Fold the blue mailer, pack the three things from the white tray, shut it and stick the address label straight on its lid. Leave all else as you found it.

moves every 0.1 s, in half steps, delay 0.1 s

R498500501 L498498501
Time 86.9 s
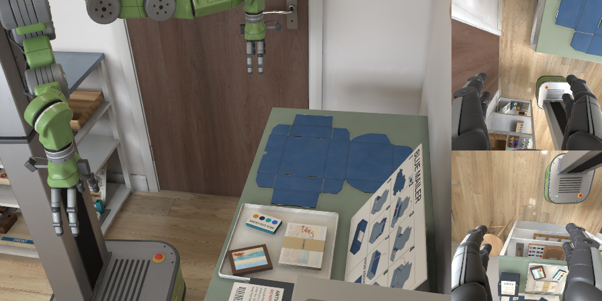C535 R398707491500600500511500599126t518426647i518574647m482574647r482426647e373663561 L509722691500600500488500401126t518574647i518426647m482426647r482574647e435655671

E504510
E513532
E523556
E527566
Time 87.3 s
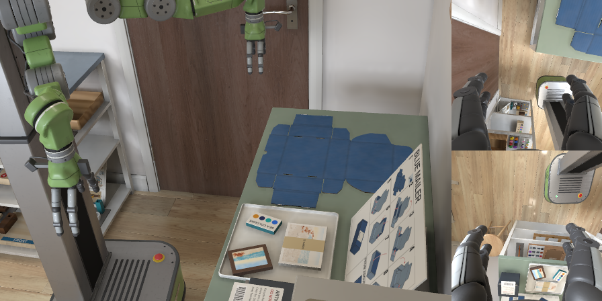C535 R398707491500600500512500599126t518426647i518574647m482574647r482426647e373663561 L509722691500600500488500401126t518574647i518426647m482426647r482574647e435655671

E522553
hold
hold
hold
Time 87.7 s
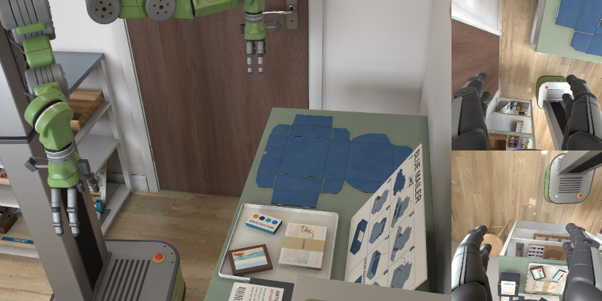C535 R398707491500600500512500599126t518426647i518574647m482574647r482426647e373663561 L509722691500600500488500401126t518574647i518426647m482426647r482574647e435655671

hold
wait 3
R498506499e499506498 L498506499e500506500
R498520499e499520498 L498520499e500522500
R498536501e500538500 L498536499e500538500
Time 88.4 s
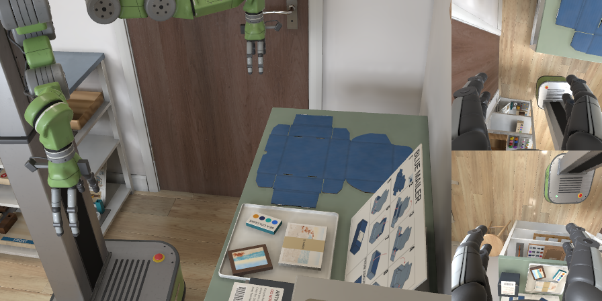C535 R398707491500600500512500599126t518426647i518574647m482574647r482426647e373663561 L509723691500600500488500401126t518574647i518426647m482426647r482574647e435656671

R498548501e500548500 L498546501e500546500
R498552501e500550500 L498550501e500548500
R498546499e500546500 L498546501e500546500
R498534499e499538498 L498534501e500540500
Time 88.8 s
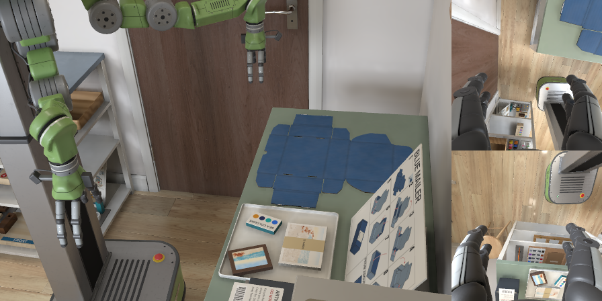C535 R398717491500600500512500599126t518426647i518574647m482574647r482426647e373672561 L509732691500600500488500401126t518574647i518426647m482426647r482574647e435665671

R498516499e499522498 L498514501e502522499
R498504501
L498498499
hold
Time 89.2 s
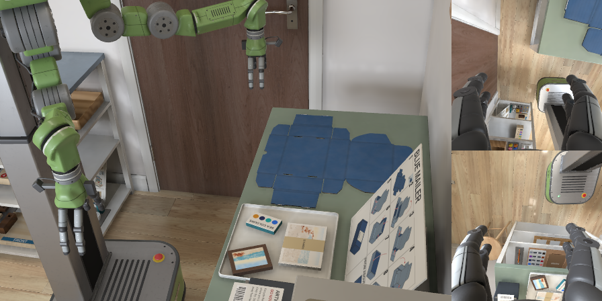C535 R398721491500600500512500599126t518426647i518574647m482574647r482426647e374678561 L509736691500600500488500401126t518574647i518426647m482426647r482574647e435670671

hold
hold
B503504498
B510512494
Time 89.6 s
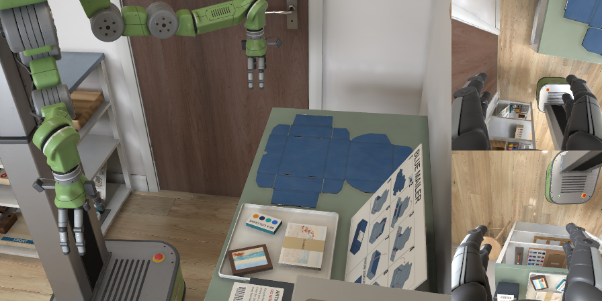C535 R398722491500600500512500599126t518426647i518574647m482574647r482426647e373678561 L509737691500600500488500401126t518574647i518426647m482426647r482574647e435670671

B519521489
B527530484
B534538480
B539544477
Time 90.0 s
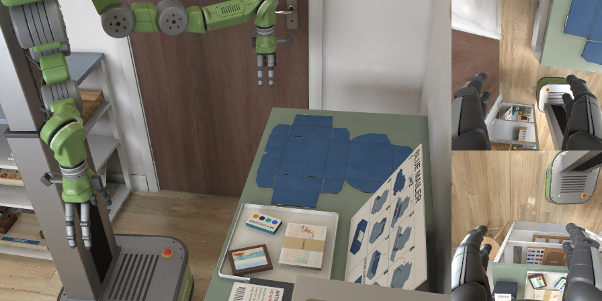C535 R403722498500600500515500599126t518426647i518574647m482574647r482426647e380678568 L521736694500600500485500401126t518574647i518426647m482426647r482574647e444670676

B543547475
B544548474
B543547474
B540545476
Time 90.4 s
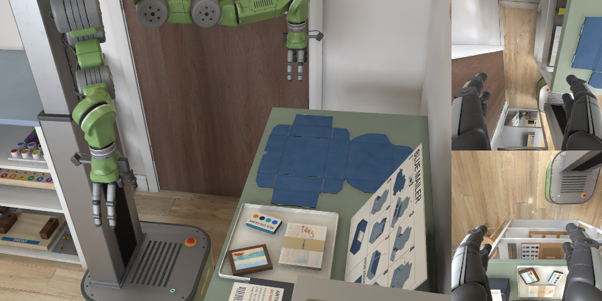C535 R416721513500600500522500597126t518426647i518574647m482574647r482426647e397678583 L548737700500600500478500403126t518574647i518426647m482426647r482574647e469670686

B536540479
B530534482
B523526486
B515517491
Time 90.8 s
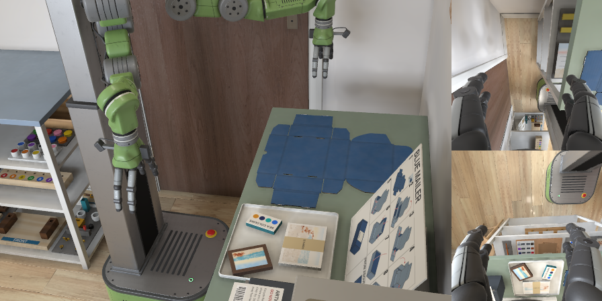C535 R427721524500600500528500596126t518426647i518574647m482574647r482426647e412678596 L570737703500600500472500404126t518574647i518426647m482426647r482574647e491670694

hold
hold
hold
hold
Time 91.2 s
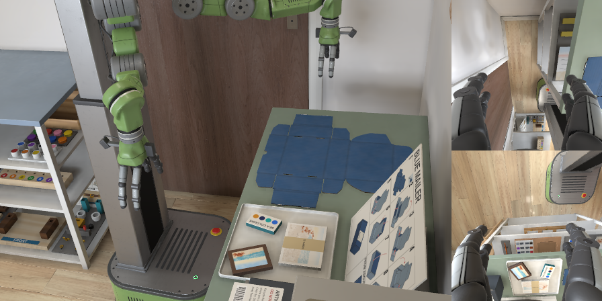C535 R428722526500600500529500596126t518426647i518574647m482574647r482426647e417678599 L573737703500600500471500404126t518574647i518426647m482426647r482574647e496670696

hold
hold
hold
hold
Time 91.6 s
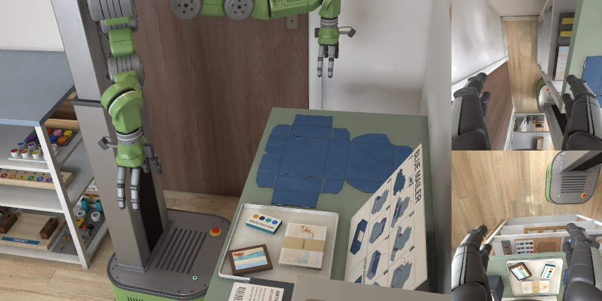C535 R428722525500600500529500596126t518426647i518574647m482574647r482426647e416678599 L573737702500600500471500404126t518574647i518426647m482426647r482574647e496670696

hold
hold
Rt500498499i500502499m500502499r500498499
Rt500491495i500509495m500509495r500491495
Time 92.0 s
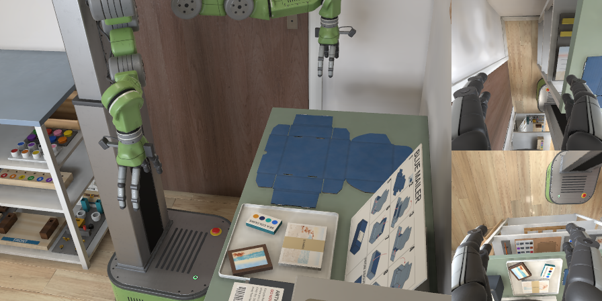C535 R428722526500600500529500596126t518426647i518574647m482574647r482426647e416678599 L573737703500600500471500404126t518574647i518426647m482426647r482574647e496670696

Rt500482488i500519489m500519489r500481489
Rt500476483i500525485m500525485r500475485
Rt500480485i500521486m500521486r500479486
Rt500489490
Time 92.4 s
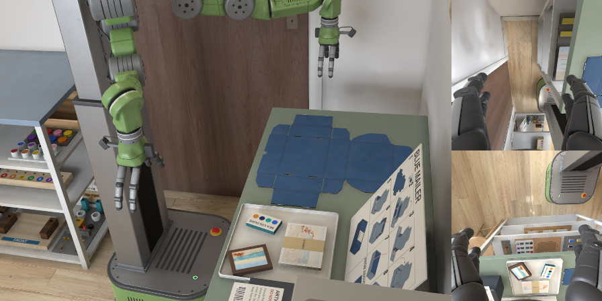C535 R428722526500600500529500596126t518405633i518594635m482594635r482406635e416678599 L573737703500600500471500404126t518574647i518426647m482426647r482574647e496670696

Rt500497496
Ri500502498m500502498r500498498
hold
hold
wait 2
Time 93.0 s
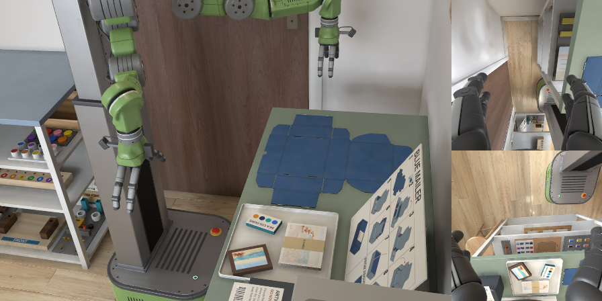C535 R428722526500600500529500596126t518400627i518602629m482602629r482398629e416678599 L573737703500600500471500404126t518574647i518426647m482426647r482574647e496670696

hold
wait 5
R514506463487476506500t500506506i500494504m500494504r500506504 L522500514511508482500t500494500i500506500m500506500r500494500
R531514426475454512500t500512510i500488508m500488508r500512508 L546498527523514460500t500489500i500511500m500511500r500489500
R549518411469444514500t500512510i500487508m500487508r500513508 L556490529529514449500t500488500i500512500m500512500r500488500
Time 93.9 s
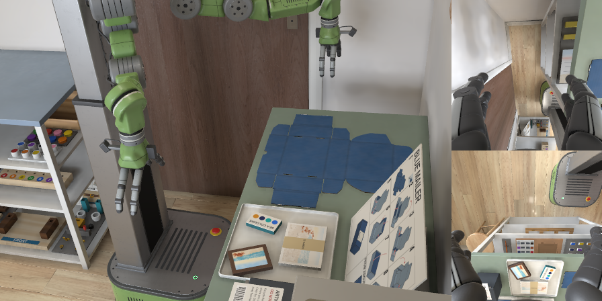C535 R430722520497600494518506598126t518402630i518599631m482599631r482401631e417679598 L577737705508600505468508406125t518571647i518429647m482429647r482571647e495671696

R560518417468444513500t500512509i500488507m500488507r500512507 L559478528528512447500t500491500i500511500m500511500r500489500
R575510419465444510500t500512508i500491506m500491506r500509506 L557464527527510445500t500493500i500511500m500511500r500489500
R590500418461446507500t500511507i500489507m500489507r500511507 L551448525528508443500t500495500i500511500m500511500r500489500
R600490420460448505500t500510506i500489507m500489507r500511507 L544432519528508441500t500495500i500511500m500511500r500489500
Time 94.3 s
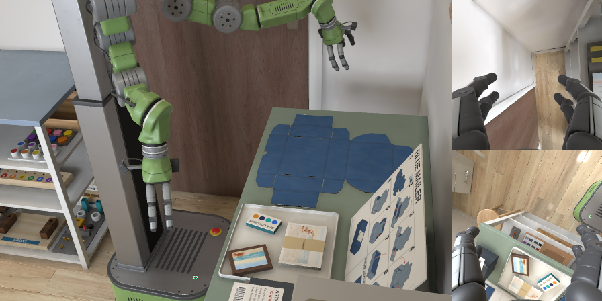C535 R444726502495595470478528593126t518418642i518586639m482586639r482414639e419684591 L590731711545587522469538413098t518558647i518444647m482444647r482556647e486679694

R608482423459450506500t500499500i500497502m500497502r500504502 L537416514525508440500t500494500i500511499m500511499r500489499
R612472428455452508500t500508503i500484506m500484506r500516506 L528402507525510440500t500493499i500511494m500511494r500489494
R615462433452454507500t500499500i500497502m500497502r500503502 L518392500528512441500t500492500i500512490m500512490r500488490
R619452442451454508500t500502501i500497502m500497502 L506382493532516441500t500491499i500513485m500513485r500487485
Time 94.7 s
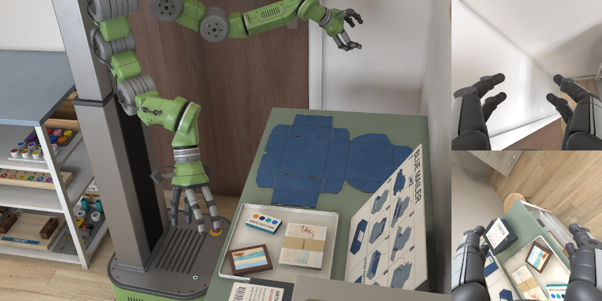C535 R467721485505582444446550568126t518425646i518574646m482574646r482426646e424688585 L598712713577556531485563424077t518551647i518458644m482458644r482542644e475686693

R623444451451456508500i500500501m500500501r500499501 L496374486535518444500t500491496i500510489m500510489r500490489
R629436464449456508500t500501500i500500501m500500501r500500501 L487370477542520447500t500491492i500504493m500504493r500496493
R631428474448458507500r500501500 L478370468547520449500t500491489i500502498m500502498r500498498
R634420488445458506500i500501500m500501500 L470374459552522451500t500489489i500500499m500500499r500499499
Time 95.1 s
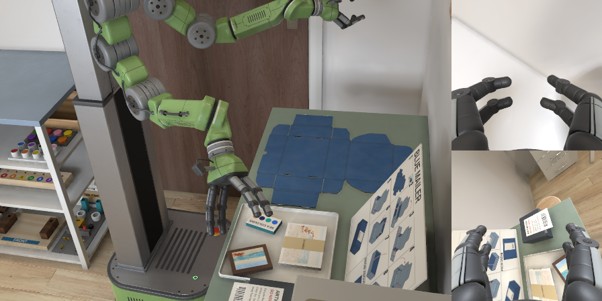C535 R494709475521560423427562528126t518425646i518574647m482574647r482426647e431689580 L598685709595514529505583445054t518539641i518469631m482469631r482531631e464691692

R635416501443458507500 L465378448557522456500t500490497i500507497m500507497r500492497
R634410517443460507500 L465390439558522459500t500503503i500501500m500501500r500499500
R633406530443460507500 L465404430561522460500t500502500
R630406547442460507500 L465422421563522464500t500500494r500504501
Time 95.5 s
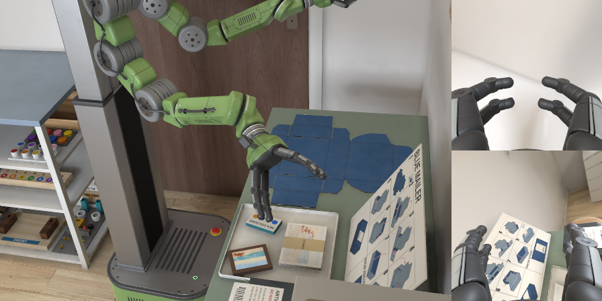C535 R522690475542529414422560482126t518426646i518574647m482574647r482426646e438689578 L591660697596476512526594479044t518533637i518472630m482472630r482527630e456693692

R628406562439460506500 L465436415566522467500t500494496i500506498m500506498r500494498
R622408578437460507500 L467456410567522469500t500500498i500499500m500499500r500501500
R616410592436460510500e518502500 L467472405569522472500t500499499i500503499m500503499r500497499e500496500
R609416606434460511500 L468494403570524476500i500496501m500496501r500504501e503488501
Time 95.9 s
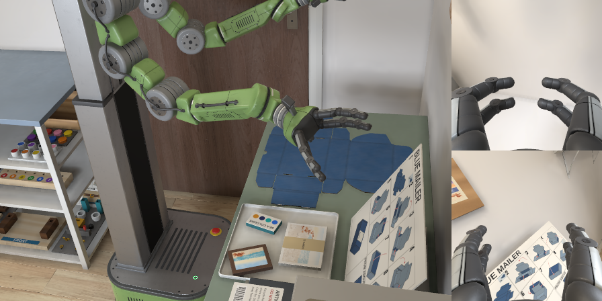C535 R550670489564497423430537439126t518426646i518574647m482574647r482426646e445689578 L585648678588457481546587517041t518530632i518473630m482473630r482527630e455695692

R603422617434462511500 L468514403571524478500e507490501
R596436630433462512500 L472536407573524481500e512494501
R588446642431462512500 L477554414575524485500
R578462649431462512500 L482576424575526489500
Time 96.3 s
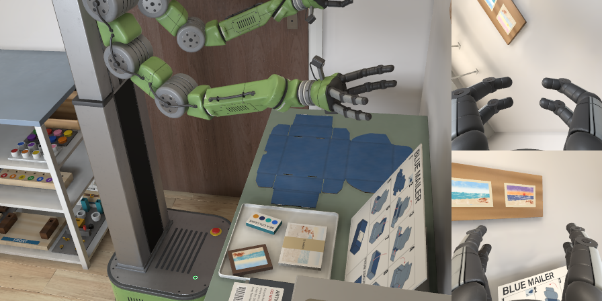C535 R572655514583473451448496415126t518426646i518574647m482574647r482426646e452688579 L579653657576464447562562547043t518530631i518470630m482470630r482529630e455693692

R570474655429460513500 L482592433576526493500
R558494658430460515500 L484608446578526497500
R548510659428460516500 L480616452577528499500
R535528656428462516500 L474626453576534502500
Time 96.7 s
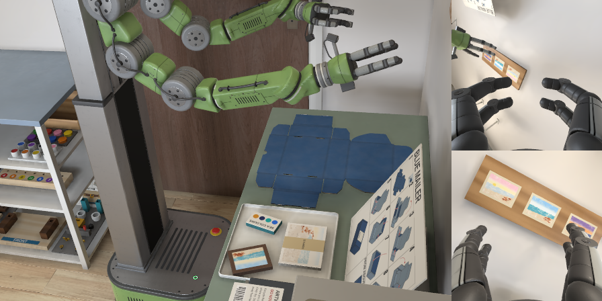C535 R586651547594467490474449418126t518426646i518574647m482574647r482426646e456684581 L575674643563496423575529560043t518530631i518470630m482470630r482530630e459692692

R526542649429462518500 L466630450577538504500
R515562641428460520500 L457632456578542506500
R504576631428460520500 L449628466577544508500
R492590616431460521500 L448620483577546508500
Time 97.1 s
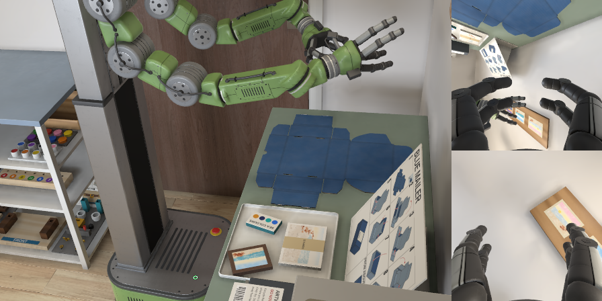C535 R592662579595485529501412452126t518426646i518574647m482574647r482426646e459682584 L567703633540543419590501544043t518530631i518470630m482470630r482530630e465691690

R481600602432460525500 L448608498577546508500
R467610581432460530500 L450594517576546511500
R457618564433462531500 L453580533576546511500
R448620544433462531500 L460560547573546510500
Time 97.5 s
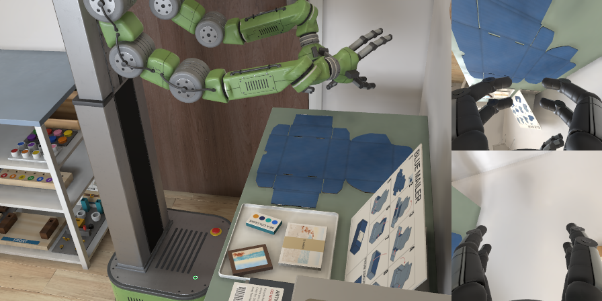C535 R587685599582522552524403502126t518426646i518574647m482574647r482426646e461680585 L556727635512583445599492510043t518530631i518470630m482470630r482530630e472688686

R439622524435464535500 L465542558569544512500
R429614504437466536500 L476520571566542513500
R421608486438466538500 L486504575561536513500
R414598467439466540500 L492496550539522508500
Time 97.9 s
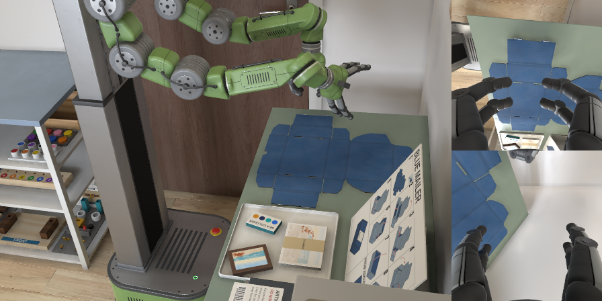C535 R573712603558564550539424551126t518426646i518574647m482574647r482426646e461679587 L550735649494599491597503476043t518530631i518470630m482470630r482530630e479683681

R410584454440468541500 L496498520
R404570441441470543500 L497500504503502501500
R402554431441470543500
R401538425446470545500
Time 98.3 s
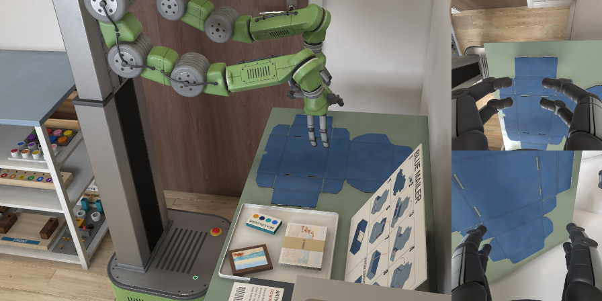C535 R553730591526593526539466585126t518426646i518574647m482574647r482426646e461678589 L549735654491600503595509471043t518530631i518470630m482470630r482530630e482681679

R409520428451474543500
R443508454469484528500 L497498499
R476502482488494512500
hold
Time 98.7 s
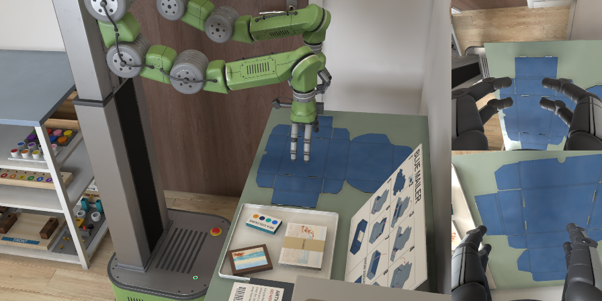C535 R538734579501600500529499596126t518426646i518574647m482574647r482426646e461676590 L549735654491600503595509471043t518530631i518470630m482470630r482530630e482681678

hold
hold
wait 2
R496498502 L496498500
hold
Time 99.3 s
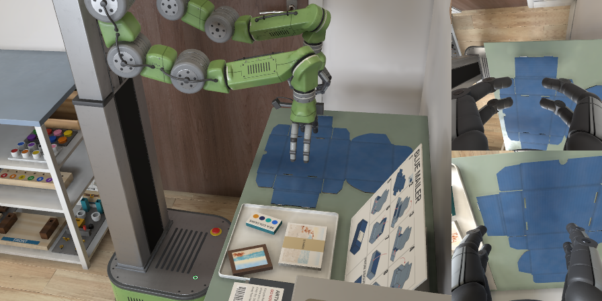C535 R538734579500600500530500596126t518426646i518574647m482574647r482426646e461676590 L549735654491600503595509471043t518530631i518470630m482470630r482530630e482681678

hold
R498498501 L498498501
hold
R498496501 L498496501
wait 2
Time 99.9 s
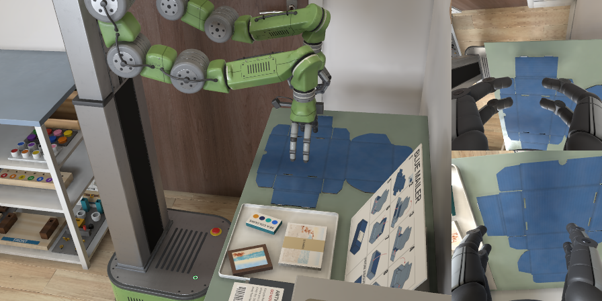C535 R538734579500600500530500596126t518426646i518574647m482574647r482426646e461676591 L549734654491600503595509471043t518530631i518470630m482470630r482530630e482681679

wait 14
R498502501 L498502501
R498512501e504512498 L498512501e504514498
R498524501e504526498 L498524501e504526498
R498528501e502532499 L498528501e502530499
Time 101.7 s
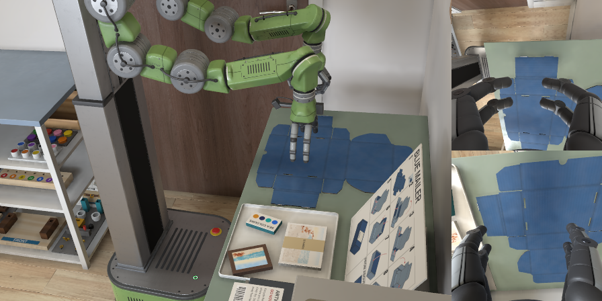C535 R538735579500600500529500596126t518426646i518574647m482574647r482426646e461677591 L549736654491600503595509471043t518530631i518470630m482470630r482530630e482682679

R498518501e502522499 L497518499e502520499
hold
hold
L498498501
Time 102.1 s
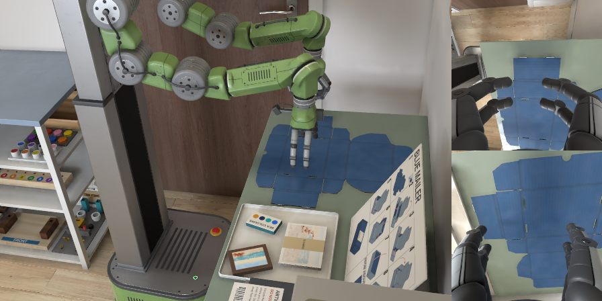C535 R538739579500600500530500596126t518426646i518574647m482574647r482426646e461682591 L549740654491600503595509471043t518530631i518470630m482470630r482530630e482686679

R497500499
hold
R513512500
R539534499500498500500
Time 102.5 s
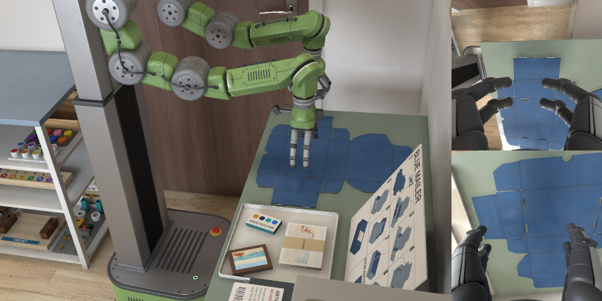C535 R538739579500600500530500596126t518426646i518574647m482574647r482426646e461681591 L549740654491600503595509471043t518530631i518470630m482470630r482530630e482686678

R561548498500496500500
R570554498499494498500
R566552500 L498500501
R559546499499496498500
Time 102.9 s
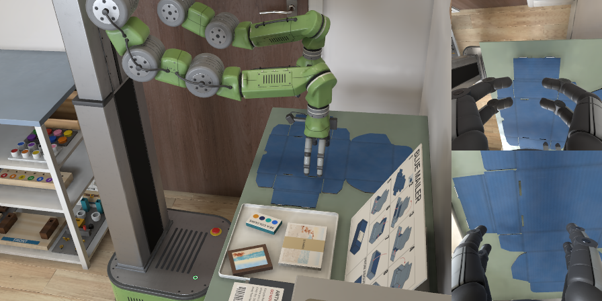C535 R549749578499600500527500596126t518426646i518574647m482574647r482426646e473679589 L549740654491600503595509471043t518530631i518470630m482470630r482530630e482686678

R550540499499496498500 L493500499
R531534501 L464510493498500490500
R510532502 L431522486495498480500
R498526501 L411528484493498475500
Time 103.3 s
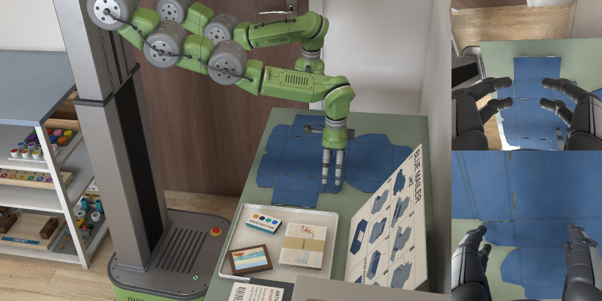C535 R560758578498600500525500597126t518426646i518574647m482574647r482426646e488669588 L547741653494600502595507471043t518530631i518470630m482470630r482530630e478688679

R494518501 L407528481493498475500
R491514500i500499500m500499500 L412530477493498477500
Rt500501501r500500501 L418534472493498477500
R485514505m500498500e476544505 L430532469492498479500
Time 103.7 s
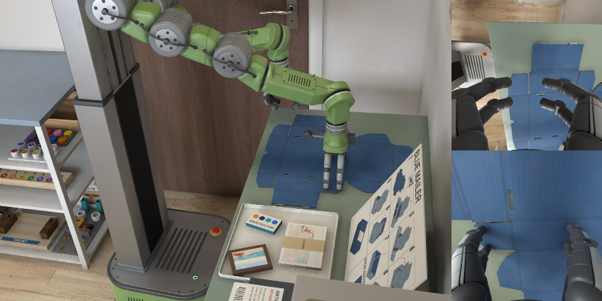C535 R560761578501600500525500597126t518425646i518575647m482575647r482426646e491665587 L528747649513599497595487473043t518530631i518470630m482470630r482530630e454697687

R471514514i500498500 L439528469493498481500
R458514519 L440526466493498481500
R451514523 L434530458494498478500
R448514526t500503502r500503501 L429532452493498477500
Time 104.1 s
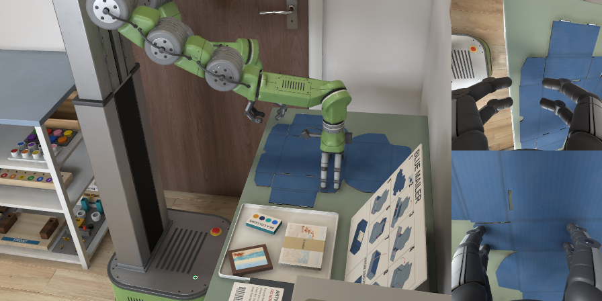C535 R558761580501600500525500597126t518424646i518575646m482574646r482424646e483677589 L515753642528596494593472475043t518530631i518470630m482470630r482530630e440699697

R448514526i500498501 L430534449491500476500
R448512526t501504501r500504501 L440530453490500478500
R450512526 L465518472494500487500
R457514522t501505501i500497502r500504501
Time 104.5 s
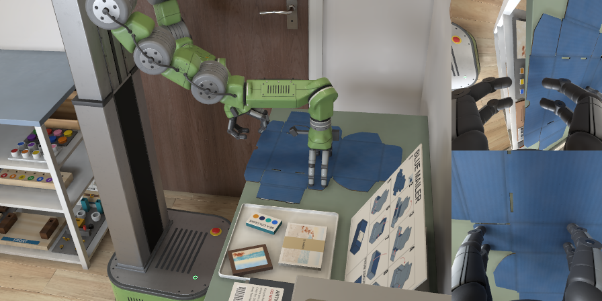C535 R549761585501600499525500597126t518424646i518575646m482574646r482424646e473688592 L502760632544589489586455478043t518530631i518470630m482470630r482530630e438700706

Rm500498501
R486514504r500504502
Rt501505502i500496502r500504502
Ri500495502m500497502
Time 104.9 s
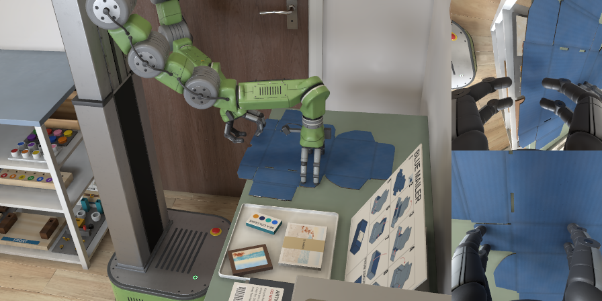C535 R545761587501600500525500597126t518425646i518576646m482575646r482425646e468691593 L500760630546588488585453478043t518530631i518470630m482470630r482530630e438700707

hold
Rr500505502
Ri500494502m500496502
Rt501505502
L500500500
Ri500494502
Rt501506502m500496501
Ri500493503r500505502 L500500500
hold
Rm500495501
Rr500506502 L507510506500504500500
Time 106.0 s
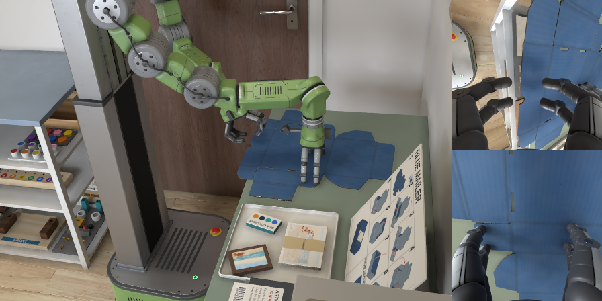C535 R545761587501600500525500597126t519426646i518575646m482575646r482425646e468691593 L500761631545588488586453478043t518530631i518470630m482470630r482530630e438700707

Rm500495502 L520526515500510500500
Rt500506502i500492502 L528530513500510500500
L528524503500506500500
Ri500492503 L529512491
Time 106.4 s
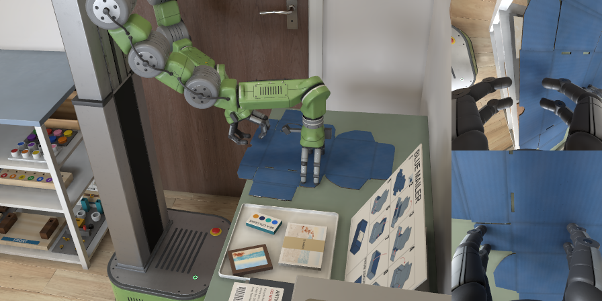C535 R545761587500600500525500597126t519426646i518575646m482574646r482426646e468691593 L504765633544588486585453474043t518530631i518470630m482470630r482530630e437701707

L531502490
L526488490502500504500
Ri500492503 L514476493504500509500
L509460496507500519500
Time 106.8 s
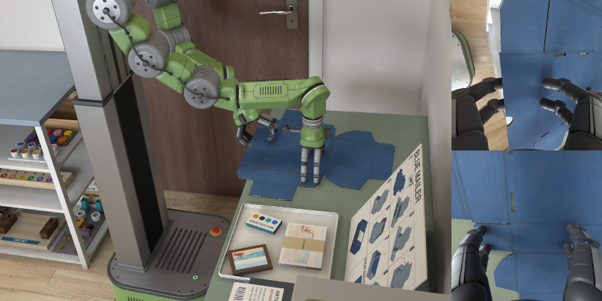C535 R545761587500600500525500597126t519426646i518575646m482574646r482426646e468691593 L510766631543589486585454473043t518530631i518470630m482470630r482530630e438702702

Rt500506503 L510442498509498529500
Rm500495502 L519426493512500541500
L528416489516500548500
Rt500506502i500492503 L542406485513500538500
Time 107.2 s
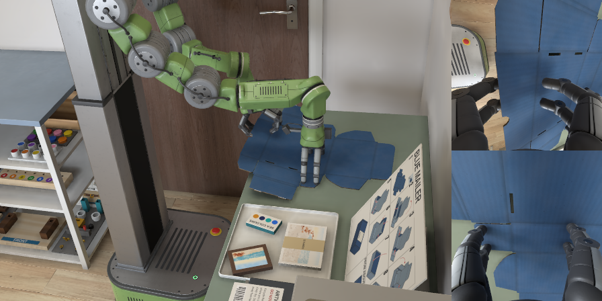C535 R545761587500600500525500597126t518426647i518574646m482574647r482426647e468690593 L512755630525596492592474471044t518530631i518470631m482469631r482530630e445699692

L551404483508500521500i500501500
L557412480504500509500m500502500
L560424481
Ri500491503m500497501 L544448486i500502500
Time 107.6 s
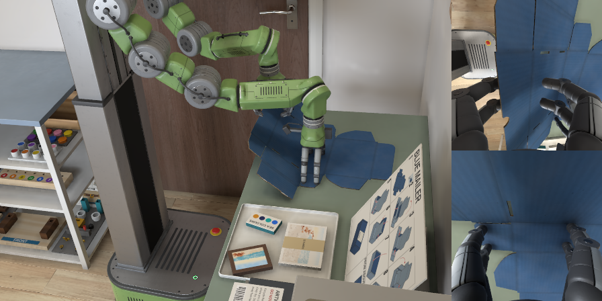C535 R545761587500600500526500597126t519426647i518575646m482573647r482427647e468690593 L522737627507600498595493470045t518530631i518469631m482469631r482530630e461691678

Rt500505501m500498501r500503501 Lm500502499
L483516506i500502499
L452548516
Rm500498501 L440570519499500498500
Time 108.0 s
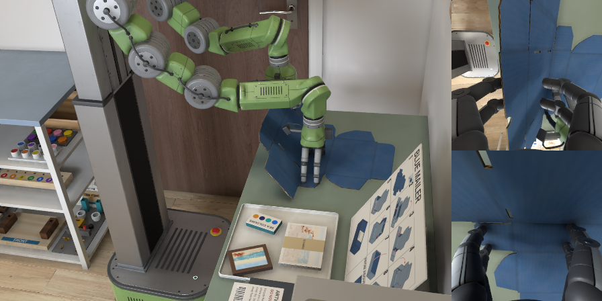C535 R545761587500600500526500597126t519426647i518575646m482573647r482427647e468690593 L526732626507600498595493470044t518530631i518470631m482470631r482530630e465688675

Rm500499501 L442580518497500495500
R490500502r500502502 L448574516496500491500
R490478502i500491503m500499500 L449560517495500485500m500499500
R483458506496498486500r500502501 L449530517496500486500i500499500m500499500
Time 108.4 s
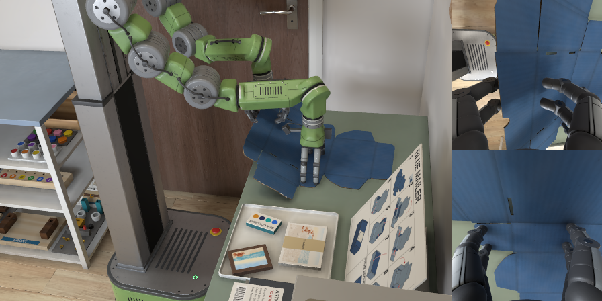C535 R545761587500600500525500597126t518428647i518572647m482573648r482427647e468691593 L514747629510599497595489470043t518530631i518471630m482471630r482530630e453696685

R472444511489500468500t500497499i500502499m500501499r500499499 L449500517497500493500t500501500r500501500
R450452512486504456500t500496499i500506498m500502499r500498498 L473458513490486498500t500502500i500497500m500498500r500502500
R439464511485504454500t500496499i500507498m500502499 L507422510481464502500
R432482510485504454500r500498499 L554426508476450505500
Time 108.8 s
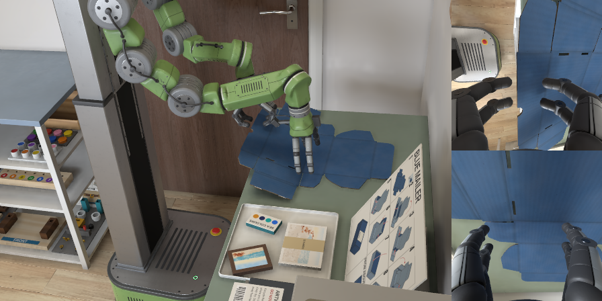C535 R540752589519598494526501597124t518429647i518569648m482572647r482428648e451699596 L506748632517598493595482474044t518530631i518470630m482470630r482530630e444697694

R433498507487504453500i500503499 L597460510474448506500
R433508507487502453500t500499500 L620488512474448506500
R430508506486502451500 L623496513472446506500
R428506507486504451500 L623500513473446508500
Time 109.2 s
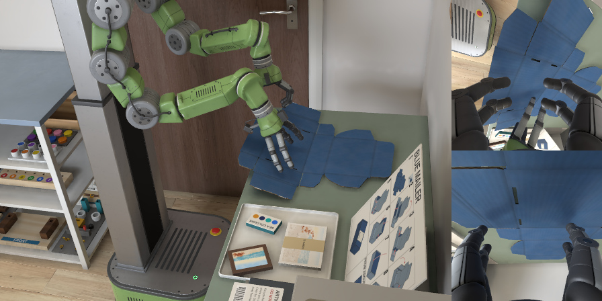C535 R527750590549586484529501596126t518426647i518574647m482574647r482426646e420707598 L523738634518597481598484513047t518532631i518468630m482469630r482531630e450694689

R428506507486504451500 L620502512473448508500
R448518507489500463500 L621506508472448511500
R476534505 L619512500470448512500
R495538503 L621520490471448514500
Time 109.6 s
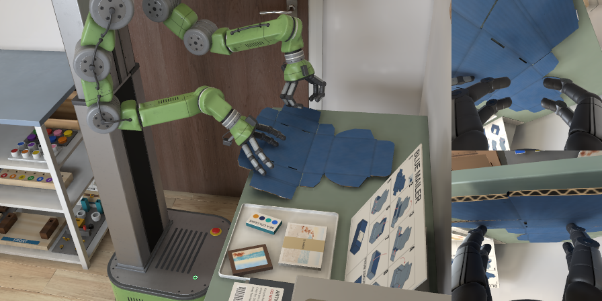C535 R514751591572565476531500595126t518426647i518574647m482574647r482426646e393705593 L549738636520593469586499551047t518532631i518468630m482469630r482531630e466693684

R500530500 L620528484472448515500
R500524500 L617534481470450516500
R498522501 L612538479470450516500
R494516501 L583560479469450519500
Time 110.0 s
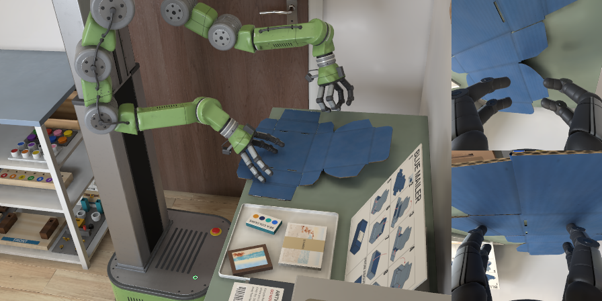C535 R514758591574563476531500595126t518425647i518574646m482574647r482426646e393705593 L575744633522588458560522577047t518532631i518468630m482469630r482531630e486688680

R493516499 L549588477470450521500
Rt502502500 L518578483479464516500
L505536491
Rt502503500
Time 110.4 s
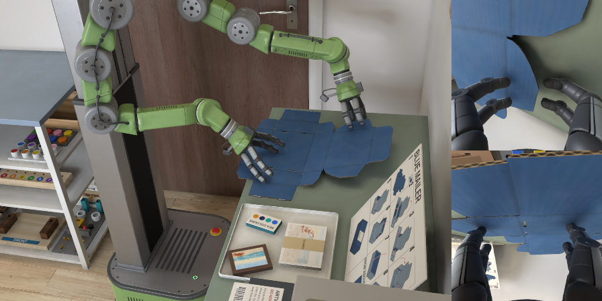C535 R514758592575562476531499595126t517424646i518574647m482574647r482426646e393705593 L587758628525582448529545585047t518532631i518468630m482469630r482531630e500684678

Rt503503501 L497502499
hold
Rt503504502 Lt500501500
L495502489
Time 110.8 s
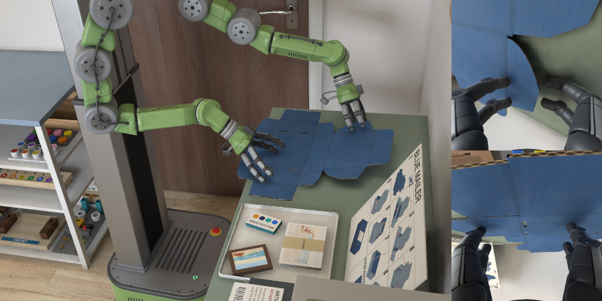C535 R514758592575562477531499595126t517424645i518574646m482574647r482426646e393706593 L587759628526582448527545585047t518531631i518468630m482469630r482531630e500684678

Rt504504502 L488500475
Rt504505502 L485498467
L485496467
L482478480497508495500
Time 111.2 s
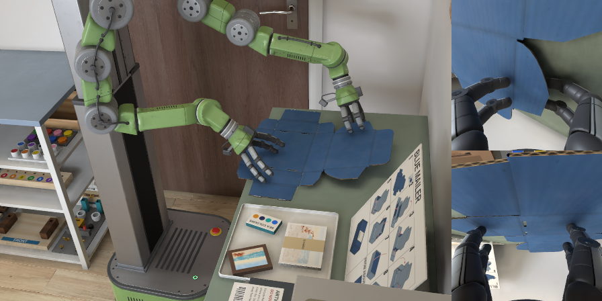C535 R514758592575562476531499595126t518425646i518574646m482574647r482426646e393706593 L586759624526582449527545585048t518532631i518468630m482469630r482531630e499684677

L477454493497520488500
Rt504505502 L468440506495534480500
L459440512492546473500
Rt504506502 L452448516489550472500
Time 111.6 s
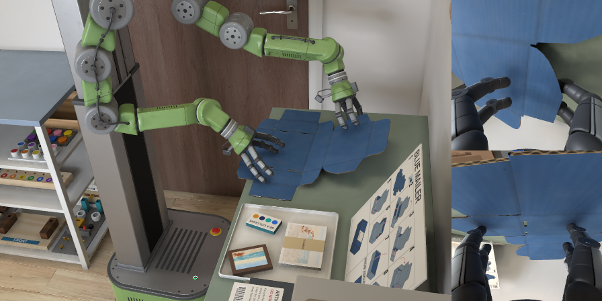C535 R514758591575562476531500595126t518425646i518575646m482574647r482426646e393706593 L581751622525579444542543580048t518533631i518468630m482469630r482532630e492688678

Ri500499501 L447456518488550475500
L443466520486550475500t500499499
Ri500498501 L440472519484548475500
L438480523483550473500t500498499
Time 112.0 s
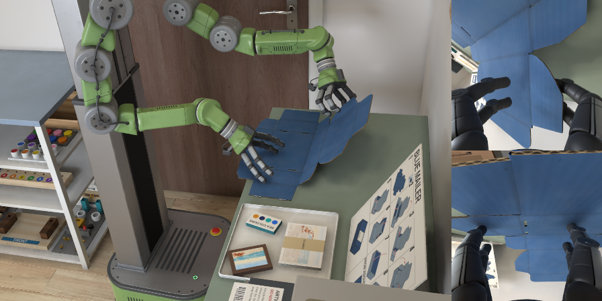C535 R514758591575562476530500595126t518426646i518575646m482574647r482426646e393705593 L570741625517569430575537555049t518534631i518468630m482468630r482532630e484692684

L434488524485552472500t500497499
Rt503506502 L431498523484552470500
Ri500497501 L433502522482550471500t500496499
L439506522485540472500
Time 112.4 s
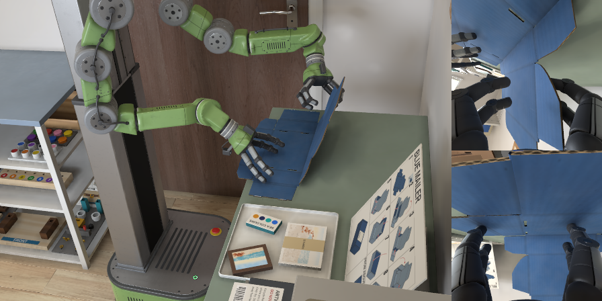C535 R514758592575562477530500595126t518425646i518575646m482574647r482426646e393705593 L556738630503558419596522519049t518534631i518468630m482468630r482532630e478695688

L445508519492528473500
L443514515497516475500
Rt503507502 L445516515498510477500t500497500
L449520513501500479500
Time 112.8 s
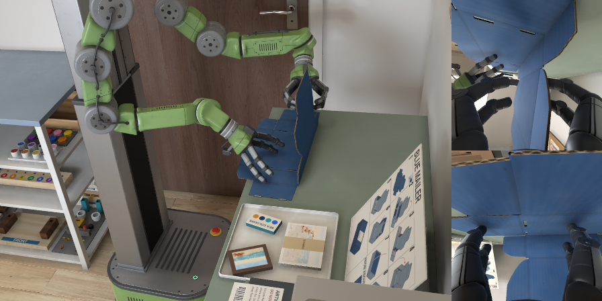C535 R514758592575562477530500595126t518425646i518575646m482574647r482426646e393705593 L544739634496553415600502496048t518532630i518468630m482468630r482532630e470699691

L454522510506492480500
Ri500496501 L458524509508488479500t500498500
L463524506507488481500
L476518505506490489500
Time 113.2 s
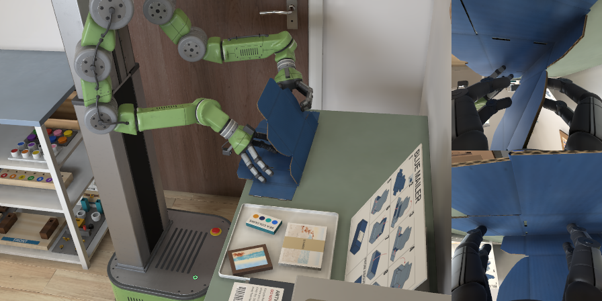C535 R514758592575562477530500595126t518426646i518575646m482574647r482426646e393706593 L534743636507555417599486499047t518532631i518468630m482468630r482532630e453702692

Rt503507503
Ri500495502 L514494496497504508500
L534480493493510519500t500499500
L554472488490512527500
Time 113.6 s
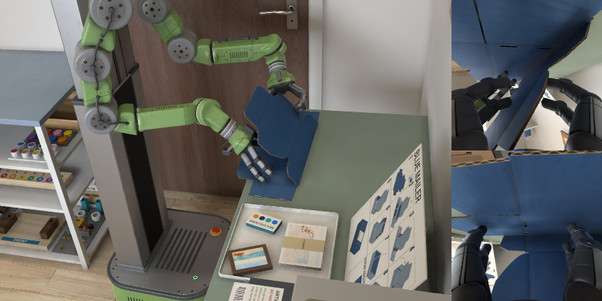C535 R514758592575562476530500595126t518426647i518575646m482574647r482426646e393706593 L532745637511556418598482501046t518531631i518468630m482468630r482532630e448703692

Ri500494503 L561474485492510530500
L568476484497500532500t500501500
L572482484503486534500t500501501
L577488495510470535500
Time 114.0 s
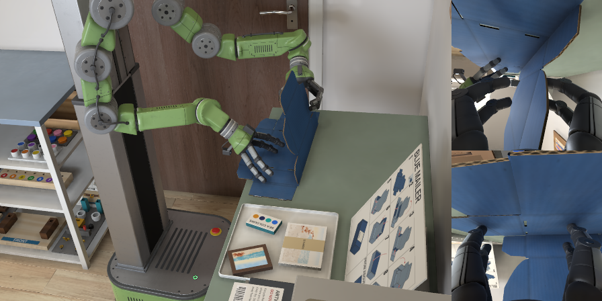C535 R514758592575562476530500595126t518426647i518575646m482574647r482426646e393705593 L544739634495552415600503496047t518531631i518468630m482468630r482532630e470699691

Rt503507502 L580492511517454536500
Ri500494502 L578496530519452531500
L570500547515458522500t500500499
Ri500493502 L551502562508476512500
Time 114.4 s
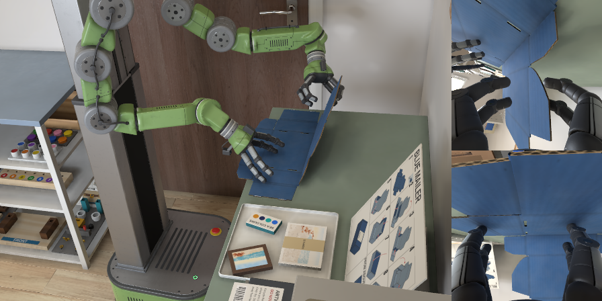C535 R514758592575562476530500595126t518426647i518575646m482574647r482426646e393705593 L560738636503560420593527524048t518532632i518468630m482468630r482532630e482694690

Ri500493503 L529500572503494501500t500500499i500501500m500501500r500499500
Rt503508502 L502500561512510492500t500499500i500503500m500503500r500497500
L479500534531520486500t500501500i500500501m500500501r500499500
R495502498 L466498518543524482500t500498499i500503499m500503499r500497499
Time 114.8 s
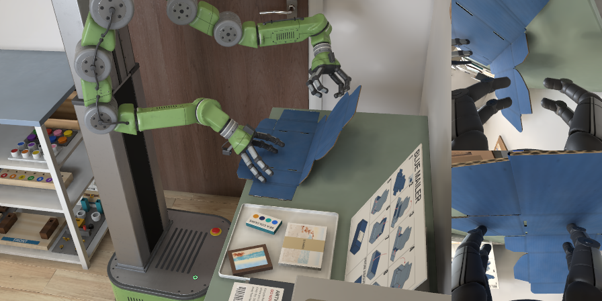C535 R514758592575562477530500595126t518426646i518574647m482574647r482426646e393705593 L567738649507564424590528533047t518532631i518469630m482469630r482531630e486692694

R495482498i500493502 L462496513544524481500t500494498i500509497m500509497r500491497
R504472498504502514500 L461498512543526484500t500498500i500501500m500501500r500500501
R516472501510502531500t500499500i500501499 L458498509545526488500i500498501m500498501r500502501
R520480506516500543500t498494498i500505498 L459500506544526490500
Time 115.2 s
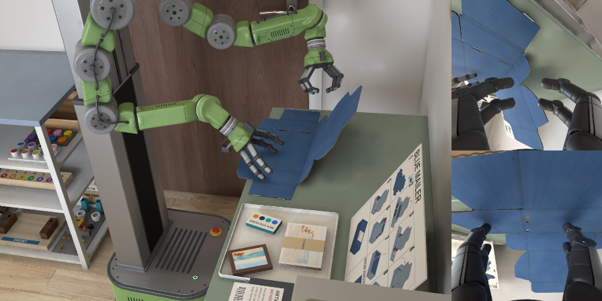C535 R514755591572566477531500595119t521433648i518568649m482574647r482426646e393705594 L560739653505584446597508522037t518528630i518475629m482475629r482525629e480692691

R521484508516500548500t497493498i500506498 L459502502545526492500
R523490507516500548500 L458504495544526495500
R525494506516500548500 L457506489544524495500
R522500505516498548500 L443512478531520490500
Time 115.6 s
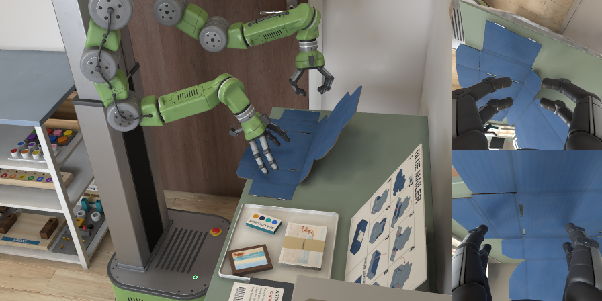C535 R518753593547587485531500595126t519427647i518573647m482574647r482426646e412707597 L551739655504597475600497504043t518530631i518470630m482470630r482530630e475692686

R522504505516498548500 L420518465514516482500
R522506505516500548500 L404524459502512477500
R520508504515500546500 L399524459500512476500
R512516503509500533500 L401526462500512476500
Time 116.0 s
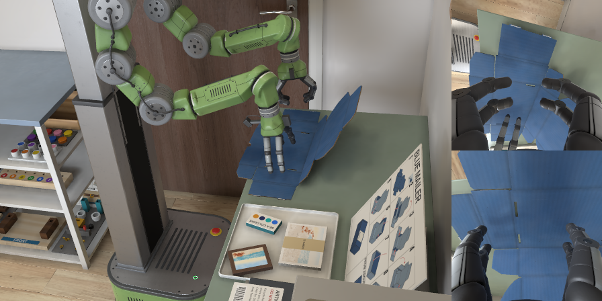C535 R522754594515599496530500595126t518426646i518573647m482574647r482426646e436703597 L537743649514598488599485491043t518530631i518470630m482470630r482530630e459697686

R505528502 L403524462502512475500
R500532500502500504500 L402526464502514475500
R497526499 L402528469502514475500
R497520499 L417546473502514477500
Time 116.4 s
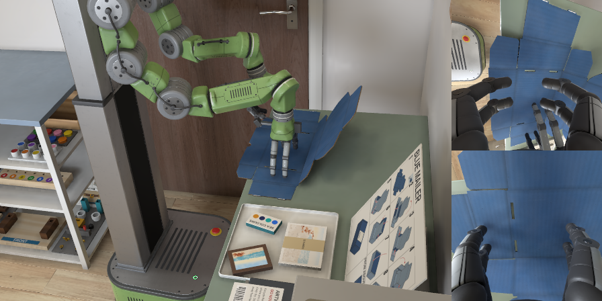C535 R524760595500600500530500595126t518426646i518573647m482574647r482426646e447700597 L517748641531594487593467482044t518530631i518470630m482470630r482530630e439700698

R498518501 L438568476502512477500
R498516501 L464560484501510484500
L486530493
R497516499
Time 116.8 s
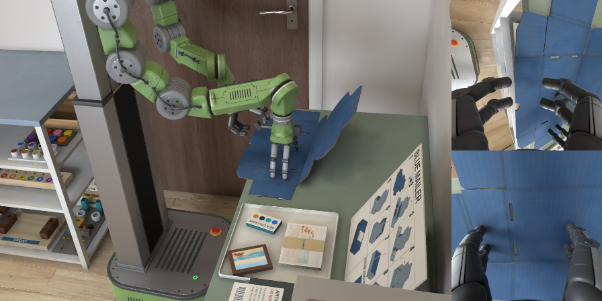C535 R524761595500600500530500595126t518425646i518574647m482574646r482425646e447700597 L503759636545588486584453473044t518530631i518470630m482470630r482530630e435701709

Rt500502501 L502502499500500500500
hold
Rr500502501
hold
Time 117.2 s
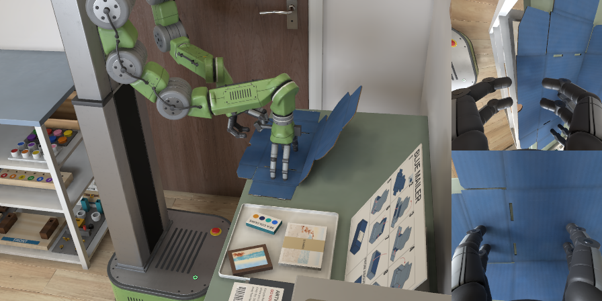C535 R524761595500600500530500595126t519425646i518574646m482574646r482425646e447700597 L503760636545588486584453473044t518530631i518470630m482470630r482530630e434701710

hold
Rt500503501
Rr500502501 L504502498
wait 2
L504518500500498500500
Rm500500501 L509534500
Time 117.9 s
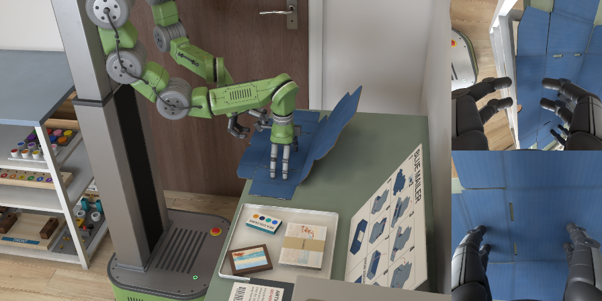C535 R524761595500600500530500595126t519425646i518574646m482574646r482426646e447700597 L503760636545588486584453473044t518530631i518470630m482470630r482530630e435701710

L516534497
Rt500503502 L525524493
L532510489
Rr500502501 L532500489501500502500
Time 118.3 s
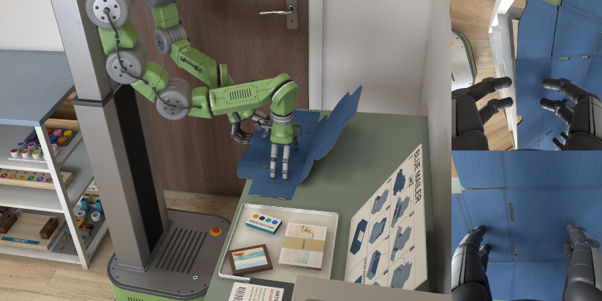C535 R524761595500600500530500595126t519425646i518574646m482574647r482426646e447700597 L506766635545588486584453474044t518530631i518470630m482470630r482530630e435702707

Rt500503501 L524490491502500508500
L514484496504500514500
Rr500502501 L509478496508500521500
Rt499504501 L509474496507500525500
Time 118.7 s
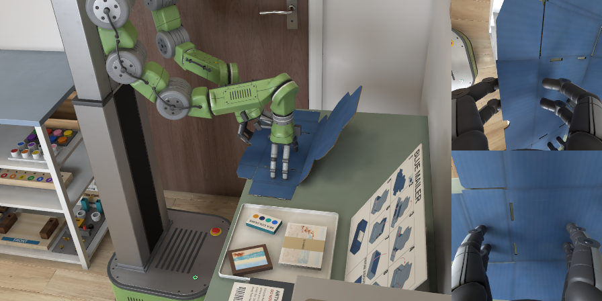C535 R524761595500600500530500595126t519426647i518574646m482574647r482426647e447700597 L511765634540591487586458473044t518530631i518469631m482470631r482530630e438703701

Rm500499500 L514470493509500529500
L521468492511500532500i500502499m500502499
Ri500499501r500502501 L528468489512500534500i500503499
Rm500499500 L532470487510500531500m500504498
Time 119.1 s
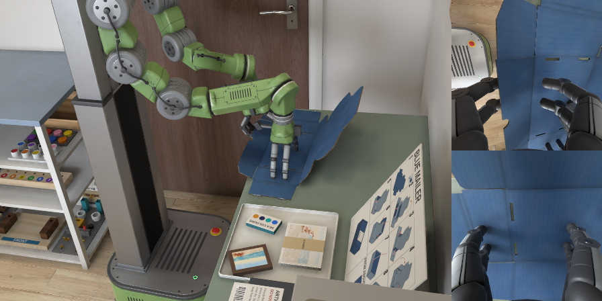C535 R524761595500600500531500595126t519426646i518575646m482575647r482426647e447700597 L513760633522597493593477471046t518530631i518468632m482468632r482530630e445702692

L537474485505500520500i500504498
L539478484i500505498m500505498e546492465
L539484484m500506497e537496471
Rm500498500e496506500 L537492485i500505498e533498476
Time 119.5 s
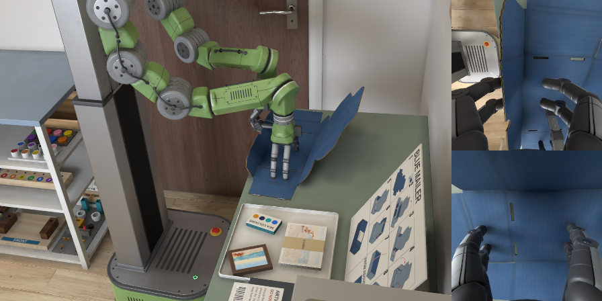C535 R525761595500600500532500595126t519426647i518575647m482575646r482426647e447700597 L519756631507600497595493470046t518530631i518468631m482467631r482530630e456699683

L535498486i500505498
Ri500498500 L533502487m500506498
Rm500498501 L528504489i500505499
L520506491
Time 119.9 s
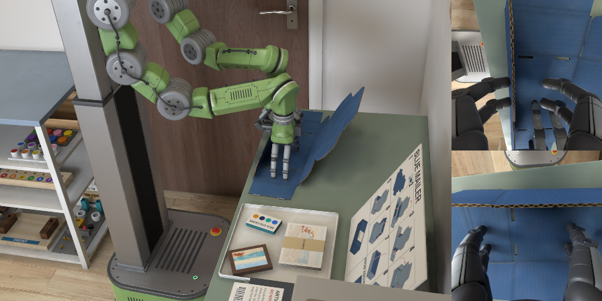C535 R524761595500600500532500595126t518426647i518575647m482574646r482426647e447700597 L526756629507600498595493470044t518530631i518469630m482469630r482530630e462699679

Ri500497501 L514506493
Lm500506499
Rm500498501r500503500 L496496500
L484492503
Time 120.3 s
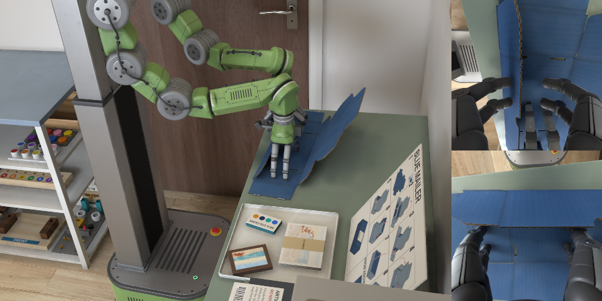C535 R525761595500600499532500595126t518426646i518575646m482574646r482426647e447700597 L529757628507600497595493470043t518530631i518471630m482470630r482530630e464699677

Ri500496502m500498502 L470492507
L463492511i500501500
Rr500502501 L461498512i500499500m500502500
Ri500496502 L461502512i500498501
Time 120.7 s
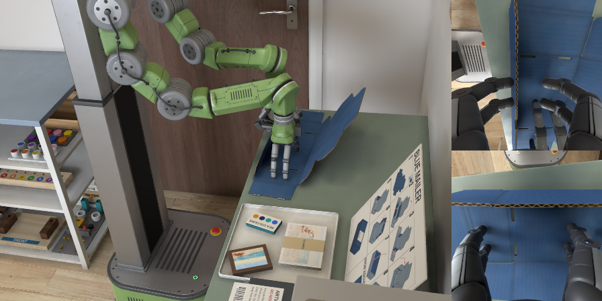C535 R525761594500600500532500595126t518426647i518575646m482574647r482426646e447700597 L524755630507600497595492470040t518530631i518473630m482473630r482530630e460699680

L459494512i500497501m500500501
L461478512
Rr500502502 L477452513m500498500
L498434514501496502500i500499500m500497500
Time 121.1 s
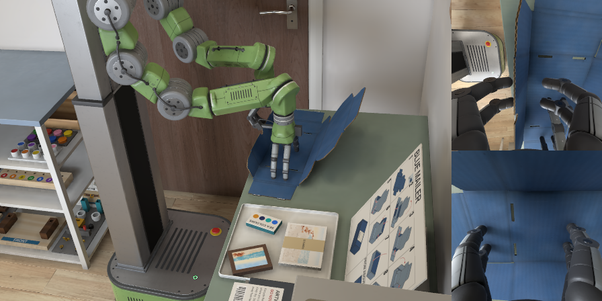C535 R525761595500600500532500595126t518426646i518575647m482574647r482426646e447700597 L515753632507600497595492470042t518530631i518471630m482473630r482530630e454700685

Rm500498500 L523438520502478504500
Ri500496502 L539452526500458504500
Rt500503502 L548464531498448505500
L553472533497446504500
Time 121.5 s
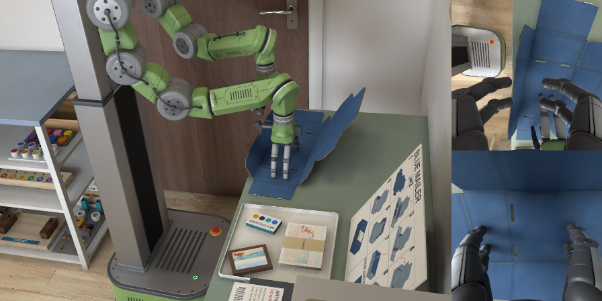C535 R525761595501600500531500595126t518426646i518575647m482574647r482426647e447700597 L519741637506600498599494485043t518530631i518470630m482471630r482530630e456695684

L556480535499446503500
Ri500495501m500499500 L556488535499448503500
Rt499503501r500503500 L559492536499448503500
L559496536501446502500
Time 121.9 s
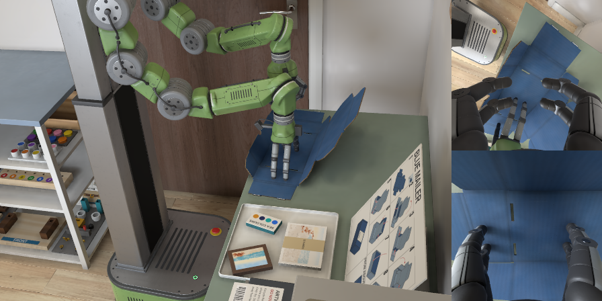C535 R525761595500600500531500595126t519426647i518574647m482573647r482425647e447700597 L530736644504600498597497524043t518530631i518470630m482470630r482530630e463691682

L556498535501446502500
Rm500499501r500503501 L556498535501448502500
Rt499504501e494502501 L557498537501448502500e544492499
L557496537500448500500
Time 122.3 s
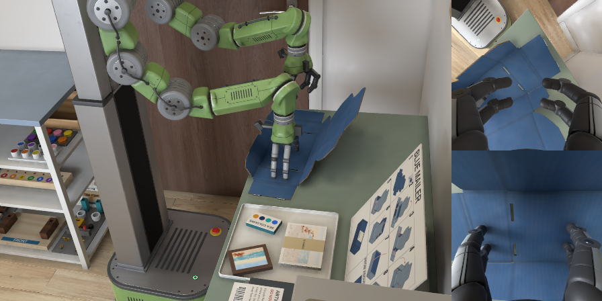C535 R525761595500600500531500595126t518426647i518574646m482574646r482426646e448700597 L543736652502600499580499560043t518530631i518470630m482470630r482530630e472688681

Rt500504500m500499501 L557496537500446500500
L556498535501446502500
L558498535501448502500
Rr500503502 L553498533500452500500
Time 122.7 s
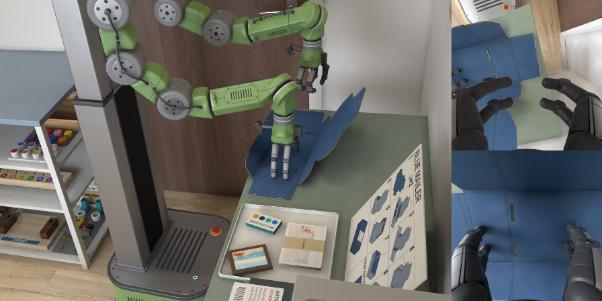C535 R525761595501600500531500595126t518426646i518574646m482574647r482426646e447700597 L555735660500600500551500586043t518530631i518470630m482470630r482530630e482684681

Rt499504502i500495502 L534498521500470500500
L511498508502488499500
hold
Rt499504502r500504501
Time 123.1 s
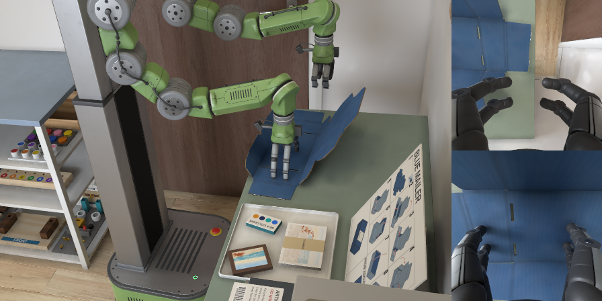C535 R525761595501600500531500595126t518426646i518574646m482574647r482425647e447700597 L563735665499600500530500596043t518530631i518470630m482470630r482530630e488681682

hold
hold
hold
Ri500495503m500499500 L497500499
Rt500504502
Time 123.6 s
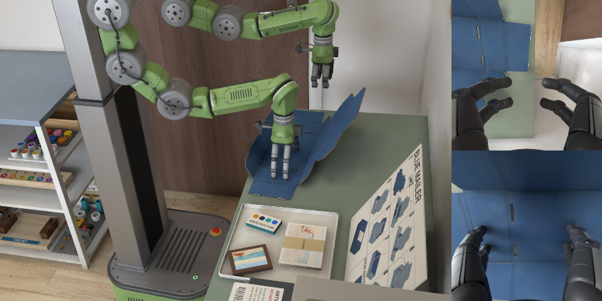C535 R525761595501600500531500595126t518426646i518574646m482574647r482426646e447700597 L562735665500600500530500595043t518530631i518470630m482470630r482530630e488681682

Rr500504502
hold
L499500498
Lt500503502i500497503m500496503r500503503
Ri500495501 Lt500519508i500480510m500480510r500520510
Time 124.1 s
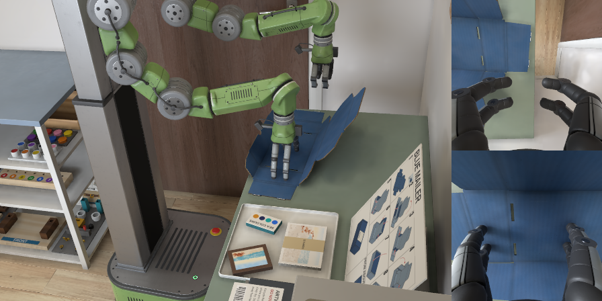C535 R525761595500600500531500595126t519426647i518574647m482574646r482426647e447700597 L562735665500600500530500595043t518530631i518470630m482470630r482530630e488682682

Lt500544508i500453510m500453510r500547510
Lt500558498i500437498m500437498r500563498
Lt500552488i500446488m500446488r500554488
Lt500531487
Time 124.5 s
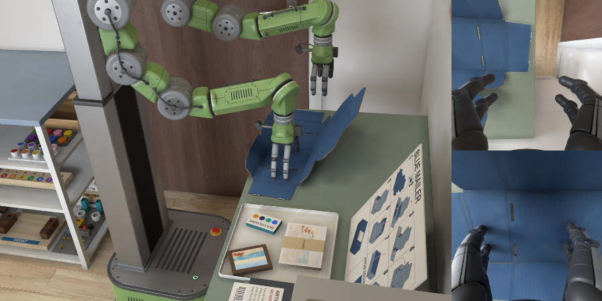C535 R525761595500600500531500595126t519426647i518574646m482574646r482426647e447700597 L562735665500600500530500595125t518570640i518429642m482429642r482571642e488682682

hold
hold
Rm500500501r500504501 Lt500502499
Rt499503501 L518510500
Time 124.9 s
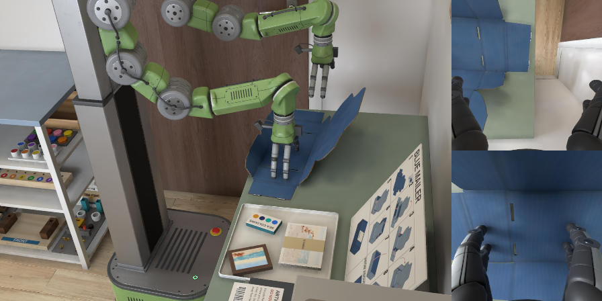C535 R525761595500600500531500595126t519426647i518574646m482574646r482426647e447700597 L562735665500600500530500595126t518600628i518398629m482398629r482602629e488682682

Ri500494502 L547528502500502500500
Rm500499500 L571544505
L579548507499502498500
L571554506499502498500
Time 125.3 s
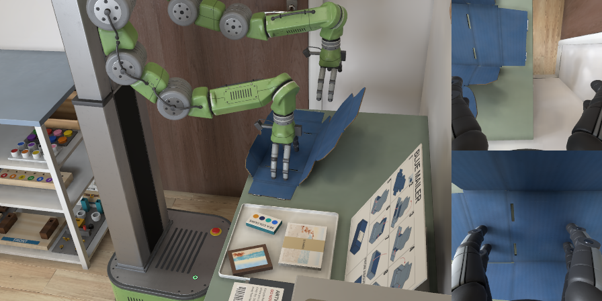C535 R525761595501600500531500595126t518426647i518574646m482574647r482426646e447700597 L571740665499600500531500595126t518601627i518398629m482398629r482602629e496680681

Ri500495502 L556566498499502498500
L532576489499504498500
L510584484
L492568488500502496500
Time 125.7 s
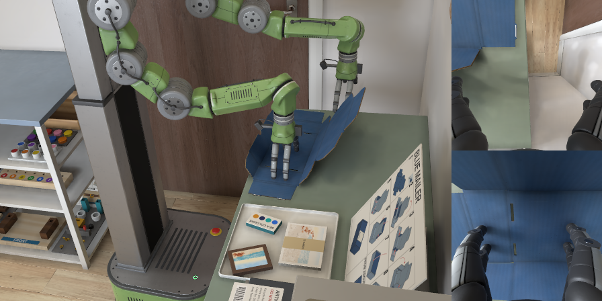C535 R525761595500600500531500595126t518426647i518574646m482574647r482426646e447700597 L583754665498600500533501595126t518601627i518398629m482398629r482602629e509675679

Rt500503501 L480532500
L474502515
L470490521
L463486520
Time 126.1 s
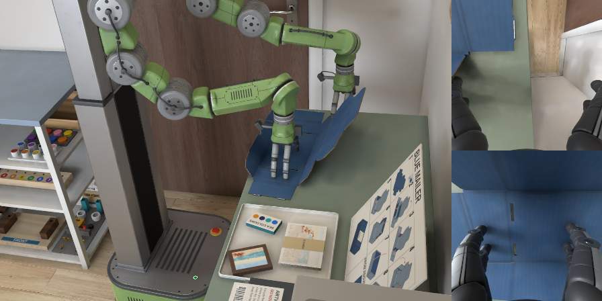C535 R525761595500600500531500595126t518426647i518574646m482574647r482426646e447700597 L580762665500600500533500594126t518601627i518398629m482398629r482602629e506680680

Rr500504502 L456486514
L449486504
L440486490
Ri500495503r500504502 L434488473
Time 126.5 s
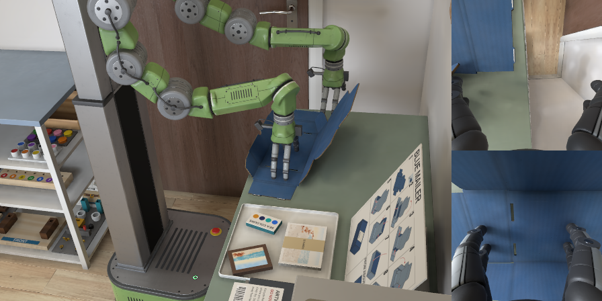C535 R525761595500600500531500595126t518426646i518574646m482574647r482426646e447700597 L571759668501600500533500594126t518601627i518398629m482398629r482602629e495686682

L435492460i500499499
L443494454
Rt499502501i500495502 L452496458
L464502461
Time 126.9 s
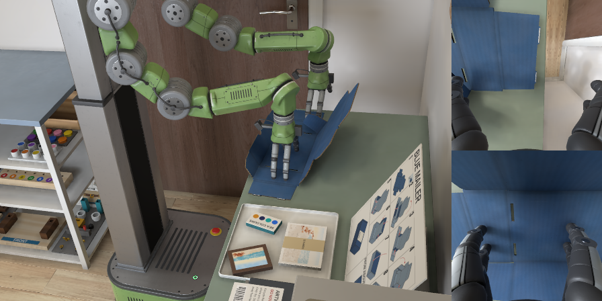C535 R525761595501600500531500595126t519426647i518574647m482574647r482426647e447700597 L558757661501600500533500594126t518601627i518399629m482398629r482602629e483691682

L478512462
Ri500495501 L489518463m500497498
L497522466
L504520471
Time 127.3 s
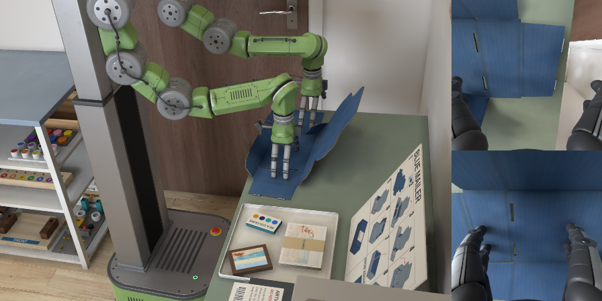C535 R525761595501600500531500595126t518426647i518574647m482574647r482426647e447700597 L553759653500600500533500594126t518601627i518398629m482398629r482602629e480691679

L509516476
L508510483
L503504492
L495480504501500502500
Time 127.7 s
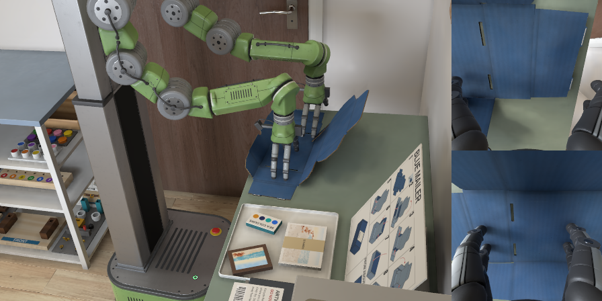C535 R525761595500600500531500595126t518426647i518574646m482574647r482426647e447700597 L554763649500600500533500594126t518601627i518398629m482397628r482602629e483691677

Rt500502501 L486440518503500507500
Ri500496502 L477414531503500512500m500501500
Rr500505501 L467412542503500512500e487480515
Re496508500 L469436539504500509500e488486512
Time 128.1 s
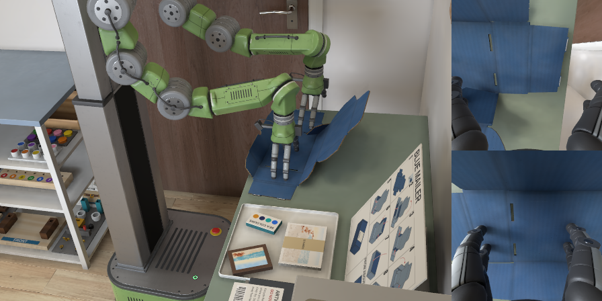C535 R525761595500600500531500595126t518426647i518574646m482574647r482426647e447700597 L551752652496600501534501594126t518601627i518398629m482397628r482602629e482688678

L484468518e498490505
Rt500502500r500504501 Le504494500
L500498500
L498500501501500502500
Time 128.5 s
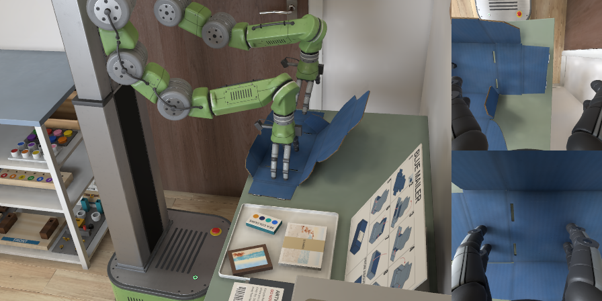C535 R525761595500600500531500595126t518426647i518574647m482574647r482426646e447700597 L547744657492600502534500594126t518601627i518398629m482399630r482602629e480686680

hold
Rr500504502
Ri500495501
L495500504
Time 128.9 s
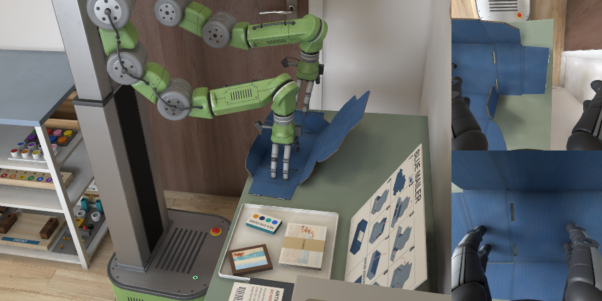C535 R525761595501600500531500595126t519426646i518574647m482574646r482426646e447700597 L547744657492600503534500594126t518601627i518398629m482399630r482602629e480686680

Rt499503501 L470500530503500505500
Rt499503502 L440502557502500510500
Ri500495502 L425504570503500512500
Rr500504502 L425506575505500511500
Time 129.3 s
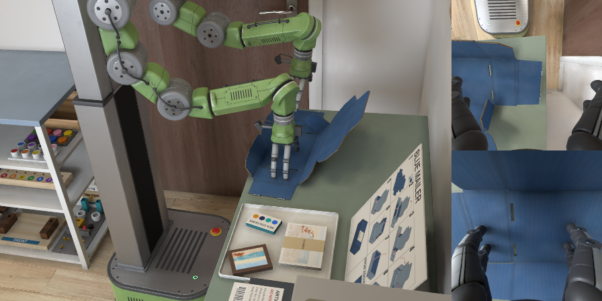C535 R525761595501600500531500595126t518426646i518574646m482574646r482426646e447700597 L539744665488599504533501594126t518601627i518398629m482399630r482602629e475687683

L425508575506500513500
Rt500503501 L426512572504500514500e447508523
Re496504500 L433528564504500514500e453516518
Re496502500 L443548553506500513500e466522512
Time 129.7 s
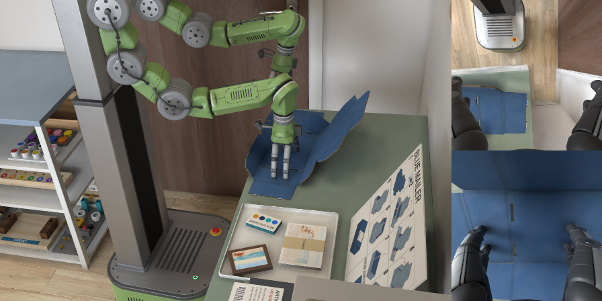C535 R525761595500600500531500595126t518426647i518574646m482574646r482426647e447700597 L524746680480598506533501594126t518601627i518398629m482399630r482602629e462688689

Ri500495503 L466574531506500513500
L490588511506500513500
L515560500
Ri500495502 L529520495
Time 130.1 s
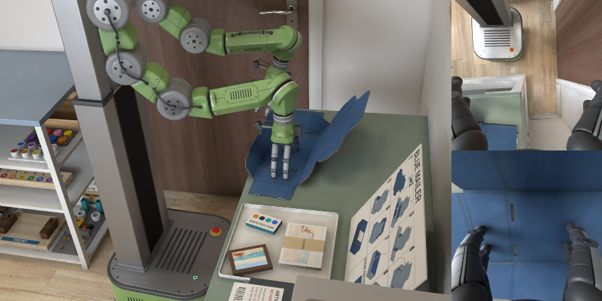C535 R525761595501600500531500595126t518426647i518574647m482574646r482426647e447700597 L518762686471595510533501594126t518601627i518398629m482399630r482602629e459694690

L535492495
L540486495
L544486486
L546486476499500498500
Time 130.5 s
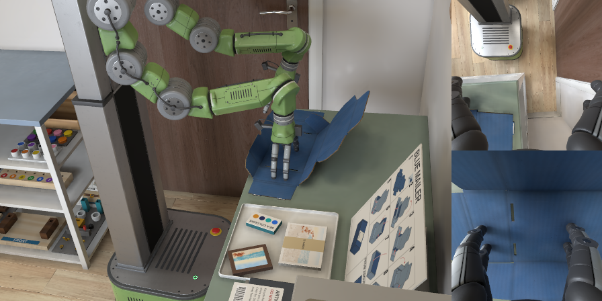C535 R525761595501600500531500595126t518426647i518574647m482574646r482426647e447700597 L526761685471595510533500594126t518601627i518398629m482400630r482602629e467694689

L545486459496500491500m500497498
Rm500498501 L539488446493500481500
Ri500495501 L529490434493500475500m500497498
L522492428490500474500m500498498
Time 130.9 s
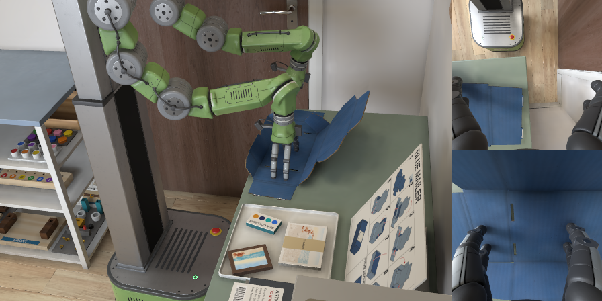C535 R525761595500600500531500595126t518426647i518574647m482574647r482426647e447700597 L535759676479598507534500594126t518601627i518398629m482398629r482602629e473692687

L515496433490500474500
L510498442490498474500
Ri500496502 L497506451493498481500i500499499m500500499
L486512460496500491500m500501500
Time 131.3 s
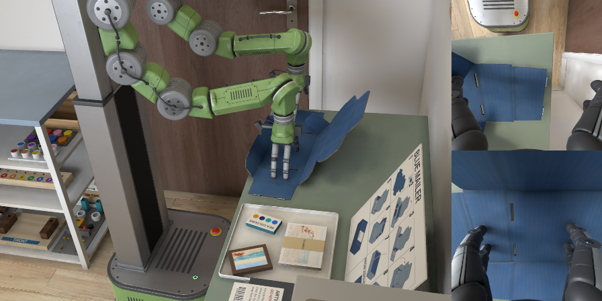C535 R525761595501600500531500595126t518426647i518574646m482574647r482426647e447700597 L539758663497600501533500594126t518601627i518399629m482397628r482602629e468695685

L479518470498500496500i500498499
L476518478i500498499m500497498
Rr500503501 L474516483
L476512491m500497498
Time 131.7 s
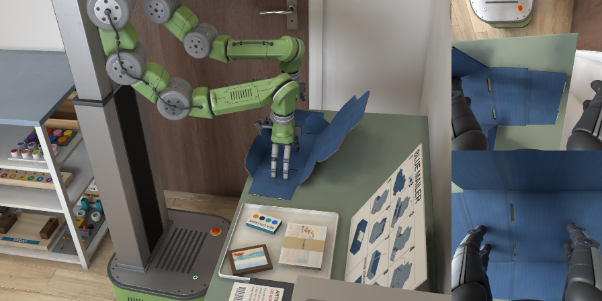C535 R525761595500600500531500595126t518426647i518574647m482574647r482426647e447700597 L534762657500600500533500594126t518601627i518397628m482399630r482602629e463696685

L485506496
L496496500
L514462502i500500499
L528428507
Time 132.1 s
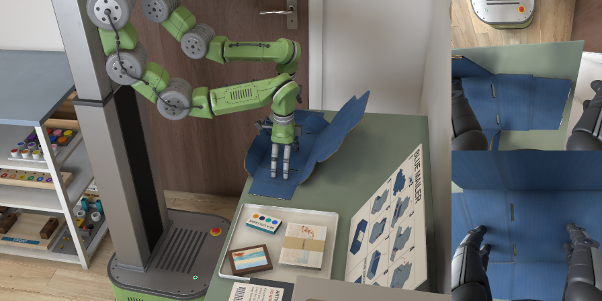C535 R525761595500600500531500595126t518426647i518574647m482574647r482426647e447700597 L532762656500600500533500594126t518601627i518397628m482397628r482602629e461697685

L536410510
L536414510498498501500i500500499
Re496502500 L532444512487480506500i500499499e536480501
L527478516477462513500
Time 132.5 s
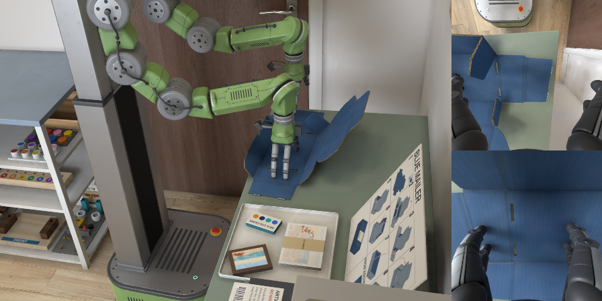C535 R525761595500600500531500595126t518426647i518574647m482574647r482426647e447700597 L540744658500600498531502595126t518601627i518400630m482397628r482602629e467691684

L526496519473452517500
L526498517472450520500
L524504509473450522500
L522510501473452523500
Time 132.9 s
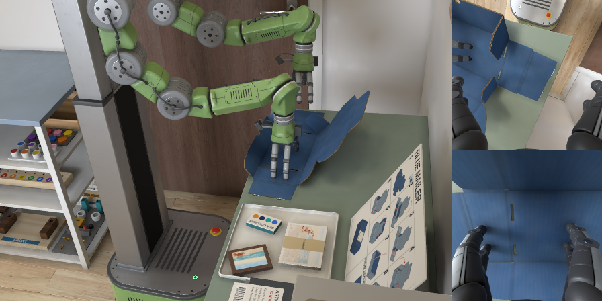C535 R525761595500600500531500595126t518426647i518574647m482574647r482426647e447700597 L545743661491597476495523597126t518601627i518399630m482397628r482602629e474688687

L514514491475454527500
L506518484476454529500
Rt500504502 L500520482477456531500
L498518481477458535500
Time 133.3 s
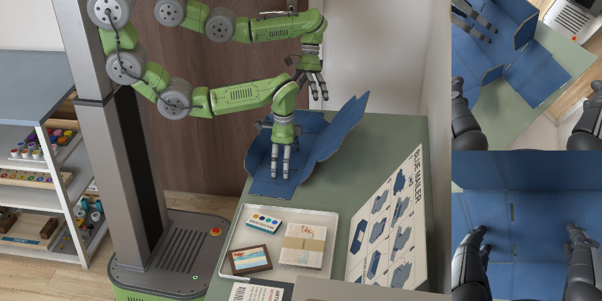C535 R525761595500600500531500595126t518426647i518574647m482574647r482426647e447700597 L547746658484588455457535583126t518601627i518399630m482397628r482602629e480686690

L497518479478460537500
L497520479478460539500
L495522480480462542500
Rt499503501 L495520480481464544500
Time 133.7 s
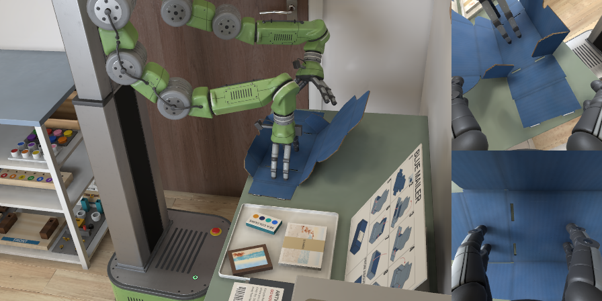C535 R525761595500600500531500595126t519426647i518574647m482574647r482426647e447700597 L547750654477573436426530560126t518601627i518399630m482397628r482602629e486685692

Rm500498500 L495520480482466546500
L493522481484470545500
Re496502500 L493522481486478537500e532508507
L493520481490484527500
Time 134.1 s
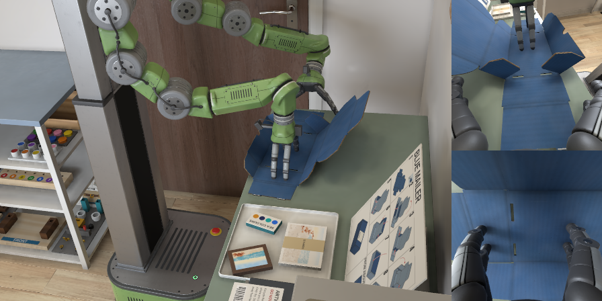C535 R525761595500600500531500595126t518426647i518574647m482574646r482426647e447700597 L546754649472555422408508538126t518601627i518399630m482397628r482602629e494683694

Rt500503501m500499501 L493520481496492515500
L493518481
L494512487500500500500
hold
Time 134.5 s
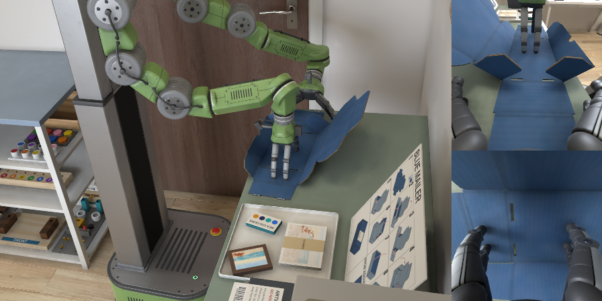C535 R525761595500600500531500595126t518426647i518574647m482574646r482426647e447700597 L544758646471550418406500533126t518601627i518399630m482397628r482602629e497685694

hold
hold
hold
R491520500e496502500 L496504482495502503500e508508494
R491522500e496504500 L493508466490504502500
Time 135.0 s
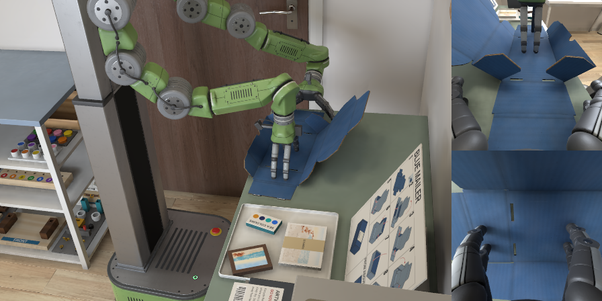C535 R525761595500600500531500595126t518426647i518574647m482574646r482426647e447700597 L544758646471550418406500533126t518601627i518399630m482397628r482602629e497686694

L494508463492510502500
L495502469498514501500
L496500478500514500500
L492500482500512500500
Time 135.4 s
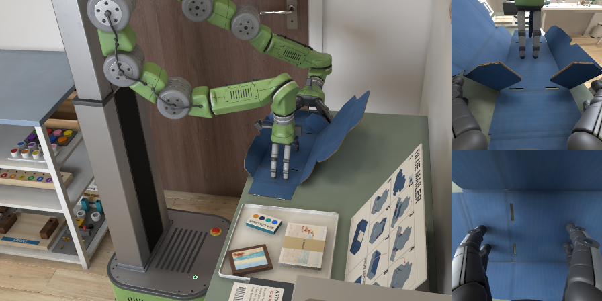C535 R525761595500600500531500595126t519425646i518574647m482574647r482426646e447699597 L543759639465545418408500539126t518601627i518399630m482397628r482602629e502686691

L484498490e489510494
L472500497i500498499e460526499
R491522500t499503501e496508502 L464500504
L465500505
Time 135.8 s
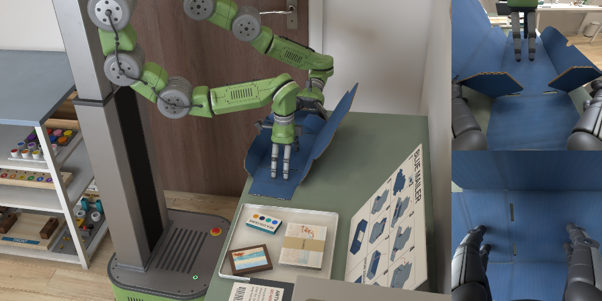C535 R525761595500600500531500595126t519425646i518574647m482574647r482425646e447699597 L540759637461545420410500543126t518601627i518398628m482397628r482602629e500687690

Rr500504502 L469502495500490500500
L476502482501480502500t500497502i500504503m500504502r500497502
Ri500497501 L484500481499484503500t500495504m500506504r500494503
Rt499504501 L494498483498492501500t501500500m500508505r500492505
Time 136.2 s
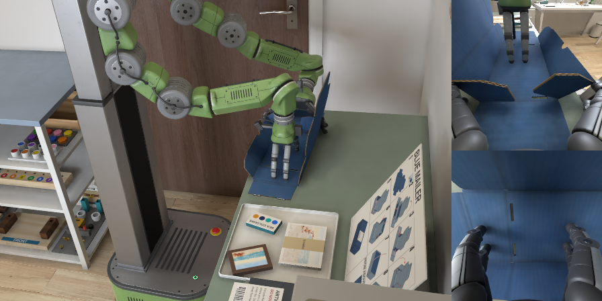C535 R525761595500600500531500595126t518425646i518574647m482574647r482425646e447700597 L534759637468545417407500537126t518601627i518394625m482398629r482602629e488693691

Rr500505501 L500498485498498501500t500501499m500506503r500489507
L502498486498502501500m500508505r500493505
Rt499504502 L503498488496502502500t500499501i500501501m500507505r500494505
L503496488t500495504i500507506m500506504r500496502
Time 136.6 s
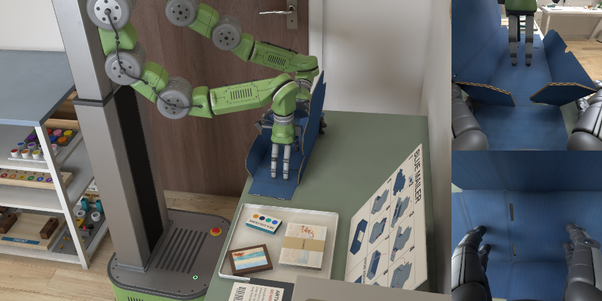C535 R525761595501600500531500595126t518425646i518574646m482574647r482425646e447700597 L534759635471543415405500532126t518601627i518397628m482407634r482591636e485694691

Rr500505502 L502496490498502501500
Rt500505502 L503496492m500502501
Rm500500501 L503498492497502499500r500499500
L505498491i500505503
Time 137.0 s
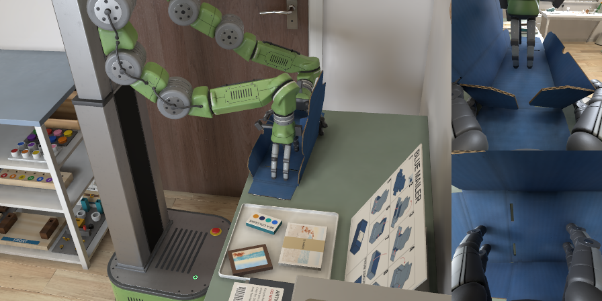C535 R525761595500600500531500595126t518425646i518574646m482574647r482426646e448700597 L535758635470541414405500532126t518598629i518399630m482412637r482587638e488693690

Rr500505503 L506498493498502501500i500504503m500502501
Rm500499500 L504498494t500495504i500506504m500505503r500496502
hold
Lt501495504i500505503m500505502
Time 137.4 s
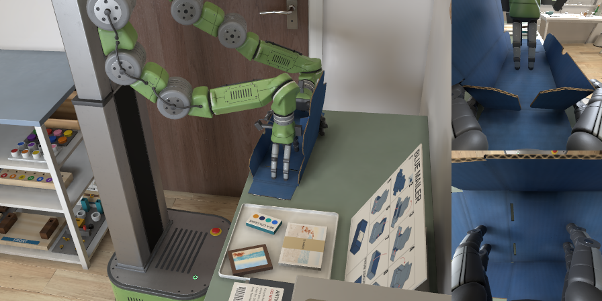C535 R525761595501600500531500595126t519426646i518574646m482574647r482426647e447700597 L536757634470539413406500533126t518597630i518402632m482413638r482586639e490692690

Rt499505502 Lt501495503i500506503r500497501
Ri500497502 Lm500504502r500497501
Lt500496503m500504502
Li500502501m500505502r500499501
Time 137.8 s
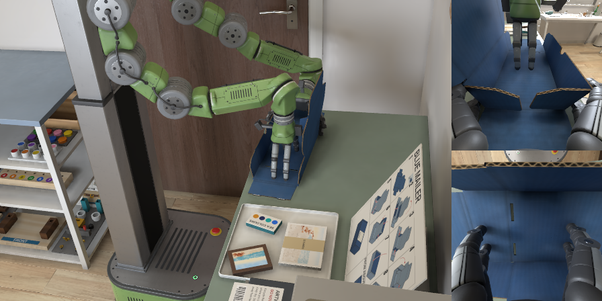C535 R525761595501600500531500595126t518426646i518574646m482574647r482426647e447700597 L536757634469539413406500533126t519593633i518407634m482417640r482581640e491692690

R491518500r500505501 Lm500506503r500499501
R489498501
R486472502i500497501r500505501
R481438507 Lt500497502i500503502m500505503r500495503
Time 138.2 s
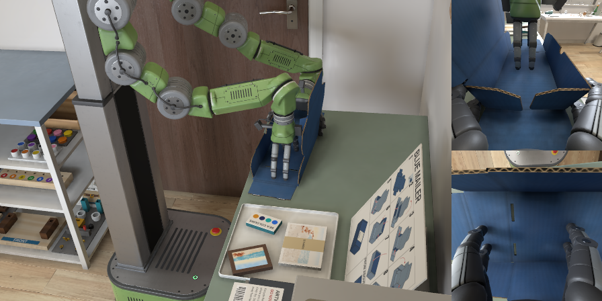C535 R524761595500600500531500595126t518427647i518574647m482574647r482428647e447700597 L536757634469539413406500533126t519592634i518408635m482420641r482581641e491692690

R478412510t501498499i500501499r500498499 Lt500497502i500504502m500507503r500492504
R488406517499502498500t501496499i500502499r500496499 Lt500497502i500505503m500509504r500489505
R508408521498506496500i500503499 Lt500496502i500505503m500512505r500487505
R529416520498506496500t500498499m500501500r500497499 Lt500497502i500504502m500514505r500486505
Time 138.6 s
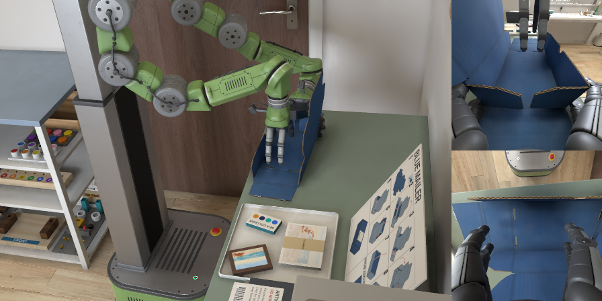C535 R521745597501600500531500595126t518428648i518572647m482574647r482429647e444697597 L536758633469539413406500533126t519590636i518410636m482421642r482580642e490692690

R548426513499506498500 Lt500493504i500512506m500510504r500490504
R565442503498506496500 Lt500493504i500512506m500511504r500489504
R576456493500508496500 Lt500493503i500512505m500512504r500487504
R582468486500508496500m500499500 Lt500495502m500513504r500485505
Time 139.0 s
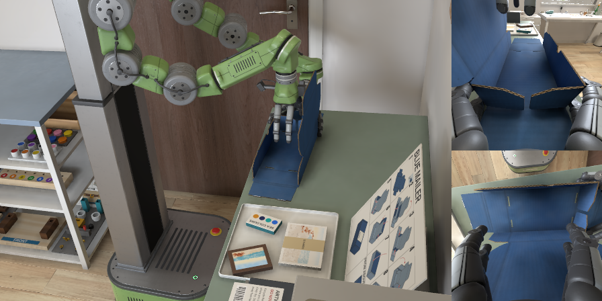C535 R531730599504600498535500594126t518426647i518574647m482575647r482426646e454688598 L537757633469539413406500533126t519583639i518419641m482424644r482578643e490692690

R581472484499506494500 Lt500496502i500508503m500515505r500483506
R562482486 Lt500496502i500513505m500516505r500482506
R539492488 Lt500495502i500517506m500517505r500480506
R516500492499502498500 Lt500494502i500518506m500518505r500478506
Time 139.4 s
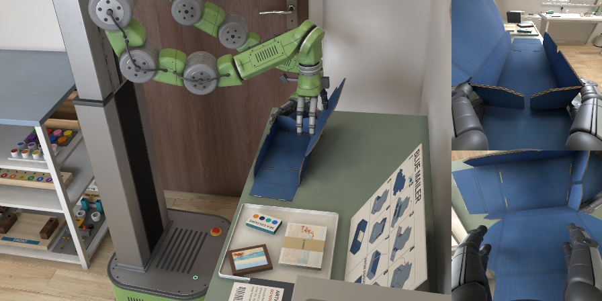C535 R547725597506600498539499592126t518426647i518574647m482573647r482426646e468681598 L537757633470539413406499533126t519580641i518419640m482424644r482578643e490692690

R498500496m500501499 Lt500494503i500517506m500520506r500477507
R465506501m500501499 Lt500494503m500523506r500475507
R432512505e442538503 Lt500494503i500515506m500525506r500474507
R408524497e422550499 Lt500492503i500516506m500526506r500472507
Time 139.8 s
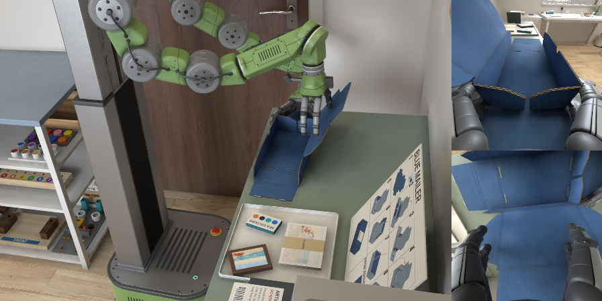C535 R547725596507600498539499592126t518426647i518574647m482575646r482426646e468681597 L537757633470539413405499533126t519578642i518425642m482425644r482577643e490692690

R403528481 Lt500491503i500518506m500528506r500470507
R411534456m500499501 Lt500491503i500520506m500529506r500469507
R420536433500498504500 Lt500490503i500522506m500531506r500467507
R430534420501496506500 Lt500489503i500523506m500533506r500465507
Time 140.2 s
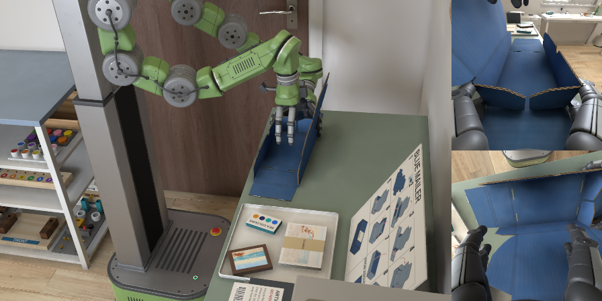C535 R529730592507600498539499592126t518426647i518574647m482575646r482426646e451691596 L536757634470539413406500533126t519577642i518425642m482425644r482577643e490692690

R436530415501496506500 Lt500488504i500524506m500534506r500464507
R448520407500496504500 Lt500487504i500525506m500536506r500462507
R462510401500496504500 Li500526506m500537506r500460507
R483502398500496504500
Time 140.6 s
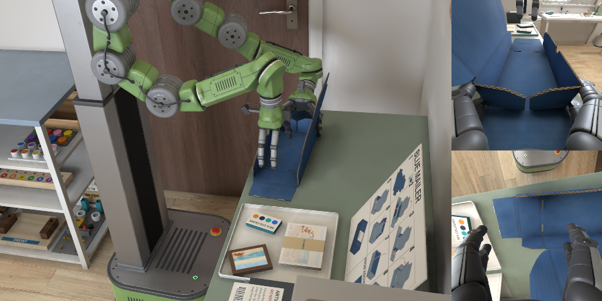C535 R516736574504600499537500593126t518426647i518574647m482574647r482426646e441695592 L537757634470539413406500533126t519577642i518426643m482426644r482577643e490692690

R506500400500496504500 Lt500486505i500527507m500538506r500459507
R543500418500496504500
R571498440
R556496469499498503500
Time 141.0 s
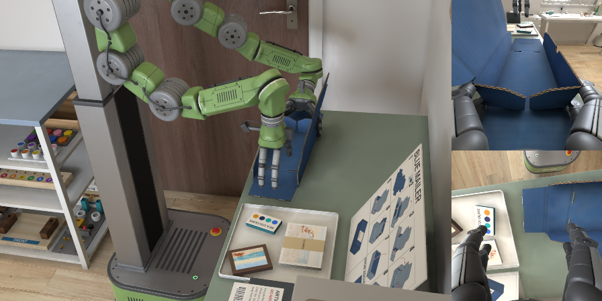C535 R517737554501600500534499594126t518426647i518574647m482574647r482426646e448693584 L536757633470539413406500533126t518577641i518426643m482426644r482577643e490692690

R523498492
R502498504499500498500
hold
hold
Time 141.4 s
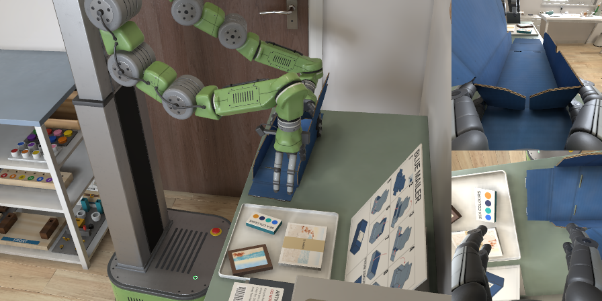C535 R524737550499600500533500594126t518426647i518574647m482574647r482426646e455690580 L537757633469539413406500533126t518577641i518426643m482426644r482577643e490692690

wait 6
Li500526506m500539506r500458507
hold
R503504496
R525534486
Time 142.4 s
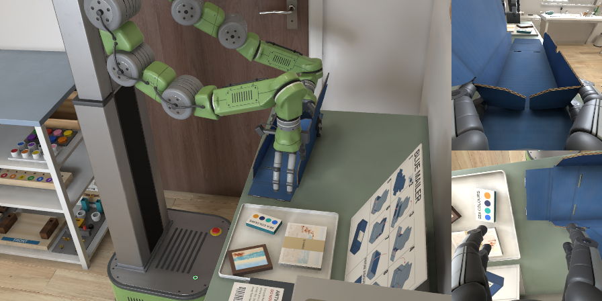C535 R524737550500600500533500594126t518426647i518574647m482574647r482426646e455690581 L536757633469539413406500533126t518577641i518426643m482426644r482577643e490692690

R545568479
R547590491
R534590506
R504558514
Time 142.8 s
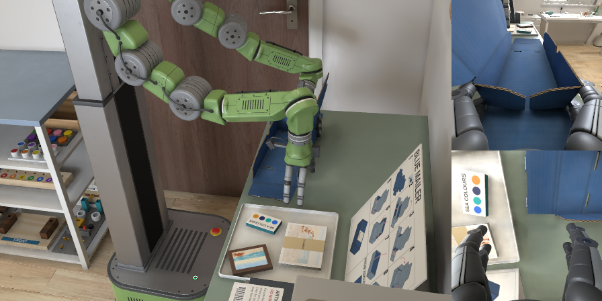C535 R532749548499600501533499594126t518426647i518574647m482574647r482426646e462690578 L536757633469539413406500533126t518577641i518426643m482426644r482577643e490692690

R481520511
R469504510
R471500509499498498500
R470500512
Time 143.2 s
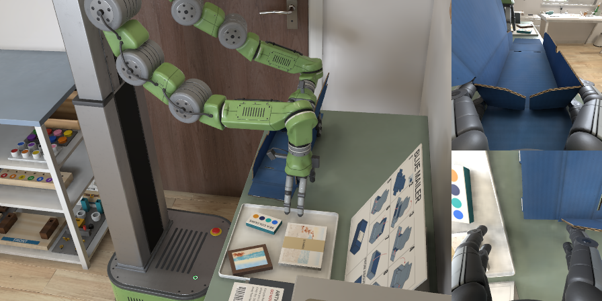C535 R530757550500600500533500594126t518426647i518575647m482574647r482426646e459693580 L536757633469539413406500533126t518577641i518426643m482426644r482577643e490692690

R468500517i500499500e471520514
R464500528e468522517
R465500538499500498500e463522524
R466502551497500493500e446524532
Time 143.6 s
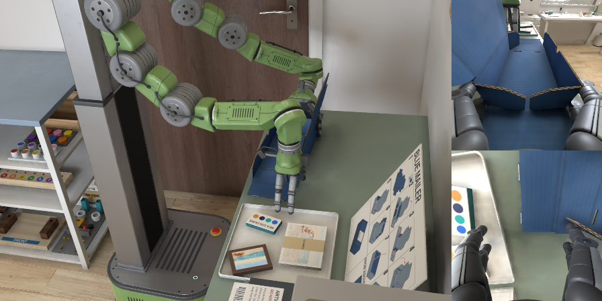C535 R524757554500600500533500595126t518426647i518573647m482574647r482426646e452697583 L536757633469539413406500533126t518577641i518426643m482426644r482577643e490693690

R466506560495500485500i500501499e430530539
R471506565493500481500e424528540
R478504561492500479500i500502499e430522535 Lt501486505i499524506r499457507
R498502556494500478500i500505498e450514526
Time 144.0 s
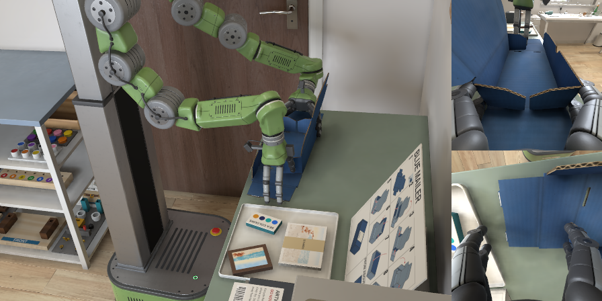C535 R518758565510599496533501594126t518426647i518570648m482574647r482426646e438703591 L536757633469539413406500534126t518577641i518426643m482426644r482577643e490693690

R516502554495498480500i500508497e468510517
R528502542497498484500i500508497m500513495e489508510 Le496500497
R529504533497498488500i500504499m500524492 Lt500484505i500528506m500536506r500462507
R526500523498496490500i500500501m500534488
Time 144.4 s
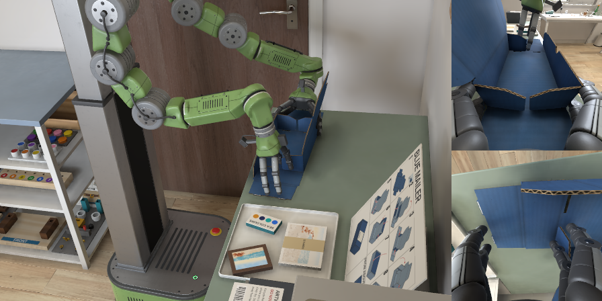C535 R519758574523597491534500594126t518426647i518575646m482549654r482426646e430706595 L537757635470539413405500533126t519577641i518426642m482426644r482577643e490692691

R520496510497498493500i500498501m500530488
Rm500518491
R498492496498500501500
R482456489506500517500m500503498
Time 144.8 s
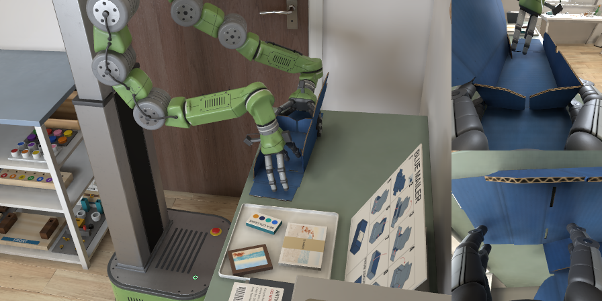C535 R524758577528595490533500594126t518426647i518574647m482584642r482426646e430706595 L537757634470539413405500533126t519577642i518426642m482426644r482577643e490693690

R471424480513500532500m500498501
R479438483510500526500m500495503
R489476492m500490505
R496496497500500504500m500490505
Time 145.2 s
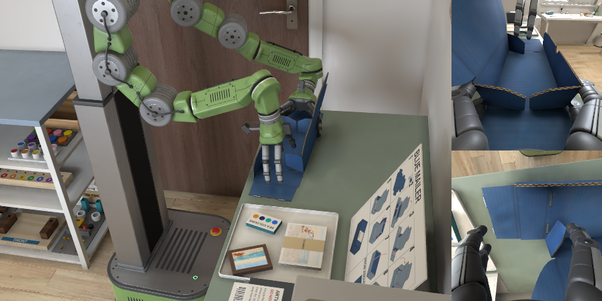C535 R519747575514599496533500594126t518426646i518574647m482585641r482426646e437702593 L537757633470539413406500533126t519577642i518426642m482426644r482577643e490693690

Rm500491504
R493496499502500504500
R456488492507500519500
R418478481512500536500m500499501
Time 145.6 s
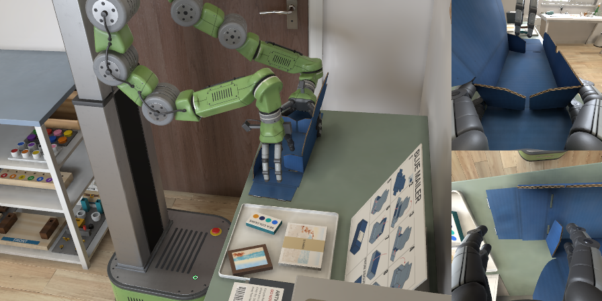C535 R519747574512599496533500594126t518426647i518574647m482575646r482426646e438701593 L537757633470539413406500533126t519577642i518426642m482426644r482577643e490693690

R399480472516500543500
R392492471514500544500
R388504473512500539500e478446495 Le502502499
R395518478509500529500e467454500 Le502504499
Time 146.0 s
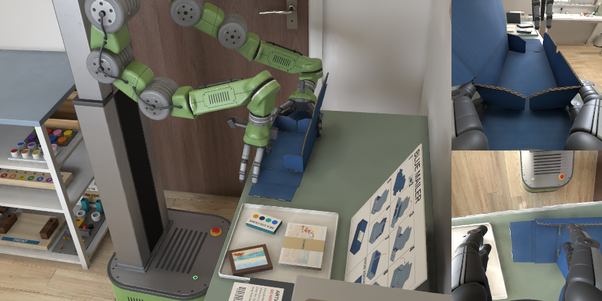C535 R499743570484599505533500594126t518426647i518574647m482574647r482426646e436694591 L537757633470539413406500533126t519577642i518426642m482426644r482577643e490693690

R428554487506500517500e475492503
R466586494t500503500i500497500m500497500r500503500e489528501 Le504498498
R501564493t500509500i500491500m500491500r500509500e509526496
R520524491t500512500i500488500m500489500r500512500e522506490
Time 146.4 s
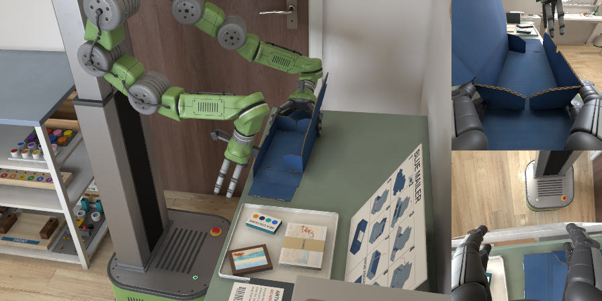C535 R483754567471595510533500594126t518427647i518573647m482573647r482427646e431692591 L536757633469539413406500533126t519577642i518426642m482426644r482577643e490693690

R529502491t500510500i500489500m500489500r500512500
R529498491t500508500i500489500m500489500r500512500
R534498493t500506500i500489500m500489500r500512500
R538500496499500498500t500505500i500489500m500489500r500512500
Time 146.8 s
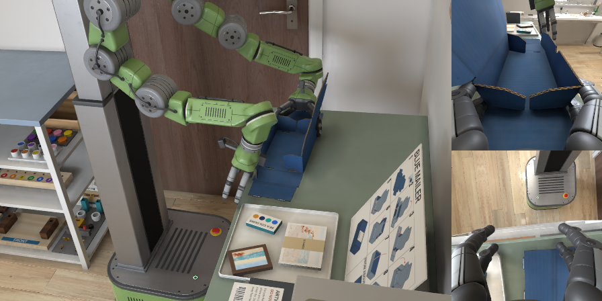C535 R489757565470595510533500595104t518440647i518560647m482560647r482441647e436692589 L536757633469539413406500533126t519577642i518427642m482426644r482577643e490693690

R548500504498500490500t500505500i500489500m500489500r500512499
R555498514493500481500t500506499i500489496m500489497r500512494
R561500527490500474500t500508500i500489492m500489493r500512490
R562502537491500471500t500509500i500488487m500488487r500513486
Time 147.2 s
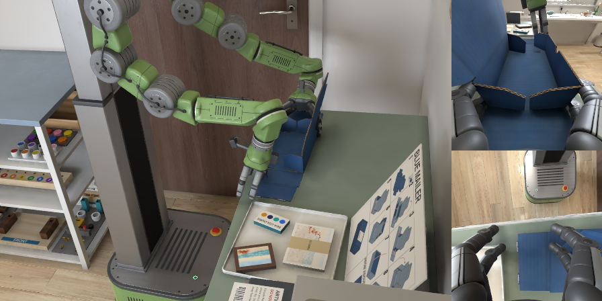C535 R499757565477597508533500595083t518447647i518546646m482546647r482456645e441692588 L537757633470539413406500533126t519577642i518427642m482426644r482577643e490693690

R559504541492500473500t500509497i500488487m500489486r500510489
R550504541493500475500t500509493i500496493m500497493r500504493
R535502547493500481500t500509490i500496496m500498496r500502498
R522502556497502488500t500511487m500499498
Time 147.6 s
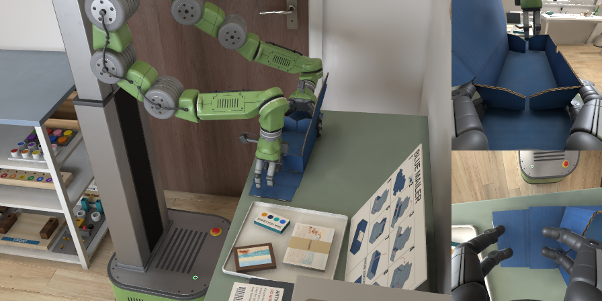C535 R512758573495600501532501595054t518459644i518528631m482531632r482469631e440695591 L537757634470539413405500533126t519577642i518426642m482426644r482577643e490693690

R509504558t500511495i500500498m500493496r500508497
R499508554t500511500i500498498m500484493r500516494
R495508546t500514497i500498498m500477489r500523489
R493510541t500498497i500529510m500504502r500494502
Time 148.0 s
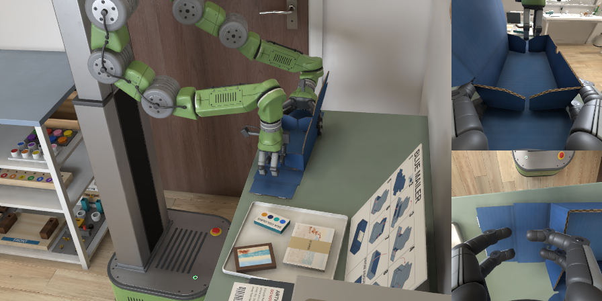C535 R515757581501600502531498595017t518472635i518504621m482526629r482476629e438696594 L537757635469539413406500533126t518577641i518426642m482425644r482576643e491692691

R492512530t500494496i500538513
R495506513495502503500t500492498i500543512
R500476491507502497500i500529503m500509502
R502450477521502493500i500519501m500503500
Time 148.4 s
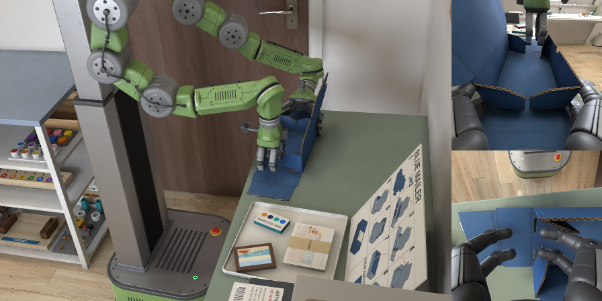C535 R514758587500600501532499595045t518471631i518532630m482527630r482473630e437696595 L536757634469539413406500534126t519577641i518426642m482426644r482577643e490693690

R502440466526500490500i500506500m500502500
R498446459527500492500i500495500
R494460445527500492500i500487499m500499500
R492476435529500491500i500485499m500499500
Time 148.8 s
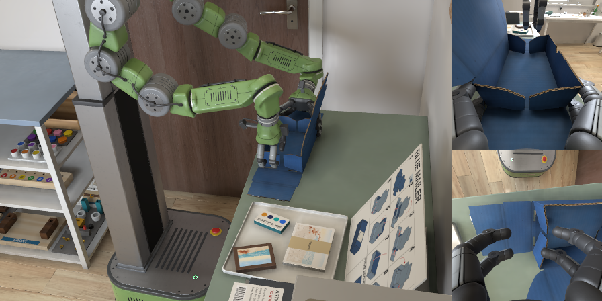C535 R515747581507598518532481593060t518470630i518546632m482530630r482470630e437693591 L536757634469539413406500534126t519577641i518426642m482426644r482576643e490693690

R490488432528500489500i500488499 L499496498499498498500
R489494430528500489500 L497492499497498499500
R487500429527500492500 L498486501494500501500
R486504432527500492500 L501482502494500501500
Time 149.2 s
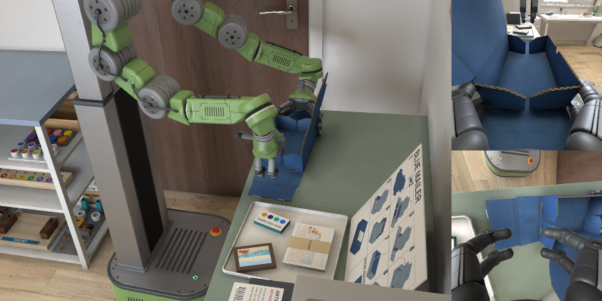C535 R514743568514591538530459586045t518470630i518531631m482530630r482470630e439691584 L536757633469538413406500533126t519577642i518427642m482426644r482576643e489693690

R488520442523500492500 L501482502494500501500
R490540456517500494500 L499484503495500503500
R493554475 L497488504495500503500
R496558491e507522490 L499490503495500503500
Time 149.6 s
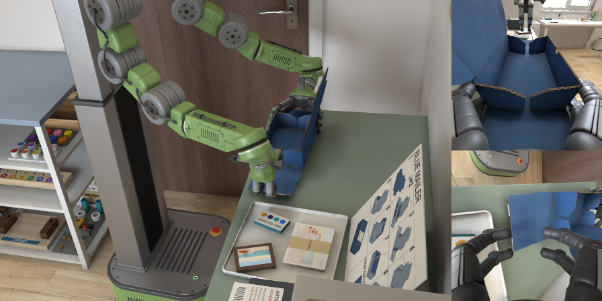C535 R512748556518582554527443578044t518470630i518530631m482530630r482470630e443690574 L537754633469534411406500533126t519577642i518427642m482426644r482576643e490692691

R498538501e502520499 Le511490499
hold
hold
L496498502
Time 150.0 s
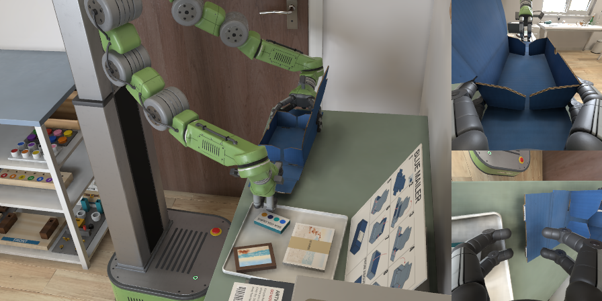C535 R511756554518582554527443578044t518470630i518530631m482530630r482470630e444693572 L537752634469532411406500533126t519576642i518427643m482426644r482576643e491691691

R498500501 L498496501499500498500
hold
R499502503
R505510515
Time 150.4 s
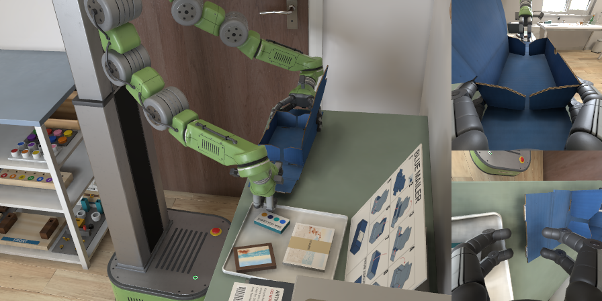C535 R511756554518582554527443578044t518470630i518530631m482530630r482470630e444693572 L537752634469532411406500533126t519576642i518427643m482426644r482576643e491691691

R509518529
R512512541497500499500
R514502549494500501500
R511478541489500505500t500498502 Lt499486504m500538506r500462507
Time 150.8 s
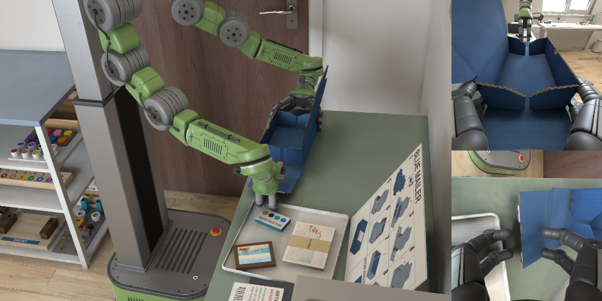C535 R513758559518583553527444579043t518472629i518530631m482530630r482470630e443694575 L537752634469532411406500533126t519576642i518427643m482426644r482576643e491691691

R506450526485500505500 L498500501
R505434520483502501500 L498502501502500499500
R506436526482502500500 L496506500504500498500
R511442537481502498500t500501499 L496510500505500497500
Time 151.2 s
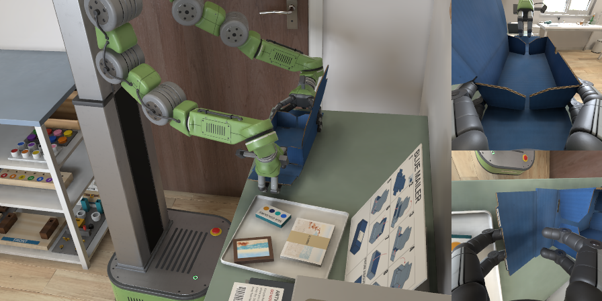C535 R515750565516589543529454584045t518469631i518530631m482530630r482469631e441693581 L537753634469532411406500533126t518576642i518427643m482426644r482576643e491691691

R515450546483504497500i500496499m500496499r500504499 L496514500507500497500
R519462560487504495500t500504498i500492497m500492497r500509497 L497516499508500498500
R521476569489502494500t500504499i500491497m500491497r500510497 L496516497508500498500
R522492571485502496500t500502500i500496499m500496499r500505498 L499510498507500497500
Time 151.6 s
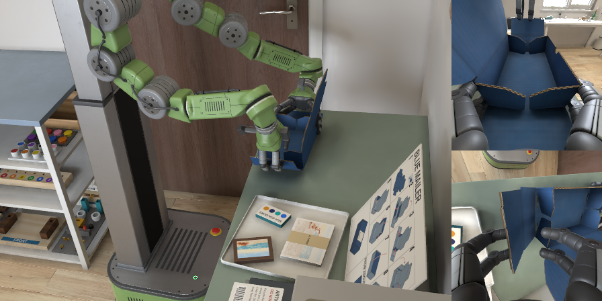C535 R519740574519593531530464588041t518471630i518527630m482527630r482471630e437692588 L536756634469536412406500533126t518576642i518427643m482426644r482576643e490692691

R521504569483502497500t500498501i500506502m500507502r500495501 L497506499
R517514560481502498500r500492503
R513518547482502500500m500507502r500492503 L497502499
R510516535484500503500t500499500r500496501
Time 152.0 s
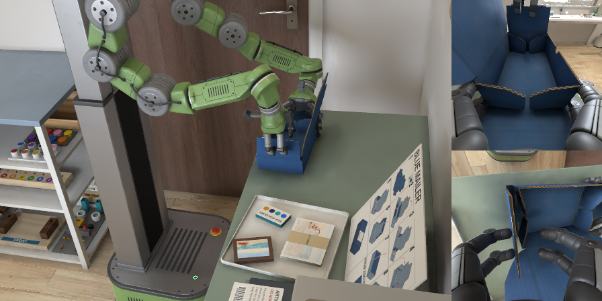C535 R523740588522596519531475592041t518471631i518527630m482527630r482472630e436694593 L536757633470538413406500533126t518576642i518427643m482426644r482576643e490692690

R508512527486500504500r500500499
R507512523486500504500r500502499
R507514523488500503500
R507518523490500502500
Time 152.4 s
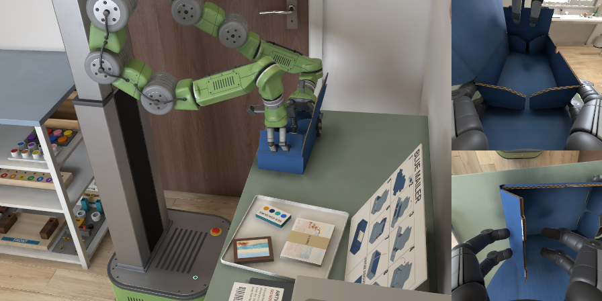C535 R525743594519598508532487594046t518468630i518530630m482530630r482469630e438694596 L536757633470538413406500533126t518576642i518427643m482426644r482577643e490692690

R506518522492500502500t500503500
R502514514t500504500
R500502504
R493466486513502494500t500504500
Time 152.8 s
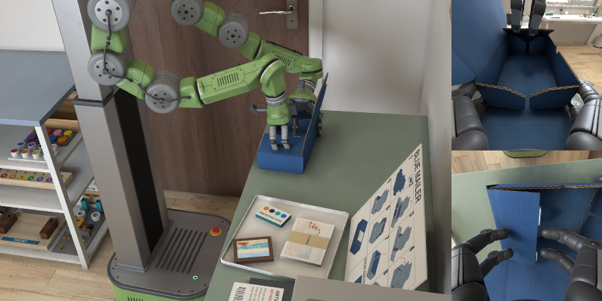C535 R527746598517598501531493595046t518468630i518530630m482530630r482470630e439694597 L536757633470538413406500533126t518576642i518427643m482426644r482577643e490692690

R486432465523502487500t500504501
R480428439528502485500
R474444417528502485500t500501501e479496474 Lt500490504i500520505m500528506r500471507
R473470404528502485500e485502472 Lt500496501i500507502m500509503r500490503
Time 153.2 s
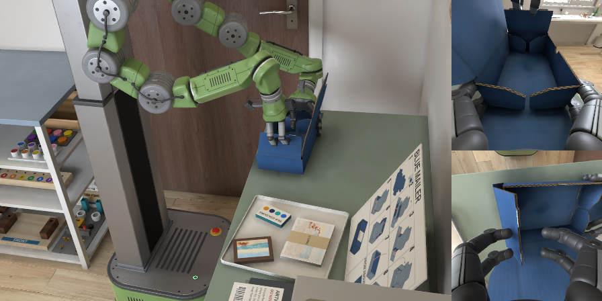C535 R525735591524596514532479593042t518472631i518530630m482530630r482470630e435693594 L536757633470538413406500533126t518576642i518427643m482426644r482577643e490692690

R472490398526502485500t500498500e490504469 Lt500501500i500499500m500499500r500501500
R471502396527502487500e499500465 L498502501t500501500i500499500m500499500r500501500
R472506398526502485500t500502499i500497500m500497500r500503500e506498460 L499502503t500502500i500499500m500499500r500501500
R476520401526502485500t500505499i500495500m500495500r500505500e511502453 L500500504t500502501i500499501m500499501r500501501e502498499
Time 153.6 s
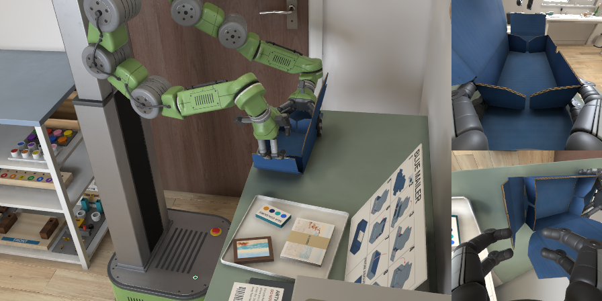C535 R519731571534588532529457585043t518471631i518530630m482530630r482470630e433693588 L537757633470538413406500533126t518579641i518424642m482424644r482579642e490692690

R480538410526504485500 Lt500503500i500495501m500496499r500503500
R491566434527504487500t500499500i500499500m500499500r500501500 L499498503t500505499i500491498m500492497r500505498
R500582462525504488500t500502499i500494498m500494498r500506498 L499498503t500505498i500491497m500493496
R503558483514504491500t500499500i500498500m500498500r500502500 Lt500503499i500495498m500496498r500501499
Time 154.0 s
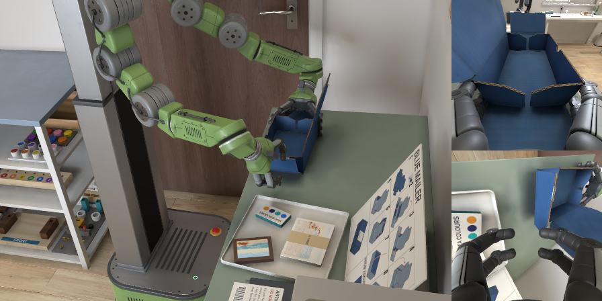C535 R516739553544575549525438574035t518475630i518526630m482526630r482474630e435694578 L537758634470539413406500533126t518584640i518417641m482420643r482583642e490692691

R501522497503502496500t500502499i500495498m500495498r500505498 Lt500500501i500498500m500500499
Rt500508497i500488495m500488495r500512495 Lt500498502i500501502
Rt500501500i500498500m500498500r500502500 Lt501496502i500504502m500501500
Rt500499501i500504502m500504502r500496502 Lt501496502i500505503
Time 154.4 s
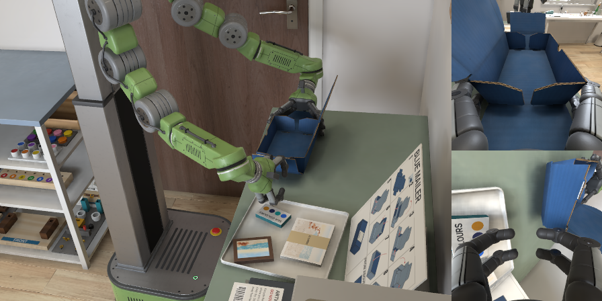C535 R517747551547570553523432569027t518477629i518520628m482520628r482480628e436696575 L537758634470539413406500533126t518587639i518411639m482417641r482584641e490692691

Lt501496502i500506503r500499501
Rt500498501i500505502r500495502 L498498501t500496502i500506503
Li500506503
Li500506503
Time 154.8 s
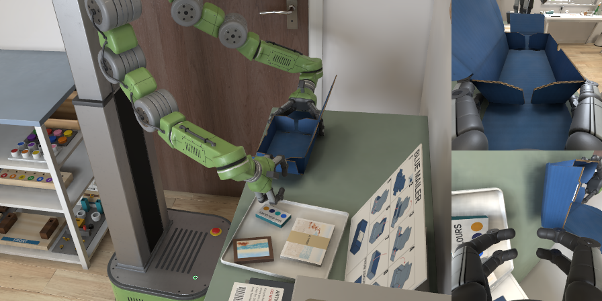C535 R517747551547570553524432569031t518476630i518523630m482523630r482477630e436696575 L537758634470539413406500533126t519585640i518414640m482417641r482583641e490692691

Lt500497502i500506502
hold
hold
hold
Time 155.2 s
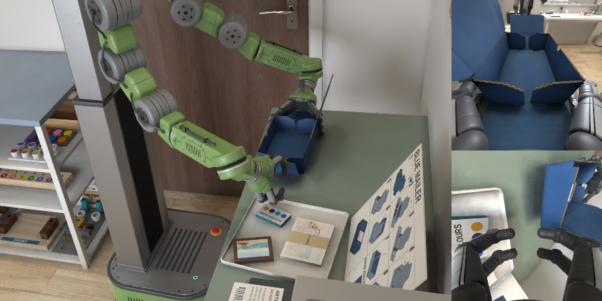C535 R517746551547570553524432569032t518476630i518524630m482524630r482476630e436696575 L537757634470539413406500533126t519584641i518418642m482417641r482583642e490692691

R503512512 Lt499497501
R507526525
R511532532
R511528532 Li500502502
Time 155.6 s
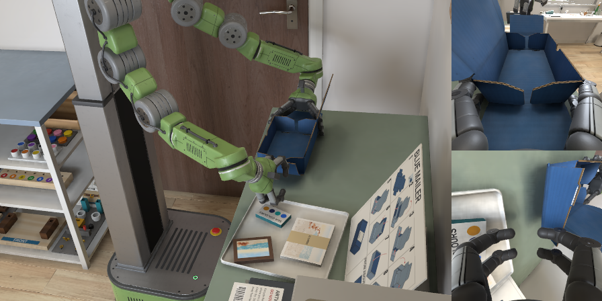C535 R518749553547570553524432569032t518476630i518524630m482524630r482476630e436697576 L537757634470539413406500533126t518583641i518418641m482417641r482583642e490692691

R512510541
R514492549
R516482554
R517480556 Lt501499501
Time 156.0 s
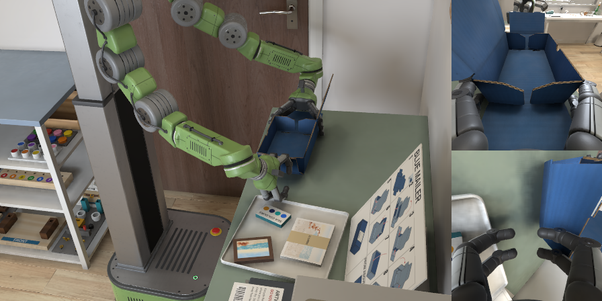C535 R521752562547571553524432569032t518476630i518524630m482524630r482476630e435698580 L537757634470539413406500533126t518583641i518417641m482417641r482583642e490692691

R517482556 Lt501499500i500503501
R515484555
R515488557502498499500 Li500503501
R519496560
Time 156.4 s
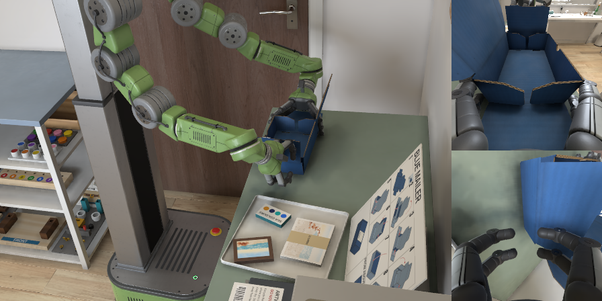C535 R525749573547571553524432570032t518476630i518524630m482524630r482476630e433699585 L537757634470539413406500533126t519583641i518418642m482417641r482583642e490692691

R517502556496500500500
R514504549487504500500 L498498501t500499501
R506510532477504502500i500502501 Li500502501
R500518518472502506500i500505503 Lt500499501i500502501
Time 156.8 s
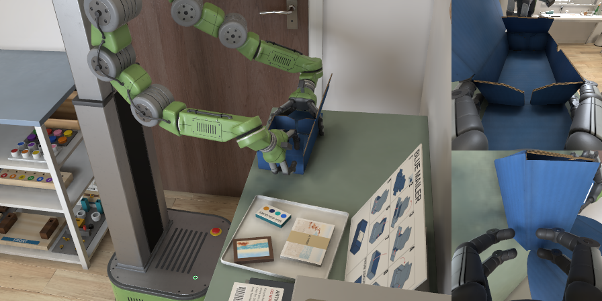C535 R529748584547573550524435572029t518476630i518520628m482524630r482476630e431700590 L537757635470539413406500533126t519583641i518418641m482417641r482583642e490692691

R497524508468502508500i500506504
R496526506468502511500t500501500i500505504
R495524504468500513500i500503503
R495522504469498514500i500501501r500501500 Lt500502498i500498498m500497498r500503497
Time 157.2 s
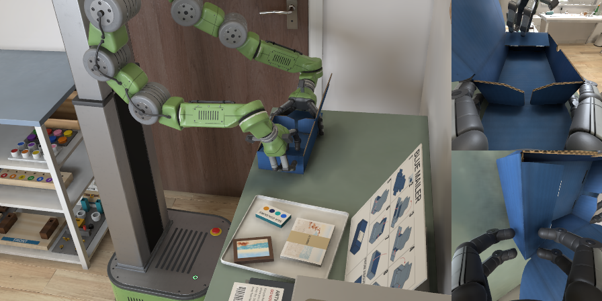C535 R529753587543584532528453584034t518476630i518526630m482524630r482476630e429700593 L537757635470539413406500533126t519584641i518418641m482417641r482583642e490692691

R493524503468498517500t500503499i500495498m500496499r500504498 Lt500509493i500491493m500491494r500509493
R492524502469498519500t500504499i500492497m500495498r500506498 Lt500516486i500482488m500485491r500515490
R493522499471498518500m500495498 Lt500516487i500481488m500483490r500517489
R494522501475498518500 Lt500510492i500487492m500488492
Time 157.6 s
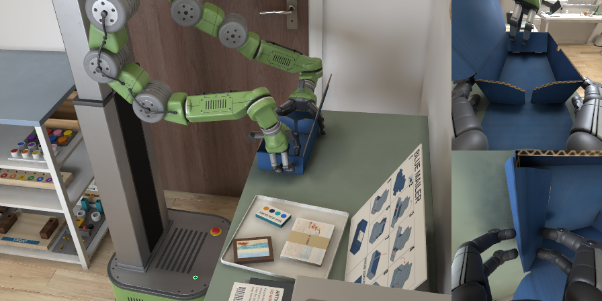C535 R528757587532594513531476592032t518478630i518526630m482521630r482479629e432699594 L537757634470539413406500533126t519592634i518410636m482410636r482590636e490692691

R496522500478498515500t500502499i500495499m500497499r500503499
R496518500481498511500t500503499i500496500m500496499r500504499 Lt500501499i500499499
R496512497486500507500t500503499i500495500m500495499r500505499
R496508495491500504500t500504499i500494499m500494499r500506498 L498498501
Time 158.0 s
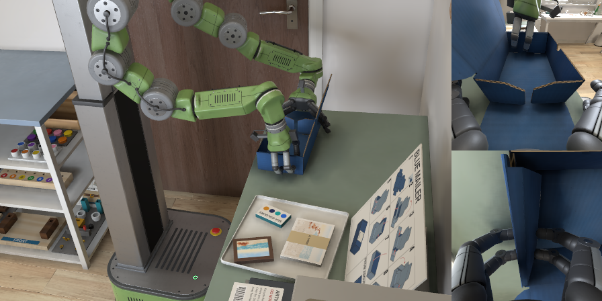C535 R527761586522598498531495595024t518481629i518521629m482518628r482482628e437699595 L537757634470539413406500533126t519601627i518397628m482398629r482602629e490692691

R495508494495500503500i500493499r500507498 L501496511
R494508492t500504498m500493498r500508497 L507494523
R493508490t500505498i500492498m500492498 L514486544
R493508490i500491497m500491497r500509496 L519480560502502499500
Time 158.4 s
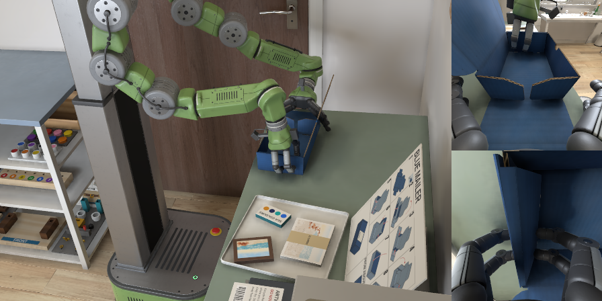C535 R527761586520598494532500595023t518482629i518521629m482518628r482482629e437698596 L537757637470539413405500533126t519600627i518399629m482398629r482602629e491692692

R494508492t500505498i500490497m500490497r500509495 L517476556508504489500
Rt500505498i500490497r500510495 L514474544516508477500
Rt500506497i500489497m500489496r500511494 L509474538518510472500
Rr500512494 L510472535518512472500
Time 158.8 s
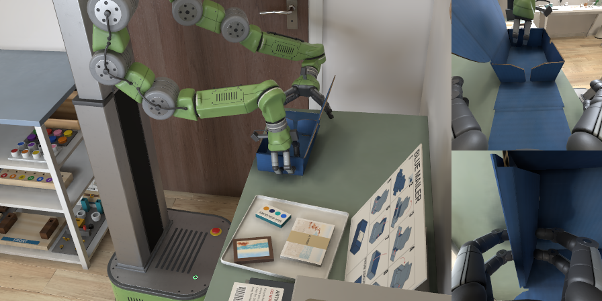C535 R527761585520598494532500595022t518483629i518520629m482518628r482483628e437699596 L541753649471546416407506535126t519600627i518399629m482398629r482602629e491689696

Rt500507496i500488496m500488495 L510474535519512474500
Ri500488496m500487495r500513493 L512474534519514474500
Rt500508496i500487496r500514493 L512474534519514474500
Rm500487495r500515492 L511476532518514476500
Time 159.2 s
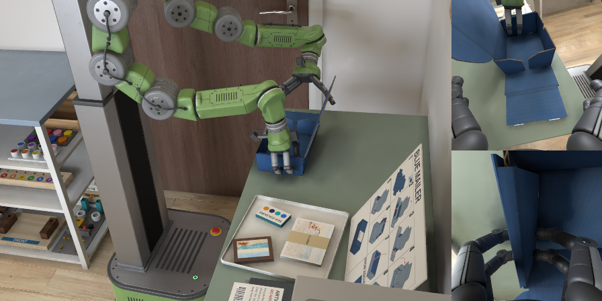C535 R527761585520598494532500595020t518483629i518519629m482517627r482483628e437699596 L544748657475562426413519545126t519600627i518399629m482398629r482602629e486688696

R495506498t500508496i500489496m500488495r500515492 L506484522511508486500
Rt500508496m500488495r500515491 L500494509505504496500
Ri500492496 L498498501
Ri500492496m500489495
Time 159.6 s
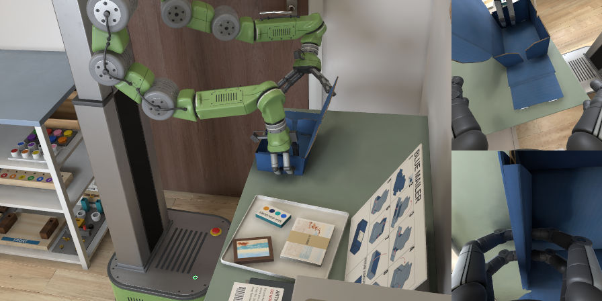C535 R526762584520598493532500595010t518487627i518513627m482513626r482487627e437699596 L546745662478571433418525552126t519600627i518399629m482398629r482602629e484687696

Rt500505497r500513492
Rt500505497i500493497m500489495r500513492
Rt500510497i500489496m500485494r500517491
Rt500506498i500493498m500490497r500511495
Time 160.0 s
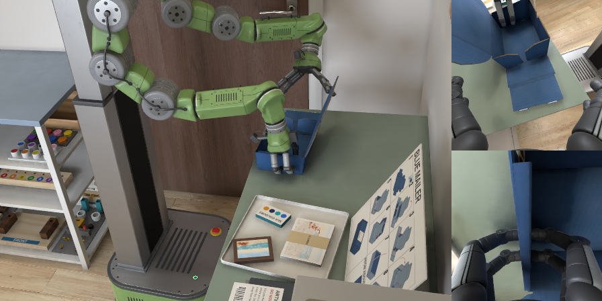C535 R526762584520598493532500595006t518489626i518511626m482511625r482489626e437699596 L546745662478571433419524553126t519600627i518399629m482398629r482602629e484687696

Rt500501499i500499499m500498499r500502499
R496500500499500494500t500499499i500500499m500500499r500500499
R486492502493500481500t500498499i500501499m500501499r500499499
R482480504490500469500i500501499m500502499r500498499
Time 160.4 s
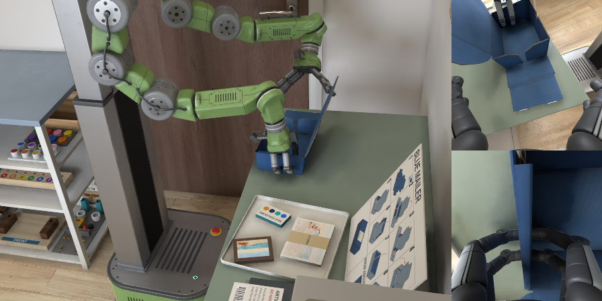C535 R526762584521597493531500595006t518489627i518511627m482511626r482489627e436699596 L546745662478571433418524553126t519600627i518399629m482398629r482602629e484687696

R486470504489500461500t500497500i500502499m500502499r500498499
R492468502488500459500t500497500i500502499r500498499
R494470501487500462500t500498500i500502500m500501500
R496472500487500462500t500498501m500501501r500499501
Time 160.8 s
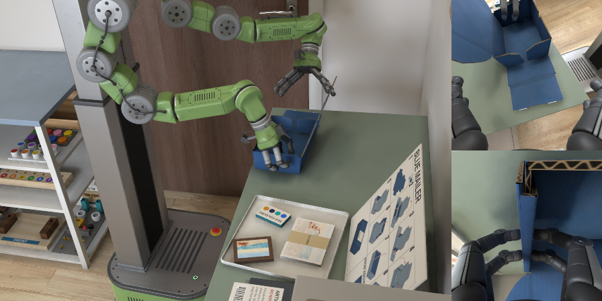C535 R524757585544588485532500595011t518486627i518513626m482513625r482487626e419702597 L546745662478571433419524553126t519600627i518399629m482398629r482602629e484687696

R496476500488500459500t500497502i500503503m500503503r500498503
R494482501488500459500t500503504i500500504m500501505r500499505
R494486501488500459500m500500504r500501503
R494492501488500466500t500505502i500497502m500498503r500503502
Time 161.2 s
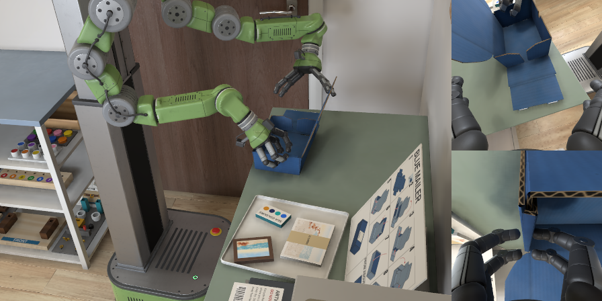C535 R524751585567571478532500595016t518484629i518516629m482515628r482484629e405703597 L546745662478571433418524553126t519600627i518399629m482398629r482602629e484687696

R494496501493500481500t500504501i500496501m500496501r500504501
Rt500504500i500495500m500495500r500504500
R500502500i500495500m500495500r500505500
R500504500t500498500i500500499m500495500r500505500
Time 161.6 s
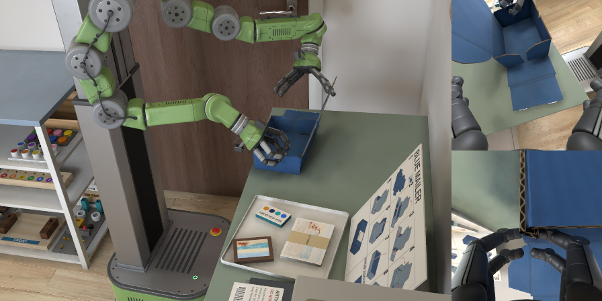C535 R524750585577559474532500595007t518490631i518513631m482512631r482488631e399703596 L546745662478571433419524553126t519600627i518399629m482398629r482602629e484687696

R497506499m500495500r500505500
R497510499m500495500r500505500
R497514499t500502499i500496499m500498499r500502499
R498516501t500505497i500492497m500496496r500504496
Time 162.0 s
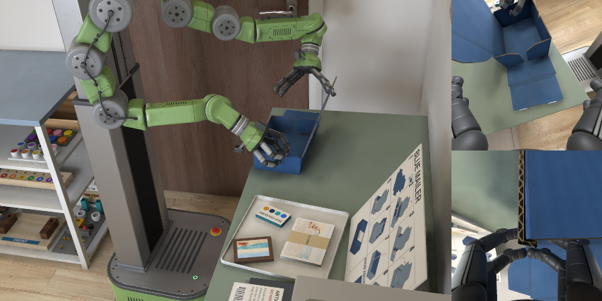C535 R524751585577559474532500595009t518488631i518513630m482507631r482493631e399704596 L546745662478571433418524553126t519600627i518399629m482398629r482602629e484687696

R497522499t500508496i500489495m500492495r500508494
R495526498
R493530499i500492497m500493497
R493532499i500492496
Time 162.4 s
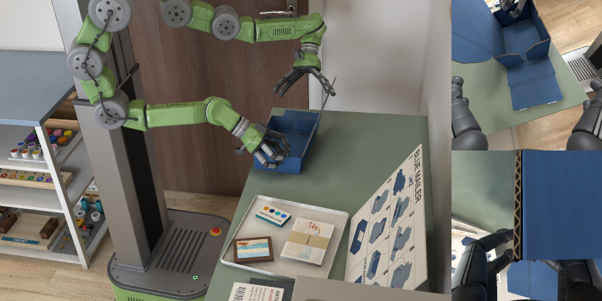C535 R525752585578557474532500595005t518489630i518510629m482506629r482494629e400704596 L545745662478571433419524553126t519600627i518399629m482398629r482602629e484687696

R493534499
R492528497
R492512497
R492504497
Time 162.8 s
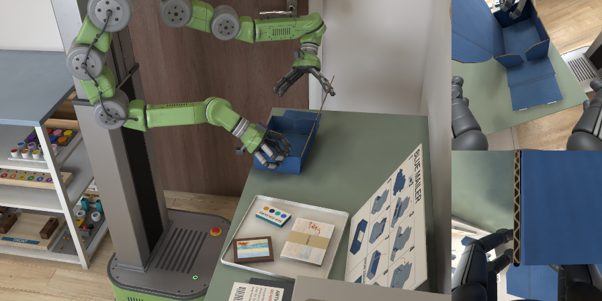C535 R525752585578557474531500595005t518489630i518509629m482506629r482494629e400704596 L545745662478571433419525553126t519600627i518399629m482398629r482602629e484687696

R495502498
hold
hold
Lt500500501i500500499m500501500
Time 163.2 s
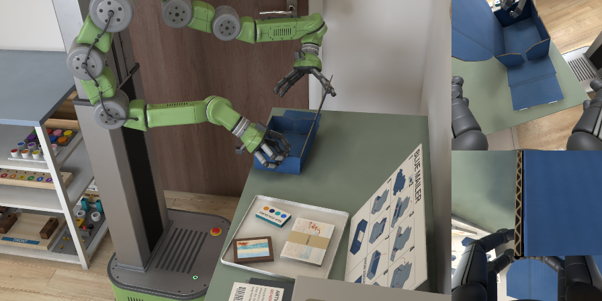C535 R524752585577559474532500595005t518489630i518510630m482506629r482494629e400704596 L546745662478571433418524553126t519600627i518399629m482398629r482602629e484687696

Lt500495505i500505504m500506505r500494505
Lt500486512i500514510m500515511r500485511
Lt500477516i500521514m500522515r500476516
Lt500478515i500522514m500523514r500477514
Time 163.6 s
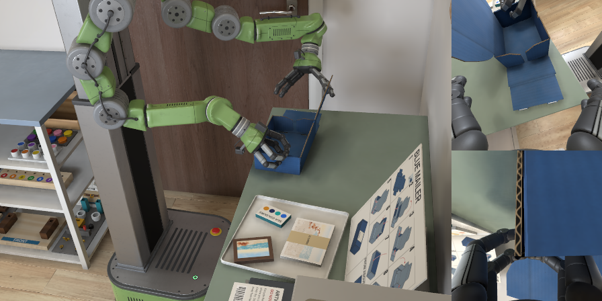C535 R524752585577558474532500595005t518489630i518510630m482506629r482494629e400704596 L546745662478571433418524553126t519595632i518404633m482403633r482597633e484687696

Lt500486509
hold
Lm500503501
Rm500494497r500506496
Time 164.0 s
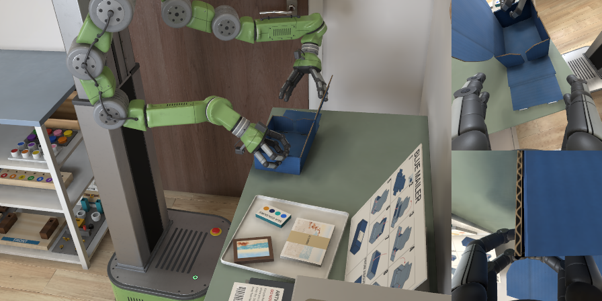C535 R524752585577558474532500595005t518489630i518510630m482506629r482494629e400704596 L546745662478571433419524553126t519574647i518424646m482425646r482575646e484687696

Rt500504498i500494497m500496498r500503498 L498498501501502497500t500496499i500505500m500505500r500495500
Rt500501500i500499500m500500499r500500499 L500496504499510489500t500490499i500511500m500510500r500489500
R491502500t500499500i500501500m500502500r500498500 L502492508497516484500t500489500i500511500m500512500r500489500
R486500502500504500500t500498500i500501500m500503500r500497500 L502490510498518481500t500490500i500510500m500511500r500489500
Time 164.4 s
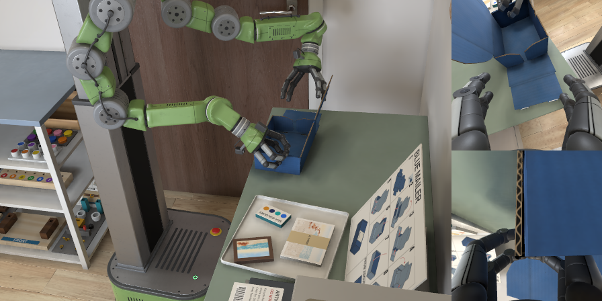C535 R524752585577558474532500595006t518489631i518511630m482507629r482493629e400704596 L546744663478571434422528556118t519567647i518433647m482433647r482567647e484687696

R484498503501506502500t500498499i500502499m500503500r500497500 L502490510498520481500t500493500i500510500m500511500r500489500
R490498502t500497499i500502499m500504500r500497500 L502492508498520481500t500494500i500510500m500511500r500489500
R496502502502500504500t500494500i500507500m500509501r500491501 L502490508499520483500t500495500i500510500m500511500r500489500
R500510500503500507500t500496500i500506500 L502492508499518483500t500494500i500510500m500511500r500489500
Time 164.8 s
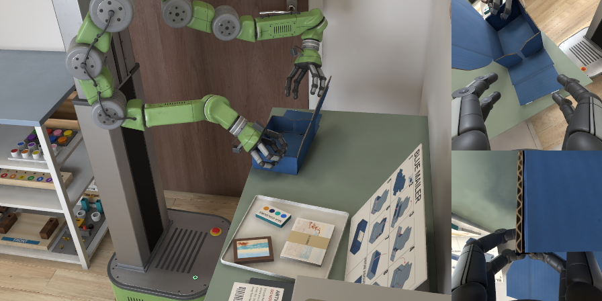C535 R522752585576559472534500594011t518486630i518513630m482510629r482490629e398703596 L547743665479573435436539566096t519557647i518445647m482447647r482554647e484687696

R499516498504500509500i500503500m500506501 L502490510499520483500t500493499i500510498m500511495r500489496
R499522498503500512500i500501500r500494503 L502492510499520483500t500492500i500510495m500511491r500489492
R497524499503500512500t500507500i500496501m500496501r500500504 L505494506498520481500t500492500i500511489m500512486r500488486
R495524498502500510500m500496501r500500505 L506500504499520483500t500491497i500513485m500511488r500489487
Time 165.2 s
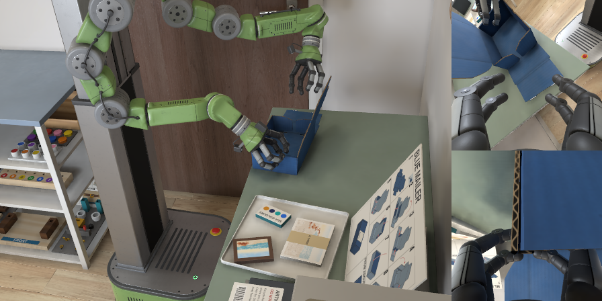C535 R523753586572564474534500594019t518483630i518518630m482517630r482487625e401703596 L548741667479575437451547573075t519549647i518458644m482461641r482539642e485687697

Ri500496500 L507504501499520483500t500491493i500510488m500504493r500496493
Rt500498500i500495500m500495500 L504510500497520484500t500491490i500504493m500503496r500497496
R494524501502500504500i500495500m500495500r500499506 L502512499497520484500t500489487i500502498m500501499
Ri500495500m500495500r500499506 L502512499499520483500t500490494i500504498m500505497r500495497
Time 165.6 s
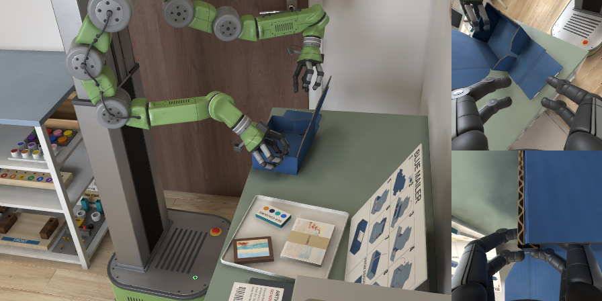C535 R523753585571566474534500594010t518487630i518513631m482512631r482489625e402703596 L548742667479577439469554578052t519537639i518469631m482469631r482531631e486688697

Rt500499500i500500499m500495500 L502512499499520483500t500503502i500501500m500501500r500499500
Ri500501499m500500499 L502514499499520483500t500502500
L502514499500520485500t500500496r500501501
R496524500 L502514499500520485500t500495495i500502499m500502499r500498499
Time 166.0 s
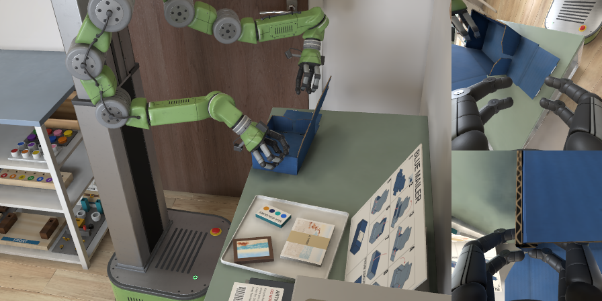C535 R523753585571566474534500594011t518485630i518512631m482510631r482488625e402703597 L549745667480578441488558581047t519534635i518471630m482471630r482530631e485690696

Rt500506498i500492497m500491496r500501503 L502514499499520483500t500492497i500511496m500511496r500488496
Rt500511494i500484491m500482490r500509499 L500514500497520484500t500498499i500499500m500499500r500501500
Rt500516490i500477484m500476483r500516493 L500512500498522486500i500497501m500497501r500502501
Rm500476483r500517493 L502512499500522485500r500507502
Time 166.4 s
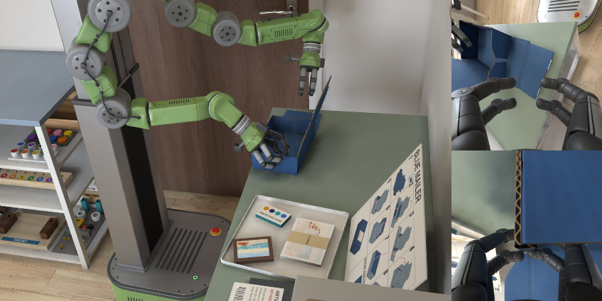C535 R523753585571566475534500594005t518489630i518509630m482509630r482489624e402703597 L549748668480580443507559580037t519528631i518475629m482475629r482525629e485692696

R493522499502500504500 L501514497500520485500i500497501r500503501
R493518499504500503500 L501514497498518486500
R493512499505500502500 L499514498499516489500
R492506497507500501500 L500512500
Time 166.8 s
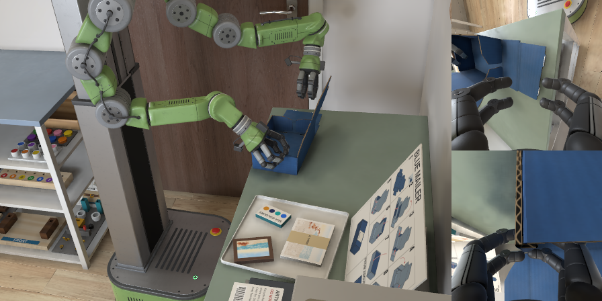C535 R523753585571566476533499594004t518489630i518509630m482509630r482489624e402703597 L549751667481581445525558577043t519530631i518471630m482471630r482530631e485694695

R494500496507502501500 L500512500
R494494496506502499500 L498512501
R495490498506500499500 L496512500
R495490498506500499500 L497510499
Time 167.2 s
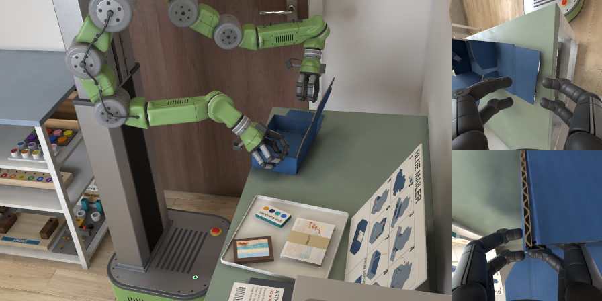C535 R522753585571567478534495594004t518489630i518509630m482509632r482489625e401703597 L549754668480582446527558577043t519530631i518470630m482471630r482530631e485695695

R497492499504500498500m500476480 L497508499
hold
Rr500516490
R497498499
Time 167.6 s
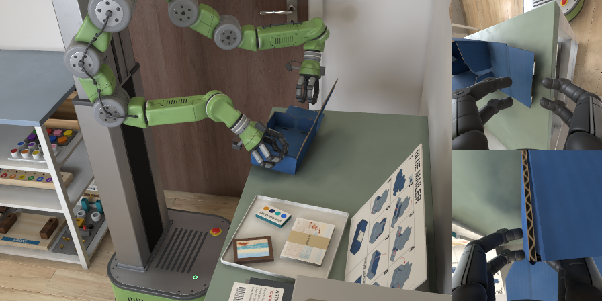C535 R522751585572567480534492594005t518489630i518509630m482508632r482490627e400703597 L549756667480582446527558577043t519530631i518470630m482471630r482530631e485695695

hold
hold
hold
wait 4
Rt500513491i500480485r500517489
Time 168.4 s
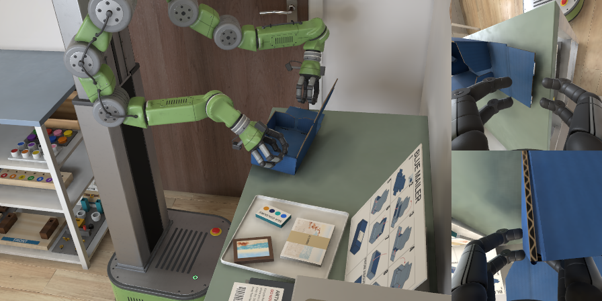C535 R522751585572567480534492594005t518489630i518509630m482508632r482490626e400703597 L549756667480582446527558577043t519530631i518470630m482471630r482530631e485695695

hold
hold
hold
hold
hold
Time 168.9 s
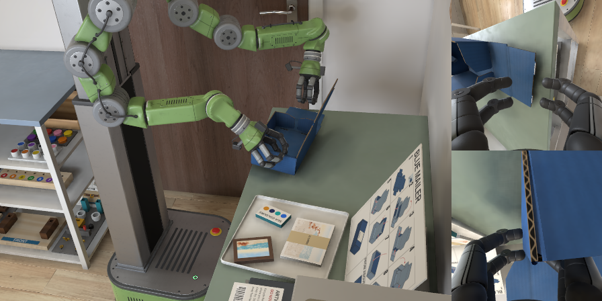C535 R522751585572567480534492594005t518489630i518509630m482509632r482490626e400703597 L549756667480582446527558577043t519530631i518470630m482471630r482530631e485695695

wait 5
Rt500513492i500480486m500476479r500517488
hold
hold
hold
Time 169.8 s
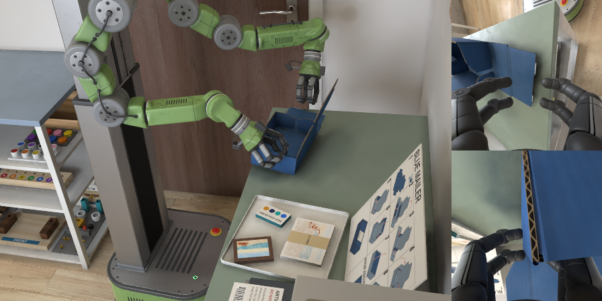C535 R522751585572567480534492594005t518489630i518509630m482509632r482490626e400703597 L549756667480582446527558577043t519530631i518470630m482471630r482530631e485695695

R498504501496500502500
R498508501495500503500t500508495i500486491m500482486r500512493
R498506501496500502500t500503498i500495497m500493496r500505498
R498504501498500501500t500499500i500500501m500500501r500501500
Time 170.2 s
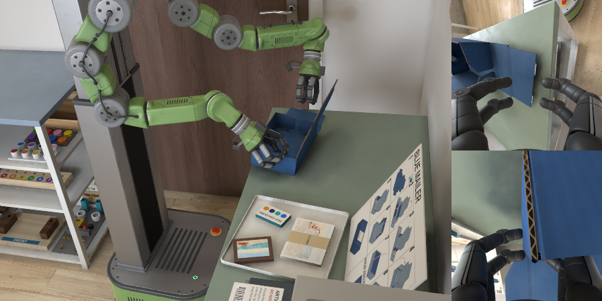C535 R522752585571567478534495594005t518489630i518509630m482509632r482490626e400703597 L549756667480582446527558577043t519530631i518470630m482471630r482530631e485695695

Rt500499500i500501500m500502500r500499500
Rt500498500i500502499m500503500r500498500
Rt500497500i500502499m500504500r500497501
Rt500494500i500507499m500507500r500494502
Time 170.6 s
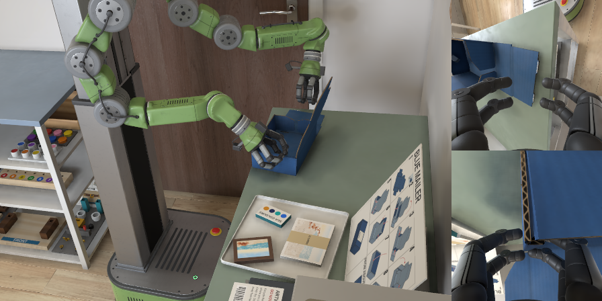C535 R522753585571567478534496594008t518487630i518511631m482510632r482489626e401703597 L549756667480582446527558577043t519530631i518470630m482471630r482530631e485695695

Rt500493500i500508500m500510499r500491503
Rm500508499r500493503
R497498499t501498500r500496503
hold
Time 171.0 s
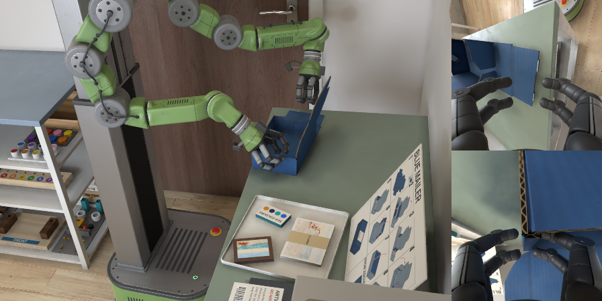C535 R522752585571567478534496594022t518480630i518519630m482518631r482481628e401703597 L549756667480582446527558577043t519530631i518470630m482471630r482530631e485695695

hold
R497500499498502501500
R488504503495508504500
R481510507494512507500
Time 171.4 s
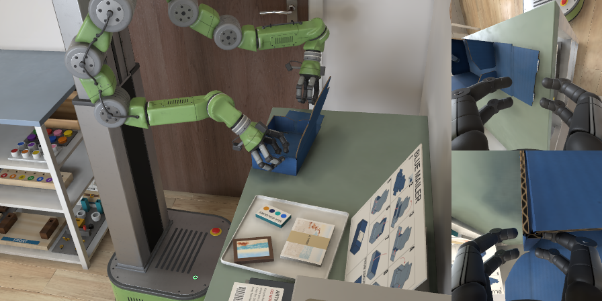C535 R522753585570567476535497594024t519480630i518520631m482520631r482480630e401703597 L549756667480582446527558577043t519530631i518470630m482471630r482530631e485695695

R483516506496510506500
R488520503500504504500
R492518502503502505500
R494514501503500507500
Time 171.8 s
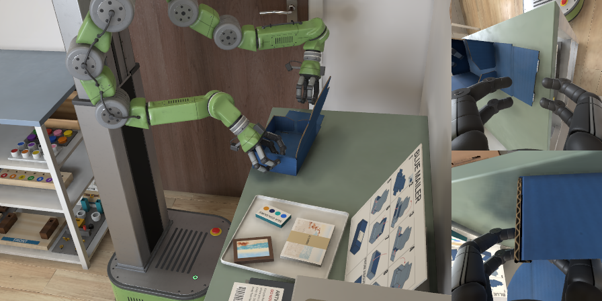C535 R519756586566570471540500592024t519480630i518520631m482520631r482480630e401703596 L549756667480582446527558577043t519530631i518470630m482471630r482530631e485695695

R496508502
hold
hold
R497500499t500503500i500497500m500497499r500502500
Rt500506500i500495500m500495499r500505500
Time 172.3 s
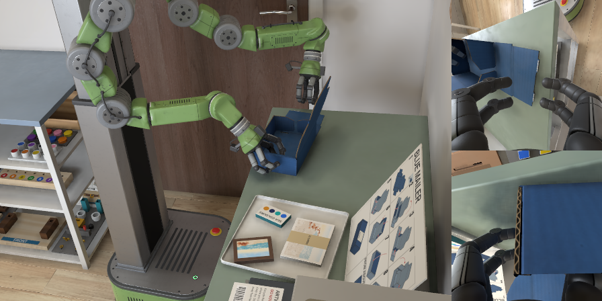C535 R518758586564572472540500592024t519480630i518520631m482520631r482480630e402703596 L549756667480582446527558577043t519530631i518470630m482471630r482530631e485695695

Rm500495500
Ri500495500m500495500r500505500
Rt500502500i500495500m500495500r500505500
Rt500502500i500495500m500495500r500505500
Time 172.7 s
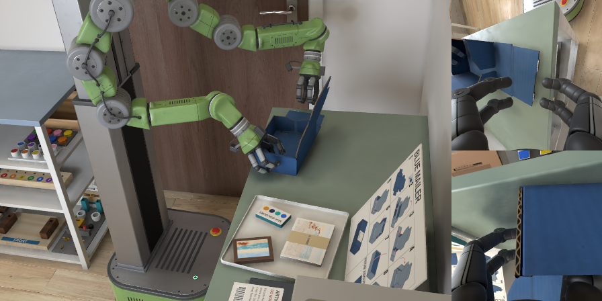C535 R518758586564572472540500592013t519486630i518514631m482515631r482485630e402703596 L549756667480582446527558577043t519530631i518470630m482471630r482530631e485695695

Rt500503500i500495500m500495500r500505500
Rt500503500i500495500m500495500r500502500
Rt500499500i500499500m500499500r500501500
Rt500504496i500491494m500491494r500509494
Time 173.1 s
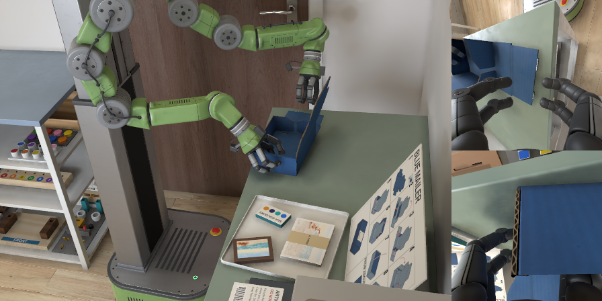C535 R518758586564572472540500592007t519488631i518511631m482511631r482488631e402703596 L549756667480582446527558577043t519530631i518470630m482471630r482530631e485695695

Rt500510492i500483488m500483488r500518488
Rt500515490i500478483m500478483r500523483
Rt499513492i500479485m500479485
hold
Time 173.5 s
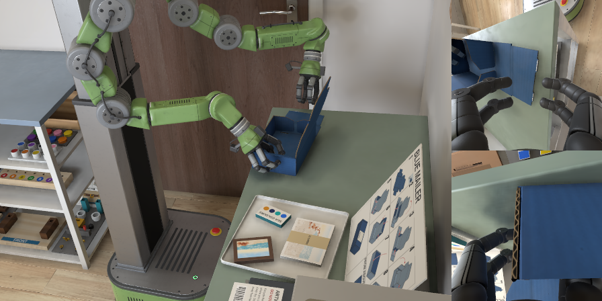C535 R518758586564572472540500592005t519489629i518509630m482510630r482489630e402703596 L549756667480582446527558577043t519530631i518470630m482471630r482530631e485695695

hold
Rr500522485
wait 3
R501494497502498499500 L497500499
R503490496504496498500 L495500498499498498500
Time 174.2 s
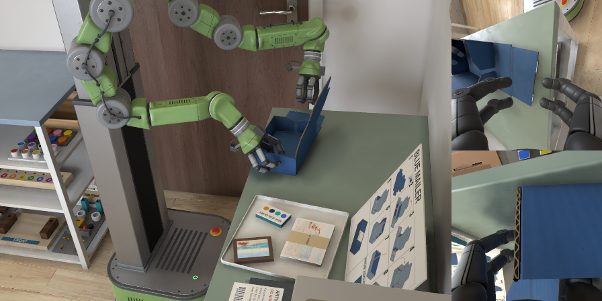C535 R518758586564572472540500592004t518489629i518509630m482510630r482489630e402703596 L549756667480582446527558577043t519530631i518470630m482471630r482530631e485695695

R506486495504492498500 L493498499499496498500
R509484496505490497500 L491498500500496500500
R508482494507490497500 L493498499
R506484495507492497500 L493498499500498500500
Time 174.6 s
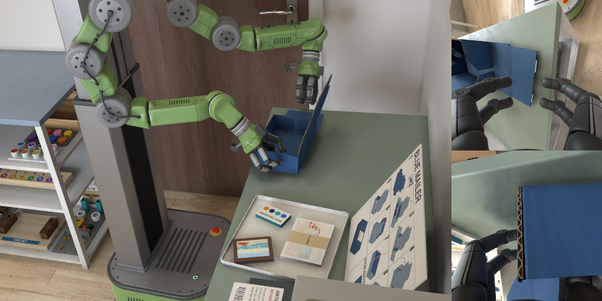C535 R520756585566572477536497593004t518489629i518509630m482510630r482489630e402703597 L548756667482582445526558577043t519530631i518470630m482471630r482530631e483696695

R507486497505494497500 L493498499
R504490498504496498500 L493498499500496500500
R501494497
hold
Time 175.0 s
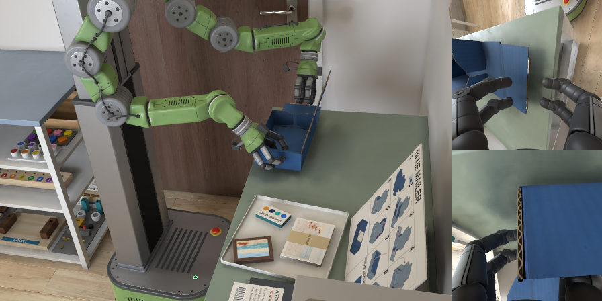C535 R522753585568572483531493595004t518489629i518509630m482510630r482489630e402702598 L547756667483582445525558578043t519530631i518470630m482471630r482530631e481697695

R498498501
hold
L498500496
L498508481500504500500
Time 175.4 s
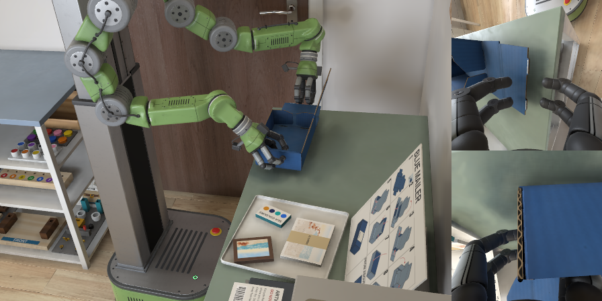C535 R522753584568572484531493595004t518489629i518509630m482510630r482489630e402702598 L547756667483582445524558578043t519530631i518470630m482471630r482530631e481697695

L496514464502506499500
L491510453504504498500
L483496450507502497500
L485468463513500494500
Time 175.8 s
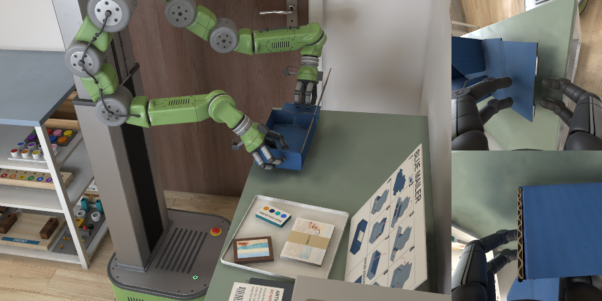C535 R522753584568572483531493595004t518489629i518509630m482510630r482489630e402702598 L546758661482582446527557578043t519530631i518470630m482471630r482530631e481697693

Rt501512492i499479485m499478484r499522485 L490440478516498492500
R498502501e500498500 L492432482515498491500e481496487
R498508501498498501500 L491440476515498489500e481500487
R498512501495498503500 L488448464513496490500
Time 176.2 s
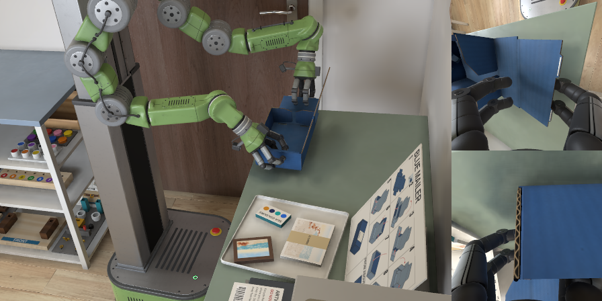C535 R522753584568571484531492595004t518489629i518509630m482510630r482489630e402702598 L544748655487589456529546584043t519530631i518470630m482470630r482530631e476697689

R499514503492500502500t500512493i499479485m499479484r499523484 L485454454510496489500
R499516503490500502500 L479468441507498488500r500499499
R499514503 L475480432507498488500
R499508503495498503500 L473494429510496489500
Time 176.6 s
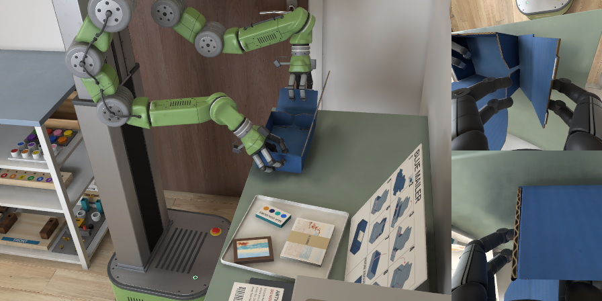C535 R522757585567572481531497595004t519489629i518510630m482509630r482489630e403703598 L542739646496593463530537588043t519530631i518470630m482470630r482531631e470697686

R498506501 L474506430514496487500
R498504501 L477514442514498487500
R498504501 L483518455515500489500t500500499
L487516467514500491500
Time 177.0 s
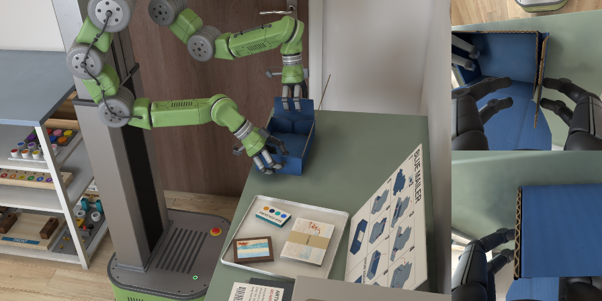C535 R522758585566572479530500595004t519489629i518509630m482510630r482489630e404703597 L537740632505596472531525592044t519530631i518470630m482470630r482530630e466698682

L489512472513500494500
L489512476514500496500
L489514476512500497500
L490518478509500496500t500496501
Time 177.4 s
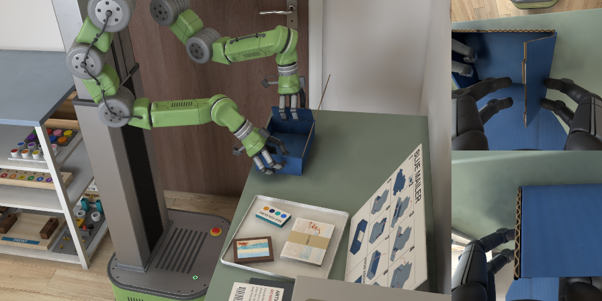C535 R522758585566572479530500595004t519489629i518509630m482510630r482489630e404703597 L535743626510598483532513594046t519533630i518470630m482470630r482530630e466698678

L491518480507500497500
L494512487t500494500
L496502497
L503466516487498501500
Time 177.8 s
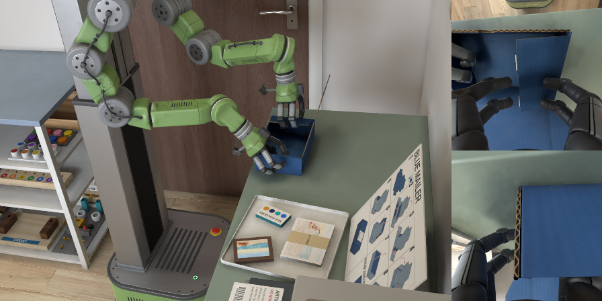C535 R522758585566572479530500595004t519489629i518509630m482510630r482489630e404703597 L534746622512599489533507594044t519530630i518470630m482470630r482530630e466698676

L511430537475498503500t499498501
L521426563469498505500t499499501
L529444581468500506500t500500501
L537472593468500506500t500501500
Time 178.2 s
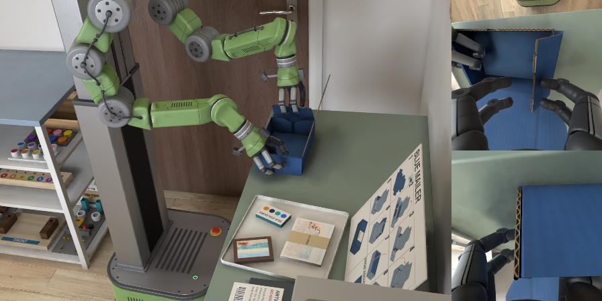C535 R522758585566572479530499595004t519489629i518509630m482510630r482489630e404703597 L536735628511596475531521593041t518527631i518470630m482470630r482530630e465697681

L539490599469498505500t501502499
L539500599471496505500
L539504599470496503500t500497500i500503500m500502500r500498500
L541520593469498504500t500495500i500505500m500505500r500495500
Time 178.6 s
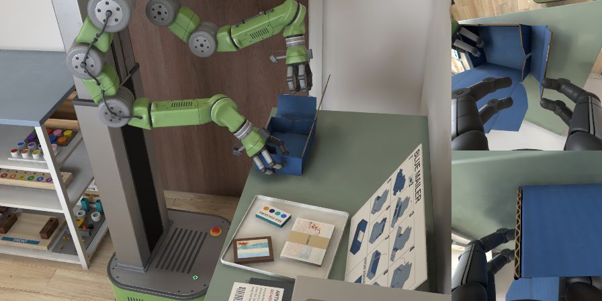C535 R522758585566572479530499595004t519489629i518509630m482510630r482489630e404703597 L544731648507588453529543586043t519529630i518470630m482470630r482530630e466697689

L539540583469498505500
L533566555471496505500t500499500i500501500m500501500r500498500
L522582529474496506500t500498499i500506498m500505498r500495498
L511558510484496503500t500501500i500501500m500501500r500498500
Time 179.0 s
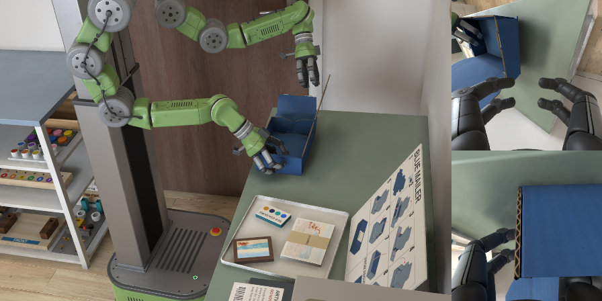C535 R522758585566572479530500595004t519489629i518509630m482510630r482489630e404703597 L553739664505575434526563574034t518525630i518475630m482475630r482526630e473698695

L504522503t500499499i500505499m500505499r500495499
L497502499t500493497i500512495m500512495r500488495
Lt500499500i500502500m500502500r500498500
L496498497i500496502m500497502r500504502
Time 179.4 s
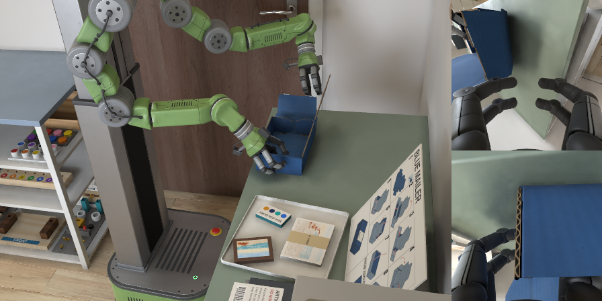C535 R522758585566572479530499595004t519489629i518509630m482510630r482489630e404703597 L554747666505570429523568569027t518523629i518480629m482480629r482520629e475699697

R498502501498500501500
Lt500502501m500495502r500505502
L498500496
hold
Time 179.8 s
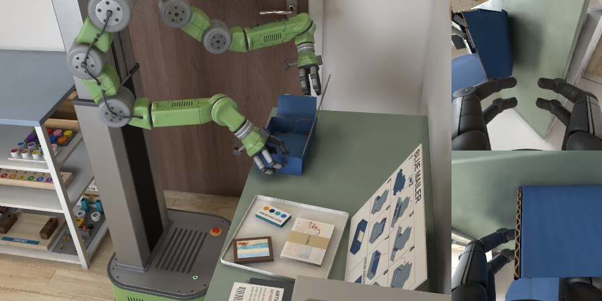C535 R522758585566572479530500595004t519489629i518509630m482510630r482489630e404703597 L554747665505570429523568569031t518523630i518477631m482477630r482523630e475699697

hold
L498498501
hold
L494502492
L487512477
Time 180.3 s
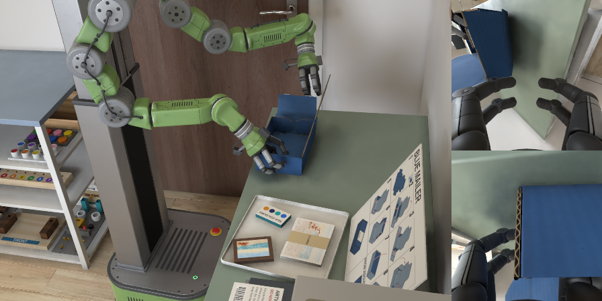C535 R522758585566572479530500595004t519489629i518509630m482510630r482489630e404703597 L554747665505570429523568569032t518524630i518476631m482476631r482524631e475699697

Ri499479484m499479484r499523483 L482518466500498500500
L480520463
L480514461500498500500
L481500456
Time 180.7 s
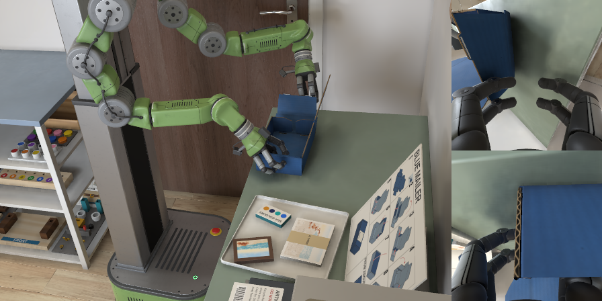C535 R522758585566572479530500595004t519489629i518509630m482510630r482489630e404703597 L551751658506571429523568570032t518524630i518476631m482476631r482524631e471701695

L482492453
L483488450
L483488450
L484488452
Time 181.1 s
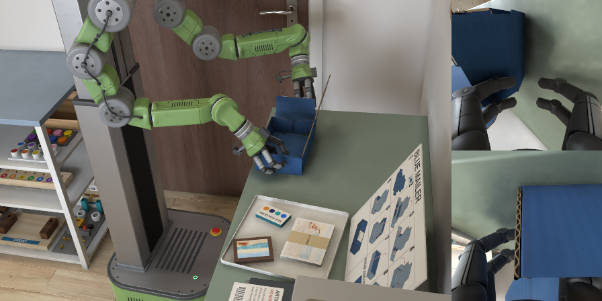C535 R522758585566572479530500595004t519489629i518509630m482510630r482489630e404703597 L547749648506571430522568570032t518524630i518476631m482476631r482524631e467702692

L481490449
L480494443
L480500443501500497500
L482502447506498495500
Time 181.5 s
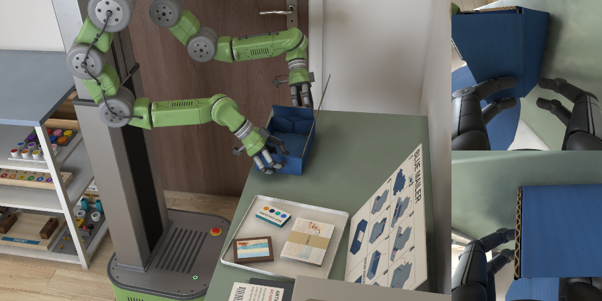C535 R522758585566572479530500595004t519489629i518509630m482510630r482489630e404703597 L544748637506571430523568570031t518524630i518477630m482476631r482524631e464702690

L484508461514496491500
L487516477524496489500i500497502
L491520491530498488500i500496502
L492524493532500487500
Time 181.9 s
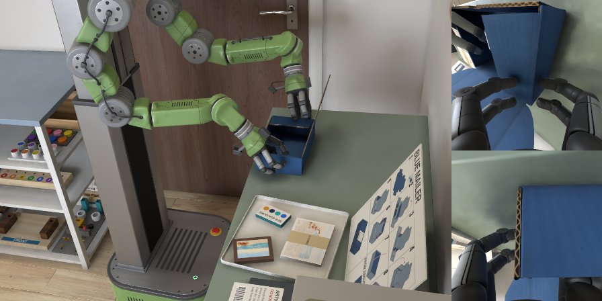C535 R522758585566572479530500595004t519489629i518509630m482510630r482489630e404703597 L542750631512578439525557578031t518525630i518478629m482476631r482524631e460703688

L493526494532500489500t500498501i500497502
L494524496532500492500i500499502
L492522497533500496500t500497500i500502500m500503499r500497499
L493524499534502497500t500496498i500507498m500506498r500494498
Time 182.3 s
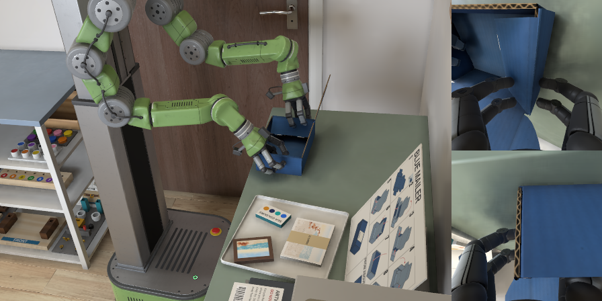C535 R522758585566572479530500595004t519489629i518509630m482510630r482489630e404703597 L541754630518589458529536589035t518525631i518474631m482476631r482524631e459703686

L494526501534502497500
L494528501533502500500
L494526501530502499500t500497499i500505499m500502499r500497499
L495524503524500500500t500497500m500502499r500496499
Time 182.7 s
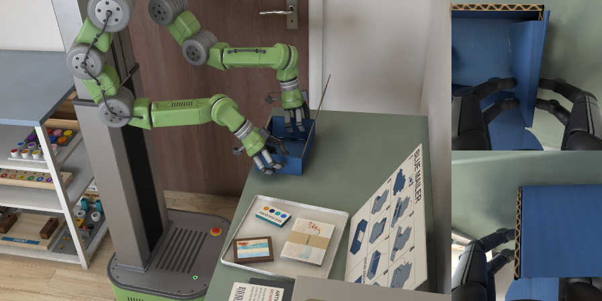C535 R522758585566572479530500595004t519489629i518509630m482510630r482489630e404703597 L540759631518596480530513594028t518522629i518478629m482482629r482521629e462702682

L495520503520500500500t500497500i500504499m500503499r500494498
L497512504514500498500t500495500i500506499m500505499r500492498
L500508504508500498500t500495499i500506499m500506499r500491498
R498500501 L499506507504500500500t500495499i500507499m500506498
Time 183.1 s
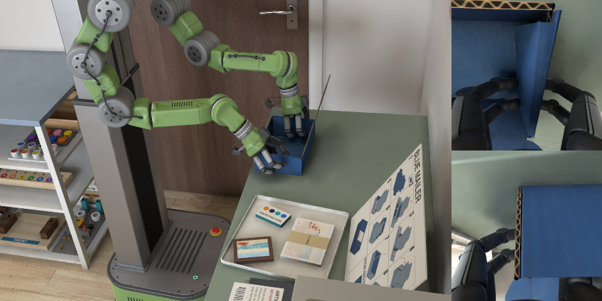C535 R522758585566572479530500595004t519489629i518509630m482510630r482489630e404703597 L540761631520598492530501595023t518520629i518480628m482483628r482519629e464701679

L500508509t500495498i500508498m500507497r500490497
L501508511t500494497i500509497m500509496r500490496
L501508511i500510496r500489495
L501506511i500510496m500510495
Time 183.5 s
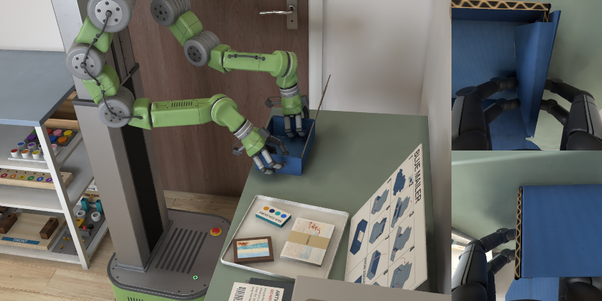C535 R522758585566572479530500595004t519489629i518510630m482510630r482489630e404703597 L540761632520598493530501595021t518518629i518480629m482483628r482518629e464701679

Lt500494497i500511496m500511495r500489495
Li500512495m500512494
Lt500494497i500513495m500513494r500488494
Lt500493497i500514494m500514493r500487494
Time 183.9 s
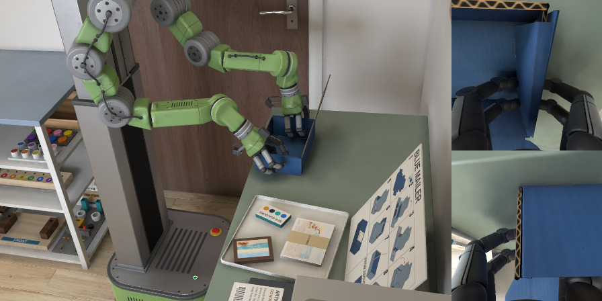C535 R522758585566572479530500595004t519489629i518510630m482510630r482489630e404703597 L540761632520598493530501595020t518517629i518481628m482483628r482517629e464701680

L500506509r500487493
Lt500493496m500513493r500487493
Lr500488494
Li500508497m500511495r500488495
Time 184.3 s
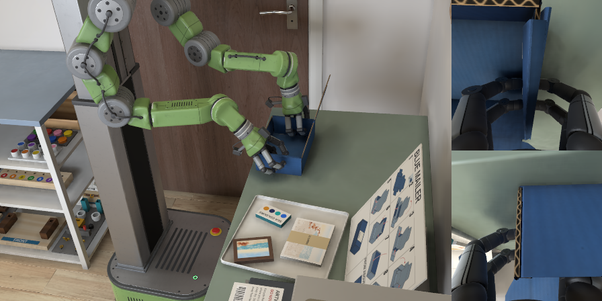C535 R522758585566572479530500595004t519489629i518509630m482510630r482489630e404703597 L541762633520598493530500595008t518513627i518489626m482489626r482513626e464701680

Lt500494498i500508497m500512494r500486494
Lt500491498i500511497m500514494r500484494
Lt500491497i500511495m500515492r500483492
Lt500491496i500512494m500516491r500482491
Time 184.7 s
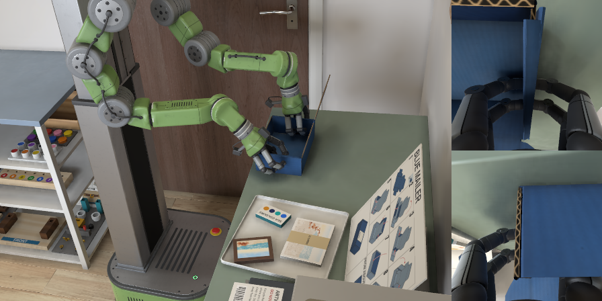C535 R522758585566572479530500595004t519489629i518509630m482510630r482489630e404703597 L541762633520598494530500595005t518511628i518490627m482490627r482512627e464701680

Lt500490494i500513492m500517488r500482489
Li500514492m500518488r500481489
hold
L498500501
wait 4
L498498501
hold
hold
Rt500511494i499479485m499479484r499523483
Ri499479485m499479484r499523483 Lt500493496i500510495m500513492r500487493
Ri499479485m499479484r499523483 Lt500498499i500503499m500504498r500496498
Ri499479485m499479484r499523483 Lt500501500i500499500m500499500r500501500
Ri499479485m499479484r499523483 Lt500502500
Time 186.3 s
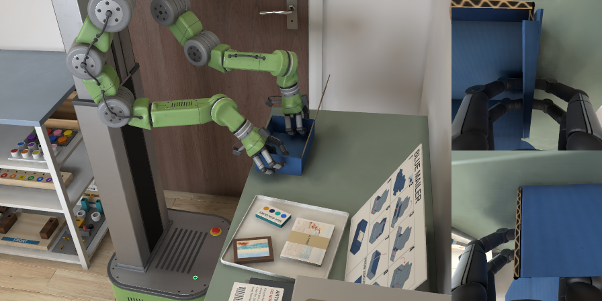C535 R522758585566572479530500595004t519489630i518509630m482510630r482489630e404703597 L540761633519598494530500595005t518511629i518490628m482490628r482511628e464701680

Ri499479485m499479484r499523483 Lt500502500i500498500m500498500r500502500
Ri499479485m499479484r499523483
Ri499479485m499479484r499523483 L498498501497500495500t500503500i500497500m500497500r500503500
Ri499479485m499479484r499523483 L492492502494500483500t500505501i500494501m500494501r500506501
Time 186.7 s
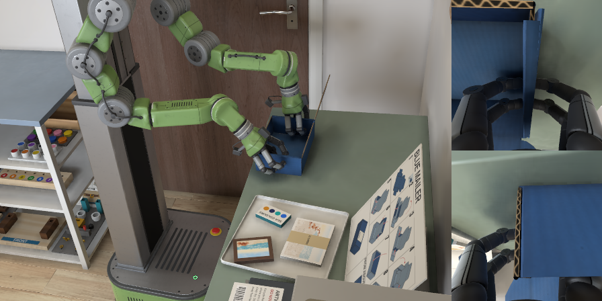C535 R522758585566572479530500595004t519489630i518509630m482510630r482489630e404703597 L541761633520598493530500595010t518513629i518488628m482488628r482513629e464701680

Ri499479485m499479484r499523483 L486486504490500469500t500505501m500494502
Ri499479485m499479484r499523483 L486478504489500463500i500496501r500503501
Ri499479484m499479483r499523482 L493472503488500461500i500498501r500501501
Ri499479484m499479483r499523482 L496470502488500459500t500501501m500499501
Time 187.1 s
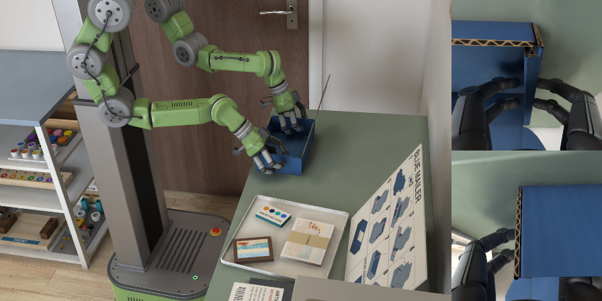C535 R522758585566572479530500595004t519489630i518509630m482510630r482489630e404703597 L539758634540591487530500595020t518518630i518482629m482482630r482518630e453704686

Ri499479485m499479484r499523483 L495472503488500459500i500499501
Ri499479485m499479484r499523483 L495474503488500461500
Ri499479485m499479484r499523483 L495480503488500461500t500495500i500503500m500503500r500497500
Ri499479485m499479484r499523483 L495486503488500459500t500494500i500505500m500505500r500496500
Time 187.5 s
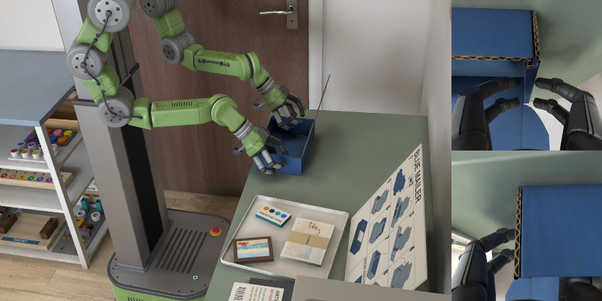C535 R522758585566572479530500595004t519489630i518509630m482510630r482489630e404703597 L539751634564574480530500595022t518519631i518482630m482482630r482519630e442706695

Ri499479485m499479484r499523483 L495492503488500464500r500496500
Ri499479485m499479484r499523483 L496496500492502479500t500496500i500504500m500505500r500496500
Ri499479485m499479484r499523483 Li500505500m500505500r500496500
Ri499479485m499479484r499523483 Lt500502499m500505500r500496500
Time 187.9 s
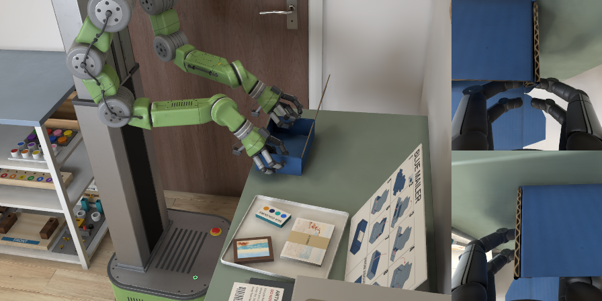C535 R522758585566572479530500595004t519489630i518509630m482510630r482489630e404703597 L539749634577559475531500595010t518513631i518487630m482487630r482514630e435706702

Ri499479485m499479484r499523483 L500502500t500502499i500505500m500505500r500496500
Ri499479485m499479484r499523483 L500506500i500502500m500505500r500496500
Ri499479485m499479484r499523483 L500510500i500499500m500505500r500496500
Ri499479485m499479484r499523483 L498514501m500504500r500496500
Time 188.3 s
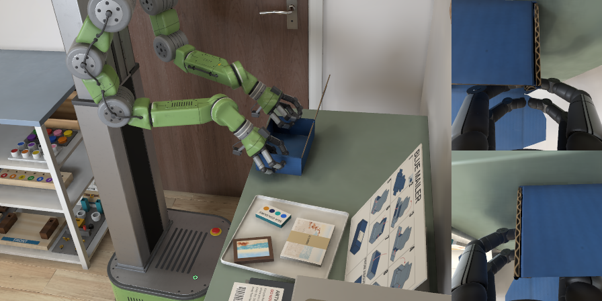C535 R522758585566572479530500595004t519489630i518509630m482510630r482489630e404703597 L539750634577559475531500595009t518515630i518490631m482493631r482509630e435706702

Ri499479484m499479483r499523482 L498516501r500496500
Ri499479485m499479484r499523483 L498518501t500498500i500503499m500502499r500498499
Ri499479485m499479484r499523483 L497524504t500495499i500507497m500505497r500495497
Ri499479484m499479483r499523482 L497530504t500493497i500510495m500508495r500492495
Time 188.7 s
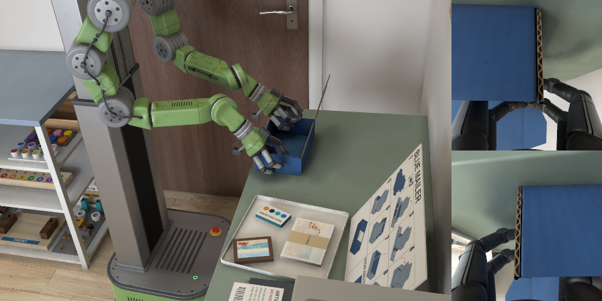C535 R521758585566572479530500595004t519489630i518509630m482510630r482489630e404703597 L539752633578558475531500595008t518514630i518490630m482494630r482508630e435706702

Ri499479484m499479483r499523482 L497532504m500509495
Ri499479484m499479483r499523482 Lt500494497i500508496r500492496
Ri499479484m499479483r499523482 L495526504t500494498m500508497
Ri499479484m499479483r499523482 L495512504
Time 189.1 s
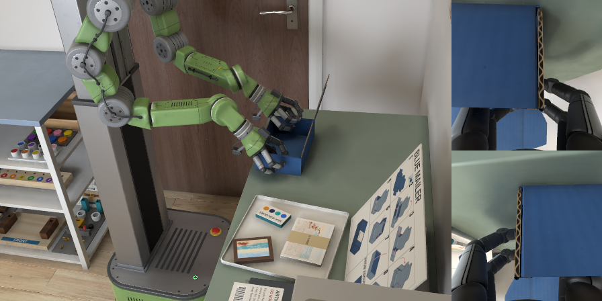C535 R521758585566572479530500595004t519489630i518509630m482510630r482489630e404703597 L539752633578557475531500595005t518513629i518492629m482495628r482507628e435707701

Ri499479484m499479483r499523482 L495502504
Ri499479485m499479484r499523483 L495500504
Ri499479485m499479484r499523483
Ri499479485m499479484r499523483
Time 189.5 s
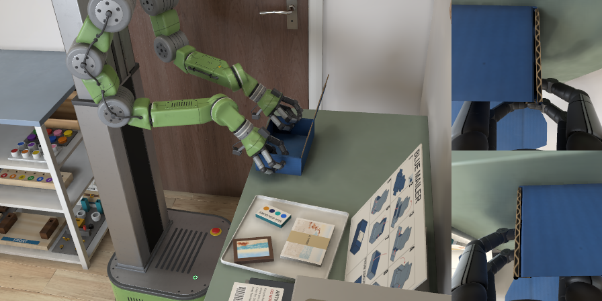C535 R521758585566572479530500595004t519489630i518509630m482510630r482489630e404703597 L539752634577559475531500595005t518512630i518492630m482496629r482507629e435706702

Ri499479485m499479484r499523483
R500502500t500507496i499485490m499485490r499516489 Lt500496498i500506496m500505497r500494497
Rt500502499i500496498m500496498r500505498 Lt500499499i500502499m500501499r500499499
Rt500499500i500501500m500501500r500499500 Lt500501500i500499500m500499500r500501500
Rt500498500 Lt500502500i500499500m500498500r500502500
Rt500498500i500502500m500502500r500498500 Lt500502500i500498500m500498500r500502500
Rt500497500i500502500m500502500r500498500 Lt500503499i500498499m500497500r500503500
Rt500493500i500508500m500508500r500493500 Lt500506500i500492500m500489501r500509501
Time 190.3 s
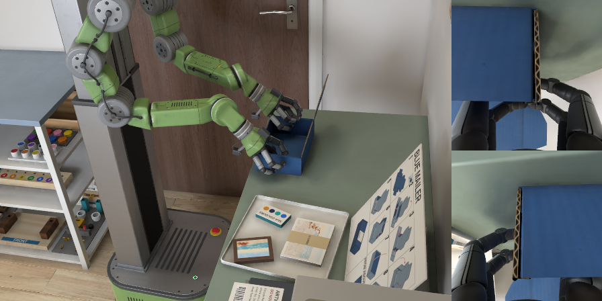C535 R521759585566572479530500595008t519487630i518511630m482511630r482487630e404703597 L539752634577559475531500595009t518515630i518490631m482494629r482509629e435706702

R500498500t500495500i500508500 Lt500506501i500490500m500483502r500513502
Ri500506500r500496500 Lt500503501i500492501m500484502r500512502
L500498500i500496500m500493501r500505501
Rt500500501 Lm500499500
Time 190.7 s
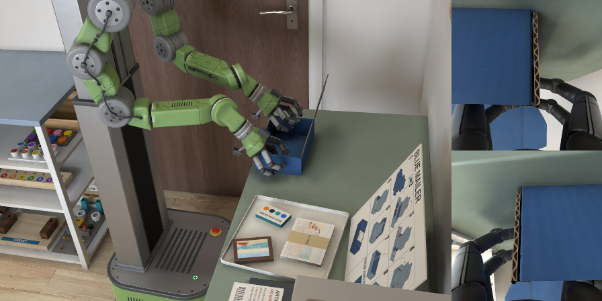C535 R522759585566572479530500595021t519481630i518518630m482518630r482481630e404703597 L539752634577559475531500595023t518520631i518481631m482481630r482520631e435706702

Lr500499500
R498496501
R498486501 L498498501502500504500m500501500
R500472500501500502500 L497498499502500508500
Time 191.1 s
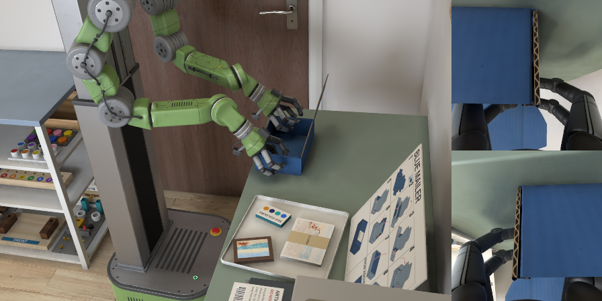C535 R522758585566572479530500595022t519481631i518519630m482519630r482481630e404703597 L539752634577559475531500595024t518520631i518480630m482479630r482520631e435706702

R504456498504500514500 L498506501503500512500
R506444499508500523500 L500514500504500514500
R508438498510500531500 L498520501504500514500
R510440498512500534500 L498518501504500514500
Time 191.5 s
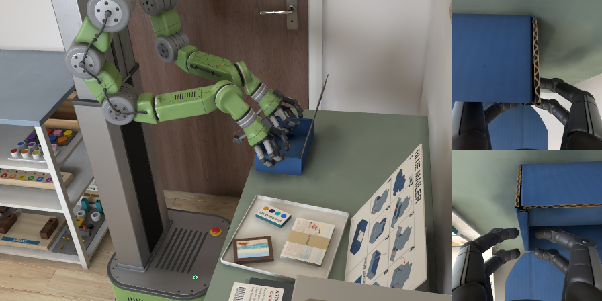C535 R522749585558579482530500595022t519481631i518519630m482519630r482481630e407701598 L538754634571566477531500595024t518520631i518480630m482480630r482520631e436706700

R512444497512500536500 L496514502503500512500
R505454487511502537500t500496500i500504501m500504501r500496501 L496510500502500510500t500496500i500504500m500504500r500496500
R487472453512506534500t500490500i500510500m500509500r500490500 L496506500t500495500i500505500m500505500r500495500
R471488423512510530500t500486502i500515503m500515503r500485503 Lr500495500
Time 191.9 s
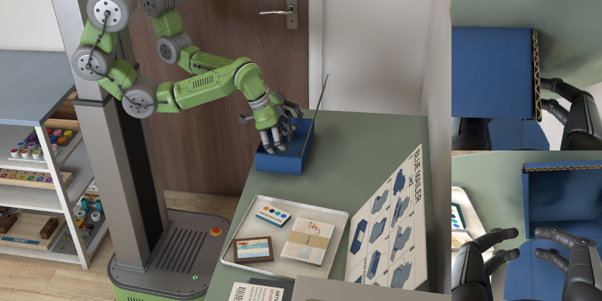C535 R523739583536593488531500595025t519479631i518521631m482521630r482480630e423697597 L538758634566572479531500595021t518518631i518481630m482481630r482519631e438706698

R463494411513510527500t500486508i500517510m500516510r500483510 Lt500497500i500505500m500505500r500495500
R464494409511510528500t500483515i500518515m500519516r500481516 Lt500497500i500505500m500505500r500495500
R468498409510512531500t499484513i500514512m500515512r500486512 Lt500497500i500505500m500505500r500495500
R481500407509512529500t499483508i500518507m500518507r500482507 Lt500497500i500505500m500505500r500495500
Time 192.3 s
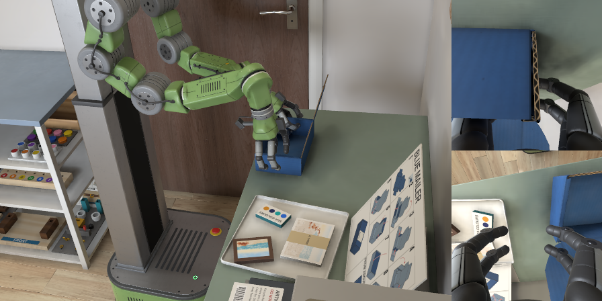C535 R515738564516599495538498592066t519460642i518542643m482542643r482458643e432692592 L538758634566572479531500595010t518514631i518487631m482487630r482513631e439706698

R502500409507510523500t500483502i500518502m500518502r500482502 Lt500496500i500501500m500505500r500500499
R523504412505508515500t500480500i500520501m500520501r500480501 Lt500500499i500502499m500501499r500497498
R542506419502504508500t500481500i500519500m500519500r500481500 Lt500494495i500511493m500510493r500488492
R553508424t500488500i500514499m500514499r500486499 Lt500489491i500519487m500518487r500480487
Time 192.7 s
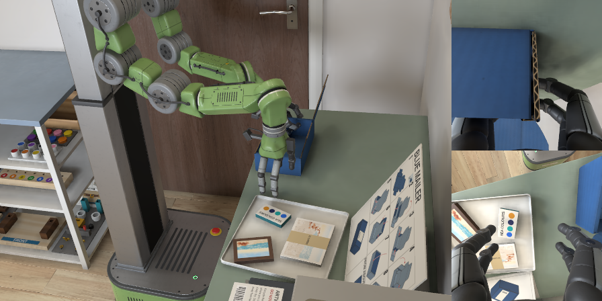C535 R517739545500600501544499590110t518437647i518563647m482564647r482437647e447686582 L538758634566572479531500595008t518512631i518489631m482489631r482512631e438706698

R559508428t500494500 Lt500486490i500522484m500522484r500477484
R553508438t500495499i500502500m500502500r500498500 Li500521485m500521485
R532502465t500497499
R511500490
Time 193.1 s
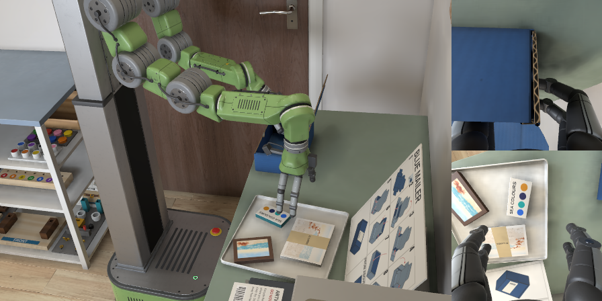C535 R528741531499600501544499590126t518426647i518574646m482574646r482426646e461680571 L538758634566572479531500595004t518511629i518490629m482490629r482511630e438706698

hold
hold
hold
hold
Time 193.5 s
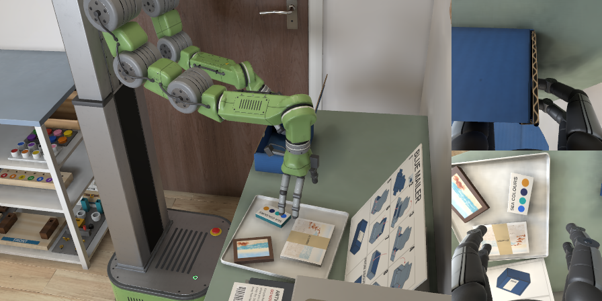C535 R528741530500600500544500590126t518426646i518574647m482574647r482426647e462679570 L538758634566572479531500595004t518511629i518490630m482490629r482511630e438706698

L502500504
R501500502
hold
hold
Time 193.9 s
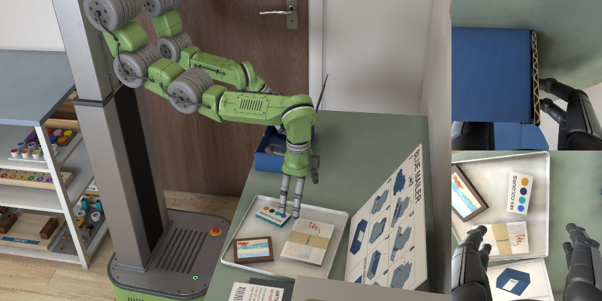C535 R529741530500600500544500590126t518426646i518574647m482574647r482426647e462679570 L538758634566572479531500595004t518511629i518490630m482490629r482511630e438706698

hold
Rt500498499i500503499m500503499r500497499
Rt500489494i500511494m500511494r500489494
Rt500480487i500521488m500521488r500479488
Rt500477483i500524484m500524484r500476484
Rt500483486i500519486m500519486r500481486
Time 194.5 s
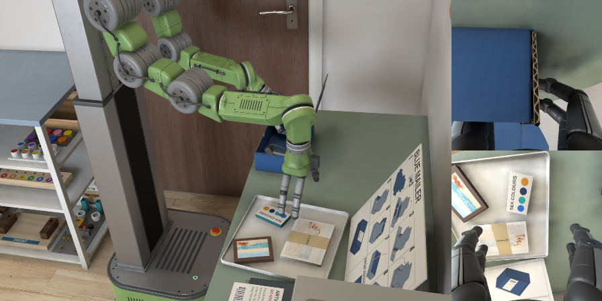C535 R529741530500600500544500590126t518416641i518583642m482583642r482417642e462679570 L538758634566572479531500595004t518511629i518490630m482490629r482511630e438706698

Ri500511491m500511491r500489491
hold
hold
hold
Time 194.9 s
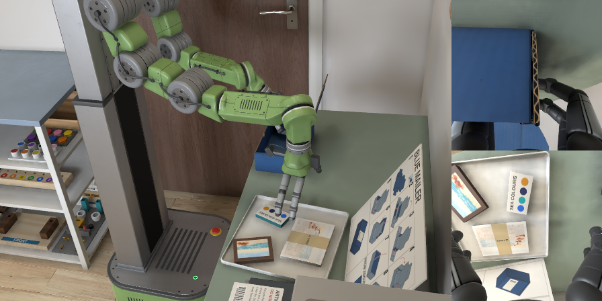C535 R529741530500600500544500590126t518399627i518601630m482601629r482399629e462679570 L538758634566572479531500595004t518511629i518490630m482490629r482511630e438706698

B501495502
B502483505
B503468510
B505456513
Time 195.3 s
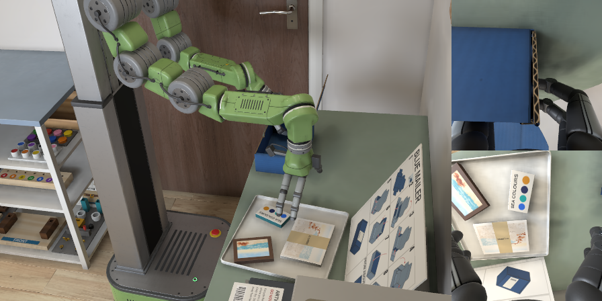C535 R530741529500600499544501590126t518399627i518601630m482601629r482399629e462679568 L538758633566572479530501595004t518511629i518490629m482490629r482511630e438706696

B506451514
B505452514
B504459512
B503471509
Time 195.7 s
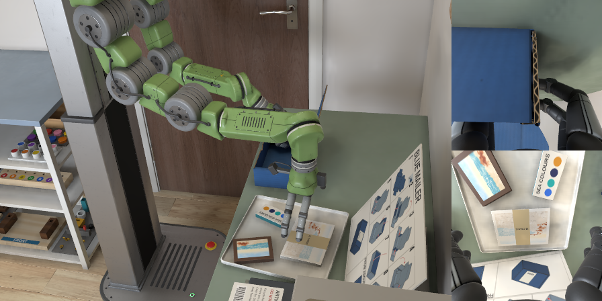C535 R530742511500600501540499592126t518399627i518601630m482601629r482399629e462679551 L534758615567572482526500597004t518511629i518490629m482490629r482511630e432706677

B502487504
R500494515
hold
hold
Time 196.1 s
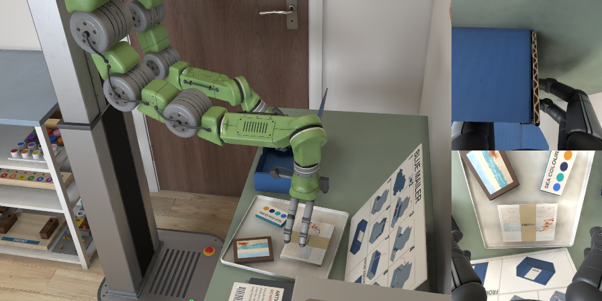C535 R531741509500600500539500592126t518399627i518601630m482601629r482399629e462679544 L534758613567572483525500597004t518511629i518490629m482490629r482511630e430706670

hold
L497498493502500499500
Lt500488492m500522484
hold
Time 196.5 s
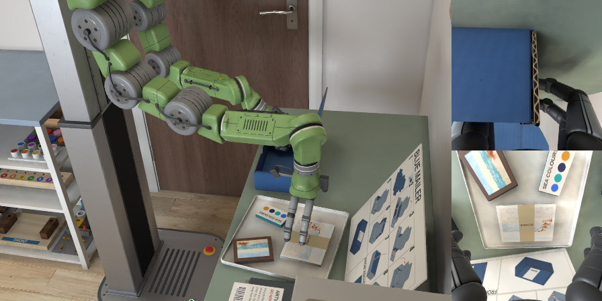C535 R531742509500600500539500592126t518399627i518601630m482601629r482399629e462680544 L534758613567572483525500597004t518511629i518490629m482490629r482511630e431706671

hold
hold
R500516504t500505505i500494504m500494504r500506504 Lt500493496i500513493m500513492r500486493
R501538502t500511509i500488507m500488507r500512507 Lt500499500i500502500m500502500r500498500
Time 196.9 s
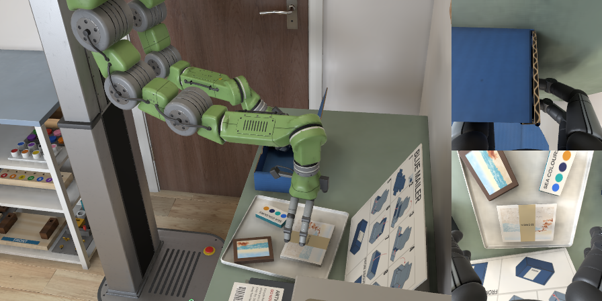C535 R531742509500600500539500592126t518399627i518601630m482601629r482399629e462679544 L534758613567572483525500597004t518511629i518490629m482490629r482511630e431706670

R500548500500498500500t500502501i500497502m500497502r500503502 Lt500501500i500499500m500499500r500501500
R502546499t500507504i500489506m500489506r500511506 L500496500t500502500i500498500m500498500
R501552502t500505504i500498502m500497502r500503502 L498488501t500502499i500498499m500498499r500502499
R499552503t500504503i500496502 L498476501500498500500t500503499i500498499m500498499r500502499
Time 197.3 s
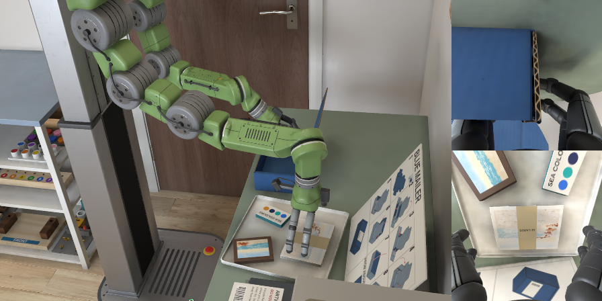C535 R532752508500600500538500593126t518407633i518591636m482592635r482408635e463682544 L534757613567572483525500597008t518513630i518489630m482488630r482513630e431706670

R497544503t500502503i500499501m500499501r500501501 L501460502502498510500t500506500i500493500m500493500r500507500
R498530501t500502501i500492504m500492504r500508504 L504446500504500522500r500506501
R498516501t500507504i500484508m500484508r500516508 L508438499507500529500t500503501m500495501r500504501
R498508501t500503503i500498502m500498502r500502502 L509436496509500535500t500501501
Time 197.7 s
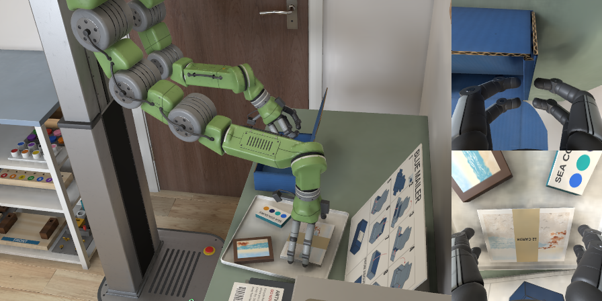C535 R532761509500600500538500593126t518411637i518586639m482586638r482414638e464684543 L534749613560579485524500597019t518518630i518483630m482483630r482518630e433705668

Rt500507505i500497503m500497503r500503503 L509442496508500538500i500499501m500499501
Rt500509506i500506497m500506497r500494497 L510448498509504535500t500502500i500498500m500498500r500502500
Rt500502500i500498501m500498501r500502501 L507448506508518527500t500502500i500497500m500497500
Rt500505502i500489505m500489505r500511505 L505444513507534517500i500498500r500502500
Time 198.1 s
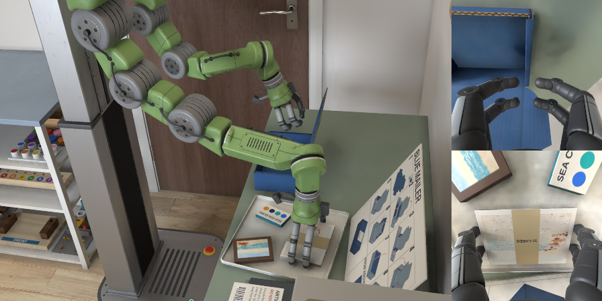C535 R532762509500600500538500592126t518420643i518584641m482584641r482416640e464684543 L536738612539592489526500596023t518520630i518481630m482481630r482519631e446701659

R499490503t500509503i500478508m500478508r500522508 L507450528504544509500
R496480501t500515506i500473509m500474509r500526509 L511460539500546506500
R498464501i500476507m500477507 L515470548500546504500
R499446503i500478507m500479507 L516478552500546504500
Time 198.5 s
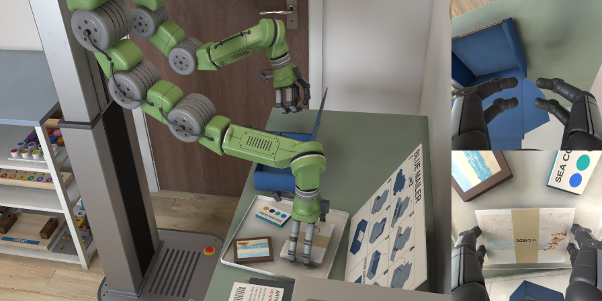C535 R532759509500600500538500593126t518420643i518578643m482578643r482420643e464684544 L538728618528594481555501584025t518521630i518479630m482479630r482521631e453697658

R499420503500498500500 L517484554497546503500
R491408510499496498500r500524507 L518486551495546504500
R474416532499496498500 L524488529492544507500
R452442558499496498500 L529490502487542511500
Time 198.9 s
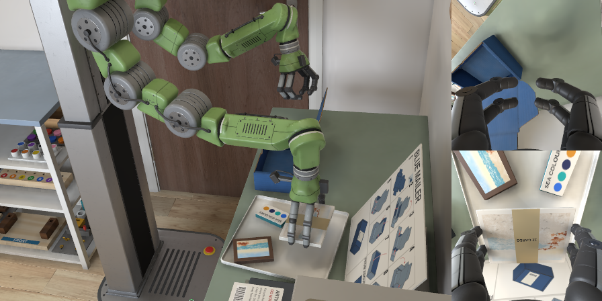C535 R531743510502600499536500593126t518421643i518579643m482579643r482421643e461681545 L541725628516594470580505560025t518521630i518479630m482479630r482521631e459694660

R439468575499496498500 L531492490482542514500
R434486584500494500500 L530492488479542513500
R436496588502494499500 L532494488478544511500
R441498590502496499500 L531494486476544510500
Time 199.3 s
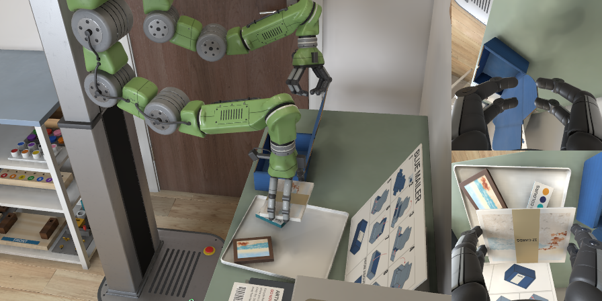C535 R519737525504600498533501594126t518421643i518579643m482579643r482421643e448684555 L548724626496590456593520531025t518521630i518479630m482479630r482521631e474688661

R458500596500496500500 L531492486473544508500
R478502601500496500500 L530492488472542505500
R499506606502496499500 L531494486469542504500
R515506604502494499500 L529494486470540501500
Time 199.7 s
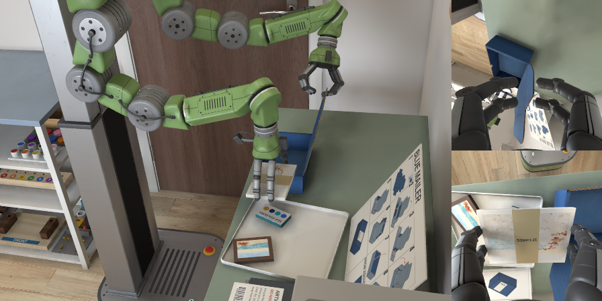C535 R512737546505600497531501595126t518421643i518579643m482579643r482421643e435687563 L554722622474579444596528494025t518521630i518479630m482479630r482521631e491679661

R524506604501494497500e513508521 L519494493480524499500e543472500
R526506604501496497500 L506496498493508498500
R523506603501496497500
R523502603501496497500
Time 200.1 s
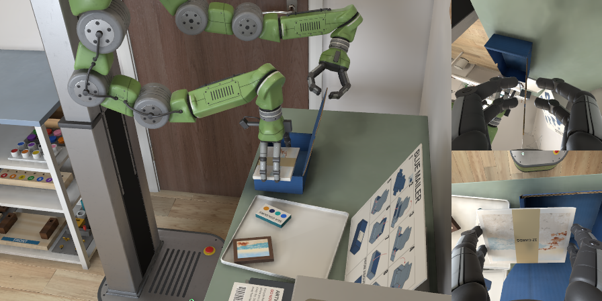C535 R517738567506600497528501596126t518421643i518579643m482579643r482421643e436688568 L557722621464571440593527476025t518521630i518479630m482479630r482521631e502673662

R523504603501494497500
R525504596
R515504559501498497500
R504500522
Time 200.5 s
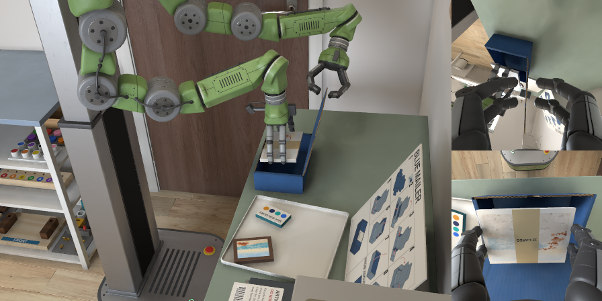C535 R522739588508600497525501597126t518421643i518579643m482579643r482421643e442686573 L557721621465572440594526477025t518521630i518479630m482479630r482521631e502673662

hold
hold
hold
hold
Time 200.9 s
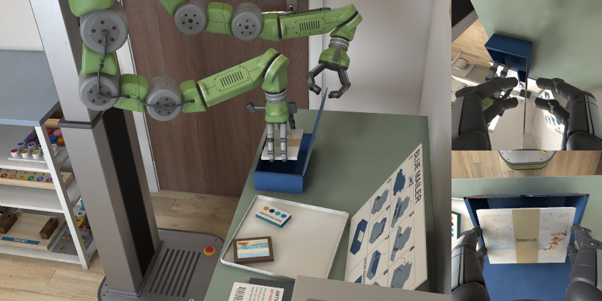C535 R523739589508600498524500597126t518421643i518579643m482579643r482421643e442686574 L557721621465572440594526477025t518521630i518479630m482479630r482521631e502673662

R499498496 L496498500
R498498494 L495498498
hold
L495496498
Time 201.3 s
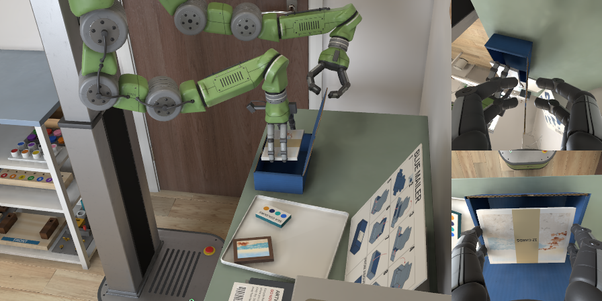C535 R523740588508600498524500597126t518421643i518579643m482579643r482421643e442686574 L557721620465572440594526477025t518521630i518479630m482479630r482521631e501673662

hold
hold
R498524501501500502500
R501550502502500506500
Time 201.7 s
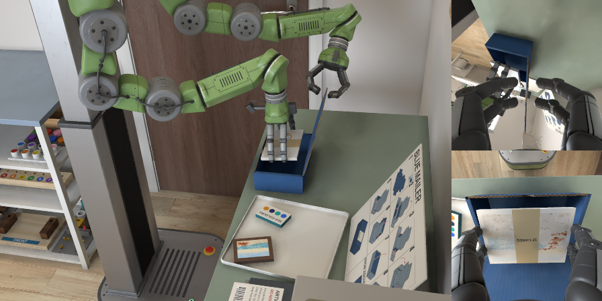C535 R523740588508600498524500597126t518421643i518579643m482579643r482421643e442686574 L557721620465572440594526477025t518521630i518479630m482479630r482521631e501673662

R501564502501502508500
R501560502502502506500
R500556500501500504500
R500550500501500504500 L496498500
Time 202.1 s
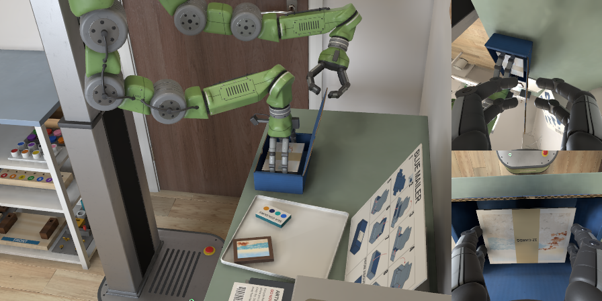C535 R523753589503600499525500597126t518421643i518579643m482579643r482421643e445689574 L557721620465572440594526477025t518521630i518479630m482479630r482521631e501673662

R497538499
R497524499
R497512499
R498506501t500511503i500484505m500485505r500517505
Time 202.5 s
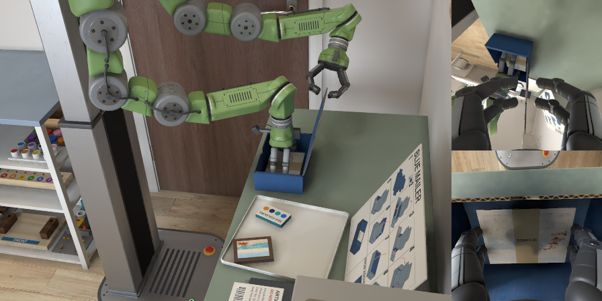C535 R523761589501600499525500597126t518421643i518579643m482579643r482421643e446691575 L557721620465572440594526477025t518521630i518479630m482479630r482521631e501673662

R497502499t500504501i500495502m500495502r500506502
Rt500499500i500501500m500501500r500499500
Rt500499499i500501499m500501499r500499499
Rt500498499i500501499m500501499r500498499
hold
R498496501
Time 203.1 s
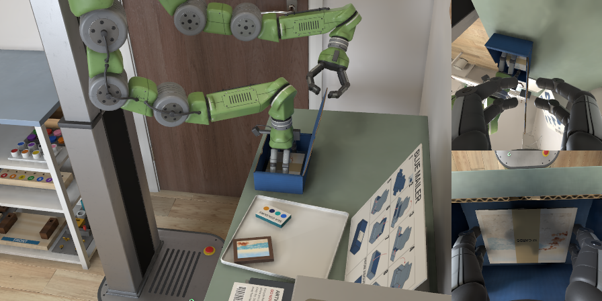C535 R523762588502600499525500597126t518419642i518582642m482581642r482419642e446691574 L557721620465572440594526477025t518521630i518479630m482479630r482521631e501673662

R498486501
R497470499
R496448500499500496500t500499499
R494432500499500492500t500503502r500501501
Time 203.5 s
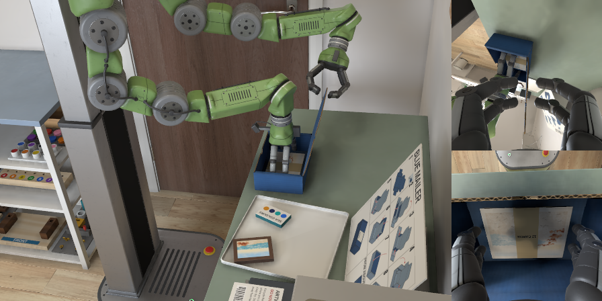C535 R523757589502600499525500597126t518418642i518581642m482581642r482418642e446691574 L557721620465572440594527477025t518521630i518479630m482479630r482521631e501673662

R490418497t500509505i500495504m500495504r500507504
R489416487499500498500t500511505i500491505m500491505r500510505
R484434459499500498500t500509503i500490504m500490504r500511504
R477460432t500506501i500488502m500488502r500510502
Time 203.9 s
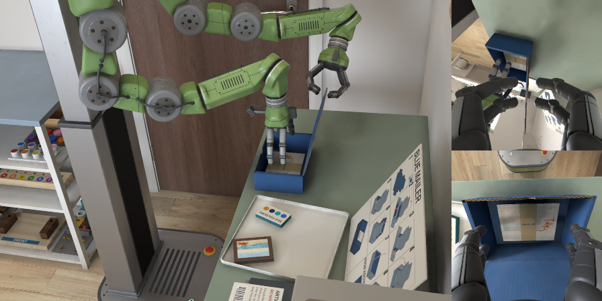C535 R521741587506600498525500597126t518427646i518576645m482576645r482425645e442687574 L557721620465572440594526477025t518521630i518479630m482479630r482521631e501673662

R473482414499500498500i500490501m500489501r500511501
R471494410t500502500i500488500m500487500r500512500
R471500410497500499500t500503500i500488500m500488500r500512500
R472500408t500508500i500495500m500495500r500504500
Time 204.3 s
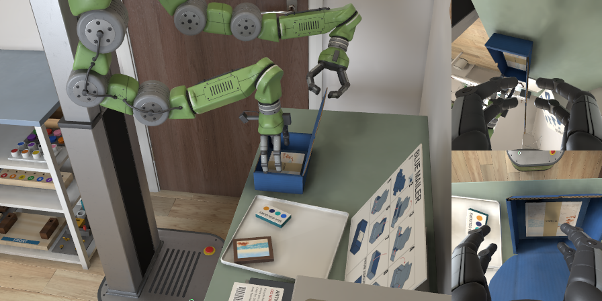C535 R516737569508600499525499597114t518432647i518562647m482561647r482439647e435686569 L557721620465572440594527477025t518521630i518479630m482479630r482521631e501673662

R471502404498494501500t500510500i500495500m500496500r500504500
R466504397499488503500t500510500
R465506394498484505500t500500501i500492501m500492501r500508501
R465506394498484505500t500498500i500499500m500499500r500501500
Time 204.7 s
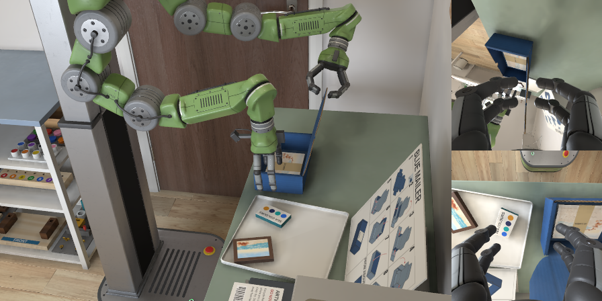C535 R510738548507600499519500598097t518443647i518556646m482556647r482444647e431688566 L557721620465572440594526477025t518521630i518479630m482479630r482521631e501673662

R465506394500484504500t500502500
R465506394500484504500t500508500i500492500m500492500r500508500
R466504393498484507500t500503500i500501500m500501500r500499500
R467504395498486505500t500501500
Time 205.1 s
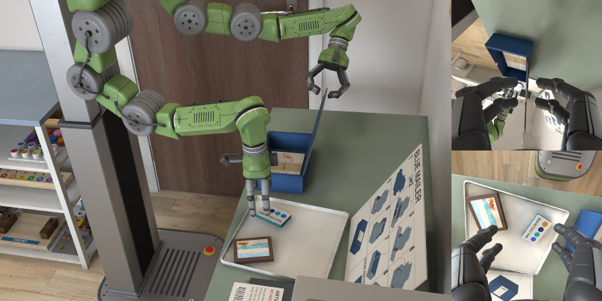C535 R503740526504600500507500600090t518446647i518551647m482551647r482449647e431689561 L557721620465572440594526477025t518521630i518479630m482479630r482521631e501673662

R465504395498486505500
R467504401500486504500
R480502437499490503500
R491500478
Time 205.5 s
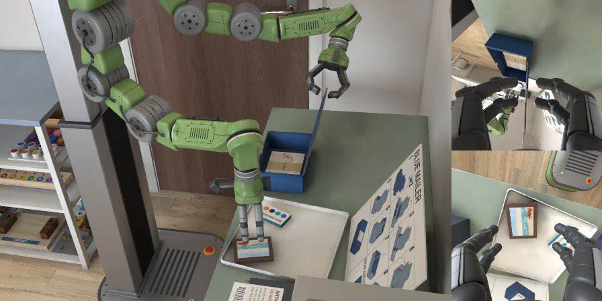C535 R496741504500600501497499600093t518445647i518554647m482554647r482446647e435688553 L557721620465572440594526477025t518521630i518479630m482479630r482521631e501673662

hold
hold
hold
hold
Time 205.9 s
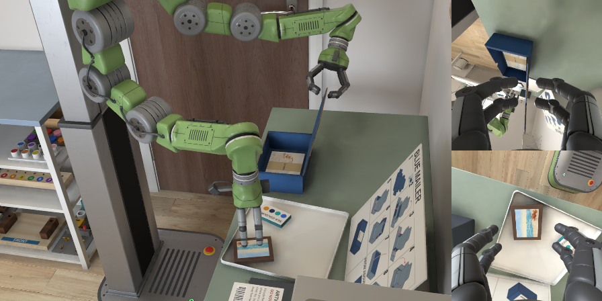C535 R496741503500600500496500600093t518445647i518555647m482554647r482446647e436689552 L557721620465572440594526477025t518521630i518479630m482479630r482521631e501673662

R501500502
R501500504
hold
hold
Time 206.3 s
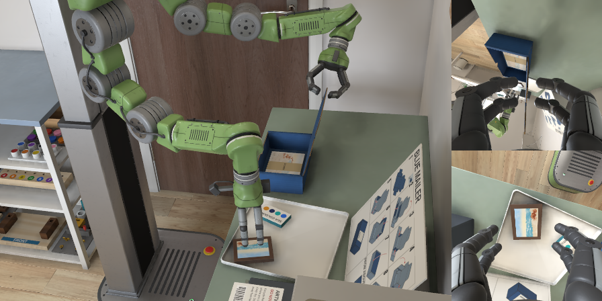C535 R496741504500600500496500600094t518445647i518555647m482554647r482446647e436689552 L557721620465572440594526477025t518521630i518479630m482479630r482521631e501673662

hold
R495516510504500500500
R495534521511502500500
R497544525513502501500
R498542522511502500500
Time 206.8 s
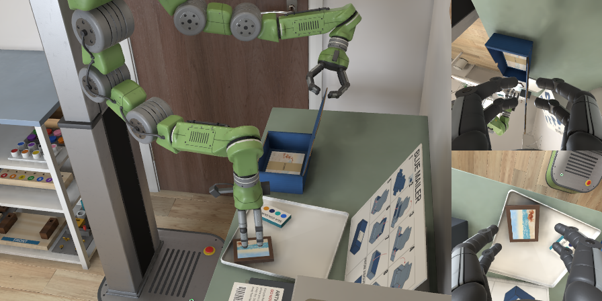C535 R496744506500600503497497600094t518445647i518555647m482554647r482445647e436689552 L557721620465572440594526477025t518521630i518479630m482479630r482521631e501673662

R498544516506500500500
R498542507
R498532501
R496520501
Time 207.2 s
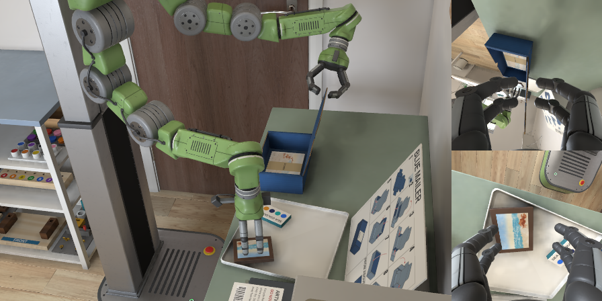C535 R496754509500600509497491600094t518445647i518555647m482554647r482445647e435692552 L557721620465572440594526477025t518521630i518479630m482479630r482521631e501673662

R497508508
R498504516
R498502518r500501500
R498500516t500498500i500502500m500502500r500501500
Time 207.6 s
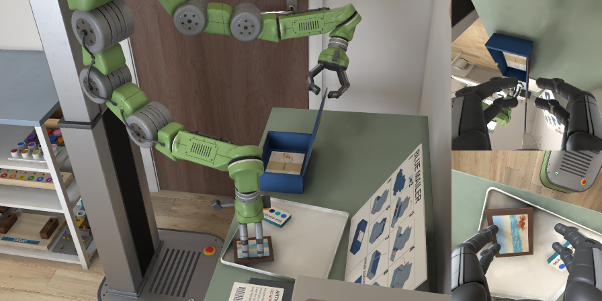C535 R496756511500600508497492600094t518445647i518555647m482554647r482443647e435693553 L557721620465572440594526477025t518521630i518479630m482479630r482521631e501673662

R498494512
R497488503t500500499i500500499m500500499r500503500
R497490482492500501500i500499500m500499500
R498500467483500500500t500501500r500501500
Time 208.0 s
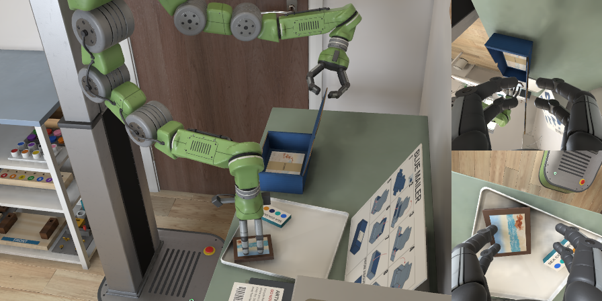C535 R496755513500600508497492600096t518444647i518556647m482556647r482444646e434693554 L557721620465572440594526477025t518521630i518479630m482479630r482521631e501673662

R499508475487500499500
R500514489
R499518498
R498520501
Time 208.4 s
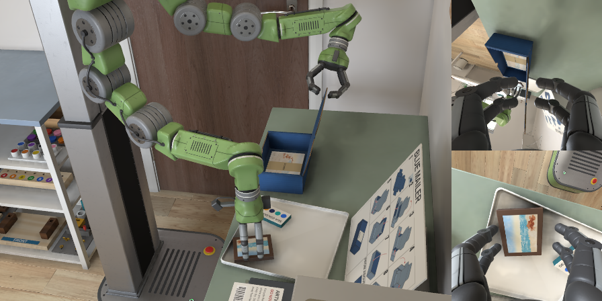C535 R496757507500600500497500600094t518445647i518555647m482555647r482445646e434694554 L557721620465572440594526477025t518521630i518479630m482479630r482521631e501673662

R498514501
R499508503
R499504503
hold
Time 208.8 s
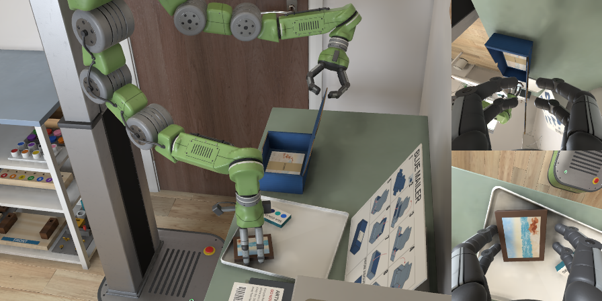C535 R496760507500600500497500600094t518445647i518555647m482555647r482445646e434695554 L557721620465572440594526477025t518521630i518479630m482479630r482521631e501673662

hold
Rt500502500i500498500m500498500r500503500
Rt500508500i500492500m500492500r500509500
Rt500511500i500488500m500489500r500513500
Rt500510500i500488500m500488500r500512500
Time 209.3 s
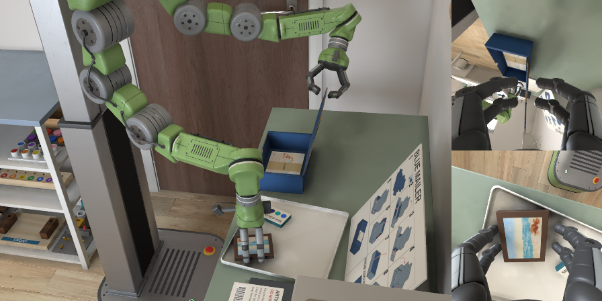C535 R496760508500600500497500600086t518449647i518551647m482551647r482449646e434695554 L557721620465572440594526477025t518521630i518479630m482479630r482521631e501673662

Rt500507500i500495500m500495500r500506500
Rt500494500i500498500m500499500r500502500
Rt500501500i500489500m500490500r500512500
Rt500508499i500479498m500480498r500521498
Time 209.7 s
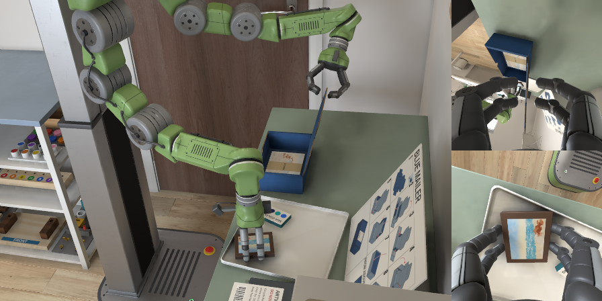C535 R496760508500600500497500600079t518452647i518547647m482547647r482453646e434695554 L557721620465572440594526477025t518521630i518479630m482479630r482521631e501673662

Rt500515499i500473497m500474497r500528497
Ri500475496
Rr500528496
Rr500527496
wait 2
R497492499
R497482499
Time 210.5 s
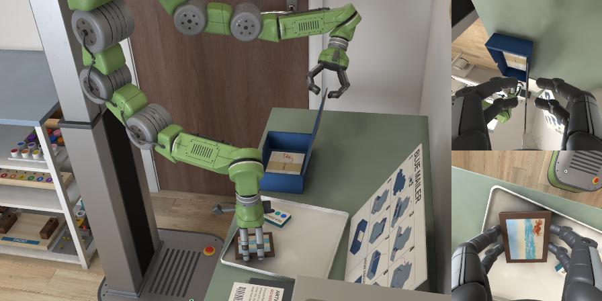C535 R496760508500600500497500600075t518453647i518544647m482544647r482453646e434695554 L557721620465572440594526477025t518521630i518479630m482479630r482521631e501673662

R498464501
R499446503
R499422503499504498500
R501410508499508498500
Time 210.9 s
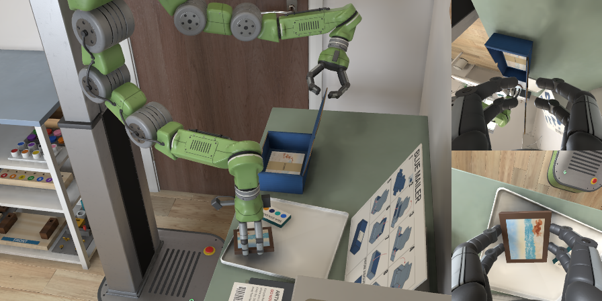C535 R496754508500600500497500600075t518453647i518544647m482544647r482453646e434693554 L557721620465572440594527477025t518521630i518479630m482479630r482521631e501673662

R512420536499508498500
R526442565499508498500
R531470584499508498500
R535488594501508497500
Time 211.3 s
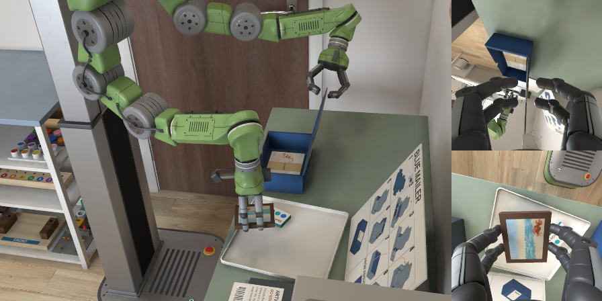C535 R499738515502600499503501600075t518453647i518544647m482544647r482453646e433688557 L557721620465572440594526477025t518521630i518479630m482479630r482521631e501673662

R536498596502508499500
R536500596501508497500
R532502597501508497500
R530504598501508497500
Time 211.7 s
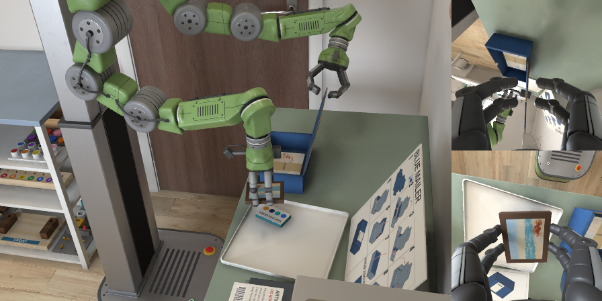C535 R506737535503600498509501600075t518453647i518544647m482544647r482453646e433686562 L557721620465572440594527477025t518521630i518479630m482479630r482521631e501673662

R528504599503508497500
R525504597502508495500
R525504597500508496500
R525504597501508497500
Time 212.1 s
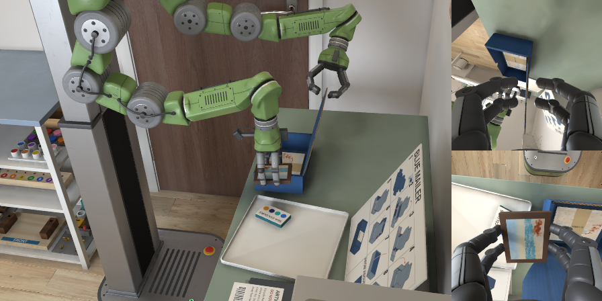C535 R513738555505600498515501599075t518453647i518544647m482544647r482453646e433686566 L557721620465572440594526477025t518521630i518479630m482479630r482521631e501673662

R526504599503508497500
R525504597503508497500
R525504597500508496500
R523504592500508496500
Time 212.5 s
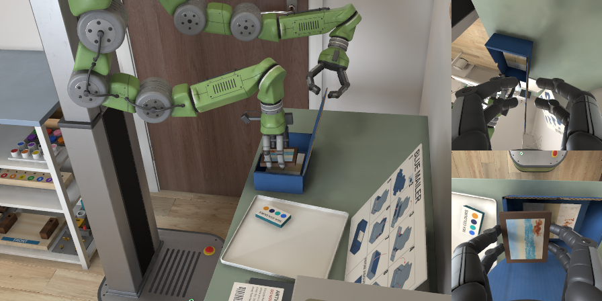C535 R519739576507600498521501598075t518453647i518544647m482544647r482453646e438684571 L557721620465572440594526477025t518521630i518479630m482479630r482521631e501673662

R514502557
R504500520502502499500
hold
hold
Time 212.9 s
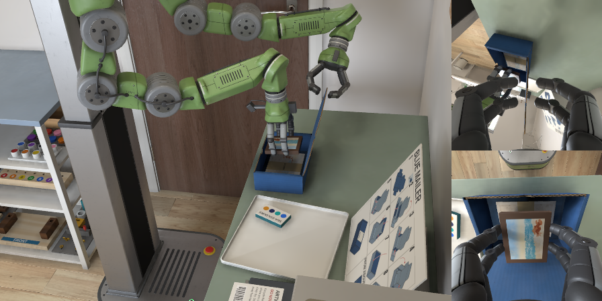C535 R523740589508600497525501597075t518453647i518544647m482544647r482453646e442684574 L557721621465572440594526477025t518521630i518479630m482479630r482521631e501673662

hold
hold
R497498497
R496498495
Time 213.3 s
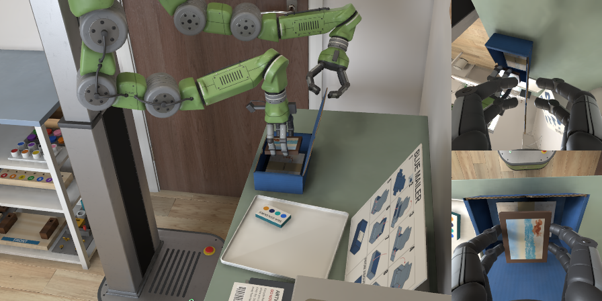C535 R522740589508600498525500597075t518453647i518544647m482544647r482453646e442684574 L557721620465572440594526477025t518521630i518479630m482479630r482521631e501673662

hold
hold
hold
R499516498501500502500
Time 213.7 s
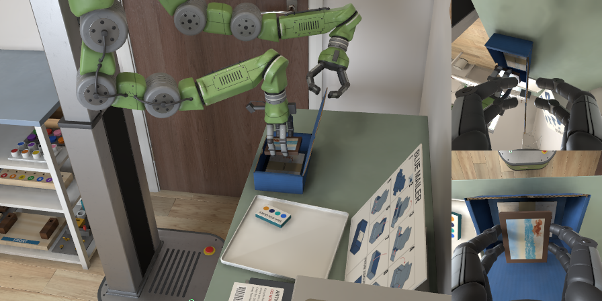C535 R522740588508600498525500597075t518453647i518544647m482544647r482453646e441684574 L557721620465572440594526477025t518521630i518479630m482479630r482521631e501673662

R502536499502500506500
R502544499503500507500
R502544499502500506500
R499546498501500504500
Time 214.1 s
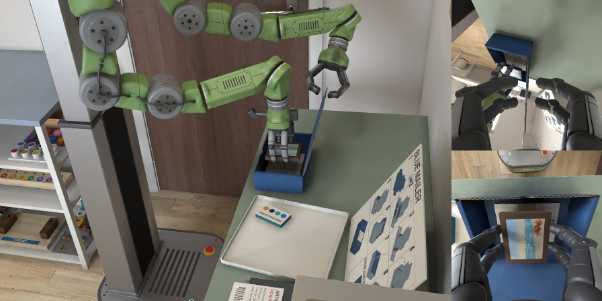C535 R523746588505600499525500597075t518453647i518544647m482544647r482453646e444685574 L557721620465572440594526477025t518521630i518479630m482479630r482521631e501673662

R499546498501500504500
R497536499
R497524499
R497514499
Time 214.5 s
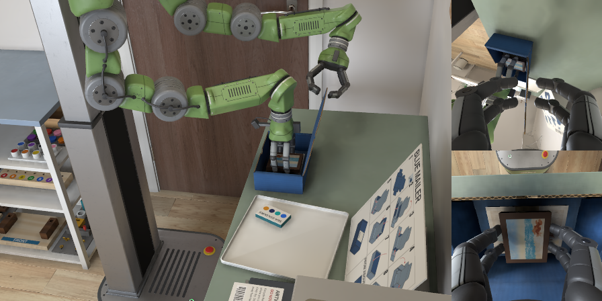C535 R523755588501600500525500597075t518453647i518544647m482544647r482453646e446687574 L557721620465572440594526477025t518521630i518479630m482479630r482521631e501673662

R498508501t500510500i500482498m500482498r500521498
Rt500503500i500494500m500494500r500507500
R497500499t500499500i500501500m500501500r500499500
Rt500499500i500501500r500499500
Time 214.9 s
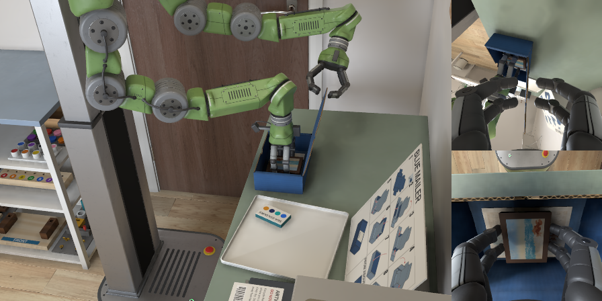C535 R523758588502600500525500597075t518453647i518544647m482544647r482453646e446688574 L557721620465572440594526477025t518521630i518479630m482479630r482521631e501673662

Rt500498500i500502500m500502500r500498500
Rt500498500i500502500m500502500r500498500
Rt500495500i500507500m500507500r500495500
Rt500496500i500506500r500496500
Rt500498500r500498500
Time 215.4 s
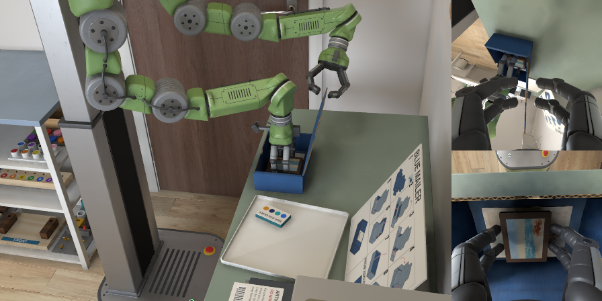C535 R523758588502600500525500597082t518449647i518548647m482548647r482450646e446688574 L557721620465572440594526477025t518521630i518479630m482479630r482521631e501673662

hold
R497496499
R497484499
R497470499
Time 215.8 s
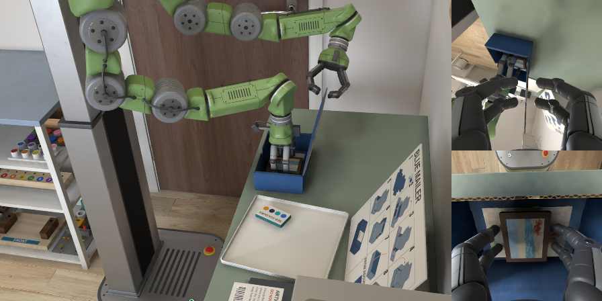C535 R523757588502600500525500597089t518447647i518552647m482552647r482447646e446688574 L557721620465572440594526477025t518521630i518479630m482479630r482521631e501673662

R496450501499500496500
R493434498498500494500t500505500i500497500m500498500r500503500
R489426489498500494500t500511500i500492500m500492500r500509500
R484430476499500496500t500512500i500488500m500488500r500512500
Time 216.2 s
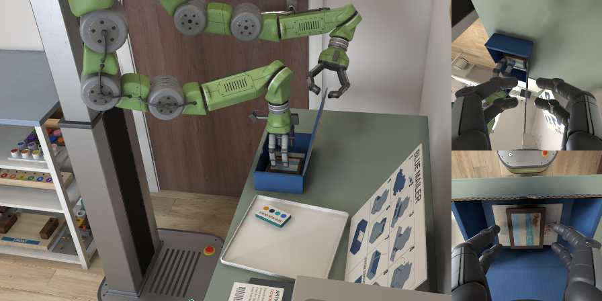C535 R522746588505600499525500597085t518450647i518551647m482552647r482449646e444685574 L557721620465572440594527477025t518521630i518479630m482479630r482521631e501673662

R479452452499500498500t500499500i500498500m500499500r500502500
R477478430t500503500i500492500m500492500r500508500
R474494418499500498500t500497500i500497500m500497500r500504500
R474498418t500501500i500496500
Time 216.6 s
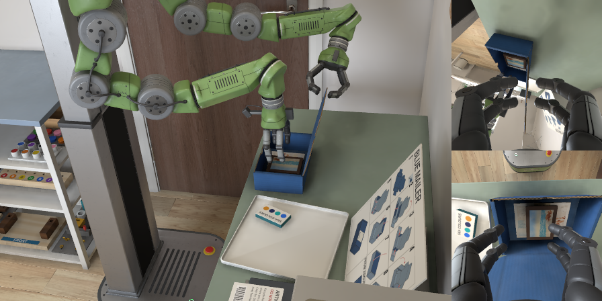C535 R518738577507600499525500597071t518456647i518543647m482544647r482457646e438683571 L557721620465572440594526477025t518521630i518479630m482479630r482521631e501673662

R474498418499500498500t500503500m500498500r500501500
R474500418499502498500t500506499i500492499m500492499r500508499
R476500417501516502500t500501500i500499500m500499500r500500501
R478500416502530506500t500503500i500496500m500496500r500504500
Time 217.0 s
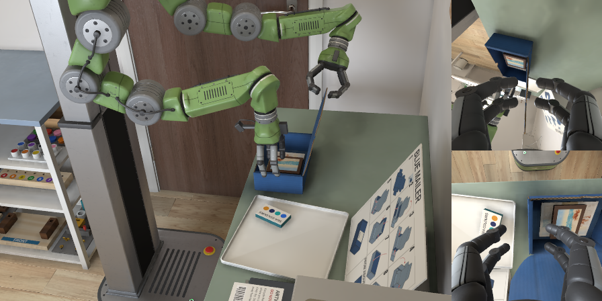C535 R513738559508600499526499596062t518460647i518537646m482538646r482463646e432684567 L557721620465572440594526477025t518521630i518479630m482479630r482521631e501673662

R478500416501536508500t500500501i500503500m500503500r500496500
R480502417501536508500t500501500r500498500
R494512420501538508500i500503500r500497500
R505520431500536506500
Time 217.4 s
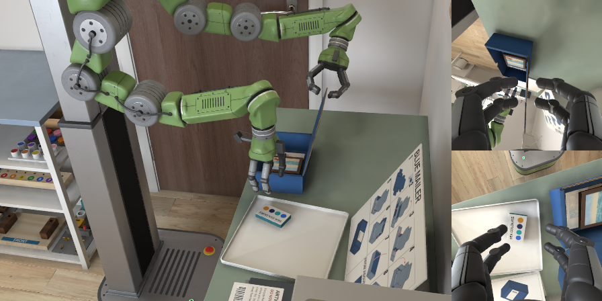C535 R509738542503600500550499586062t518460647i518539646m482539646r482461646e433683564 L557721620465572440594526477025t518521630i518479630m482479630r482521631e501673662

R507514458500522504500
hold
hold
R497498503499500498500
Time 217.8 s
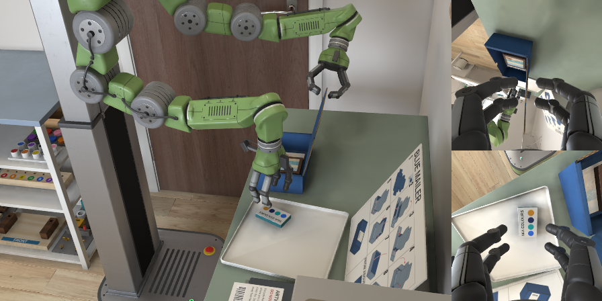C535 R511741534499600500561500579063t518460647i518540647m482540646r482460647e438682560 L557721620465572440594527477025t518521630i518479630m482479630r482521631e501673662

hold
hold
hold
hold
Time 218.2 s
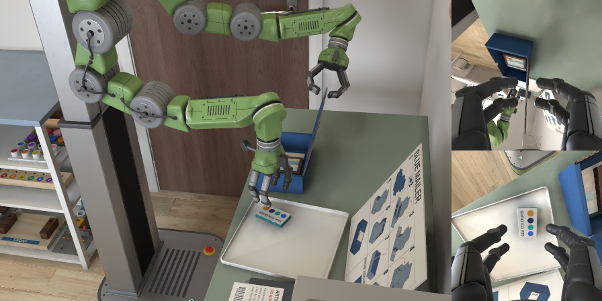C535 R511741534500600500562500579063t518460647i518540647m482540646r482460647e438683560 L557721620465572440594526477025t518521630i518479630m482479630r482521631e501673662

R498500501
R499500503
hold
hold
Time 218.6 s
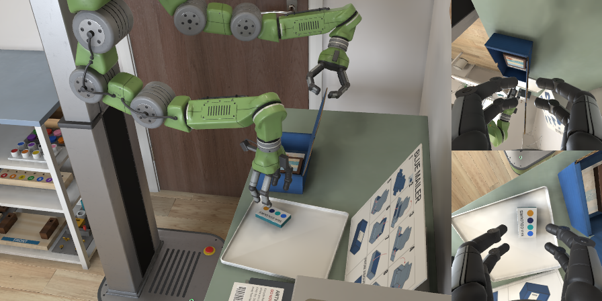C535 R511741535500600500562500579063t518460647i518540647m482540646r482460647e438683560 L557721620465572440594526477025t518521630i518479630m482479630r482521631e501673662

hold
R498534501
R499570503
R499578503
R498564501
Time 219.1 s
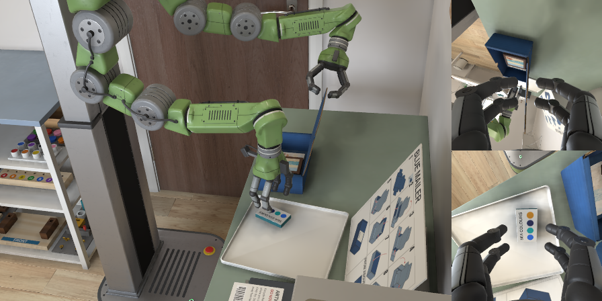C535 R511748535500600500562500579063t518460647i518540647m482540646r482460647e438685560 L557721620465572440594526477025t518521630i518479630m482479630r482521631e501673662

R496546501
R496530501
R498516501
R498510501
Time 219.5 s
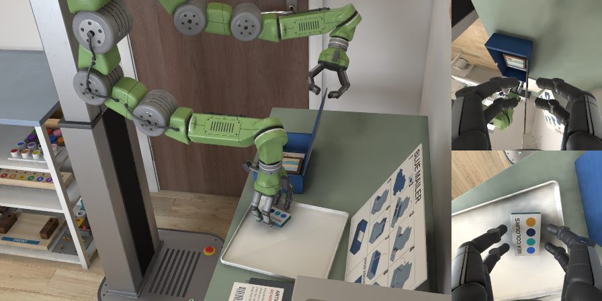C535 R511759535500600500561500579063t518460647i518540647m482540646r482460647e438689560 L557721620465572440594526477025t518521630i518479630m482479630r482521631e501673662

hold
hold
Rt500503500i500497500m500497500r500503500
Rt500509500i500492500m500492500r500508500
Rt500512500i500488500m500488500r500512500
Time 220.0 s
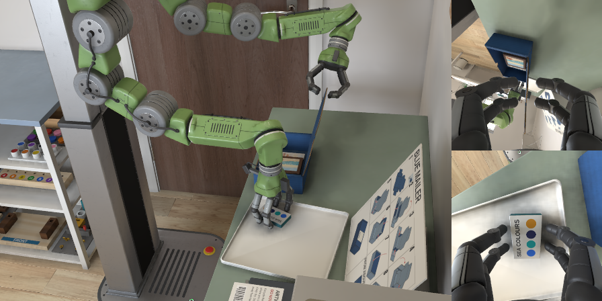C535 R511760535500600500562500579063t518461647i518540647m482540646r482460646e438689560 L557721620465572440594526477025t518521630i518479630m482479630r482521631e501673662

Rt500511500i500488500m500488500r500512500
Rt500505499i500493499m500493499r500507499
Rt500510497i500485497m500486497r500514497
Rt500516495i500476493m500477493r500522493
R497500499t500516495i500476493m500477493r500523493
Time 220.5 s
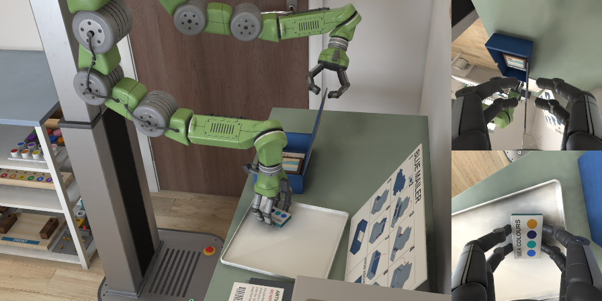C535 R511760535500600500562500579045t518470647i518532647m482531647r482469646e438689560 L557721620465572440594526477025t518521630i518479630m482479630r482521631e501673662

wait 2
R498498501
R498492501
R498482501
R498464501
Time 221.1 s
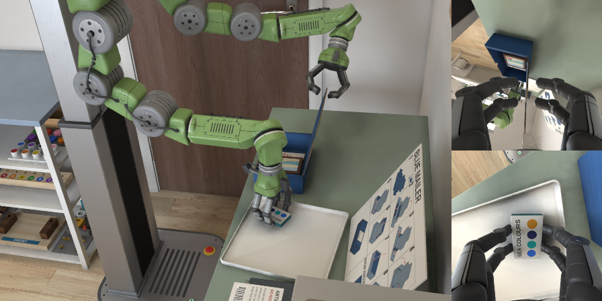C535 R511759535500600500562500579044t518471646i518531646m482530646r482470646e438689560 L557721620465572440594526477025t518521630i518479630m482479630r482521631e501673662

R498446501e502490499
R497426499500494500500
R497416503499488498500
R492422518499484496500
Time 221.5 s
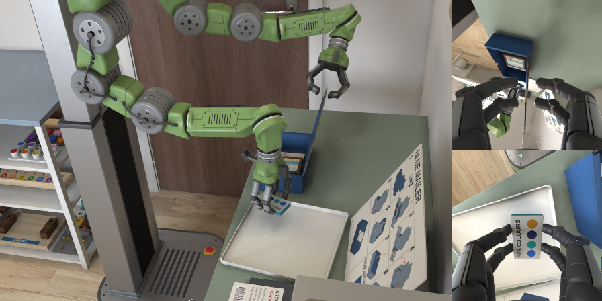C535 R511747535501600500559500581044t518471646i518531646m482530646r482470646e437687561 L557721620465572440594527477025t518521630i518479630m482479630r482521631e501673662

R486442540499484498500
R496470566499484498500
R511492584499484498500
R521504593499484498500
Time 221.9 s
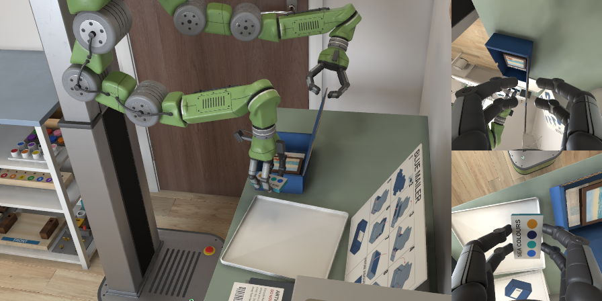C535 R510737545503600499549500587044t518471646i518531646m482530646r482470646e434683564 L556721620465572440594526477025t518521630i518479630m482479630r482521631e501673662

R523506592499484498500
R523506592500484496500
R523504592500484496500
R523502590500484496500
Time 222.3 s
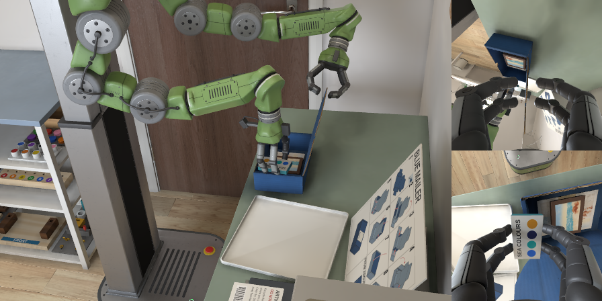C535 R516739565505600498539500592044t518471646i518531646m482530646r482470646e435683568 L557721620465572440594527477025t518521630i518479630m482479630r482521631e501673662

R523504590501484497500
R523504592499484496500
R522502584499484496500
R512502553
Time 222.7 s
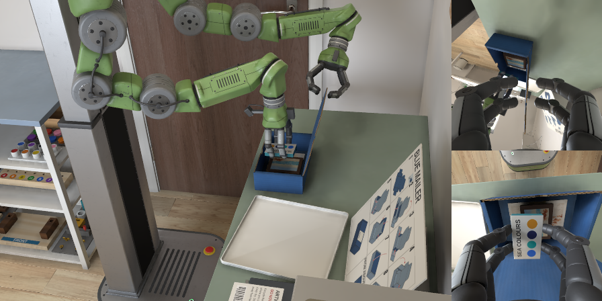C535 R521740584508600497528501596044t518471646i518531646m482530646r482470646e439683572 L557721620465572440594526477025t518521630i518479630m482479630r482521631e501673662

R503500518
hold
hold
hold
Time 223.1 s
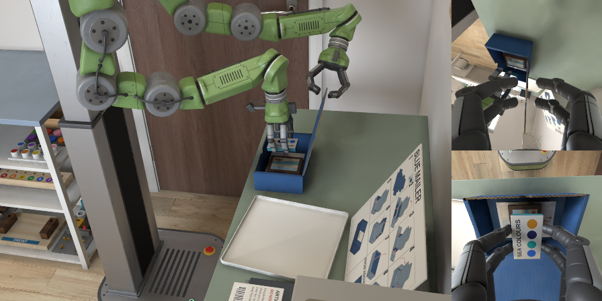C535 R522740589508600498525500597044t518471646i518531646m482530646r482470646e442683574 L557721620465572440594526477025t518521630i518479630m482479630r482521631e501673662

R499498498
R502512499501500502500
R502536499503500507500
R501552497504500509500
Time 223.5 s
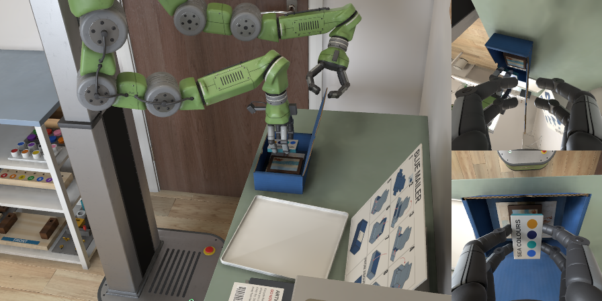C535 R523742589507600498525500597044t518471646i518531646m482530646r482470646e442683574 L557721620465572440594526477025t518521630i518479630m482479630r482521631e501673662

R501554497503500507500
R501544497501500504500
R499530498
R497518499
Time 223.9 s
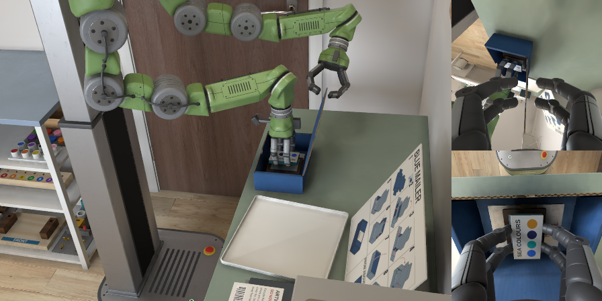C535 R523752588501600500525500597044t518471646i518531646m482530646r482470646e446685574 L557721620465572440594527477025t518521630i518479630m482479630r482521631e501673662

R496510500
R497504499t500508498i500488497m500488497r500511497
Rt500501500i500499500m500499500r500501500
R498500501500500500500t500499500i500501500m500501500r500499500
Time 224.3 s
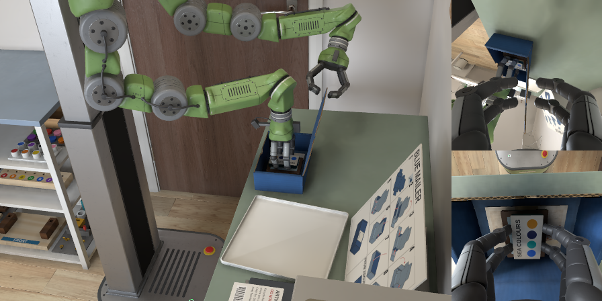C535 R523755588502600500525500597045t518470646i518531646m482531646r482470646e446686574 L557721620465572440594526477025t518521630i518479630m482479630r482521631e501673662

Rt500499500i500502500m500502500r500499500
R497498499t500498500i500502500m500502500r500498500
Rt500497500i500502500m500502500r500498500
Rt500494500i500505500m500505500r500495500
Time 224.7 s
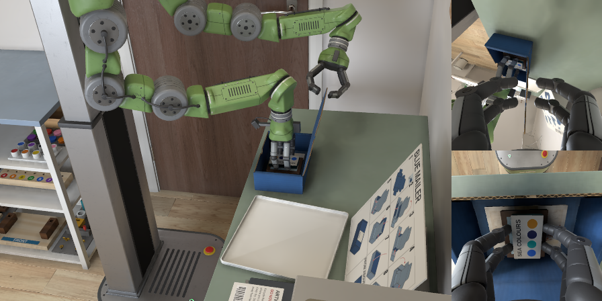C535 R523755588502600500525500597050t518468647i518534647m482533646r482467646e446686574 L557721620465572440594526477025t518521630i518479630m482479630r482521631e501673662

Ri500503500m500504500
hold
hold
R497492499
R497478499
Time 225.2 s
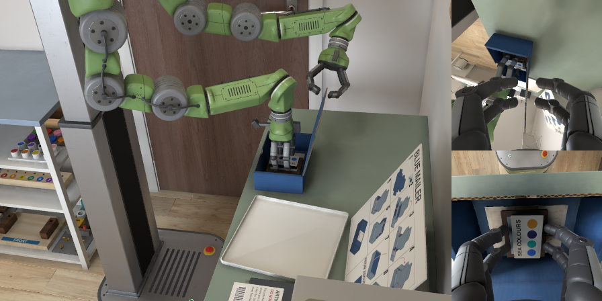C535 R523755588502600500525500597058t518463647i518537647m482537646r482463646e446686574 L557721620465572440594526477025t518521630i518479630m482479630r482521631e501673662

R496460500499500498500
R496440500498500494500
R490424491505508491500t500506500i500494500m500495500r500505500
R483412472518522491500t500511500i500489500m500489500r500511500
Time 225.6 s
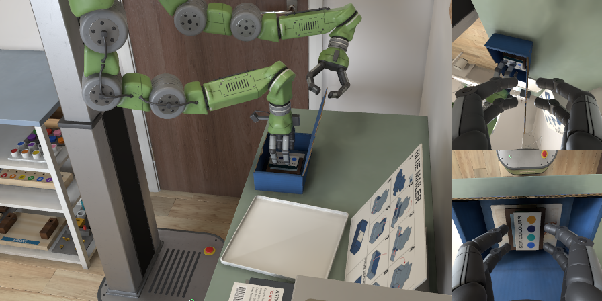C535 R523747588504600499525500597058t518463647i518537647m482537646r482463646e444684574 L557721620465572440594527477025t518521630i518479630m482479630r482521631e501673662

R478420444528532493500t500512500i500488500m500488500r500512500e464484469
R474440418531534496500t500512500i500488500m500488500r500512500e465492466
R472458401532536498500t500503499i500496499m500497499r500503499e470502467
R472466397533536498500t500508498i500489497m500489497r500510497e477506468
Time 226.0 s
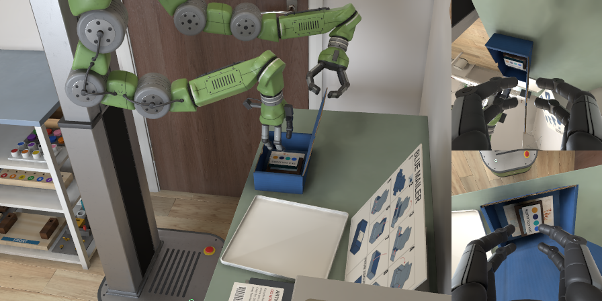C535 R519731579511598514543482589035t518475647i518526647m482526647r482474646e436681569 L557721620465572440594526477025t518521630i518479630m482479630r482521631e501673662

R472468397532534500500t500503500i500497500m500496500r500503500e486504469
R470468398533534502500t500504499i500495499m500495499r500505499e498498468
R478462416533534506500t500508498i500488497m500489497r500512497e510490466
R492454452533536513500t500499501i500500501m500501501r500499501e524482469
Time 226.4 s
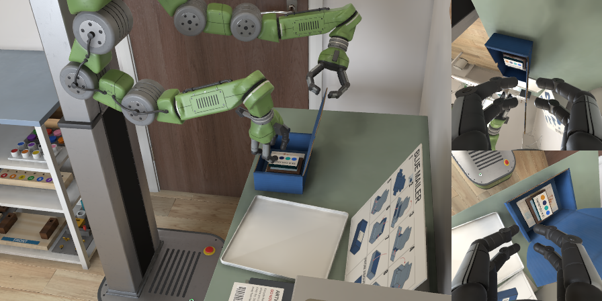C535 R514724557518592535563462568023t518481646i518519646m482519646r482480645e432682562 L557721620465572440594527477025t518521630i518479630m482479630r482521631e501674662

R502448478533534519500t500504499i500494499m500494499r500505499e531472470 Le502498499
R506446487532534522500t500495502i500507503m500506503r500494503e531470470 Le502502499
R508446488530532522500
R508446488531530524500e531468469
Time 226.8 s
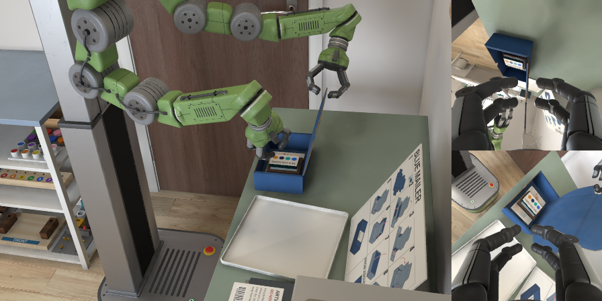C535 R513713550518584552582458539014t518484645i518514645m482515645r482484645e436677556 L557721620465572440594526477025t518521630i518479630m482479630r482521631e501673662

R517450489533530524500
R531460492532528526500i500501500m500501500
R542472496533528528500
R549486500531526529500
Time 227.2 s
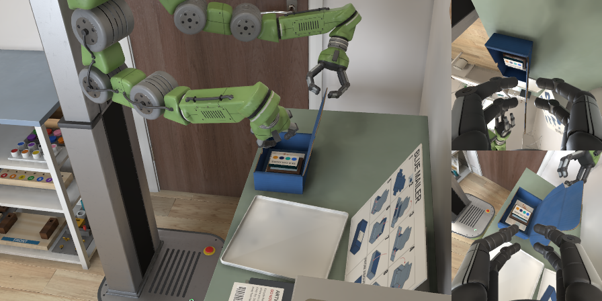C535 R518703548517573566594468511024t518480647i518520647m482520647r482480647e444669549 L557721620465572440594526477025t518521630i518479630m482479630r482521631e501674662

R553496503531524529500
R554500507531522531500e558496466
R554502507531522531500e558510468 Le504502499
R554502507530520531500
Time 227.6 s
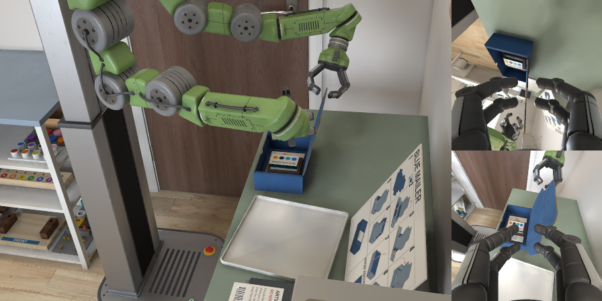C535 R529701549514560579599491489024t518480647i518520647m482520647r482480647e455664542 L557721620465572440594526477025t518521630i518479630m482479630r482521631e501674662

R554500507528518532500
R554502507528516534500
R543502505523512525500
R520500503511508513500
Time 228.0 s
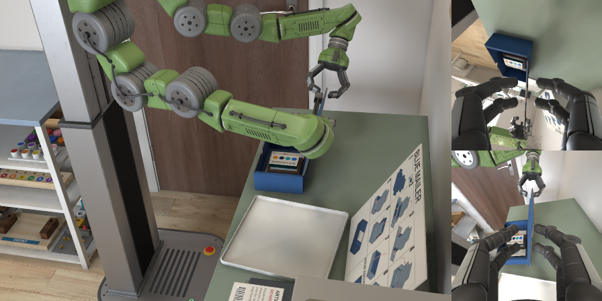C535 R541701550512544589596519478024t518480647i518520647m482520647r482480647e468661535 L557721620465572440594526477025t518521630i518479630m482479630r482521631e501674662

hold
hold
hold
hold
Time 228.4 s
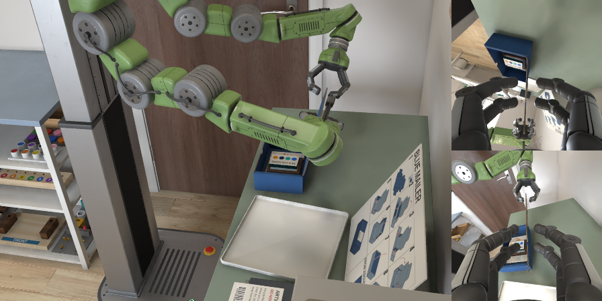C535 R544701550512540591594526476024t518480647i518520647m482520647r482480647e471660533 L557721620465572440594526477025t518521630i518479630m482479630r482521631e501674662

hold
R497502503
hold
hold
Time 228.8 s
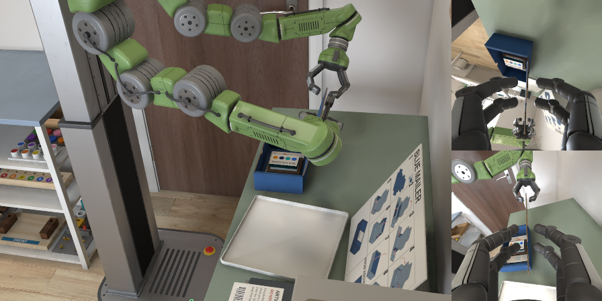C535 R544701550513541591594526476024t518480647i518520647m482520647r482480647e471660534 L557721620465572440594527477025t518521630i518479630m482479630r482521631e501674662

R496496501
hold
R497498503t500503500i500497500m500497500r500503500 L496500500t500496500i500502500m500502500r500497500
R499506520t500506498i500492497m500492497r500508497e500522511 L489514489500498500500t500497499i500503499m500503499r500497499e504502499
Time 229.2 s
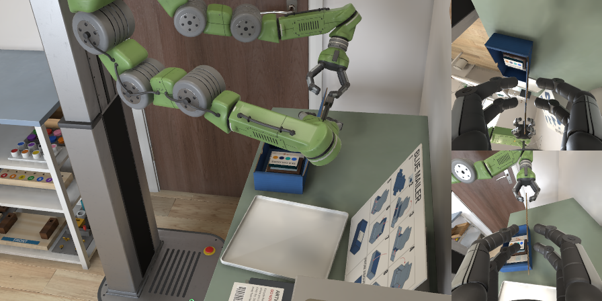C535 R544701551513541591594525476024t518480647i518520647m482520647r482480647e471660534 L557721620465572440594526477025t518521630i518479630m482479630r482521631e501674662

R502514538t500502500i500498500m500498500r500502500e495540521 L481526479499498498500t500492497i500510496m500510496r500489495
R503520546499500498500t500506498i500491497m500491497r500509497e495546526 L477534475501496497500t500499500i500503500m500503500r500498500e487518494
R503518546t500510496i500485494m500485494r500515494 L477532475501496497500t500497499i500505498m500505498r500494498
R501512536t500502501i500499501m500499501r500501501 L483524479t500502502i500499503m500499503r500501503
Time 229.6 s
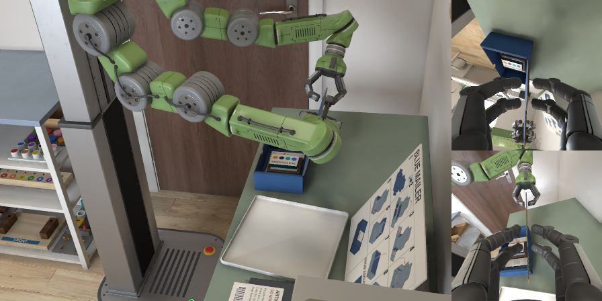C535 R545704557513541590594525476015t518484646i518515646m482515646r482485646e470667538 L554726616466572439594526478013t518515629i518486628m482485628r482514628e498677660

R499510526t500503500i500495499m500495499r500505499 L485520484t500498501i500503502m500503502r500497502
R500506515t500499501i500501501m500501501r500500501 L494510490t500497501i500503502r500497502
R499504509t500504499i500495499m500495499r500505499 L496506495t500495500i500505500m500504500r500495500
R498502505t500504499i500495499m500495499r500506499 L497500499t500496500i500505500m500505500r500495500
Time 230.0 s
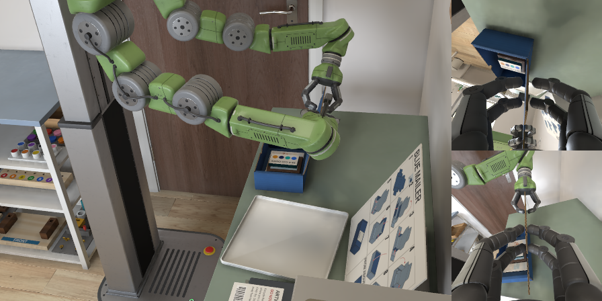C535 R545707562513541590594525476002t518490645i518508644m482508644r482492644e469670541 L552731613467572439594525479011t518514630i518487631m482486631r482513631e495680659

Rt500504499i500494498m500493498r500507498e503510501 Lt500496500i500505500m500505500r500495500e498522501
Rt500505498i500492497m500492497r500509496 Lt500497500i500505500m500505500r500495500
Rt500505498i500491496m500491496r500509496 Lt500496500i500501500m500499500r500496500e501514502
Rt500506497i500490495m500489495r500510495 Lt500501500i500501499m500502499r500499499
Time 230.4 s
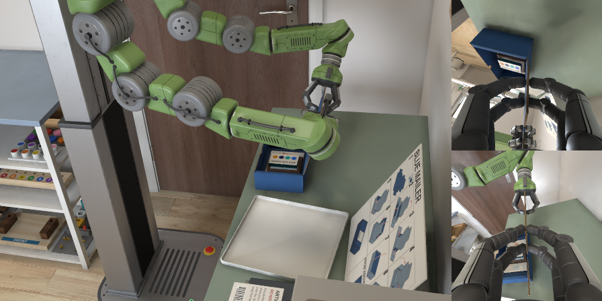C535 R545707563513541590594524476000t518491645i518507644m482508644r482493645e469671541 L551731612467572439595525479001t518509630i518492631m482491631r482507631e495682659

Rt500507497i500489495m500488495r500511495 Lt500495496i500510493m500511493r500490493
R497500503499500498500m500487494r500513494 Lt500490492i500519486m500520486r500482486
R491498504497500486500t500508496i500487494m500486493r500514493 Lt500486489i500523482m500523482r500478482
R484498504493500472500t500509496i500486493m500485493r500515493 Lt500487491i500522484m500522484
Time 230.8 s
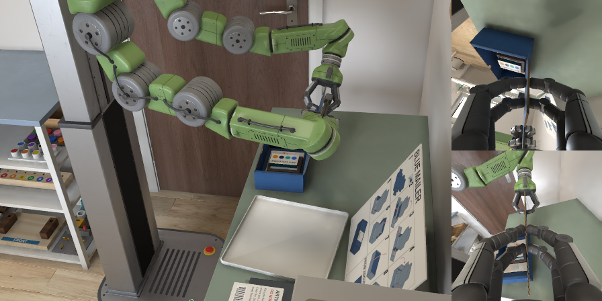C535 R546707563513541590594524475000t518492645i518506644m482507644r482493644e469671541 L552731612467572439594525479000t518508629i518493630m482492630r482506630e495682659

R483498505491500465500t500510495i500485492m500484492r500516492
R483498505490500463500t500510495i500483491m500483491r500518491
R483500507490500463500t500511495i500482491m500483491r500519490
R485500506492498462500i500480490m500482490r500521489
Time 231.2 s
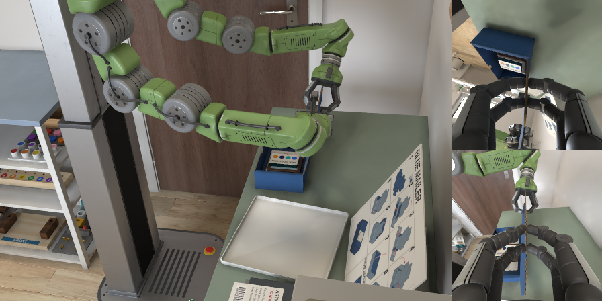C535 R543706563523542588597501474000t518493644i518507644m482506644r482493644e460678545 L551731612467572439594525479000t518507629i518493630m482492630r482506630e495682659

R484502504491498461500t500511494i500479488m500481489r500522488
R484504504489498461500t500512494i500477487m500480489r500523487
R485506506490500463500t500512493i500476486m500479488r500525486
R484506504490500463500t500513493i500475485m500478487r500526485
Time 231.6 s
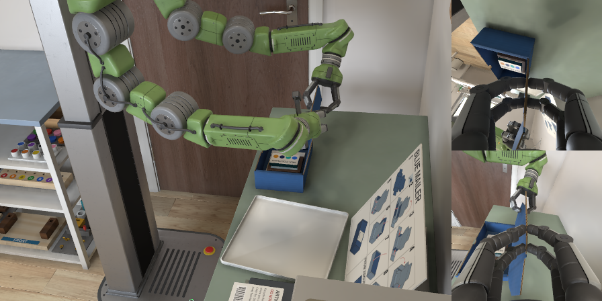C535 R541707564533541585593474476000t519494644i518507644m482506644r482492644e452685548 L551731612467572439595525479000t518507629i518493630m482492630r482506630e495682659

R484508504489500461500t500514492i500474484m500477486r500527484
R484510504489498461500i500473483m500476485r500528483
R484510504492498462500t500515491i500472482m500475484r500529482
R487510505490500463500
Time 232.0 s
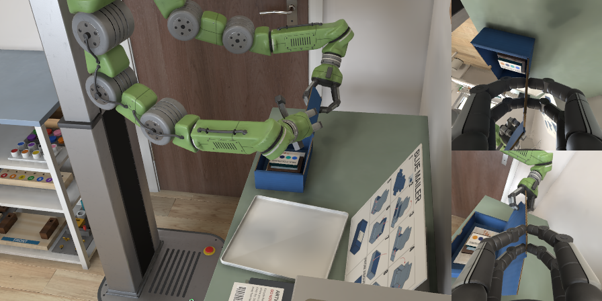C535 R538707565544536582583449478000t519494644i518507644m482506644r482493644e444691552 L551731612467572439595525479000t518507629i518493630m482492630r482507630e495682659

R489512504490500463500t500517490i500470480m500473482r500530480
R488512503489500461500i500469480m500472482r500531480
R488514503489500461500
R489514504490500463500
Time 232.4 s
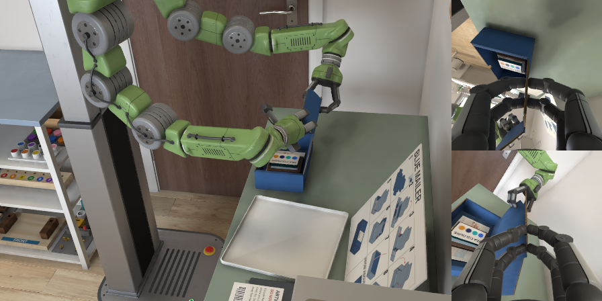C535 R536709565553529580567428482000t519494644i518507644m482506644r482493644e437696555 L551731612467572439595525479000t518507629i518493630m482492630r482507630e495682659

R491514504490498463500
R491516504490498463500
R493516503490500463500
R493516503490500463500
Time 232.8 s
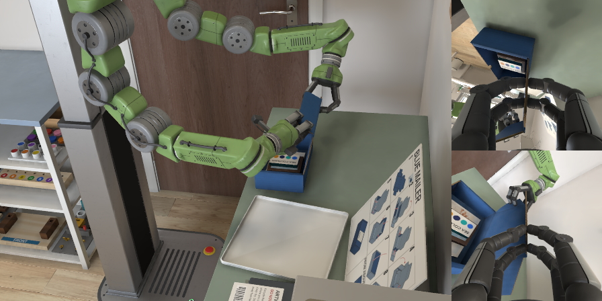C535 R535711566559520579545412488000t519494644i518506644m482506644r482493644e432700558 L552731612467572439595525479000t518507629i518493630m482492630r482507630e495682659

R494516502490500463500
R494516502490500463500
R496516501490500463500
R496518501490500463500
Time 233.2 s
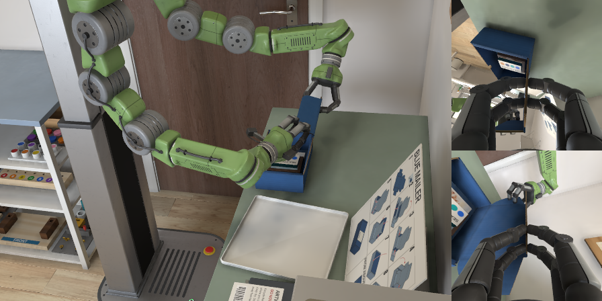C535 R534714566562509578520402495000t519494644i518506644m482506644r482493644e430703559 L552731612467572439595525479000t518507629i518493630m482492630r482507630e495682659

R498518501490502463500
R498516501490502463500
R500516500490500463500i500469479m500471480
R500516500491500465500t500513493i500476486m500477487r500524486
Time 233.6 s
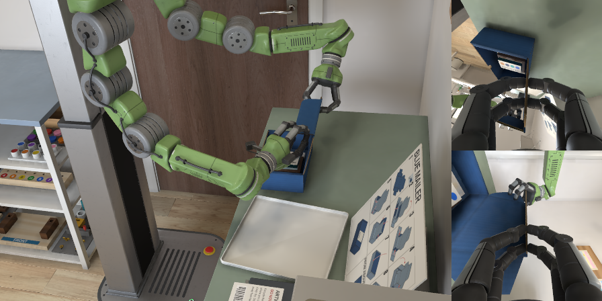C535 R533716566564497577494400502000t519494644i518506644m482506644r482493644e430705559 L552731612467572439595525479000t518507629i518493630m482492630r482507630e495682659

R500510500494500479500t500505498i500491496m500492496r500509496
Rt500499500i500501500m500501500r500499500
R498502501499500498500t500499500m500501500
Rt500498500i500501500m500501500r500498500
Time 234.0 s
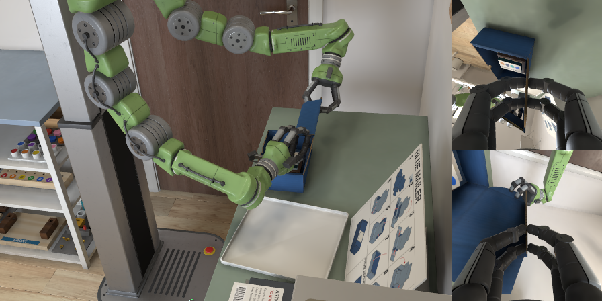C535 R534718566562490578478403506000t519493644i518508644m482507644r482493645e431706558 L552731612467572439595525479000t518507629i518493630m482492630r482507630e495682659

hold
hold
Ri500498499
R498500501501500502500t500499500i500499499m500501499r500498500
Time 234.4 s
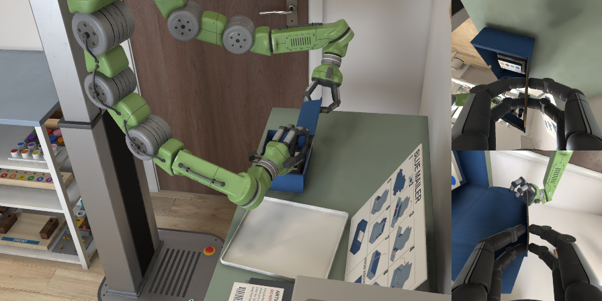C535 R534718566562490578477403506004t519491644i518511645m482509645r482491645e431706558 L552731612467572439594525479000t518507629i518493630m482492630r482507630e495682659

R491496495503500514500t500494501i500504500m500507500r500494501
R484492487506500526500t500495501r500495501
R475488475507500529500t500491501i500508500m500511501r500491501
R470488469505500524500t500493501i500507500m500507501r500493501
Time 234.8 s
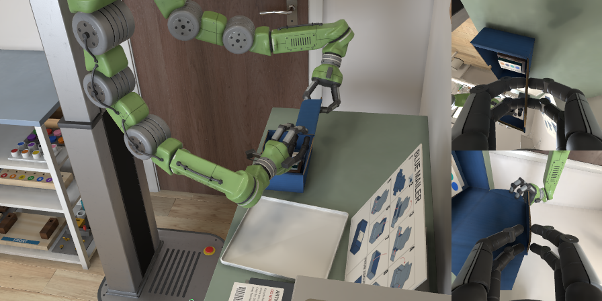C535 R532718565563494577487401504014t519487645i518516646m482514645r482487645e430706558 L552731612467572439594525479000t518507629i518493630m482492630r482507630e495682659

R473492470488494507500t500494501m500504501r500494501
R479494474473488491500i500502501m500501501
R482496477465484482500i500499501
R482496477464482480500
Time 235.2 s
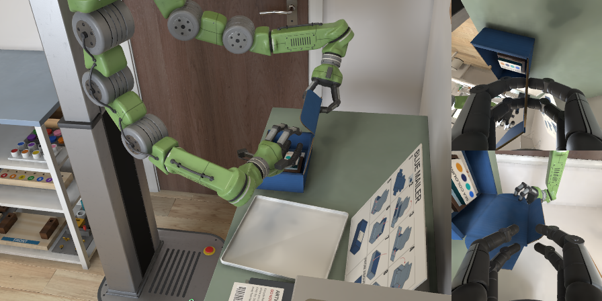C535 R527716558561505579494401511027t519480646i518522646m482521646r482480646e429705557 L551731613467572439594525479000t518507629i518493630m482492630r482507630e495682659

R482496477464482480500
R484496476465482482500
R488496475467480481500
R492494473467478481500
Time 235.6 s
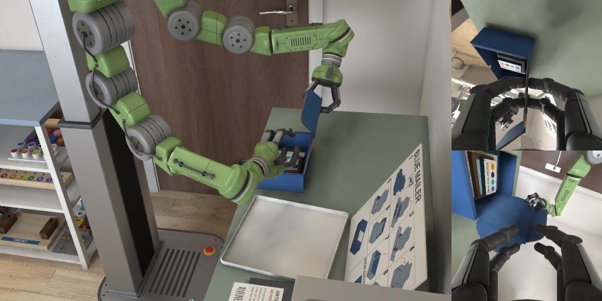C535 R524716553552518584477409534026t519480646i518521647m482521646r482480646e433703552 L552731612467572439594525479000t518507629i518493630m482492630r482507630e495682659

R498494473467478483500
R503494475469478482500
R508494477469478482500
R513494478470476484500
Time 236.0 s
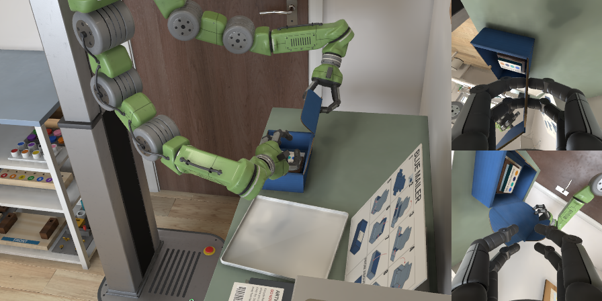C535 R523716548542531585458423548025t519479646i518521647m482521646r482480646e439699546 L552731612467572439594525479000t518507629i518493630m482492630r482507630e495682659

R517492478473476485500
R517492478473474485500
R518492480473474485500
R519492482474474484500
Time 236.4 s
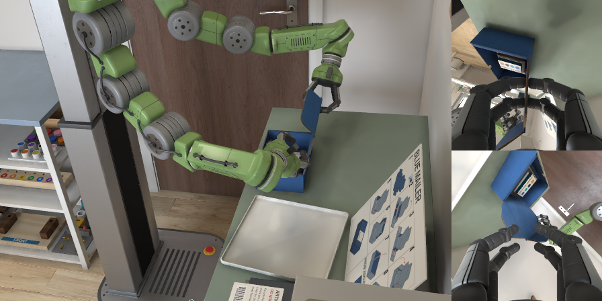C535 R526715543531544584441439553025t519479646i518521647m482521646r482480646e448693540 L552731612467572439594525479000t518507629i518493630m482492630r482507630e495682659

R521494483475472486500 Lt500489492m500522483r500477482
R522496485475472486500
R522500491478472487500e548460485
R522506500479472489500e543456494 Le502504499
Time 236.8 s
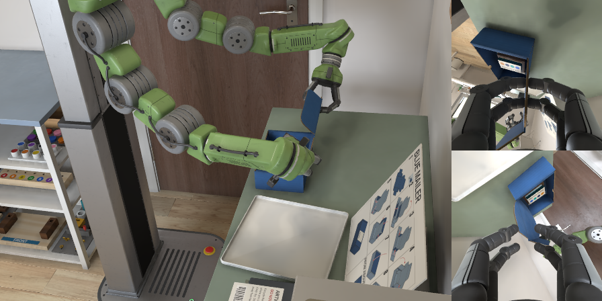C535 R531715539519556580424456549025t519479646i518521647m482521646r482480646e458686535 L552731612467572439595525479000t518507629i518493630m482492630r482507630e495682659

R519508510479470489500e539464502
R514512518479470489500e535478508
R511512523481470490500e533482513
R509510522484472491500e530482512
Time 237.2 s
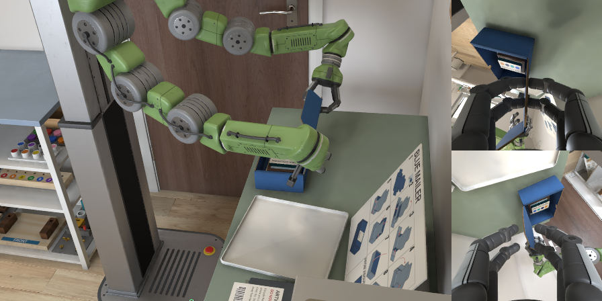C535 R535718540507567574412469536025t519479646i518521647m482521646r482480646e465679535 L552731612467572439594525479000t518507629i518493630m482492630r482507630e495683659

R503506514490482495500e522488506
Re512496502
hold
hold
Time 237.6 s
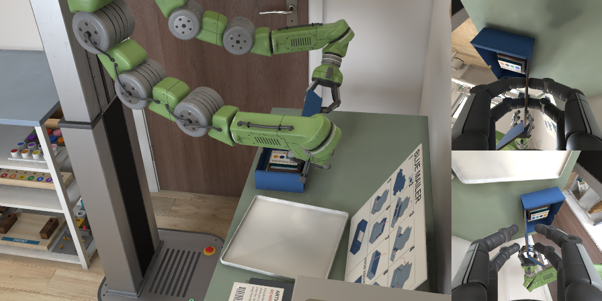C535 R536720542499572569407475526025t519479646i518521647m482521646r482480646e469676537 L552731612467572439594525479000t518507629i518493630m482492630r482507630e495683659

hold
hold
R497496503
hold
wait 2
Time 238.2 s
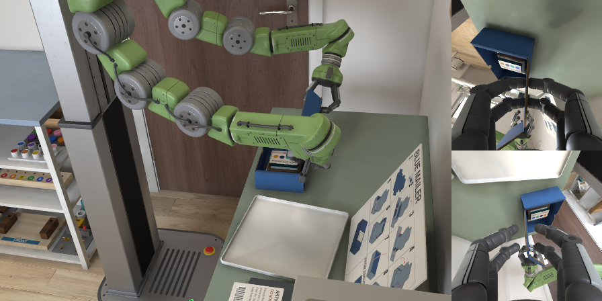C535 R536719542500572569407475526025t519479646i518521647m482521646r482480646e469676538 L552731612467572439594525479000t518507629i518493630m482492630r482507630e495683659

R496510517500494494500t500501500i500499500m500499500r500501500e498508507
R495522532499488487500t500506498i500490497m500491497r500510497e492520518
R496528540499486486500t500501500i500498500m500499500r500502500e490528523
R498526537499488486500t500502500i500496499m500497499r500503499e491526521
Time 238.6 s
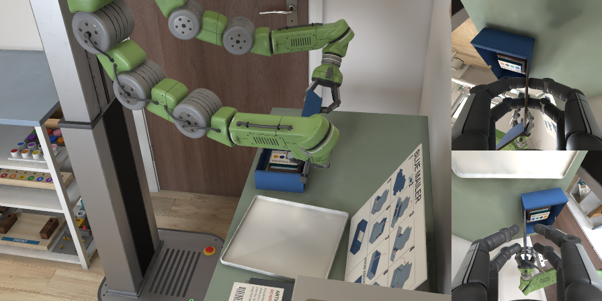C535 R536723547500572569404480521018t519482645i518517646m482517645r482484645e468678539 L552731612467572439594525479000t518507629i518493630m482492630r482507630e495683659

R497520531498492490500t500509497i500487495m500487495r500512495e493520516
R497516520t500515494i500480491m500480491r500520491e497514510
R498510512t500519491i500473486m500473487r500528486e501510504
R497506508t500516491i500475485m500478487r500526485
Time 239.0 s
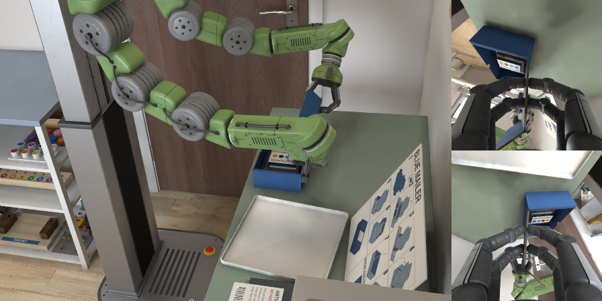C535 R536727552501573568402486517000t519492642i518507642m482505641r482491642e466683543 L552731612467573439595525479000t518507629i518493630m482492630r482507630e495683659

Rm500479488r500526485
Rt500514493i500477487
Ri500478487
hold
Lr500477481
hold
R496502506500502500500 L498500501500496500500
R492502507498514501500 L494498502502484499500
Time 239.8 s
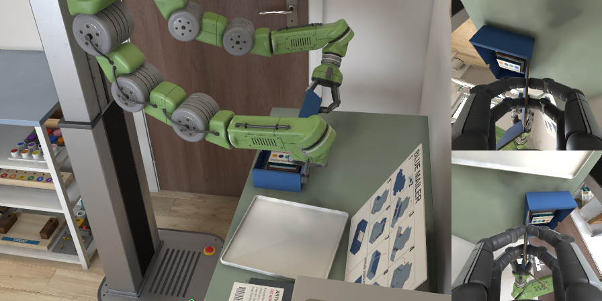C535 R536727552501573568402486517000t519493642i518506641m482505640r482492642e466684543 L552731612467573439595525479000t518507629i518493630m482492630r482507630e495684659

R486500508496528501500 L491498504504472499500
R482500509496536501500 L489498504504466499500
R481500512496536501500 L489498504504464499500
R483502511496536501500 L489498504504462499500
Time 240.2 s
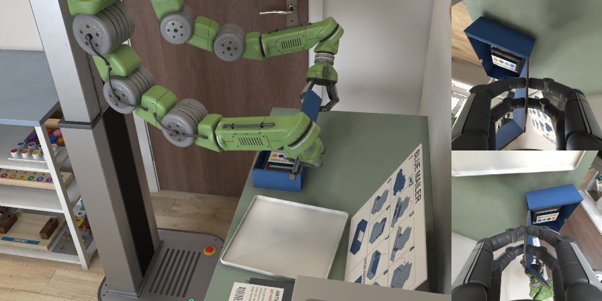C535 R535727553514575565408486536000t519493642i518506641m482505641r482492642e459689546 L551731613480575437597524499000t518507629i518493630m482492630r482507630e487688660

R487502510496538501500 L490498502504462500500
R487502510494538502500 L492500501503462501500
R487502510495538504500 L492500501502464499500
R485504512497538503500 L490500502504464499500
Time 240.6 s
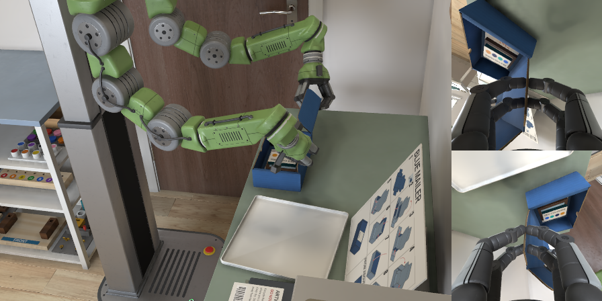C535 R532726554530578555421488560000t519492642i518505641m482506641r482493642e448695552 L549730613498578437594523526000t518507629i518493630m482492631r482506630e476694661

R487504511496538501500 L490500502504462499500t500489493m500523481r500477480
R488504513496538501500t500515492i500480489m500477487r500523486 L490500502502462499500
R490504513496538501500 L492500501502462499500
R491504514496538501500 L492500501502464499500
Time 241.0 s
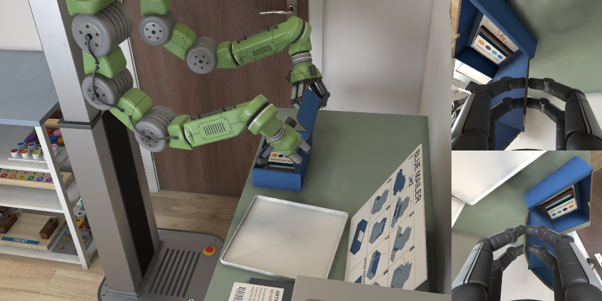C535 R531726556542580543439490579000t518492643i518504641m482507641r482494642e439700558 L548730613515580442584520550000t518507629i518493630m482492631r482506630e465698661

R493506514497540503500t500515491m500476485 L492500501504464499500
R493506516496540501500 L491500499504462499500
R493506516496540500500 L491500499501462497500
R491508514497540497500i500482490 L489500500500462496500
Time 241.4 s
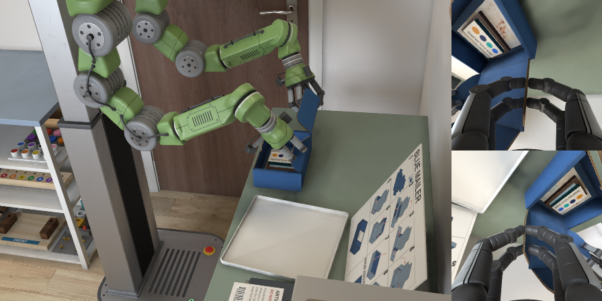C535 R529725558551582527462493592000t518491642i518504641m482507642r482494642e430702563 L547730613531582451568517571000t518507629i518493630m482492631r482506630e457700660

R489508515496540495500 L488500498500462494500
R489510515496540495500 L487502499501464491500
R491510514497540493500 L487502499500464489500
R493510514497540493500 L488502498499462492500
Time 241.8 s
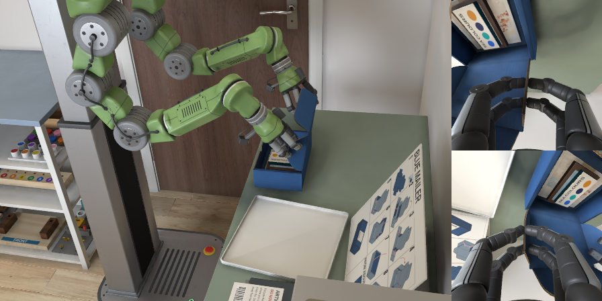C535 R528725561559580509488498599000t518491642i518504641m482508642r482495642e422704567 L545730613547580463548512587000t518507629i518493630m482492631r482506630e448702661

R494510513497540493500m500474484r500521487 L488502498497462493500
R497512514497540493500 L490502495497462493500
R496512512497540493500 L490502495497462493500
R496512512500540494500 L491502495497464493500
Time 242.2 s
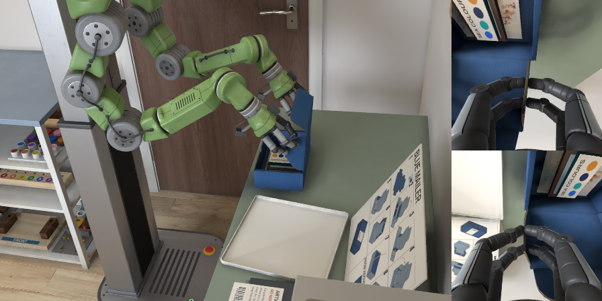C535 R526726564563577490515501599000t518491642i518504641m482508642r482495642e415705568 L543730612559577477524510597000t518508629i518493630m482492631r482506630e442703663

R495512510501538491500 L491502495496466489500
R488518507498526479500 L485506500492476480500
R478522504495512470500i500483491 L479510506491490471500
R468526502492504464500 L475512508491498465500
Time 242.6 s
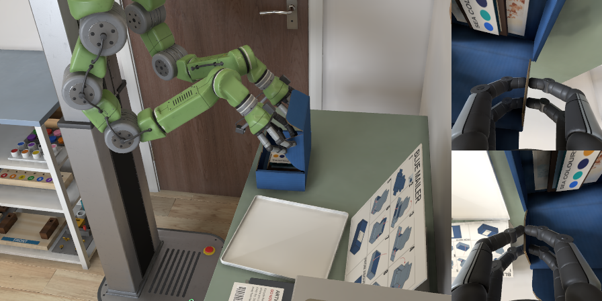C535 R525727566568569475534500594000t518491642i518504641m482508641r482495642e412706568 L540731612572569488506511599000t518508630i518494631m482491631r482506630e438704665

R468528502492502462500 L476514510489498466500
R472528500492502462500 L478516509489498466500
R475528501492504464500 L480518508489498466500
R477530501494502464500 L481520507488498464500
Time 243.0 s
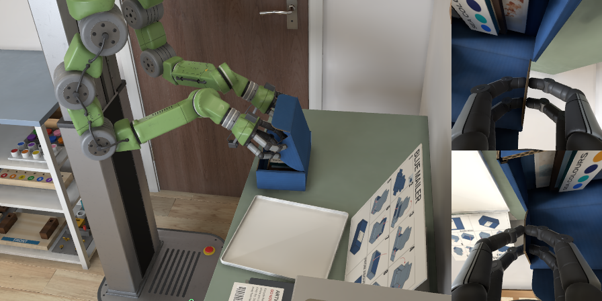C535 R520731567583547471534497594000t518491642i518504641m482509642r482495642e396707563 L536733613587547484510515598000t518508630i518494631m482491631r482506630e427706675

R478532500494502464500m500472483r500520488 L481522507488498464500
R478532500492500462500m500473484 L484522508491500465500
R480532499490498463500m500472483 L486524508491504465500
R481532497486492465500 L487524510496508463500
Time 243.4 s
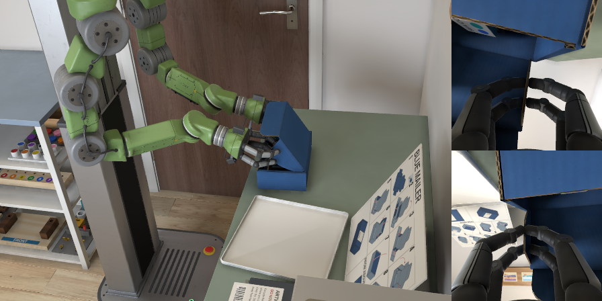C535 R516736568593523470532495595000t518491642i518504641m482508642r482495642e389707557 L532736614596522481515517597000t518508630i518494631m482491631r482506630e422708682

R484532493483488468500 L488524509501512463500
R489522494487490479500 L492518507499510477500i500521484m500524480r500478481
R494512496i499480489r499521486
hold
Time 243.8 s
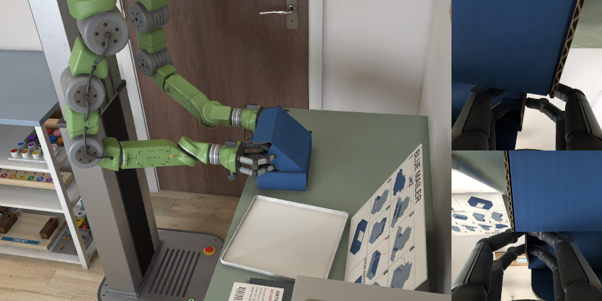C535 R514740568597503476524499597000t518493642i518506642m482507641r482495643e387709557 L530739614597502474525513596000t518508630i518494631m482491631r482505630e421710683

hold
L500500500500500500500
hold
hold
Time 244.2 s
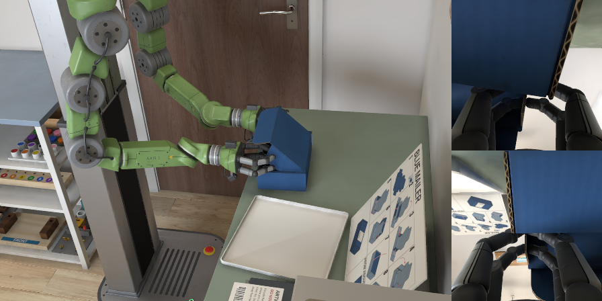C535 R514740568597502475525499597000t518493642i518506642m482507641r482494643e387709557 L530739614597503474525512596000t518508630i518494631m482491631r482506630e421710683

hold
L500500500500500500500
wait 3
Rt501514493i499480489m499473483r499522486 Lt500488493i500520485m500524481r500479483
Lt500494497i500511494m500513492r500489493
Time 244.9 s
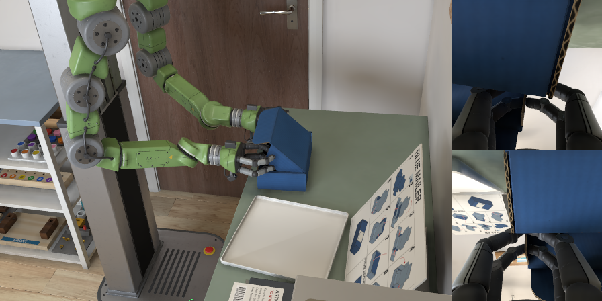C535 R513740568597503475525499597000t518493642i518506642m482507641r482494643e387709557 L530739614597503474525511596000t518508630i518494631m482491631r482506630e421710683

Lt500501500i500501500m500501500r500499500
Li500499500m500499500r500501500
Lt500502500i500498500m500499500r500502500
Lt500502500i500497500m500499500r500503500
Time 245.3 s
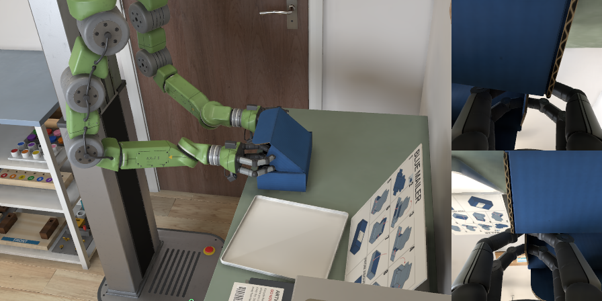C535 R513740568597503475525499597000t519492642i518505642m482507641r482494643e387709557 L530739614597503474525512596001t518510631i518493631m482489632r482506631e421710683

Lt500503499i500496500m500498499r500504500
Lt500509500i500490500m500492499r500511500
Lt500507500m500491498
Lt500504500m500493499
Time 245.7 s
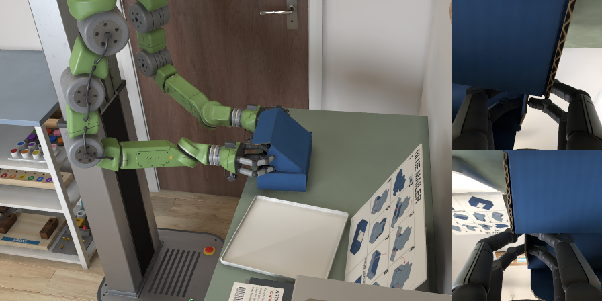C535 R513740568597503475525499597000t519492642i518505642m482507641r482494643e387709557 L530739614597503474525512596013t518516630i518487631m482485631r482513630e421710683

Lm500498500
Lm500501500
Lm500502500
L491500504498500501500t500503500i500497499m500498500r500503500
L480500508497500499500t500501500i500499499m500501500r500501500
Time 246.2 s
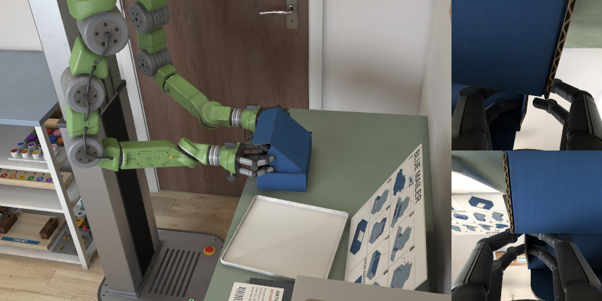C535 R513740568597503475525499597000t519492642i518505642m482507641r482494643e387709557 L530739614597503474525512596020t518518630i518482631m482481630r482518630e421710683

L458500512497500499500t500506500i500494499m500495500r500506500
L435498515t500502500i500498500m500499500r500502500
Rt500514492i499481490m499473482r499523485 L419494517502500510500t500505500i500494500m500494500r500506500
L414492517507500523500t500509500i500491500m500490500r500509500
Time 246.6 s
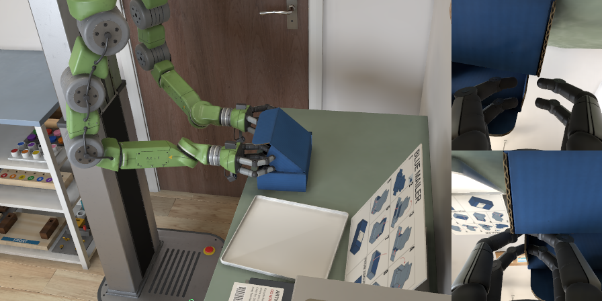C535 R513740568597503475525499597000t519492642i518505642m482507641r482494643e387709557 L519739617597503474525514596028t518522630i518478630m482479630r482522631e419708690

L418482511511502532500t500512504i500485506m500485506r500514506
L423468502513502538500t500514511i500482514m500482514r500517514
L440448489514500540500t500516516i500487514m500488514
L461430472513500538500t500512512i500492509m500492509r500509509
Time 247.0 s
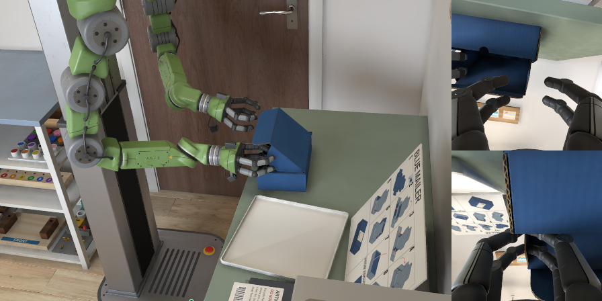C535 R513740568597503475525499597000t519492642i518505642m482506641r482494643e387709557 L502734619593528474523512597059t518536638i518461640m482461640r482538640e427700707

L486422460513502538500i500495504m500495504r500505504
L505422453513502538500t500504501
L527434449511500539500t500500499r500502501
L549452444511500539500
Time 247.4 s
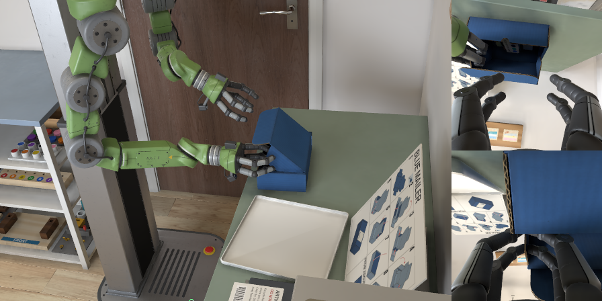C535 R513740568597503475525499597000t519492642i518505642m482506641r482494643e387709557 L500720611581554478521509597076t518547647i518454646m482454646r482545646e429701700

L569470445511502539500t500499500
L576484448511504539500
L580492451511502539500
L579494454513502538500
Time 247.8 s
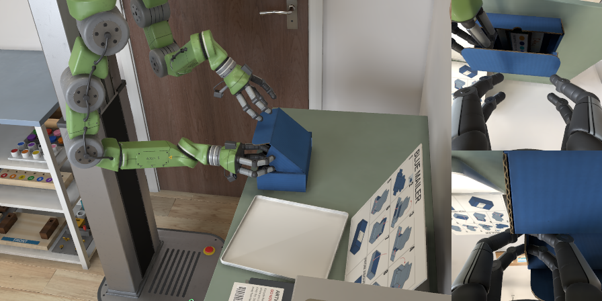C535 R513740567597503475525499597000t519492642i518505642m482506641r482494643e387709557 L514715600563576482519507598076t518546647i518454646m482454646r482546646e434705670

L579500456513502538500
L577510457511502539500
L568530465510500537500
L552554475510500537500
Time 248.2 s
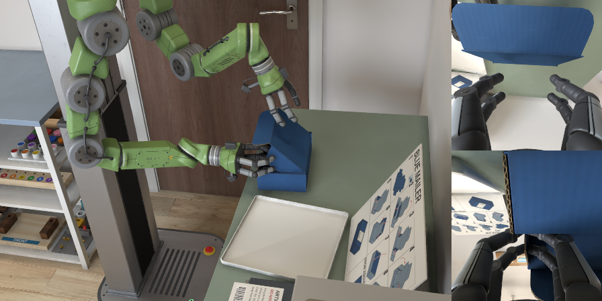C535 R513740567597503475525499597000t519492642i518505642m482506641r482494643e387709557 L531716591539591489519503598076t518546647i518454646m482454646r482546646e455697647

L539574485510502537500
L528584493510502537500
L510570498508500527500
L494544500503500514500
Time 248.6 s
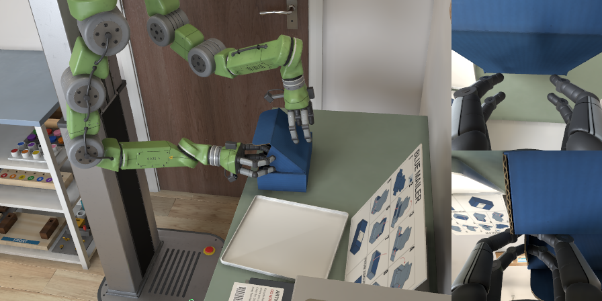C535 R514741567597503475525499597000t519492642i518505642m482506641r482494643e387709557 L539731588513599497519500598076t518546647i518454646m482454646r482546646e471690638

L484522504
L484512504
L490508502
Li500500501
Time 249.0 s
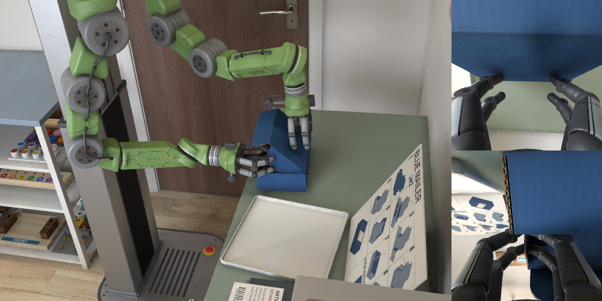C535 R513741567597503475525499597000t519492643i518505642m482506641r482494643e387709557 L537735588510599497519501598075t518546647i518454646m482454646r482546646e472690637

L494506502
Li500499501
Rt500513493i500483491m500475483r500522486
Rt500507497i500491496m500487493r500511494
Rt500499500i500499500m500499500r500501500 Li500498501
Ri500501500m500501500r500499500
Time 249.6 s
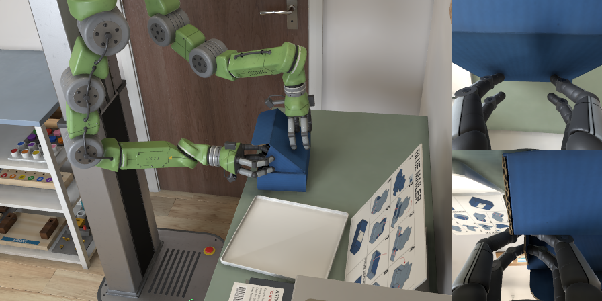C535 R513741567597503475525499597000t519491643i518505642m482506641r482493643e387709557 L537735588510599497519501598075t518546647i518455646m482454646r482546646e472690637

Rt500499500i500502500m500502500r500499500
Rt500499500i500502500m500502500r500499500
hold
R490498502
R476498505 Li500498500
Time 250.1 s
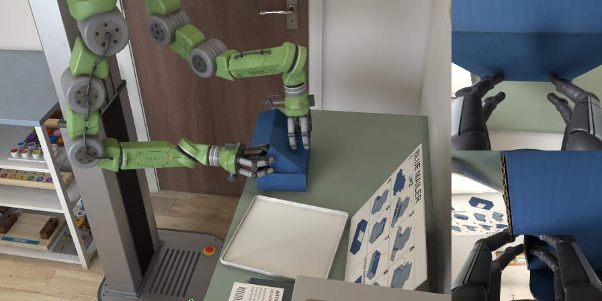C535 R513741567597502475525499597003t519489643i518508643m482509642r482491643e387709557 L537735588510599497519501598076t518546647i518454647m482454646r482546646e472690637

R454498509m500499500 L493506503
R432496514t500501500 L492508501
R419492519501500504500 L492508501
R418486521501498508500t500497501i500505502m500504502r500496501
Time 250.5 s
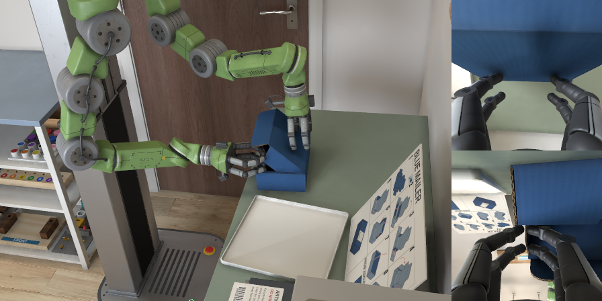C535 R505740569597503475525499597003t519489643i518508643m482509642r482490643e383706550 L537736588510599497519501598077t518546647i518453647m482454646r482546646e472690638

R434470528501498513500t500494502i500508503m500507503r500493502 L494506502
R460450540501498514500t500493503i500509503m500508504r500492503
R486436551504498516500i500507502m500507503
R500430556504496516500t500497501r500496501 Li500499501
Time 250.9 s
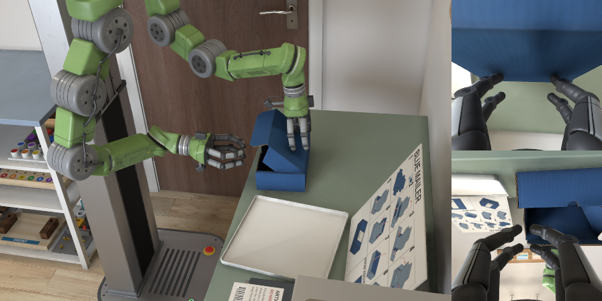C535 R491734575597511477524500597014t519485645i518514645m482514644r482485645e388700531 L536736588510599497519501598076t518546647i518454646m482454646r482546646e471690638

R515432559502496516500t500498501
R528442560501496514500 Li500500501
R543466560503498514500i500501501
R555490558504498516500 Li500501500
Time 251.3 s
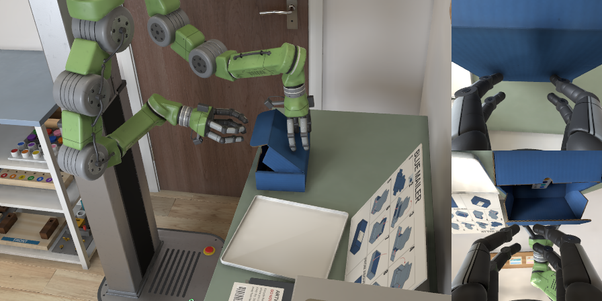C535 R494722586595523480521500598021t519481647i518518646m482518646r482481646e394702534 L536736588510599497519501598077t518546647i518453647m482454646r482546646e471690638

R547510544503498512500
R525526520 L494506502
R506538504499498496500 L493506503i500502500
R499540498497498488500 L492508501
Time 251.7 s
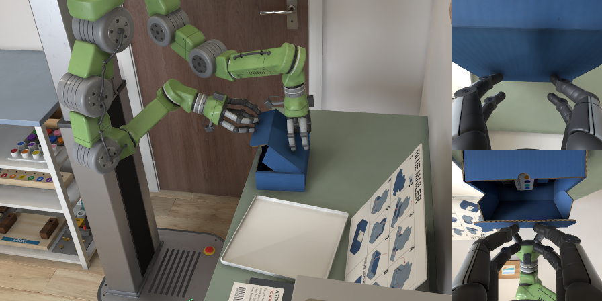C535 R503723595593531481520500598022t519481647i518519647m482518646r482481646e398707546 L536736588510599497519501598077t518546647i518452647m482454646r482546646e471690638

R500538500497500482500 L492508501i500503500
R504538500497500482500 L493506503
R508536499495500481500 L493506505
R510532498494500479500 L493506505
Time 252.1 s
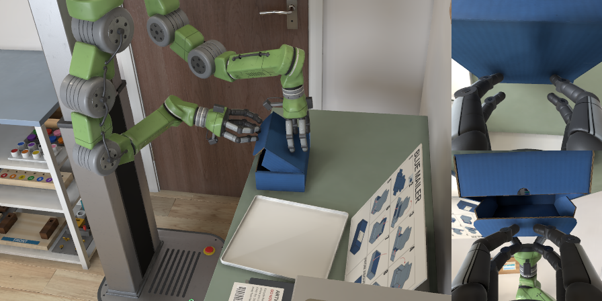C535 R504731595596520481520500598022t519481647i518519647m482518646r482481646e398708546 L535737588510599497519501598077t518546647i518453647m482454646r482546646e471691638

R510530498495500476500 L493508503i500503500
R508528499495500476500 L493508503
R504522500496500480500 L491508504
R500516500497500486500 L491510504
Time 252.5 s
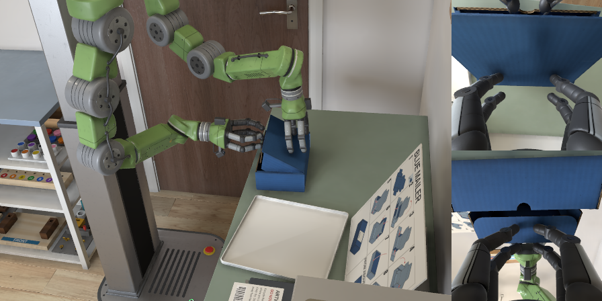C535 R506737594598504480520500598022t519481647i518519647m482518646r482481646e400710549 L534738589510599497519501598077t518546647i518453646m482454646r482546646e470692638

R498512501499500492500 L491510504
R496510501 L491512504
R496506501
Lt501500500i500503501
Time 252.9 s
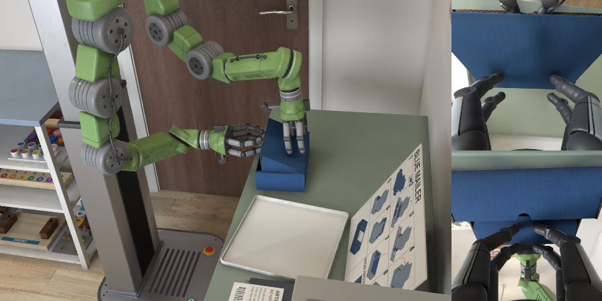C535 R506740594598497481519500598022t519481647i518519647m482518646r482481646e401711550 L533739589510599497519501598076t518546647i518454646m482454646r482546646e469692639

hold
hold
R494494500i500501500 L487512499502500499500
R487492494501500502500t499500500 L480518497502498499500
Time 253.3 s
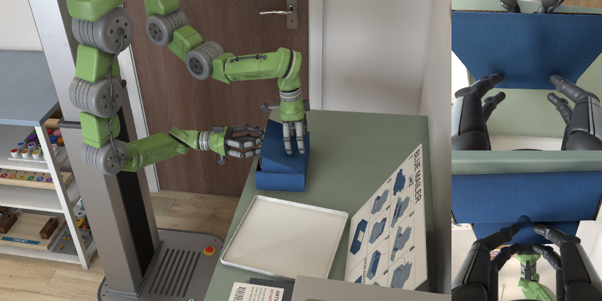C535 R505741594598497481519500598022t519481647i518519647m482518646r482481646e402711550 L533739589510599497519501598076t518546647i518454647m482454646r482546646e469692639

R477484485505500513500i500501500 L480520499
R471476471511500523500t499496500i500504500m500504501r500497501 L486520501
R479466448514504531500t500495500i500504500m500505501r500496501 L490520502i500499500
R492460426514510535500 L492518501
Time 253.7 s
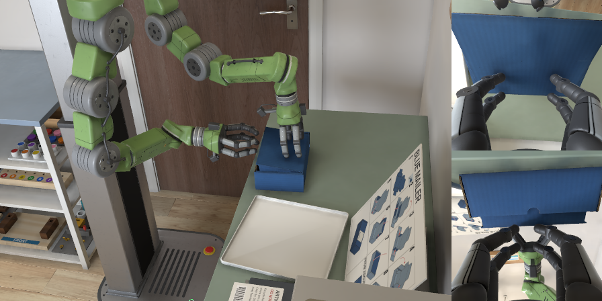C535 R501738590598510481519497598025t518480647i518521646m482520646r482480647e398709544 L531742589510599497518501598074t519546647i518457647m482454646r482546646e467694640

R497456417512512536500r500498500 L494514502i500498500
R501458416514514535500m500501500 L494512502
R522480418518520536500 L496512501i500497500
R545504418523524536500 L496514501i500497501
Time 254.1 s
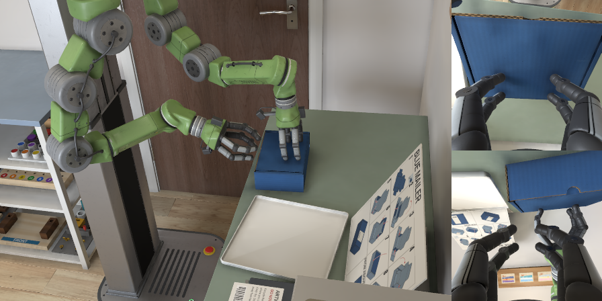C535 R501731572589538475530493595031t518477647i518523646m482523647r482478647e382702544 L530745588510599497518501598074t519546647i518456646m482454646r482546646e466695640

R558516417527526535500
R559520416527528535500 L499508503t499500500i500496501
R559520416527528537500 L499494503i500496501
R558520417527526537500 L498480507503500501500t500497499i500502497m500503499r500497499
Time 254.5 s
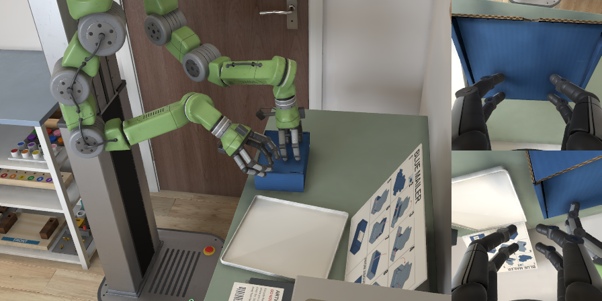C535 R512735554571563469550486585031t518477647i518523646m482523647r482477647e389706565 L530745589510599497518501598074t518546647i518455647m482454646r482546646e466695640

R558520417527526537500 L507474528503500507500t500492492i500510488m500509491r500491491e514494503
R549516416527528535500 L514478552504500516500t500489488i500512487m500513486r500487485
R512506409530530521500 L519484565504500522500t500488486i500512487m500512486r500488486
R471500400532532509500 L519486570505500524500t500489494i500505500m500505500r500495500
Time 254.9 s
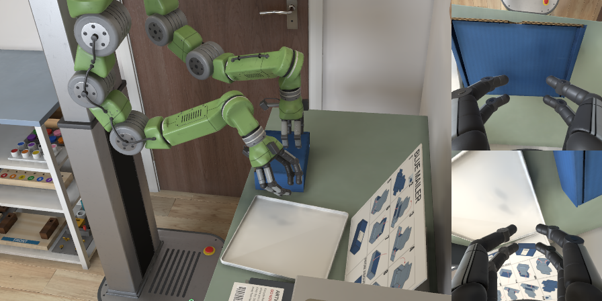C535 R523740535547584472569484570031t518477647i518523646m482523647r482477647e418707568 L532741596502600499518500598055t518536638i518465636m482465636r482534636e469694641

R448498396531534503500 L516484569504500522500t500490499i500515497m500514499r500486500
R446496395530534501500e522498474 L516484569504500522500t500505504i500501498m500502498r500498498
R446498396531534503500 L518484568504500522500t500506499m500499495r500501495
R450500395531534503500 L520488563504500520500t500503495m500495496r500505496
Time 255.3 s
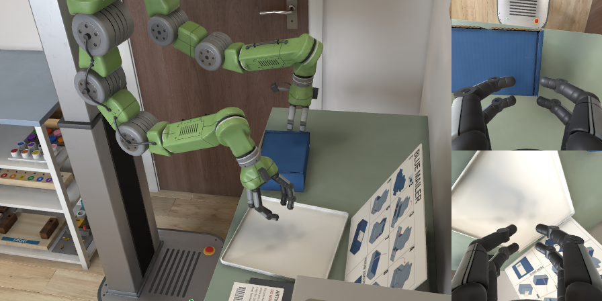C535 R513740513540590483584472547031t518477647i518523646m482523647r482477647e424706564 L535738611486599502518501598040t518530636i518474632m482474633r482525633e476688644

R452500394530534505500e519492471 L513492538503500514500t500498496i500497499e526468507
R447500398527532502500e527482442 Lt500497497
R437500417520526486500 L497498503
R424506438509522464500
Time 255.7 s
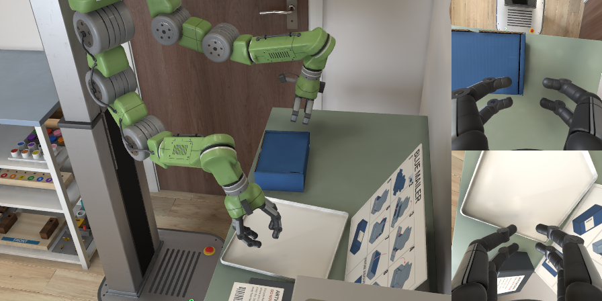C535 R502740492536593494592465519031t518477647i518523646m482523647r482477647e430703553 L538737617477597504518501598044t518530631i518470631m482470630r482530631e481682646

R418508451503518454500
R418506451500518451500
R427508445501518452500
R433512440502518452500
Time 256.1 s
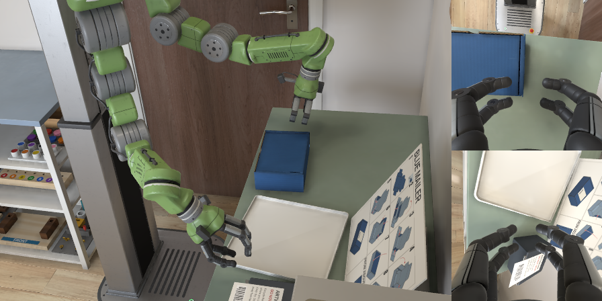C535 R486741480564576490577436506031t518477647i518523646m482523647r482477647e420706557 L537737617478597504518500598044t518530630i518470631m482470630r482530631e481682646

R439512434502518452500
R441512431502520452500
R444510428502520452500
R448508432501518454500
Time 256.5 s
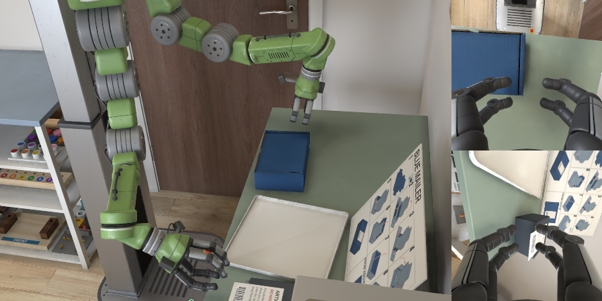C535 R474743465585550482550413495031t518477647i518523646m482523647r482477647e416708555 L538737617478597504518500598044t518530630i518470631m482470630r482530631e481682646

R469504459502512471500
R489500487
hold
R500498504498500501500
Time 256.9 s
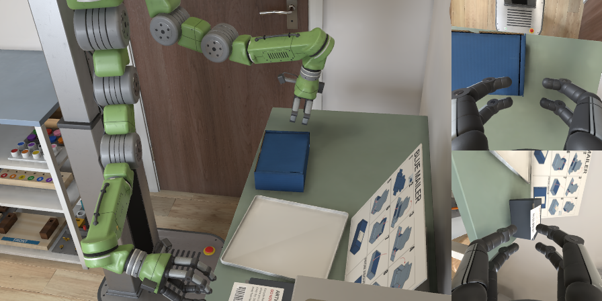C535 R469744457591534477533406491031t518477647i518523646m482523647r482477647e414708548 L537737617478597504518500598044t518530630i518470631m482470630r482530631e481682646

hold
hold
hold
R499498503
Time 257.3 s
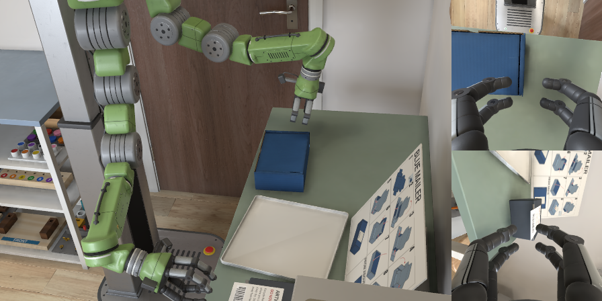C535 R469744458591534477533406492031t518477647i518523646m482523647r482477647e414708548 L538737617478597504518500598044t518530630i518470631m482470630r482530631e481682646

R501496504
L500500504
R501498504
hold
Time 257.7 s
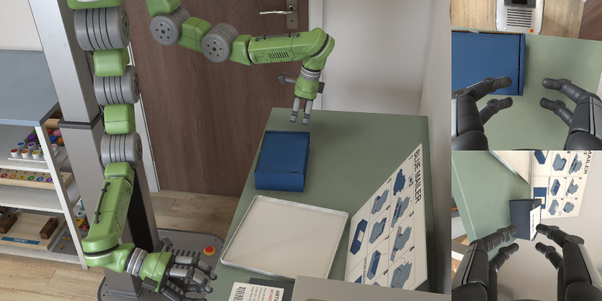C535 R469744458591535477534406492031t518477647i518523646m482523647r482477647e414708548 L538737617478597504518500598044t518530630i518470631m482470630r482530631e481682646

L499498503
hold
R508500499t500502500i500499500m500499500r500501500
R529502493t500504499i500494499m500493498r500506498
R548504490t500502500i500498500m500497500r500503500
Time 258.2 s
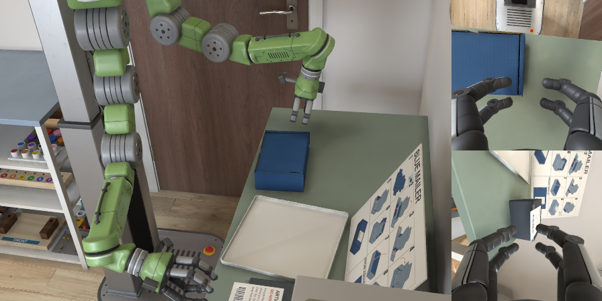C535 R470744458591534476533406492030t518477647i518523646m482523647r482477647e415708548 L538737617478597504518500598044t518530630i518470631m482470630r482530631e481682646

R551506488t500502499i500498499m500497499r500503499
R545504489t500505499i500494498m500493498r500507498
R534502493t500504500i500497500m500498500r500502500
R520500496t500502499i500496499m500496499r500504499
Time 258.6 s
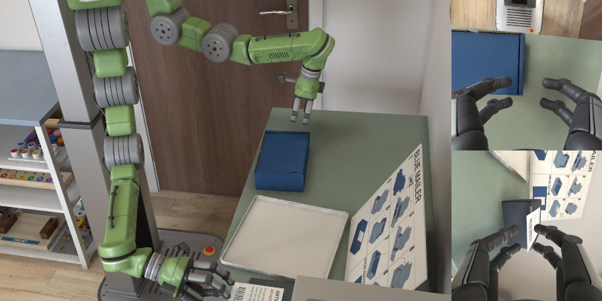C535 R480745455591534477533406492023t518481646i518519645m482518646r482482646e417708545 L538737617478597504518500598044t518530630i518470631m482470630r482530631e481682646

R511500500t500499501i500502502m500502502r500498502
Rt500501500i500499500m500499500r500501500
R501496502t500506499i500493498m500493498r500507498
Rt501500500i500499500m500499500r500501500
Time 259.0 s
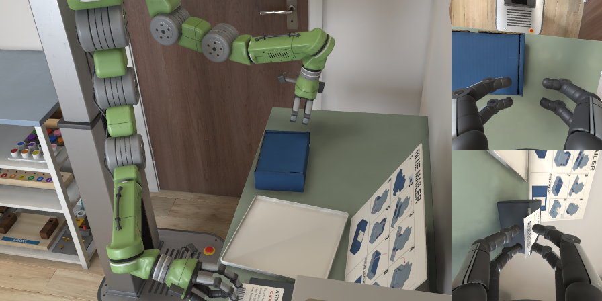C535 R484746454591535477534406492019t518482646i518518646m482516646r482484646e418708544 L538737617478597504518500598044t518530630i518470631m482470630r482530631e481682646

Rt500502500i500495499m500494499r500505499
Rt500499502i500502502m500502502r500498502
Rt500503501i500498501m500498501r500502501
Rt500504500i500498501m500498501r500502501
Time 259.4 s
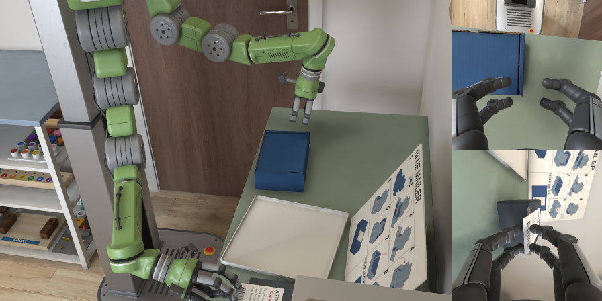C535 R484746454591535477534406492013t518485646i518514646m482512646r482487646e418708544 L538737617478597504518500598044t518530630i518470631m482470630r482530631e481682646

Rt500505500i500496501m500496501r500504501
Rt500505500i500496500m500495500r500504500
Rt500504500i500495500m500495500r500505500
Rt500505500i500495500m500495500r500506500
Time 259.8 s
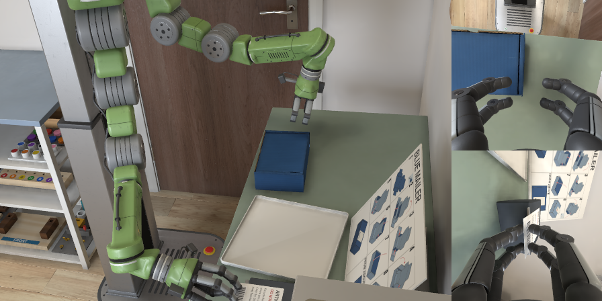C535 R484746454591534477534406492003t519491647i518510647m482509647r482491647e418708544 L538737617478597504518500598044t518530630i518470631m482470630r482530631e481682646

Rt500505500i500495500m500499500
Rt500502499i500497498m500496498r500503498
Rt500505497i500491496m500489495r500509495
Rt500509495i500485492m500482491r500514492
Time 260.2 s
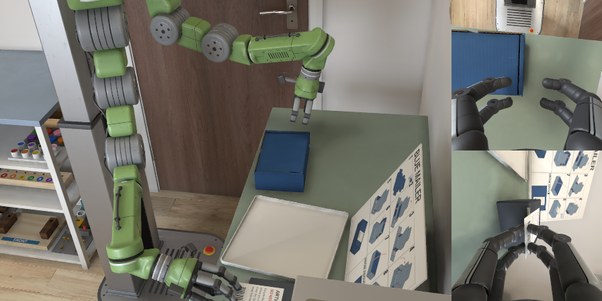C535 R483746454591534477533406492000t519493647i518508647m482508647r482493647e418708544 L538737617478597504518500598044t518530630i518470631m482470630r482530631e481682646

Rt500510495i500484492m500482491r500516492
R497494503
R495488504i500486493
R493476503
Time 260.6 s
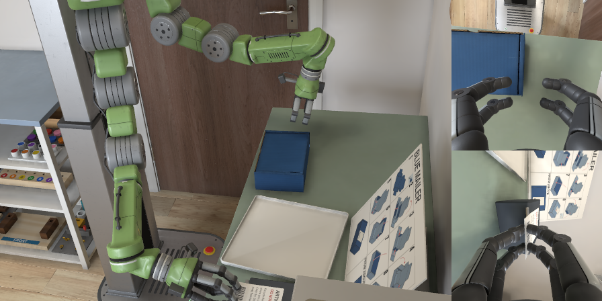C535 R484745454591534476533406492000t518494646i518506646m482506646r482494646e418708544 L538737617478597504518500598044t518530630i518470631m482470630r482530631e481682646

R489462504
R487444505
R491430506
R504426520501498504500
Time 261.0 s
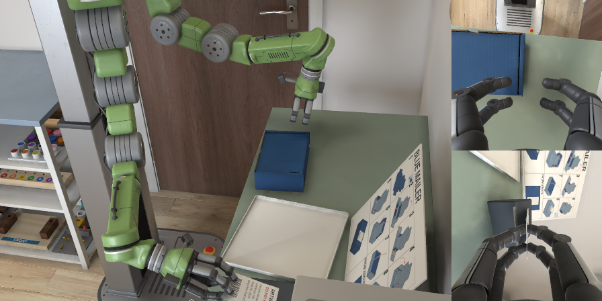C535 R482736454591535476534406492000t519495646i518506646m482506646r482495646e417707545 L538737617478597504518500598044t518530630i518470631m482470630r482530631e481682646

R522434550503498512500
R542450574504498516500
R555466584504498516500
R561480583505496517500
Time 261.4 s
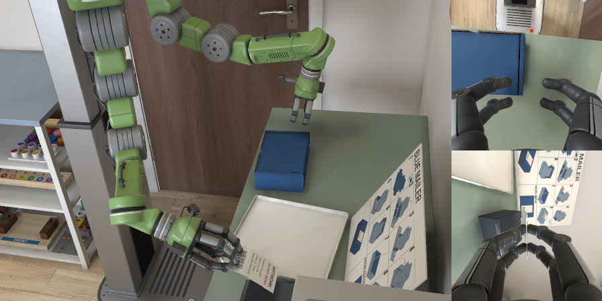C535 R488724465587543478542410490000t519495646i518506646m482506646r482495646e418707553 L538737617478597504518500598044t518530630i518470631m482470630r482530631e481682646

R564492580505496517500
R567498577505496517500
R568498579505496517500
R568498579503496518500
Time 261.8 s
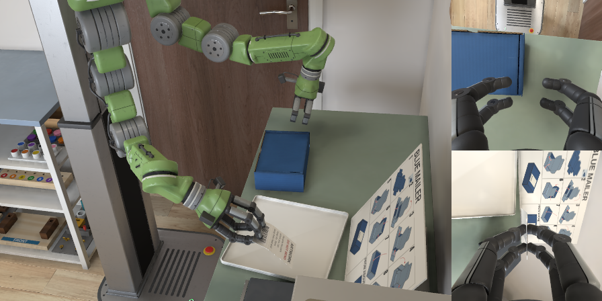C535 R502723482581555481554417488000t519495646i518506646m482506646r482495646e418706561 L538737618478597504518500598044t518530630i518470631m482470630r482530631e481682646

R568500579503498518500
R568500579505498517500
R566500579505496517500
R568498579505496517500
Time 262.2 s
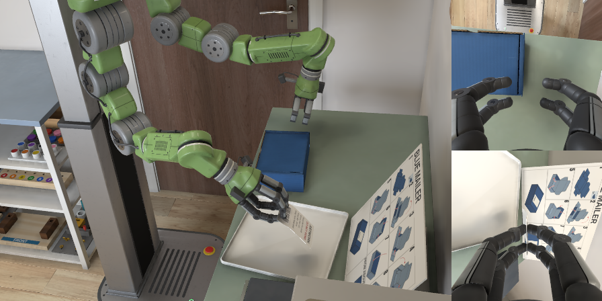C535 R516724498573566484565425487000t519495646i518506646m482506646r482495646e420705563 L538737618478597504518500598044t518530630i518470631m482470630r482530631e481682646

R568500579505498517500
R556496583503498514500
R537494595
R523492603
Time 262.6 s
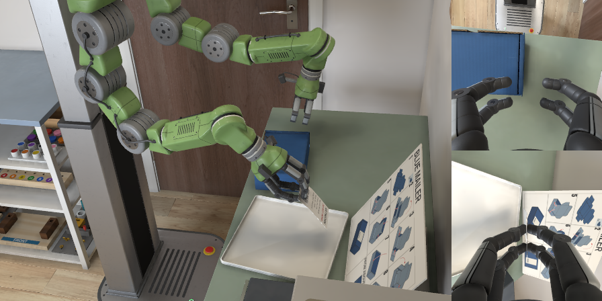C535 R529724516565574486573433486000t519495646i518506646m482506646r482495646e426703562 L538737617478597504518500598044t518530630i518470631m482470630r482530631e481682646

R517492607
R512490607500498496500
R503488606501498491500
R494490605500500489500e463512515
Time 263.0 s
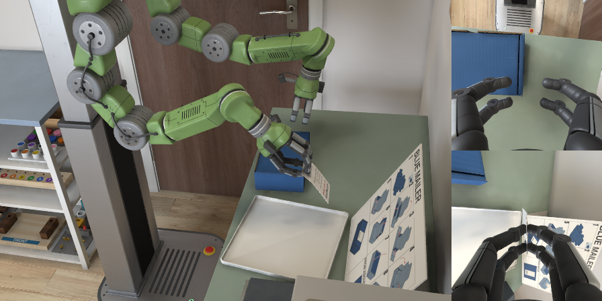C535 R533722538567573486572432486000t519495646i518506646m482506646r482495646e422703566 L538737618478597504518500598044t518530630i518470631m482470630r482530631e481682646

R491490607497500488500
R484492607497498488500
R475492605499498487500
R462498599499500487500
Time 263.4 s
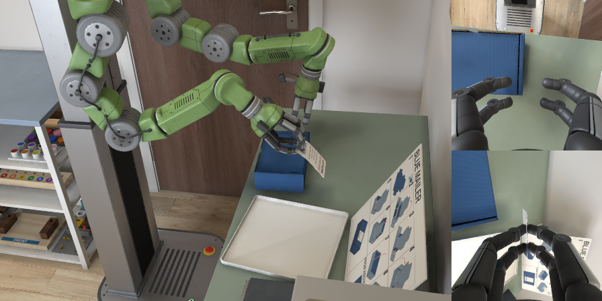C535 R531720560572567485566426488000t519495646i518506646m482506646r482495646e414705569 L538737618478597504518500598044t518530630i518470631m482470630r482530631e481682646

R449500595499500487500
R442502592497498488500
R438504589497498488500
R450504569498500490500
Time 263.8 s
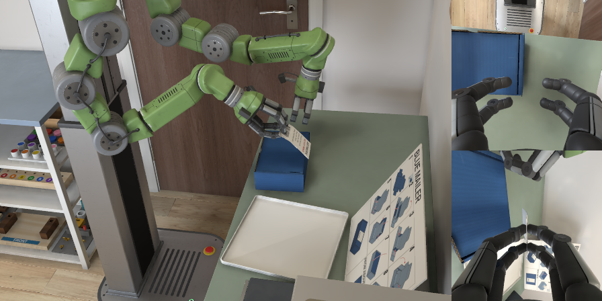C535 R520720580578560484559420489000t519495646i518506646m482506646r482495646e403704564 L538737618478597504518500598044t518530630i518470631m482470630r482530631e481682646

R475500536
hold
R500500500
hold
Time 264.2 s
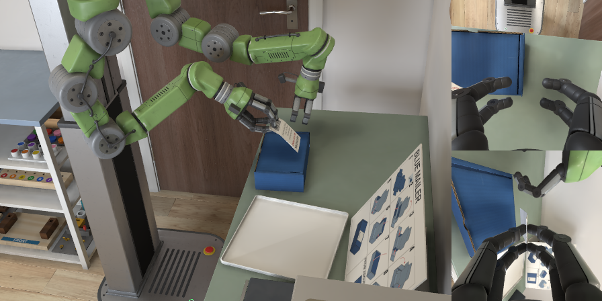C535 R516720587580557484556418489000t519495646i518506646m482506646r482495646e401704560 L538737618478597504518500598044t518530630i518470631m482470630r482530631e481682646

hold
hold
R497502499
R497502499
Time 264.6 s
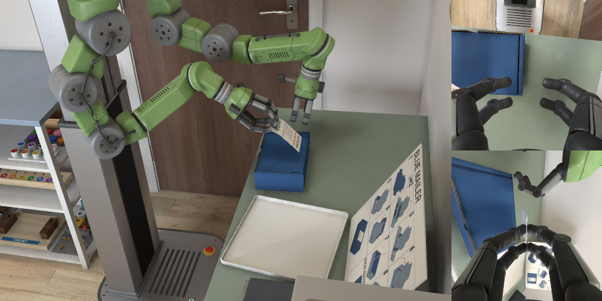C535 R516721587580558484556418489000t519495646i518506646m482506646r482495646e401704560 L538737618478597504518500598044t518530630i518470631m482470630r482530631e481682646

hold
hold
R494518502502498499500
R493536503
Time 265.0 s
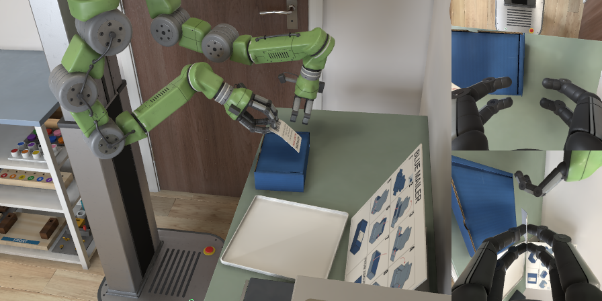C535 R516721587580557484556418489000t519495646i518506646m482506646r482495646e400704560 L538737618478597504518500598044t518530630i518470631m482470630r482530631e481682646

R494540502
R496534501
R496524501
R494518500
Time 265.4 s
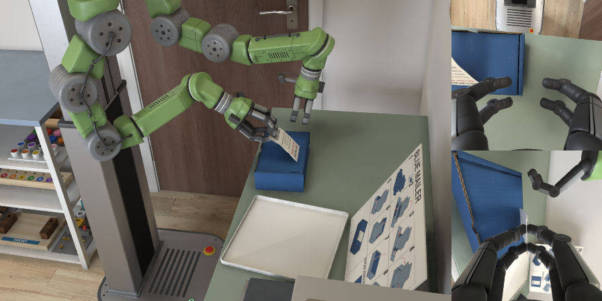C535 R515729587580558485556418489000t519495646i518506646m482506646r482495646e398705559 L538737618478597504518500598044t518530630i518470631m482470630r482530631e481682646

R488518503
R486520503 L496498495t500496500i500503500m500503500r500497500
R486522503 L483500468t500497499i500503499m500503499r500497499e495490487
R486524503e493502492 L469504439501500502500t500492498i500511496m500511496r500489496e490484476
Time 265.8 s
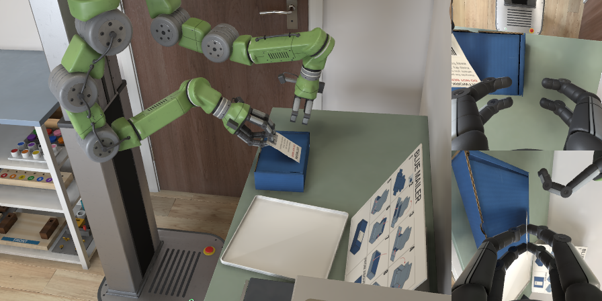C535 R513733588580557485556418489000t519495646i518506646m482506646r482495646e397705558 L537737617478597504518500598041t518528630i518471631m482471630r482529630e481682646

R488524503 L462506425t500501500i500501500m500501500r500499500
R490522502 L460506421501500502500t500495499i500509498m500508498r500492498
R494512500i500485492r500514493 L463506422t500502501i500497502m500497502r500503502
L464514424499502503500
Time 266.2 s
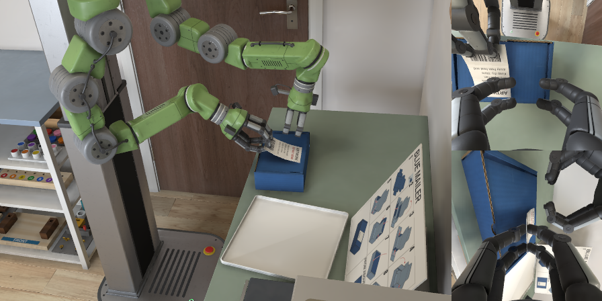C535 R511738588580557485556418489000t519495646i518506646m482506646r482495646e396705556 L530738601476597505518499598031t518524629i518478629m482477629r482523629e479680640

L470526428499502503500m500496502
R499498503 L479538435
L488536459
L497528486
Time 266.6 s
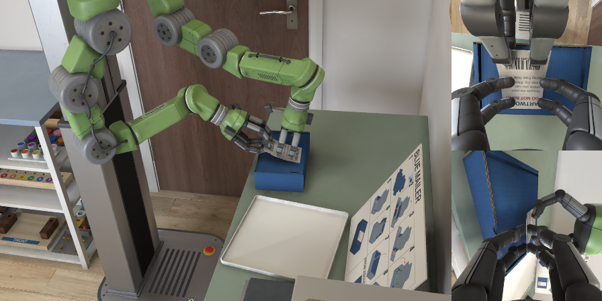C535 R511739588580558485556418489000t519495646i518506646m482506646r482495646e396705556 L524745586475597506519499598036t518526630i518474630m482474630r482526630e480680632

L499522503
L500516504
L498516505500500500500t500500501
L497520503
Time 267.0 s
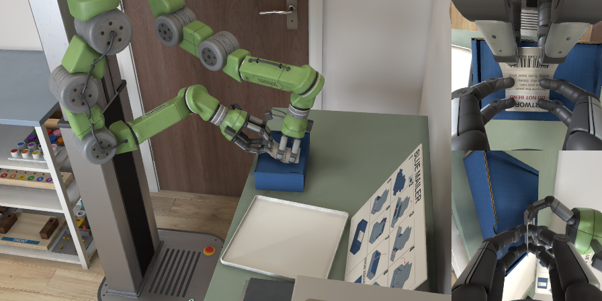C535 R511739588580558485557418489000t519495646i518506646m482506646r482494646e396705556 L524748585475597505519500598036t518526630i518475630m482475630r482525629e480681631

hold
Li500499502m500498503r500501503
Lr500502503
Li500498502r500502504
R500500500500500500500 Lm500497504
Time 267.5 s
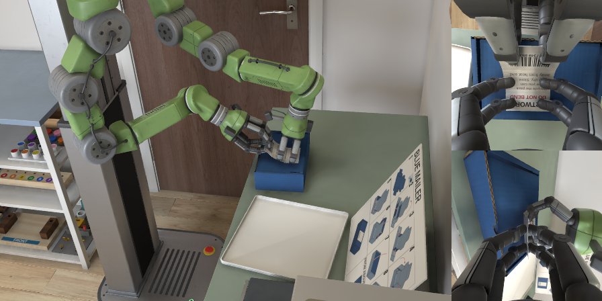C535 R511739588580558485557418489000t519495646i518506646m482506646r482494646e396705556 L525748585476597504519500598035t518526630i518475630m482476629r482525629e480682630

Lr500502504
Lm500496504
Lt501500501i500497502r500503504
R500500500 Lm500495504r500503505
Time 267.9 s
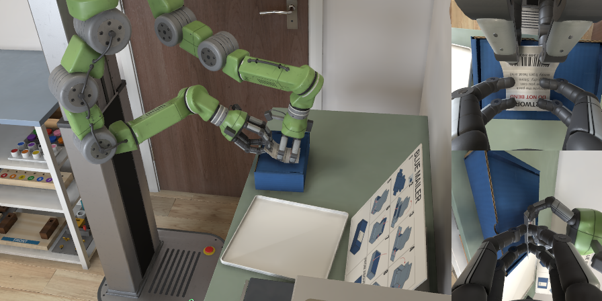C535 R511739588580558485557418489000t519495646i518506646m482506646r482495646e396705556 L525748585477597504519500598035t518526631i518475630m482476629r482525629e480682630

hold
Lr500504505
Rt500508496i500486492r500513493 Lm500494505
Rt500507496i500487493m500485491r500511494 Lt500501500
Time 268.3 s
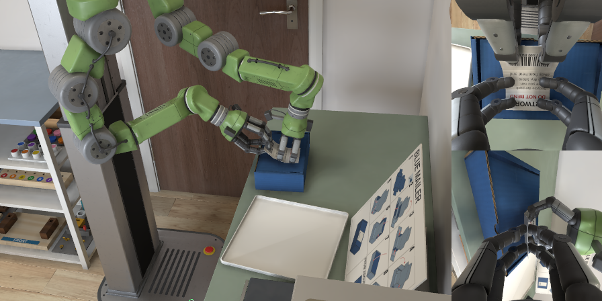C535 R511739588580558485557418489000t519495646i518506646m482506646r482495646e396705556 L525748585477597504519500598035t519526631i518474631m482475630r482525630e480682630

Rt500503498i500494497m500493496r500505497 Li500497501r500505505
Rt500499500i500502500m500502500r500498500 Lt499501500m500493504
Rt500498500i500503500m500503500r500497500 Lt499500500r500506505
Rt500497500i500504500m500504500r500497500
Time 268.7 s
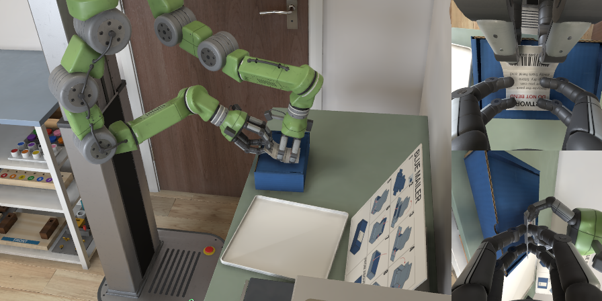C535 R511739588580558485557418489000t519494646i518507646m482507646r482493646e396705556 L525748585477597504519500598037t519527631i518473631m482476630r482525630e480682631

Rt500497500m500504500r500497500 Lt500499499m500492504
Rt500496500i500504500m500504500r500497500
Rt500490500i500509500m500509500r500490500 Li500501500m500491505r500507505
Rt500483501i500514501m500514501r500483501 Li500501499
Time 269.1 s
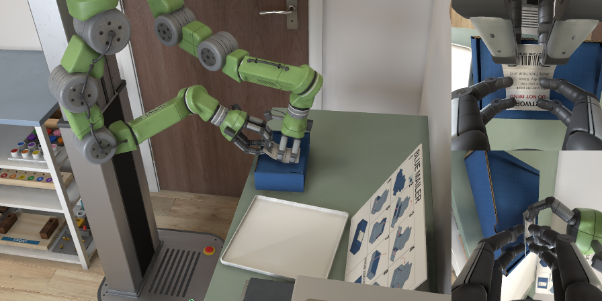C535 R511739588580558485557418489006t519489646i518511646m482511646r482489646e396705556 L525748585477597504519500598038t518526630i518472632m482475630r482525630e480682630

Rt500477500i500518501m500518501r500476500 Li500502499
Rt500478499r500478499 Lm500490505r500508505
Rt500485499i500508500m500508500r500484499
R498500501r500490499
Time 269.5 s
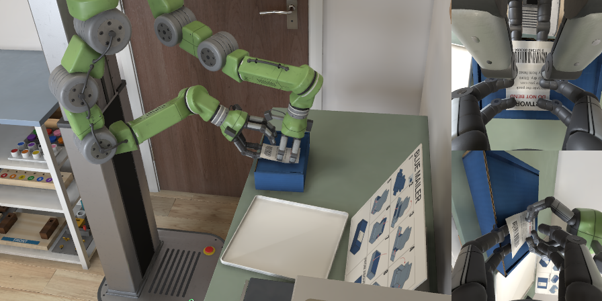C535 R511739588580557485556418489047t518465646i518528647m482528647r482467646e396705556 L525748585477597504519500598036t519526630i518473631m482475630r482525630e480682631

Rt500501500i500496499m500496499r500499500 Lm500489505r500509505
Rt500505501r500502501
Rt500506501i500496500 Lr500509506
Rr500503500 Lm500488505
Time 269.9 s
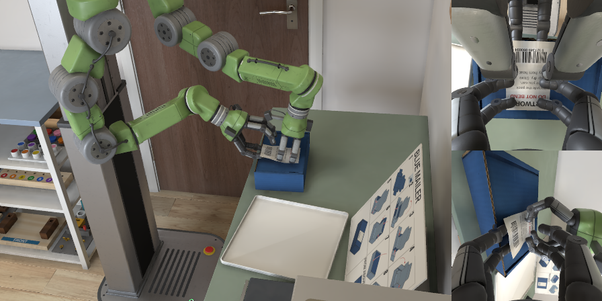C535 R511739588580557485556418489046t518465646i518526646m482526646r482467646e396705556 L525748585477597504519500598036t519526630i518474631m482475630r482525630e480682631

hold
Ri500499500m500498500r500502500 Lm500488505r500510506
Rt500501500r500502500
R504502499i500499500
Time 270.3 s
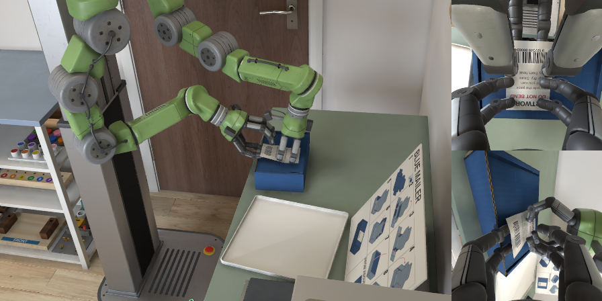C535 R511739588580558485557418489042t518467647i518525646m482525646r482470646e396705556 L525748585477597504519500598036t519526630i518474631m482474630r482525630e480682630

R504502499499500498500t500501500m500499500 Lr500511506
Ri500499500m500499500
R502500499500500500500
Rt500501500
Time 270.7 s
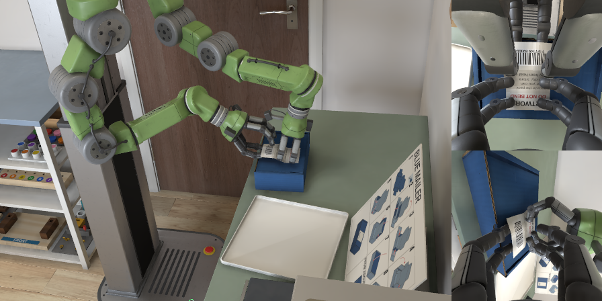C535 R511739588581557485556418489040t518468647i518524646m482523646r482471646e396705556 L525748585477597504519500598036t519526630i518474631m482474630r482525630e480682630

hold
R498498501 Lm500489505r500512505
R496494501
R494496502
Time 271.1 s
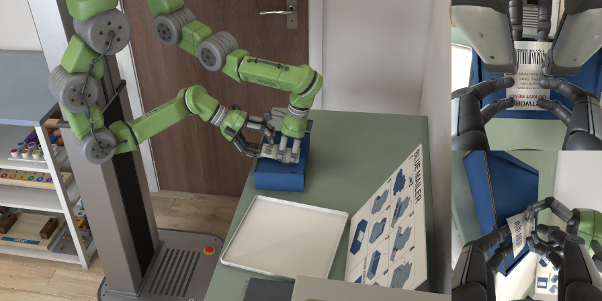C535 R511739588581557485556418489039t518469647i518524646m482523646r482471647e396705556 L525748585477597504519500598036t519526630i518474631m482473630r482525630e480682630

R493498503
R489498504 Lr500512506
R484498504 Lm500490506
R503500501 L500500500500500500500
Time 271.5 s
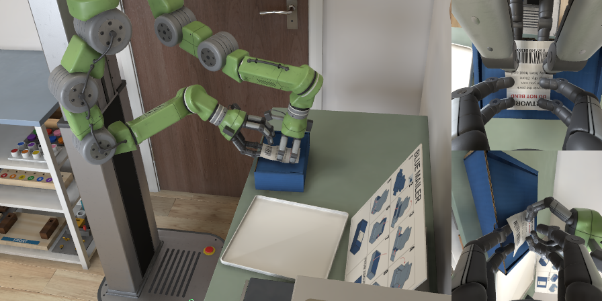C535 R510738588581557484556418489038t518470647i518524646m482523646r482471647e395705555 L525748584477597504519500598036t519526630i518474631m482473630r482526630e480682631

R504500500
Rt500501499i500498500m500498500r500501499
Rt500501500r500501500 Lm500496501r500505502
Lm500497501r500504501
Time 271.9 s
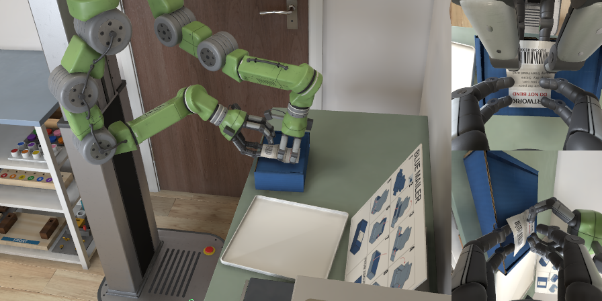C535 R510738588581557485556418489038t518470646i518523646m482522646r482472646e395705556 L525747584478598504519500598036t519526630i518474631m482469634r482532634e479682630

Lm500498500r500503500
Lm500499500r500501500
Lm500501499r500501500
Lm500502499r500499500
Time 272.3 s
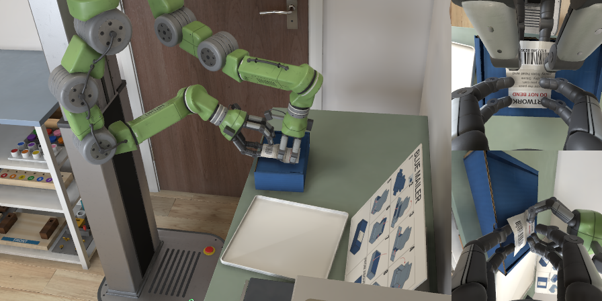C535 R510739588581557485556418489036t518470647i518522646m482521646r482472647e395705556 L525747584478597504519500598036t519526630i518474631m482468633r482532633e480682630

Lm500503499r500498500
Lm500504499r500497500
Lm500504499r500496500
Lm500504499r500495500
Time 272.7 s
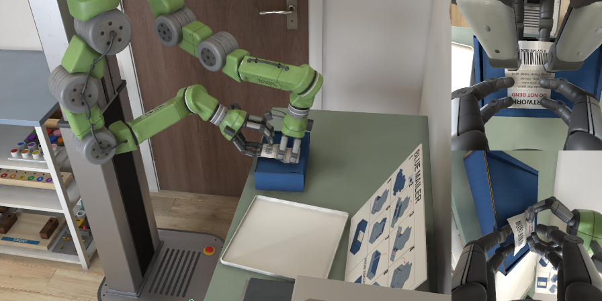C535 R511739588581557485556418489036t518471647i518522646m482521646r482472647e395705556 L525748584478597504519500598036t519526630i518474631m482471632r482531632e480682630

R500500500501500504500 L497504503500500504500
R502500499503500518500 L499504503502500510500r500496499
R504500500505502528500 L501502502502500516500r500497500
R506500500507500534500 L501502502504500520500r500497500
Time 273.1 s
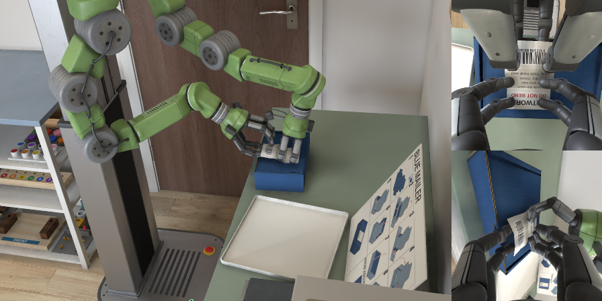C535 R511739588576564486563423488036t518471647i518522646m482521646r482472647e396705557 L525748584474596505519500598036t519526630i518474631m482474630r482527630e481681630

R506502500508500538500 L501502504503500518500
R504502500506500538500
R503502501506500538500
R501502502508500536500 L497504503501500502500r500500501
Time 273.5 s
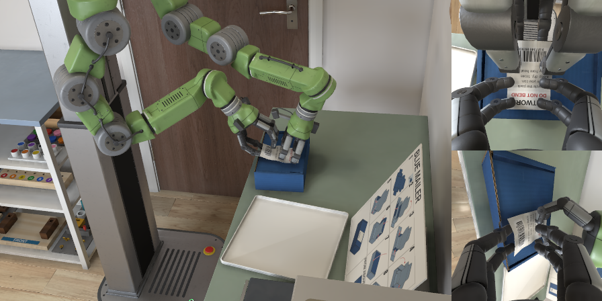C535 R511740588556582489580443484035t518471647i518522646m482521646r482473647e405705564 L525747584465593506519500598036t519526630i518474631m482475630r482525630e487676627

R501502502507500528500 Lm500499501
R498502501504500516500
R496500501500500506500t500501500i500505500m500506500 Lr500501501
Rt500498500i500508500m500509500r500497500
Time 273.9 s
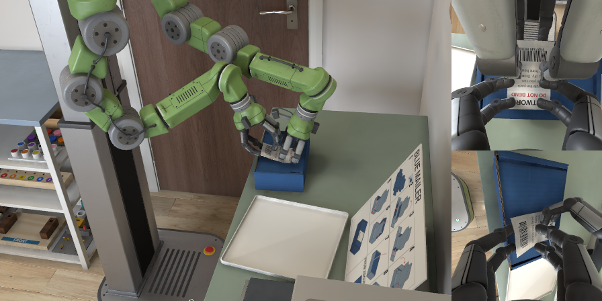C535 R511741588542591493589458482035t518471647i518522646m482521646r482473647e414703568 L525747584465593507519500598036t519526630i518474631m482475630r482524630e487676627

Lr500502502
R500500500 Lm500498502
hold
R498500501501500502500 Lr500503502
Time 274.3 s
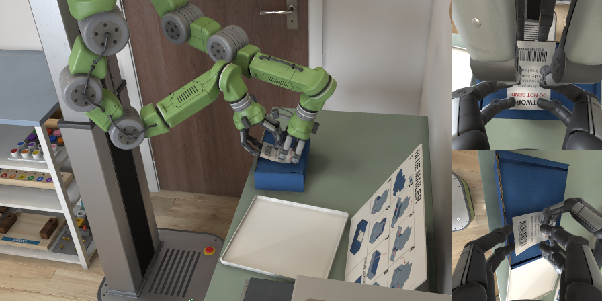C535 R511741588542591492589458482044t518470647i518530646m482529646r482470647e415703568 L525747584465593507519500598036t519526630i518474631m482475630r482525630e487676627

R496500501502500510500
R494502502503500518500 Lm500497502
R493502503504500516500
R490502502503500512500 Lr500504502
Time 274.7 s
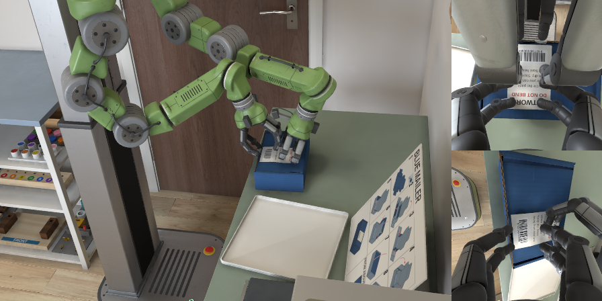C535 R510741588534594494592466482044t518470647i518530646m482530646r482470647e418702569 L525747584465593507519500598036t519526630i518474631m482475630r482525630e487676627

R488500503
R486498503 Lm500496502
R484500504
R486500503 Lr500505502
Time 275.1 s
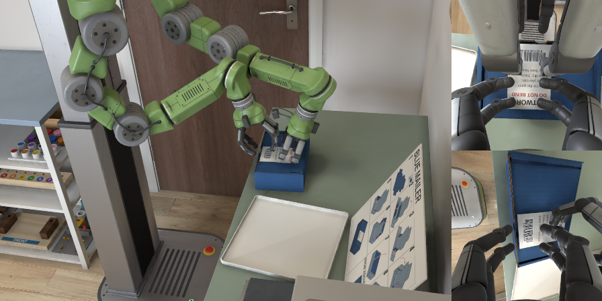C535 R508741589530595495593469482044t518470647i518530646m482530646r482470647e418701569 L525747584465593506519500598036t519526630i518474631m482475630r482525630e487676627

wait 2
R498500501 Lm500495502
Lr500505503
R494496500 L496506506500500500500
R477490502 L495508509500502496500
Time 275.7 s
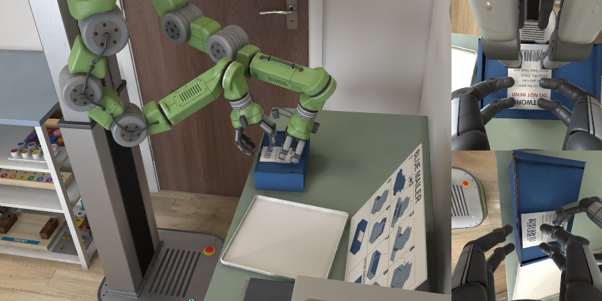C535 R506741589530595495593469482044t518470647i518530646m482530646r482470647e417701569 L525747584465593506519500598036t519526630i518474631m482474630r482526630e487676627

R462482496 L495506510500502489500
R454474464 L495500510496502480500
R457470433499500498500 L495496509495500472500m500498502
R469470416 L498498505494500468500
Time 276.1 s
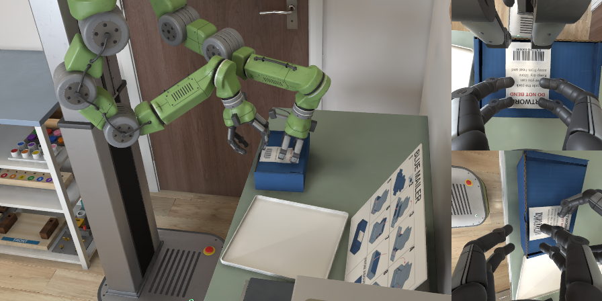C535 R500738586531595495593469482044t518470647i518530646m482530646r482470647e410700567 L526747585473596506520500598036t519525630i518474631m482471631r482527632e482680629

R484472410 L499500503494500468500m500503499r500499499
R499472406497502499500 L499506503495500470500r500497498
R513474407e521504515 L501510502494500474500r500496498
R524474409 L501518502m500502499
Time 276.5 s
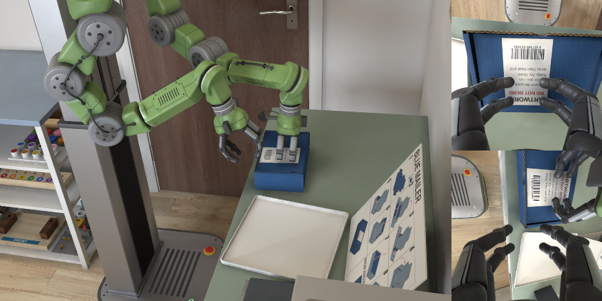C535 R496732567532595495593468482044t518470647i518530646m482530646r482470647e404699568 L526748585496600501520499598036t519526630i518474631m482472632r482529632e471688636

R534472411497500499500 L498522501
R542470415 L499524503
R548472419 L497528503
R549472418499500498500 L497528503t500501501r500500501
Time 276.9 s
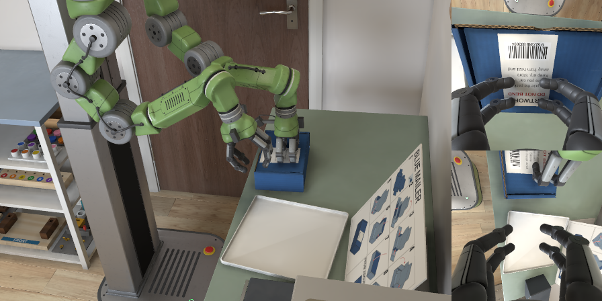C535 R503726548533594494593467482044t518470647i518530646m482530646r482470647e414699569 L527750585503600499520500598035t519526630i518474630m482474630r482526629e468691637

R545474429 L497522503t500499500i500503500m500502500r500497500
R528486457497502499500 L497508503t500497500i500506499m500506499r500493499
L490496506t500494499i500510498m500510498r500490498
L471490509i500507498m500508498
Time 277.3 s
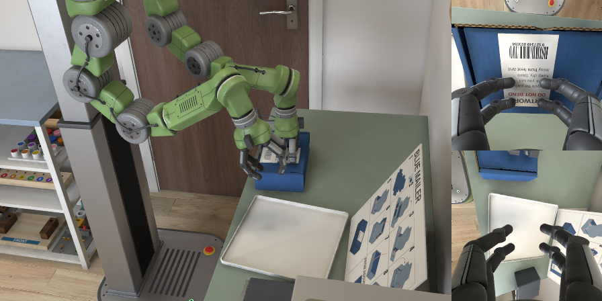C535 R511721534533594494592466482044t518470647i518530646m482530646r482470647e426696564 L527750585503600499520500598033t519525629i518476629m482476629r482524629e468691637

L459492510500500500500t500502501i500496502m500496502r500504502
L469506510t500505502i500492503m500492503r500508503
L487520505
L498524501r500504501
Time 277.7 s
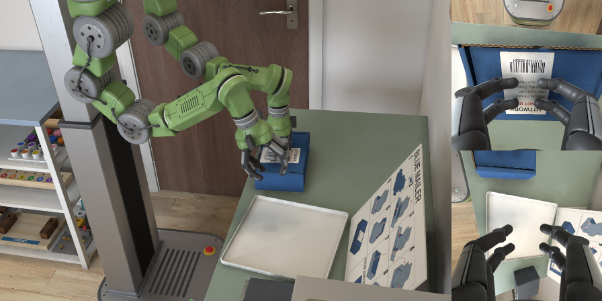C535 R511721534533594493592466481044t518470647i518530646m482530646r482470647e426697564 L521750586502600500520500598030t519524630i518478630m482478629r482522629e464693640

L501526502i500497501
L501526502t500501502i500496502m500496502r500503502
L499520503i500495503m500495503r500503503
L499506503t500501503m500494503r500504503
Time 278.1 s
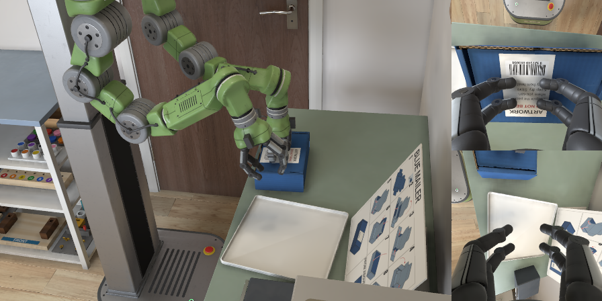C535 R511721534534594493592466481044t518470647i518530646m482530646r482470647e426696564 L521750586503600499520500598032t519525629i518477628m482477628r482524628e464693640

L491494504i500494504m500494504r500505504
L465492509t500502503m500494504
L447496512t500501501i500496502
L457508511t500500499i500500499m500498501
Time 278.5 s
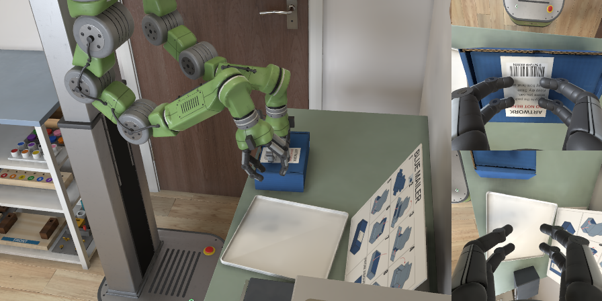C535 R512722534533594493592466481044t518470647i518530646m482530646r482470647e426697564 L518749587502600500520500598038t519527632i518472632m482472632r482528632e462693641

L483520505i500502498r500499499
L497528503t500499499m500500499r500498499
L499530503i500503499r500497499
L498530505m500501501
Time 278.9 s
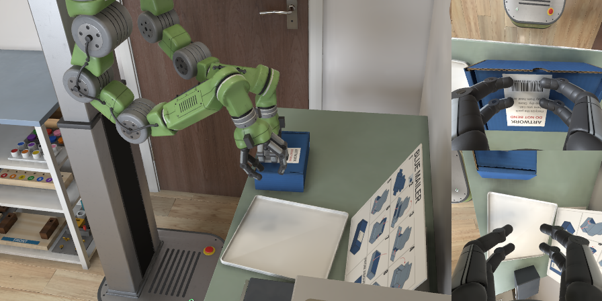C535 R511721534534594493592466481044t518470647i518530646m482530646r482470647e426696564 L513750587503600499520500598038t519527630i518473630m482472630r482528630e459694643

L498524505m500501502
L498508505r500498502
L498496505i500501502m500502503
L498492505t500499501
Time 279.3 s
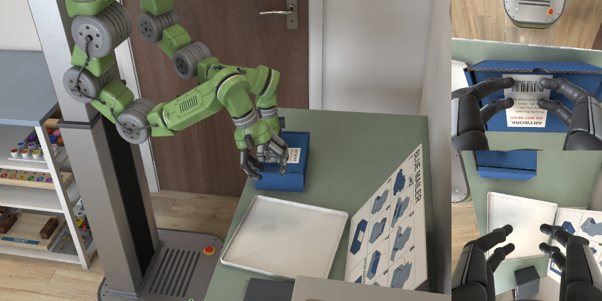C535 R511721534533594493592466481044t518470647i518530646m482530646r482470647e426697564 L513750587503600499520500598036t519526630i518474630m482472630r482526630e459694643

L498490505i500500501m500502502
Li500499500
L498496501m500501499r500501499
Li500502500m500503499r500498500
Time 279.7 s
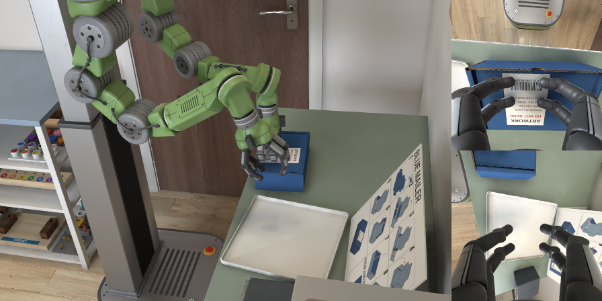C535 R511721534533594493592466481044t518470647i518530646m482530646r482470647e426697564 L513749588502600500520500598035t519526631i518475631m482474632r482525631e458693643

Lt500494500i500508500m500509499r500493500
Lt500488500i500513500m500513499r500488500
Li500513500m500512499r500488500
Lt500491499i500506499m500506499r500494499
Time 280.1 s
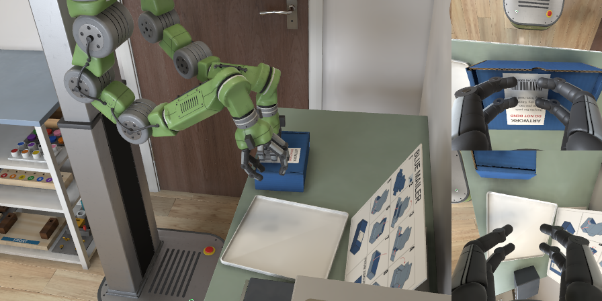C535 R511721534533594493592466481044t518470647i518530646m482530646r482470647e426697564 L513749588502600500520500598024t519520631i518480631m482481631r482520631e459693643

Lt500498499i500502499r500497499
Lt500501498i500508496m500508496r500493496
Lt500502500i500502500m500502500r500498500
Lt500500499i500502500m500502500r500498500
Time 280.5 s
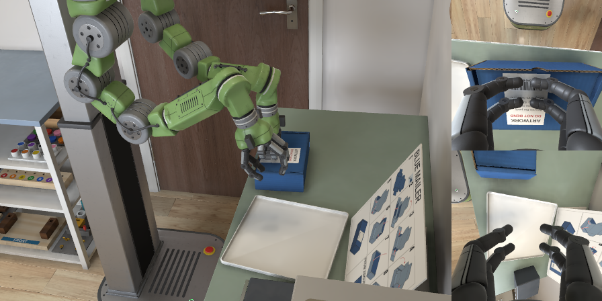C535 R511721534533594493592466481044t518470647i518530646m482530646r482470647e426697564 L513749588502600500520500598009t519513630i518488630m482488630r482512630e459693643

Lt500493497i500508496m500508496r500492496
Lt500497501i500499501m500499501r500501501
Lt500497499i500504498m500504498r500496498
Lt500501503i500495503m500495503r500504503
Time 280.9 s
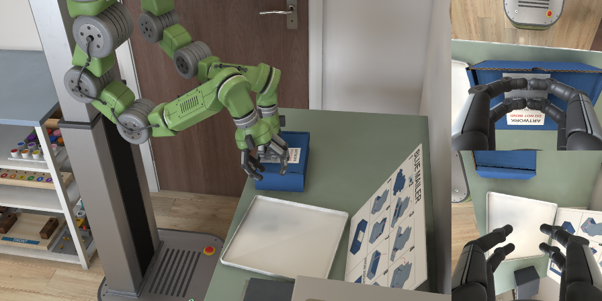C535 R511721534533594493592466481044t518470647i518530646m482530646r482470647e426697564 L513749588502600500520500598000t519510628i518494628m482494628r482507628e459693643

Lt500501501
hold
hold
hold
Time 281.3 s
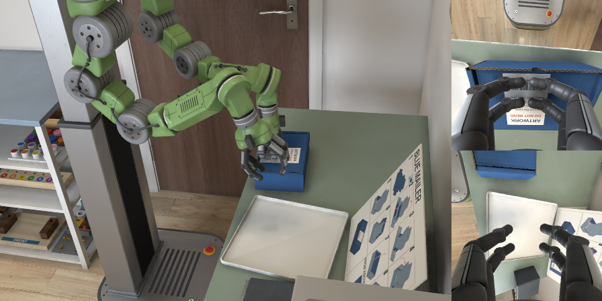C535 R511721534533594493592466481044t518470647i518530646m482530646r482470647e426697564 L513749588502600500520500598005t519511630i518490630m482489631r482511631e459693643

hold
R497498503
hold
R497498503
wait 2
L499510503
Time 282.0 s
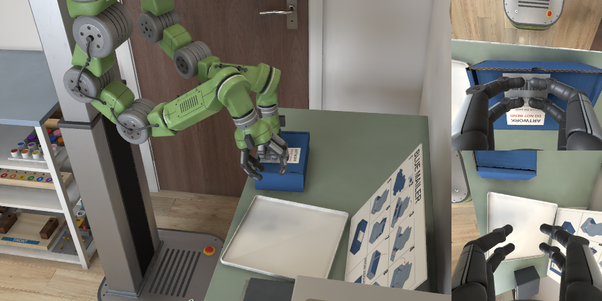C535 R511721534533594493592466481044t518470647i518530646m482530646r482470647e426697564 L513749588502600500520500598006t519511630i518489631m482489631r482511631e459693643

L499522503
L498524501
L497526503
L497526503t500500501i500499501
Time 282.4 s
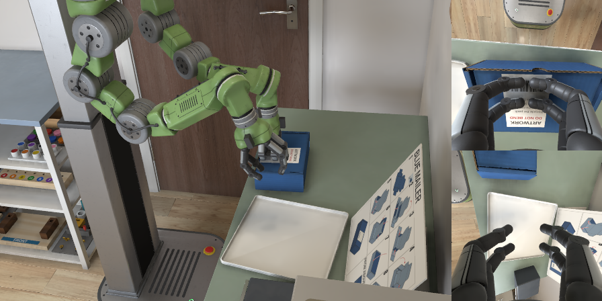C535 R511721534533594493592466481044t518470647i518530646m482530646r482470647e426696564 L514750588503600499520500598005t519511630i518490630m482490629r482511629e459694643

L497524503t500500502
L497510503i500498502r500501502
L501496504t500500501i500501501m500500501r500499501
L527490498t500498499i500504498m500504498r500496498
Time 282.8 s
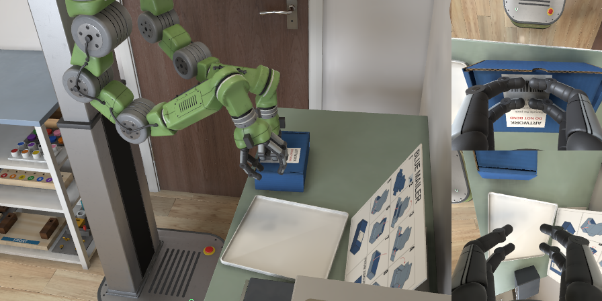C535 R511721534533594493592466481044t518470647i518530646m482530646r482470647e426697564 L513750588503600499520500598004t519510630i518490630m482490629r482511629e459694643

L550488491t500496498i500507497m500506497r500494497
L538500492t500501501i500499501m500499501r500501501
L513516499i500496502
L499522503499500498500
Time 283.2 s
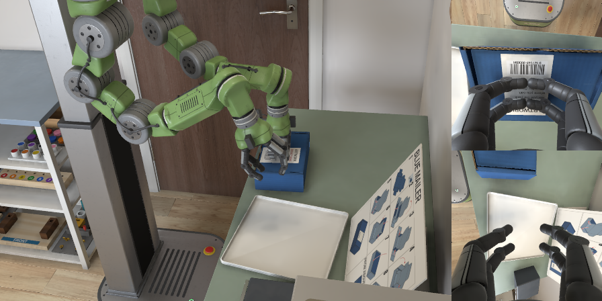C535 R511721534533594493592466481044t518470647i518530646m482530646r482470647e426697564 L521749586501600500520500598000t519508629i518494628m482493628r482507628e464692640

L495524504r500503502
L495524504i500496502m500496503r500504503
L495522504t500503503i500496503
L495508504m500495504r500505504
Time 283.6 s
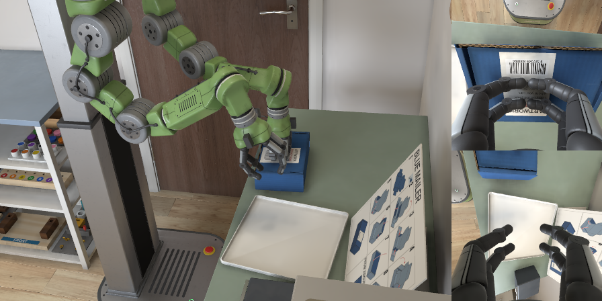C535 R510721534534594493592466481044t518470647i518530646m482530646r482470647e426696564 L521750586503600499520500598002t519509628i518491628m482492628r482508628e464692639

L499494503t500504504i500495504r500506504
L517490500m500494504r500506504
L533490496
L525502497t500499499i500501499
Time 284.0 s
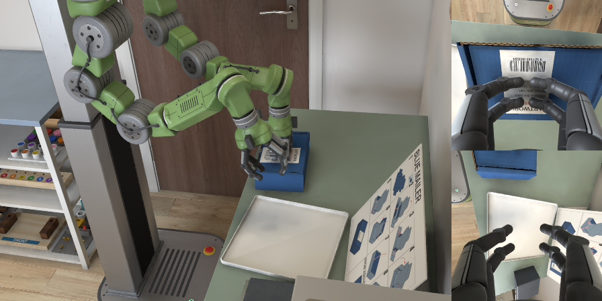C535 R511721534533594493592466481044t518470647i518530646m482530646r482470647e426697564 L523749586502600500520500598009t519512632i518487632m482488631r482512631e465691639

L509516501m500501499r500498499
L499524503i500502499m500502499
L497528503m500502500r500498500
L497528503i500501500m500502500r500498500
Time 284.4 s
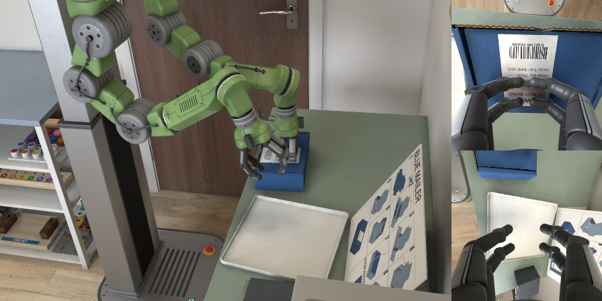C535 R511721534533594493592466481044t518470647i518530646m482530646r482470647e426696564 L527750585503600499520500598007t519511630i518488630m482487630r482513630e468691637

L498524505m500502501r500498501
L498512505t500500501
L498490505t500505502i500495502m500496502r500504502
L500452504t500513503i500488502m500489502r500511502
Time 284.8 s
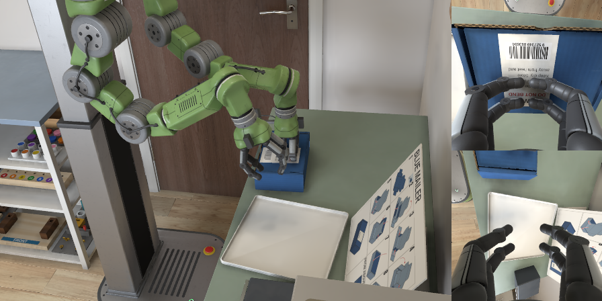C535 R511721534533594493592466481044t518470647i518530646m482530646r482470647e426697564 L527750585503600499520500598005t519511630i518489630m482489630r482511630e468691637

L506412509t500516501i500484501m500482501r500518501
L509406533t500513501i500486500m500486500r500514500e504472511
L510424563t500507500i500492499m500491499r500509499e501482525
Re502504499 L513446587m500497499e495488536
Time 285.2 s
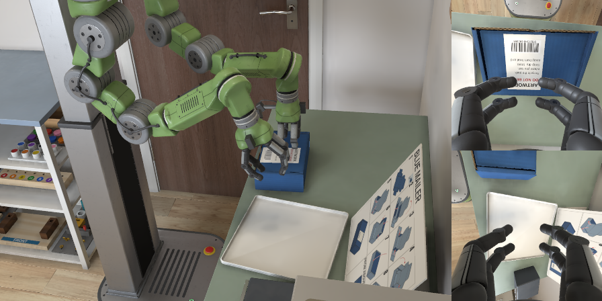C535 R511721534533594493592466481044t518470647i518530646m482530646r482470647e426696564 L528736588503600499520500598034t519526632i518475631m482475631r482525631e469686638

L515462599e491494542
L518472605t500500499
L518470605
L516470606
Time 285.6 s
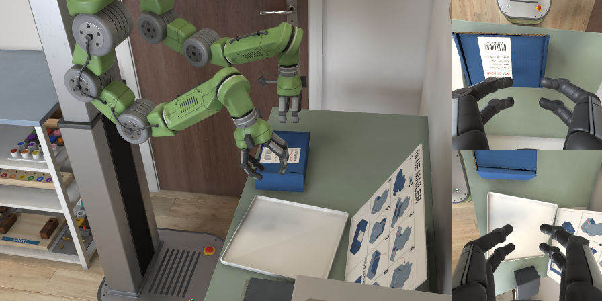C535 R511721534533594493592466481044t518470647i518530646m482530646r482470647e426697564 L531727607503600499520500598040t519529632i518472631m482472631r482528631e467685647

L513470604
L513470604
L514472596
Re502502499 L509482561e497474519
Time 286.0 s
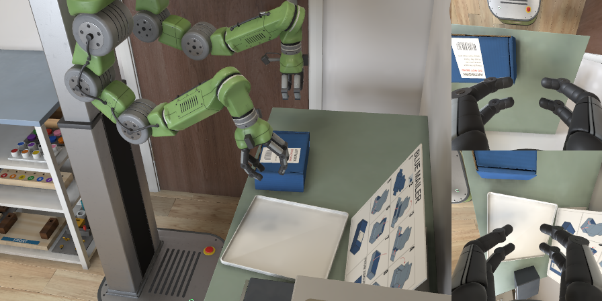C535 R511721534533594493592466481044t518470647i518530646m482530646r482470647e426697564 L535721629502600499520501598040t519528631i518472631m482472631r482528631e465682655

L502494523
L499498503
hold
hold
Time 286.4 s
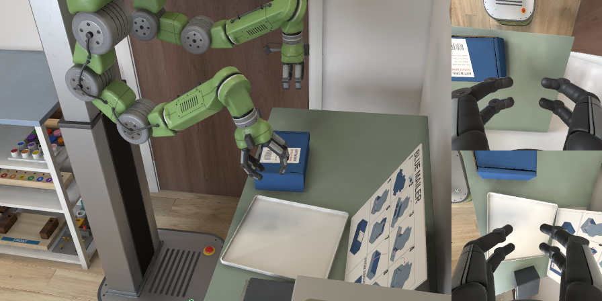C535 R511721534533594493592466481044t518470647i518530646m482530646r482470647e426697564 L536719637502600499520500598040t519528631i518472630m482472631r482528631e464679657

hold
hold
hold
hold
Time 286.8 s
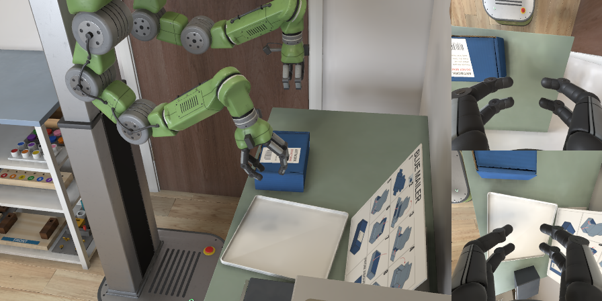C535 R511721534533594493592466481044t518470647i518530646m482530646r482470647e426697564 L536718637502600500520500598040t519528631i518472631m482472631r482528631e464679657

hold
hold
hold
R498498501
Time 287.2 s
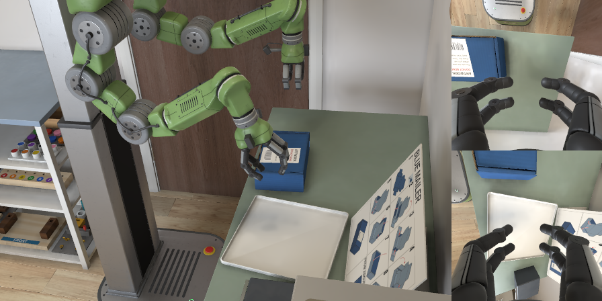C535 R511721534533594493592466481044t518470647i518530646m482530646r482470647e426697564 L536719636502600500520500598040t519528631i518472631m482472631r482528631e464679657

done
